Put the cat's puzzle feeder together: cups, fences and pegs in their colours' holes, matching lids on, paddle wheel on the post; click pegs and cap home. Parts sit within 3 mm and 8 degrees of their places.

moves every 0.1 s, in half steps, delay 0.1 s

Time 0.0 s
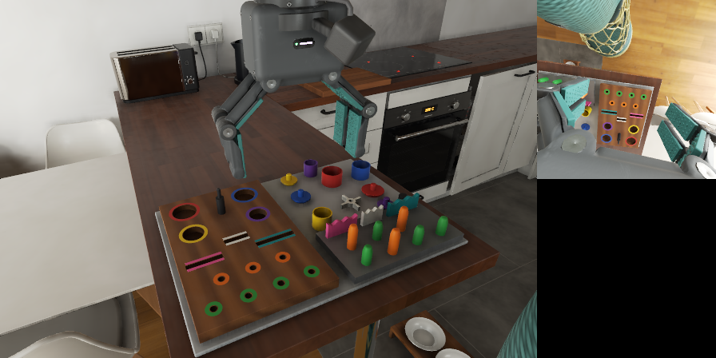C531 R505544331501600500404501472112e614482379

hold
B498500506
B493500520
B488500534
R498500494 B488500537
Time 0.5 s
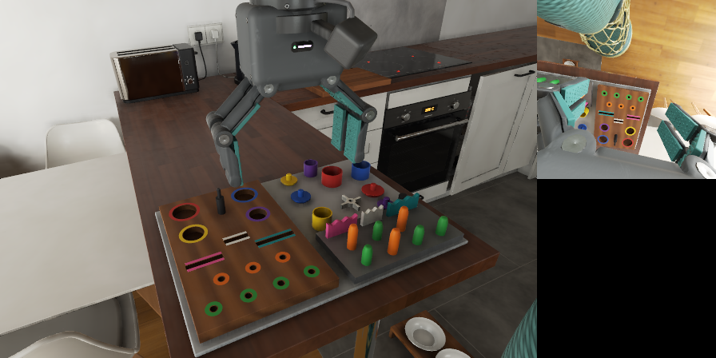C531 R503544326501600500405501469112e612482378

B491500527
hold
hold
hold
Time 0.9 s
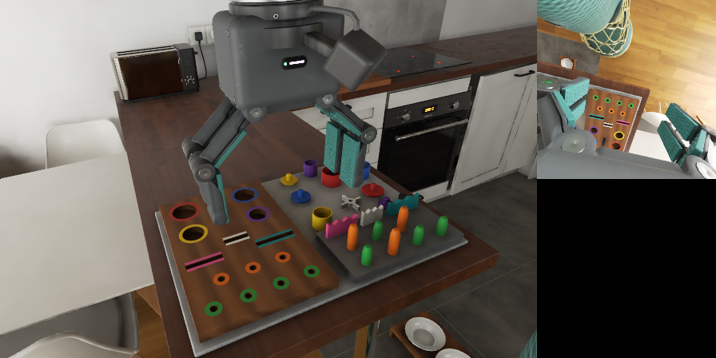C531 R501544316501600501407501463112e605481375

R500500500
hold
hold
R500502506500502500500
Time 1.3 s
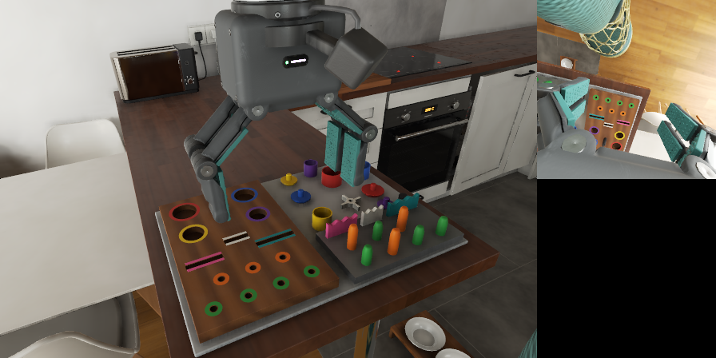C531 R501544316501600500407501463112e606482375

R498506510500506500500
R496512524500514502500
R495518540500522502500
R495526554498530500500
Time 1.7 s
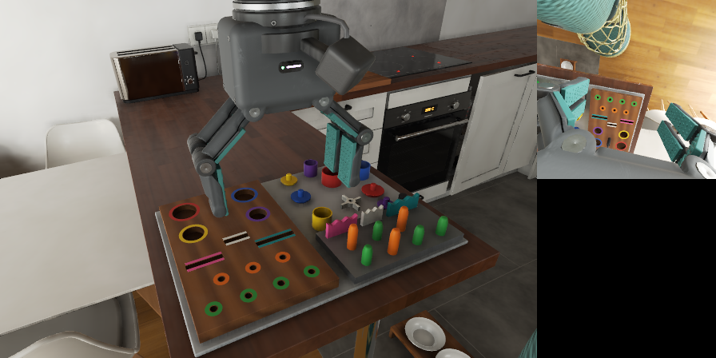C531 R501546320500600500404500470112e607482376

R497530560500536500500e518498508
R501532562500536500500e524494504
R505530560500536500500
R509530560500536500500
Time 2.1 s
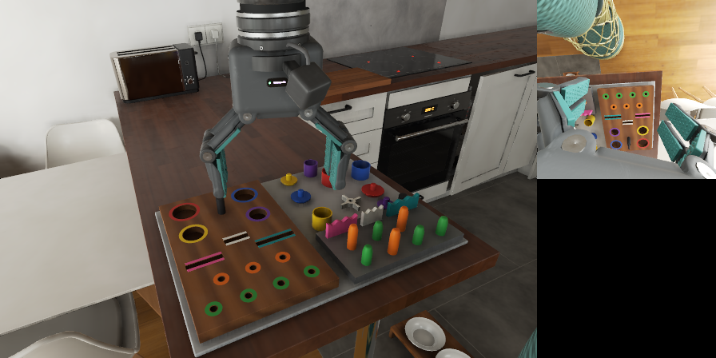C531 R501553333500600500400500496112e611482378

R509530558502536500500
R513530554502536500500
R517532552500536500500
R521532552500536500500e528492500
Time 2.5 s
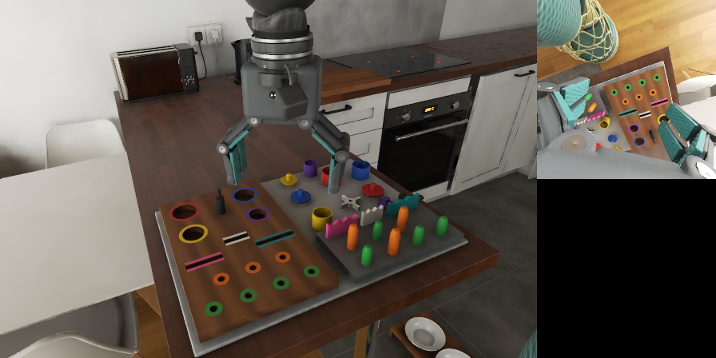C531 R503560346500600500403500524112e616481380

R523530552500536500500
R529530546502536500500e530498510
R531530546502536500500e530514532
R535532545500536500500e532514530
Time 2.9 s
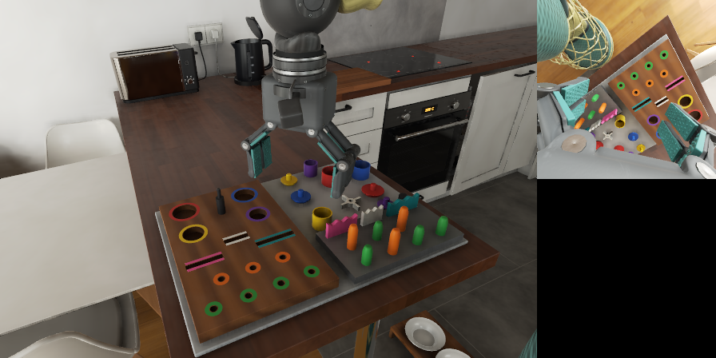C531 R509567357500600500414500551112e622480382

R537532545500536500500
R541530539500536500500
R543528537500536500500
R547530539500536500500
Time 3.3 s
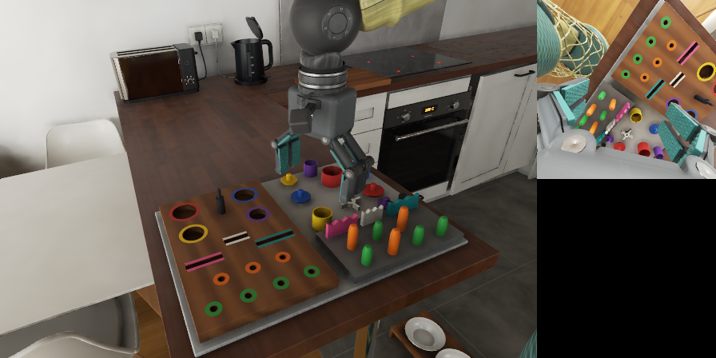C531 R517574366500600500431500573112e630482386

R551530537500536500500e540486489
R546526529500532498500e534488489
R536520521502524498500e530504508
R524514516502516500500e524514522
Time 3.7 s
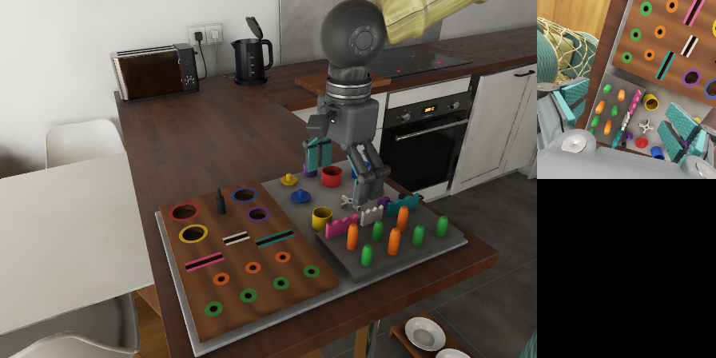C531 R528580374500600500452500588112e638480385

R514508510500508500500e514514520
R508504504500504500500e508508510
R506502500500504498500e504502504
hold
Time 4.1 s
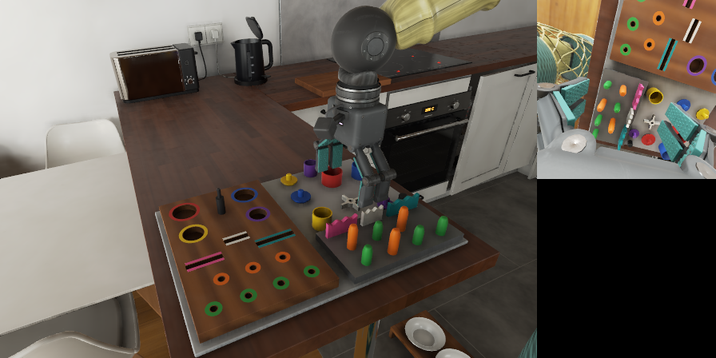C531 R531582376500600500458500591112e643482388

R500502502
hold
hold
hold
hold
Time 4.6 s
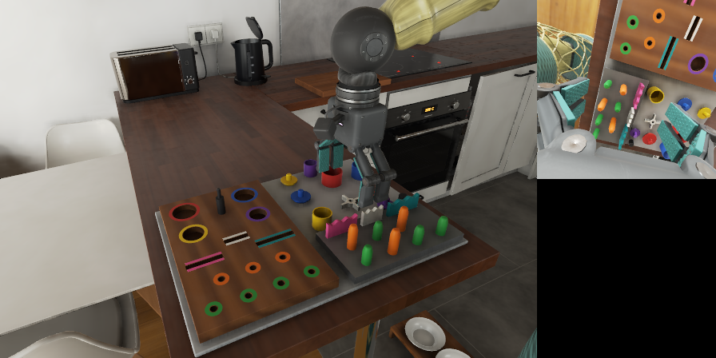C531 R531582376501600500459500591112e643482389

R502500504500500502460
R506502516500500502460
R515506544500500500460
R523510572500500500460
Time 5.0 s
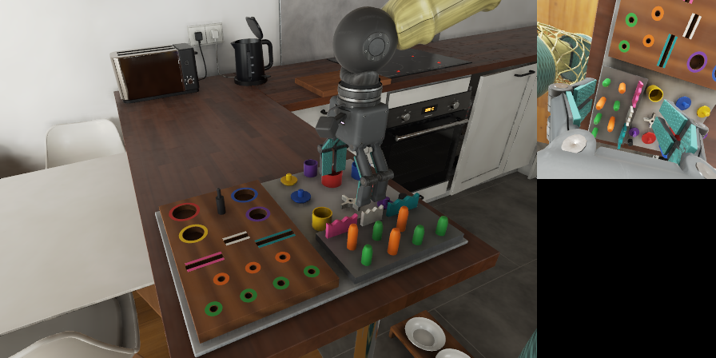C531 R532583379500600500459500591086e644483389

R531514590
R538518599
R538520601e538528529
R536520603
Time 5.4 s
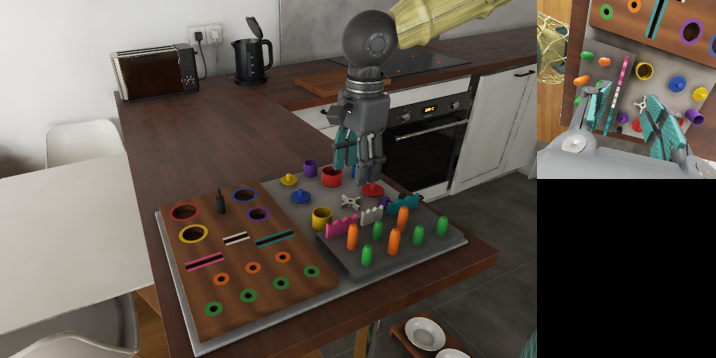C531 R539586399499600499459500591059e652489397

R536522601
R536526601
R536528601
R534530599
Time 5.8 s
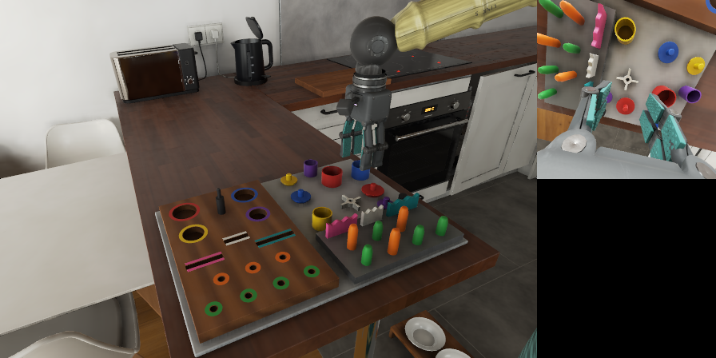C531 R547591422499600499459501591059e660497404

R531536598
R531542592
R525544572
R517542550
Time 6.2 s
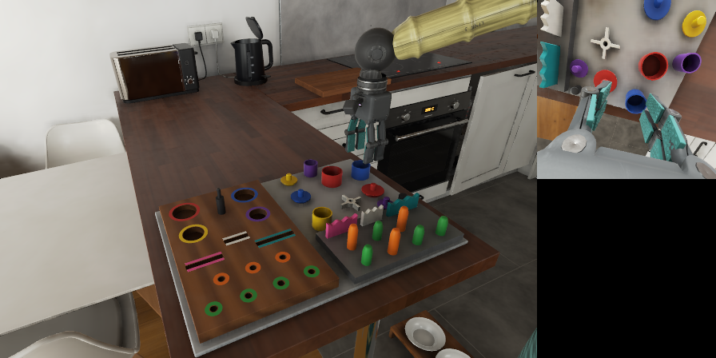C531 R554600442499600499459501591059e665506412

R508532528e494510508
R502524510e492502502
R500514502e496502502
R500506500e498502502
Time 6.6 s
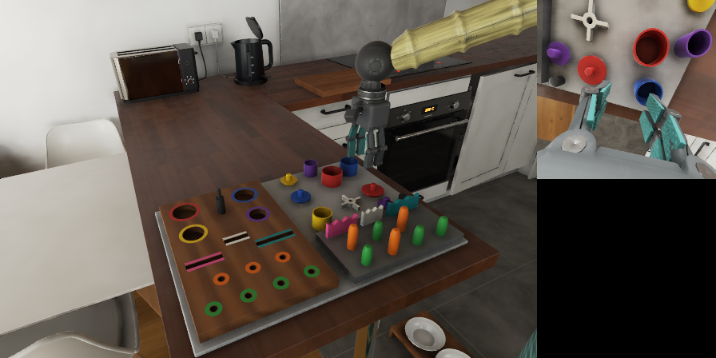C531 R556607448500600499459500591059e665510414

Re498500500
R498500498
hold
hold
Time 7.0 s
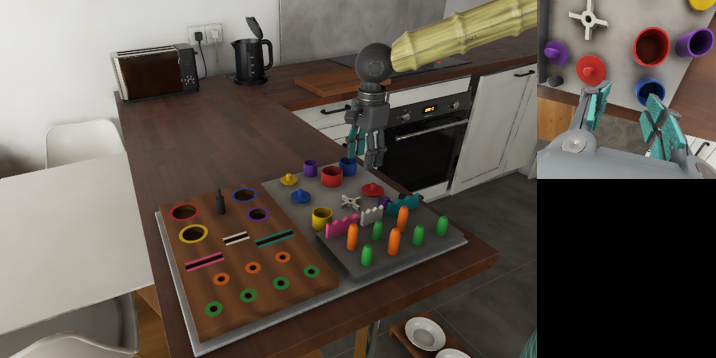C531 R556607448499600500459500591059e665510414

R498496500
R492492504
R474498518
R458508529
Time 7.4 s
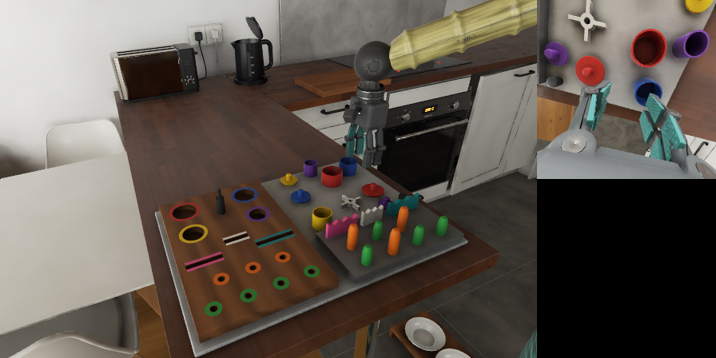C531 R554606449499600500459500591059e664510414

R460522527
R474532516502500500500
R490528508502500500500
R498520502
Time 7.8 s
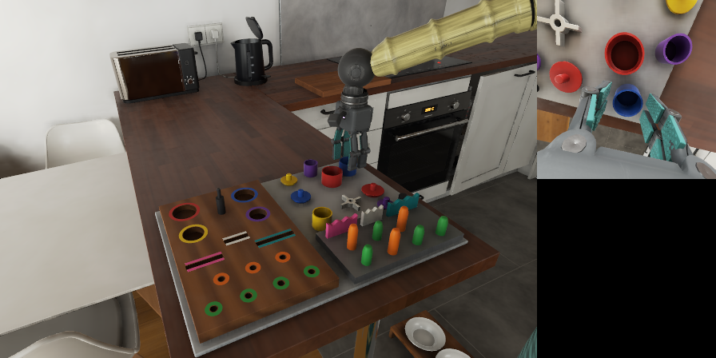C531 R547611454500600500459500591059e655513418

R500512500
R500506500
hold
hold
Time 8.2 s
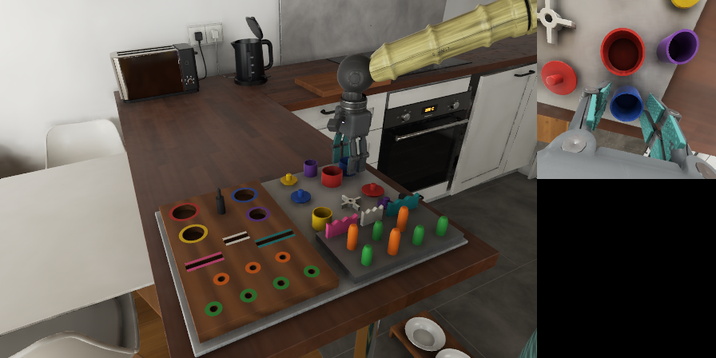C531 R547614454500600500459500591059e655515419

hold
hold
hold
R498498498
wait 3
R500500500500500500482
hold
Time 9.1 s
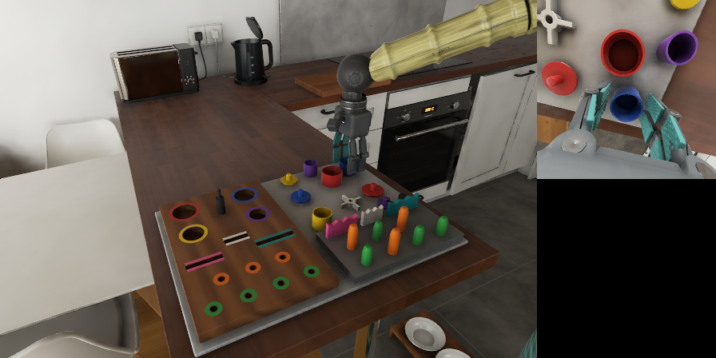C531 R547614454500600500459500591059e654514419

hold
hold
hold
R500500498500500500495
R500496498
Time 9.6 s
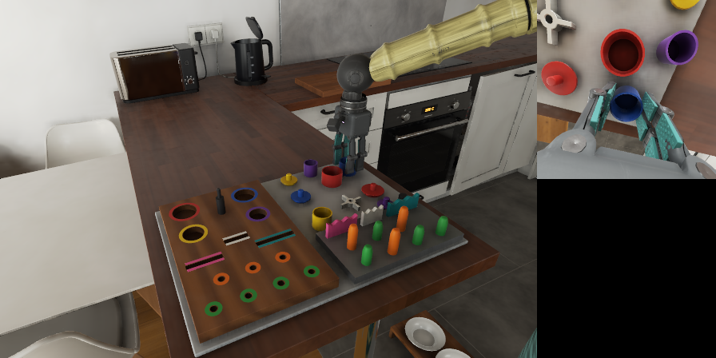C531 R547614454500600500459500591044e655515419

R500492500
R500476500
R500452500
R494442496
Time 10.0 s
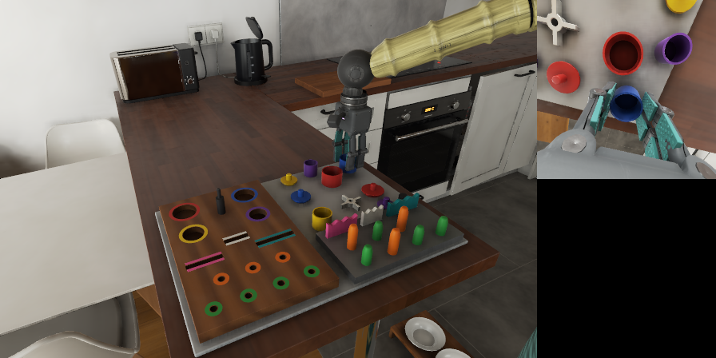C531 R547610454500600500459500591044e655514418

R482450490
R458466481
R430478469
R409486459e420486489
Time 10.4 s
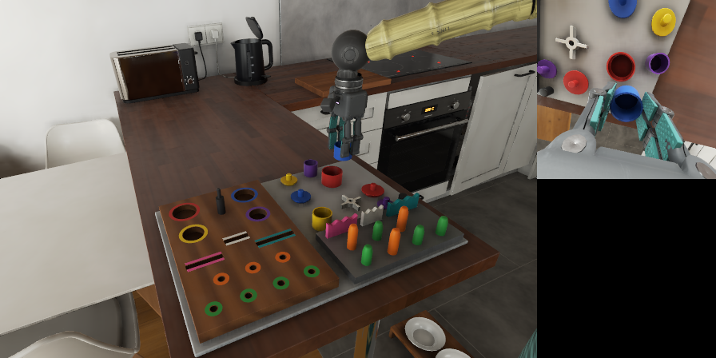C531 R541600451500600500459500591044e653510416

R403490455
R403496453
R403500455
R403502457
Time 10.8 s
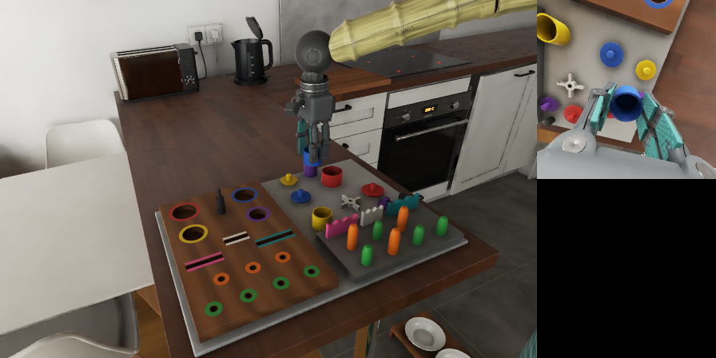C531 R520599441500600500459500591044e634508414

R403504455e412504485
R403506455e412506481
R405508455e414512481
R407514457e416518481
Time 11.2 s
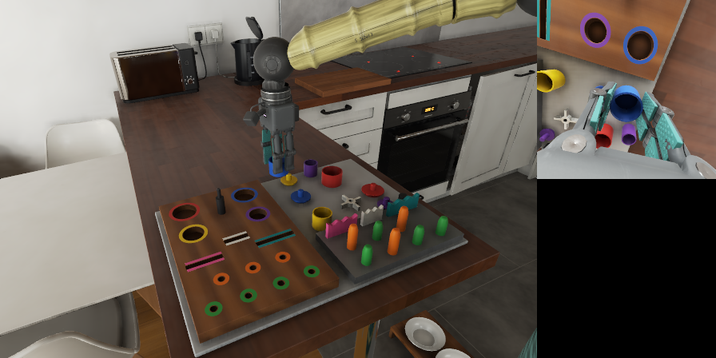C531 R498600431501600500459500591044e614510410

R413518461e420522481
R432522469
R458524481
R482520492
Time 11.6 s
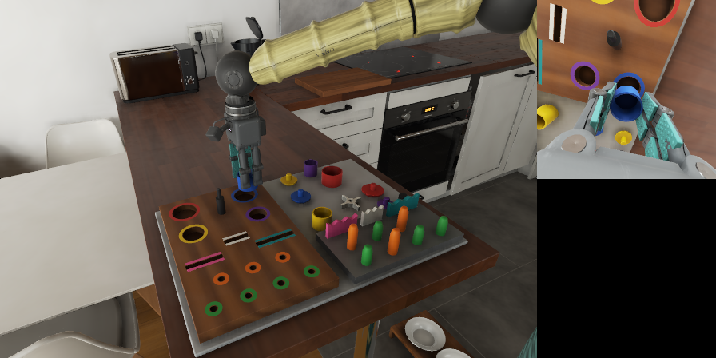C531 R481604424501600500459500591044e597514406

R496512498
R500506500
R500504500
hold
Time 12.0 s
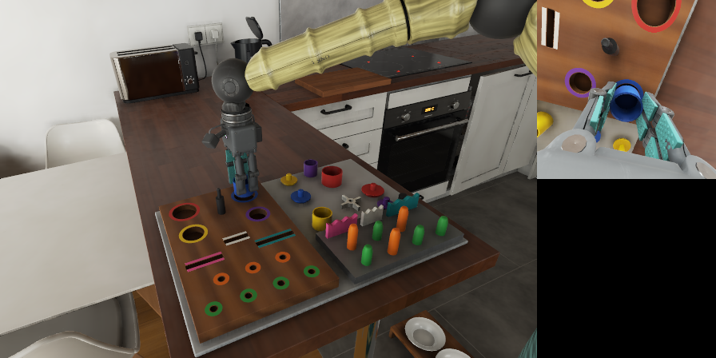C531 R480607423500600500459500591044e594516407

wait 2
R500502498
R500504500
R500506500
R500508500
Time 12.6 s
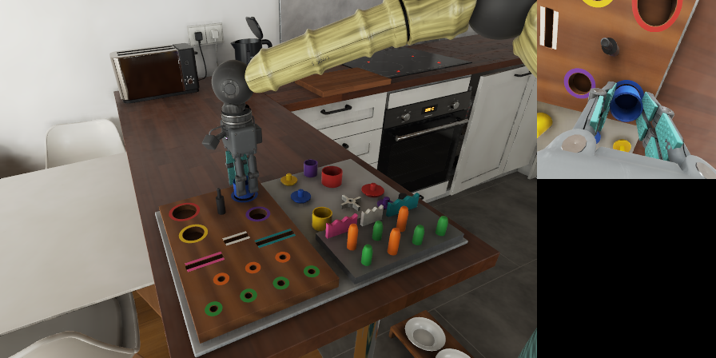C531 R480607423500600500459500591044e594517407

R500510498
R500512500
R500512500
R500510500
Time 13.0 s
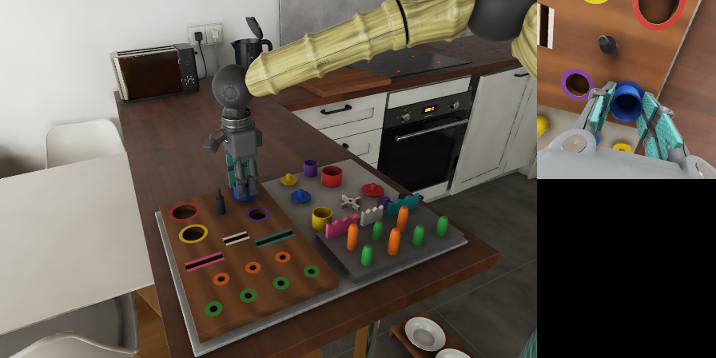C531 R480610423500600500459500591044e594518407

R500510500
R500510500
R500506500
hold
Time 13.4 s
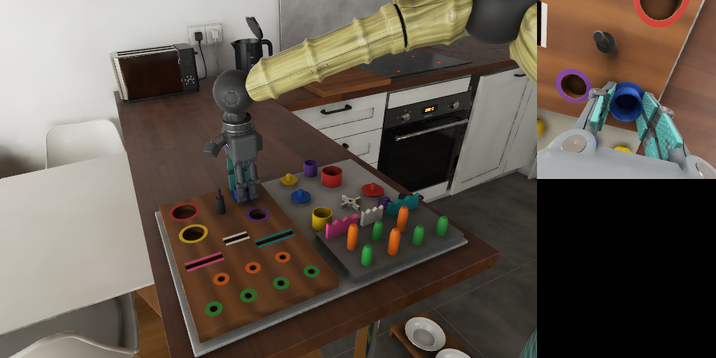C531 R480612423500600500459500591044e594519408

hold
R500500500
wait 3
R500500500500500500519
hold
hold
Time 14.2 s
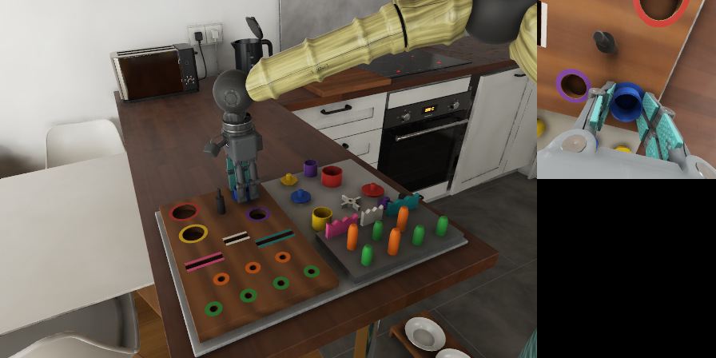C531 R480612423500600500459500591054e594519408

hold
hold
R500496498
R504488500
R522472506500506500500
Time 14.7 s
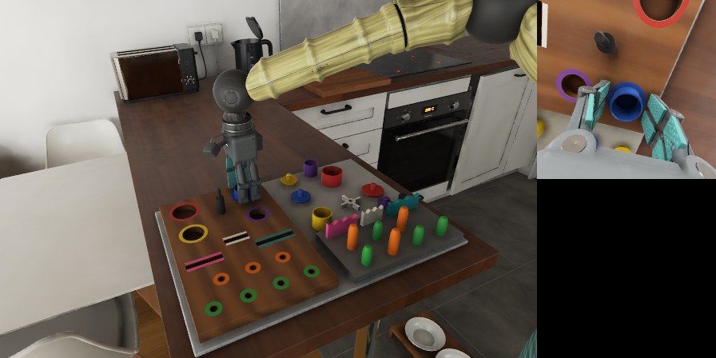C531 R480611423500600500459500591063e594518408

R544460513500512500500
R570462521500518500500
R588470529500522500500e580460505
R597480533498524500500e584462505
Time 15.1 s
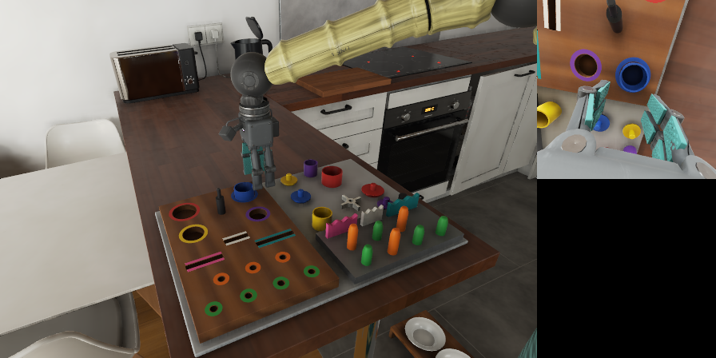C531 R491604427500600501469499595063e603513408

R599486532498526500500
R601492534500526498500
R601500534500526498500
R597504533500526498500e578480499
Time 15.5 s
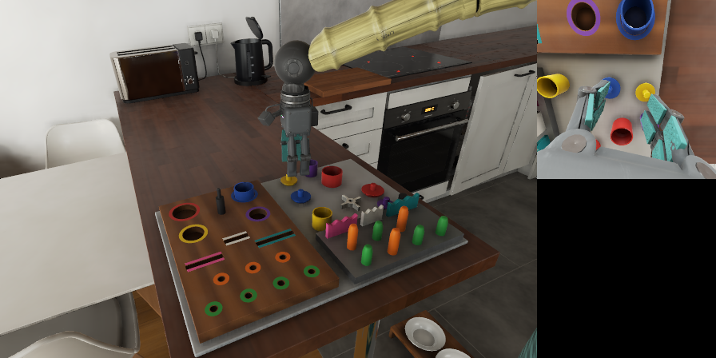C531 R514601434500600500488500599063e622505409

R590510529500524498500e570484497
R572514523500516498500e556492499
R552518517500510500500e538498501
R528518512
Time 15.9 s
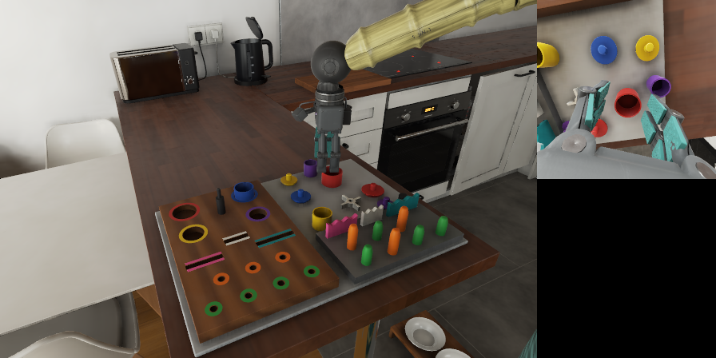C531 R532604440500600500503500600063e638502409

R514516504500502498500
R504510500
R500504500
hold
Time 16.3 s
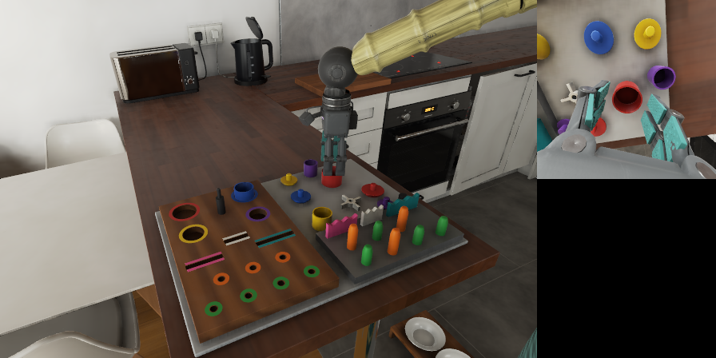C531 R535607441500600500505500600063e641503410

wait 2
R500506500
R502514500
R502526502
R500534502
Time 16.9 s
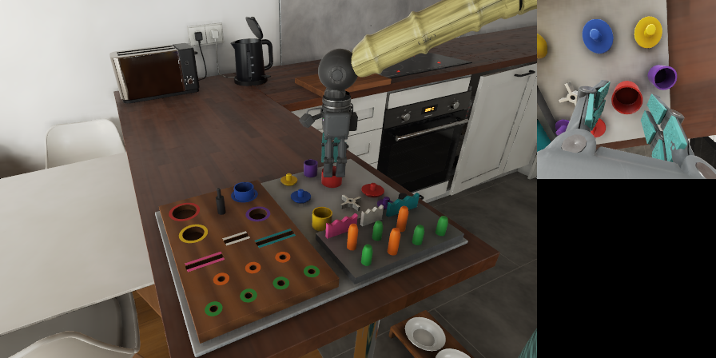C531 R535609441500600500505500600063e641503410

R500526500
R500512498
hold
hold
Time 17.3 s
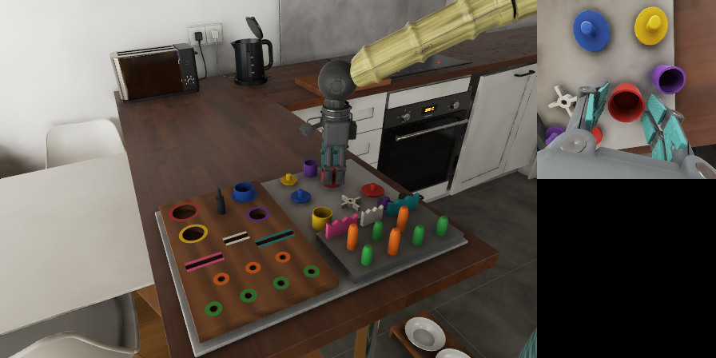C531 R535614442500600500505500600063e640505412

hold
R500500500500500500482
hold
hold
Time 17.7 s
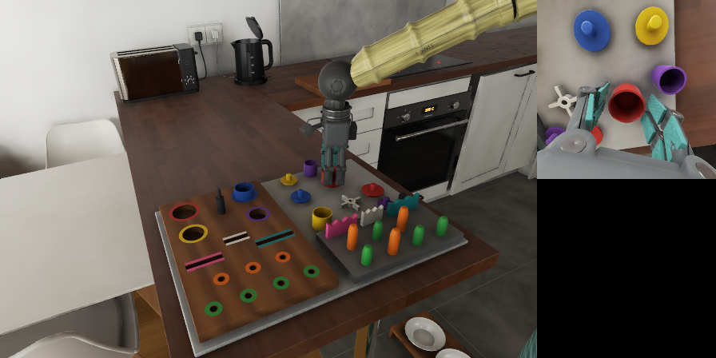C531 R535614441500600500505500600059e640505412

hold
hold
R500494500
R500484500
R500460500
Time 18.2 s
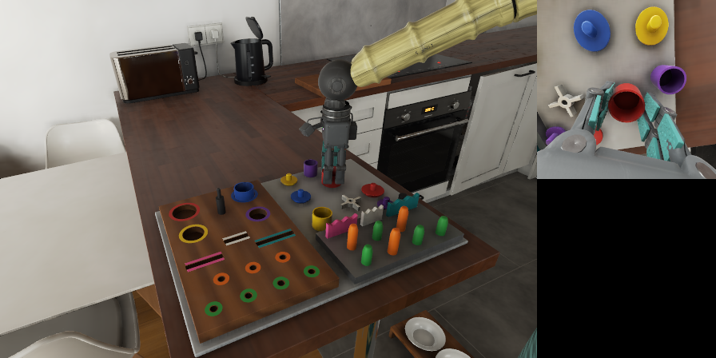C531 R535613441500600500505500600049e640505412

R498440498
R482440492498498500500
R462452487498496500500e476486484
R434462475500492500500
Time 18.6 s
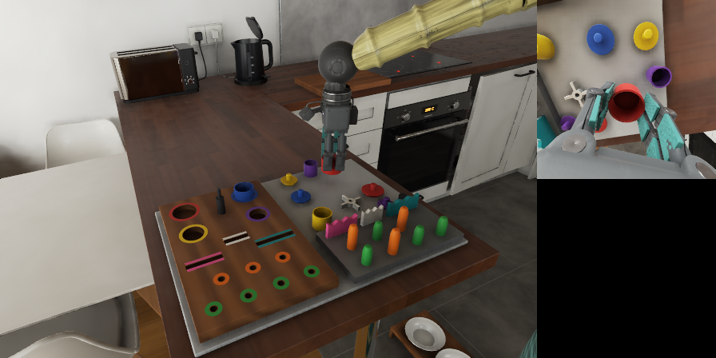C531 R534603441500600500504500600049e641502410

R411462465502488500500
R401468462500486500500
R399474462500484500500
R399478462500484500500e416508487
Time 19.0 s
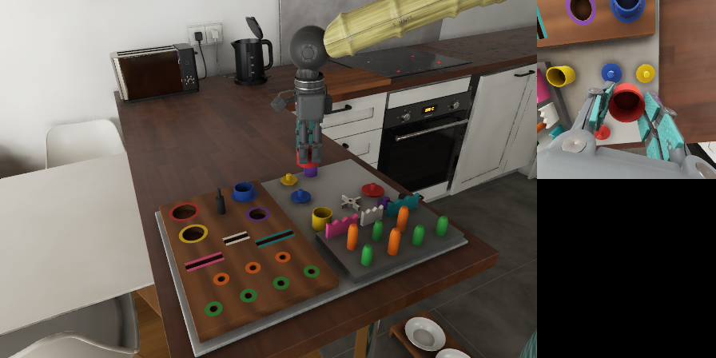C531 R516594434500600500496500600049e627501407

R397480460500484502500e414510483
R397482460500484502500e414516481
R397486462500482502500e414522481
R399492462500482500500
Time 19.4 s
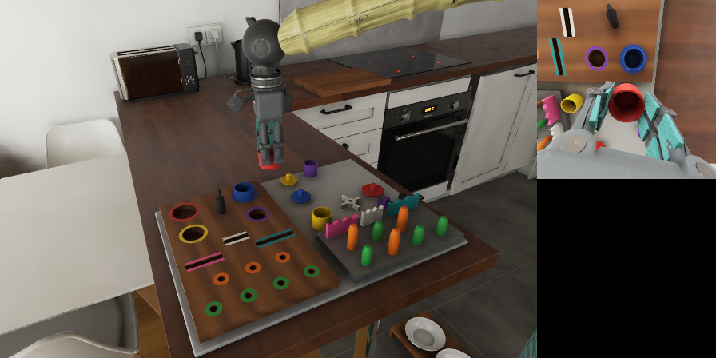C531 R493590426500600499484501599049e608504403

R397494460502484502500
R397500460502484502500
R397506462500484502500e408538469
R399520464500484500500e408550471
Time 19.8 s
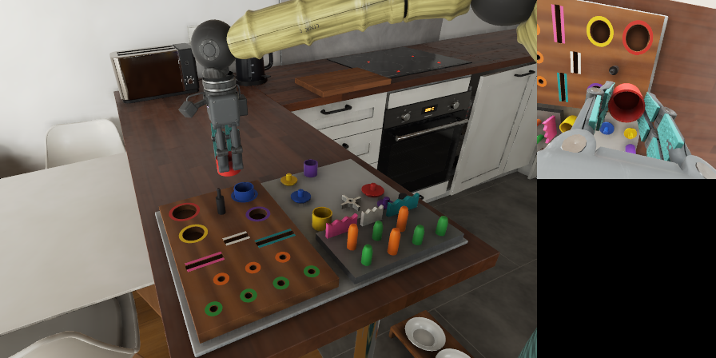C531 R471588417500600500471500596049e588511398

R405532463502484500500e416570487
R426552471502488502500e434570497
R448564481500492502500e454554495
R474560490
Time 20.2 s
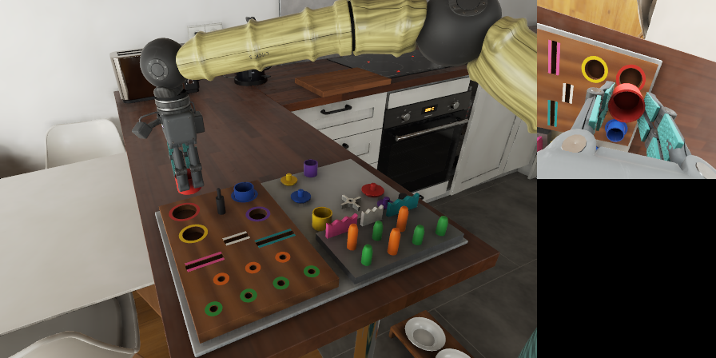C531 R450596409501600500460501592049e569525394

R494546496
R502528500
R502512502
R500506502
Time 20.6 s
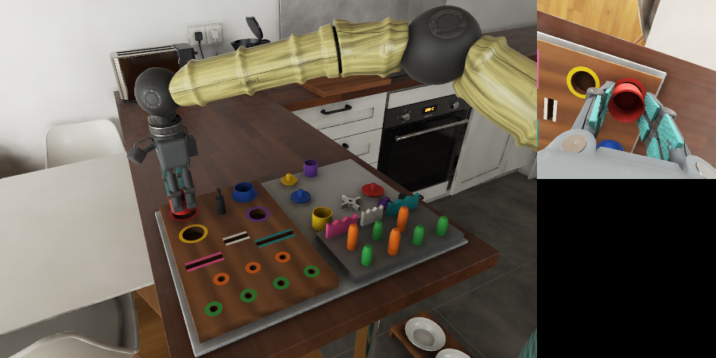C531 R447606408500600500459500591049e565531395

R500504500
hold
hold
hold
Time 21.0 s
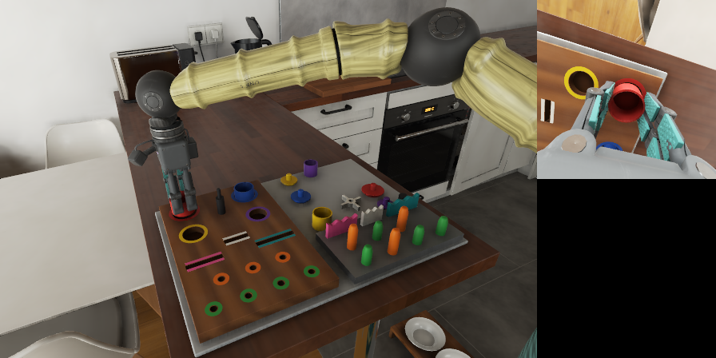C531 R447607408500600500459500591049e565531395

hold
hold
R502500500
hold
hold
R500500500
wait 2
R500500502
R500502504
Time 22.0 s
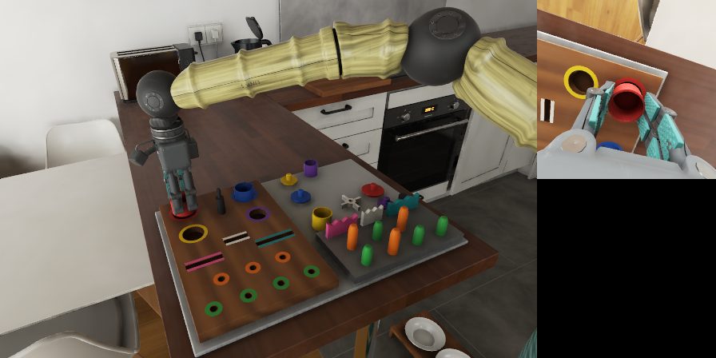C531 R447607408500600500459500591049e565531395

R500508502
R500510500
R500510500
R500510500
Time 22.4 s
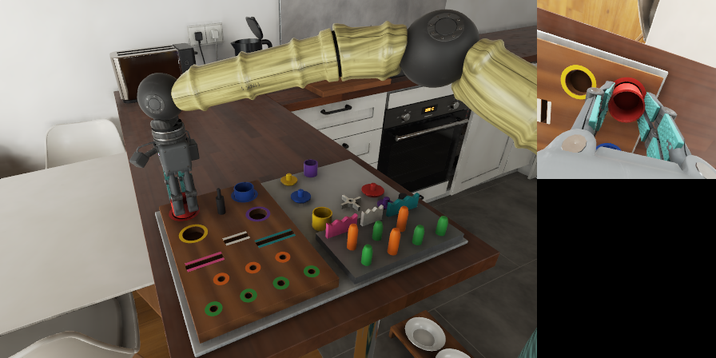C531 R447609409500600500459500591049e565532396

R500512500
R500510498
R500510498
R500508498
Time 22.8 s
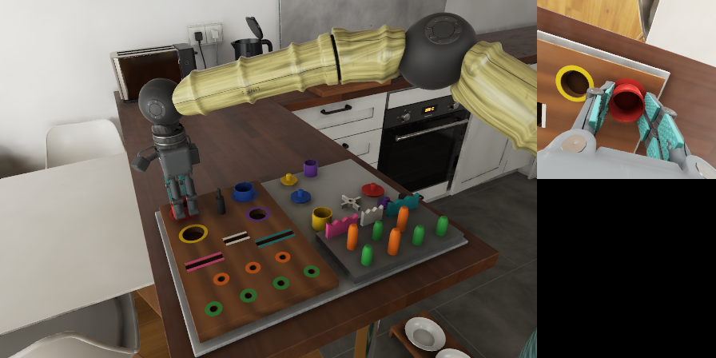C531 R447611409500600500459500591049e565533396

R500504500
hold
hold
R500502500500500500512
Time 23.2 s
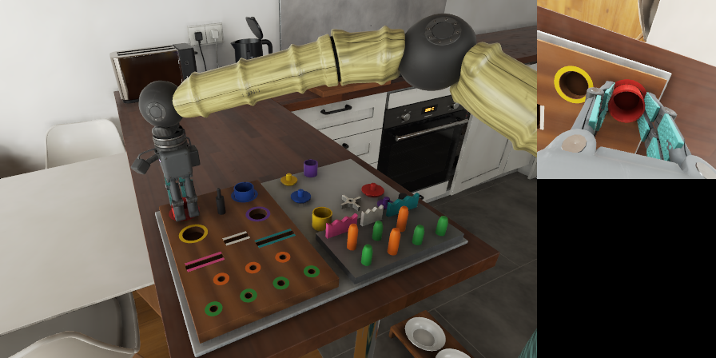C531 R447612408500600500459500591049e565533396

hold
R500502500
hold
R502496500
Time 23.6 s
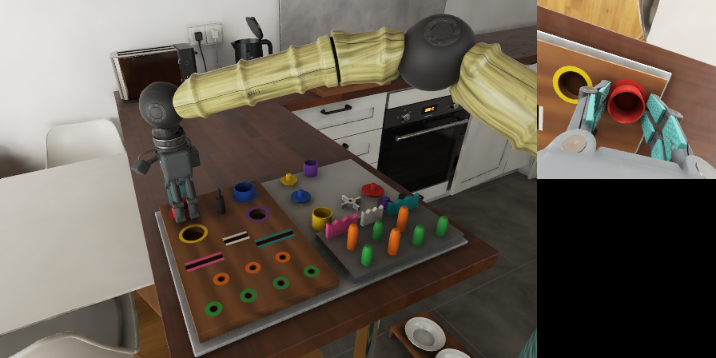C531 R447612409500600500459500591061e565534396

R500492500
R500476500
R502448500
R514428506
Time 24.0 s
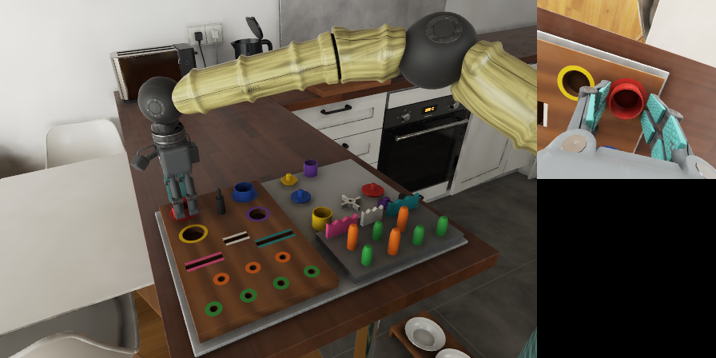C531 R447609409500600500459500591061e565533396

R536428519e538456503
R559442535e558452517
R579458549
R591474553
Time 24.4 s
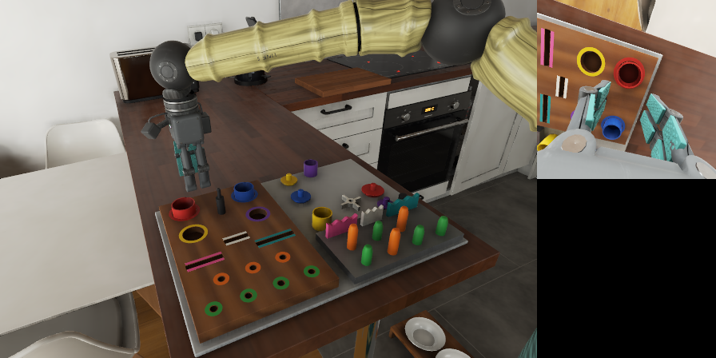C531 R457594414500600500459500591061e573524397

R595488555
R595498557
R595504557e587482535
R595510557e584486531
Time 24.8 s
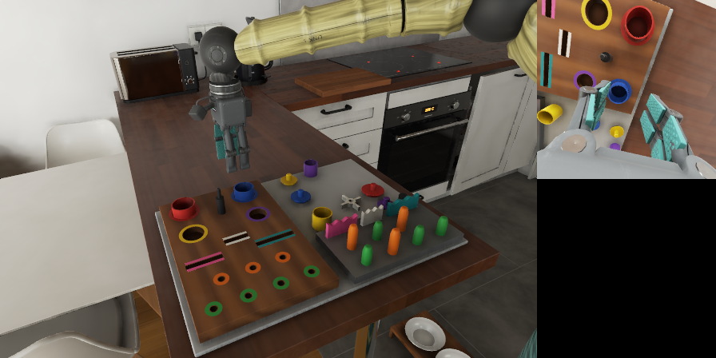C531 R477592426499600500459500591061e593518407

R593512555e584492531
R593518555e582498531
R593522557e582502529
R593524555e580506527
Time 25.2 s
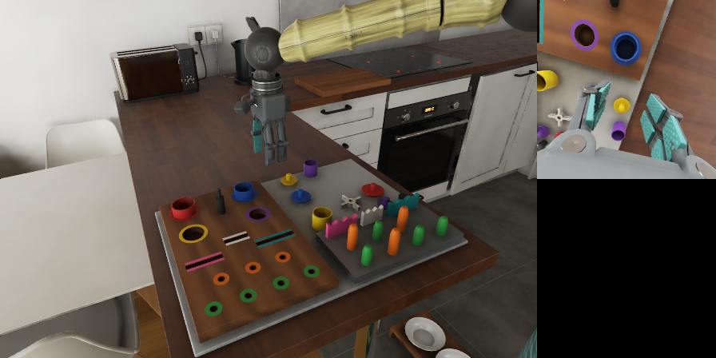C531 R498596439500600500459500591061e612515414

R591526553e578508523
R583530547e568510519
R567530539
R546528527
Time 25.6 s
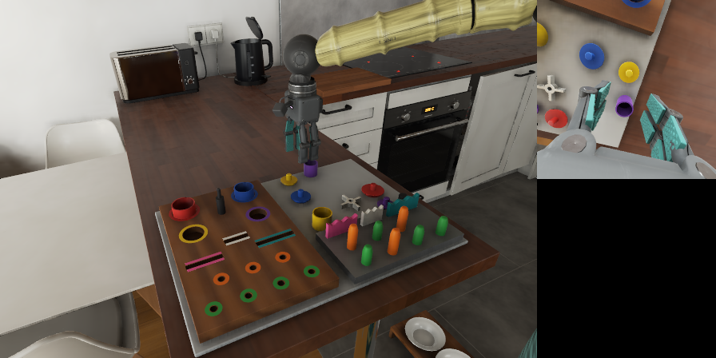C531 R517602450500600500459500591061e629517419

R524522516
R510516506
R504510502
hold
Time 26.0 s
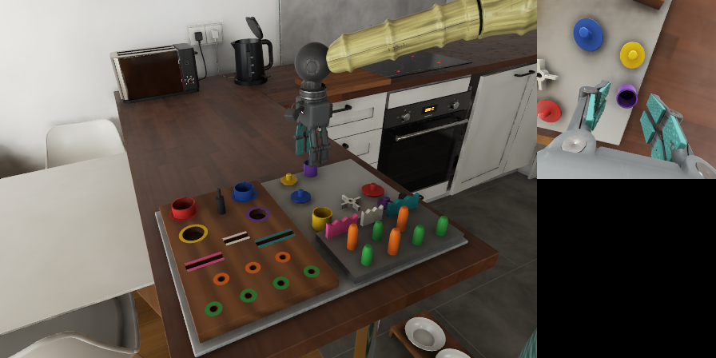C531 R522607453500600500459500591061e635520421

R500502500
hold
hold
hold
R498504500500500500488
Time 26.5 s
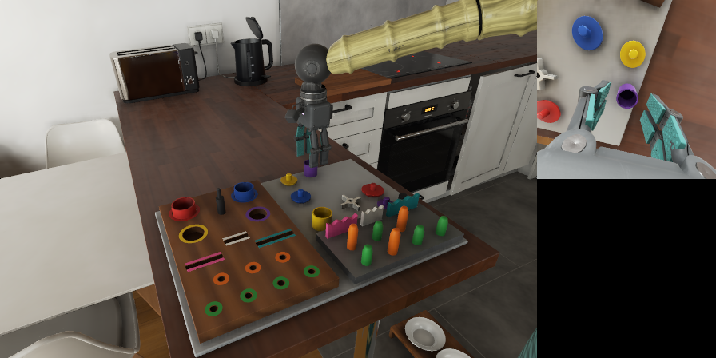C531 R523607453500600500459500591061e635520422

R498512500
R498524500
R498530500
R500524500
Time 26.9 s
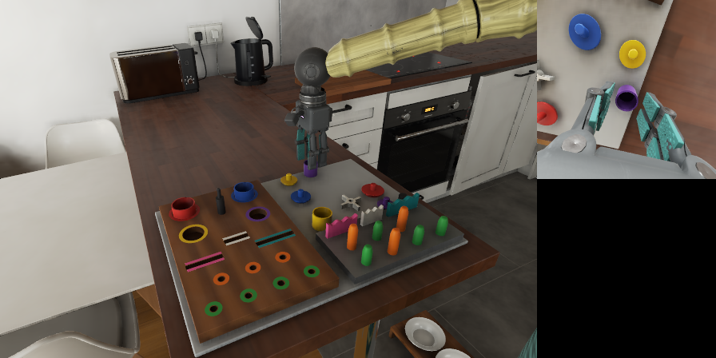C531 R522610453500600500459500591049e634521422

R500512498
hold
hold
hold
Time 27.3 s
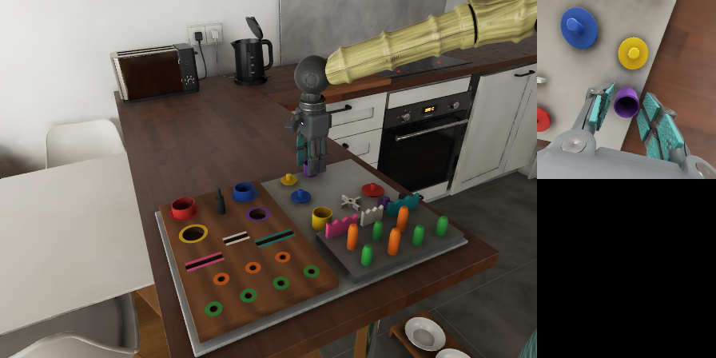C531 R522613453500600500459500591049e634522423

R500500500500500500481
hold
hold
hold
hold
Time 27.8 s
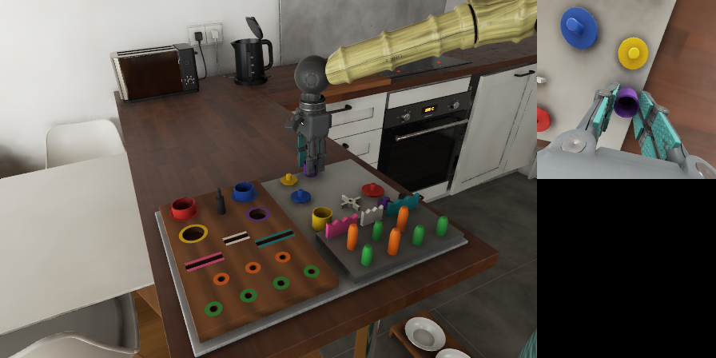C531 R522613453500600500459500591034e634522423

R500498500500500500495
R500496500
R500490500
R498476498
R498458496
R488452482
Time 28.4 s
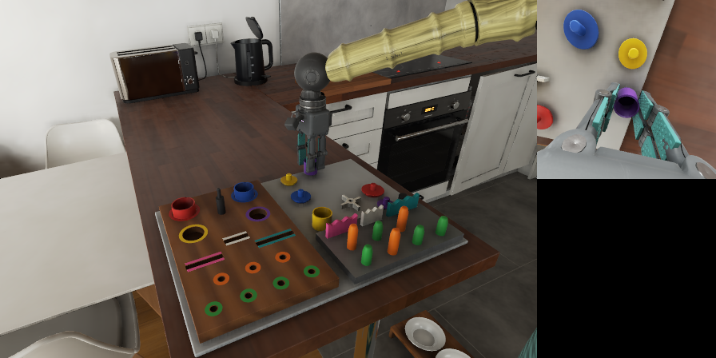C531 R522611453500600500459500591034e634522423

R471458456
R453470433
R441480419e454470475
R439486411
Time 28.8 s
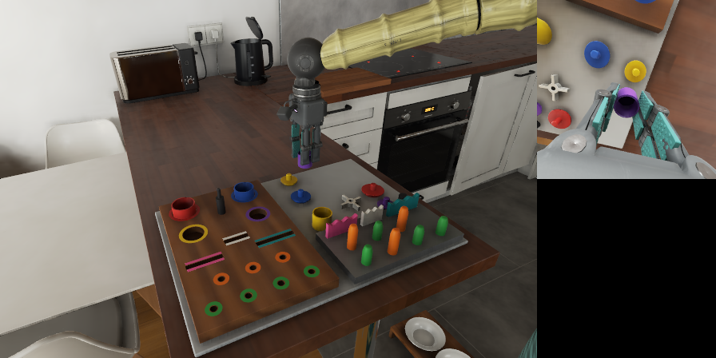C531 R516602445500600500459500591034e631517419

R439492409
R437498409
R437500409
R439504411
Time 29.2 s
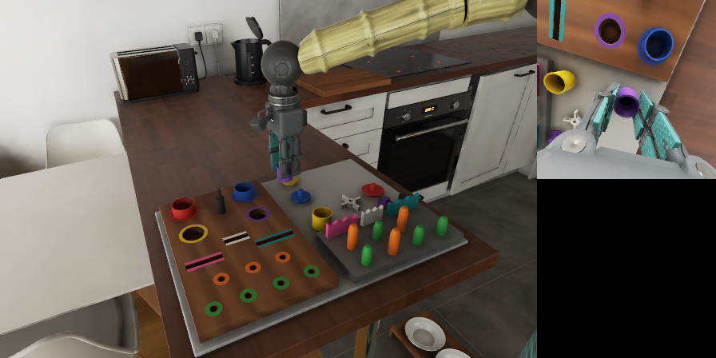C531 R503600425500600500459500591034e618512413

R441510415
R453518431e450496475
R469524456
R486522478
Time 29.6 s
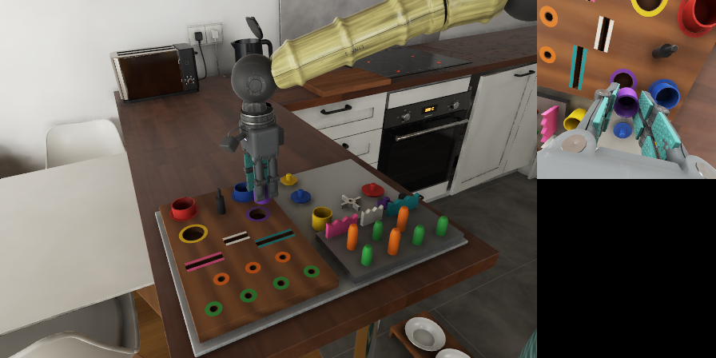C531 R490603407501600500459500591034e605510407

R498514494
R500506500
R500504500
hold
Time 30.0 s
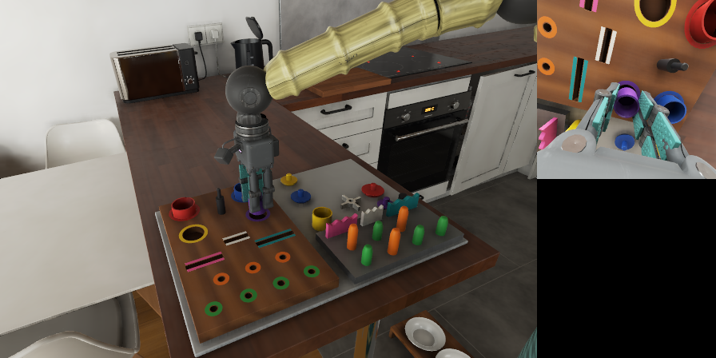C531 R489606404500600500459500591034e603511407

hold
hold
hold
R500502498
R500506498
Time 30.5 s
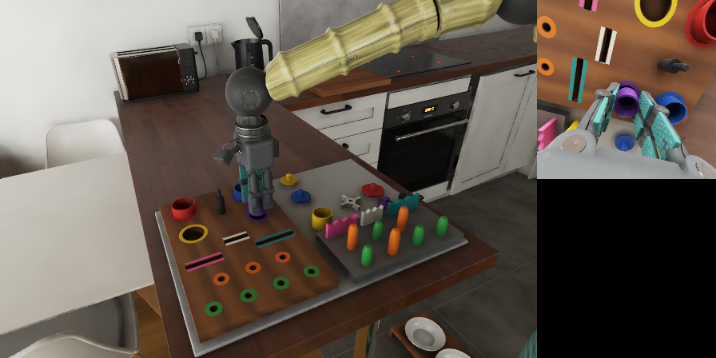C531 R489606404500600500459500591034e603511407

R500510498
R500510500
R500510500
R500510500
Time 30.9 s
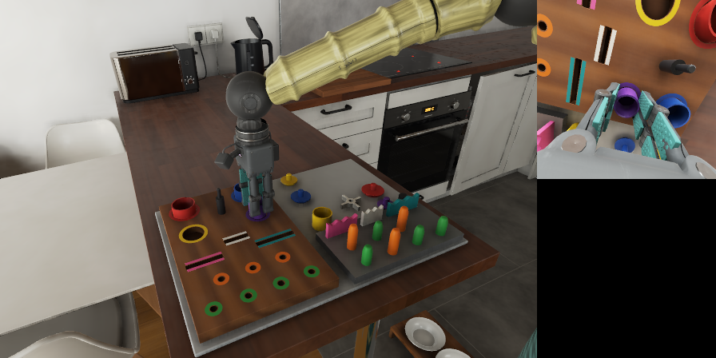C531 R489609404500600500459500591034e602512407

R500512500
R500512500
R502512500
R502508500
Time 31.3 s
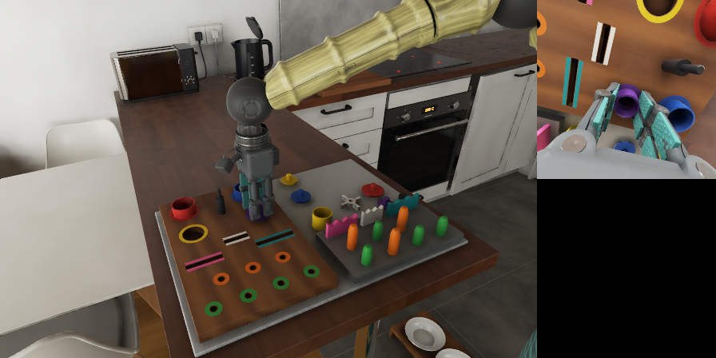C531 R489611404500600500459500591034e602513408

R500504500
hold
hold
R500500500
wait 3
R500500500500500500520
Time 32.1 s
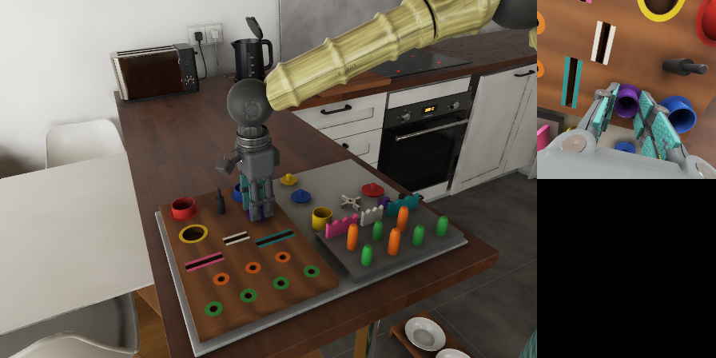C531 R489611404500600500459500591034e602513408

hold
hold
hold
hold
R500496500
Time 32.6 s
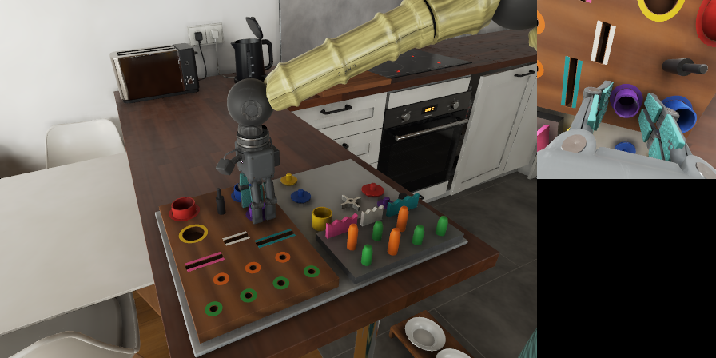C531 R489612404500600500459500591054e602513408

R500490498
R504474498500504500500
R510464498500510500500
R518468496500520500500
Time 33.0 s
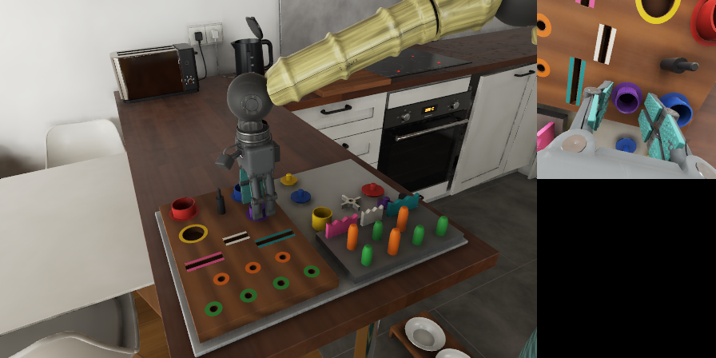C531 R489608404500600500461500592054e603512408

R524480494500530500500
R526488494500534500500
R526488496500534500500
R528490494500534500500
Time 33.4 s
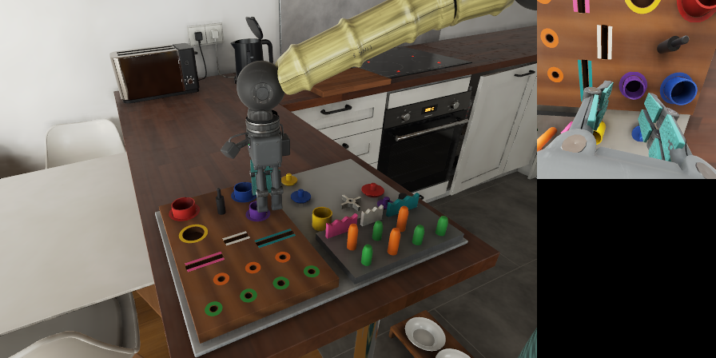C531 R495604403500600500482500598054e607506405

R528492494500536500500e518468478
R528494494500536500500e516468476
R526494494500534500500e516470478
R530496494498534498500
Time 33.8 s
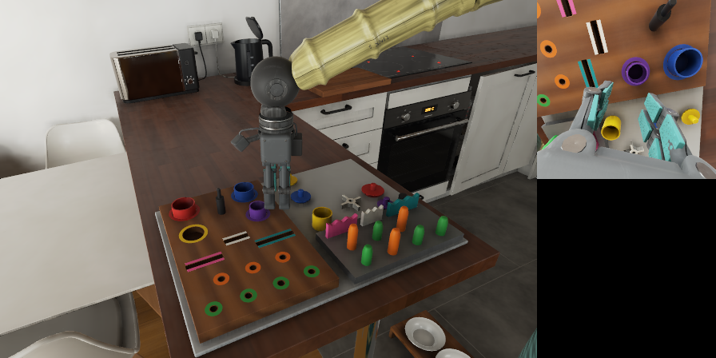C531 R501602401499600500510500600054e612499400

R528496496498536500500
R528498496500536500500
R528496496500534500500
R528498494500534500500
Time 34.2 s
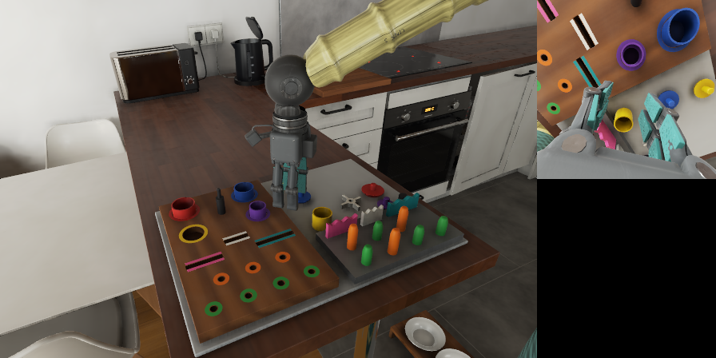C531 R507601400500600500536500593054e616494396

R530500494500536498500
R528500494500536500500e510472470
R528500494500536500500e512472470
R528502494500534500500e512478476
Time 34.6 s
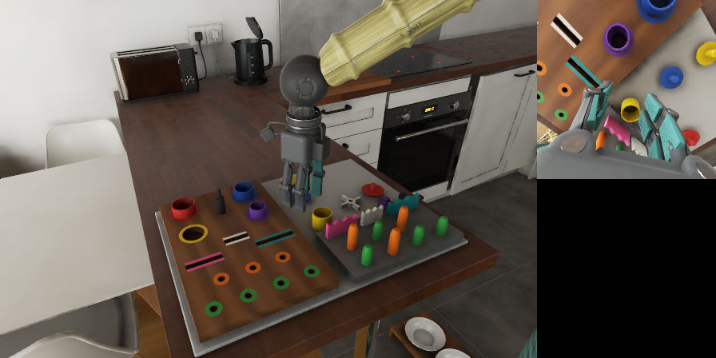C531 R514601399500600500561500580054e619488390

R528504496500534500500e518490492
R526506496500534500500e522498504
R526508496498532500500
R524510494498526498500
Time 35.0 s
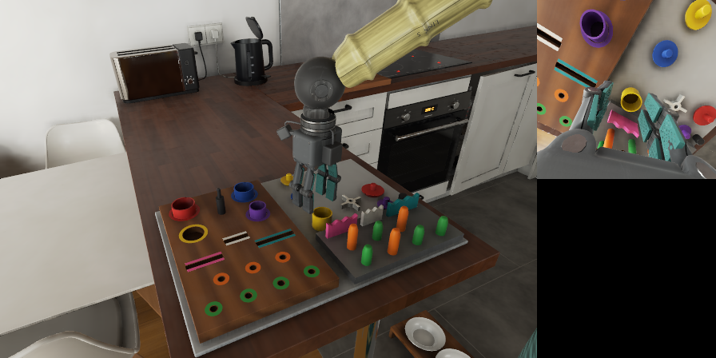C531 R520603398499600500579500561054e623485388

R518512496500518498500
R512514498500510500500
R506514498500504500500
R504510500
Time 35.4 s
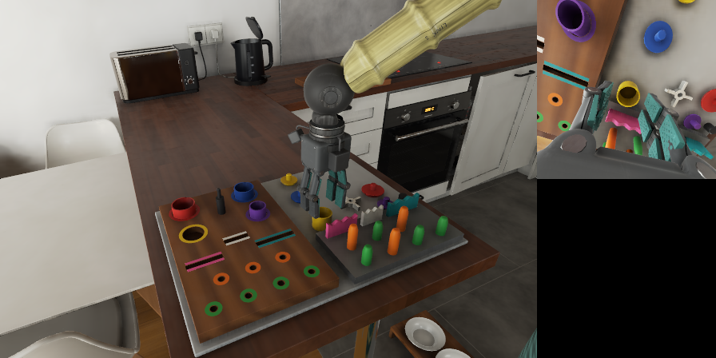C531 R523605397500600500586500551054e624483386

R500506500
hold
R500500500
hold
hold
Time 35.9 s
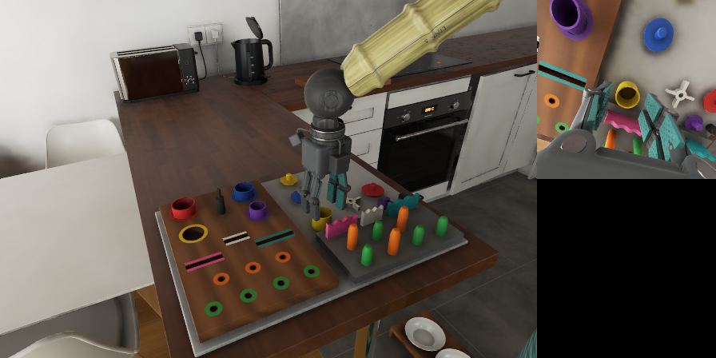C531 R524607397500600500586500551054e624483386

R500502500
R500508500
R498518502
R498528504
R498528504
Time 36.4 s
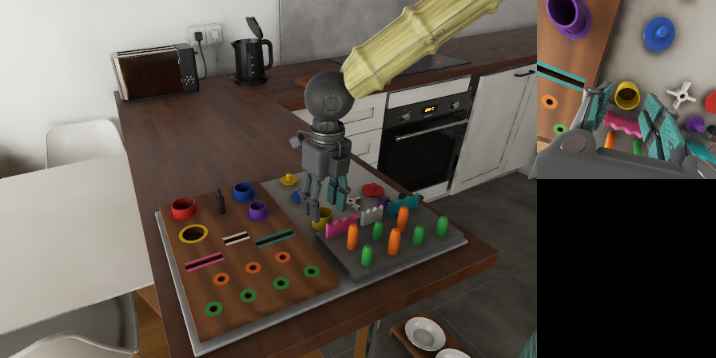C531 R524609398500600500586500551054e623484387

R500520500
R500510498
R500504498
hold
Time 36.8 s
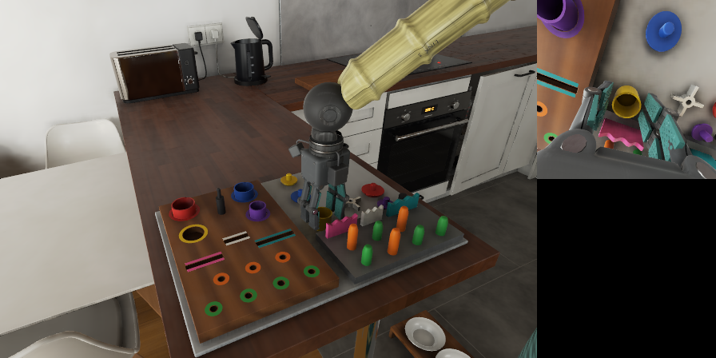C531 R523613398500600500586500551054e621486388

R500500500
hold
hold
R500500500500500500481
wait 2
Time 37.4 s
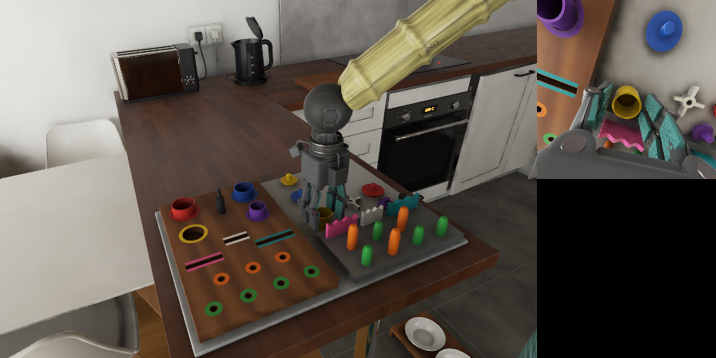C531 R523613398500600500586500551051e621486388

hold
R500496500
R500490500500500500495
R488474498500498500500
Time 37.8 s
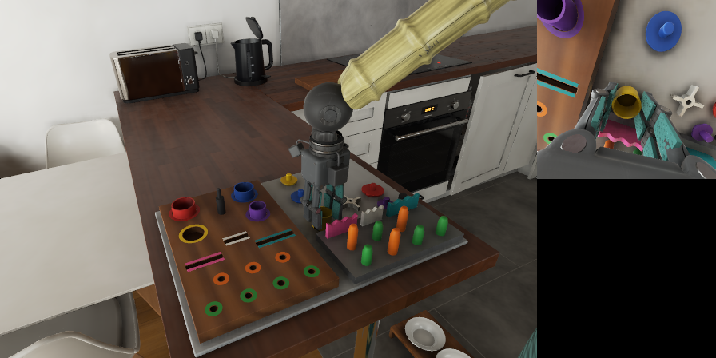C531 R523613398500600500586500551040e621486388

R468454494500492500500
R442448491500484500500
R416456487500478500500e452512499
R398468488500474500500e432522499
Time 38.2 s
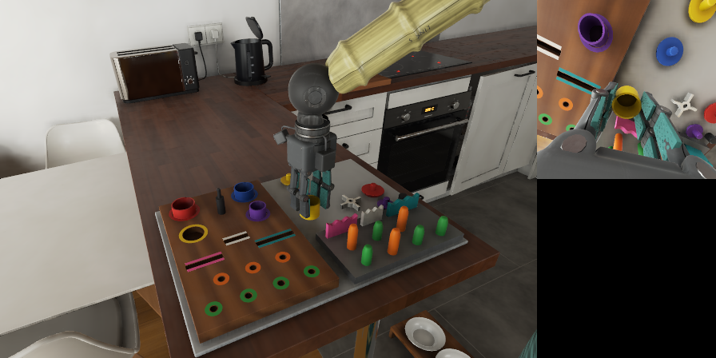C531 R514603397500600500581500558040e620486388

R390478486500472500500
R390488484500472502500
R392494484500472502500
R392500486502472502500
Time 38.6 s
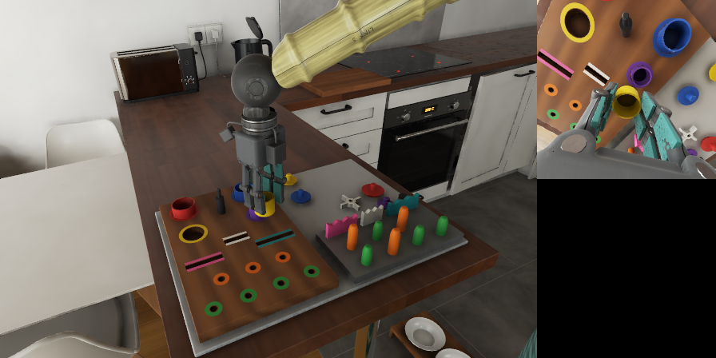C531 R490599394500600499567500574040e603493389

R390506486502472502500e416566517
R392510486500474502500e416574517
R396518488500476502500e418580513
R416524489502482502500e434576515
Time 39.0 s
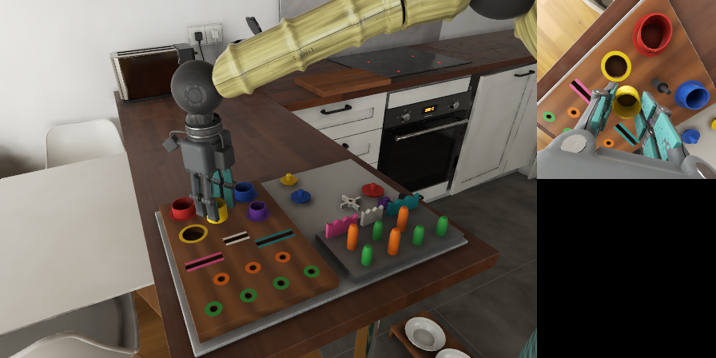C531 R466600390500600499551500586040e584507391

R448528493502490502500
R476524496
R492514498
R498508500
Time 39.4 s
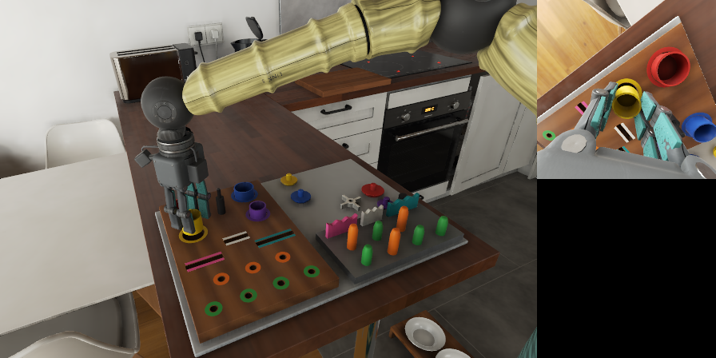C531 R456605389500600500545500589040e573518393

hold
R502504500
hold
hold
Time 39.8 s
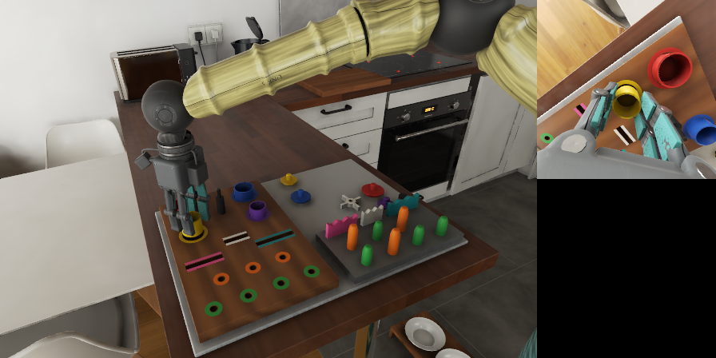C531 R456607389500600500545500589040e572519393

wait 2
R502502500
R502506500
R500508500
R500510500
R500512500
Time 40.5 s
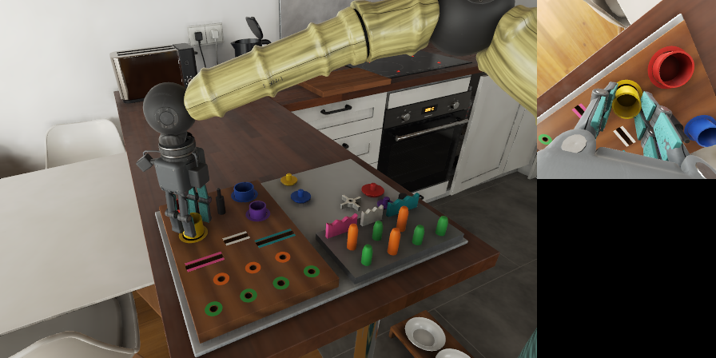C531 R456608389500600500545500589040e572519393

R500512498
R502516500
R500512500
R500510500
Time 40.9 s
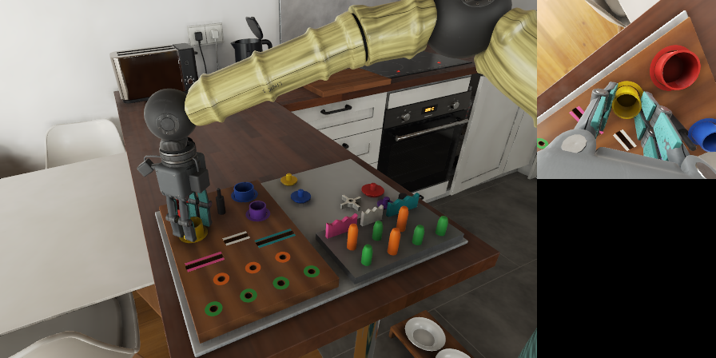C531 R456610389500600500545500589040e572520394

hold
R500500500
hold
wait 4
R500500500500500500511
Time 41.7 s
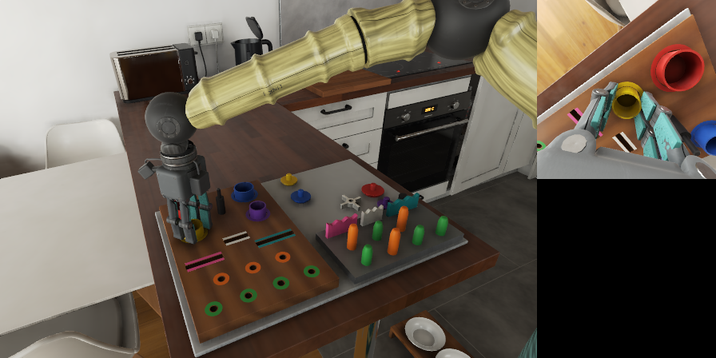C531 R456612389500600500545500589040e572521394

hold
hold
hold
hold
R500496500
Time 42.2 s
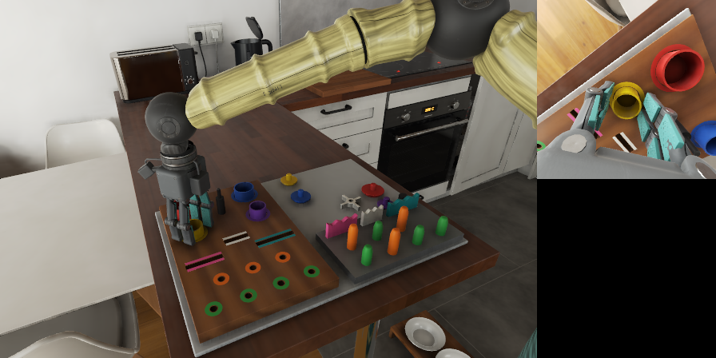C531 R456612389500600500545500589051e572521394

R500490500
R506476500
R514458500500498500500
R538450499500488500500
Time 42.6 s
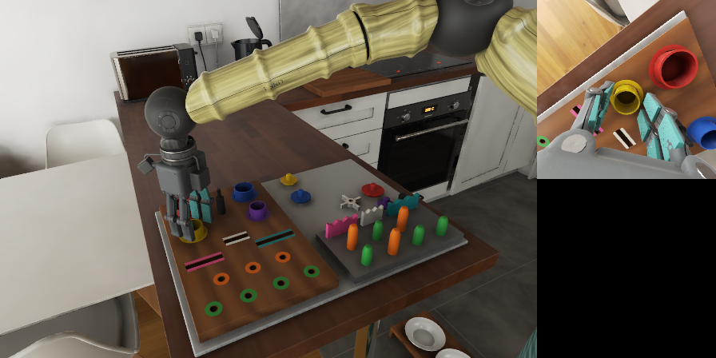C531 R457608389500600500545500590051e573520394

R570454499500478500500
R590464499500470500500
R598472498498464498500
R600480498498462498500
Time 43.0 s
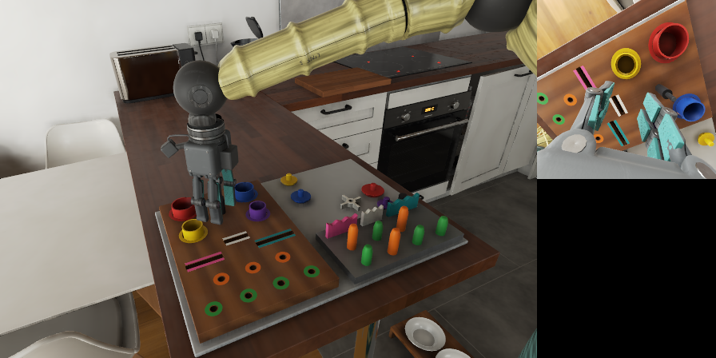C531 R472599389499600500528500596051e586512398

R602486498500462498500e595478533
R604488498500462498500e594482529
R602490498500462498500
R602496498500464498500
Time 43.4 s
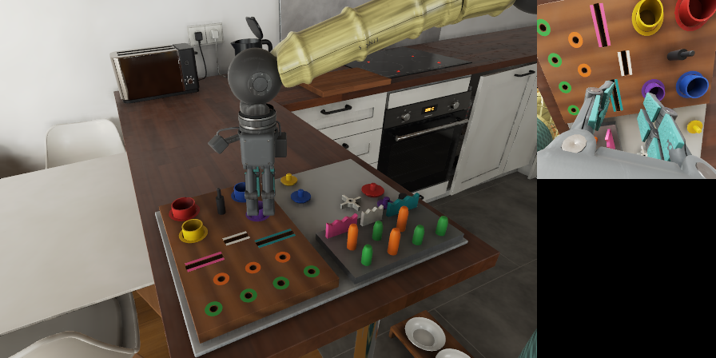C531 R495595388499600500499500600051e607507406

R602498498498464498500
R602500498498462498500
R602504498500464498500
R588508499500472498500
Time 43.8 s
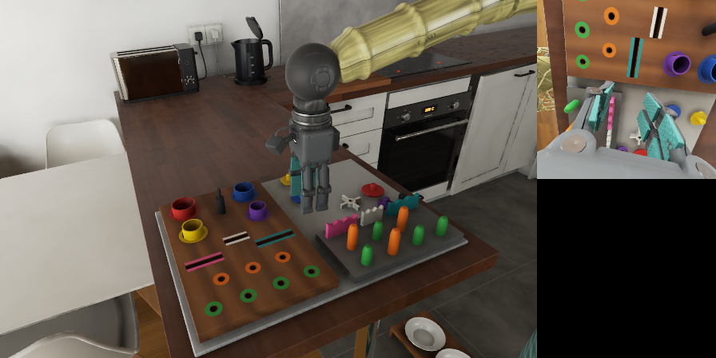C531 R517595388499600500471500596051e629508413

R570512497500480498500
R548516499500488498500
R526518500
R510514500
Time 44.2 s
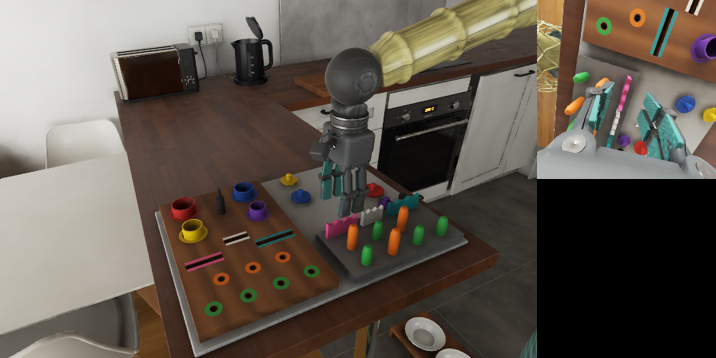C531 R531598388499600500459499591051e644510416

R502508500
hold
hold
R498500500500500500471
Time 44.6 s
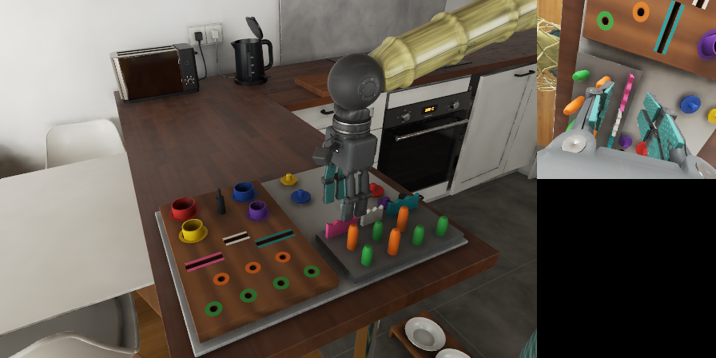C531 R532599388500600500459500591051e645511416

hold
hold
hold
hold
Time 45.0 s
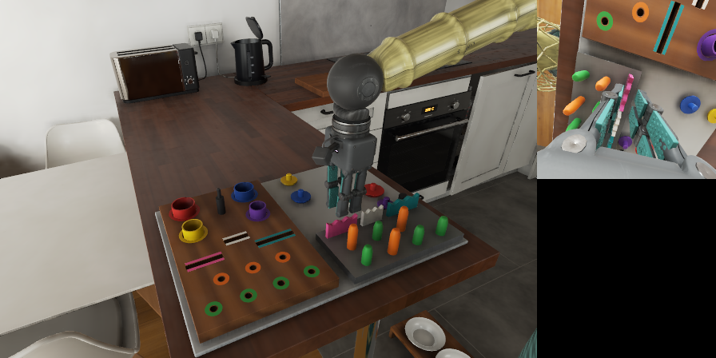C531 R532599388500600500459500591022e645511416

R500504498
R500508498
R500524500
R500546500
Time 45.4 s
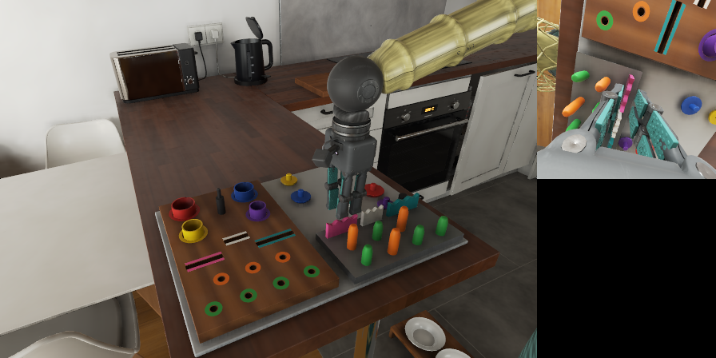C531 R532601388500600500459500591022e645511417

R500552500498500498500
R500544498
R500526498
R500512500
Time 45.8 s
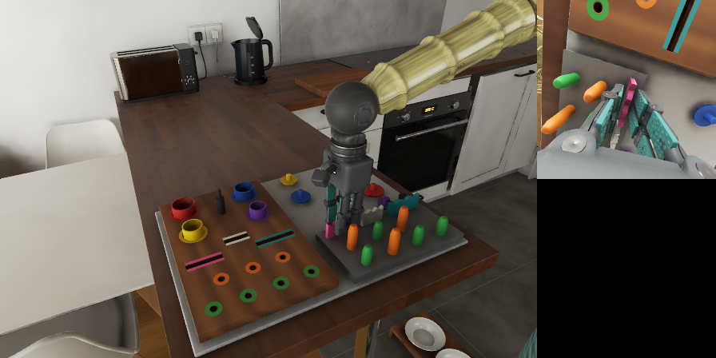C531 R532611388501600499459501591022e642515419

R500504500
hold
hold
R500500500502500500478
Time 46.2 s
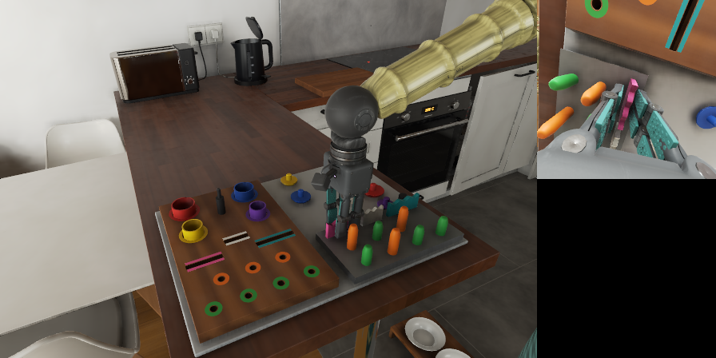C531 R532612388500600499459501591022e641516419

hold
R498500500500500500500
hold
hold
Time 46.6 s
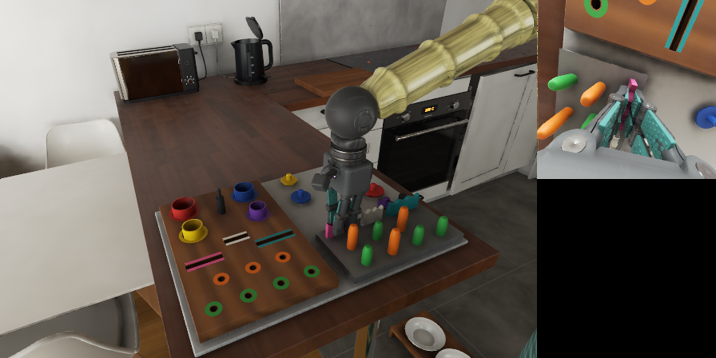C531 R532612388500600500459500591007e641515419

R500496500
R500490498
R500476498
R498458498
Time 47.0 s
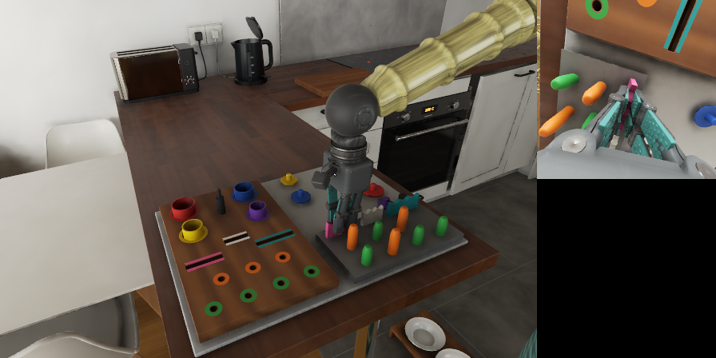C531 R532610388500600500459500591007e641515419

R478454494
R450462485
R424476477
R406482471
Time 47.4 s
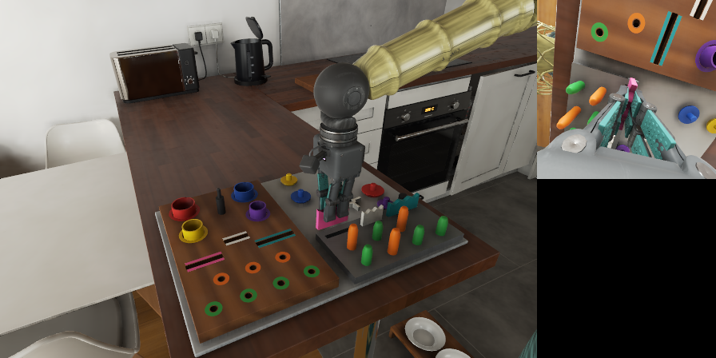C531 R524602386501600500459500591007e638512417

R398488470
R396492470
R396496470
R398498470
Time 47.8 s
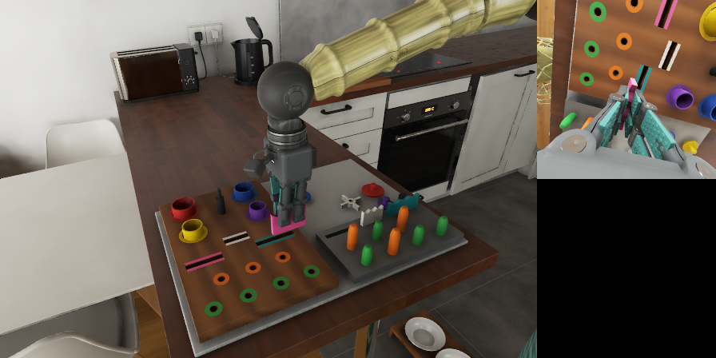C531 R502599379501600500459501591007e616511412

R398502470
R398506470
R400510472
R406514471e413520461
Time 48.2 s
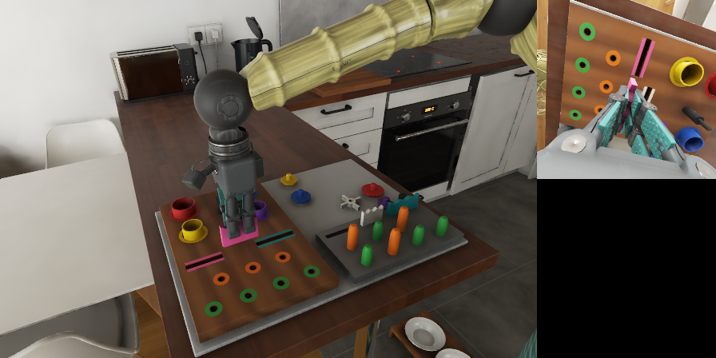C531 R479600373501600500459501591007e594515405

R426520477
R456524487
R480520496
R496512502
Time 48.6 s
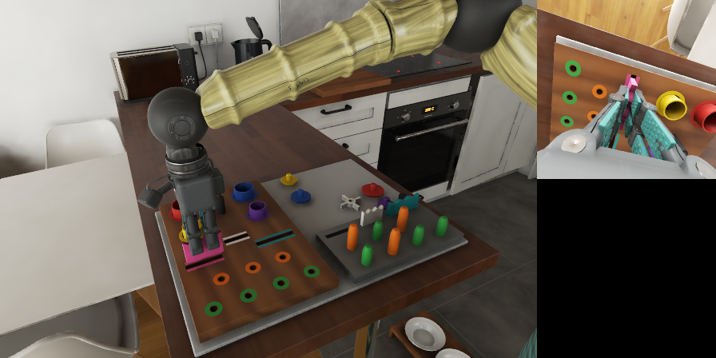C531 R465604368501600500459501591007e579520399

R500506500
R500506500
hold
hold
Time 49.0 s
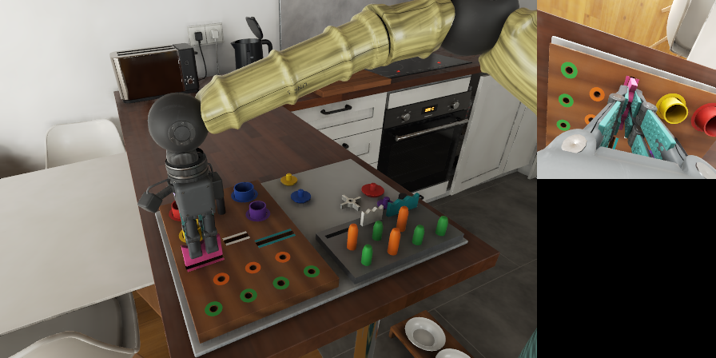C531 R465606368500600500459500591007e578521399

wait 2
R500502500
R500504502
R500508502
R500510500
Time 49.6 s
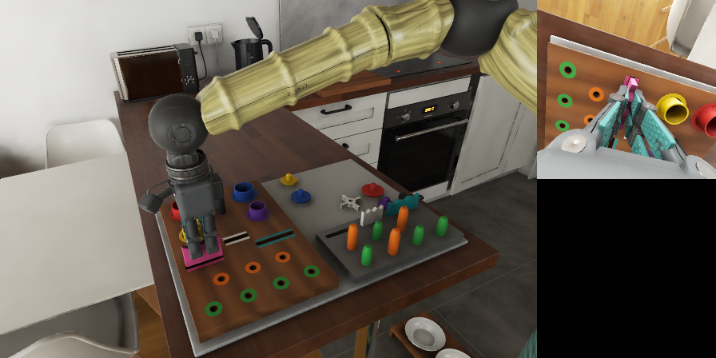C531 R465606369500600500459500591007e578521399

R500510498
R500510500
R500512500
R500514500
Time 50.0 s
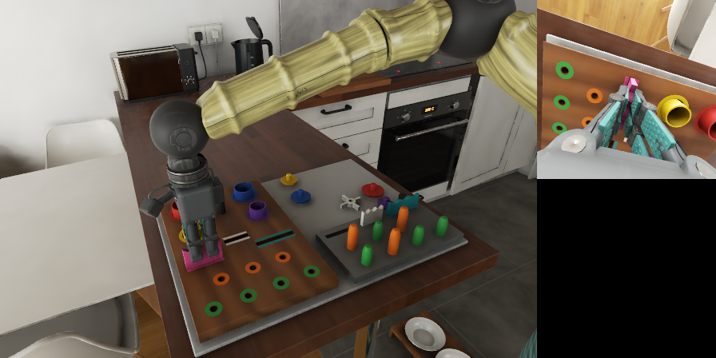C531 R465608369500600500459500591007e578522400

R500516500
R500516500
R500516500
hold
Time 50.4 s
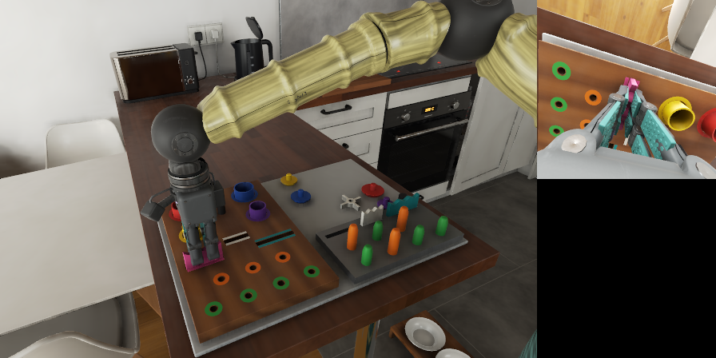C531 R465610369500600500459500591007e577523400

hold
R500506500
R500502500
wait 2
R500502500500500500515
hold
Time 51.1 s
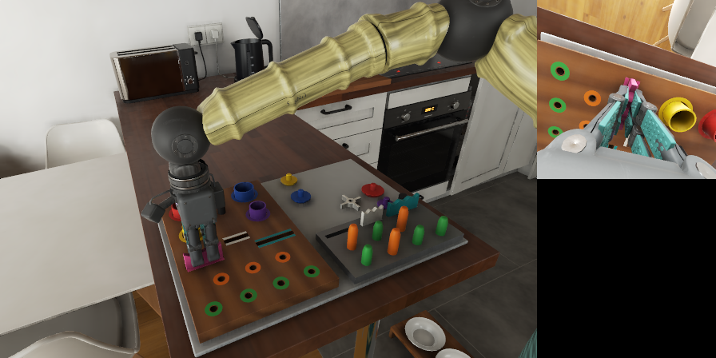C531 R465611369500600500459500591007e577523400

hold
hold
R500494498
R500490500
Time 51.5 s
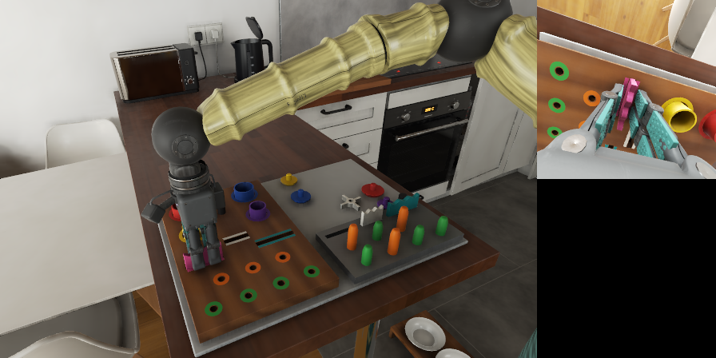C531 R465611369500600500459500591022e577523400

R504476502
R512454504
R534442509
R566448521
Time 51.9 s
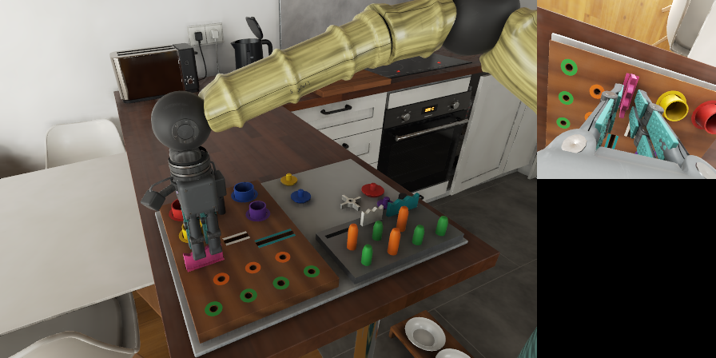C531 R467604369500600500459500591022e579521400

R590462529e588460527
R601474532500500500500
R603484532
R603490532
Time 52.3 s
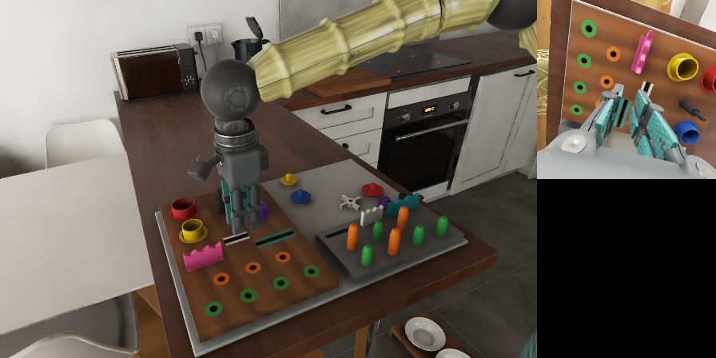C531 R487596376499600500459500591022e597513405

R605498534
R607502534
R607506534
R605510534
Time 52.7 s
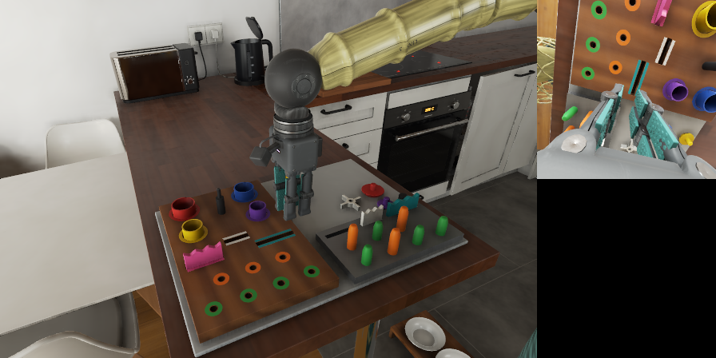C531 R510596383499600500459500591022e620510412

R605514532
R605518532
R603526532
R599534532
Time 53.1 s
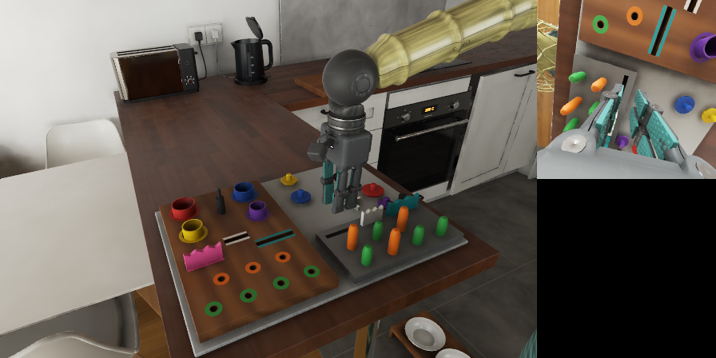C531 R533599390499600500459500591022e644512417

R582540527
R556546517
R528544510
R510534504
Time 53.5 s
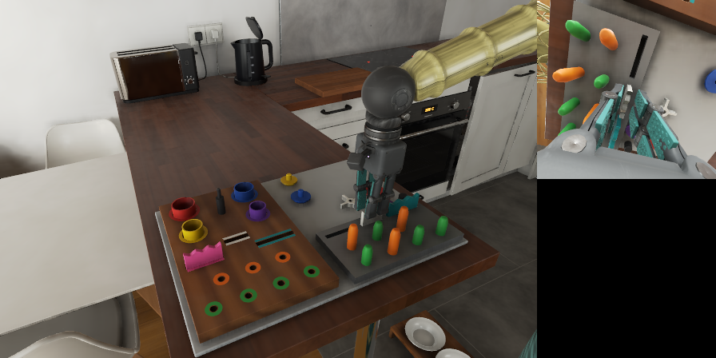C531 R548608395499600500459500591022e661517419

R502520500
R500510500
R498504500
hold
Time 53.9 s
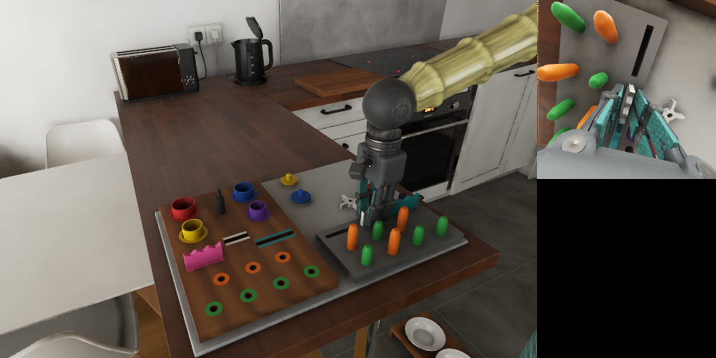C531 R549612396500600500459500591022e661519421

hold
hold
R500500500500500500478
hold
hold
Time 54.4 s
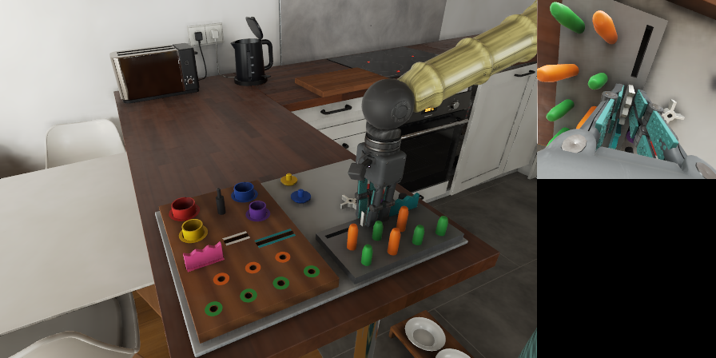C531 R549612396500600500459500591016e661519421

hold
R500496498
R500490498
R498478500
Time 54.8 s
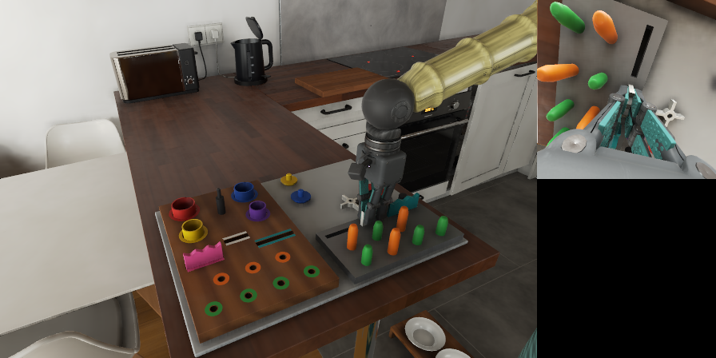C531 R549612396500600500459500591007e661519421

R496460500
R480454496
R450462491
R420474487
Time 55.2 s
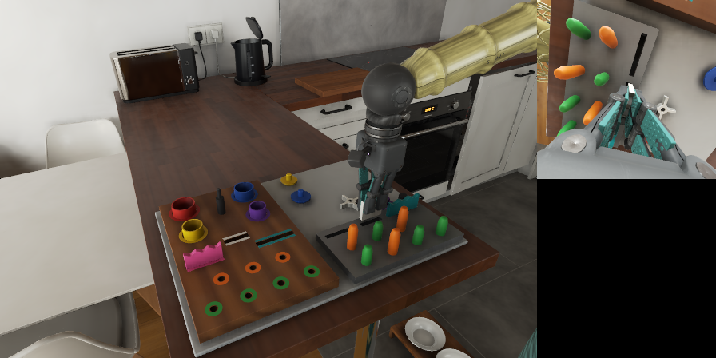C531 R547604395500600500459500591007e661516419

R402482484
R394488482
R392492482
R392496484
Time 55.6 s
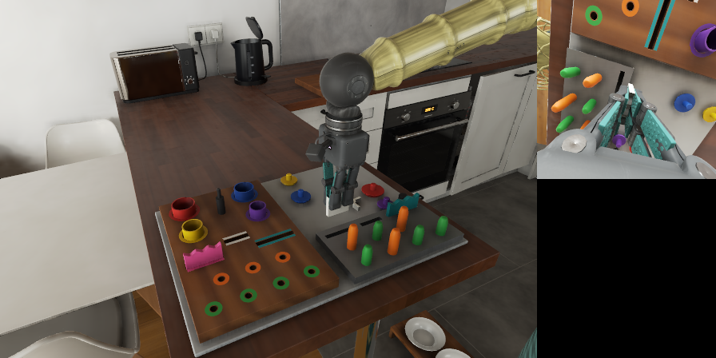C531 R527600392501600500459501591007e640513417

R392498484
R392500482
R392504482
R396510484
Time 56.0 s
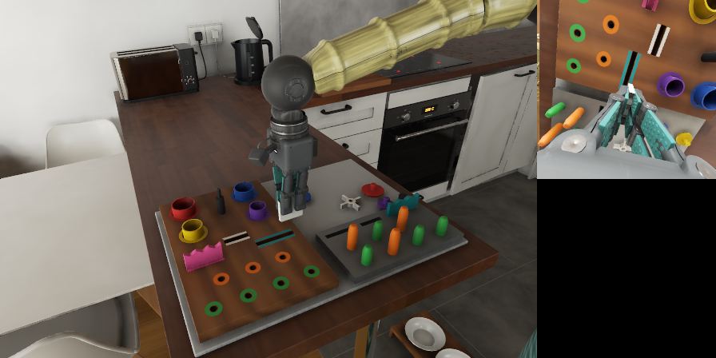C531 R503599388501600499459501591007e617514414

R400514486
R420520487
R448524491
R476520496
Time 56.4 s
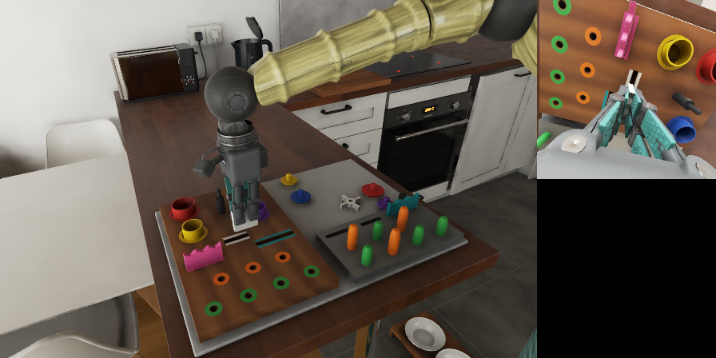C531 R482602385501600500459501591007e596519409

R494512502
R500508502
R500506500
hold
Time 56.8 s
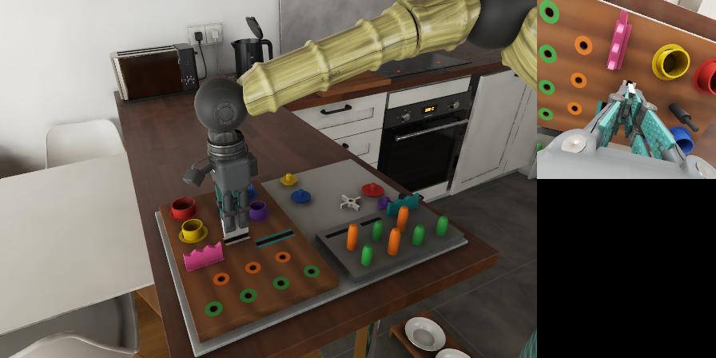C531 R479605385500600500459500591007e593521409

hold
hold
R500500498
R498502496
R498506496
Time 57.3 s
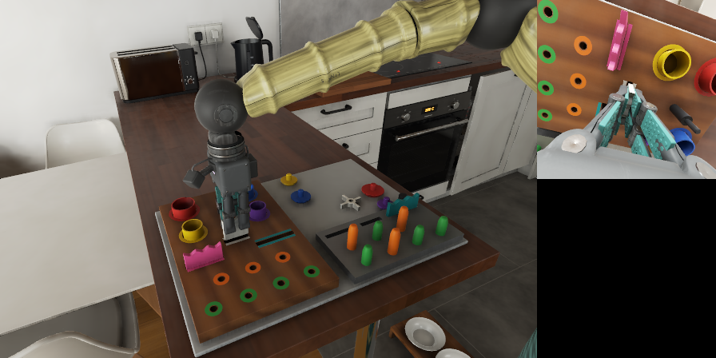C531 R478606384500600500459500591007e593521409

R500508498
R500510500
R500510500
R500512500
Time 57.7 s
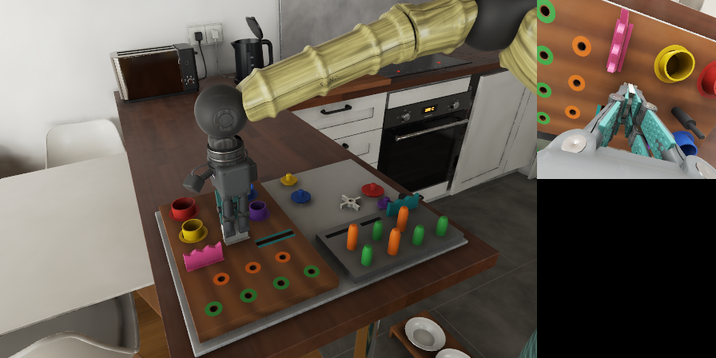C531 R478608384500600500459500591007e592522409

R500512500
R500514500
R500516498
R500516498
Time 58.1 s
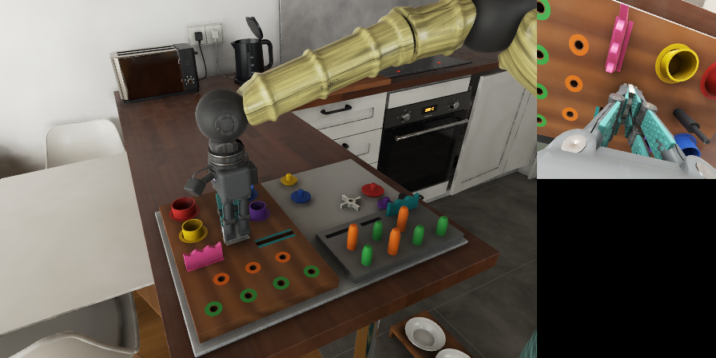C531 R478610384500600500459500591007e592522410

R500514500
hold
hold
R500504498
R500502498
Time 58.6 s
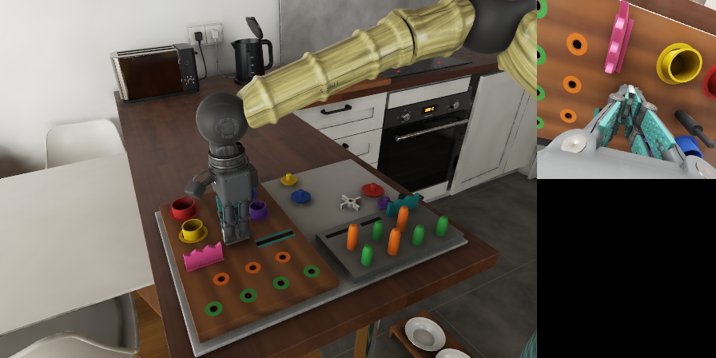C531 R478611384500600500459500591007e592523410

hold
hold
R500500500500500500515
hold
hold
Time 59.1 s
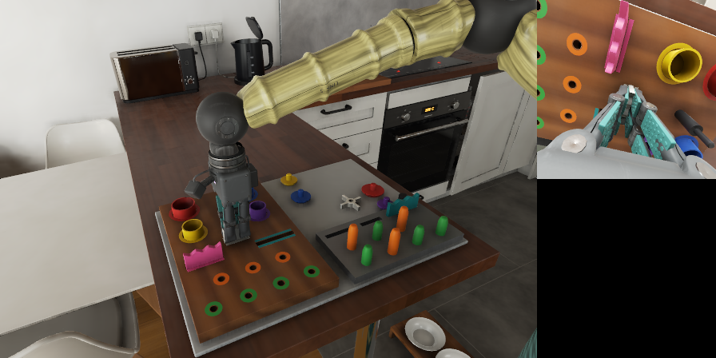C531 R478611384500600500459500591010e592523410

hold
R500498500
R500492498
R502478500
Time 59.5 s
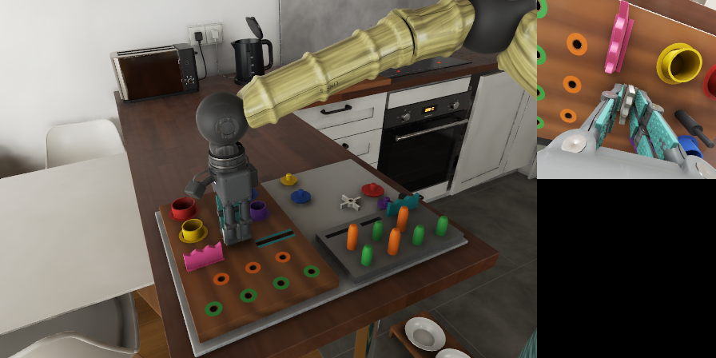C531 R478611384500600500459500591022e592523410

R508458502
R528448506
R556450511e562464507
R580458517e582466515
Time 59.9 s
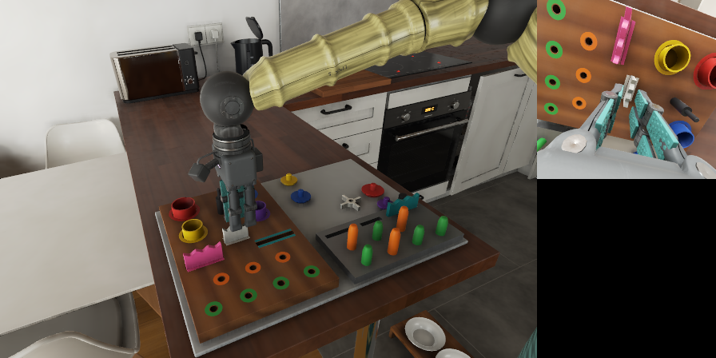C531 R483602385500600500459500591022e596519409

R594470521e592474519
R600482522
R600490522
R600494522
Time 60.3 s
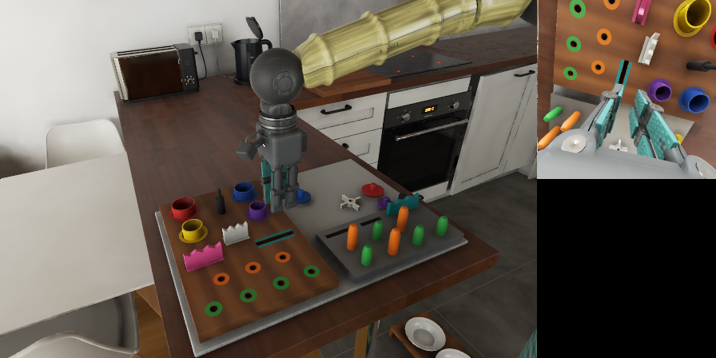C531 R504596390499600500459499591022e616513413

R602498522
R602502522
R602506522
R600510522
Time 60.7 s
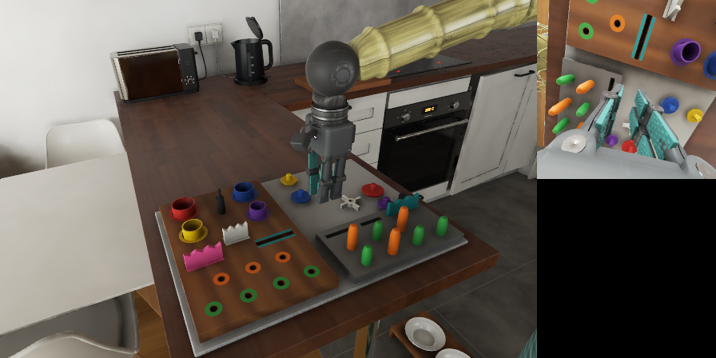C531 R526596395499600500459499591022e639512417

R600512522
R600516522
R600520522
R596526521
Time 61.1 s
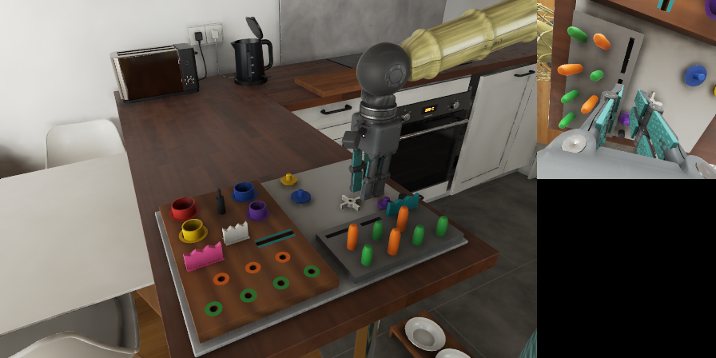C531 R548599400499600500459499591022e662515418

R590532521
R572540517
R544542509
R520538504
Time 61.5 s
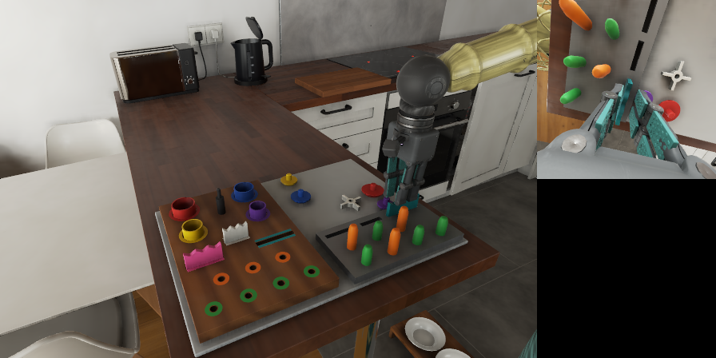C531 R566606404499600500459500591022e682521418

R504528502
R500518500
R500510500
hold
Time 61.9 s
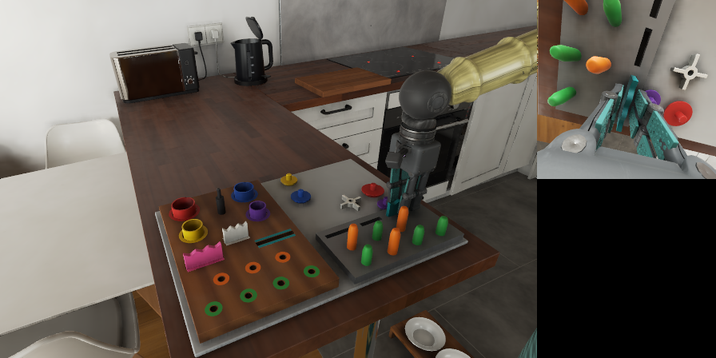C531 R568612404500600500459500591022e683524419

hold
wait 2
R498500500500500500478
hold
hold
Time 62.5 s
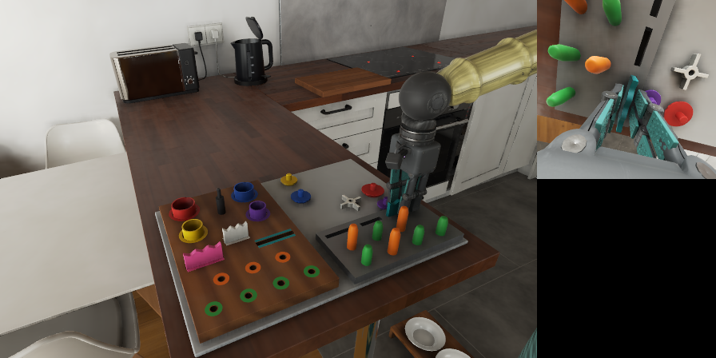C531 R567612404500600500459500591020e683524419

hold
R500498498
R500494498
R500488500
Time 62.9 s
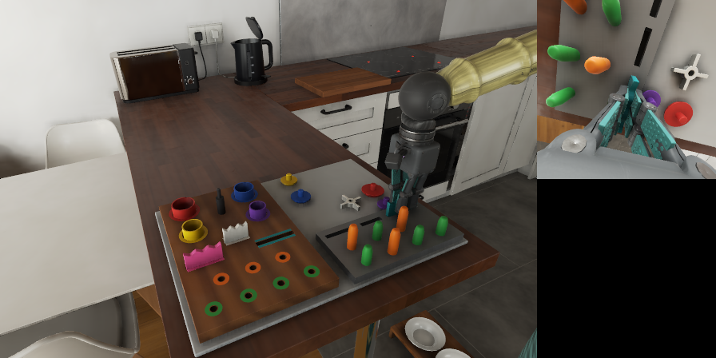C531 R567612404500600500459500591007e683524419

R500470500
R494456498
R474456490
R450464485
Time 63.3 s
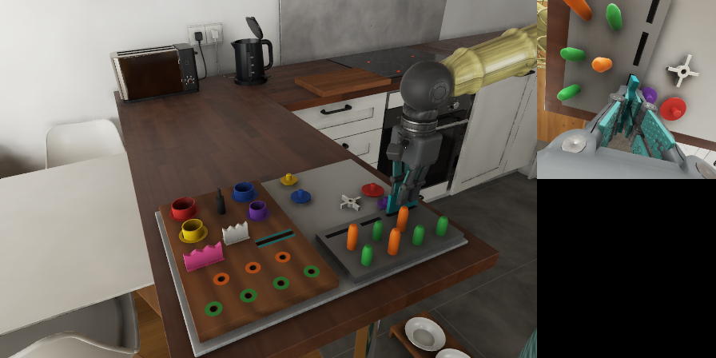C531 R567606404500600500459500591007e684521417

R426472479
R412478473
R404482469
R402486470
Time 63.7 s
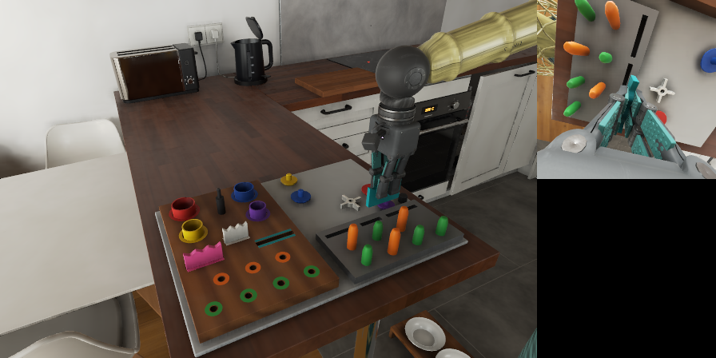C531 R552599400501600500459500591007e668515417

R404490471
R404492471
R404496471
R402498472
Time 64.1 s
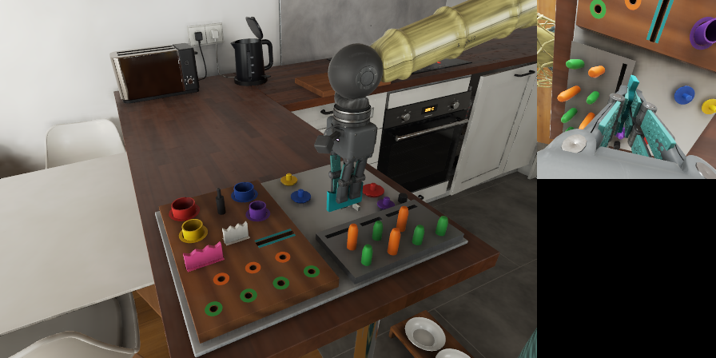C531 R531597393501600500459500591007e645511416

R402504472
R406510471
R414520473
R426530477
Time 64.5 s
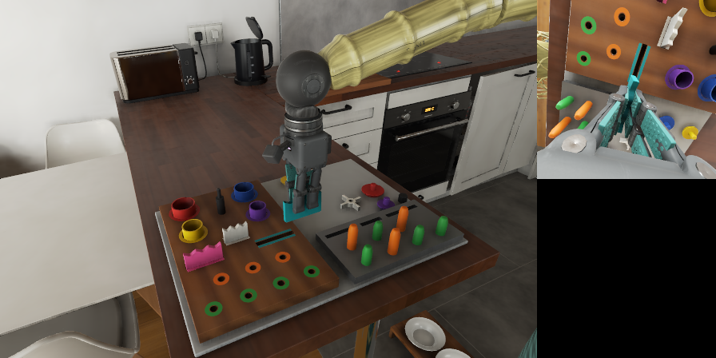C531 R509598387501600500459500591007e623511414

R454534487
R480530496
R496518500
R502508500
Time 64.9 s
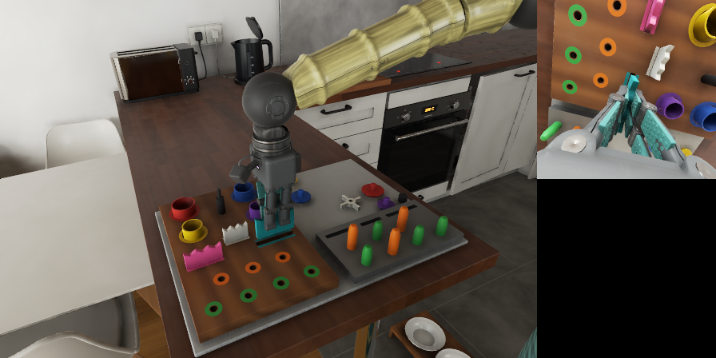C531 R498604383500600500459500591007e610514412

R502504500
R500504500
hold
hold
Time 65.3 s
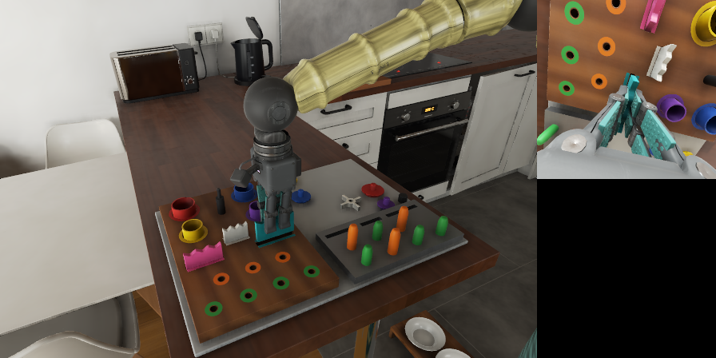C531 R498606383500600500459500591007e610515413

hold
R500498500
R500494500
R502494500498500506500
R502496500496500510500
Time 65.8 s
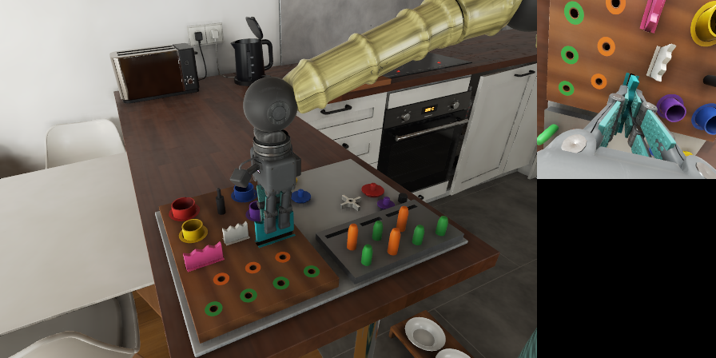C531 R498605383500600500459500591007e610515413

R504500502496498508500
R502504502
R498506500498500500500
R498504500
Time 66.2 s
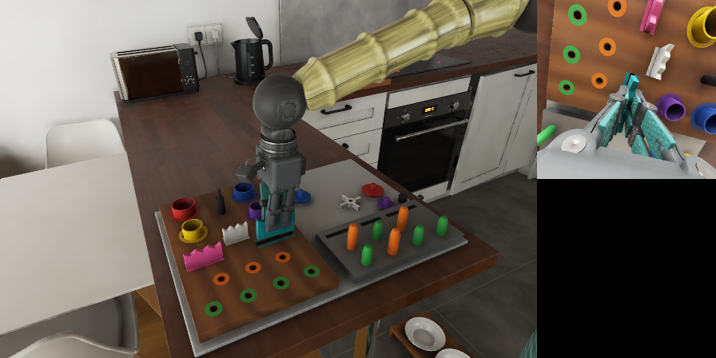C531 R499605384495600498458500591007e614516415

R500504500
R500504500
hold
hold
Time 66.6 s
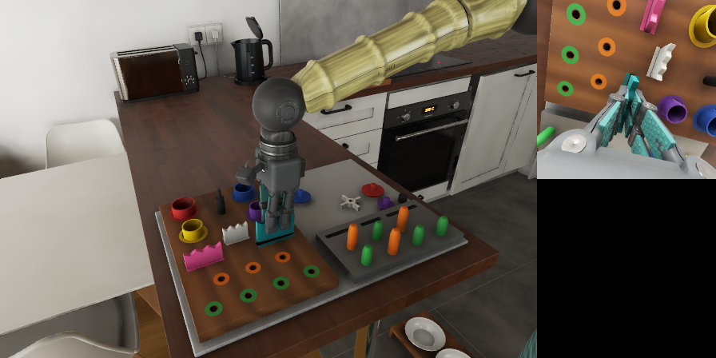C531 R499606384495600497458501591007e614517415

hold
hold
R500502500
R500504500
R500506500
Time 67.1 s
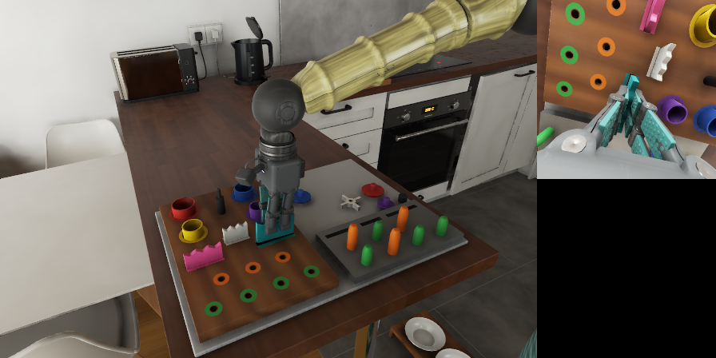C531 R498607384495600497458500591007e613517415

R500508498
R500512498
R498514500
R500514500
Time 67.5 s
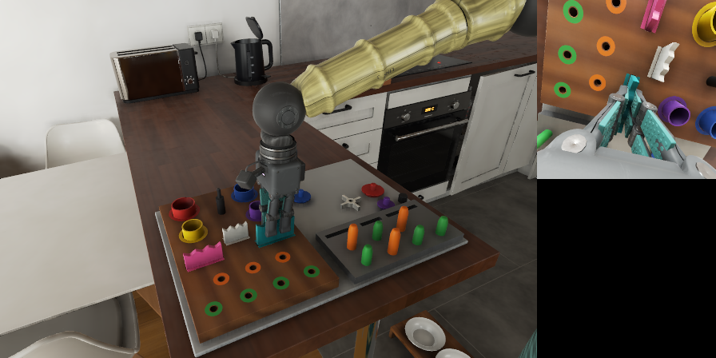C531 R498608384495600497458500591007e613518416

R500516500
R500518500
R500518500
R500518500
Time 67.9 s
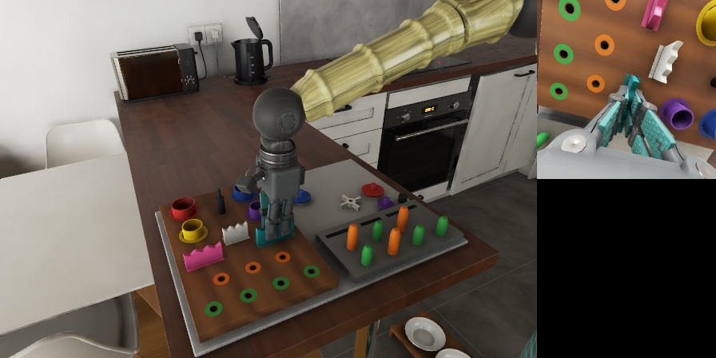C531 R498610384495600497458500591007e613519416

R500516500500500502500
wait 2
R500520502
R500522502
hold
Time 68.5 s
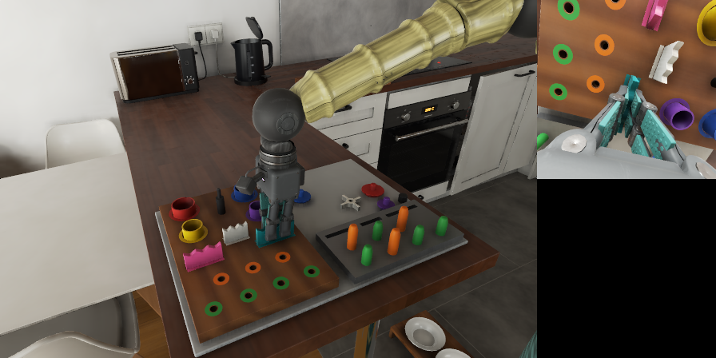C531 R498610384495600498458500591007e612518416

R500522502
hold
hold
R500524502
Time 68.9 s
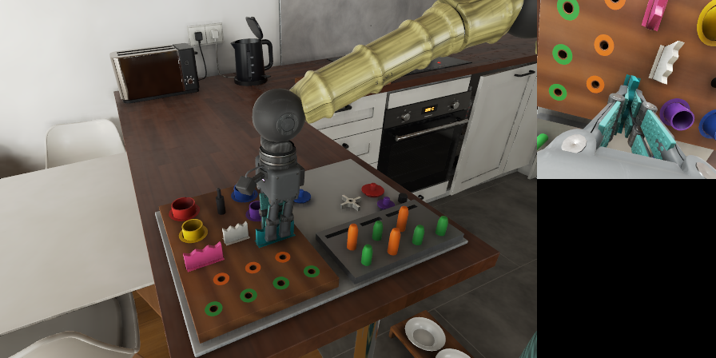C531 R498611383495600498458500591007e612518416

hold
R500524502
hold
hold
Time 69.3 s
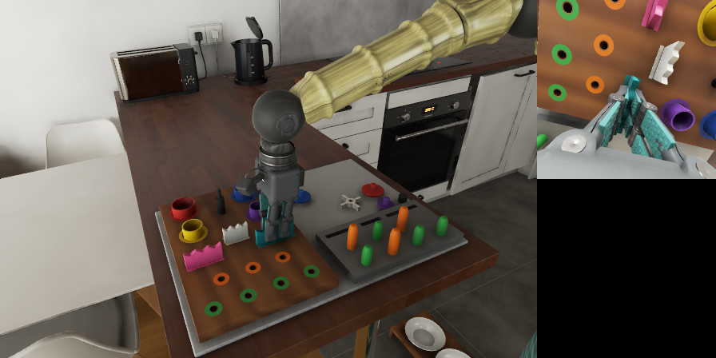C531 R498611383495600498458500591007e612519416

R502524502
R502526502
hold
hold
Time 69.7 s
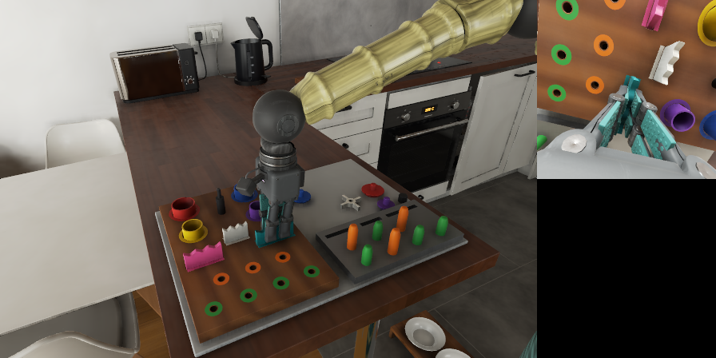C531 R498611383494600498458499591007e612519416

R502514502
R502504502
R502500502
hold
hold
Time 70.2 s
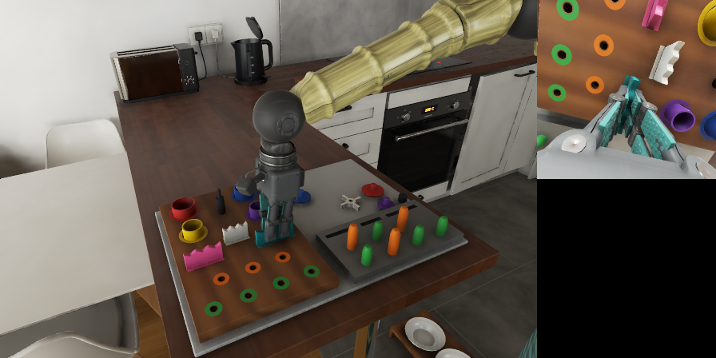C531 R498611383494600497458500591007e612519416

R502500502500500500520
hold
R500502500
hold
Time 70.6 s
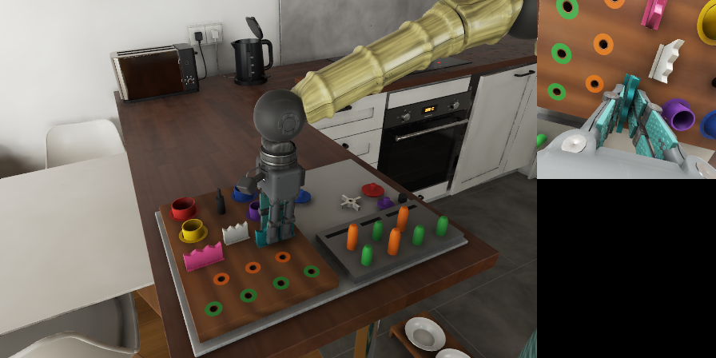C531 R499611384494600497458500591027e613519416

R500498498
R500492500
R506476498
R514452496502500498500
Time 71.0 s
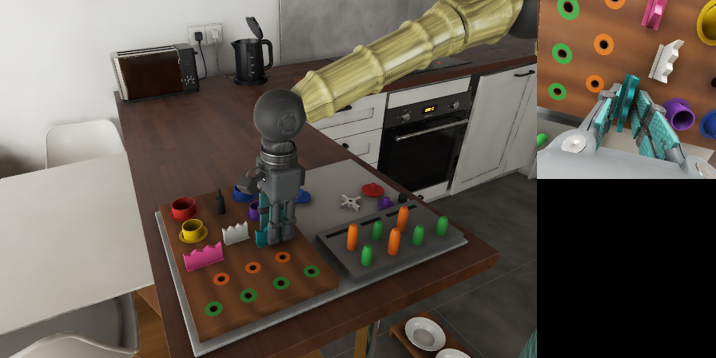C531 R498610384494600497458500591027e613519416

R536438491
R562436485502500496500
R584450483
R594468481500500496500
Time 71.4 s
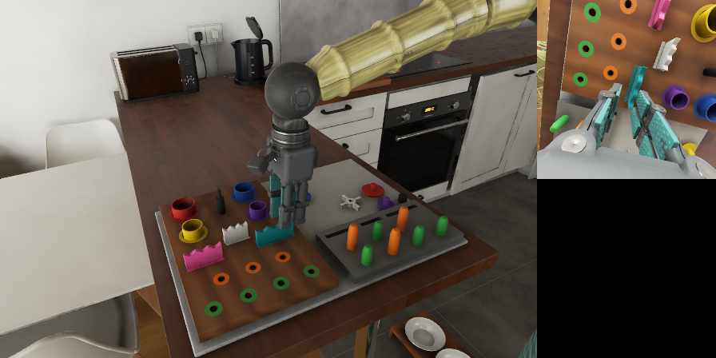C531 R506599382496600499458499591027e621512414

R598490480500500494500
R596510479502500494500
R578534483
R552554489500500496500
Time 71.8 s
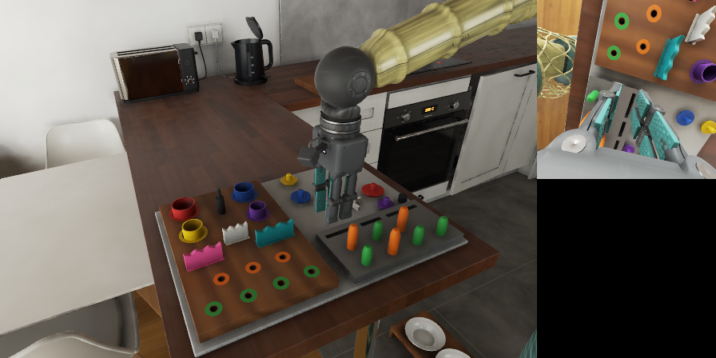C531 R527595378498600500458499591027e639507414

R526564496
R508560498
R500546498
R500530498
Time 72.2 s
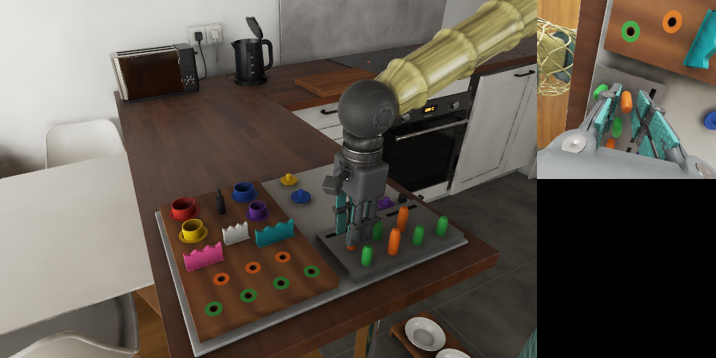C531 R534608376500600500458500591027e641511416

R500520500
R500510500
hold
hold
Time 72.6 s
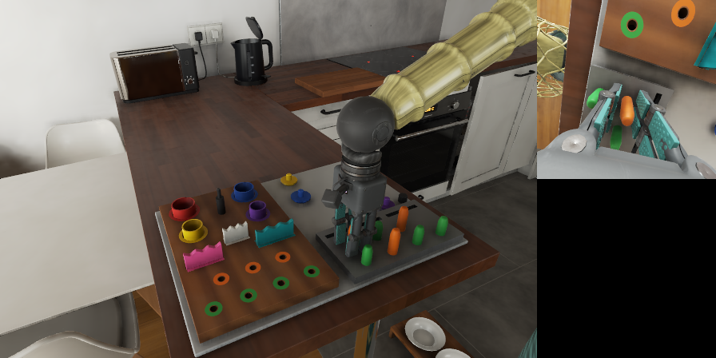C531 R535613376500600500458500591027e639512417

hold
hold
R500500500500500500481
hold
hold
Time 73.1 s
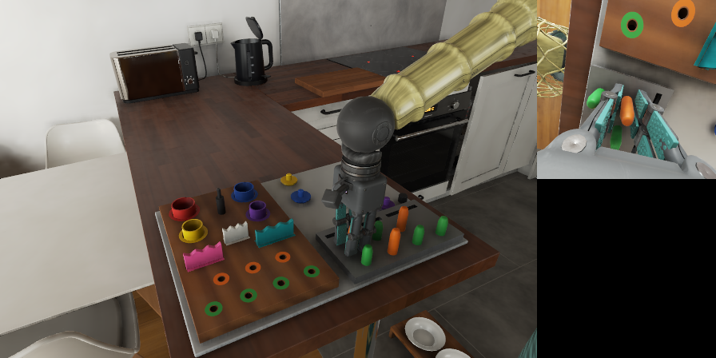C531 R535613376500600500458500591015e639512417

hold
R498498498
R498494498500500500494
R500480500
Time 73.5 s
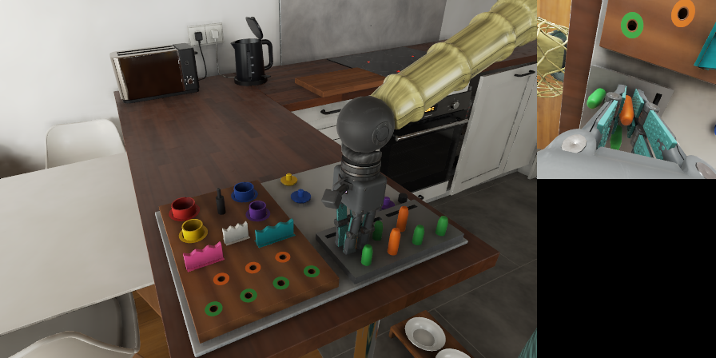C531 R535612376500600500458500591013e639512417

R500460500
R486454494
R462464487
R436474479
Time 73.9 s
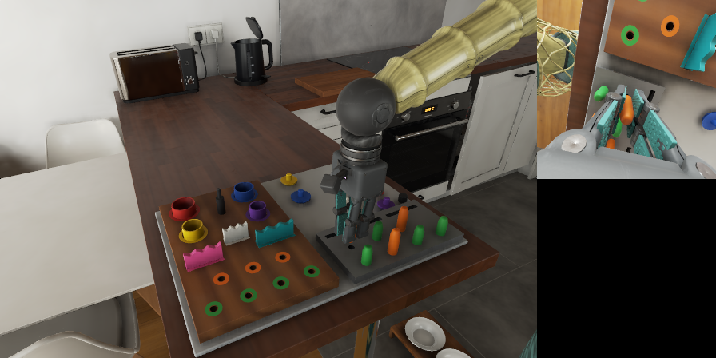C531 R533604375500600500458500591013e641510415

R416480475
R406486471
R404492469
R402496470
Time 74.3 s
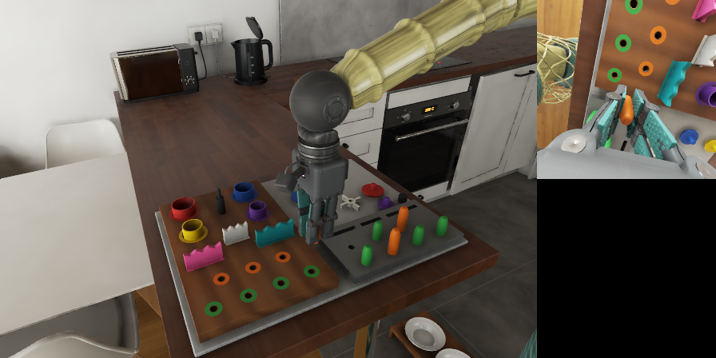C531 R514600370501600500458500591013e624508412

R402498470
R404502469
R404506469
R408510471
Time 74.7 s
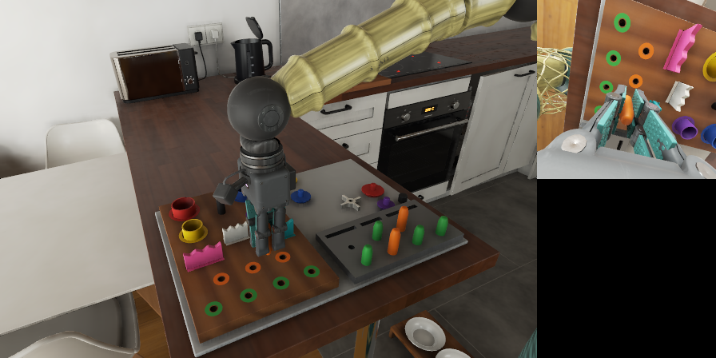C531 R492600363501600500458501591013e603510406

R414516473
R432522479
R460524489
R484520496
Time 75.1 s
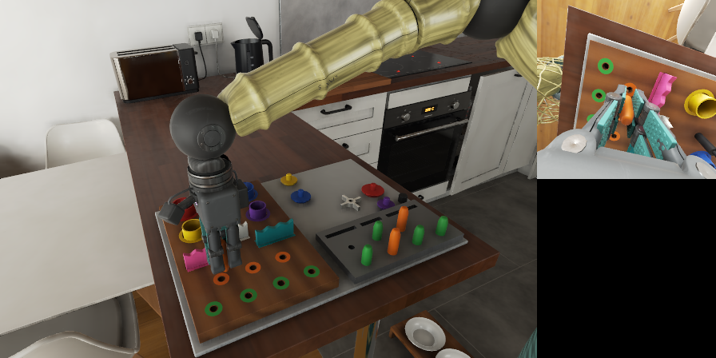C531 R475604357501600500458501591013e585515399

R496512500
R500506500
R502504500
R502504500
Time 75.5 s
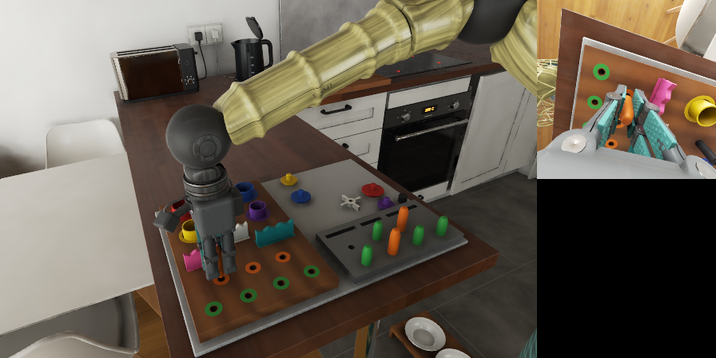C531 R474607357500600500458500591013e582517399

hold
hold
hold
R500502502
R500506502
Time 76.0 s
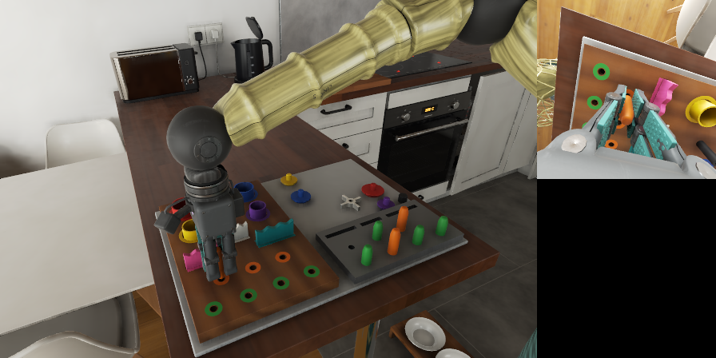C531 R474607357500600500458500591013e582517399

R500512502
R500514500e496498496
R500510500e498496496
Re498500498
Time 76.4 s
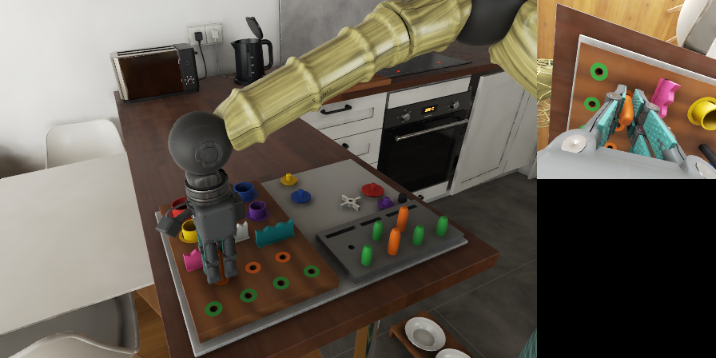C531 R474609358500600500458500591013e582517399

hold
hold
R502508500
R502516500
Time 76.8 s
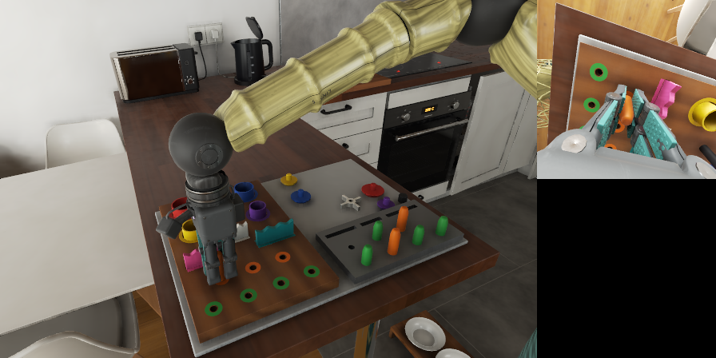C531 R474610358499600500458500591013e582517399

R502522500
R502526500
R502520500
hold
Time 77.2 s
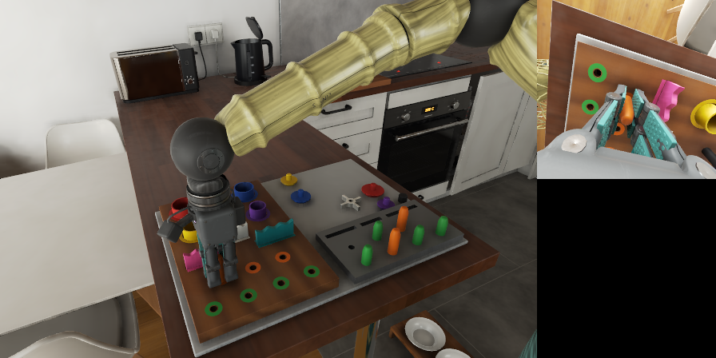C531 R474611358499600500458500591013e581518399

R502510500
R502502500
R502500500
hold
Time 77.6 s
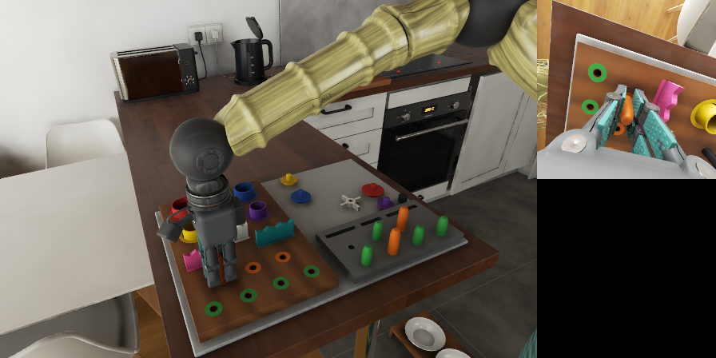C531 R474611358499600500458500591013e581518399

hold
R500500500500500500500
hold
hold
hold
R500500500500500500514
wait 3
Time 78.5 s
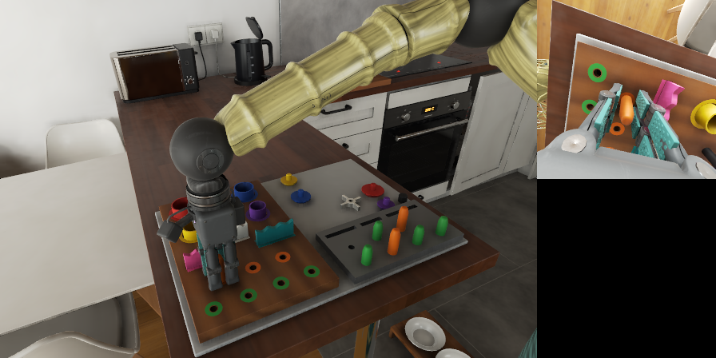C531 R474611358499600500458500591028e581518399

R500498500
R502494500
R502480500
R502454500500500498500
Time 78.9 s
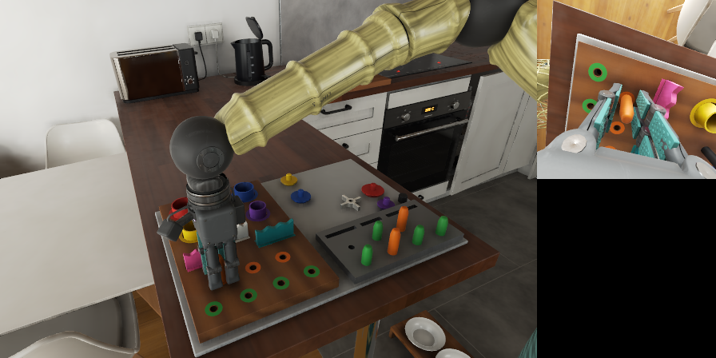C531 R474610358499600500458500591027e582518399

R506434500
R516430502
R536438507
R564452511
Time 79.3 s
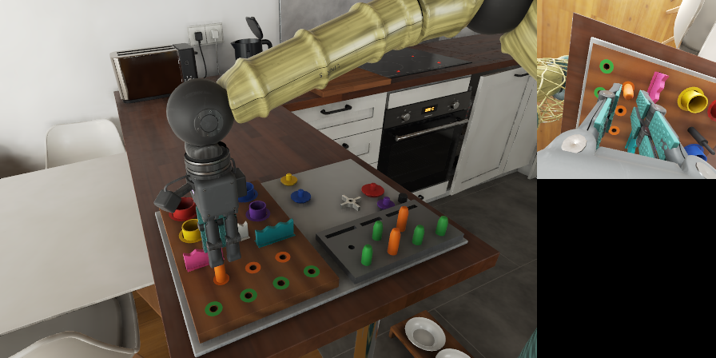C531 R477597358500600500458500591027e586513398

R586466517
R598478518
R600490518e594476523
R602496516e594480521
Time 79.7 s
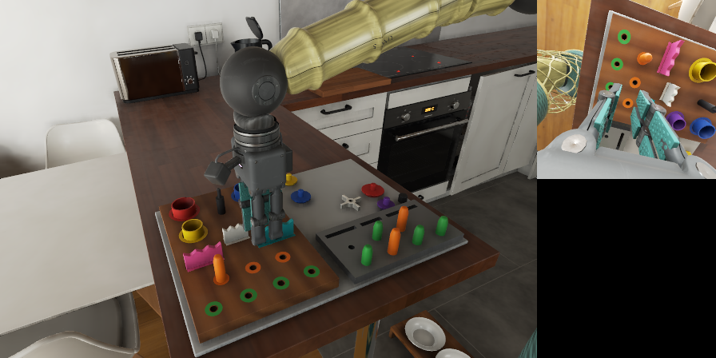C531 R496590362500600500458500591027e603507403

R602500516
R602506518
R602510520
R600512518
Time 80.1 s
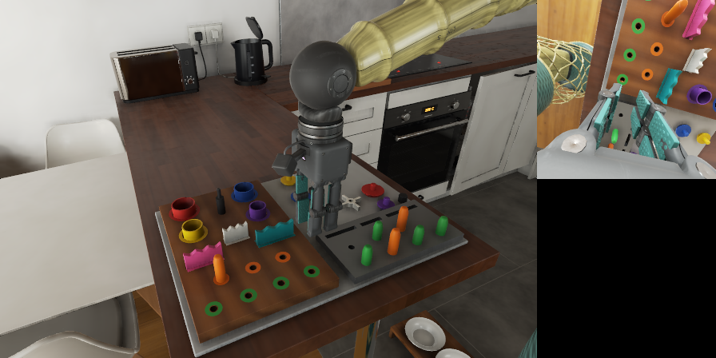C531 R518590366499600500458500591027e625504408

R600514518
R600518518
R596524517
R586528515
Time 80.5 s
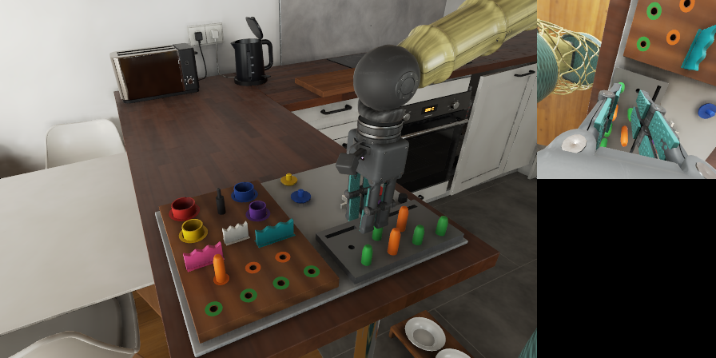C531 R541594370499600500458500591027e647505412

R566536513
R536546507
R514554504
R502556500
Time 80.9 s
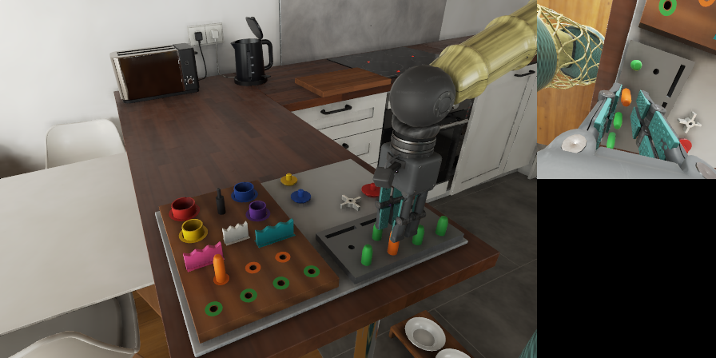C531 R553603372500600500458500591027e660510415

R500548500
R500534500
R500518498
R500508498
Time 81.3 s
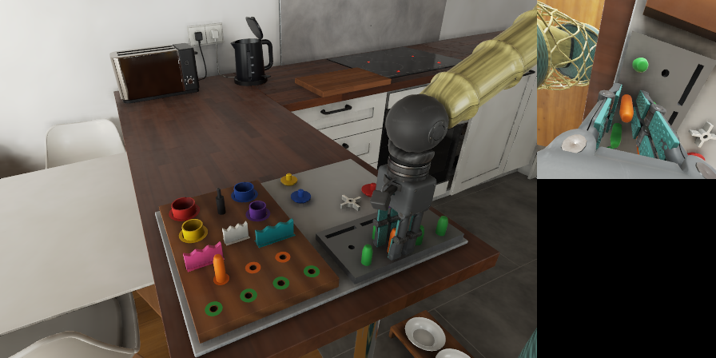C531 R553612372500600500458501591027e657513417

R500504500
hold
hold
hold
hold
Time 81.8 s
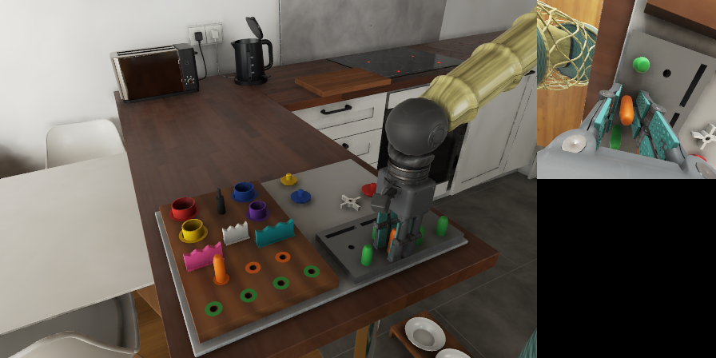C531 R553613372500600500458500591027e656513418

hold
R500500498500500500481
hold
R498500500
hold
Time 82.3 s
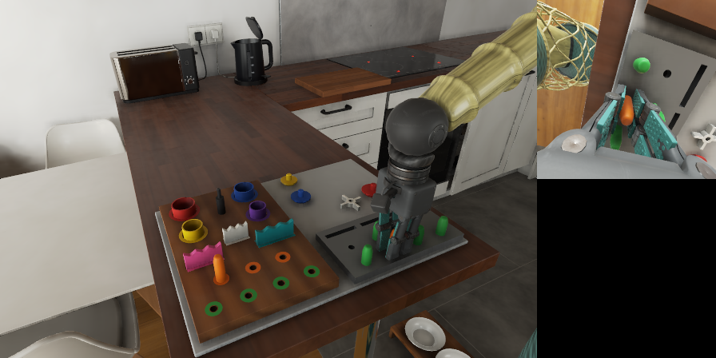C531 R553613372500600500458500591014e656513418

R500498500
R500492498500500500494
R500480498
R498456500
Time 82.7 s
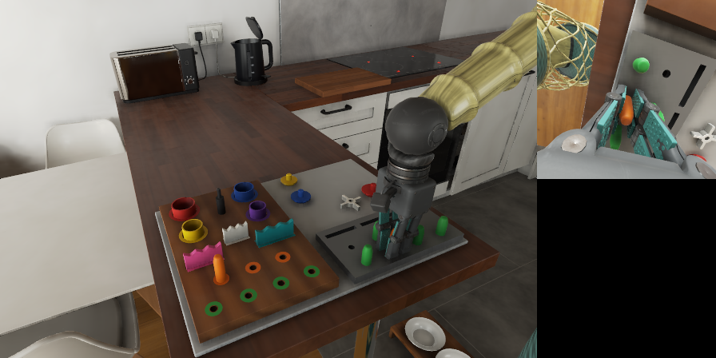C531 R553612372500600500458500591013e656513417

R486440498
R462440495
R436450491
R412466487
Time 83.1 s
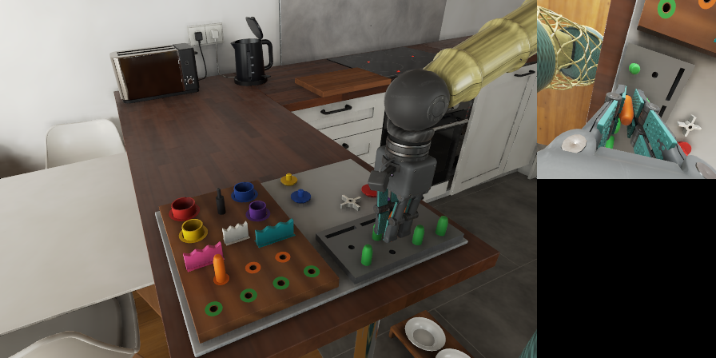C531 R549601372500600500458500591013e656509414

R400480488
R396492488
R396500488
R396508488
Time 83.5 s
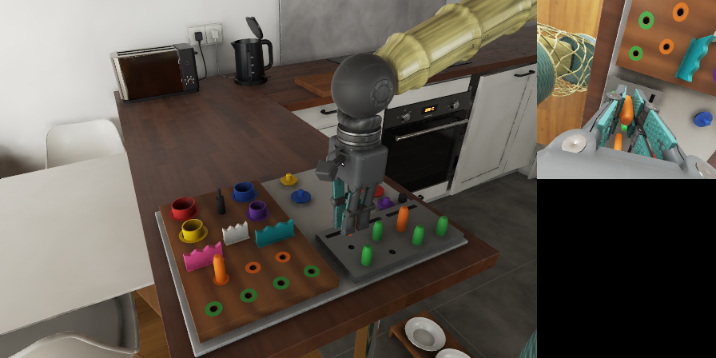C531 R528595369501600500458501591013e636506412

R396512486
R396518488
R400522488
R408528489
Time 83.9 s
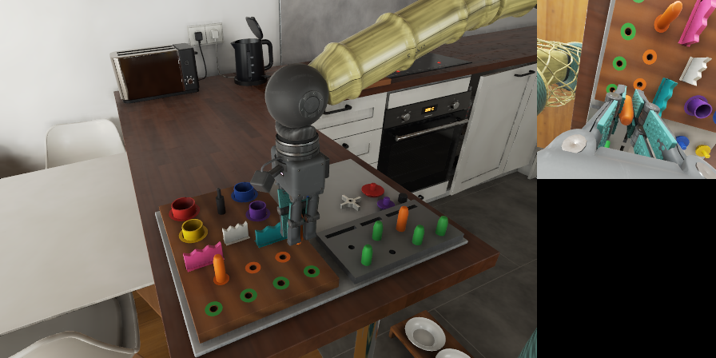C531 R505598366501600499458501591013e613508408

R424532491
R452532495
R476528498
R492516500
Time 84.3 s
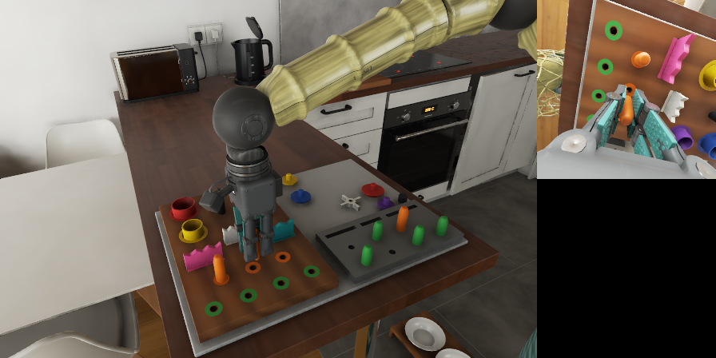C531 R489604364501600500458501591013e597513405

R500508500
hold
R500504500
hold
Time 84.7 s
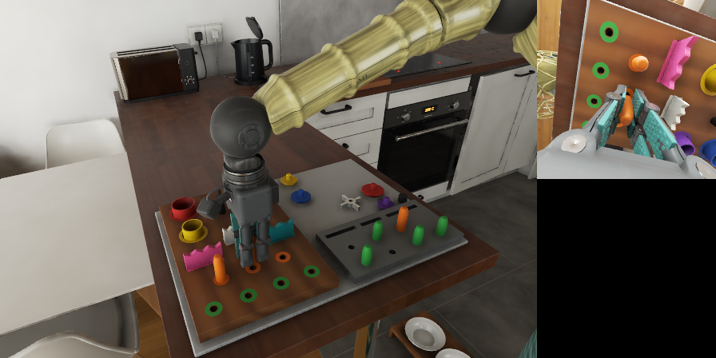C531 R488607364500600500458500591013e595514406

hold
hold
R500502498
R500506498
R500514498
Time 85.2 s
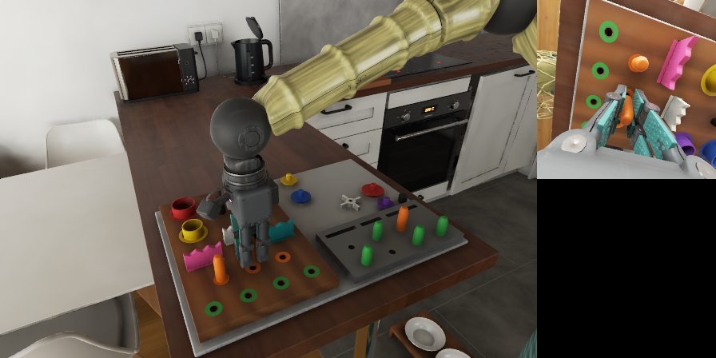C531 R488607364500600500458500591013e595515406

R500516500
R500510500
hold
hold
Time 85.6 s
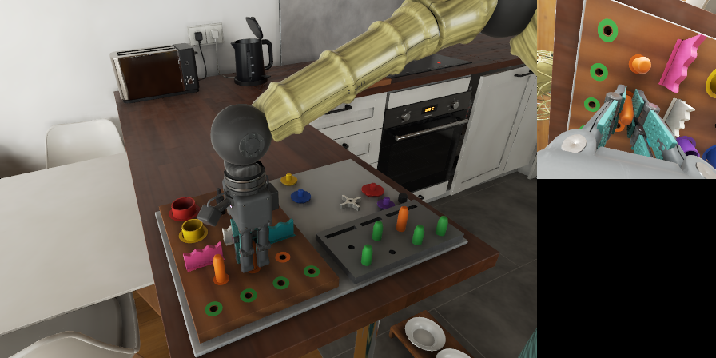C531 R488609364500600500458500591013e594516406

R500512500
R500520500
R500522500
R500524500
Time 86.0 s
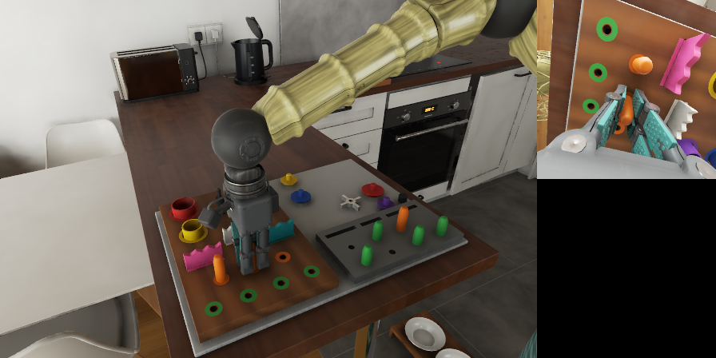C531 R488611364500600500458500591013e594516406

R500520500
hold
R500510500
R500502500
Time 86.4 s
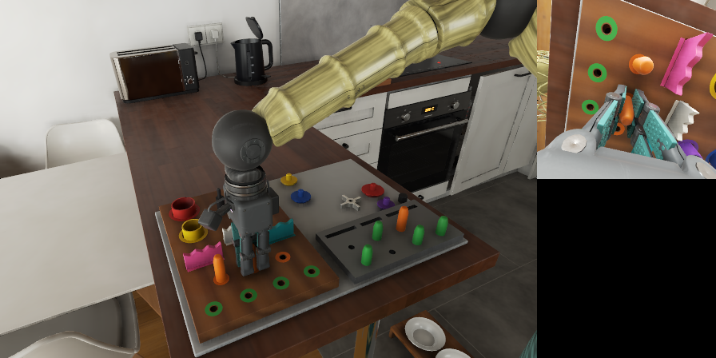C531 R488611364500600500458500591013e594516406

R500500500
hold
hold
R500500500500500500513
hold
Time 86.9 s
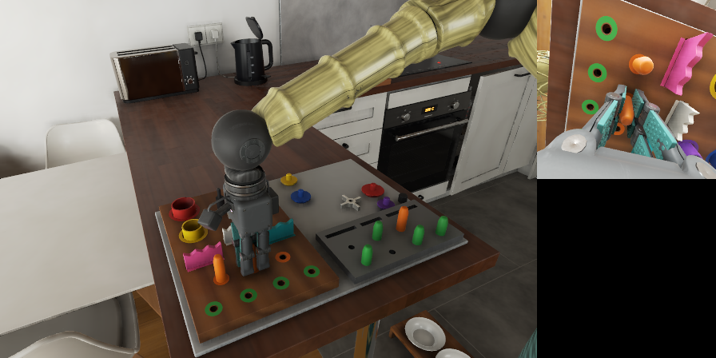C531 R488611364500600500458500591014e594516406

hold
hold
R500496500
R500490500
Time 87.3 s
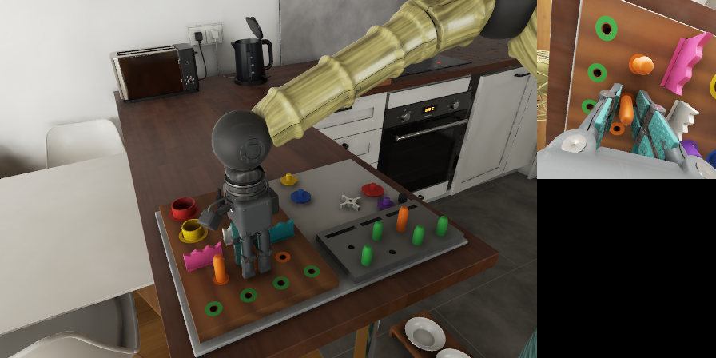C531 R488611364500600500458500591026e594516406

R502470500
R502442500
R510428502
R526430508
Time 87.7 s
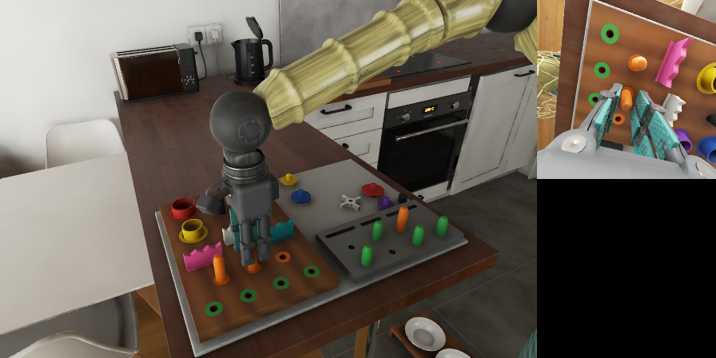C531 R488602364500600500458500591026e596514406

R552444517
R580460527
R599474532
R605484534
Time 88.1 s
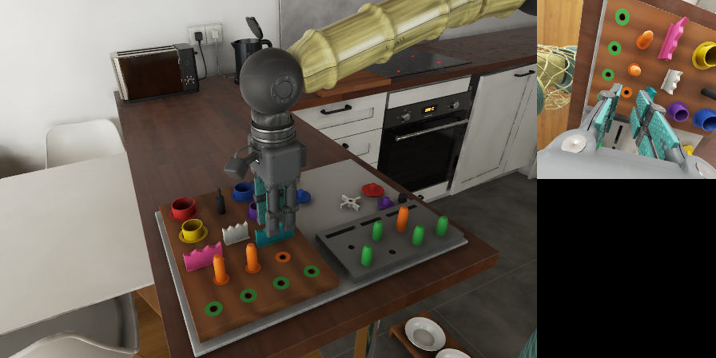C531 R502591368499600500458500591026e610508407

R605494534
R605502534
R605506536
R605510536
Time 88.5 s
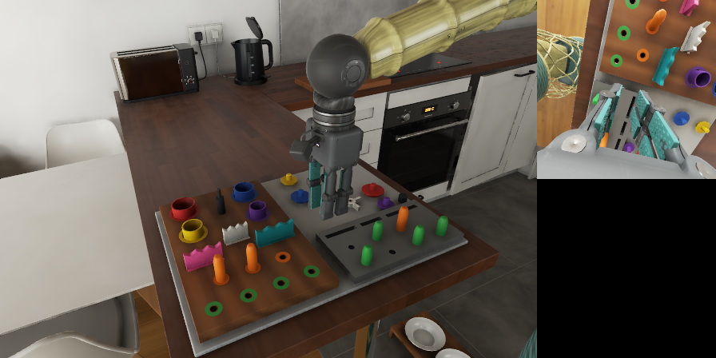C531 R525590376499600500458500591026e634508413

R605514534
R605518534
R601522534
R594528531
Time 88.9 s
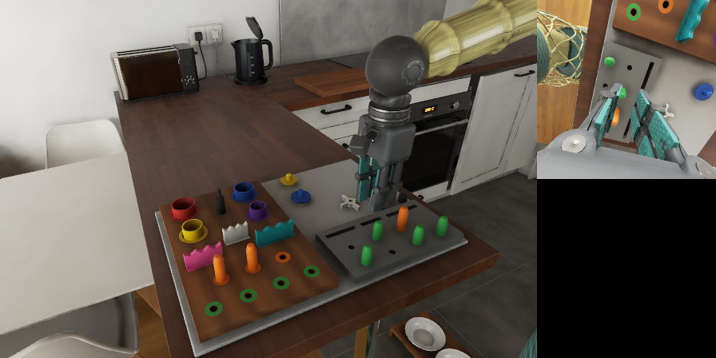C531 R548593384499600500458500591026e659511416

R574538525
R546544515
R520552508
R504560502
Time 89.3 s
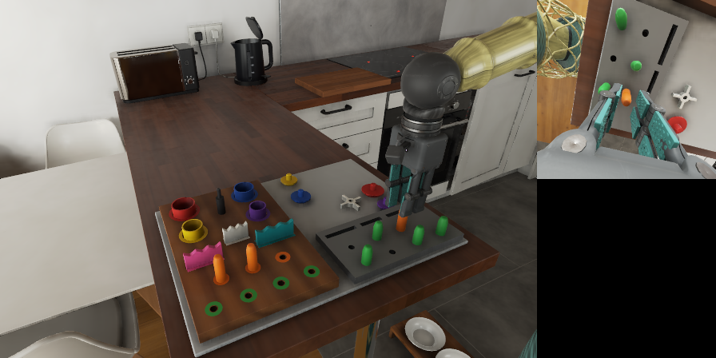C531 R562602388499600500458500591026e676518417

R500554500
R500538500
R500520500
R500510498
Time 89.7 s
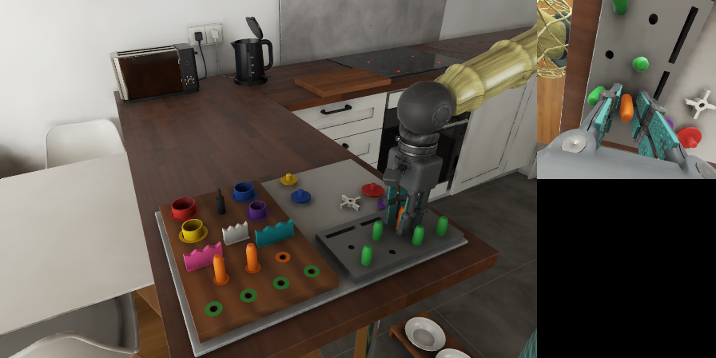C531 R562612389500600500458500591026e674521420

hold
hold
hold
R498500500500502500482
hold
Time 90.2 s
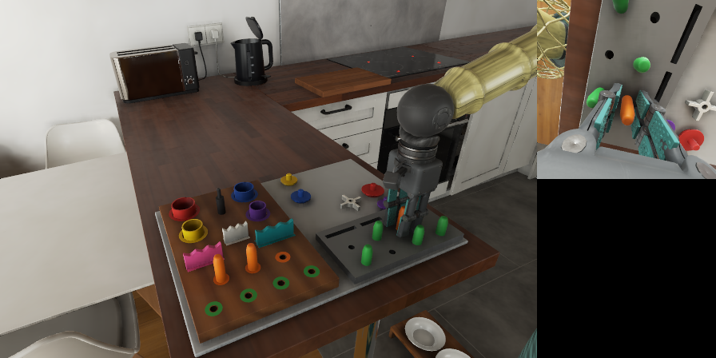C531 R562613388500600500458500591026e673522420

R500500500
hold
hold
hold
R498496500
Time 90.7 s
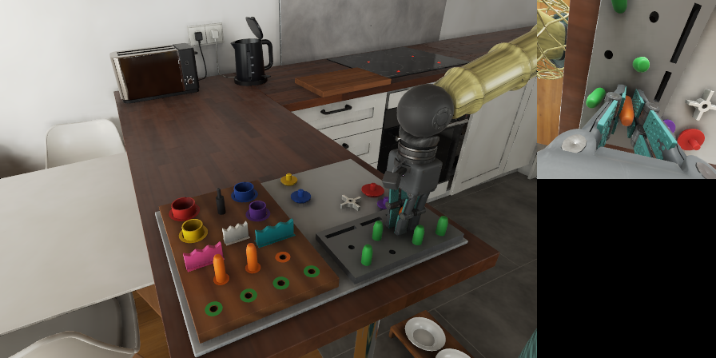C531 R562613389500600500459500591014e673522420

R500492500
R500476498
R498450498
R482436494
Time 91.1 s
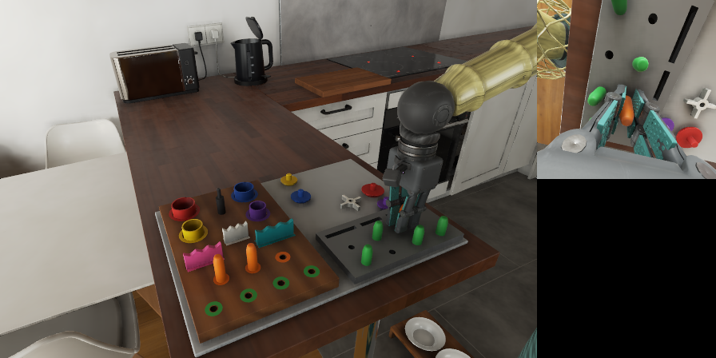C531 R562610389500600500459500591014e674521420

R458436485
R432448479
R412462473
R404478469
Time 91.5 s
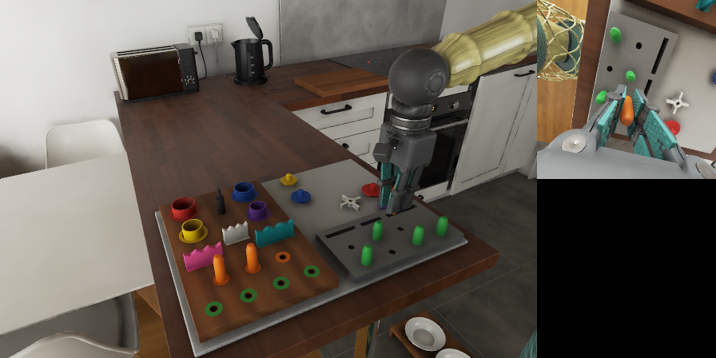C531 R554597386500600500459500591014e667514416

R402488470
R400496470
R400504470
R400512470
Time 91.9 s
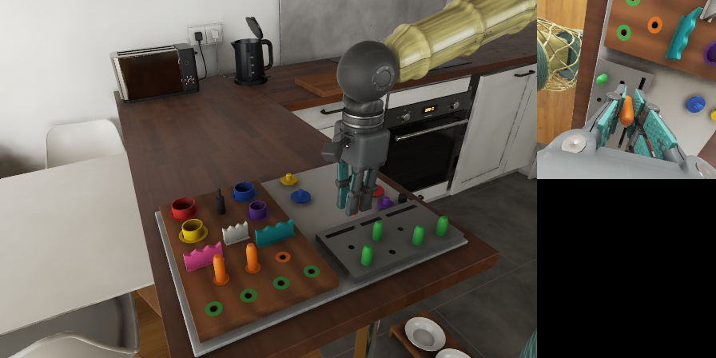C531 R532594379501600500459501591014e643509415

R400518470
R406528471
R416540473
R438544481
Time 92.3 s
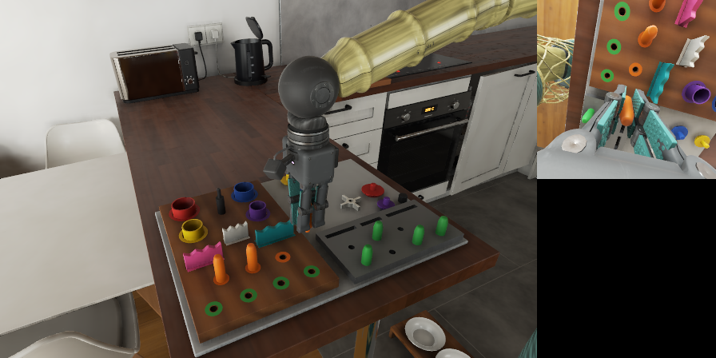C531 R510597373501600500459501591014e620509412

R468538490
R490528498
R500516502
R500508500
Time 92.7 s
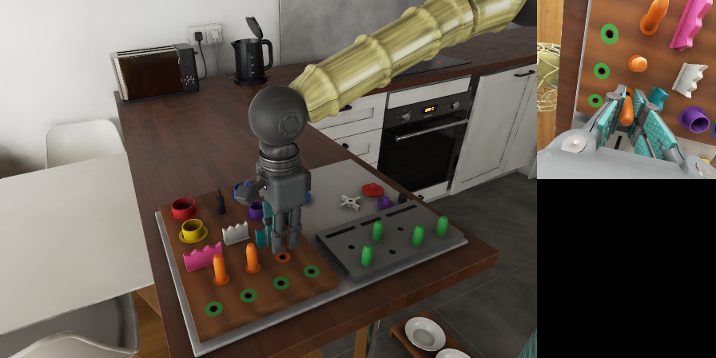C531 R501606370500600500459500591014e609513411

R500504500
R500504500
hold
R500500500500500500492
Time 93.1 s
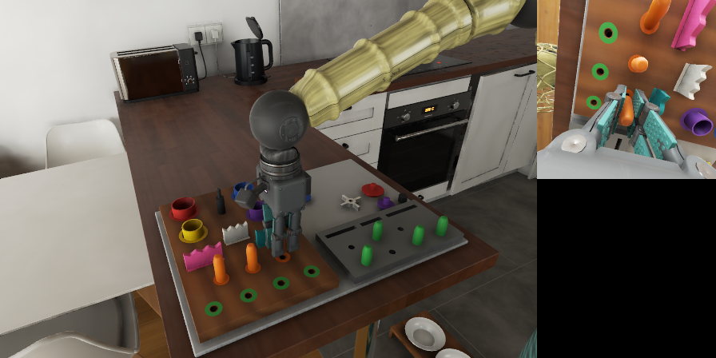C531 R501607370500600500459500591014e609514411

hold
hold
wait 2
R502502500
R502506500
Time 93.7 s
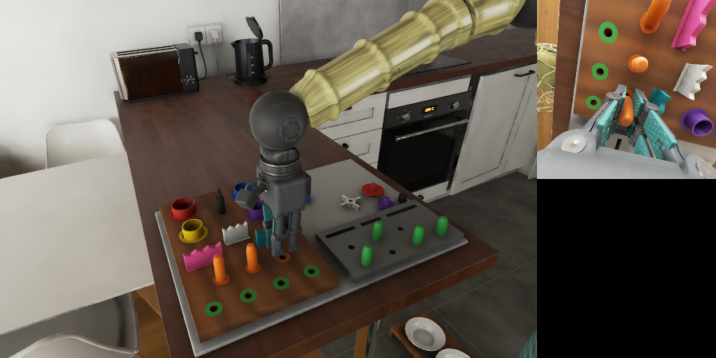C531 R501607370500600500459500591014e609514411

R500512500
R500516498
R500512498
hold
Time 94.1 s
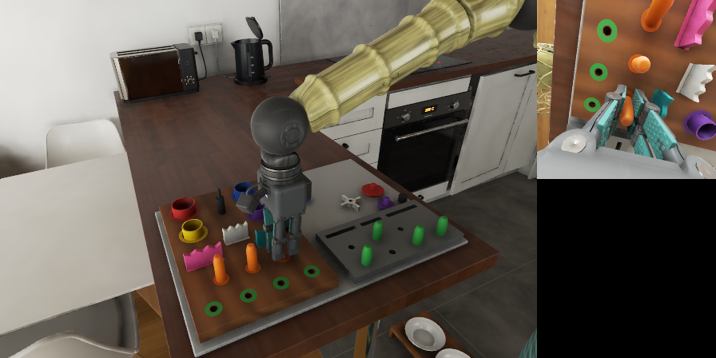C531 R501609370500600500459500591014e608514412

hold
R500512500
R500520500
R502524500
R502526500
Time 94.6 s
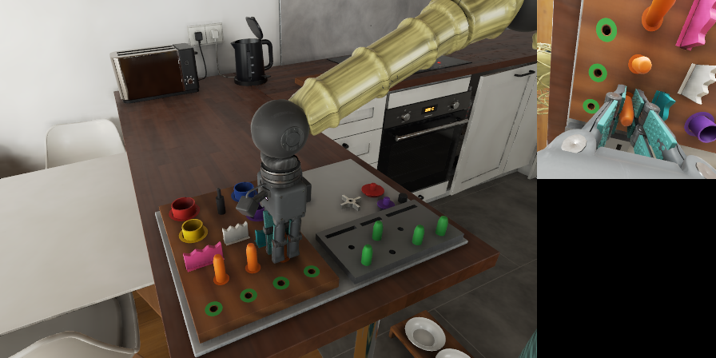C531 R501611370500600500459500591013e608515412

R502520500
hold
R502510500
R502502500
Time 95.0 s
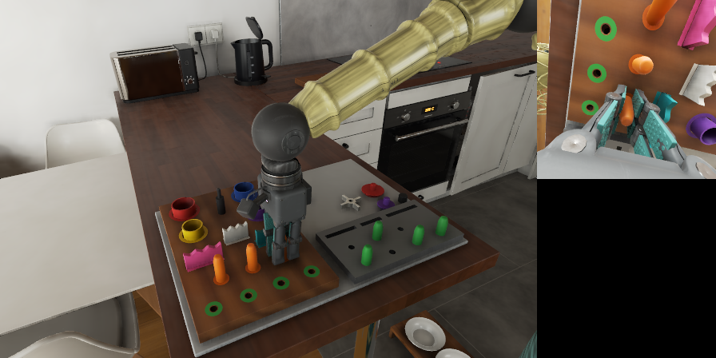C531 R501612370499600500459500591013e607515412

R502500500
hold
hold
R500500500500500500500
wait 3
R500500500500500500513
hold
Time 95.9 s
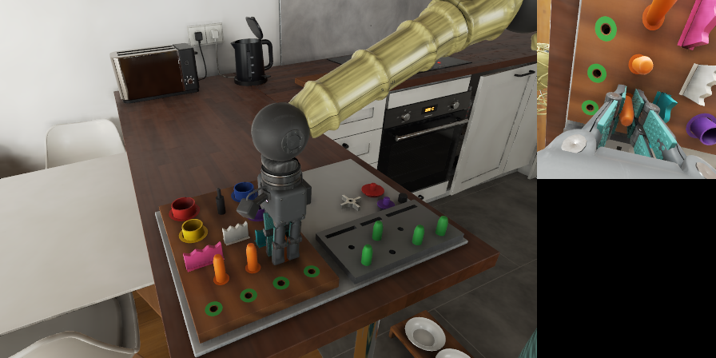C531 R501612370499600500459500591013e608515412

hold
hold
R500498500
R502492500
R502478500502500498500
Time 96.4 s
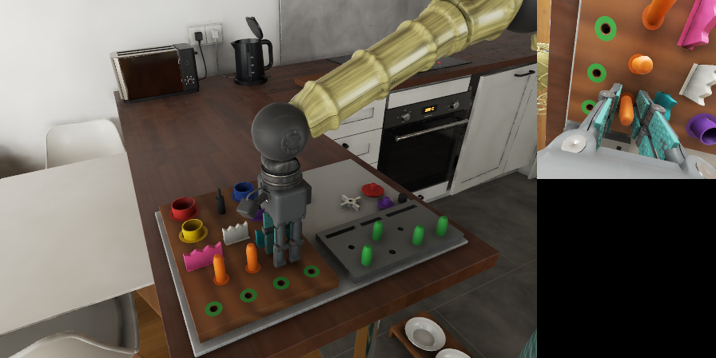C531 R501611370499600500459500591027e608515412

R500454498
R500436498
R504432500
R516442500
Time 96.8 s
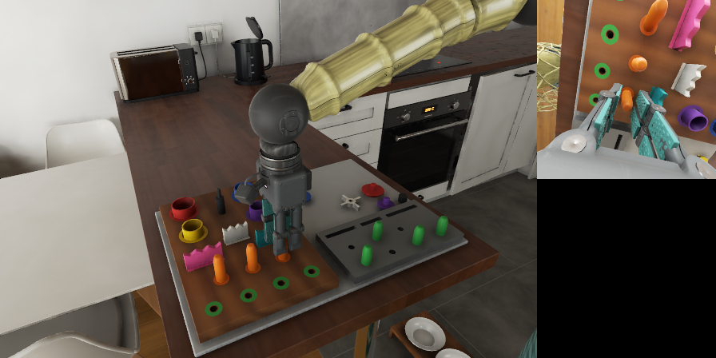C531 R501602370500600501459500591027e610512410

R542462495
R570480491
R590494491
R600508490
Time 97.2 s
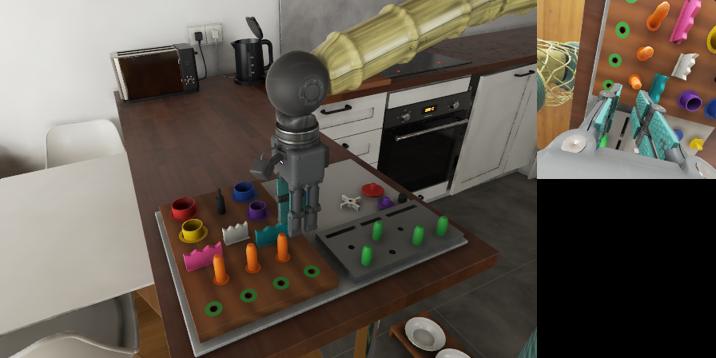C531 R510593369500600501459499591027e620507410

R600522490
R592534491
R576550491
R552558493
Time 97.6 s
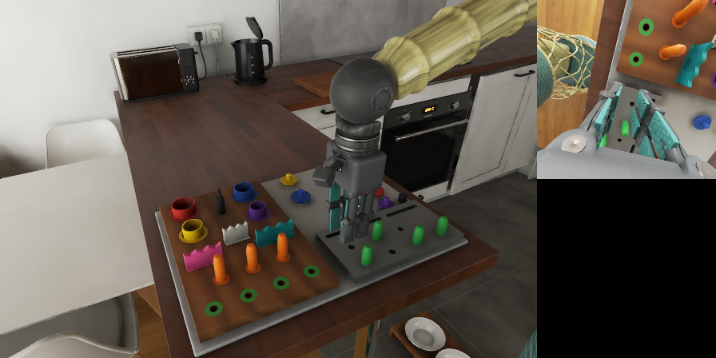C531 R532597367500600501459499591027e638506413

R526558498
R506548500
R500534500
R500520498
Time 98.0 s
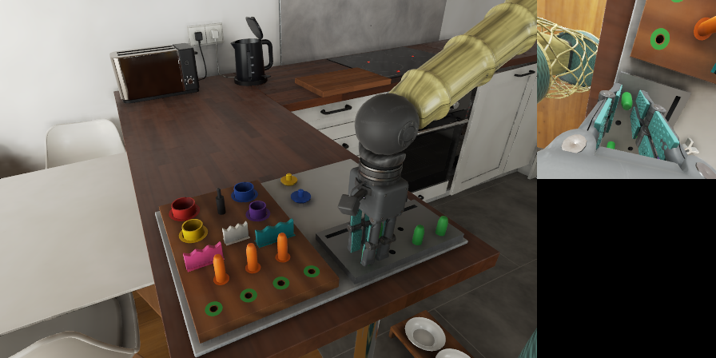C531 R539610366500600500459500591027e640510415

R500510498
R500504500
hold
hold
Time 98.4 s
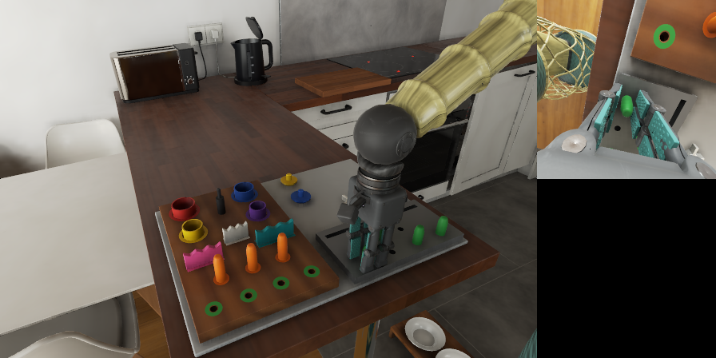C531 R539612366500600500459500591027e639511416

R500500500500500500482
hold
hold
hold
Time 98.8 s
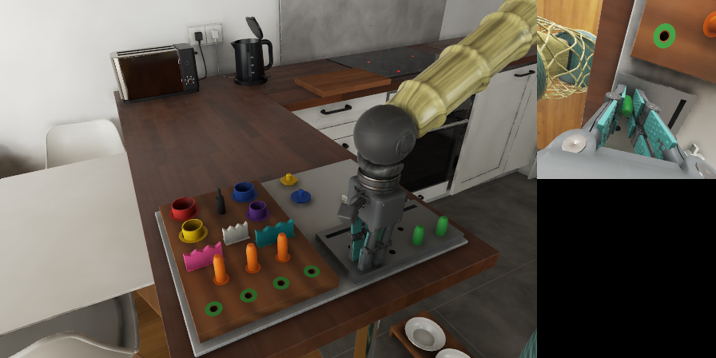C531 R539612366500600500459500591014e639511416

hold
R500494498
R500488498
R498472498500500500492
R494456498
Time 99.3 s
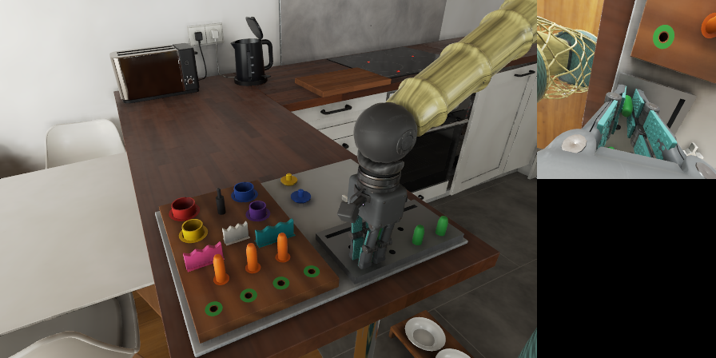C531 R539611366500600500459500591014e640510416

R472456490
R444466479
R418478469
R403484463
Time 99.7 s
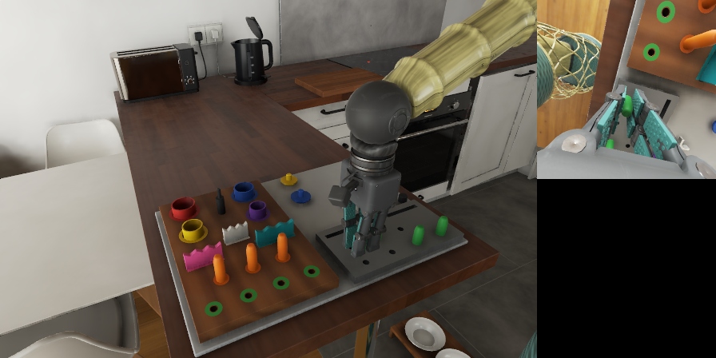C531 R533603364500600500459500591014e636507413

R401490462
R399492464
R397496464
R397500462
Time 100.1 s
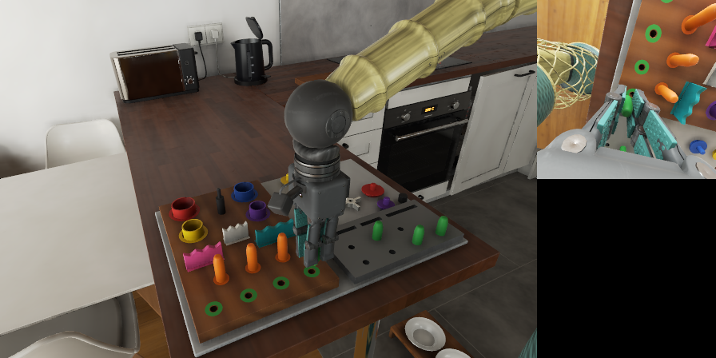C531 R512600356501600500459500591013e613506407

R397502462
R397506462
R401510464
R409516467e419522461
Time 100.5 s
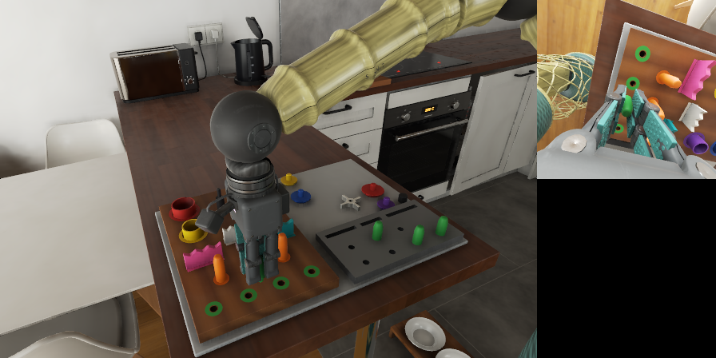C531 R489600347501600500459500591013e591509399

R434522477e442518471
R460524487e464516485
R482518494e484510496
R496510498e496504500
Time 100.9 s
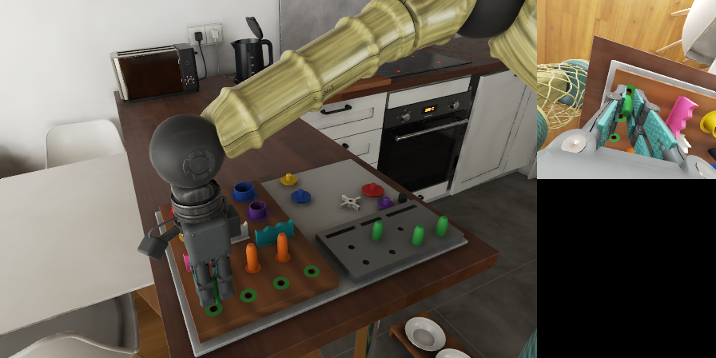C531 R474605342501600500459500591013e577514392

R500506500e502500502
Re502502502
R500504500
hold
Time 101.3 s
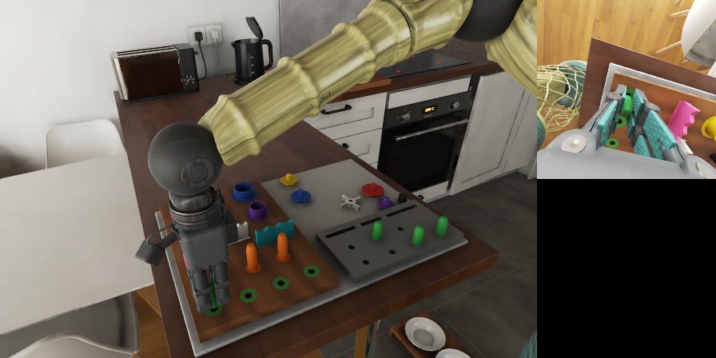C531 R473606341500600500459500591013e576514392

hold
R500502502
R500506504498500502500
R500512502
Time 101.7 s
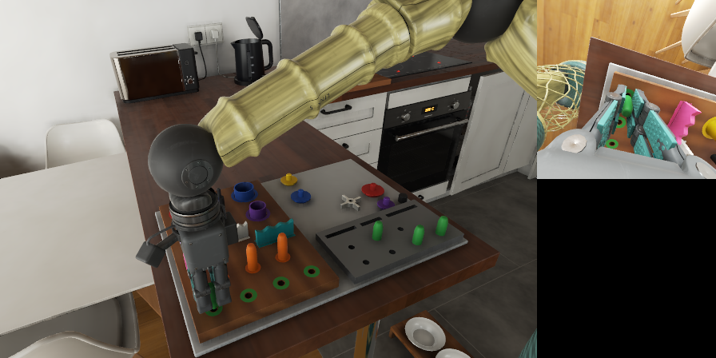C531 R473607342500600500459500591013e576515392

R500516500
R500512500
R500506500
hold
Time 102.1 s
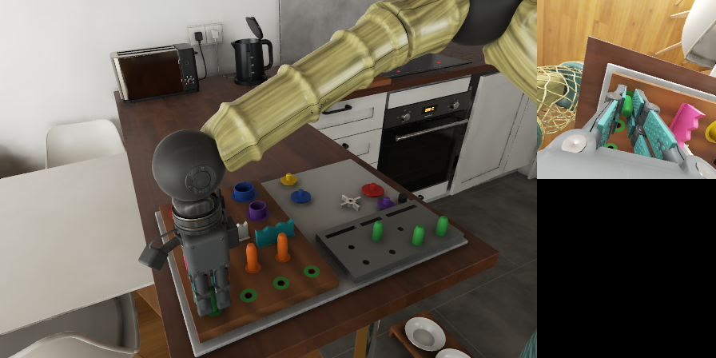C531 R473609342499600500459500591013e576516393

hold
R500512500
R500520500
R502524500
R502528500
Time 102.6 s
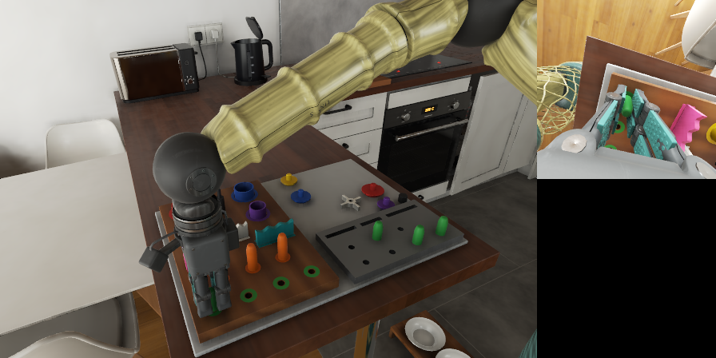C531 R473610342499600500459500591013e576516394

R500526500
R502520500
R502510500
R502502500
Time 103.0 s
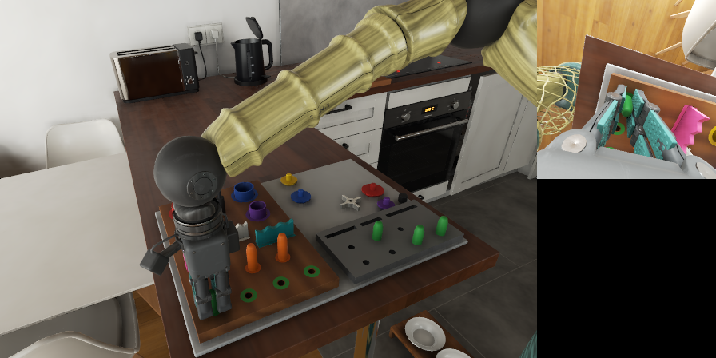C531 R473611342499600500459500591013e576517394

R502500500
hold
hold
R500500500500500500500
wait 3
R500500500500500500513
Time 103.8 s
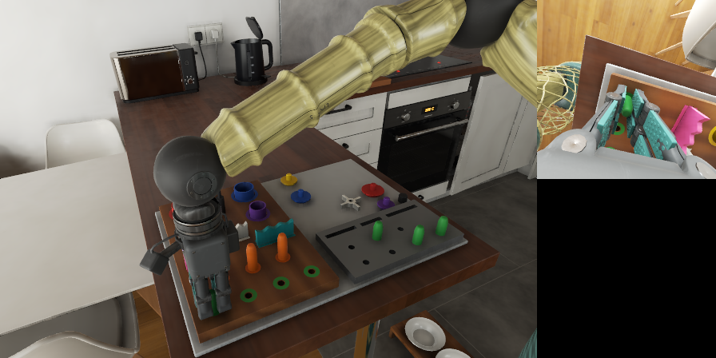C531 R473611342499600500459500591013e576517394

hold
hold
hold
R500498500
R502492500
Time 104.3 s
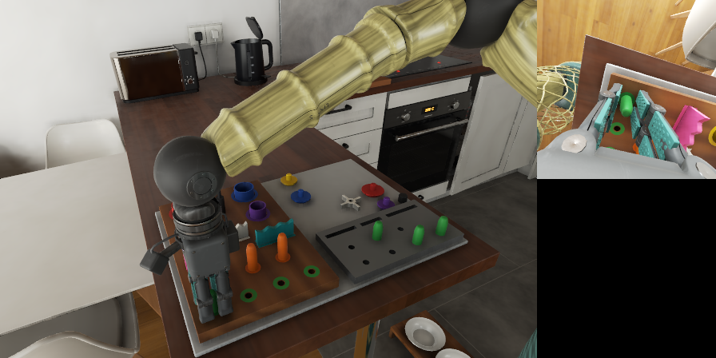C531 R473611342499600500459500591027e576517394

R504480500500500498500
R506456502
R516440508
R540436521
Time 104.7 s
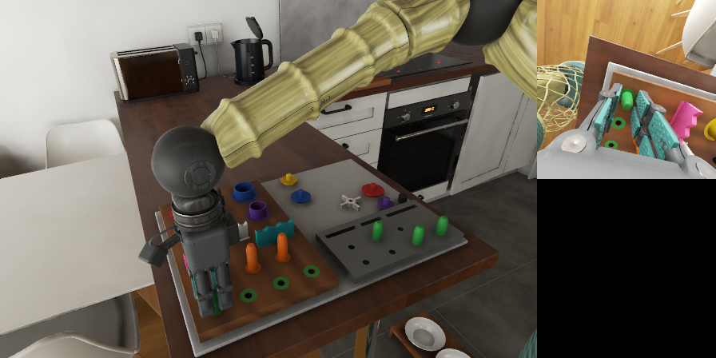C531 R473606342500600500459500591027e577515394

R565444533
R579456543500500500500
R587470547
R591482549
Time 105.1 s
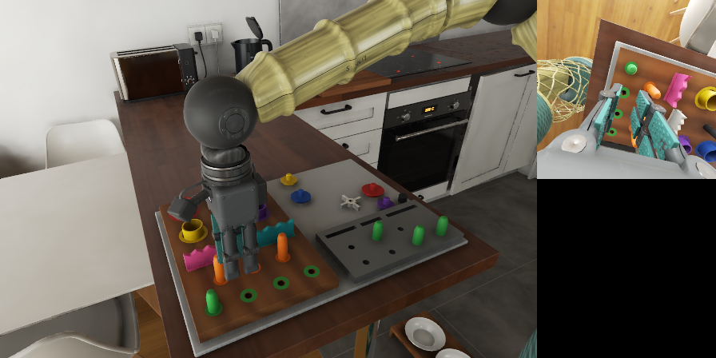C531 R486594349499600500459500591027e592509399

R593492549e595488535
R593500549e594492531
R591504549
R591508551
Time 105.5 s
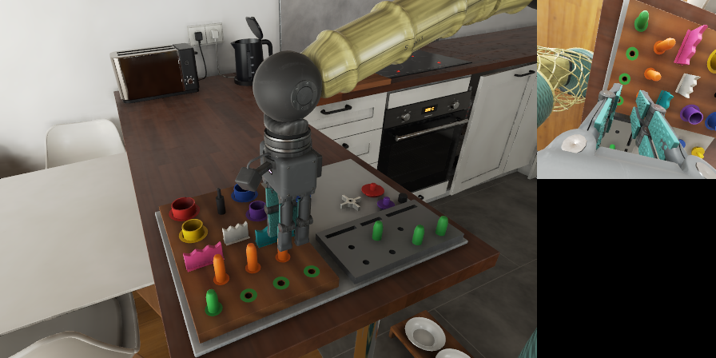C531 R506591360499600500459500591027e614506407

R591512551
R593518549
R591522549
R589528549
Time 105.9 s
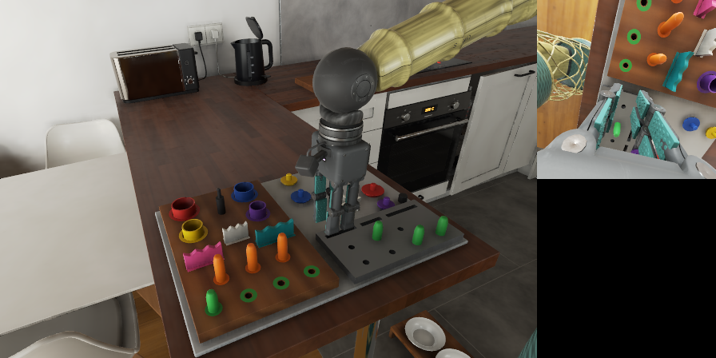C531 R526594371499600500459500591027e636509414

R583536545
R573544539
R554548529
R528552514
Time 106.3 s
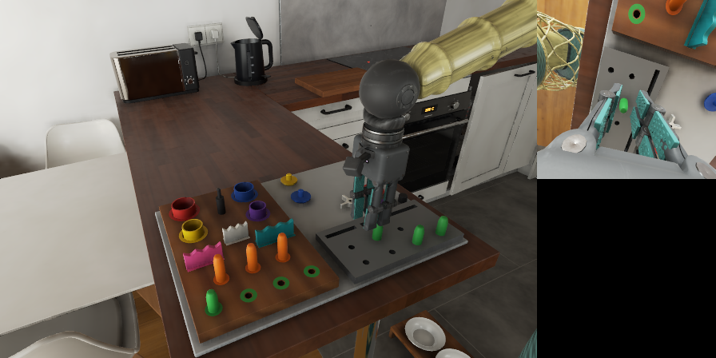C531 R544602381499600500459500591027e655515418

R508546504
R500534500
R500520500
R500510500
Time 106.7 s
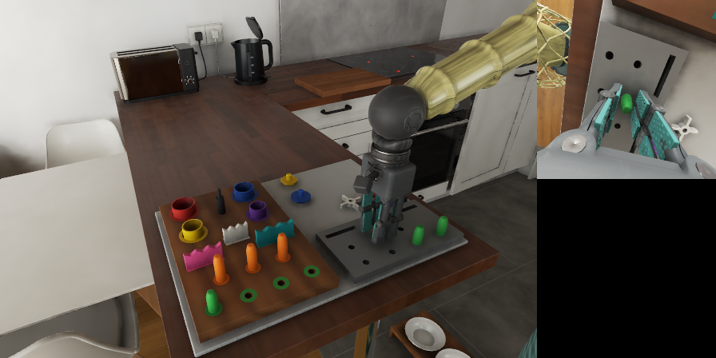C531 R548611382500600500459500591027e657519421

hold
hold
hold
R500500500500500500481
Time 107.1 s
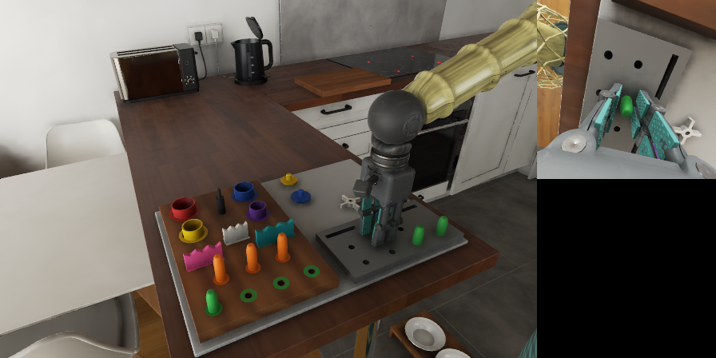C531 R548613383500600500459500591027e657519421

hold
hold
hold
hold
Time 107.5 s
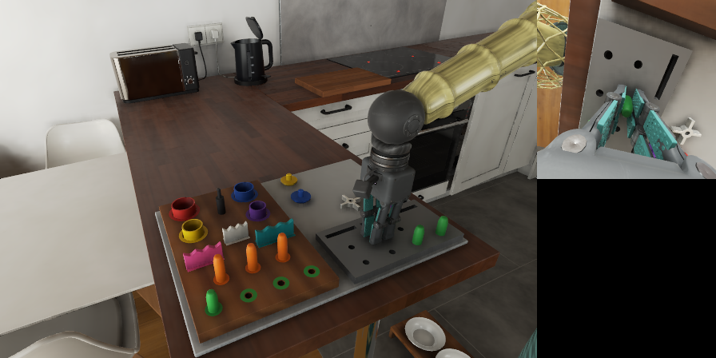C531 R548613383500600500459500591014e657519421

R500494500
R500488500
R498472498
R494456496
R474456484
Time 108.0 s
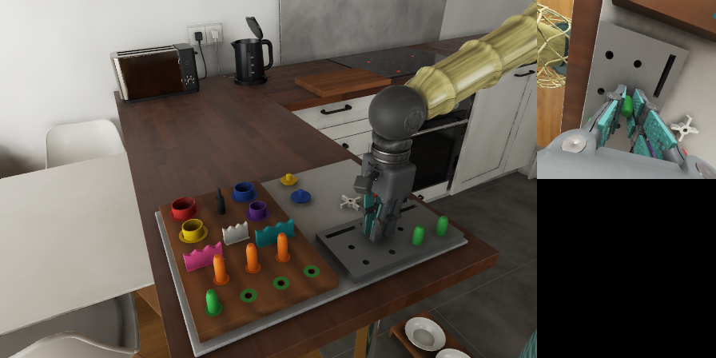C531 R548610383500600500459500591014e657518420

R448466471
R423478459
R409484449
R405488445
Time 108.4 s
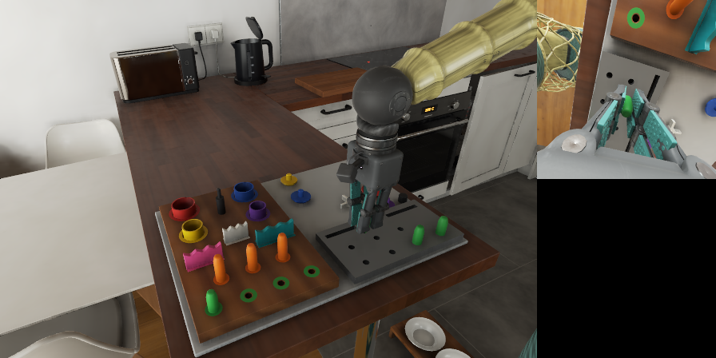C531 R538602377500600500459500591014e647513417

R405492447
R405498447
R405500447
R403502447
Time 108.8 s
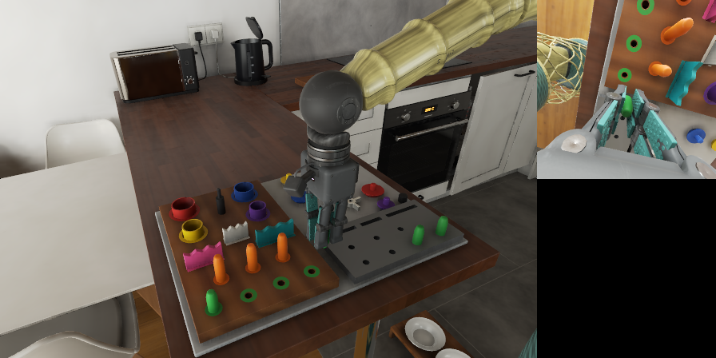C531 R517600365501600500459501591014e623509412

R405504447
R409510449
R415516453
R437522465
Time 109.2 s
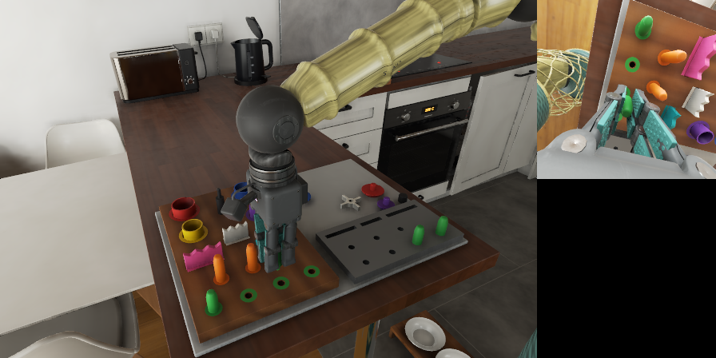C531 R496601354501600500459501591014e600510404

R462524479
R484518492
R496510498
R500506500
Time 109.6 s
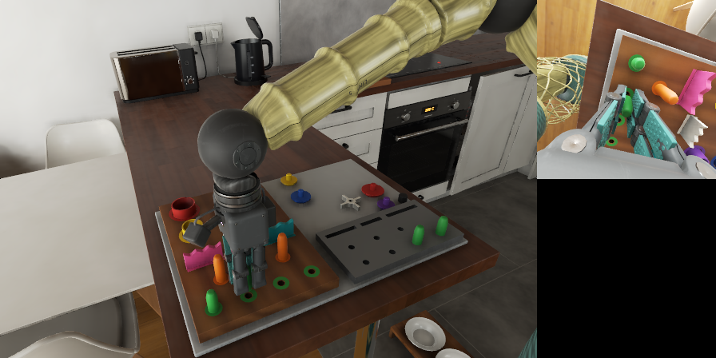C531 R486606348500600500459500591014e589513401

R502506500
hold
hold
hold
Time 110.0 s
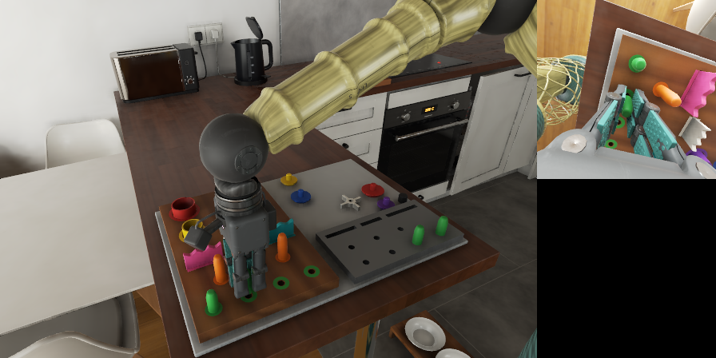C531 R487607348500600500459500591014e589514401

R500504500
R500508500
R502514500
R502516500
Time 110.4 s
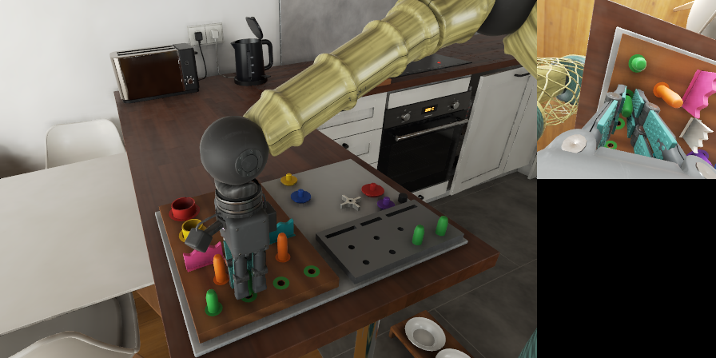C531 R487608348500600500459500591014e589514401

R500510500
hold
hold
R502502500
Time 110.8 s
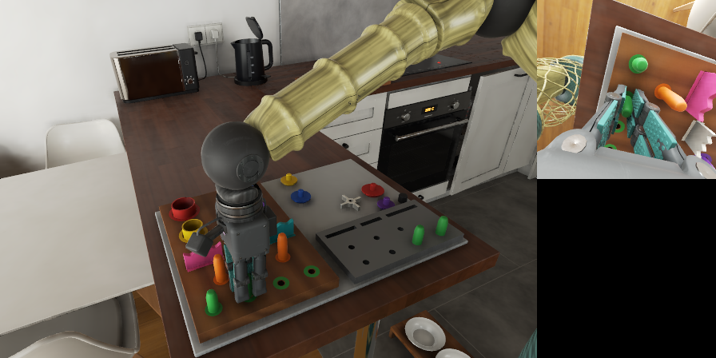C531 R487610348499600499459500591014e588515401

R502502500
R502510500
R500516500
R500522500
R500526500
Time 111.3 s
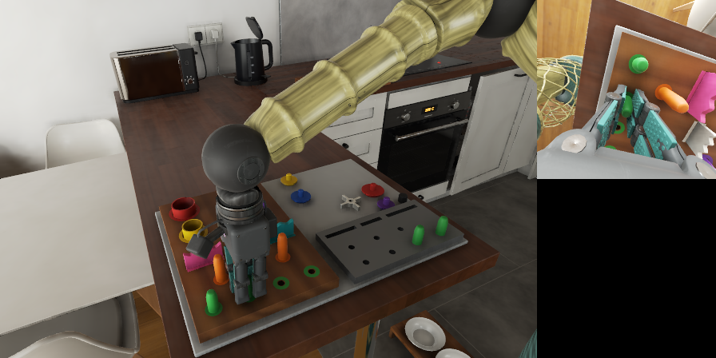C531 R487611348499600500459500591014e588515401

R502520500
hold
R502510500
R502502500
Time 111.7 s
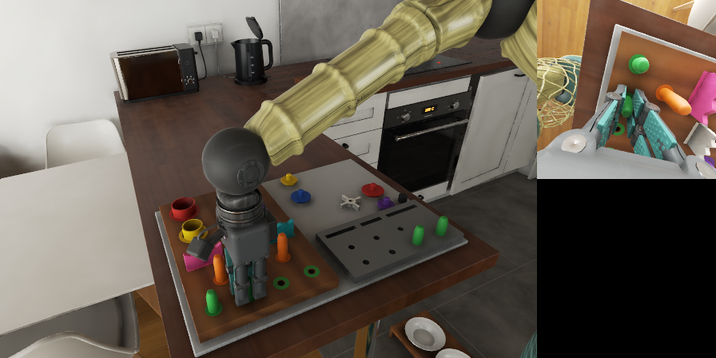C531 R486611348499600500459500591014e588515401

R502500500
hold
hold
R500500500500500500500
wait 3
R500500500500500500513
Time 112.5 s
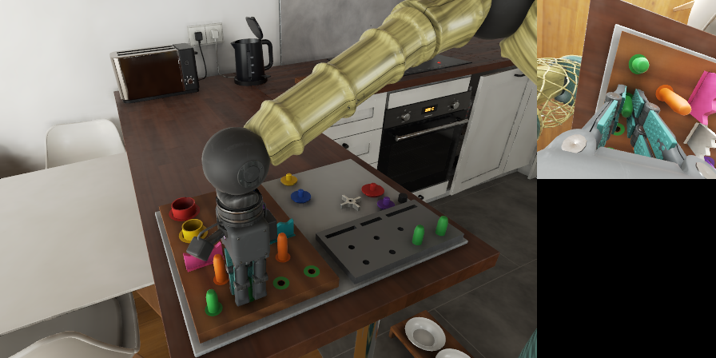C531 R486611348499600500459500591013e588515401

hold
hold
hold
R500498500
R500492500
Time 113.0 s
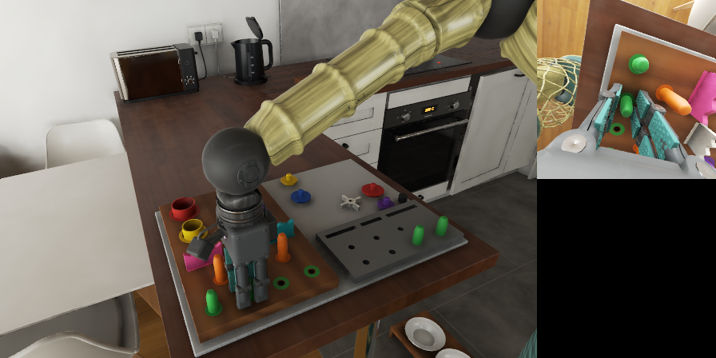C531 R486611348499600500459500591027e588515401

R502480500
R506456500
R520438506500500498500
R544436517
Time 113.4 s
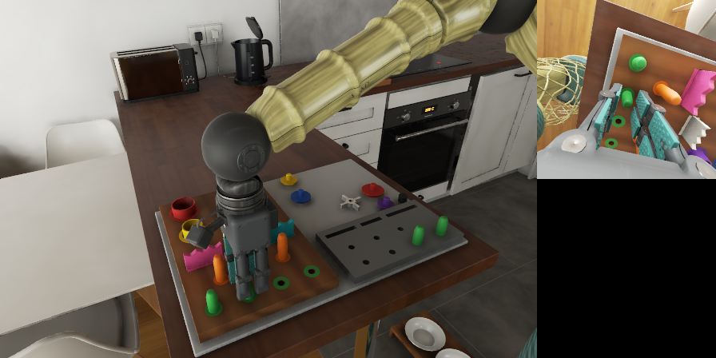C531 R488605348499600500459500591027e590513401

R566444525500500500500
R583458533
R593470535
R595482535
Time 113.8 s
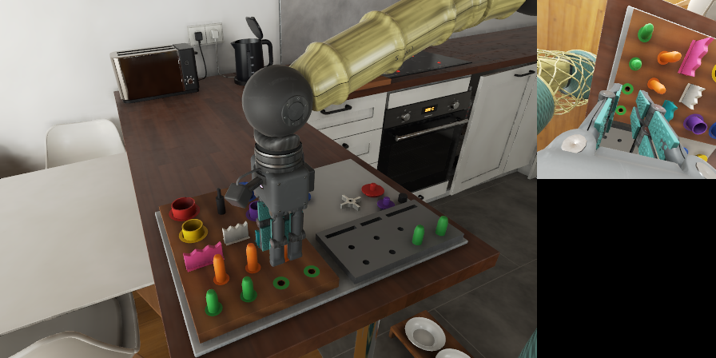C531 R503593354499600500459500591027e606508405

R597492537
R599498538
R599504538
R599508536
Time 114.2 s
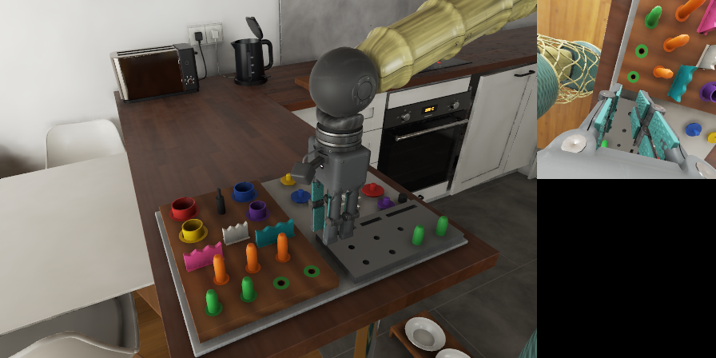C531 R524592363499600500459500591027e628507411

R597512537
R597518537
R597524537
R595528535
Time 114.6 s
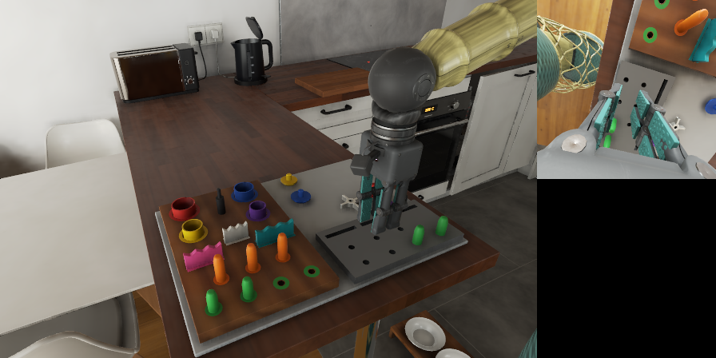C531 R546595371499600500459500591027e652510415

R589534533
R576542529
R558550523
R530552512
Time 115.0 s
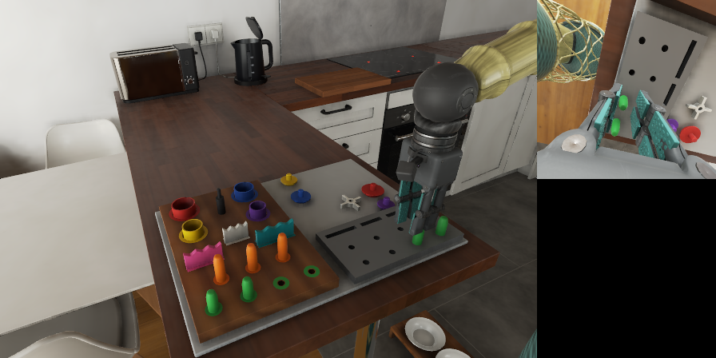C531 R564603378499600500459500591027e673517417

R508548504
R500534500
R500520500
R500508498
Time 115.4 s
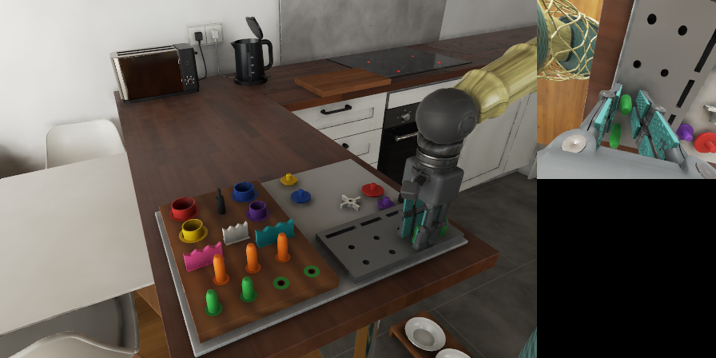C531 R567612379500600500459500591027e675522420

hold
R498502500
hold
R500500500
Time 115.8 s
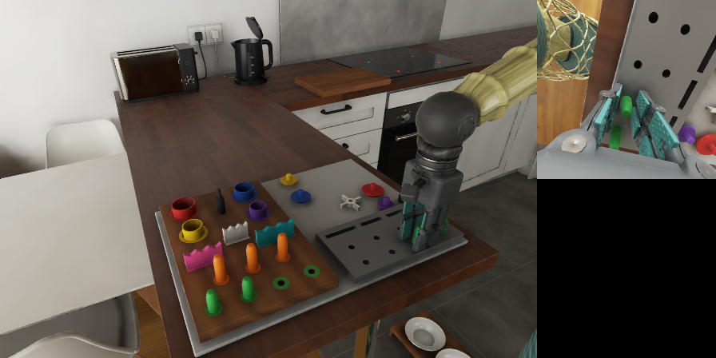C531 R567613379500600500459500591027e675522420

hold
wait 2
R502500500
hold
hold
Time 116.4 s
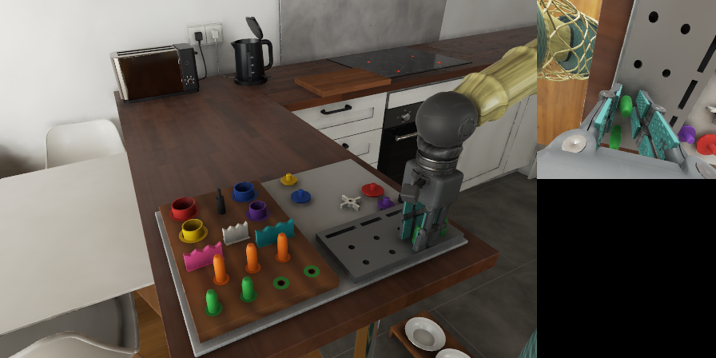C531 R567613379500600500459500591027e675522420

hold
R500500500500500500481
hold
hold
hold
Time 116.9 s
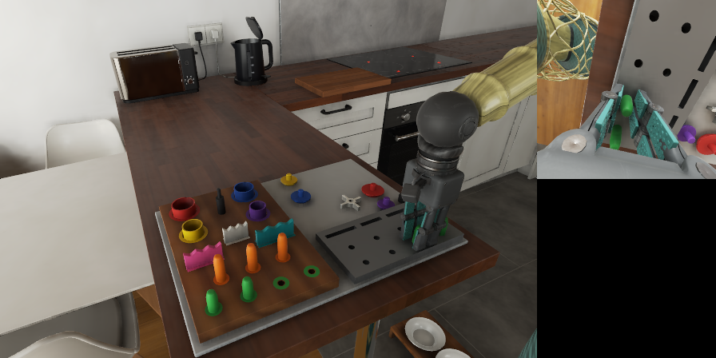C531 R567613379500600500459500591015e675522420

hold
hold
R500496500
R500490500
R498476498
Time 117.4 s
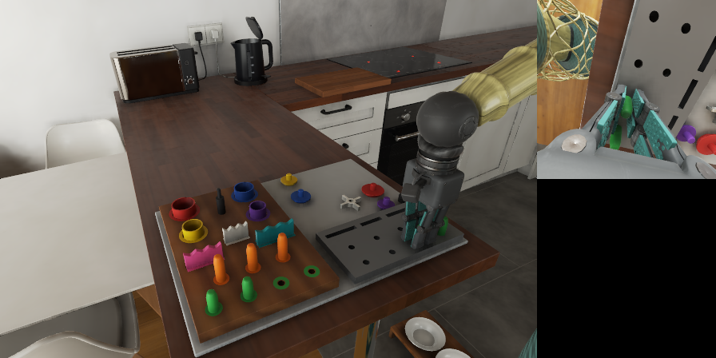C531 R567613379500600500459500591014e675522420

R498460498
R480454492
R452464481
R424476473e414474501
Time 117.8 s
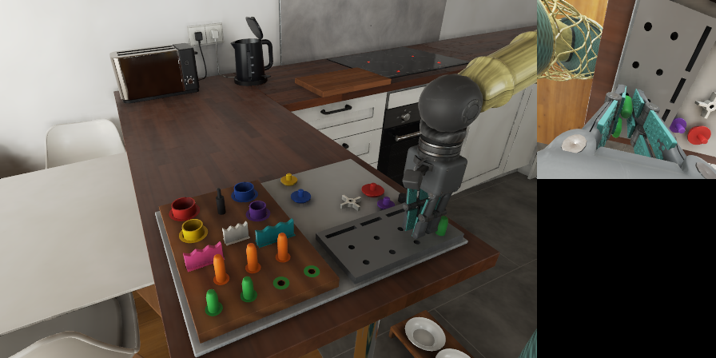C531 R565605378499600500459500591014e675519418

R405482467e394476500
R399488464e386476496
R399492462e386480492
R397496462e388486488
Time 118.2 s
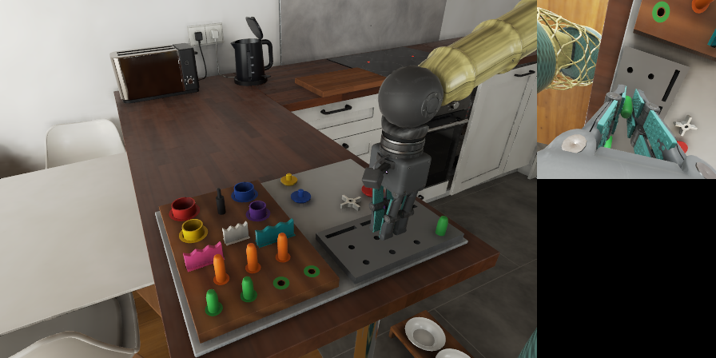C531 R546601371501600500459500591014e653513417

R397498462e388492486
R397502464
R397506464
R399510464
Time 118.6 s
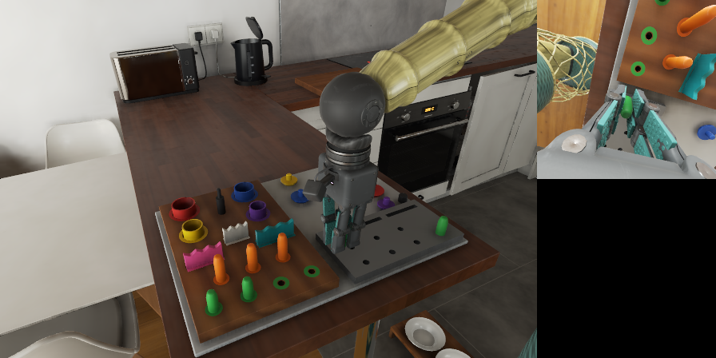C531 R524600363501600500459500591014e627510414

R405514465
R424518473
R452524483
R478522492
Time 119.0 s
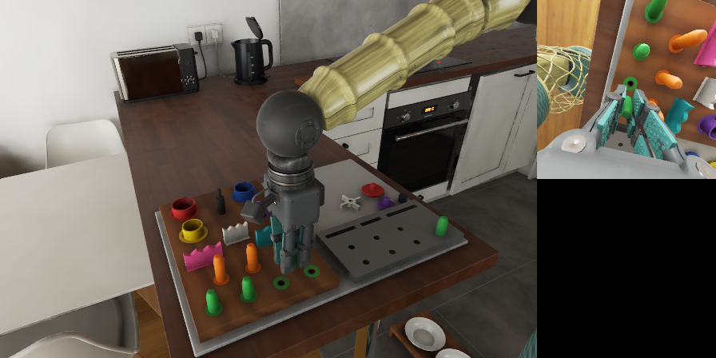C531 R503603355501600500459500591014e606512408

R494514498
R500506500
R500504500
R500504502
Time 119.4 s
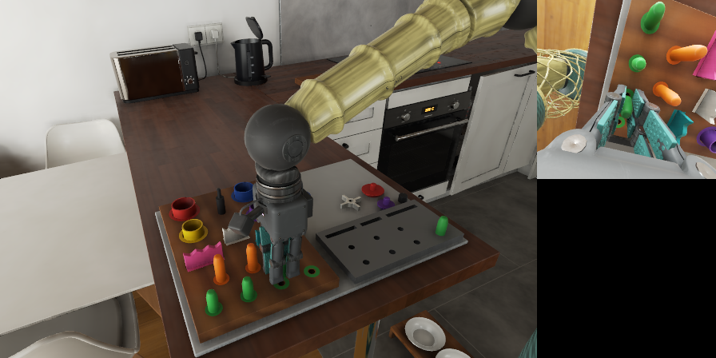C531 R500607354500600500459500591014e602513408

hold
hold
hold
R500502500
R500504500
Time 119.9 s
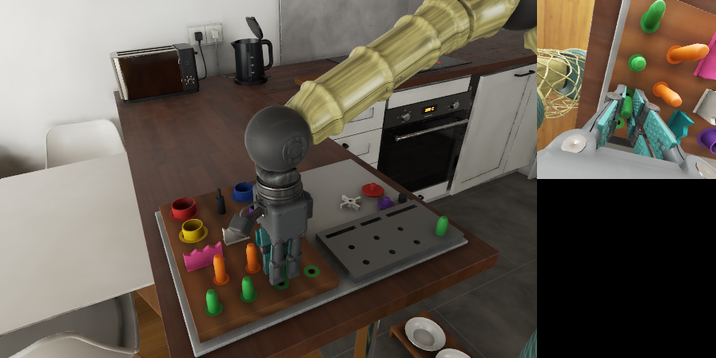C531 R500607355500600500459500591014e602514408

R500510500
R500516498
R500512498
hold
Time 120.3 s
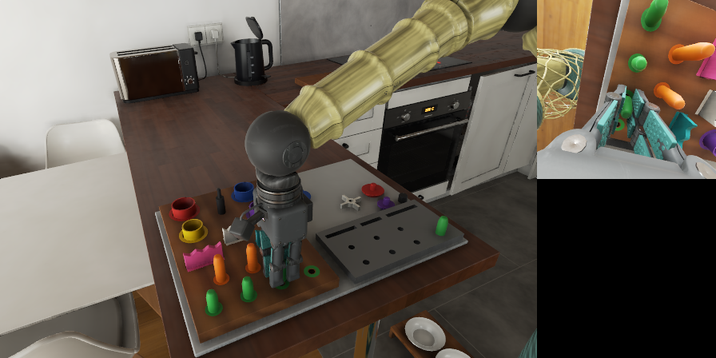C531 R500609354500600500459500591014e601514408

hold
R500510500
R500518500
R502524502
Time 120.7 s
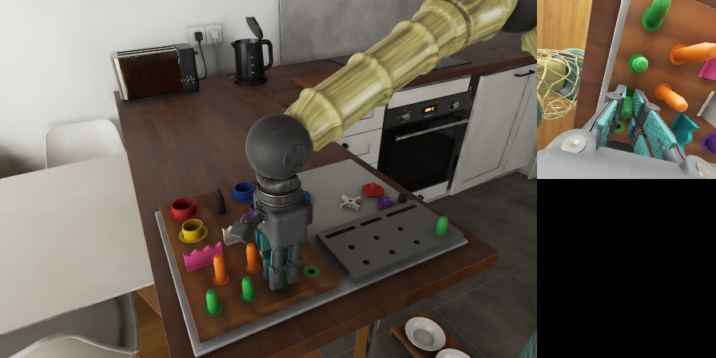C531 R500610354499600500459500591014e601515409

R502526502
hold
hold
R502508502
R502500502
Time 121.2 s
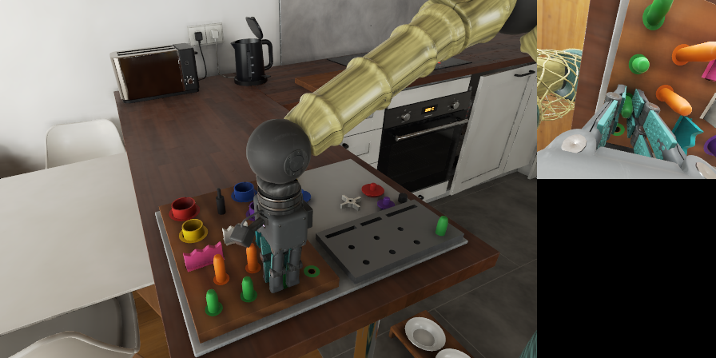C531 R500612354499600500459500591014e601515409

R502498502
hold
hold
R500500500500500500500
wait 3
R500500500500500500513
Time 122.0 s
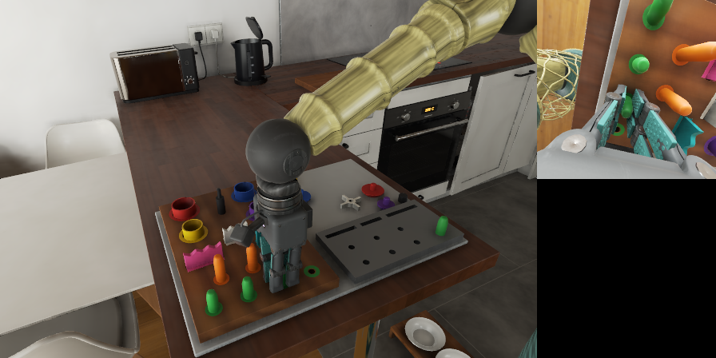C531 R500612354499600500459500591014e601515409

hold
hold
hold
R500496500
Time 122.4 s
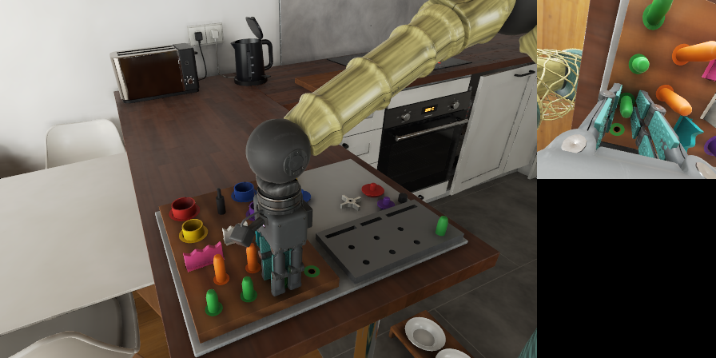C531 R500612354499600500459500591027e601515409

R502492500
R504478502500500498500
R506454502
R518438506
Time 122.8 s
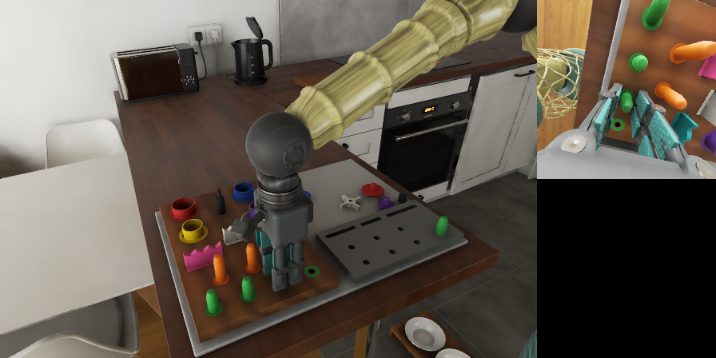C531 R501608355500600500459500591027e602515409

R544436515
R566442525
R583458533
R593472535
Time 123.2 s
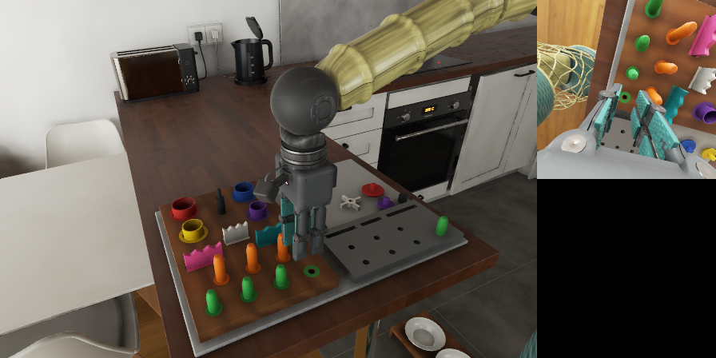C531 R512595359500600500459500591027e614509410

R597484535
R599492534
R599498536
R597502537
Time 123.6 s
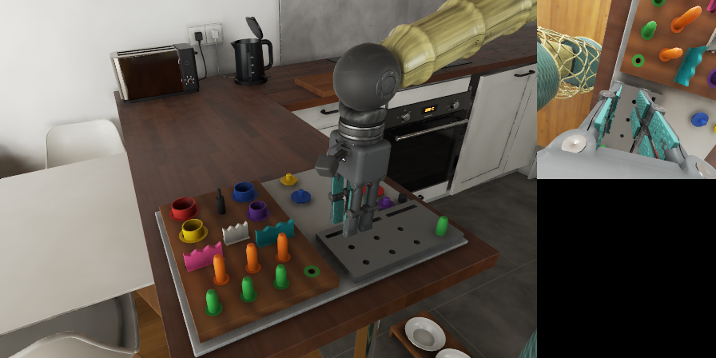C531 R533591367499600500458500591027e638509414

R599508536
R599512536
R597516537
R595522537
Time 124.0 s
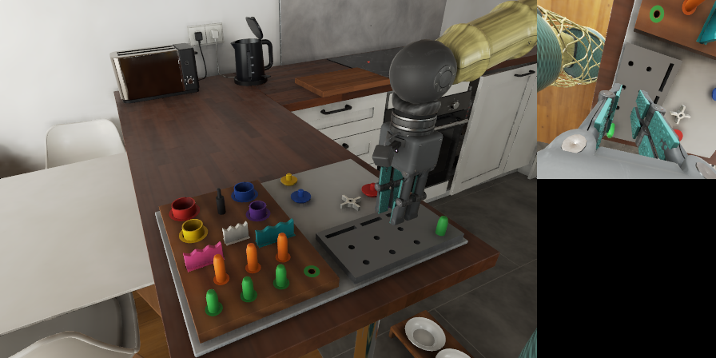C531 R554593375500600500459500591027e662513417

R595528537
R591536535
R578544529e584550499
R558550521
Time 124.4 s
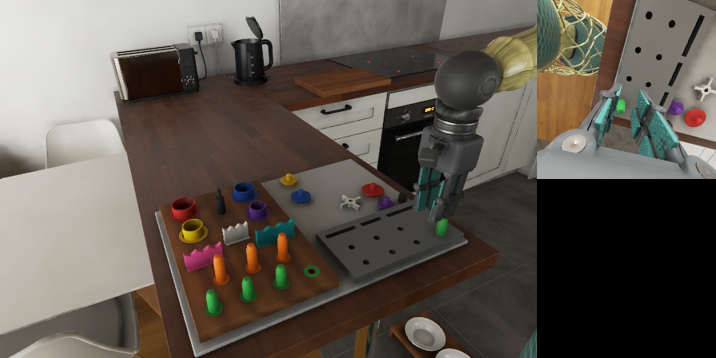C531 R575600382500600499459500591027e686521416

R530552512
R510546504
R500532500
R498520500502500500500
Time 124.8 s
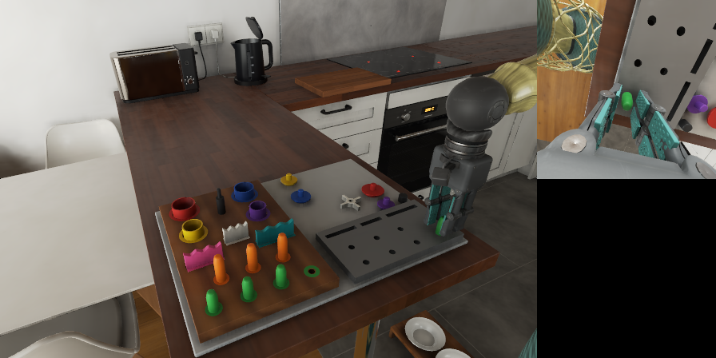C531 R581610385500600499458501591027e694529417

R500510500
R500504498
hold
hold
hold
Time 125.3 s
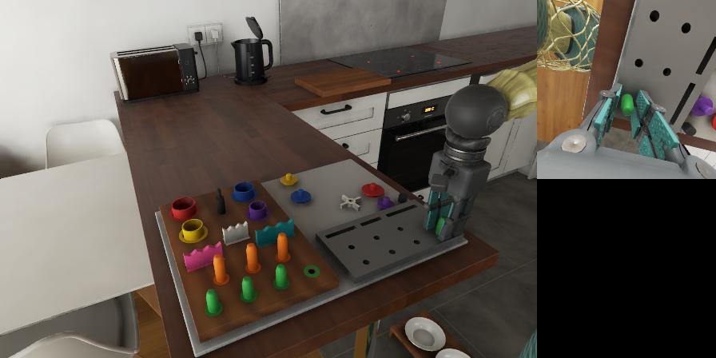C531 R581612385500600500458500591027e694530418

hold
R498500500
hold
hold
R498500498500500500481
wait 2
R500500500
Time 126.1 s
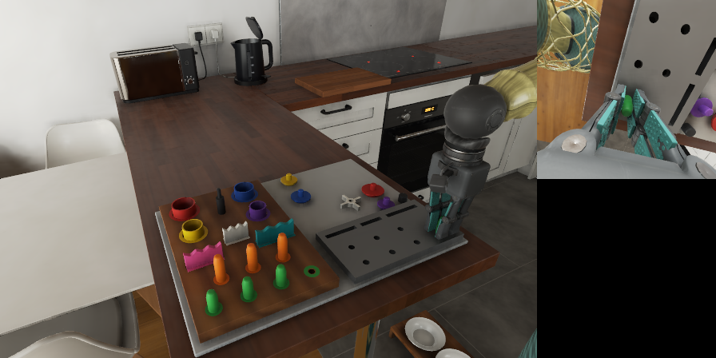C531 R580613385500600500458500591014e693530418

hold
R500494500
R500488500
R498472498
R494456496
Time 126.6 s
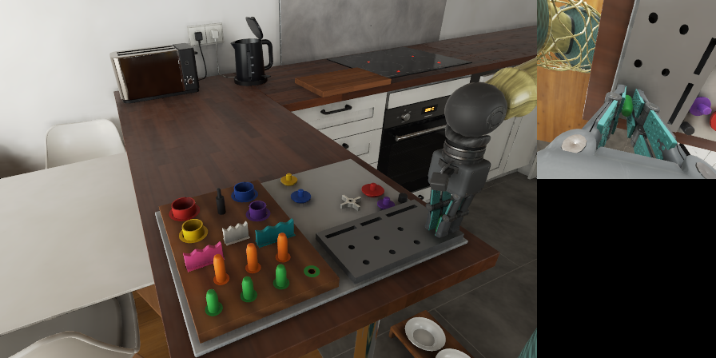C531 R580611385500600500458500591014e694530418

R472456490
R444466481e432470507
R418478471
R401484466
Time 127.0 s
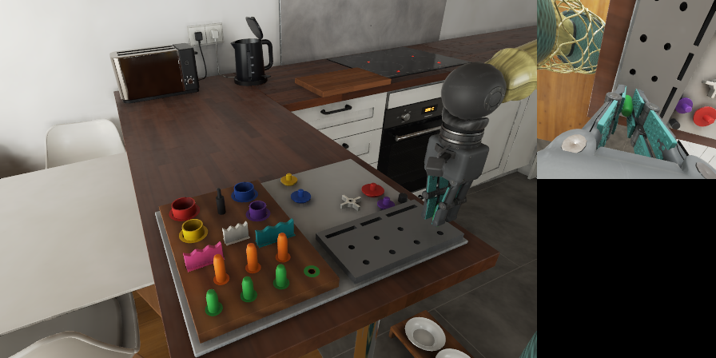C531 R574603382500600500458500591014e687524417

R397488462
R397494462
R397498464
R395500464e382488500
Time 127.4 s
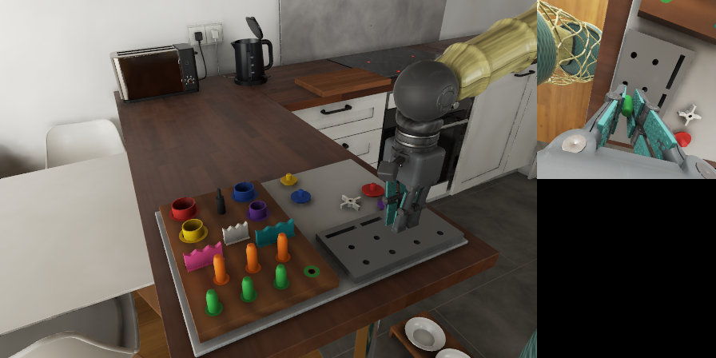C531 R552600374501600500458500591014e661515418

R395502464
R397506464
R401510464
R407516467
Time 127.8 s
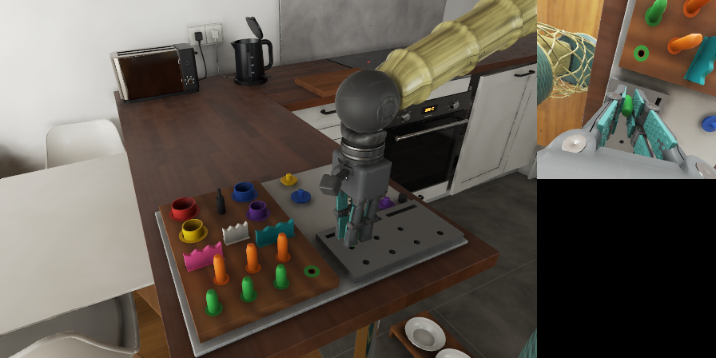C531 R530601366501600500458500591014e634512417

R432522477
R460524487
R482518494
R496510500
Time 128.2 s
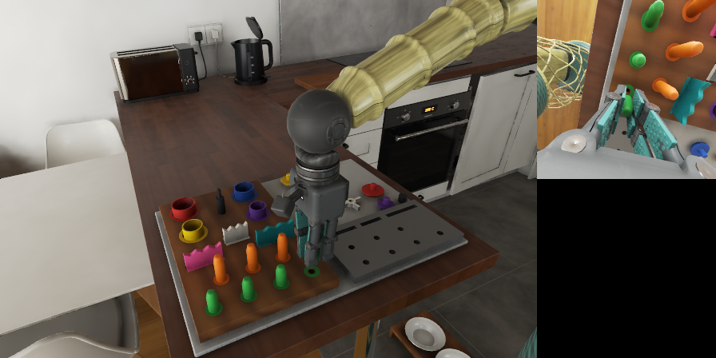C531 R514605361501600500458500591014e617514414

R500506502
R500506500
hold
hold
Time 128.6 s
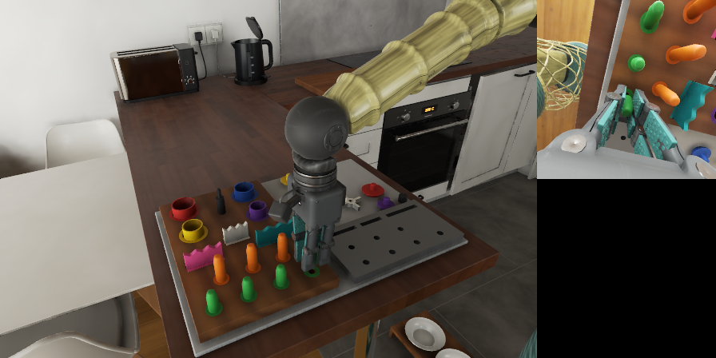C531 R514607361500600500459500591014e616514414

hold
R502502498
R502506498
R500512498
R500514500
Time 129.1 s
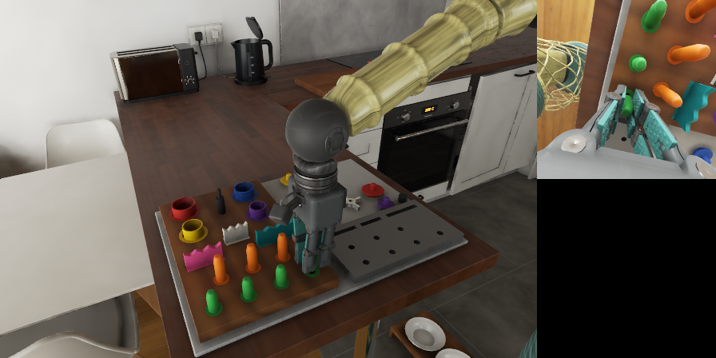C531 R514608360500600500459500591014e616514414

R500510500
hold
hold
hold
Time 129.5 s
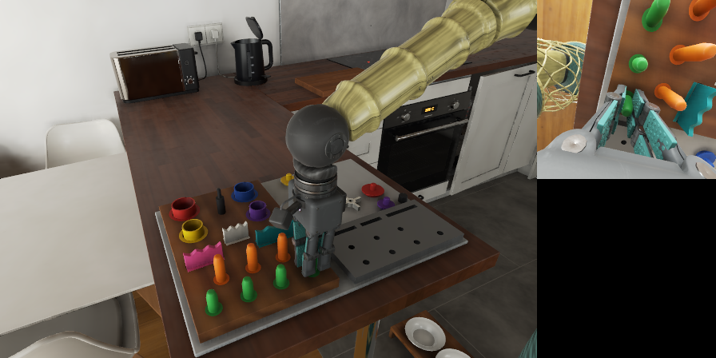C531 R514609360500600500459500591014e615515414

R500510500
R500518500
R500522500
R500524500
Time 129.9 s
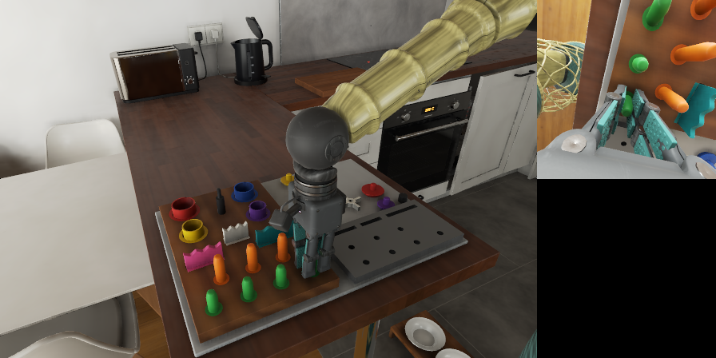C531 R514611360500600500459500591014e615516415

R500520500
hold
R500510500
R500502500
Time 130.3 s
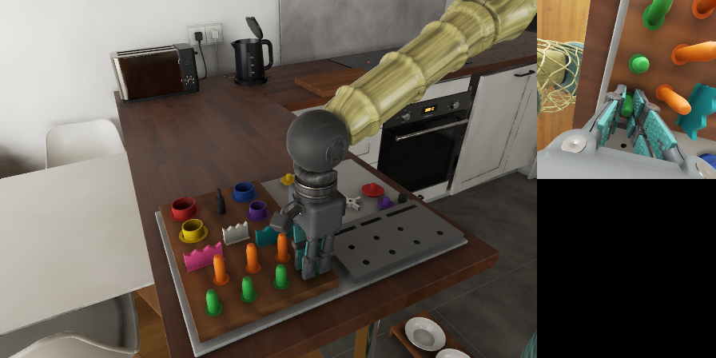C531 R514611360499600500459500591014e615516415

R500500500
hold
hold
R500500498500500498514
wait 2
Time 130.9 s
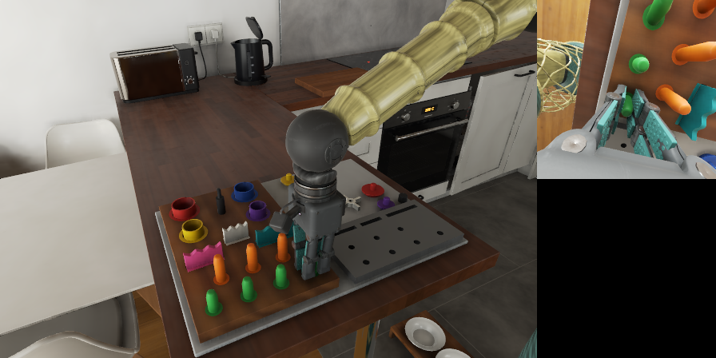C531 R514611360500600500459500591014e614516415

hold
hold
hold
R500500500
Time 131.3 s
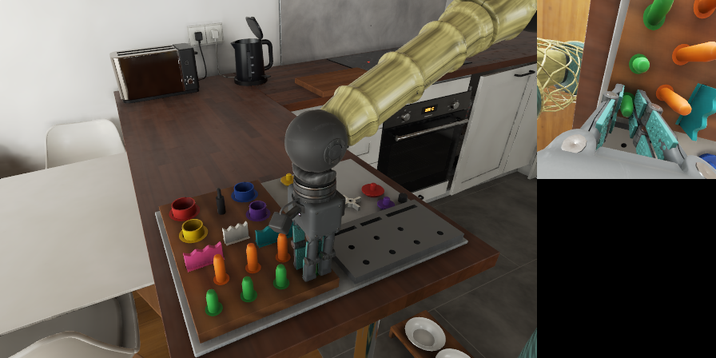C531 R514611360500600500459500591027e614516414

hold
R500498500
R500492500
R500474500
R500452500
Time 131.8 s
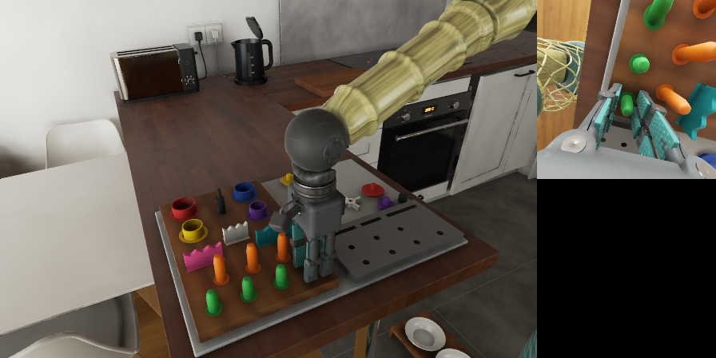C531 R514611360501600500459500591028e615516414

R508440512
R523444534
R537458555
R547472575
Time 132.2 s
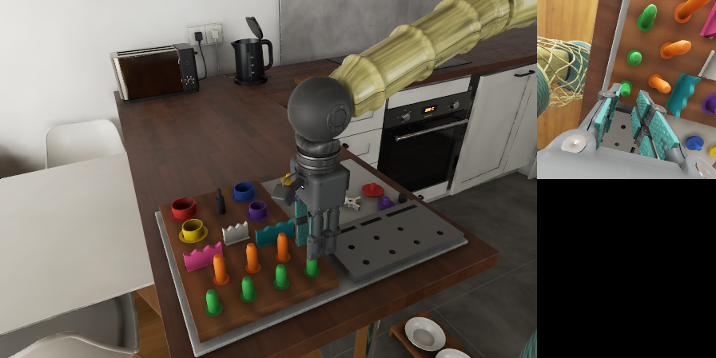C531 R516599364500600500459500591028e621512414

R553486585
R557494587500500500500
R557502587
R557506587
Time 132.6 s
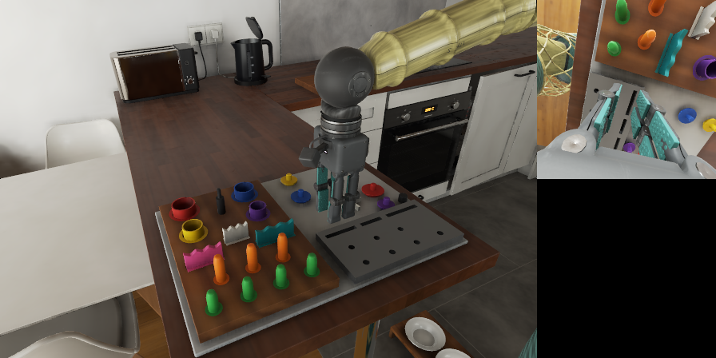C531 R527595382500600500458500591028e640515419

R555510587
R555514587
R555518587
R555520585
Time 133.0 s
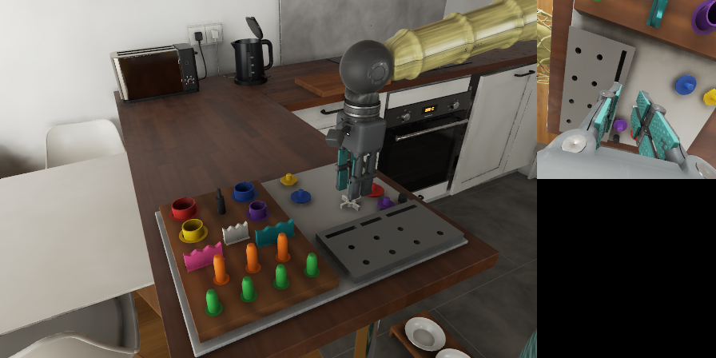C531 R540597401500600499458500591028e657522423

R553522583e562538509
R551524579
R545528569
R535526553
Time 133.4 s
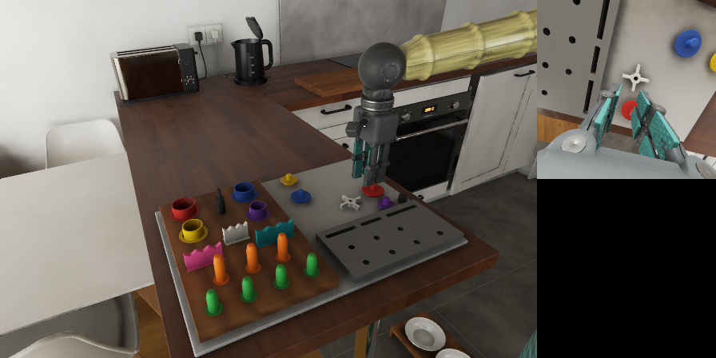C531 R552602420500600499458501591028e671530425

R523522534
R510520518
R502514506
R500506502
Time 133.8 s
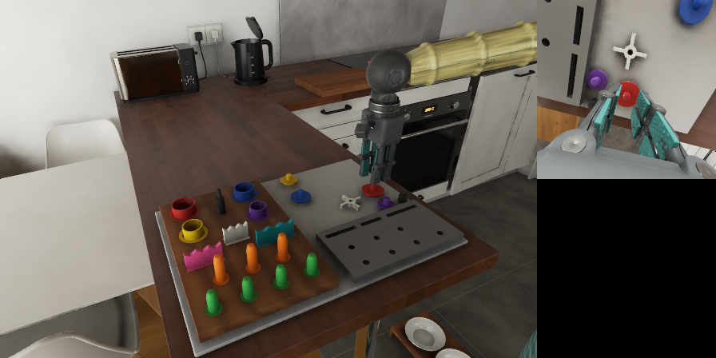C531 R558607428500600499458500591028e677534426

R500502500
hold
hold
hold
R500506498
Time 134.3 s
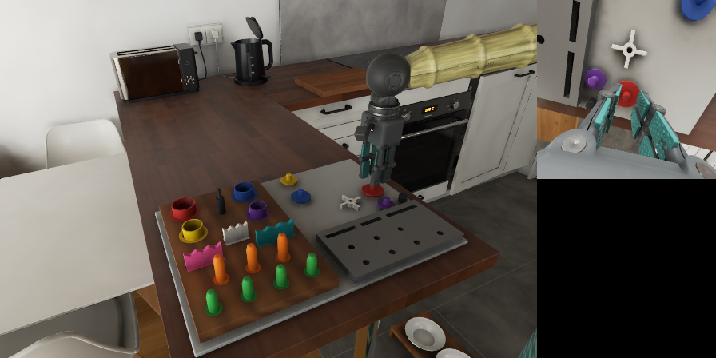C531 R558608429500600500458500591028e677534426

R500514498
R500524498
R500530498
R500524498
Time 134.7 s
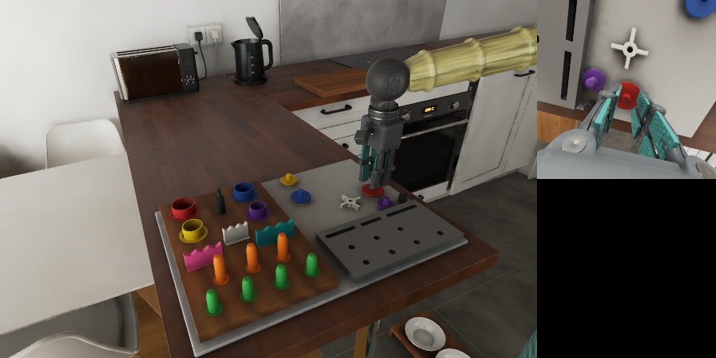C531 R558611428500600500459500591028e677536426

R500512500
hold
hold
hold
R500500498500500500479
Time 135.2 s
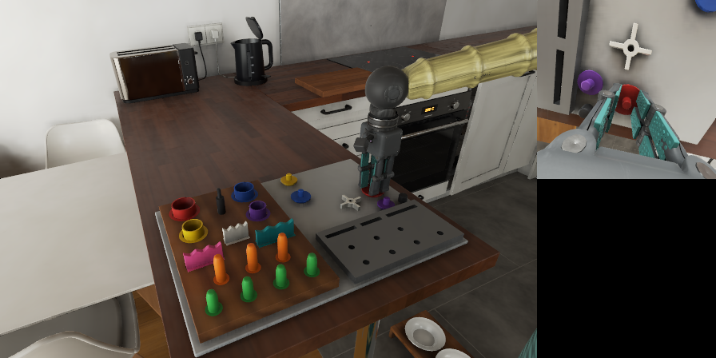C531 R558615428500600500458500591028e676537427

hold
hold
hold
hold
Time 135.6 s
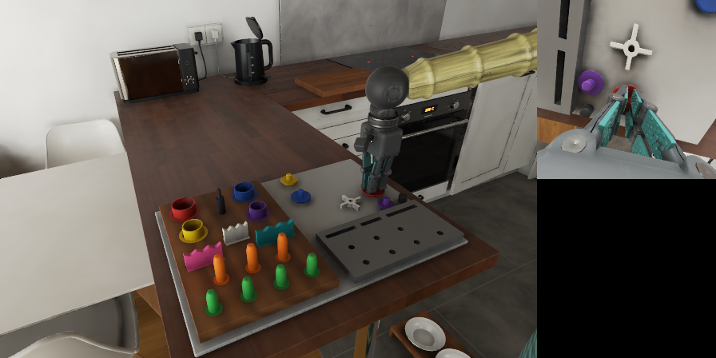C531 R558615428500600500458500591008e676537427

R500498500500500500497
R500496500
R498492500
R498476500
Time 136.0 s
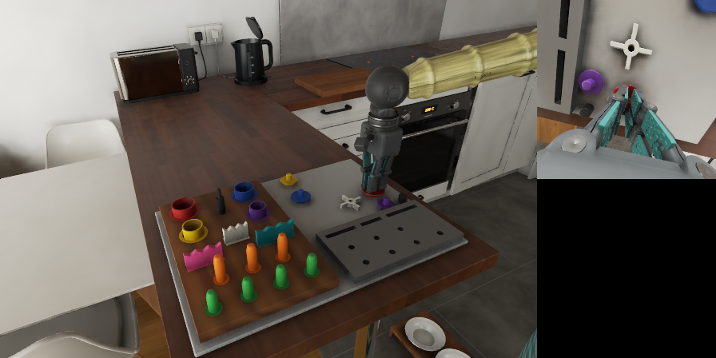C531 R558614428500600500459500591008e677537427

R500452498
R494442496
R482448496
R458460493
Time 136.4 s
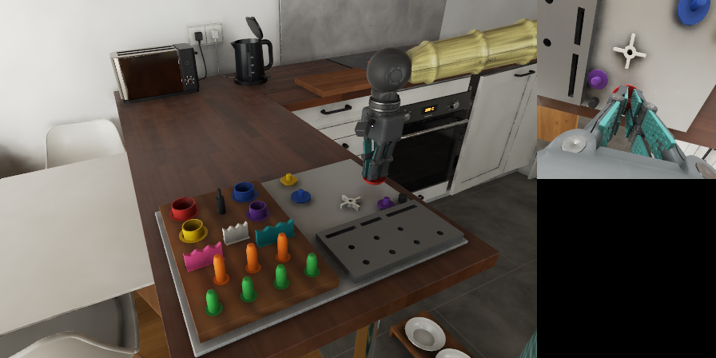C531 R557604428500600500458500591008e677533425

R428464487e430480505
R408468483e410482507
R402472482
R400474482
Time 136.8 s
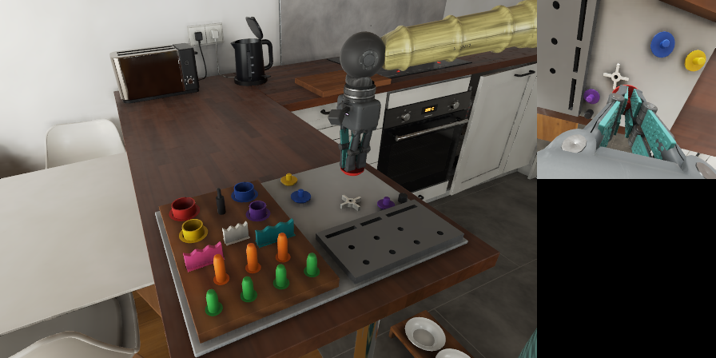C531 R541597425500600500458501591008e663528426

R400476482
R398480482
R400482482
R400484482
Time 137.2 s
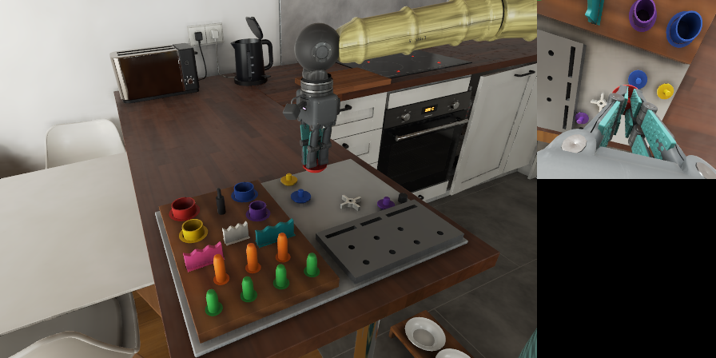C531 R518592421501600499459501591008e641524424

R398486482
R398488482
R398490482
R398492480
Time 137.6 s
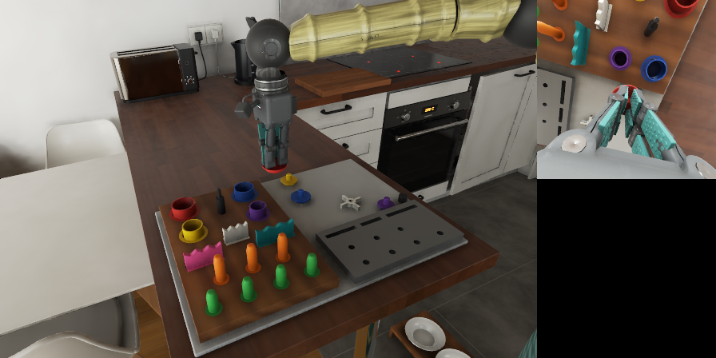C531 R496589417501600499459501591008e618524421

R398496482
R398500482
R398504482
R400510482
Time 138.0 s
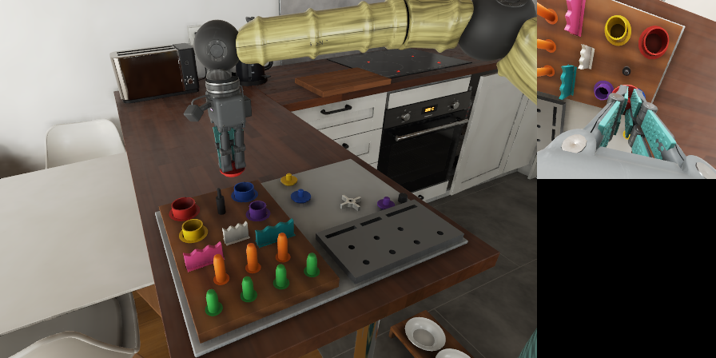C531 R473588413501600499459501591008e596527414

R400518484
R410532485
R424548487
R448550493
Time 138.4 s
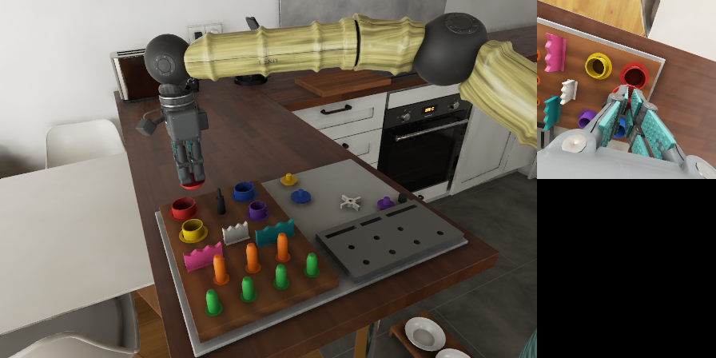C531 R452593409501600499458501591008e574534404

R476544496
R494530500
R500516502
R500508502
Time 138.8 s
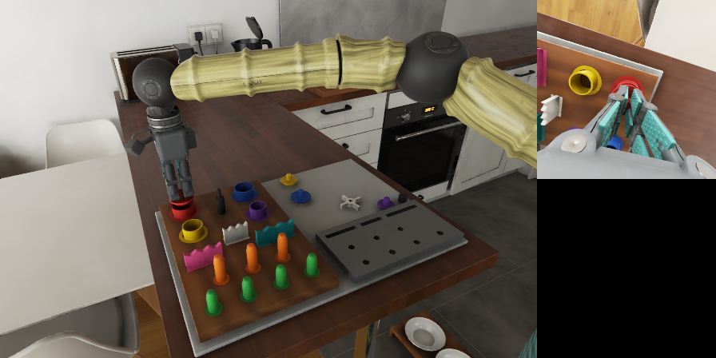C531 R447602408500600500459501591008e567541402

R502504500
R502502500
hold
hold
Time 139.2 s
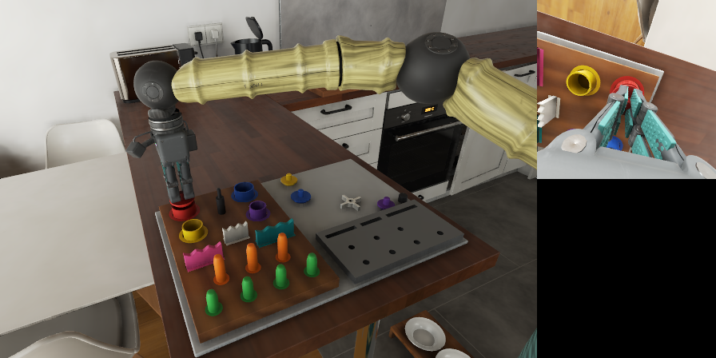C531 R447603408500600500459500591008e567541402

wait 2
R502502500
R502506500
R500510500
R500510500
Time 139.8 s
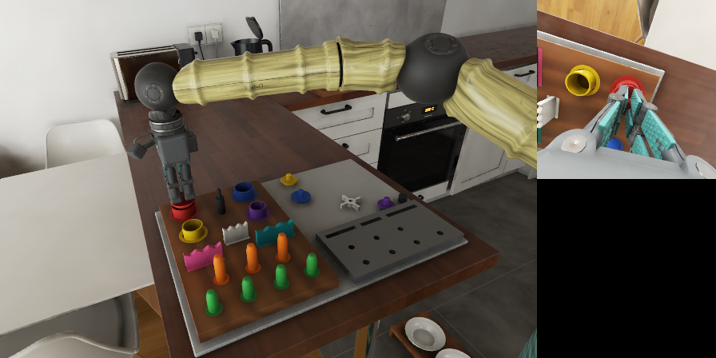C531 R447604408500600500459500591008e567541402

R500510500
R500510500
R500508500
hold
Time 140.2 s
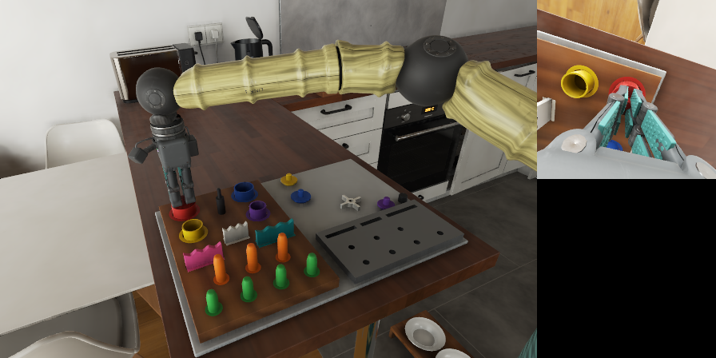C531 R447606408500600500459500591008e567542403

hold
R500500500
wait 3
R500500500500500500517
hold
hold
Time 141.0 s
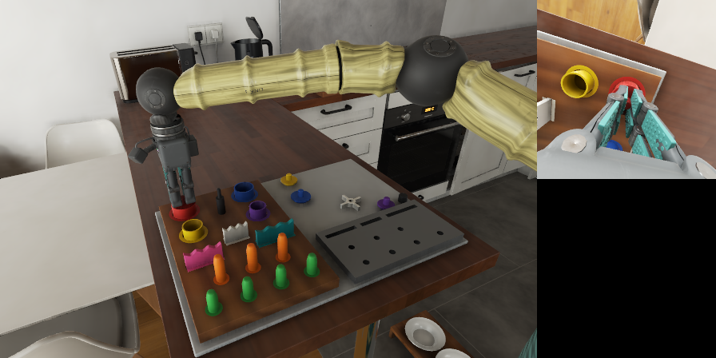C531 R447606408500600500459500591016e567542403

hold
hold
R500494498
R502484500
R514460502
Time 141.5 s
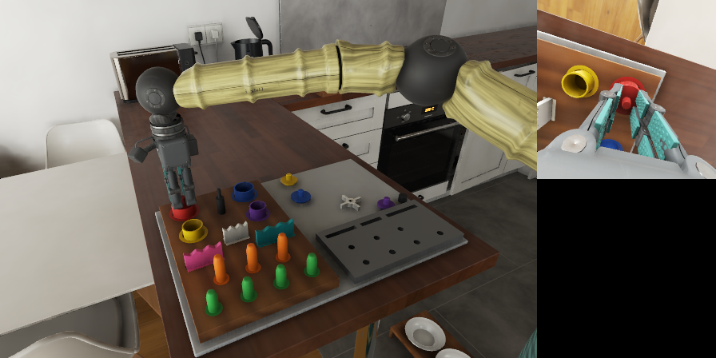C531 R447605408500600500459500591025e567542403

R532442508
R560444515
R586460521
R600478524
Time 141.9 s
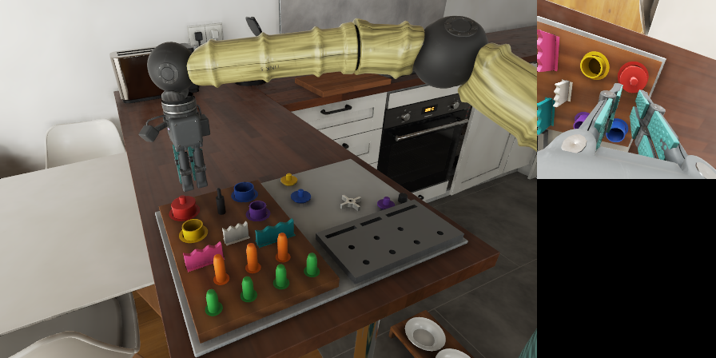C531 R457594410500600500459500591025e575536406

R606494524
R606506524
R606514526
R606522526
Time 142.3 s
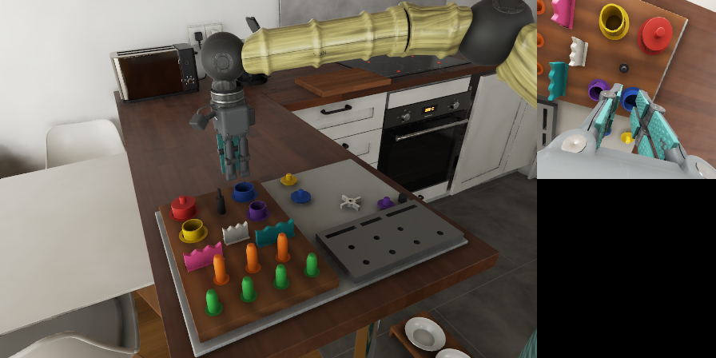C531 R480593416499600500458499591025e597530416

R606528524
R602534524
R594538523
R576538517
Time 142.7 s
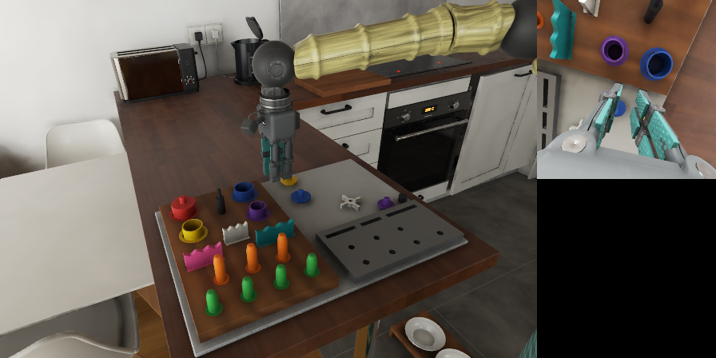C531 R502600422499600500459499591025e620530424

R554536513
R530530508
R514522502
R504512500
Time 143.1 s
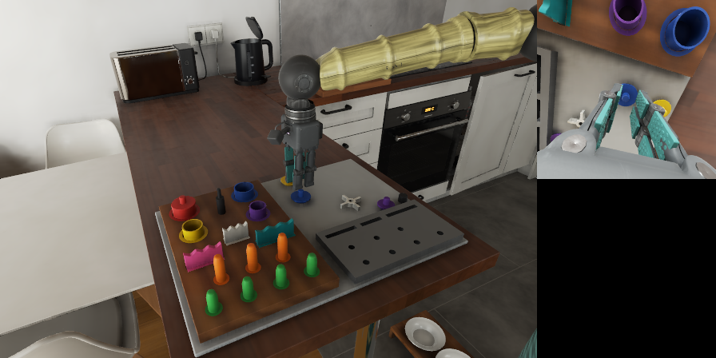C531 R513607424500600500458500591025e632532428

R500504500
hold
hold
R500500500
R500506500
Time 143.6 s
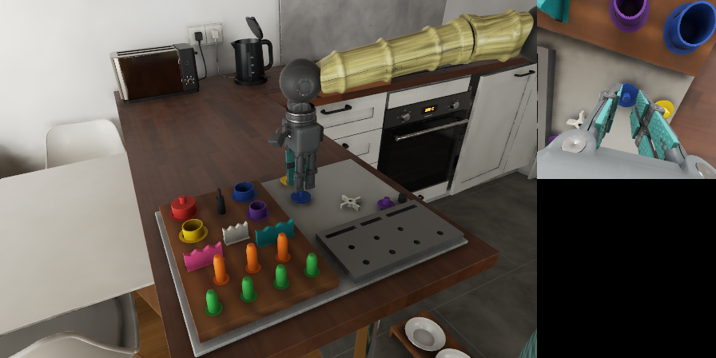C531 R513608424500600500459500591025e632533428

R502514502
R502524502
R502530502
R500524500
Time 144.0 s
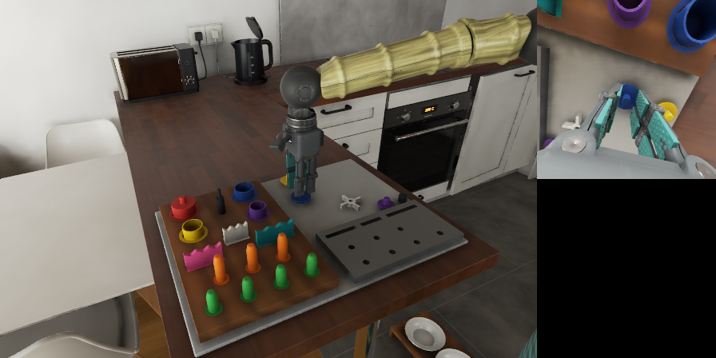C531 R514612424500600500459500591025e632534429

R500512500
hold
R500500498
hold
hold
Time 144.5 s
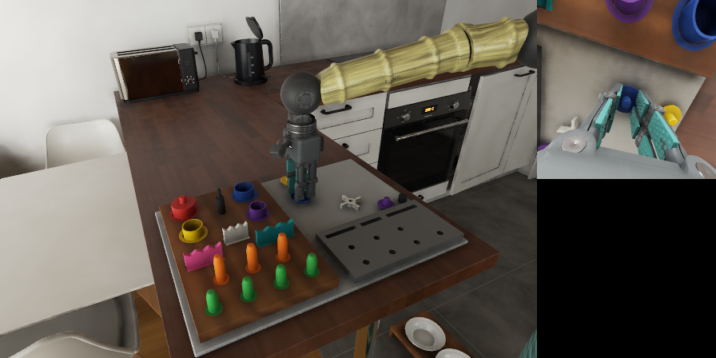C531 R514615424500600500459500591025e632536429

R500498500500500500481
hold
hold
hold
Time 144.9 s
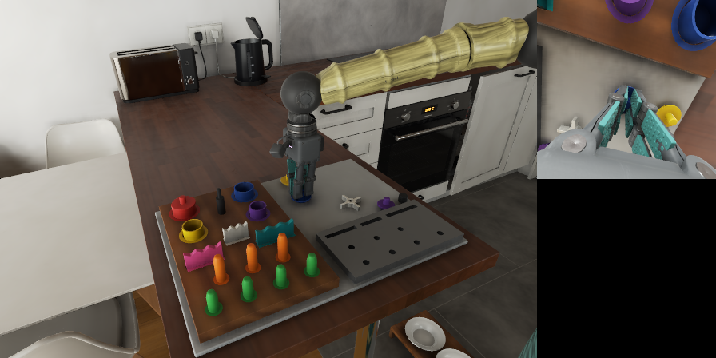C531 R514614425500600500459500591008e632536429

hold
R500494498
R498486498
R498466500
R492448500
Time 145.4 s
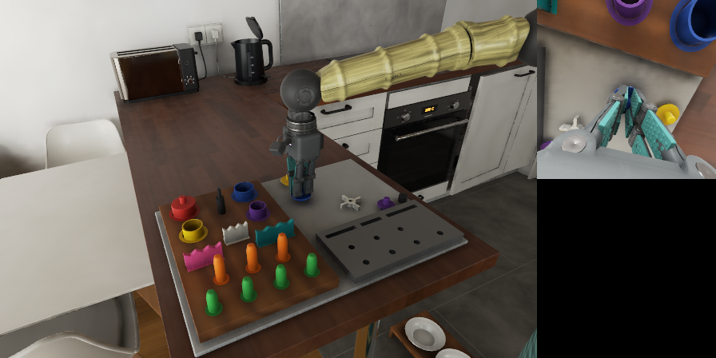C531 R513612424500600500459500591008e632535429

R466442499
R434448497
R408462495
R398474496
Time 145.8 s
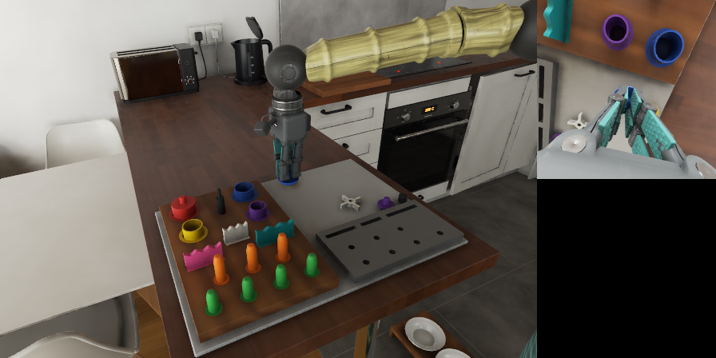C531 R503600424500600500458500591008e626531426

R400486496
R408498497
R436514497
R466524499
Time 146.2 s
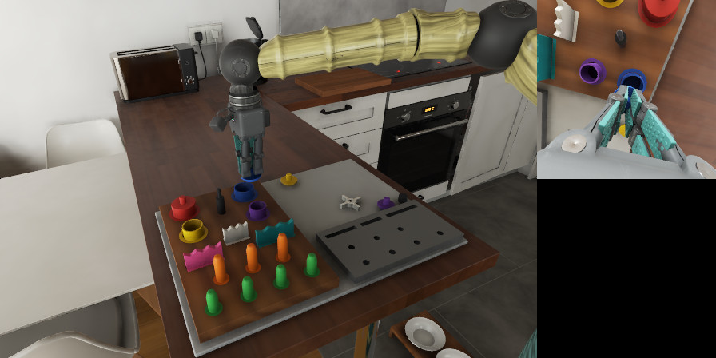C531 R483598423501600499459501591008e604532421

R488520500
R498510502
R500504500
R500504498
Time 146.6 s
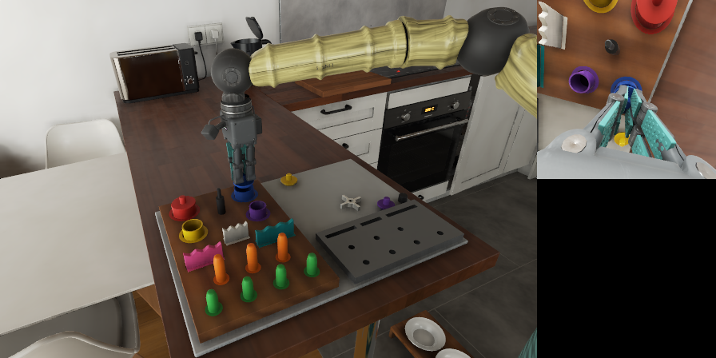C531 R480602423500600500459500591008e600535420

hold
hold
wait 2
R500502500
R500506498
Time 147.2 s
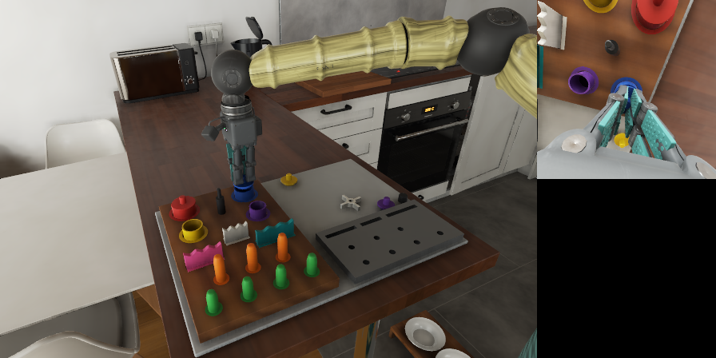C531 R480602423500600500459500591008e600535420

R500510498
R500510500
R500510500
R502510498
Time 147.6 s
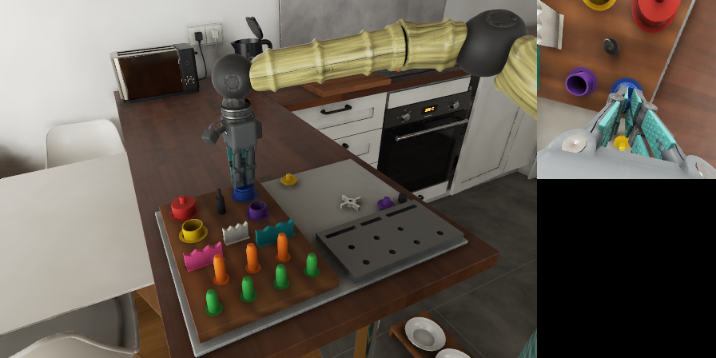C531 R480605423500600500459500591008e600536420

R502510498
R500506500
hold
hold
R500500500
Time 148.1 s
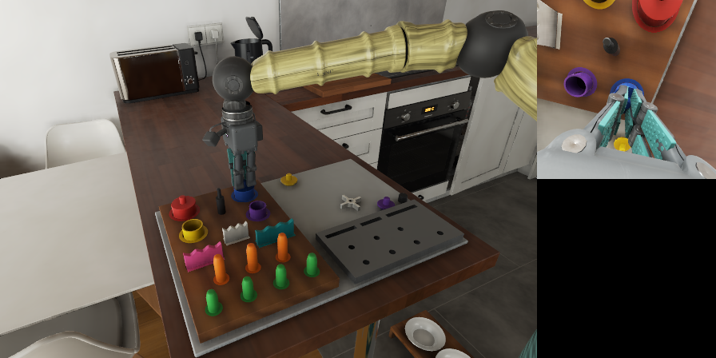C531 R480605423500600500459500591008e600536421

hold
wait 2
R500500500500500500517
hold
hold
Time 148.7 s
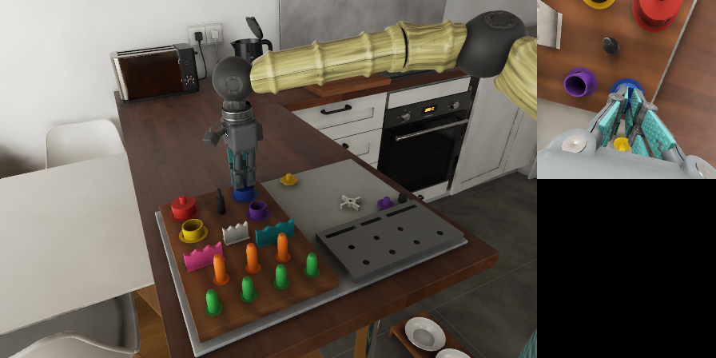C531 R480605423500600500459500591012e600536421

hold
hold
R500498500
R500492500
R504476502
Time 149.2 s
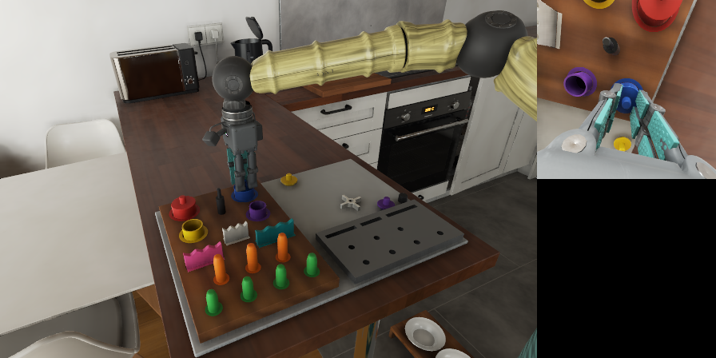C531 R480605423500600500459500591025e600536421

R512464508
R532468524
R555480539
R571496551
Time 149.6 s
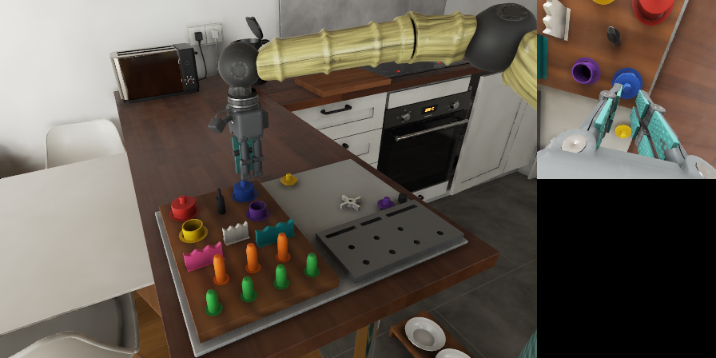C531 R485599427500600500459500591025e603534421

R577508557
R573520555500500498500
R565526547
R549528535
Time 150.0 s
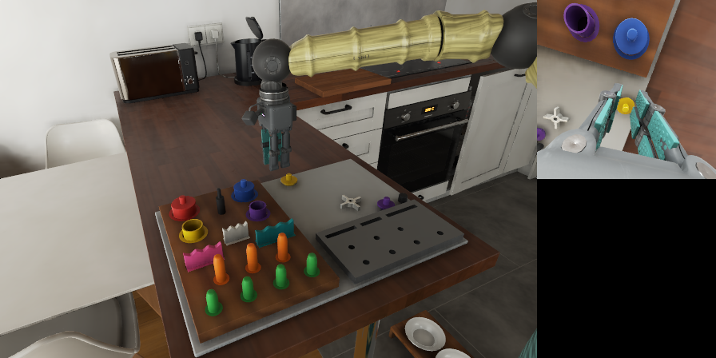C531 R501602439500600500459500591025e619534426

R532526524
R516522512
R504518504
R500510500
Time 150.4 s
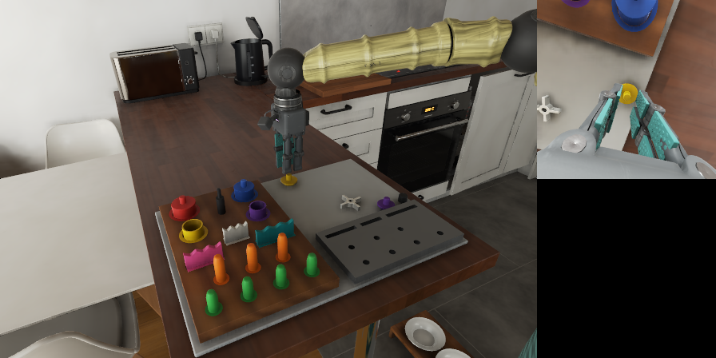C531 R507607443500600500458500591025e626537429

R500504498
hold
hold
R500502500
R500506500
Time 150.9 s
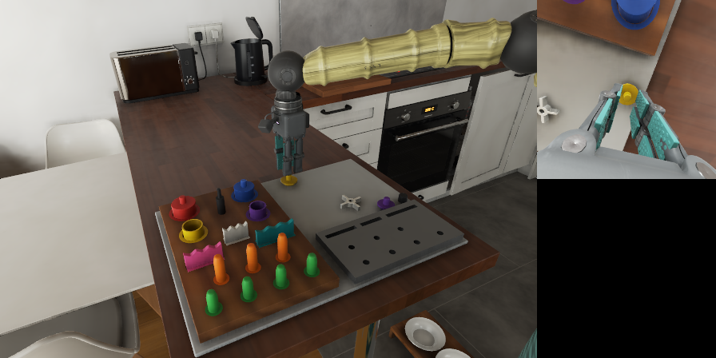C531 R507608443500600500459500591025e626538429

R500512500
R498524500
R498532500
R500524500
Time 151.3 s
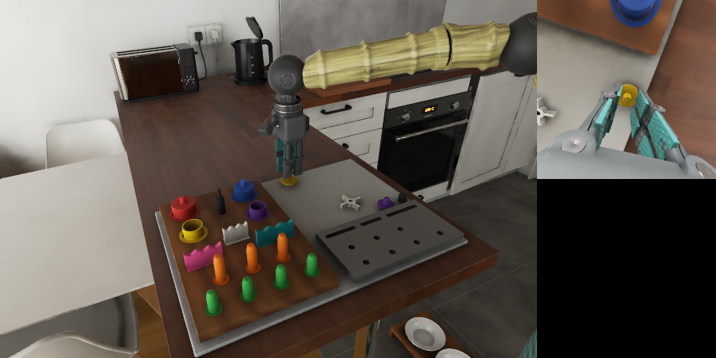C531 R507611443500600500459500591025e626539430

R500510500
R500502498
hold
R500500500
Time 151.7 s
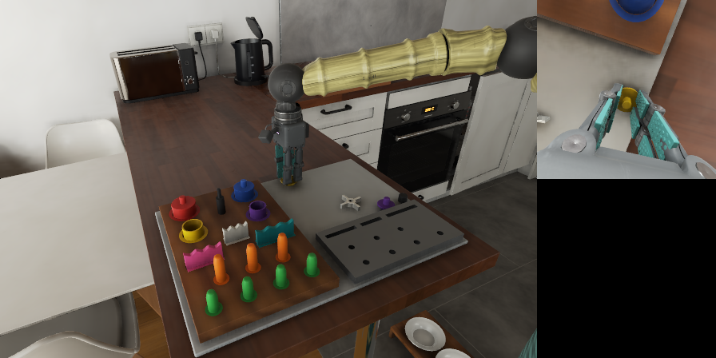C531 R507615443500600500459500591025e625541430

hold
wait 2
R500500500502500500481
hold
R500498498500500500500
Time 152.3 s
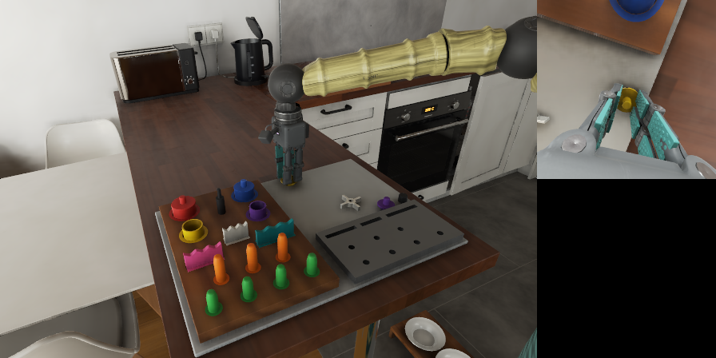C531 R507615443500600500459500591024e626540430

hold
R500500500
hold
R500496500
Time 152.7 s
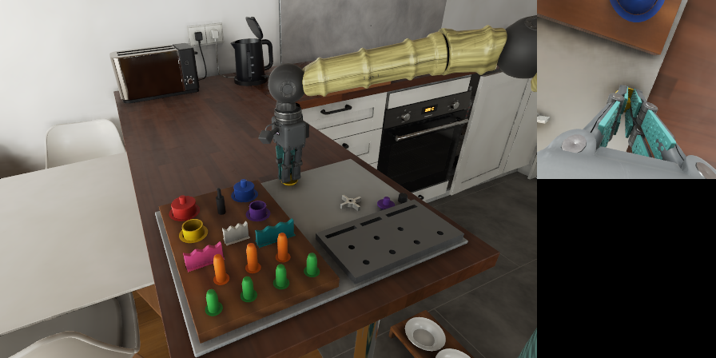C531 R507615443500600500459500591008e626540430

R500492500
R492478492
R480460478
R463448461
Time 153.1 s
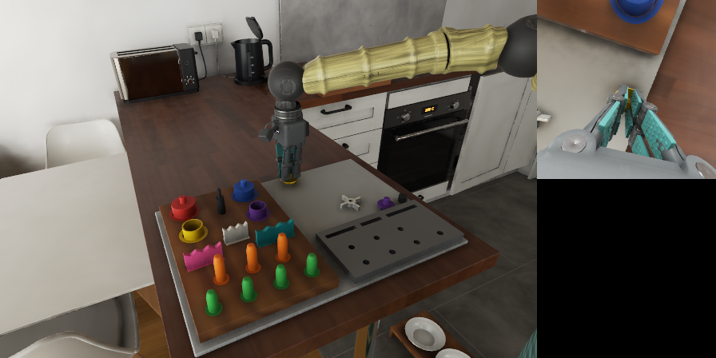C531 R507612443500600500459500591008e625539430

R449446445
R439448437
R437452433
R435458431
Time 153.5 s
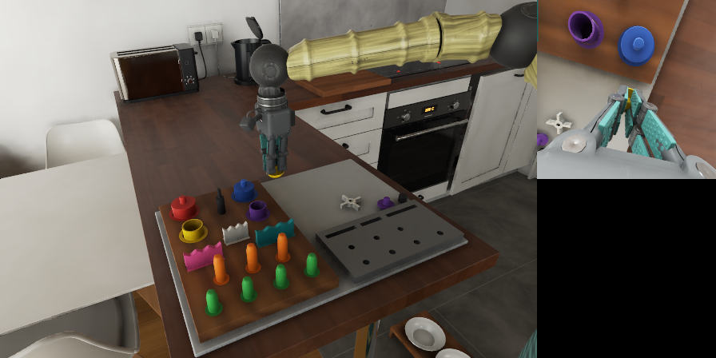C531 R497601432501600500459500591008e616533425

R435464429
R433468429
R431474427
R431480427
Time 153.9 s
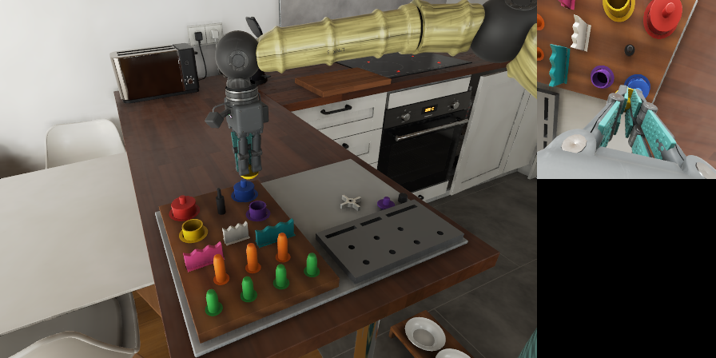C531 R482593416501600500459500591008e602529418

R431484427500500502500
R431494425
R431508427
R439526435
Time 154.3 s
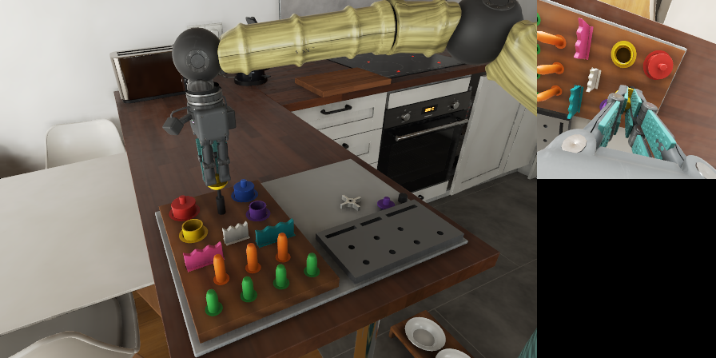C531 R467589400500600500459500591008e586527409

R453544451
R472550470
R488544488
R498530496
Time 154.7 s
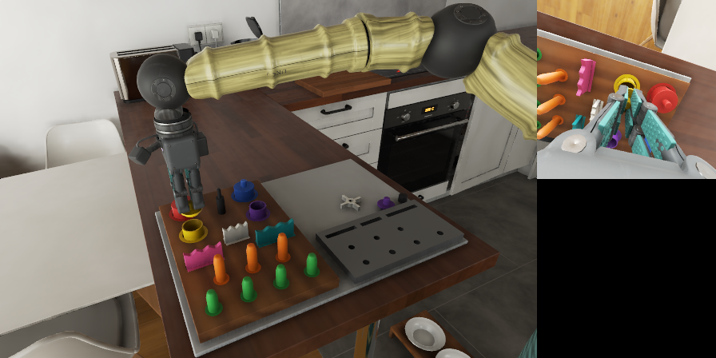C531 R456598389500600501459500591008e575531403

R500514498
R500506500
R500504500
hold
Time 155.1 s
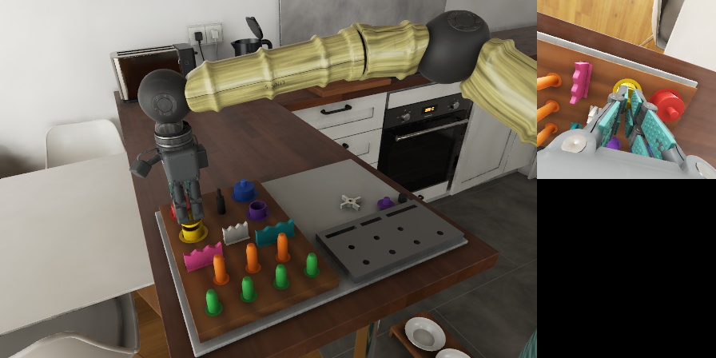C531 R456602389500600500459500591008e574533404

hold
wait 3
R500502502
hold
R500506502
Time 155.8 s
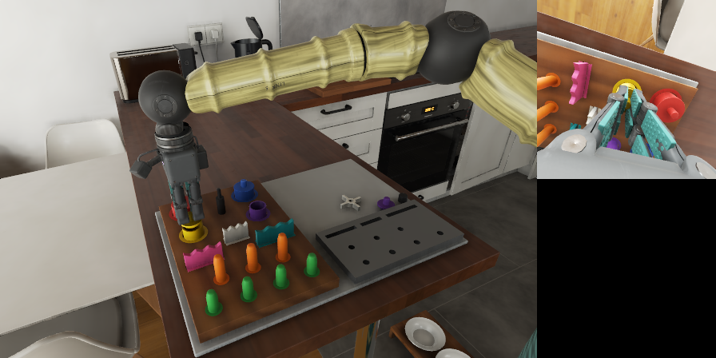C531 R456603389500600500459500591008e574534404

R502510500
R502512500
R500510500
R500510500
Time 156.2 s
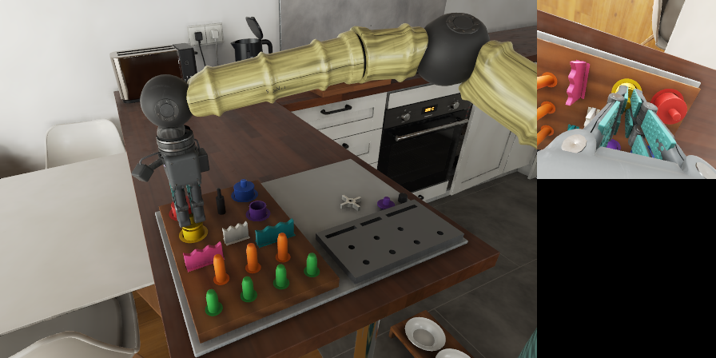C531 R456605389500600500459500591008e574534405

R500508498
hold
hold
R500500500
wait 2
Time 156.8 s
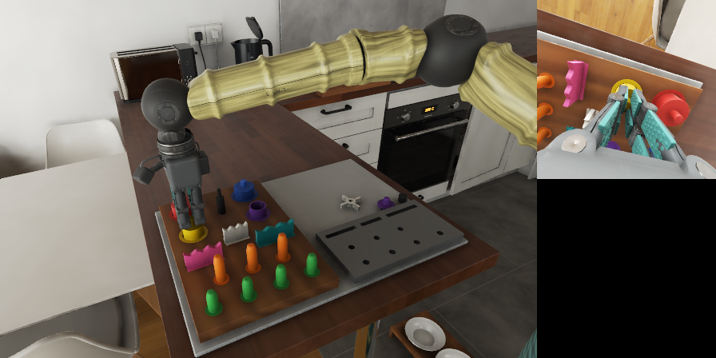C531 R456606389500600500459500591008e574535405

hold
R500500500500500500517
hold
hold
hold
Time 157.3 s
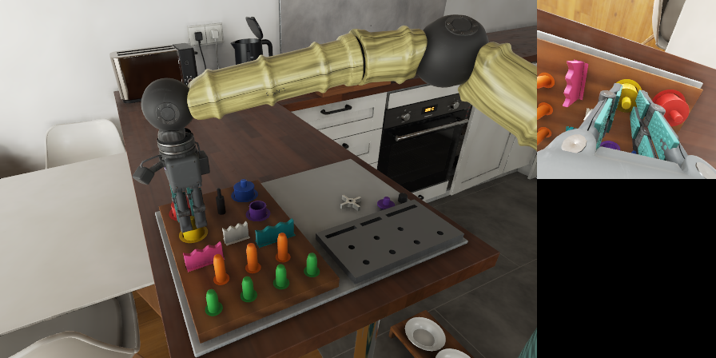C531 R456606389500600500459500591025e574535405

hold
R500494498
R502486500
R510470502500498500500
R524460506500496500500
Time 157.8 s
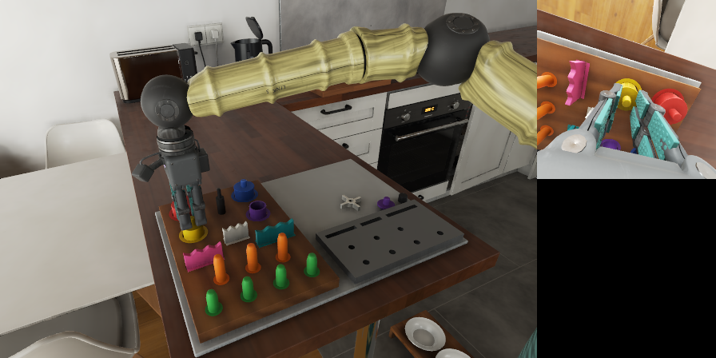C531 R456604389500600500458500591025e575534405

R556464515500486500500
R584474523500476500500
R596484527498468500500
R596492527498464498500
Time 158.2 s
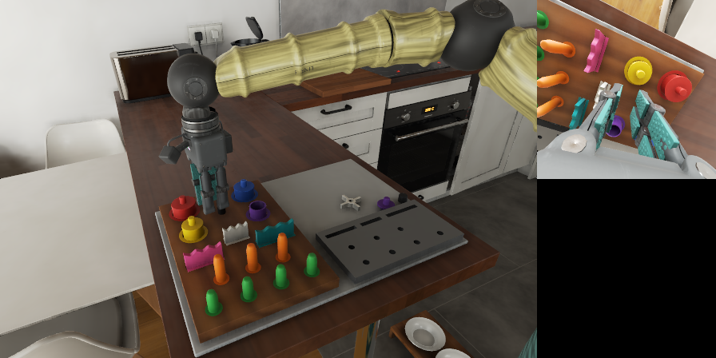C531 R470597393499600501447499585025e586530410

R596498527500462498500
R596500525500462498500
R598502524500462498500
R596504527500462498500
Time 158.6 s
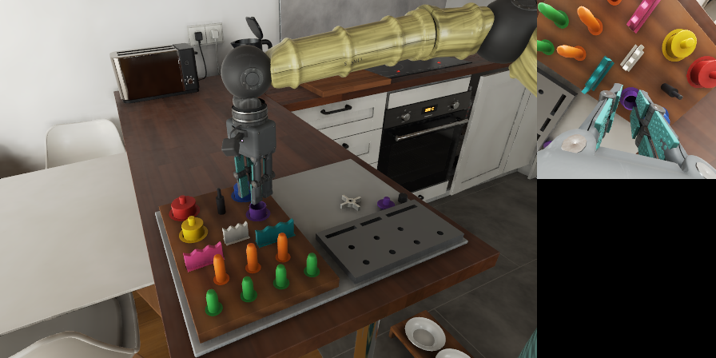C531 R491596398500600500425499566025e607530420

R596504527500462498500
R596506527498462498500
R596508527498460498500
R596510527500460498500
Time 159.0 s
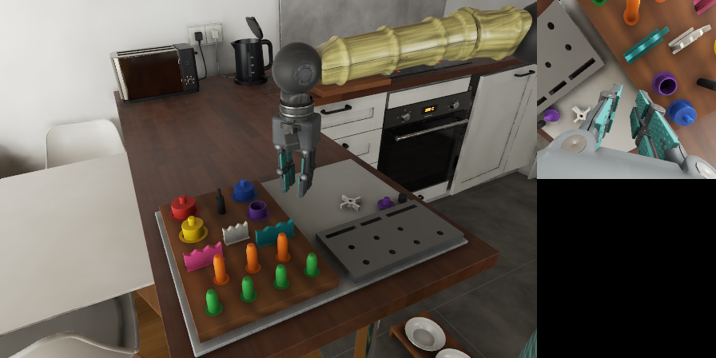C531 R512597404500600500409500542025e628533427

R596510525500462498500
R596512525500462498500
R596514525500462500500
R596516525500462500500
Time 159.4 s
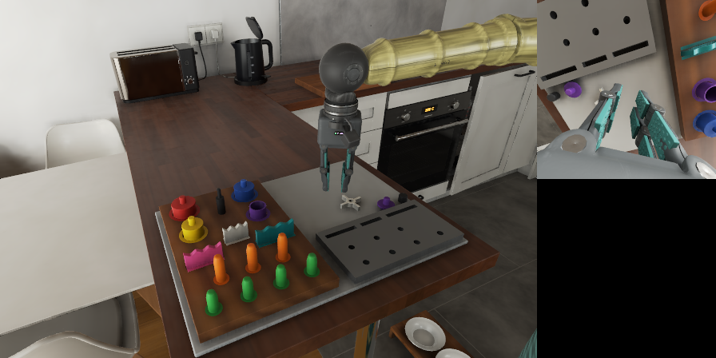C531 R534600410500600500401499513025e649538431

R596518525500464498500
R590520525500468498500e590536499
R576520521500478498500e576534497
R560522517500486498500
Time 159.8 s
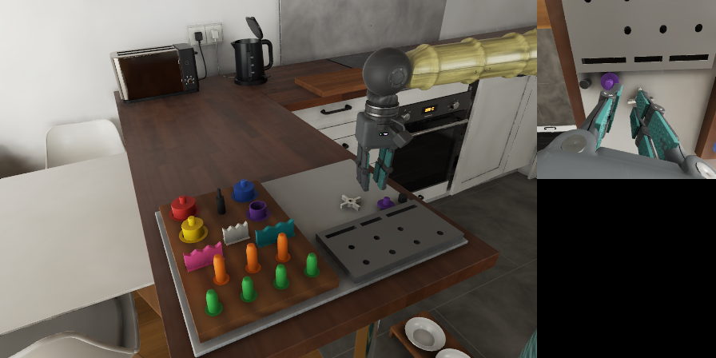C531 R554603415499600500401499488025e671545431

R536520509
R516518504
R504512500
hold
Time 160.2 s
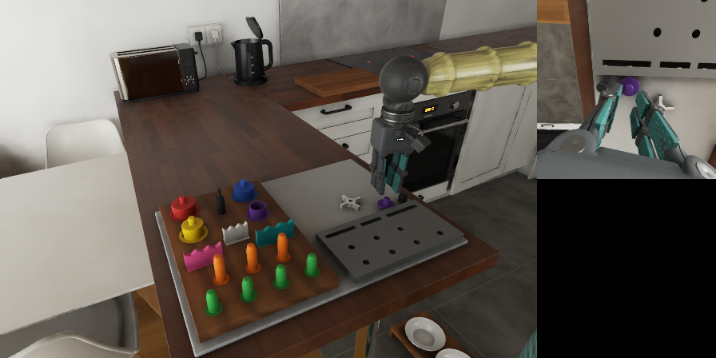C531 R561608417500600500401500484025e681549431

hold
R500500500
R500506498
R500514496
R500524496
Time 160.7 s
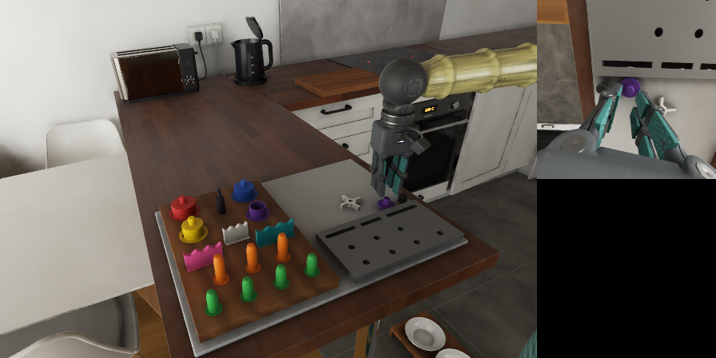C531 R561609417500600500401500484025e681550431

R502530498
R502524500
R500512500
hold
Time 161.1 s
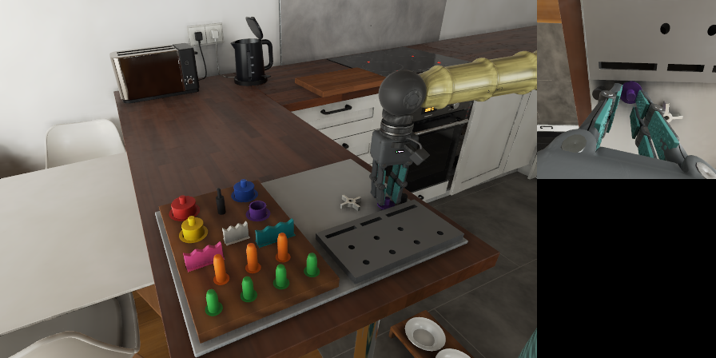C531 R562614417500600500401500484025e681552431

hold
hold
R500500498500500500483
hold
hold
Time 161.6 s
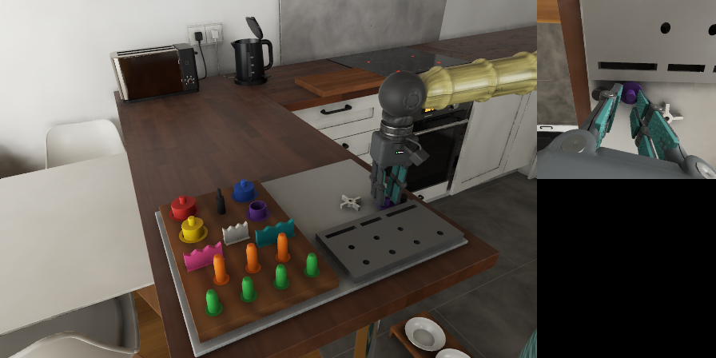C531 R562614416500600500401500484019e681552431

hold
hold
R500494500500500498495
R498486500
R498470500
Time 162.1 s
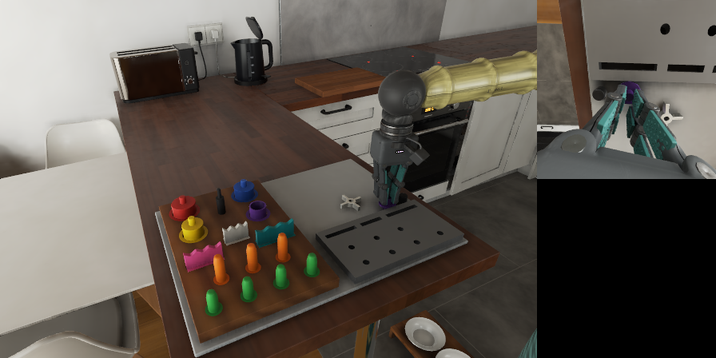C531 R562614416501600500401501484013e681552431

R494456498
R476456496
R450464493
R424472491e424484511
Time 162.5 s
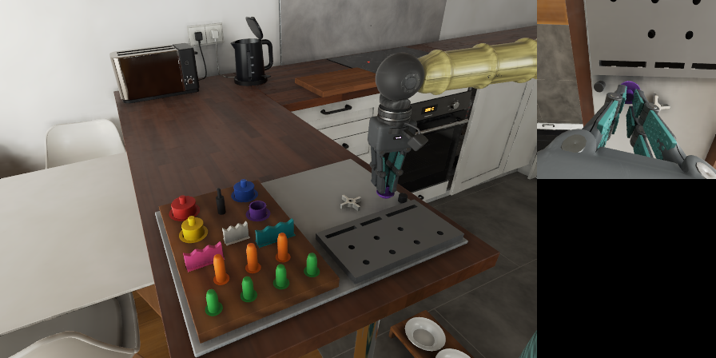C531 R558605416501600500401501484013e678547431

R406476489
R400480488
R400482488500500502500
R400486488
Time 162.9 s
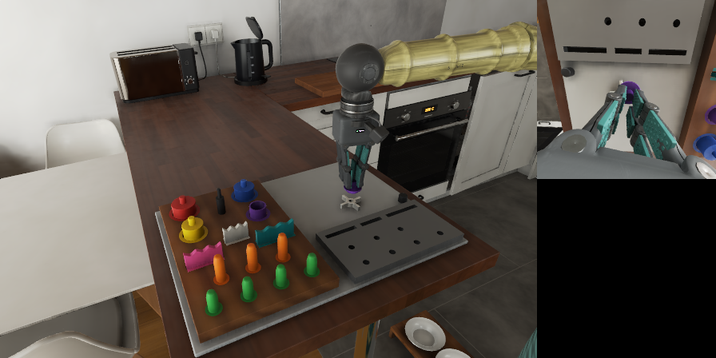C531 R538600414501600500401501484013e658543433

R400490488
R400492488
R400492488e402502492
R398496488e402504488
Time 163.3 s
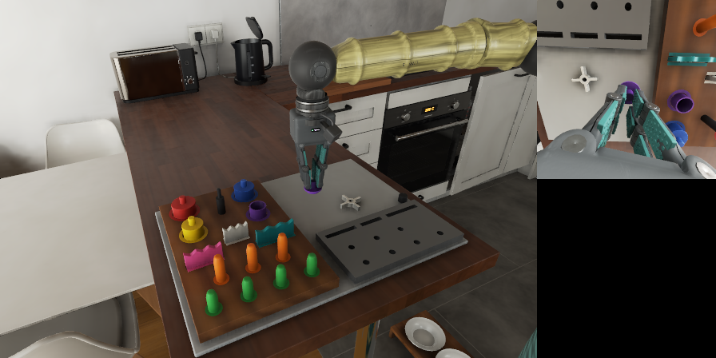C531 R515598411501600500401501484013e636540431

R400502490
R406506489
R418510489
R444516493
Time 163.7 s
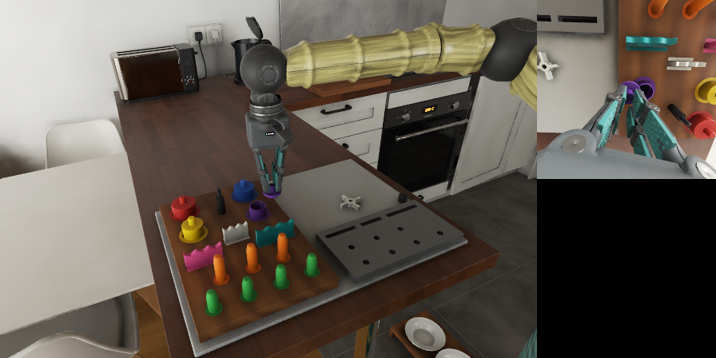C531 R494598408501600499401501484013e614541428

R472520498
R490514500
R498508500
R500506500
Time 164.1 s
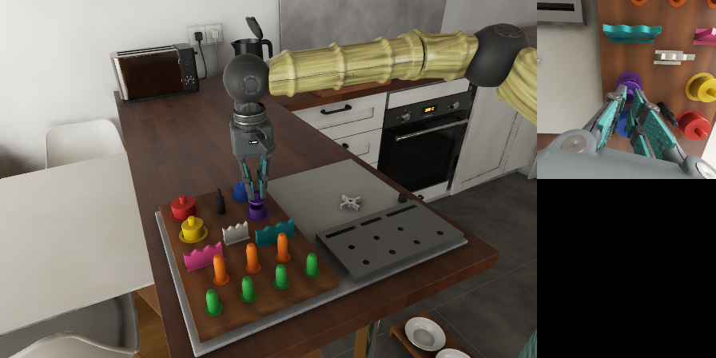C531 R488601408500600500401500484013e607543426

R502504500
R502502500
hold
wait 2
R500502500
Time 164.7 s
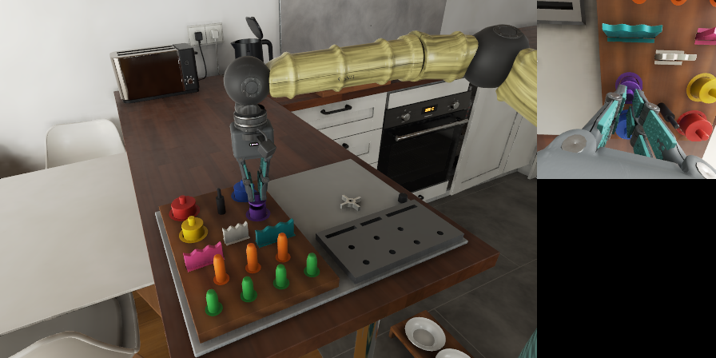C531 R488602408500600500401500484013e607543426

R500506498
R500510498
R500510500
R500510500
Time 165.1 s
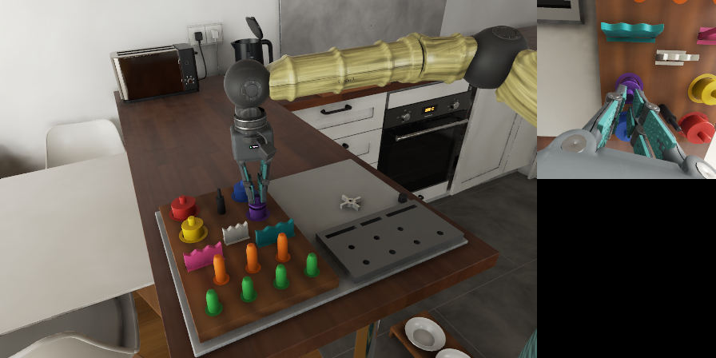C531 R488604408500600500401500484013e607544426

R500512500
R500510500
hold
R500506500
hold
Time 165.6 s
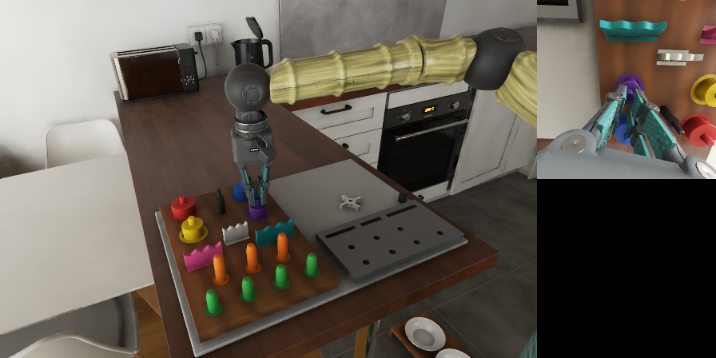C531 R488605408500600500401500484013e607545427

hold
R500500500
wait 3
R500500500500500500540
R500500500500500500540
R500500500500500500540
R500500500500500500531
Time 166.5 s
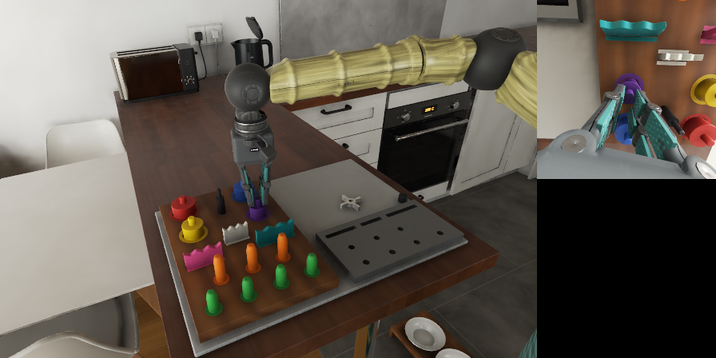C531 R488605408500600500401500484027e607545427

hold
hold
hold
R500496498
R504490500
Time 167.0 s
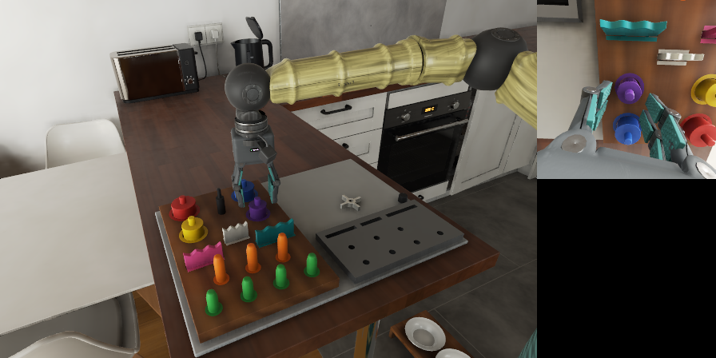C531 R488605408500600500401500484058e607545427

R522474504500504500500
R546462507500510500500
R574466511500516500500
R594478517500522500500
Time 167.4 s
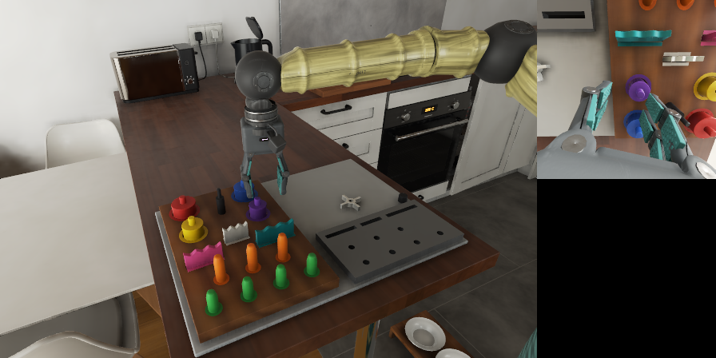C531 R495600409500600500401500489058e612542427

R604492518500524500500
R606502518500524498500
R606510516498526498500
R602518516498526498500
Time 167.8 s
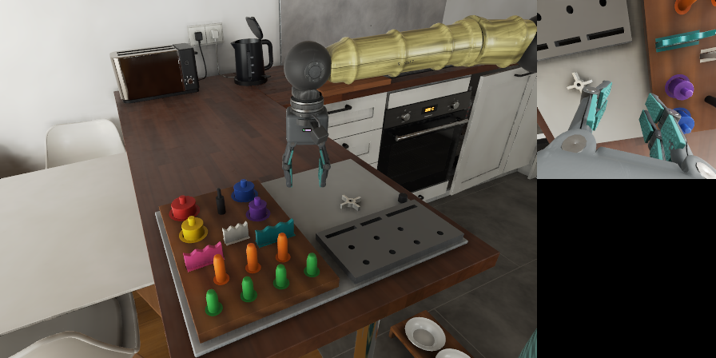C531 R518598413500600501400500507058e634538430

R598530516500524498500
R588540515500522498500
R564544511498516500500e564526505
R540542507498510500500e540524505
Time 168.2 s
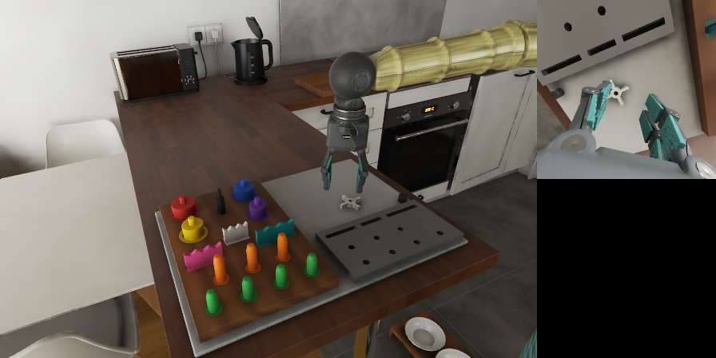C531 R538605416500600500403500525058e656540432

R520534504500506498500e516518506
R506522500
R500512498
hold
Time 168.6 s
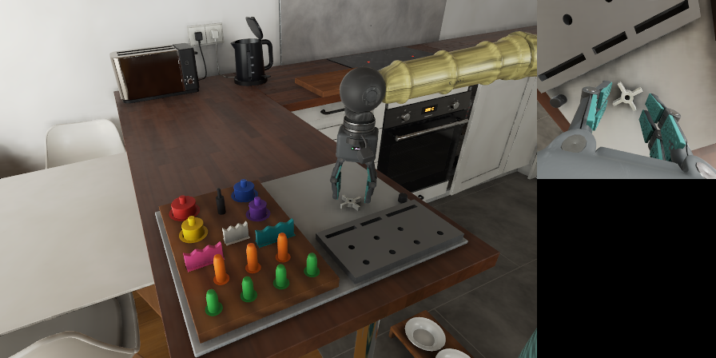C531 R542612417500600500404500528058e661544433

hold
R498502500
R498506498500498500500
R498510498
R498518498500498500500
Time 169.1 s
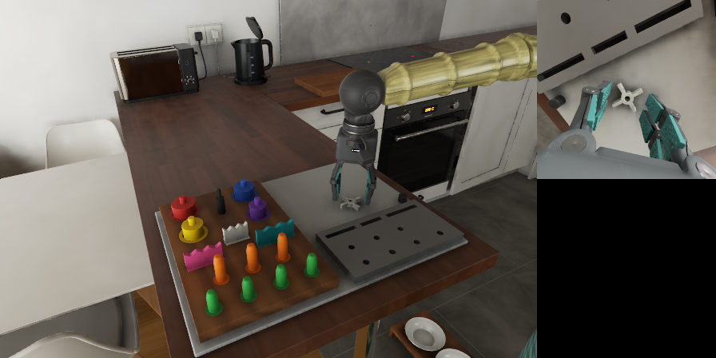C531 R542613417500600500404500528058e661545433

R498524496500498500500
R500518498500498500500
R500508500
hold
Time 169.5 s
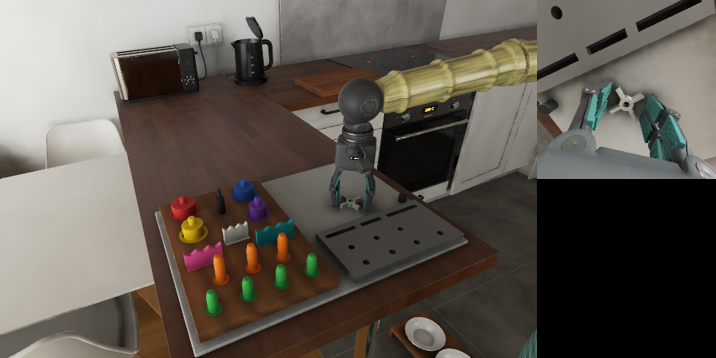C531 R542617416500600500403500526058e660547434

hold
hold
R500500498500500500481
hold
R500500500
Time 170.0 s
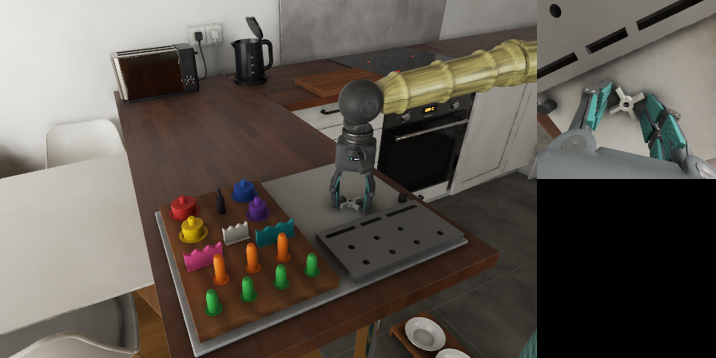C531 R542617416500600500403500526057e660547434

hold
hold
hold
R500496500
R498492500
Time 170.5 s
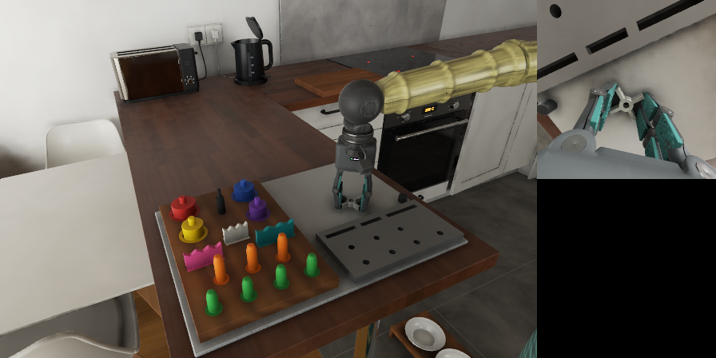C531 R542617416500600500403500526044e660547434

R484480496
R460466493
R434458491500502500500
R414458487500504500500
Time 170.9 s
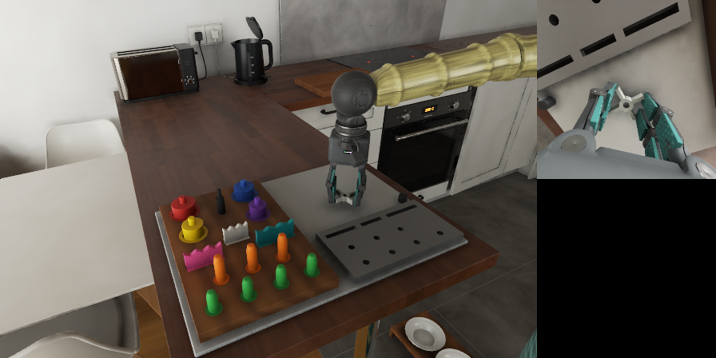C531 R536612416500600500403500526044e657544433

R406458487500504500500
R404460485500504500500
R402464486502504502500e406486485
R400466486502504502500e406488481
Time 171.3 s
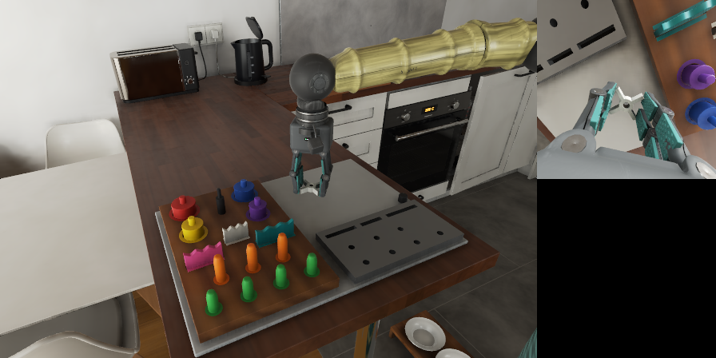C531 R516603413501600499404501529044e637539431

R400468488e406490477
R402470488500504500500
R400474486500504502500
R400476486502504502500
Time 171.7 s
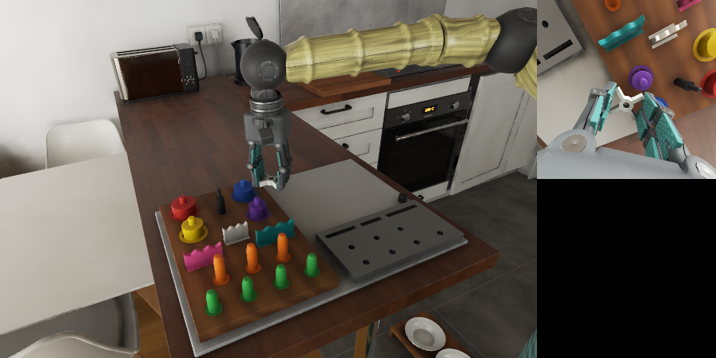C531 R493596410501600499405501532044e615536426

R402480486502504502500
R408486487
R428498491502502502500
R456510495
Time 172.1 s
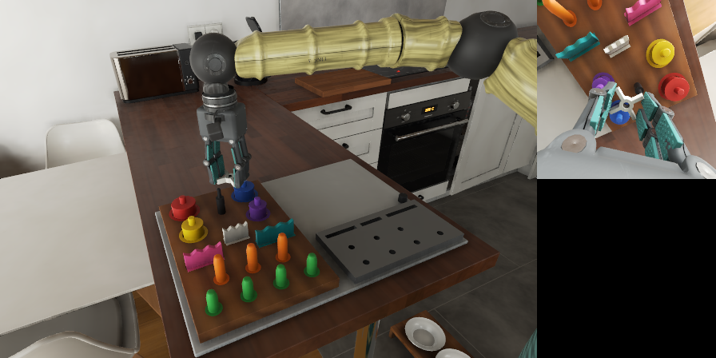C531 R473592407501600500406501534044e594536418

R480514498
R494510500
R500506500
R500504500
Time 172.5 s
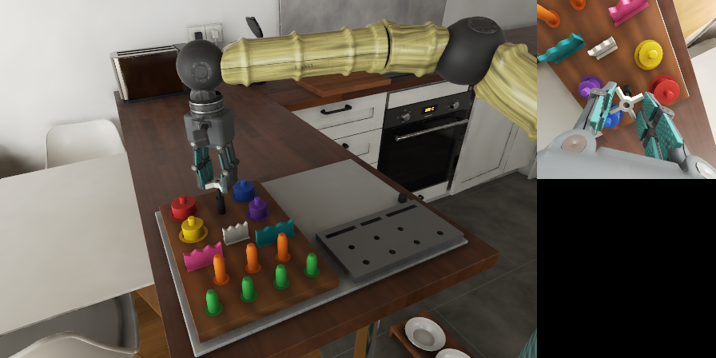C531 R468595406500600500406500535044e588538415

R500502500
hold
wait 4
R502500500
hold
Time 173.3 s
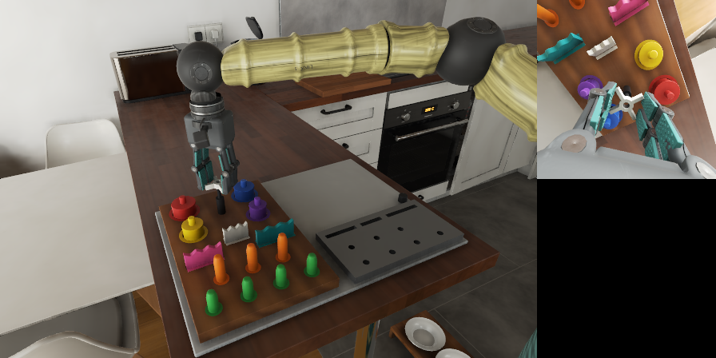C531 R468595406500600500406500535044e588538416

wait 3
R498500498
R498504498
R500508498
R500510500
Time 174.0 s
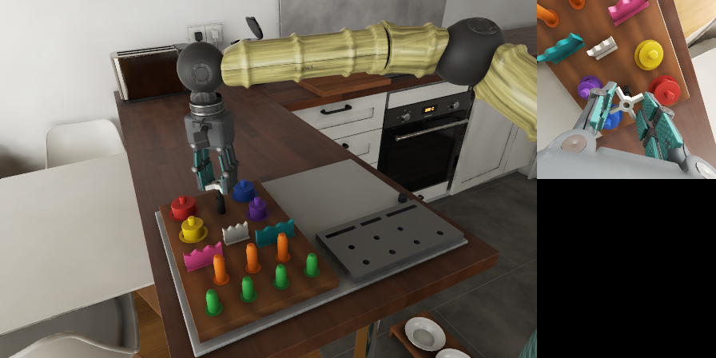C531 R468595406500600500406500535044e588538416

R500510500
R500512500
R500516500
R502514500
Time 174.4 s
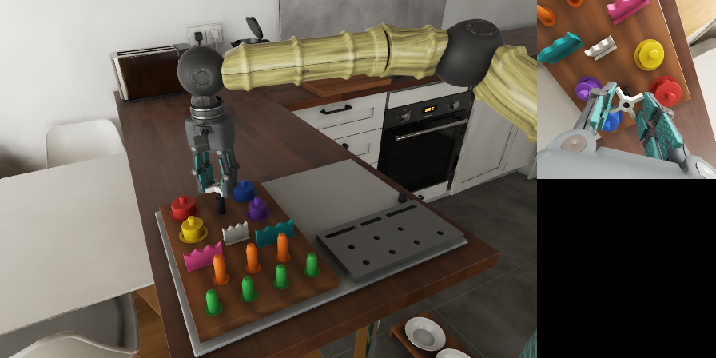C531 R468597406500600501406500535044e588539416

R502510500
R502510500
R502512500
R502514500
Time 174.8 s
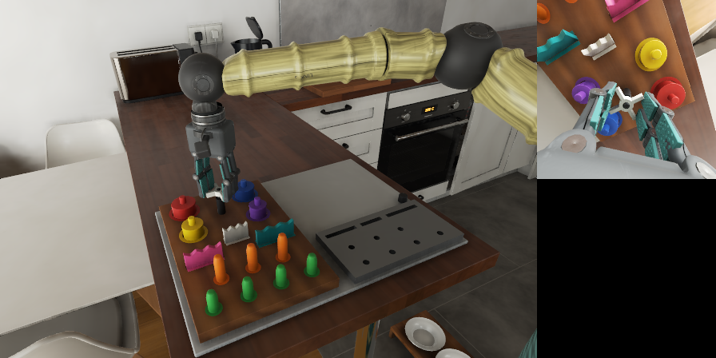C531 R468600406500600500406500535044e588540417

R502512500
hold
R502504500
hold
hold
R500500500
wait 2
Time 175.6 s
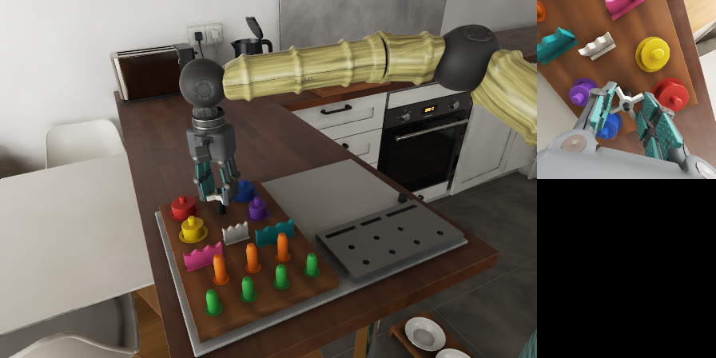C531 R468602406500600500406500535044e588541417

hold
R500500500500500500511
hold
hold
hold
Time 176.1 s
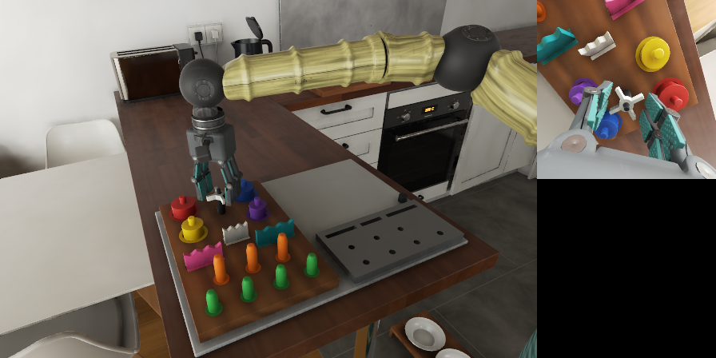C531 R468602406500600500406500535055e588541417

R500498500
R502496500
R504486500
R508468500
R520454502498498500500
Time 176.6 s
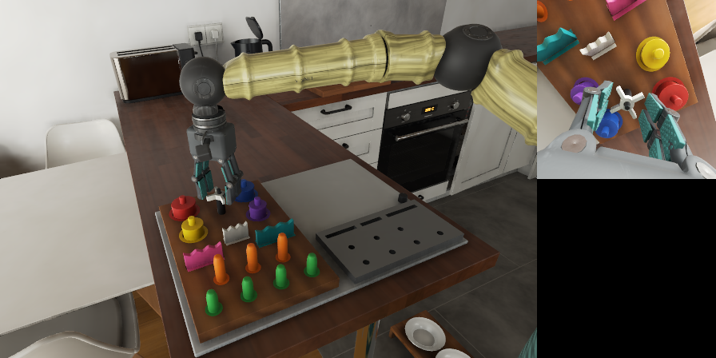C531 R468601406500600500406500535055e588541417

R548456505498494500500
R576466509500492500500
R594480513500488500500
R600490512500484498500
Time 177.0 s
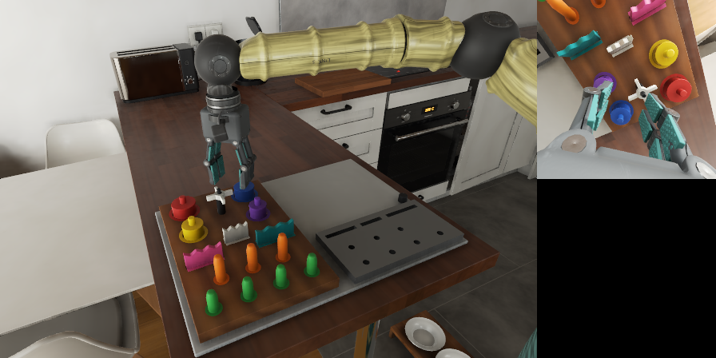C531 R478592407500600500405500531055e598536420

R602498512500484498500
R604504512500484498500
R604508512498484498500
R602510510498484498500
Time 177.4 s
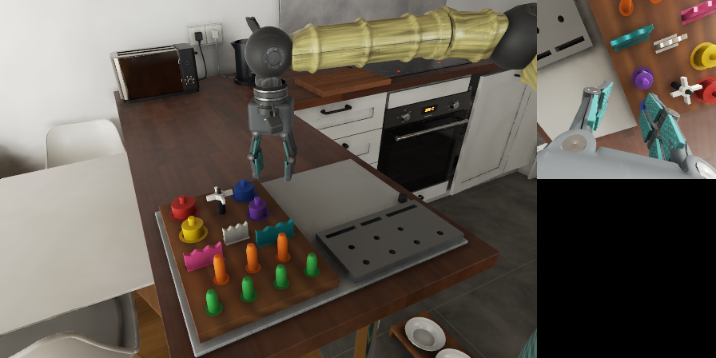C531 R501591410500600501402500520055e620535427

R600512510498484498500
R602514510500484498500
R602516512500484500500
R600518512498484500500
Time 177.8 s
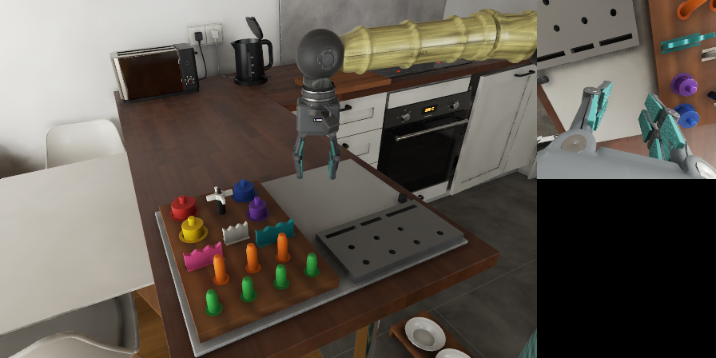C531 R524594413500600500400500507055e643537431

R600520512498484498500
R600524512500484498500e598530500
R600526510500484498500e598534496
R598528510500486498500e598532492
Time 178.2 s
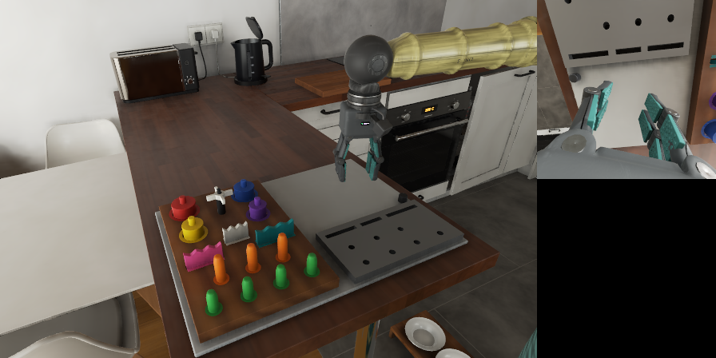C531 R546598416499600500400499495055e665542431

R594530511500486498500
R584532509500488498500
R566530507
R544528505498498498500
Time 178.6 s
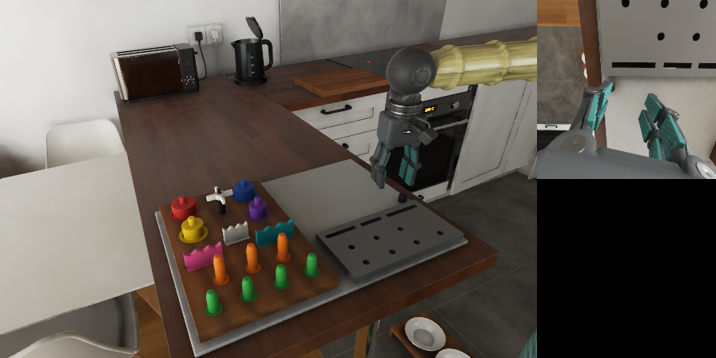C531 R567605418500600500401500485055e686549429

R524524504498498498500
R510516502
R502508500
hold
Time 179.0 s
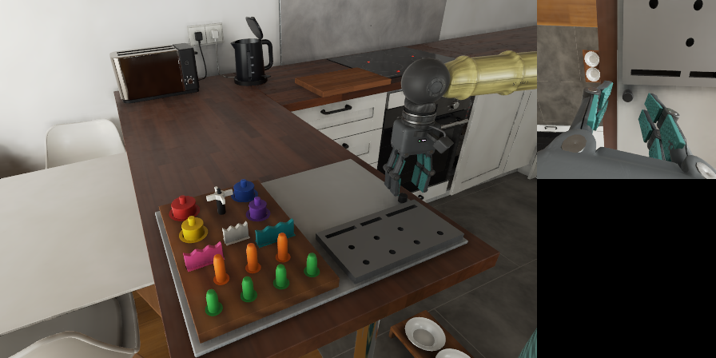C531 R573610419500600499401500483055e693553427

hold
R498500500
hold
R498500498
R498500498
hold
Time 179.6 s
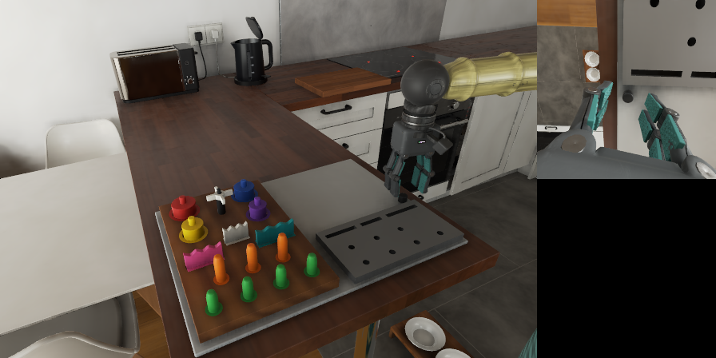C531 R573610419500600499401500483055e693553428

R498500500
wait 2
R498506498500500500477
R498512498
R498522498
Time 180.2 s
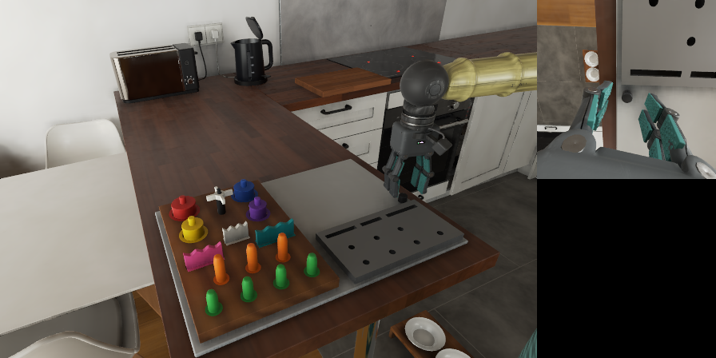C531 R573611419500600499401500483055e693553428

R498528498
R500522498
R500518500
R498518498
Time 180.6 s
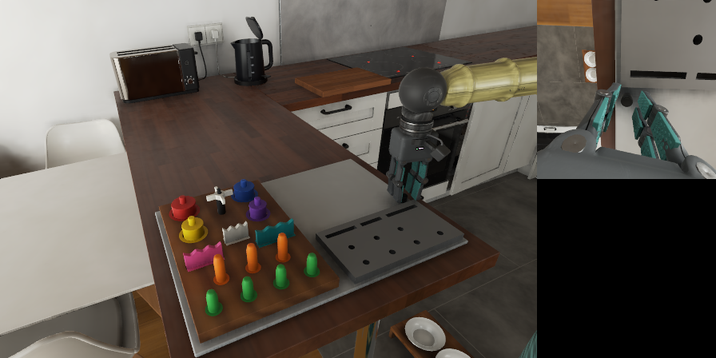C531 R573614419501600499401501483033e692554428

R496518498502500502500e502518504
Re502514502
hold
hold
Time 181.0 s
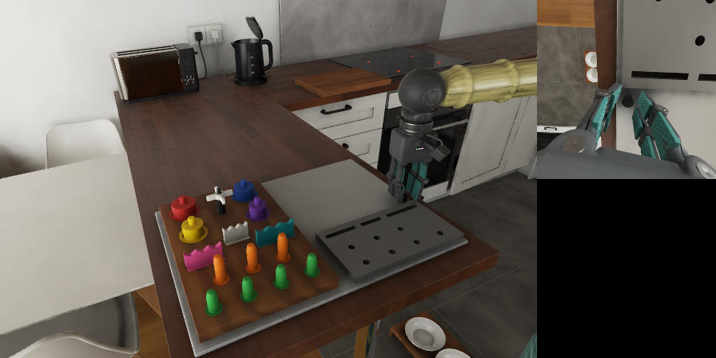C531 R573614419502600499402502483033e692555428

R496516498502502504466
hold
hold
hold
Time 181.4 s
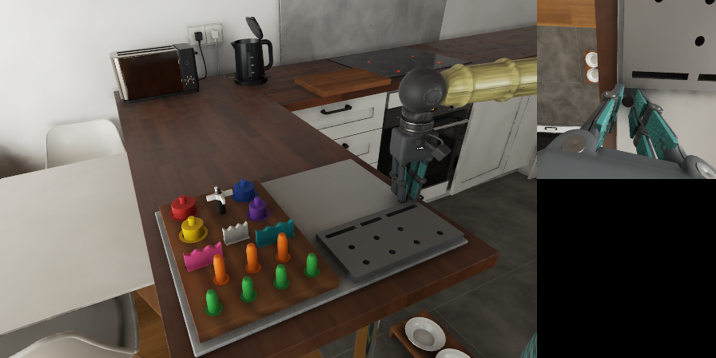C531 R573614419502600499402501483013e692555428

hold
R494514500500500504500
R492506500500500504500
R476486498
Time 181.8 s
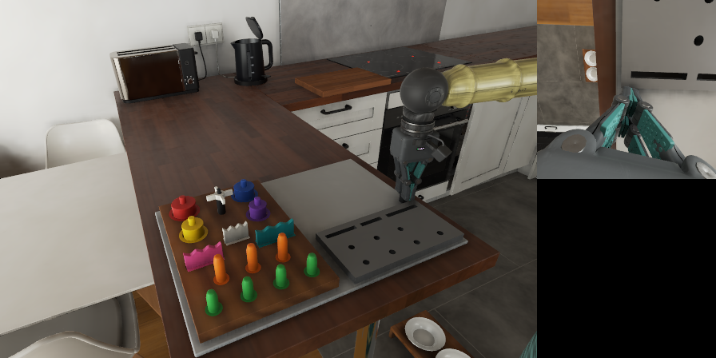C531 R573614419500600500401500483000e693555428

R456462495
R434448491
R420450489e420468515
R446472493
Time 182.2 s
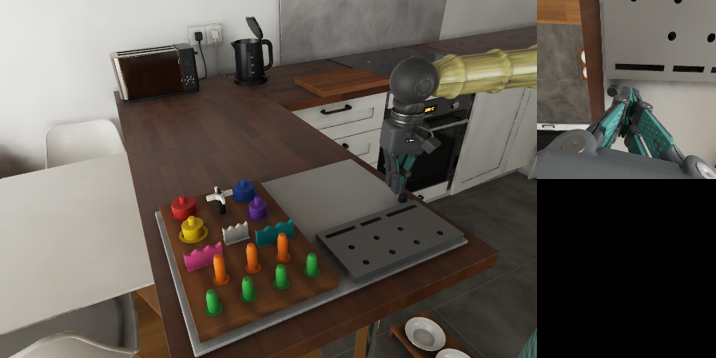C531 R564607418499600500401499483000e684550430

R482494498
hold
R502500500
hold
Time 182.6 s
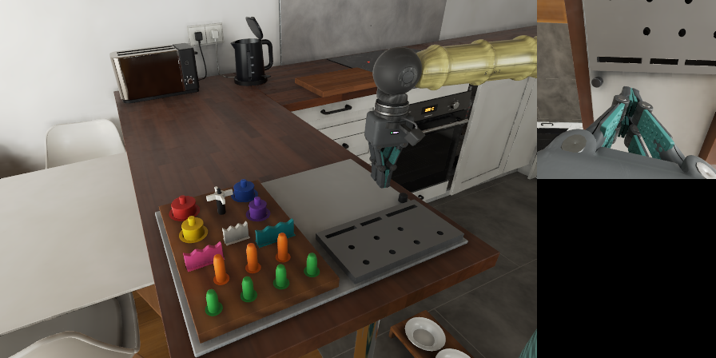C531 R558603417499600500401499483000e677548431

hold
hold
R502496500500500498529
R508492504
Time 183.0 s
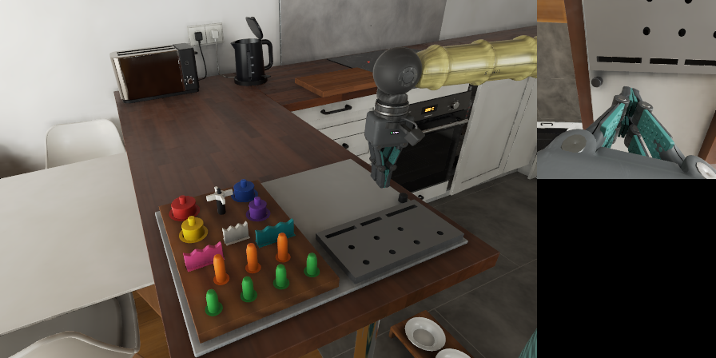C531 R557603417499600500401499483000e677548431

R534496513500496498500
R560506521500494500500
R562520523500494500500
R548530519500494500500
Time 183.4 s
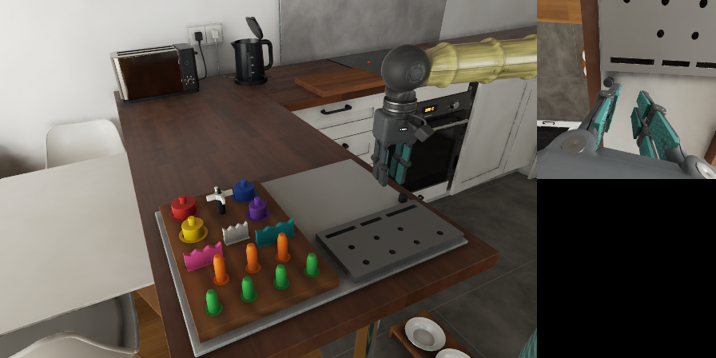C531 R565603420500600500402500481029e684549429

R526530512
R512522504
R504512500
R500506500
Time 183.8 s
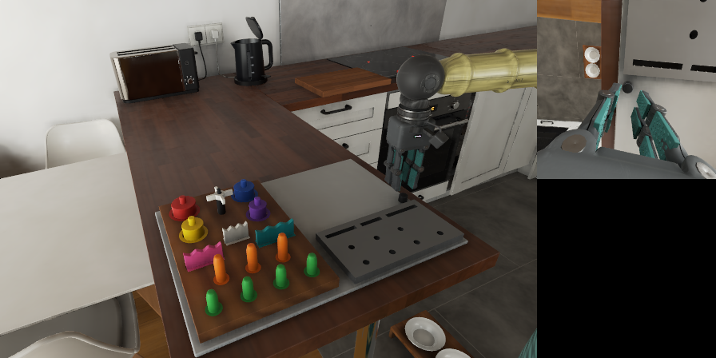C531 R572609423500600500402500478029e692553428

hold
hold
hold
R500506498
R500514498
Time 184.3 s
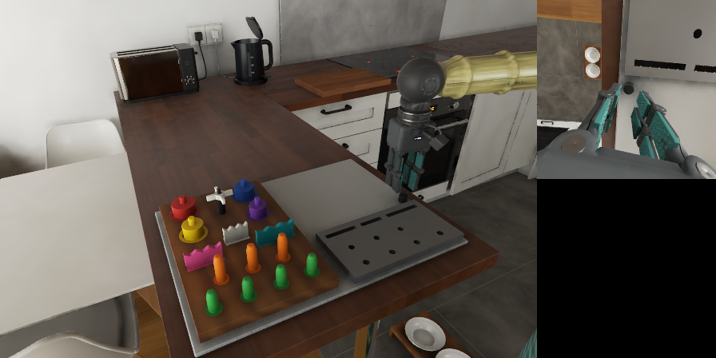C531 R572610423500600500402500478029e692553428

R500524498
R500530498e500522506
R500524498e500516504
R500512500e500508502
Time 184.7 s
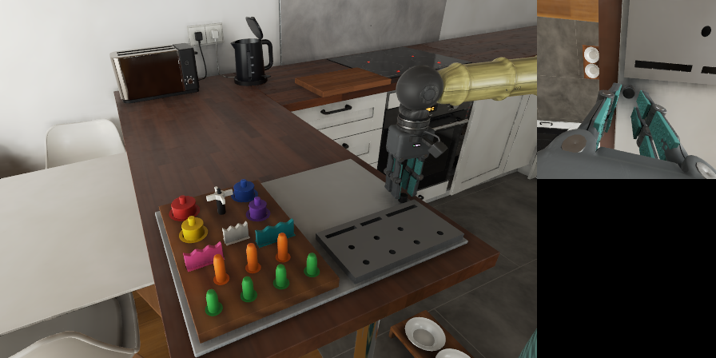C531 R572615422500600500402500478029e692556429

R500502500e500502500
hold
hold
hold
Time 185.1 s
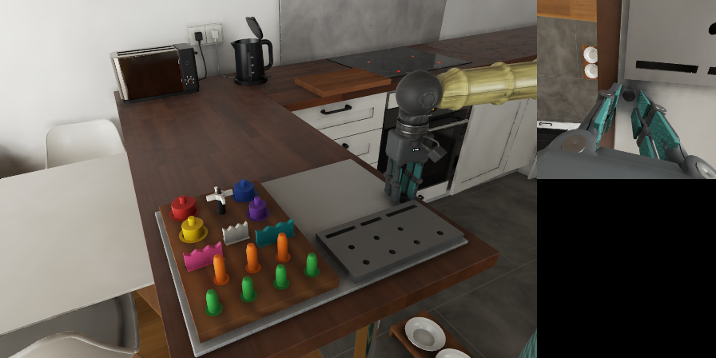C531 R572616422500600500402500478029e692557429

hold
R500500498500500500471
hold
hold
hold
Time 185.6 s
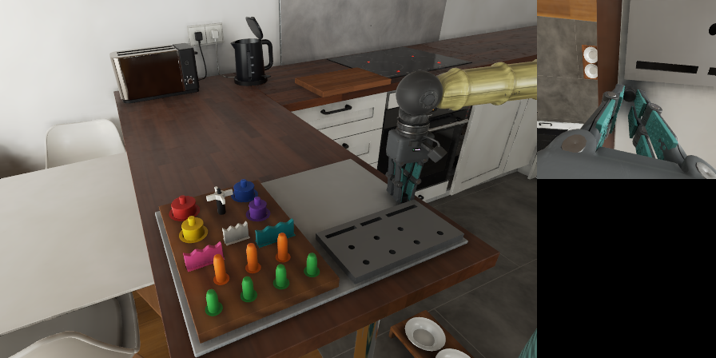C531 R572616422500600500402500478019e692557429

R498498500
R498494500
R492488498
R466476495
R436466493
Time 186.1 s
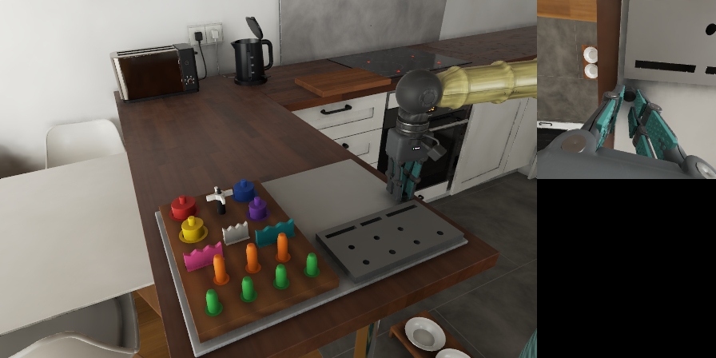C531 R572615422500600500402500478019e692556429

R412464489
R400464488e400476520
R396466488500500500500
R396470488
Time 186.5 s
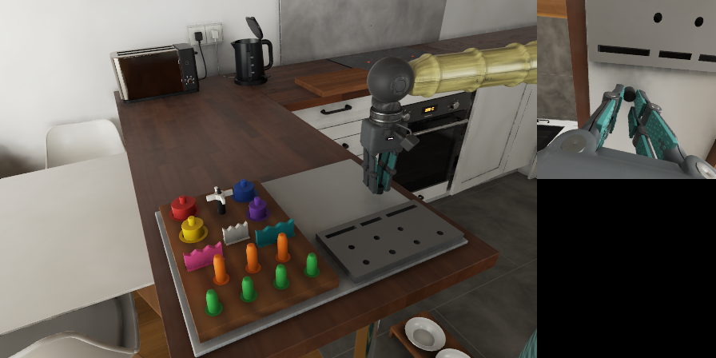C531 R554607420501600500402501478019e673550432

R396472488
R394472488
R394474488
R394476488
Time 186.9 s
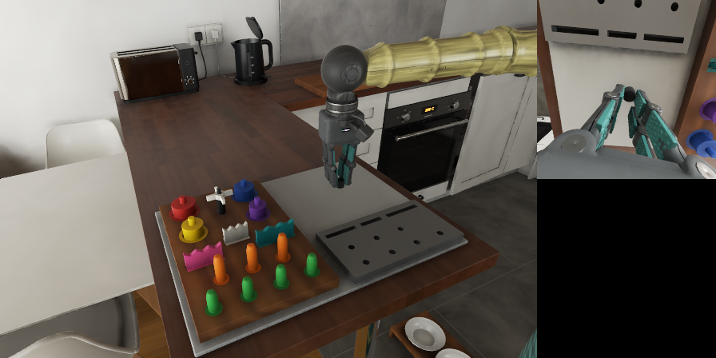C531 R531601418501600500402501478019e649544433

R394476488e398492488
R394476488
R394480488
R394480488
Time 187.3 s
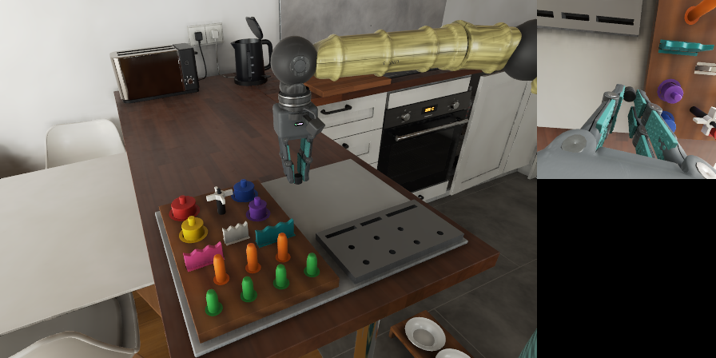C531 R507596415501600499402501478019e626542430

R394482488
R394484488
R398490488
R406496489
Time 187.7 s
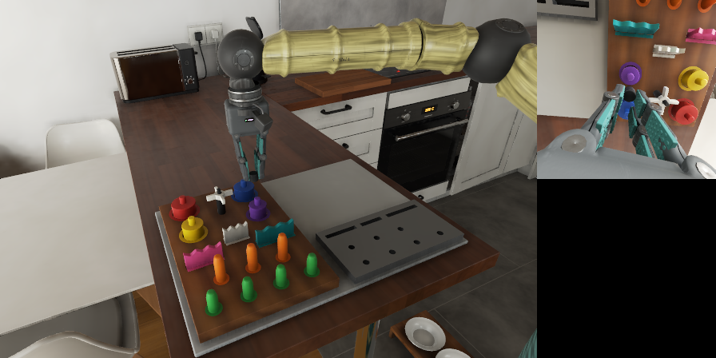C531 R483592412501600499402501478019e602540423

R432506493
R462514497
R486512502
R498506502
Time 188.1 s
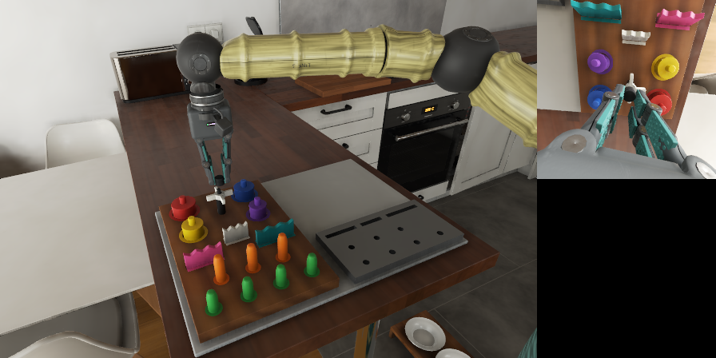C531 R468593410501600500402501478019e587542417

R500504500
R500504500
R500504500
hold
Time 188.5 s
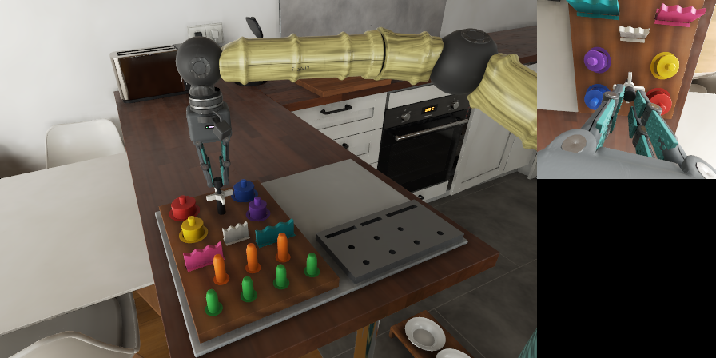C531 R467594410500600500402500478019e587543417

hold
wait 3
R502498500
hold
hold
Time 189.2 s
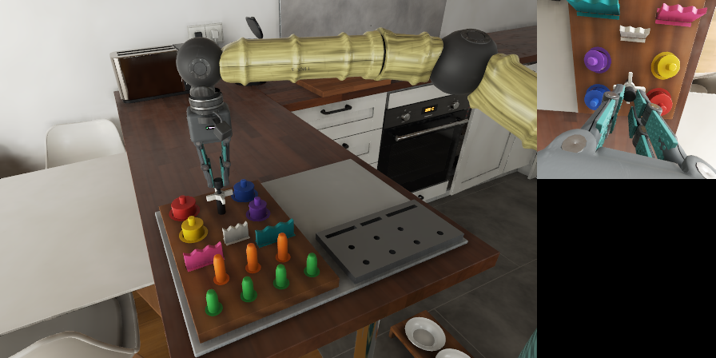C531 R468594410500600500402500478019e587543417

hold
R500502500
R500506498
R500512498
R500514500
R500510500
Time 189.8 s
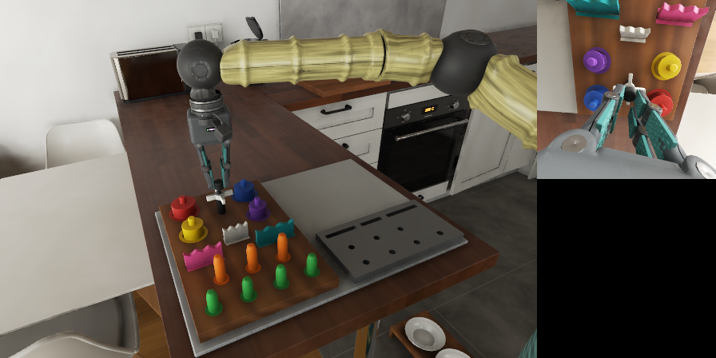C531 R468595410500600500402500478019e587543417

hold
hold
R500512500
R500514500
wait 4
R500510500
hold
R500508502
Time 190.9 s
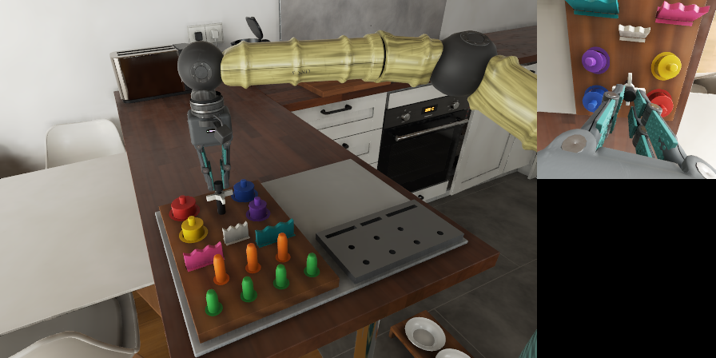C531 R467596410500600500402500478019e587544418

R502508502
R504506502
R504506500
hold
R504508498
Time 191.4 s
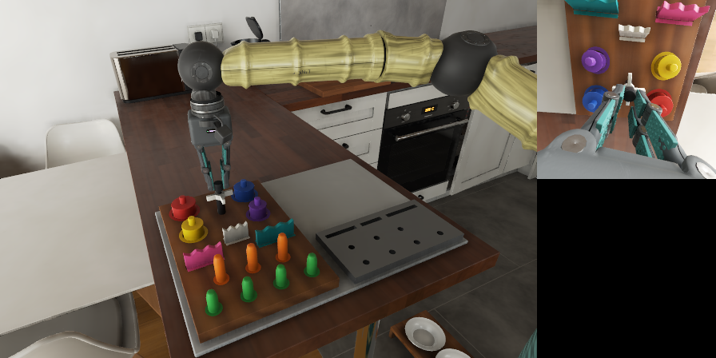C531 R467596410500600500402500479019e588544418

hold
R504506498
R502506498
R500506498
hold
R500508500
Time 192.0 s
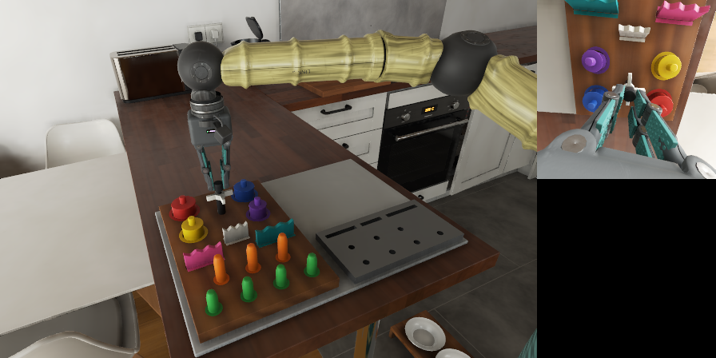C531 R467596410500600500402500479019e587544418

hold
hold
R500502500
R500506500
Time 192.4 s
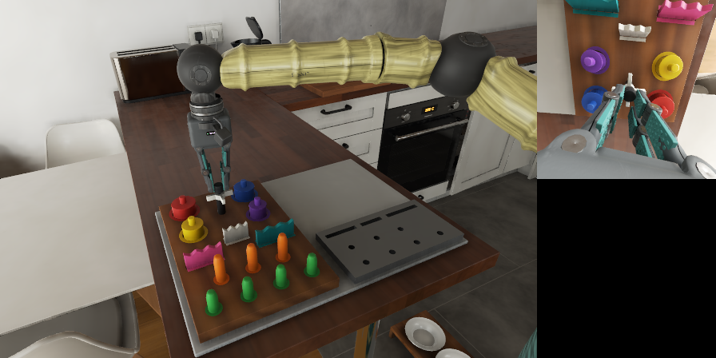C531 R467597410500600500402500478019e587544418

R500508500502500500500
R500510500
R500512500502498498500
R500514500
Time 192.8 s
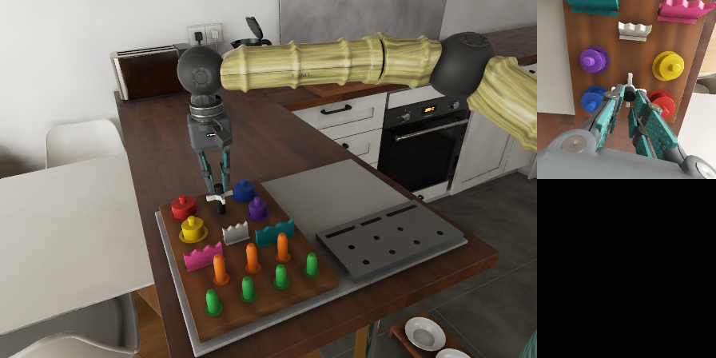C531 R467597410500600501402500478019e587544418

R500514500502500498500
R500512500
R500510500
hold
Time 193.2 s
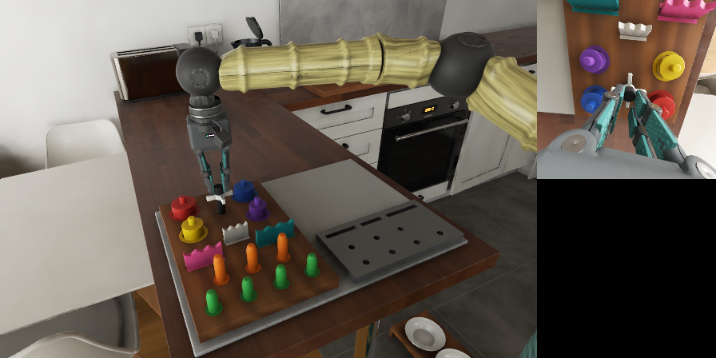C531 R467598410501600501402501478019e587544417

R500510500500500498500
R500500500500500500500
hold
hold
hold
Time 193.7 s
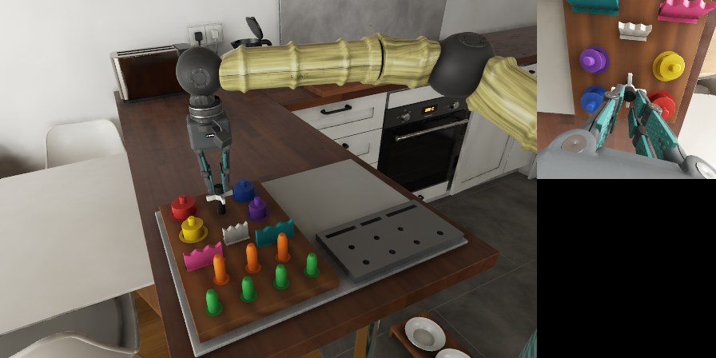C531 R467598410501600501402501478019e587544417

hold
R500506500
R500512500
R500518500
R500522500
R500524500
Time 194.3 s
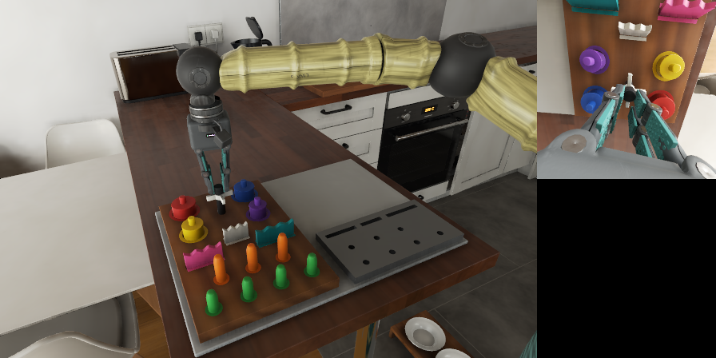C531 R467598410501600501402501478019e587544417

R500522500
R500512500
R500500500
R500498500
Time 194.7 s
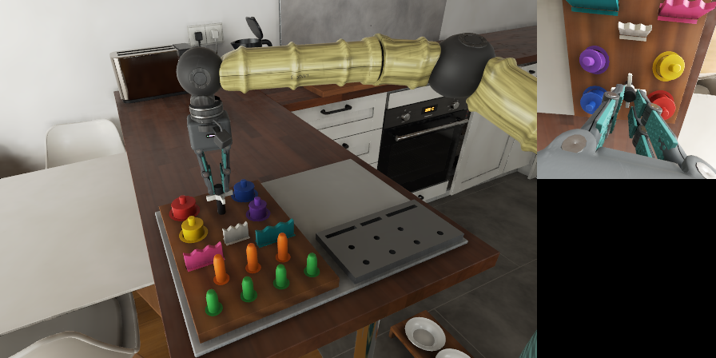C531 R467598410501600500402501478018e587545418

hold
hold
R500498500500500500510
hold
hold
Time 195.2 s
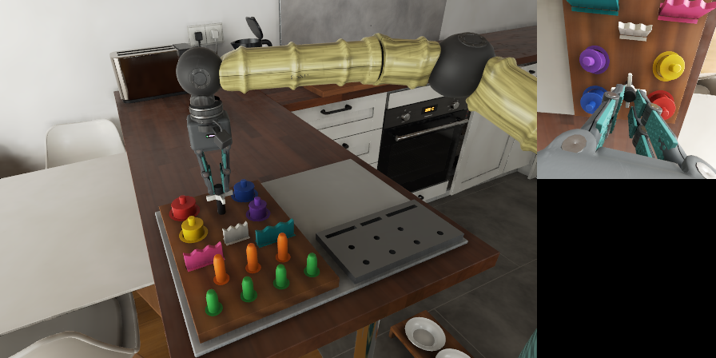C531 R467598410501600501402501478020e587544418

hold
R500498500
R500494500
R500480500
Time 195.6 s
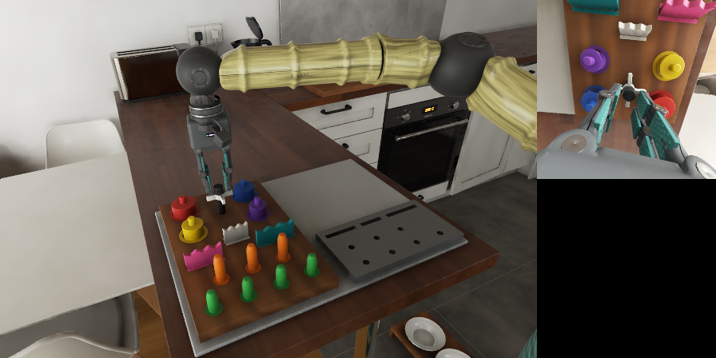C531 R467597410501600501402501478029e587544417

R498460498
R500440498
R500428498
R500430498
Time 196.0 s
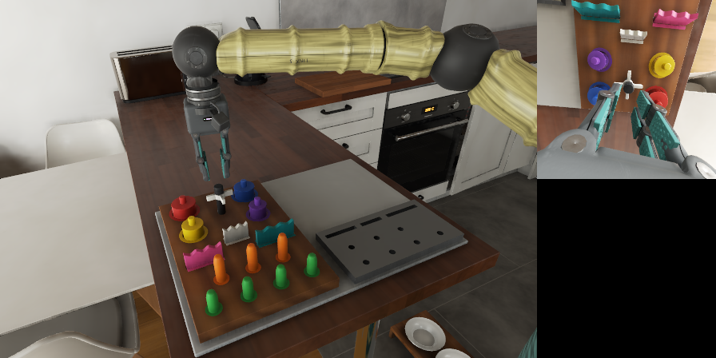C531 R467587410501600501402501478029e586541416

R498446498
R498464500
R500478500
R500486500
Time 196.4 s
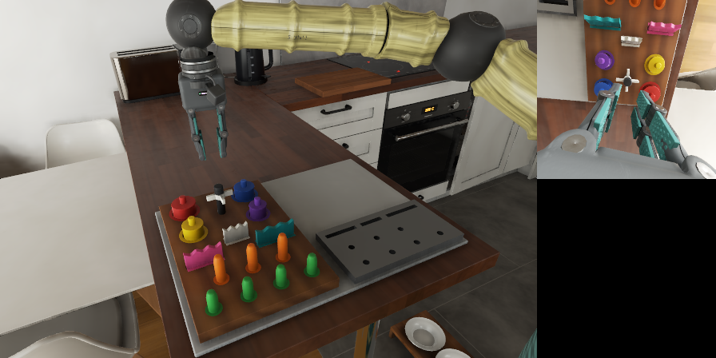C531 R467577410501600501402501478029e586535413

hold
R500498500
hold
hold
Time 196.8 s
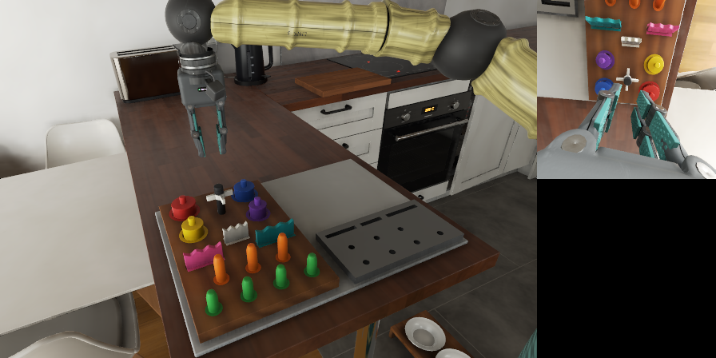C531 R467575410501600501402501478029e585534412

hold
hold
hold
hold
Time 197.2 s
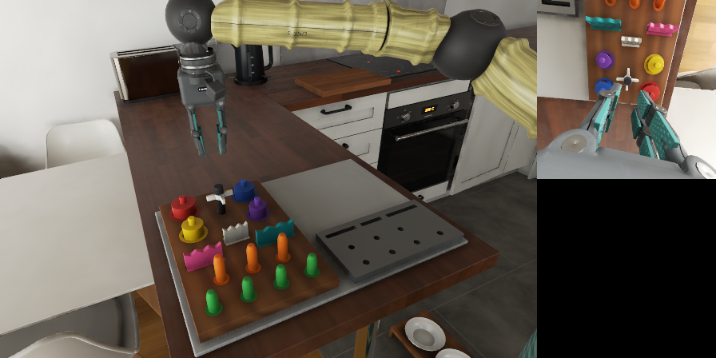C531 R467575410501600501402501478029e585534412

hold
hold
hold
hold
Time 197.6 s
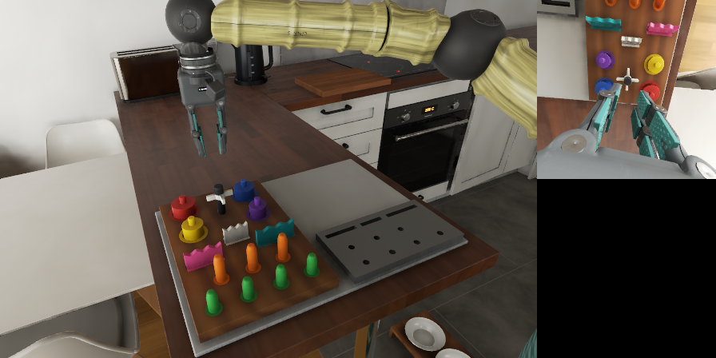C531 R467575410501600501402501478029e585534412

done
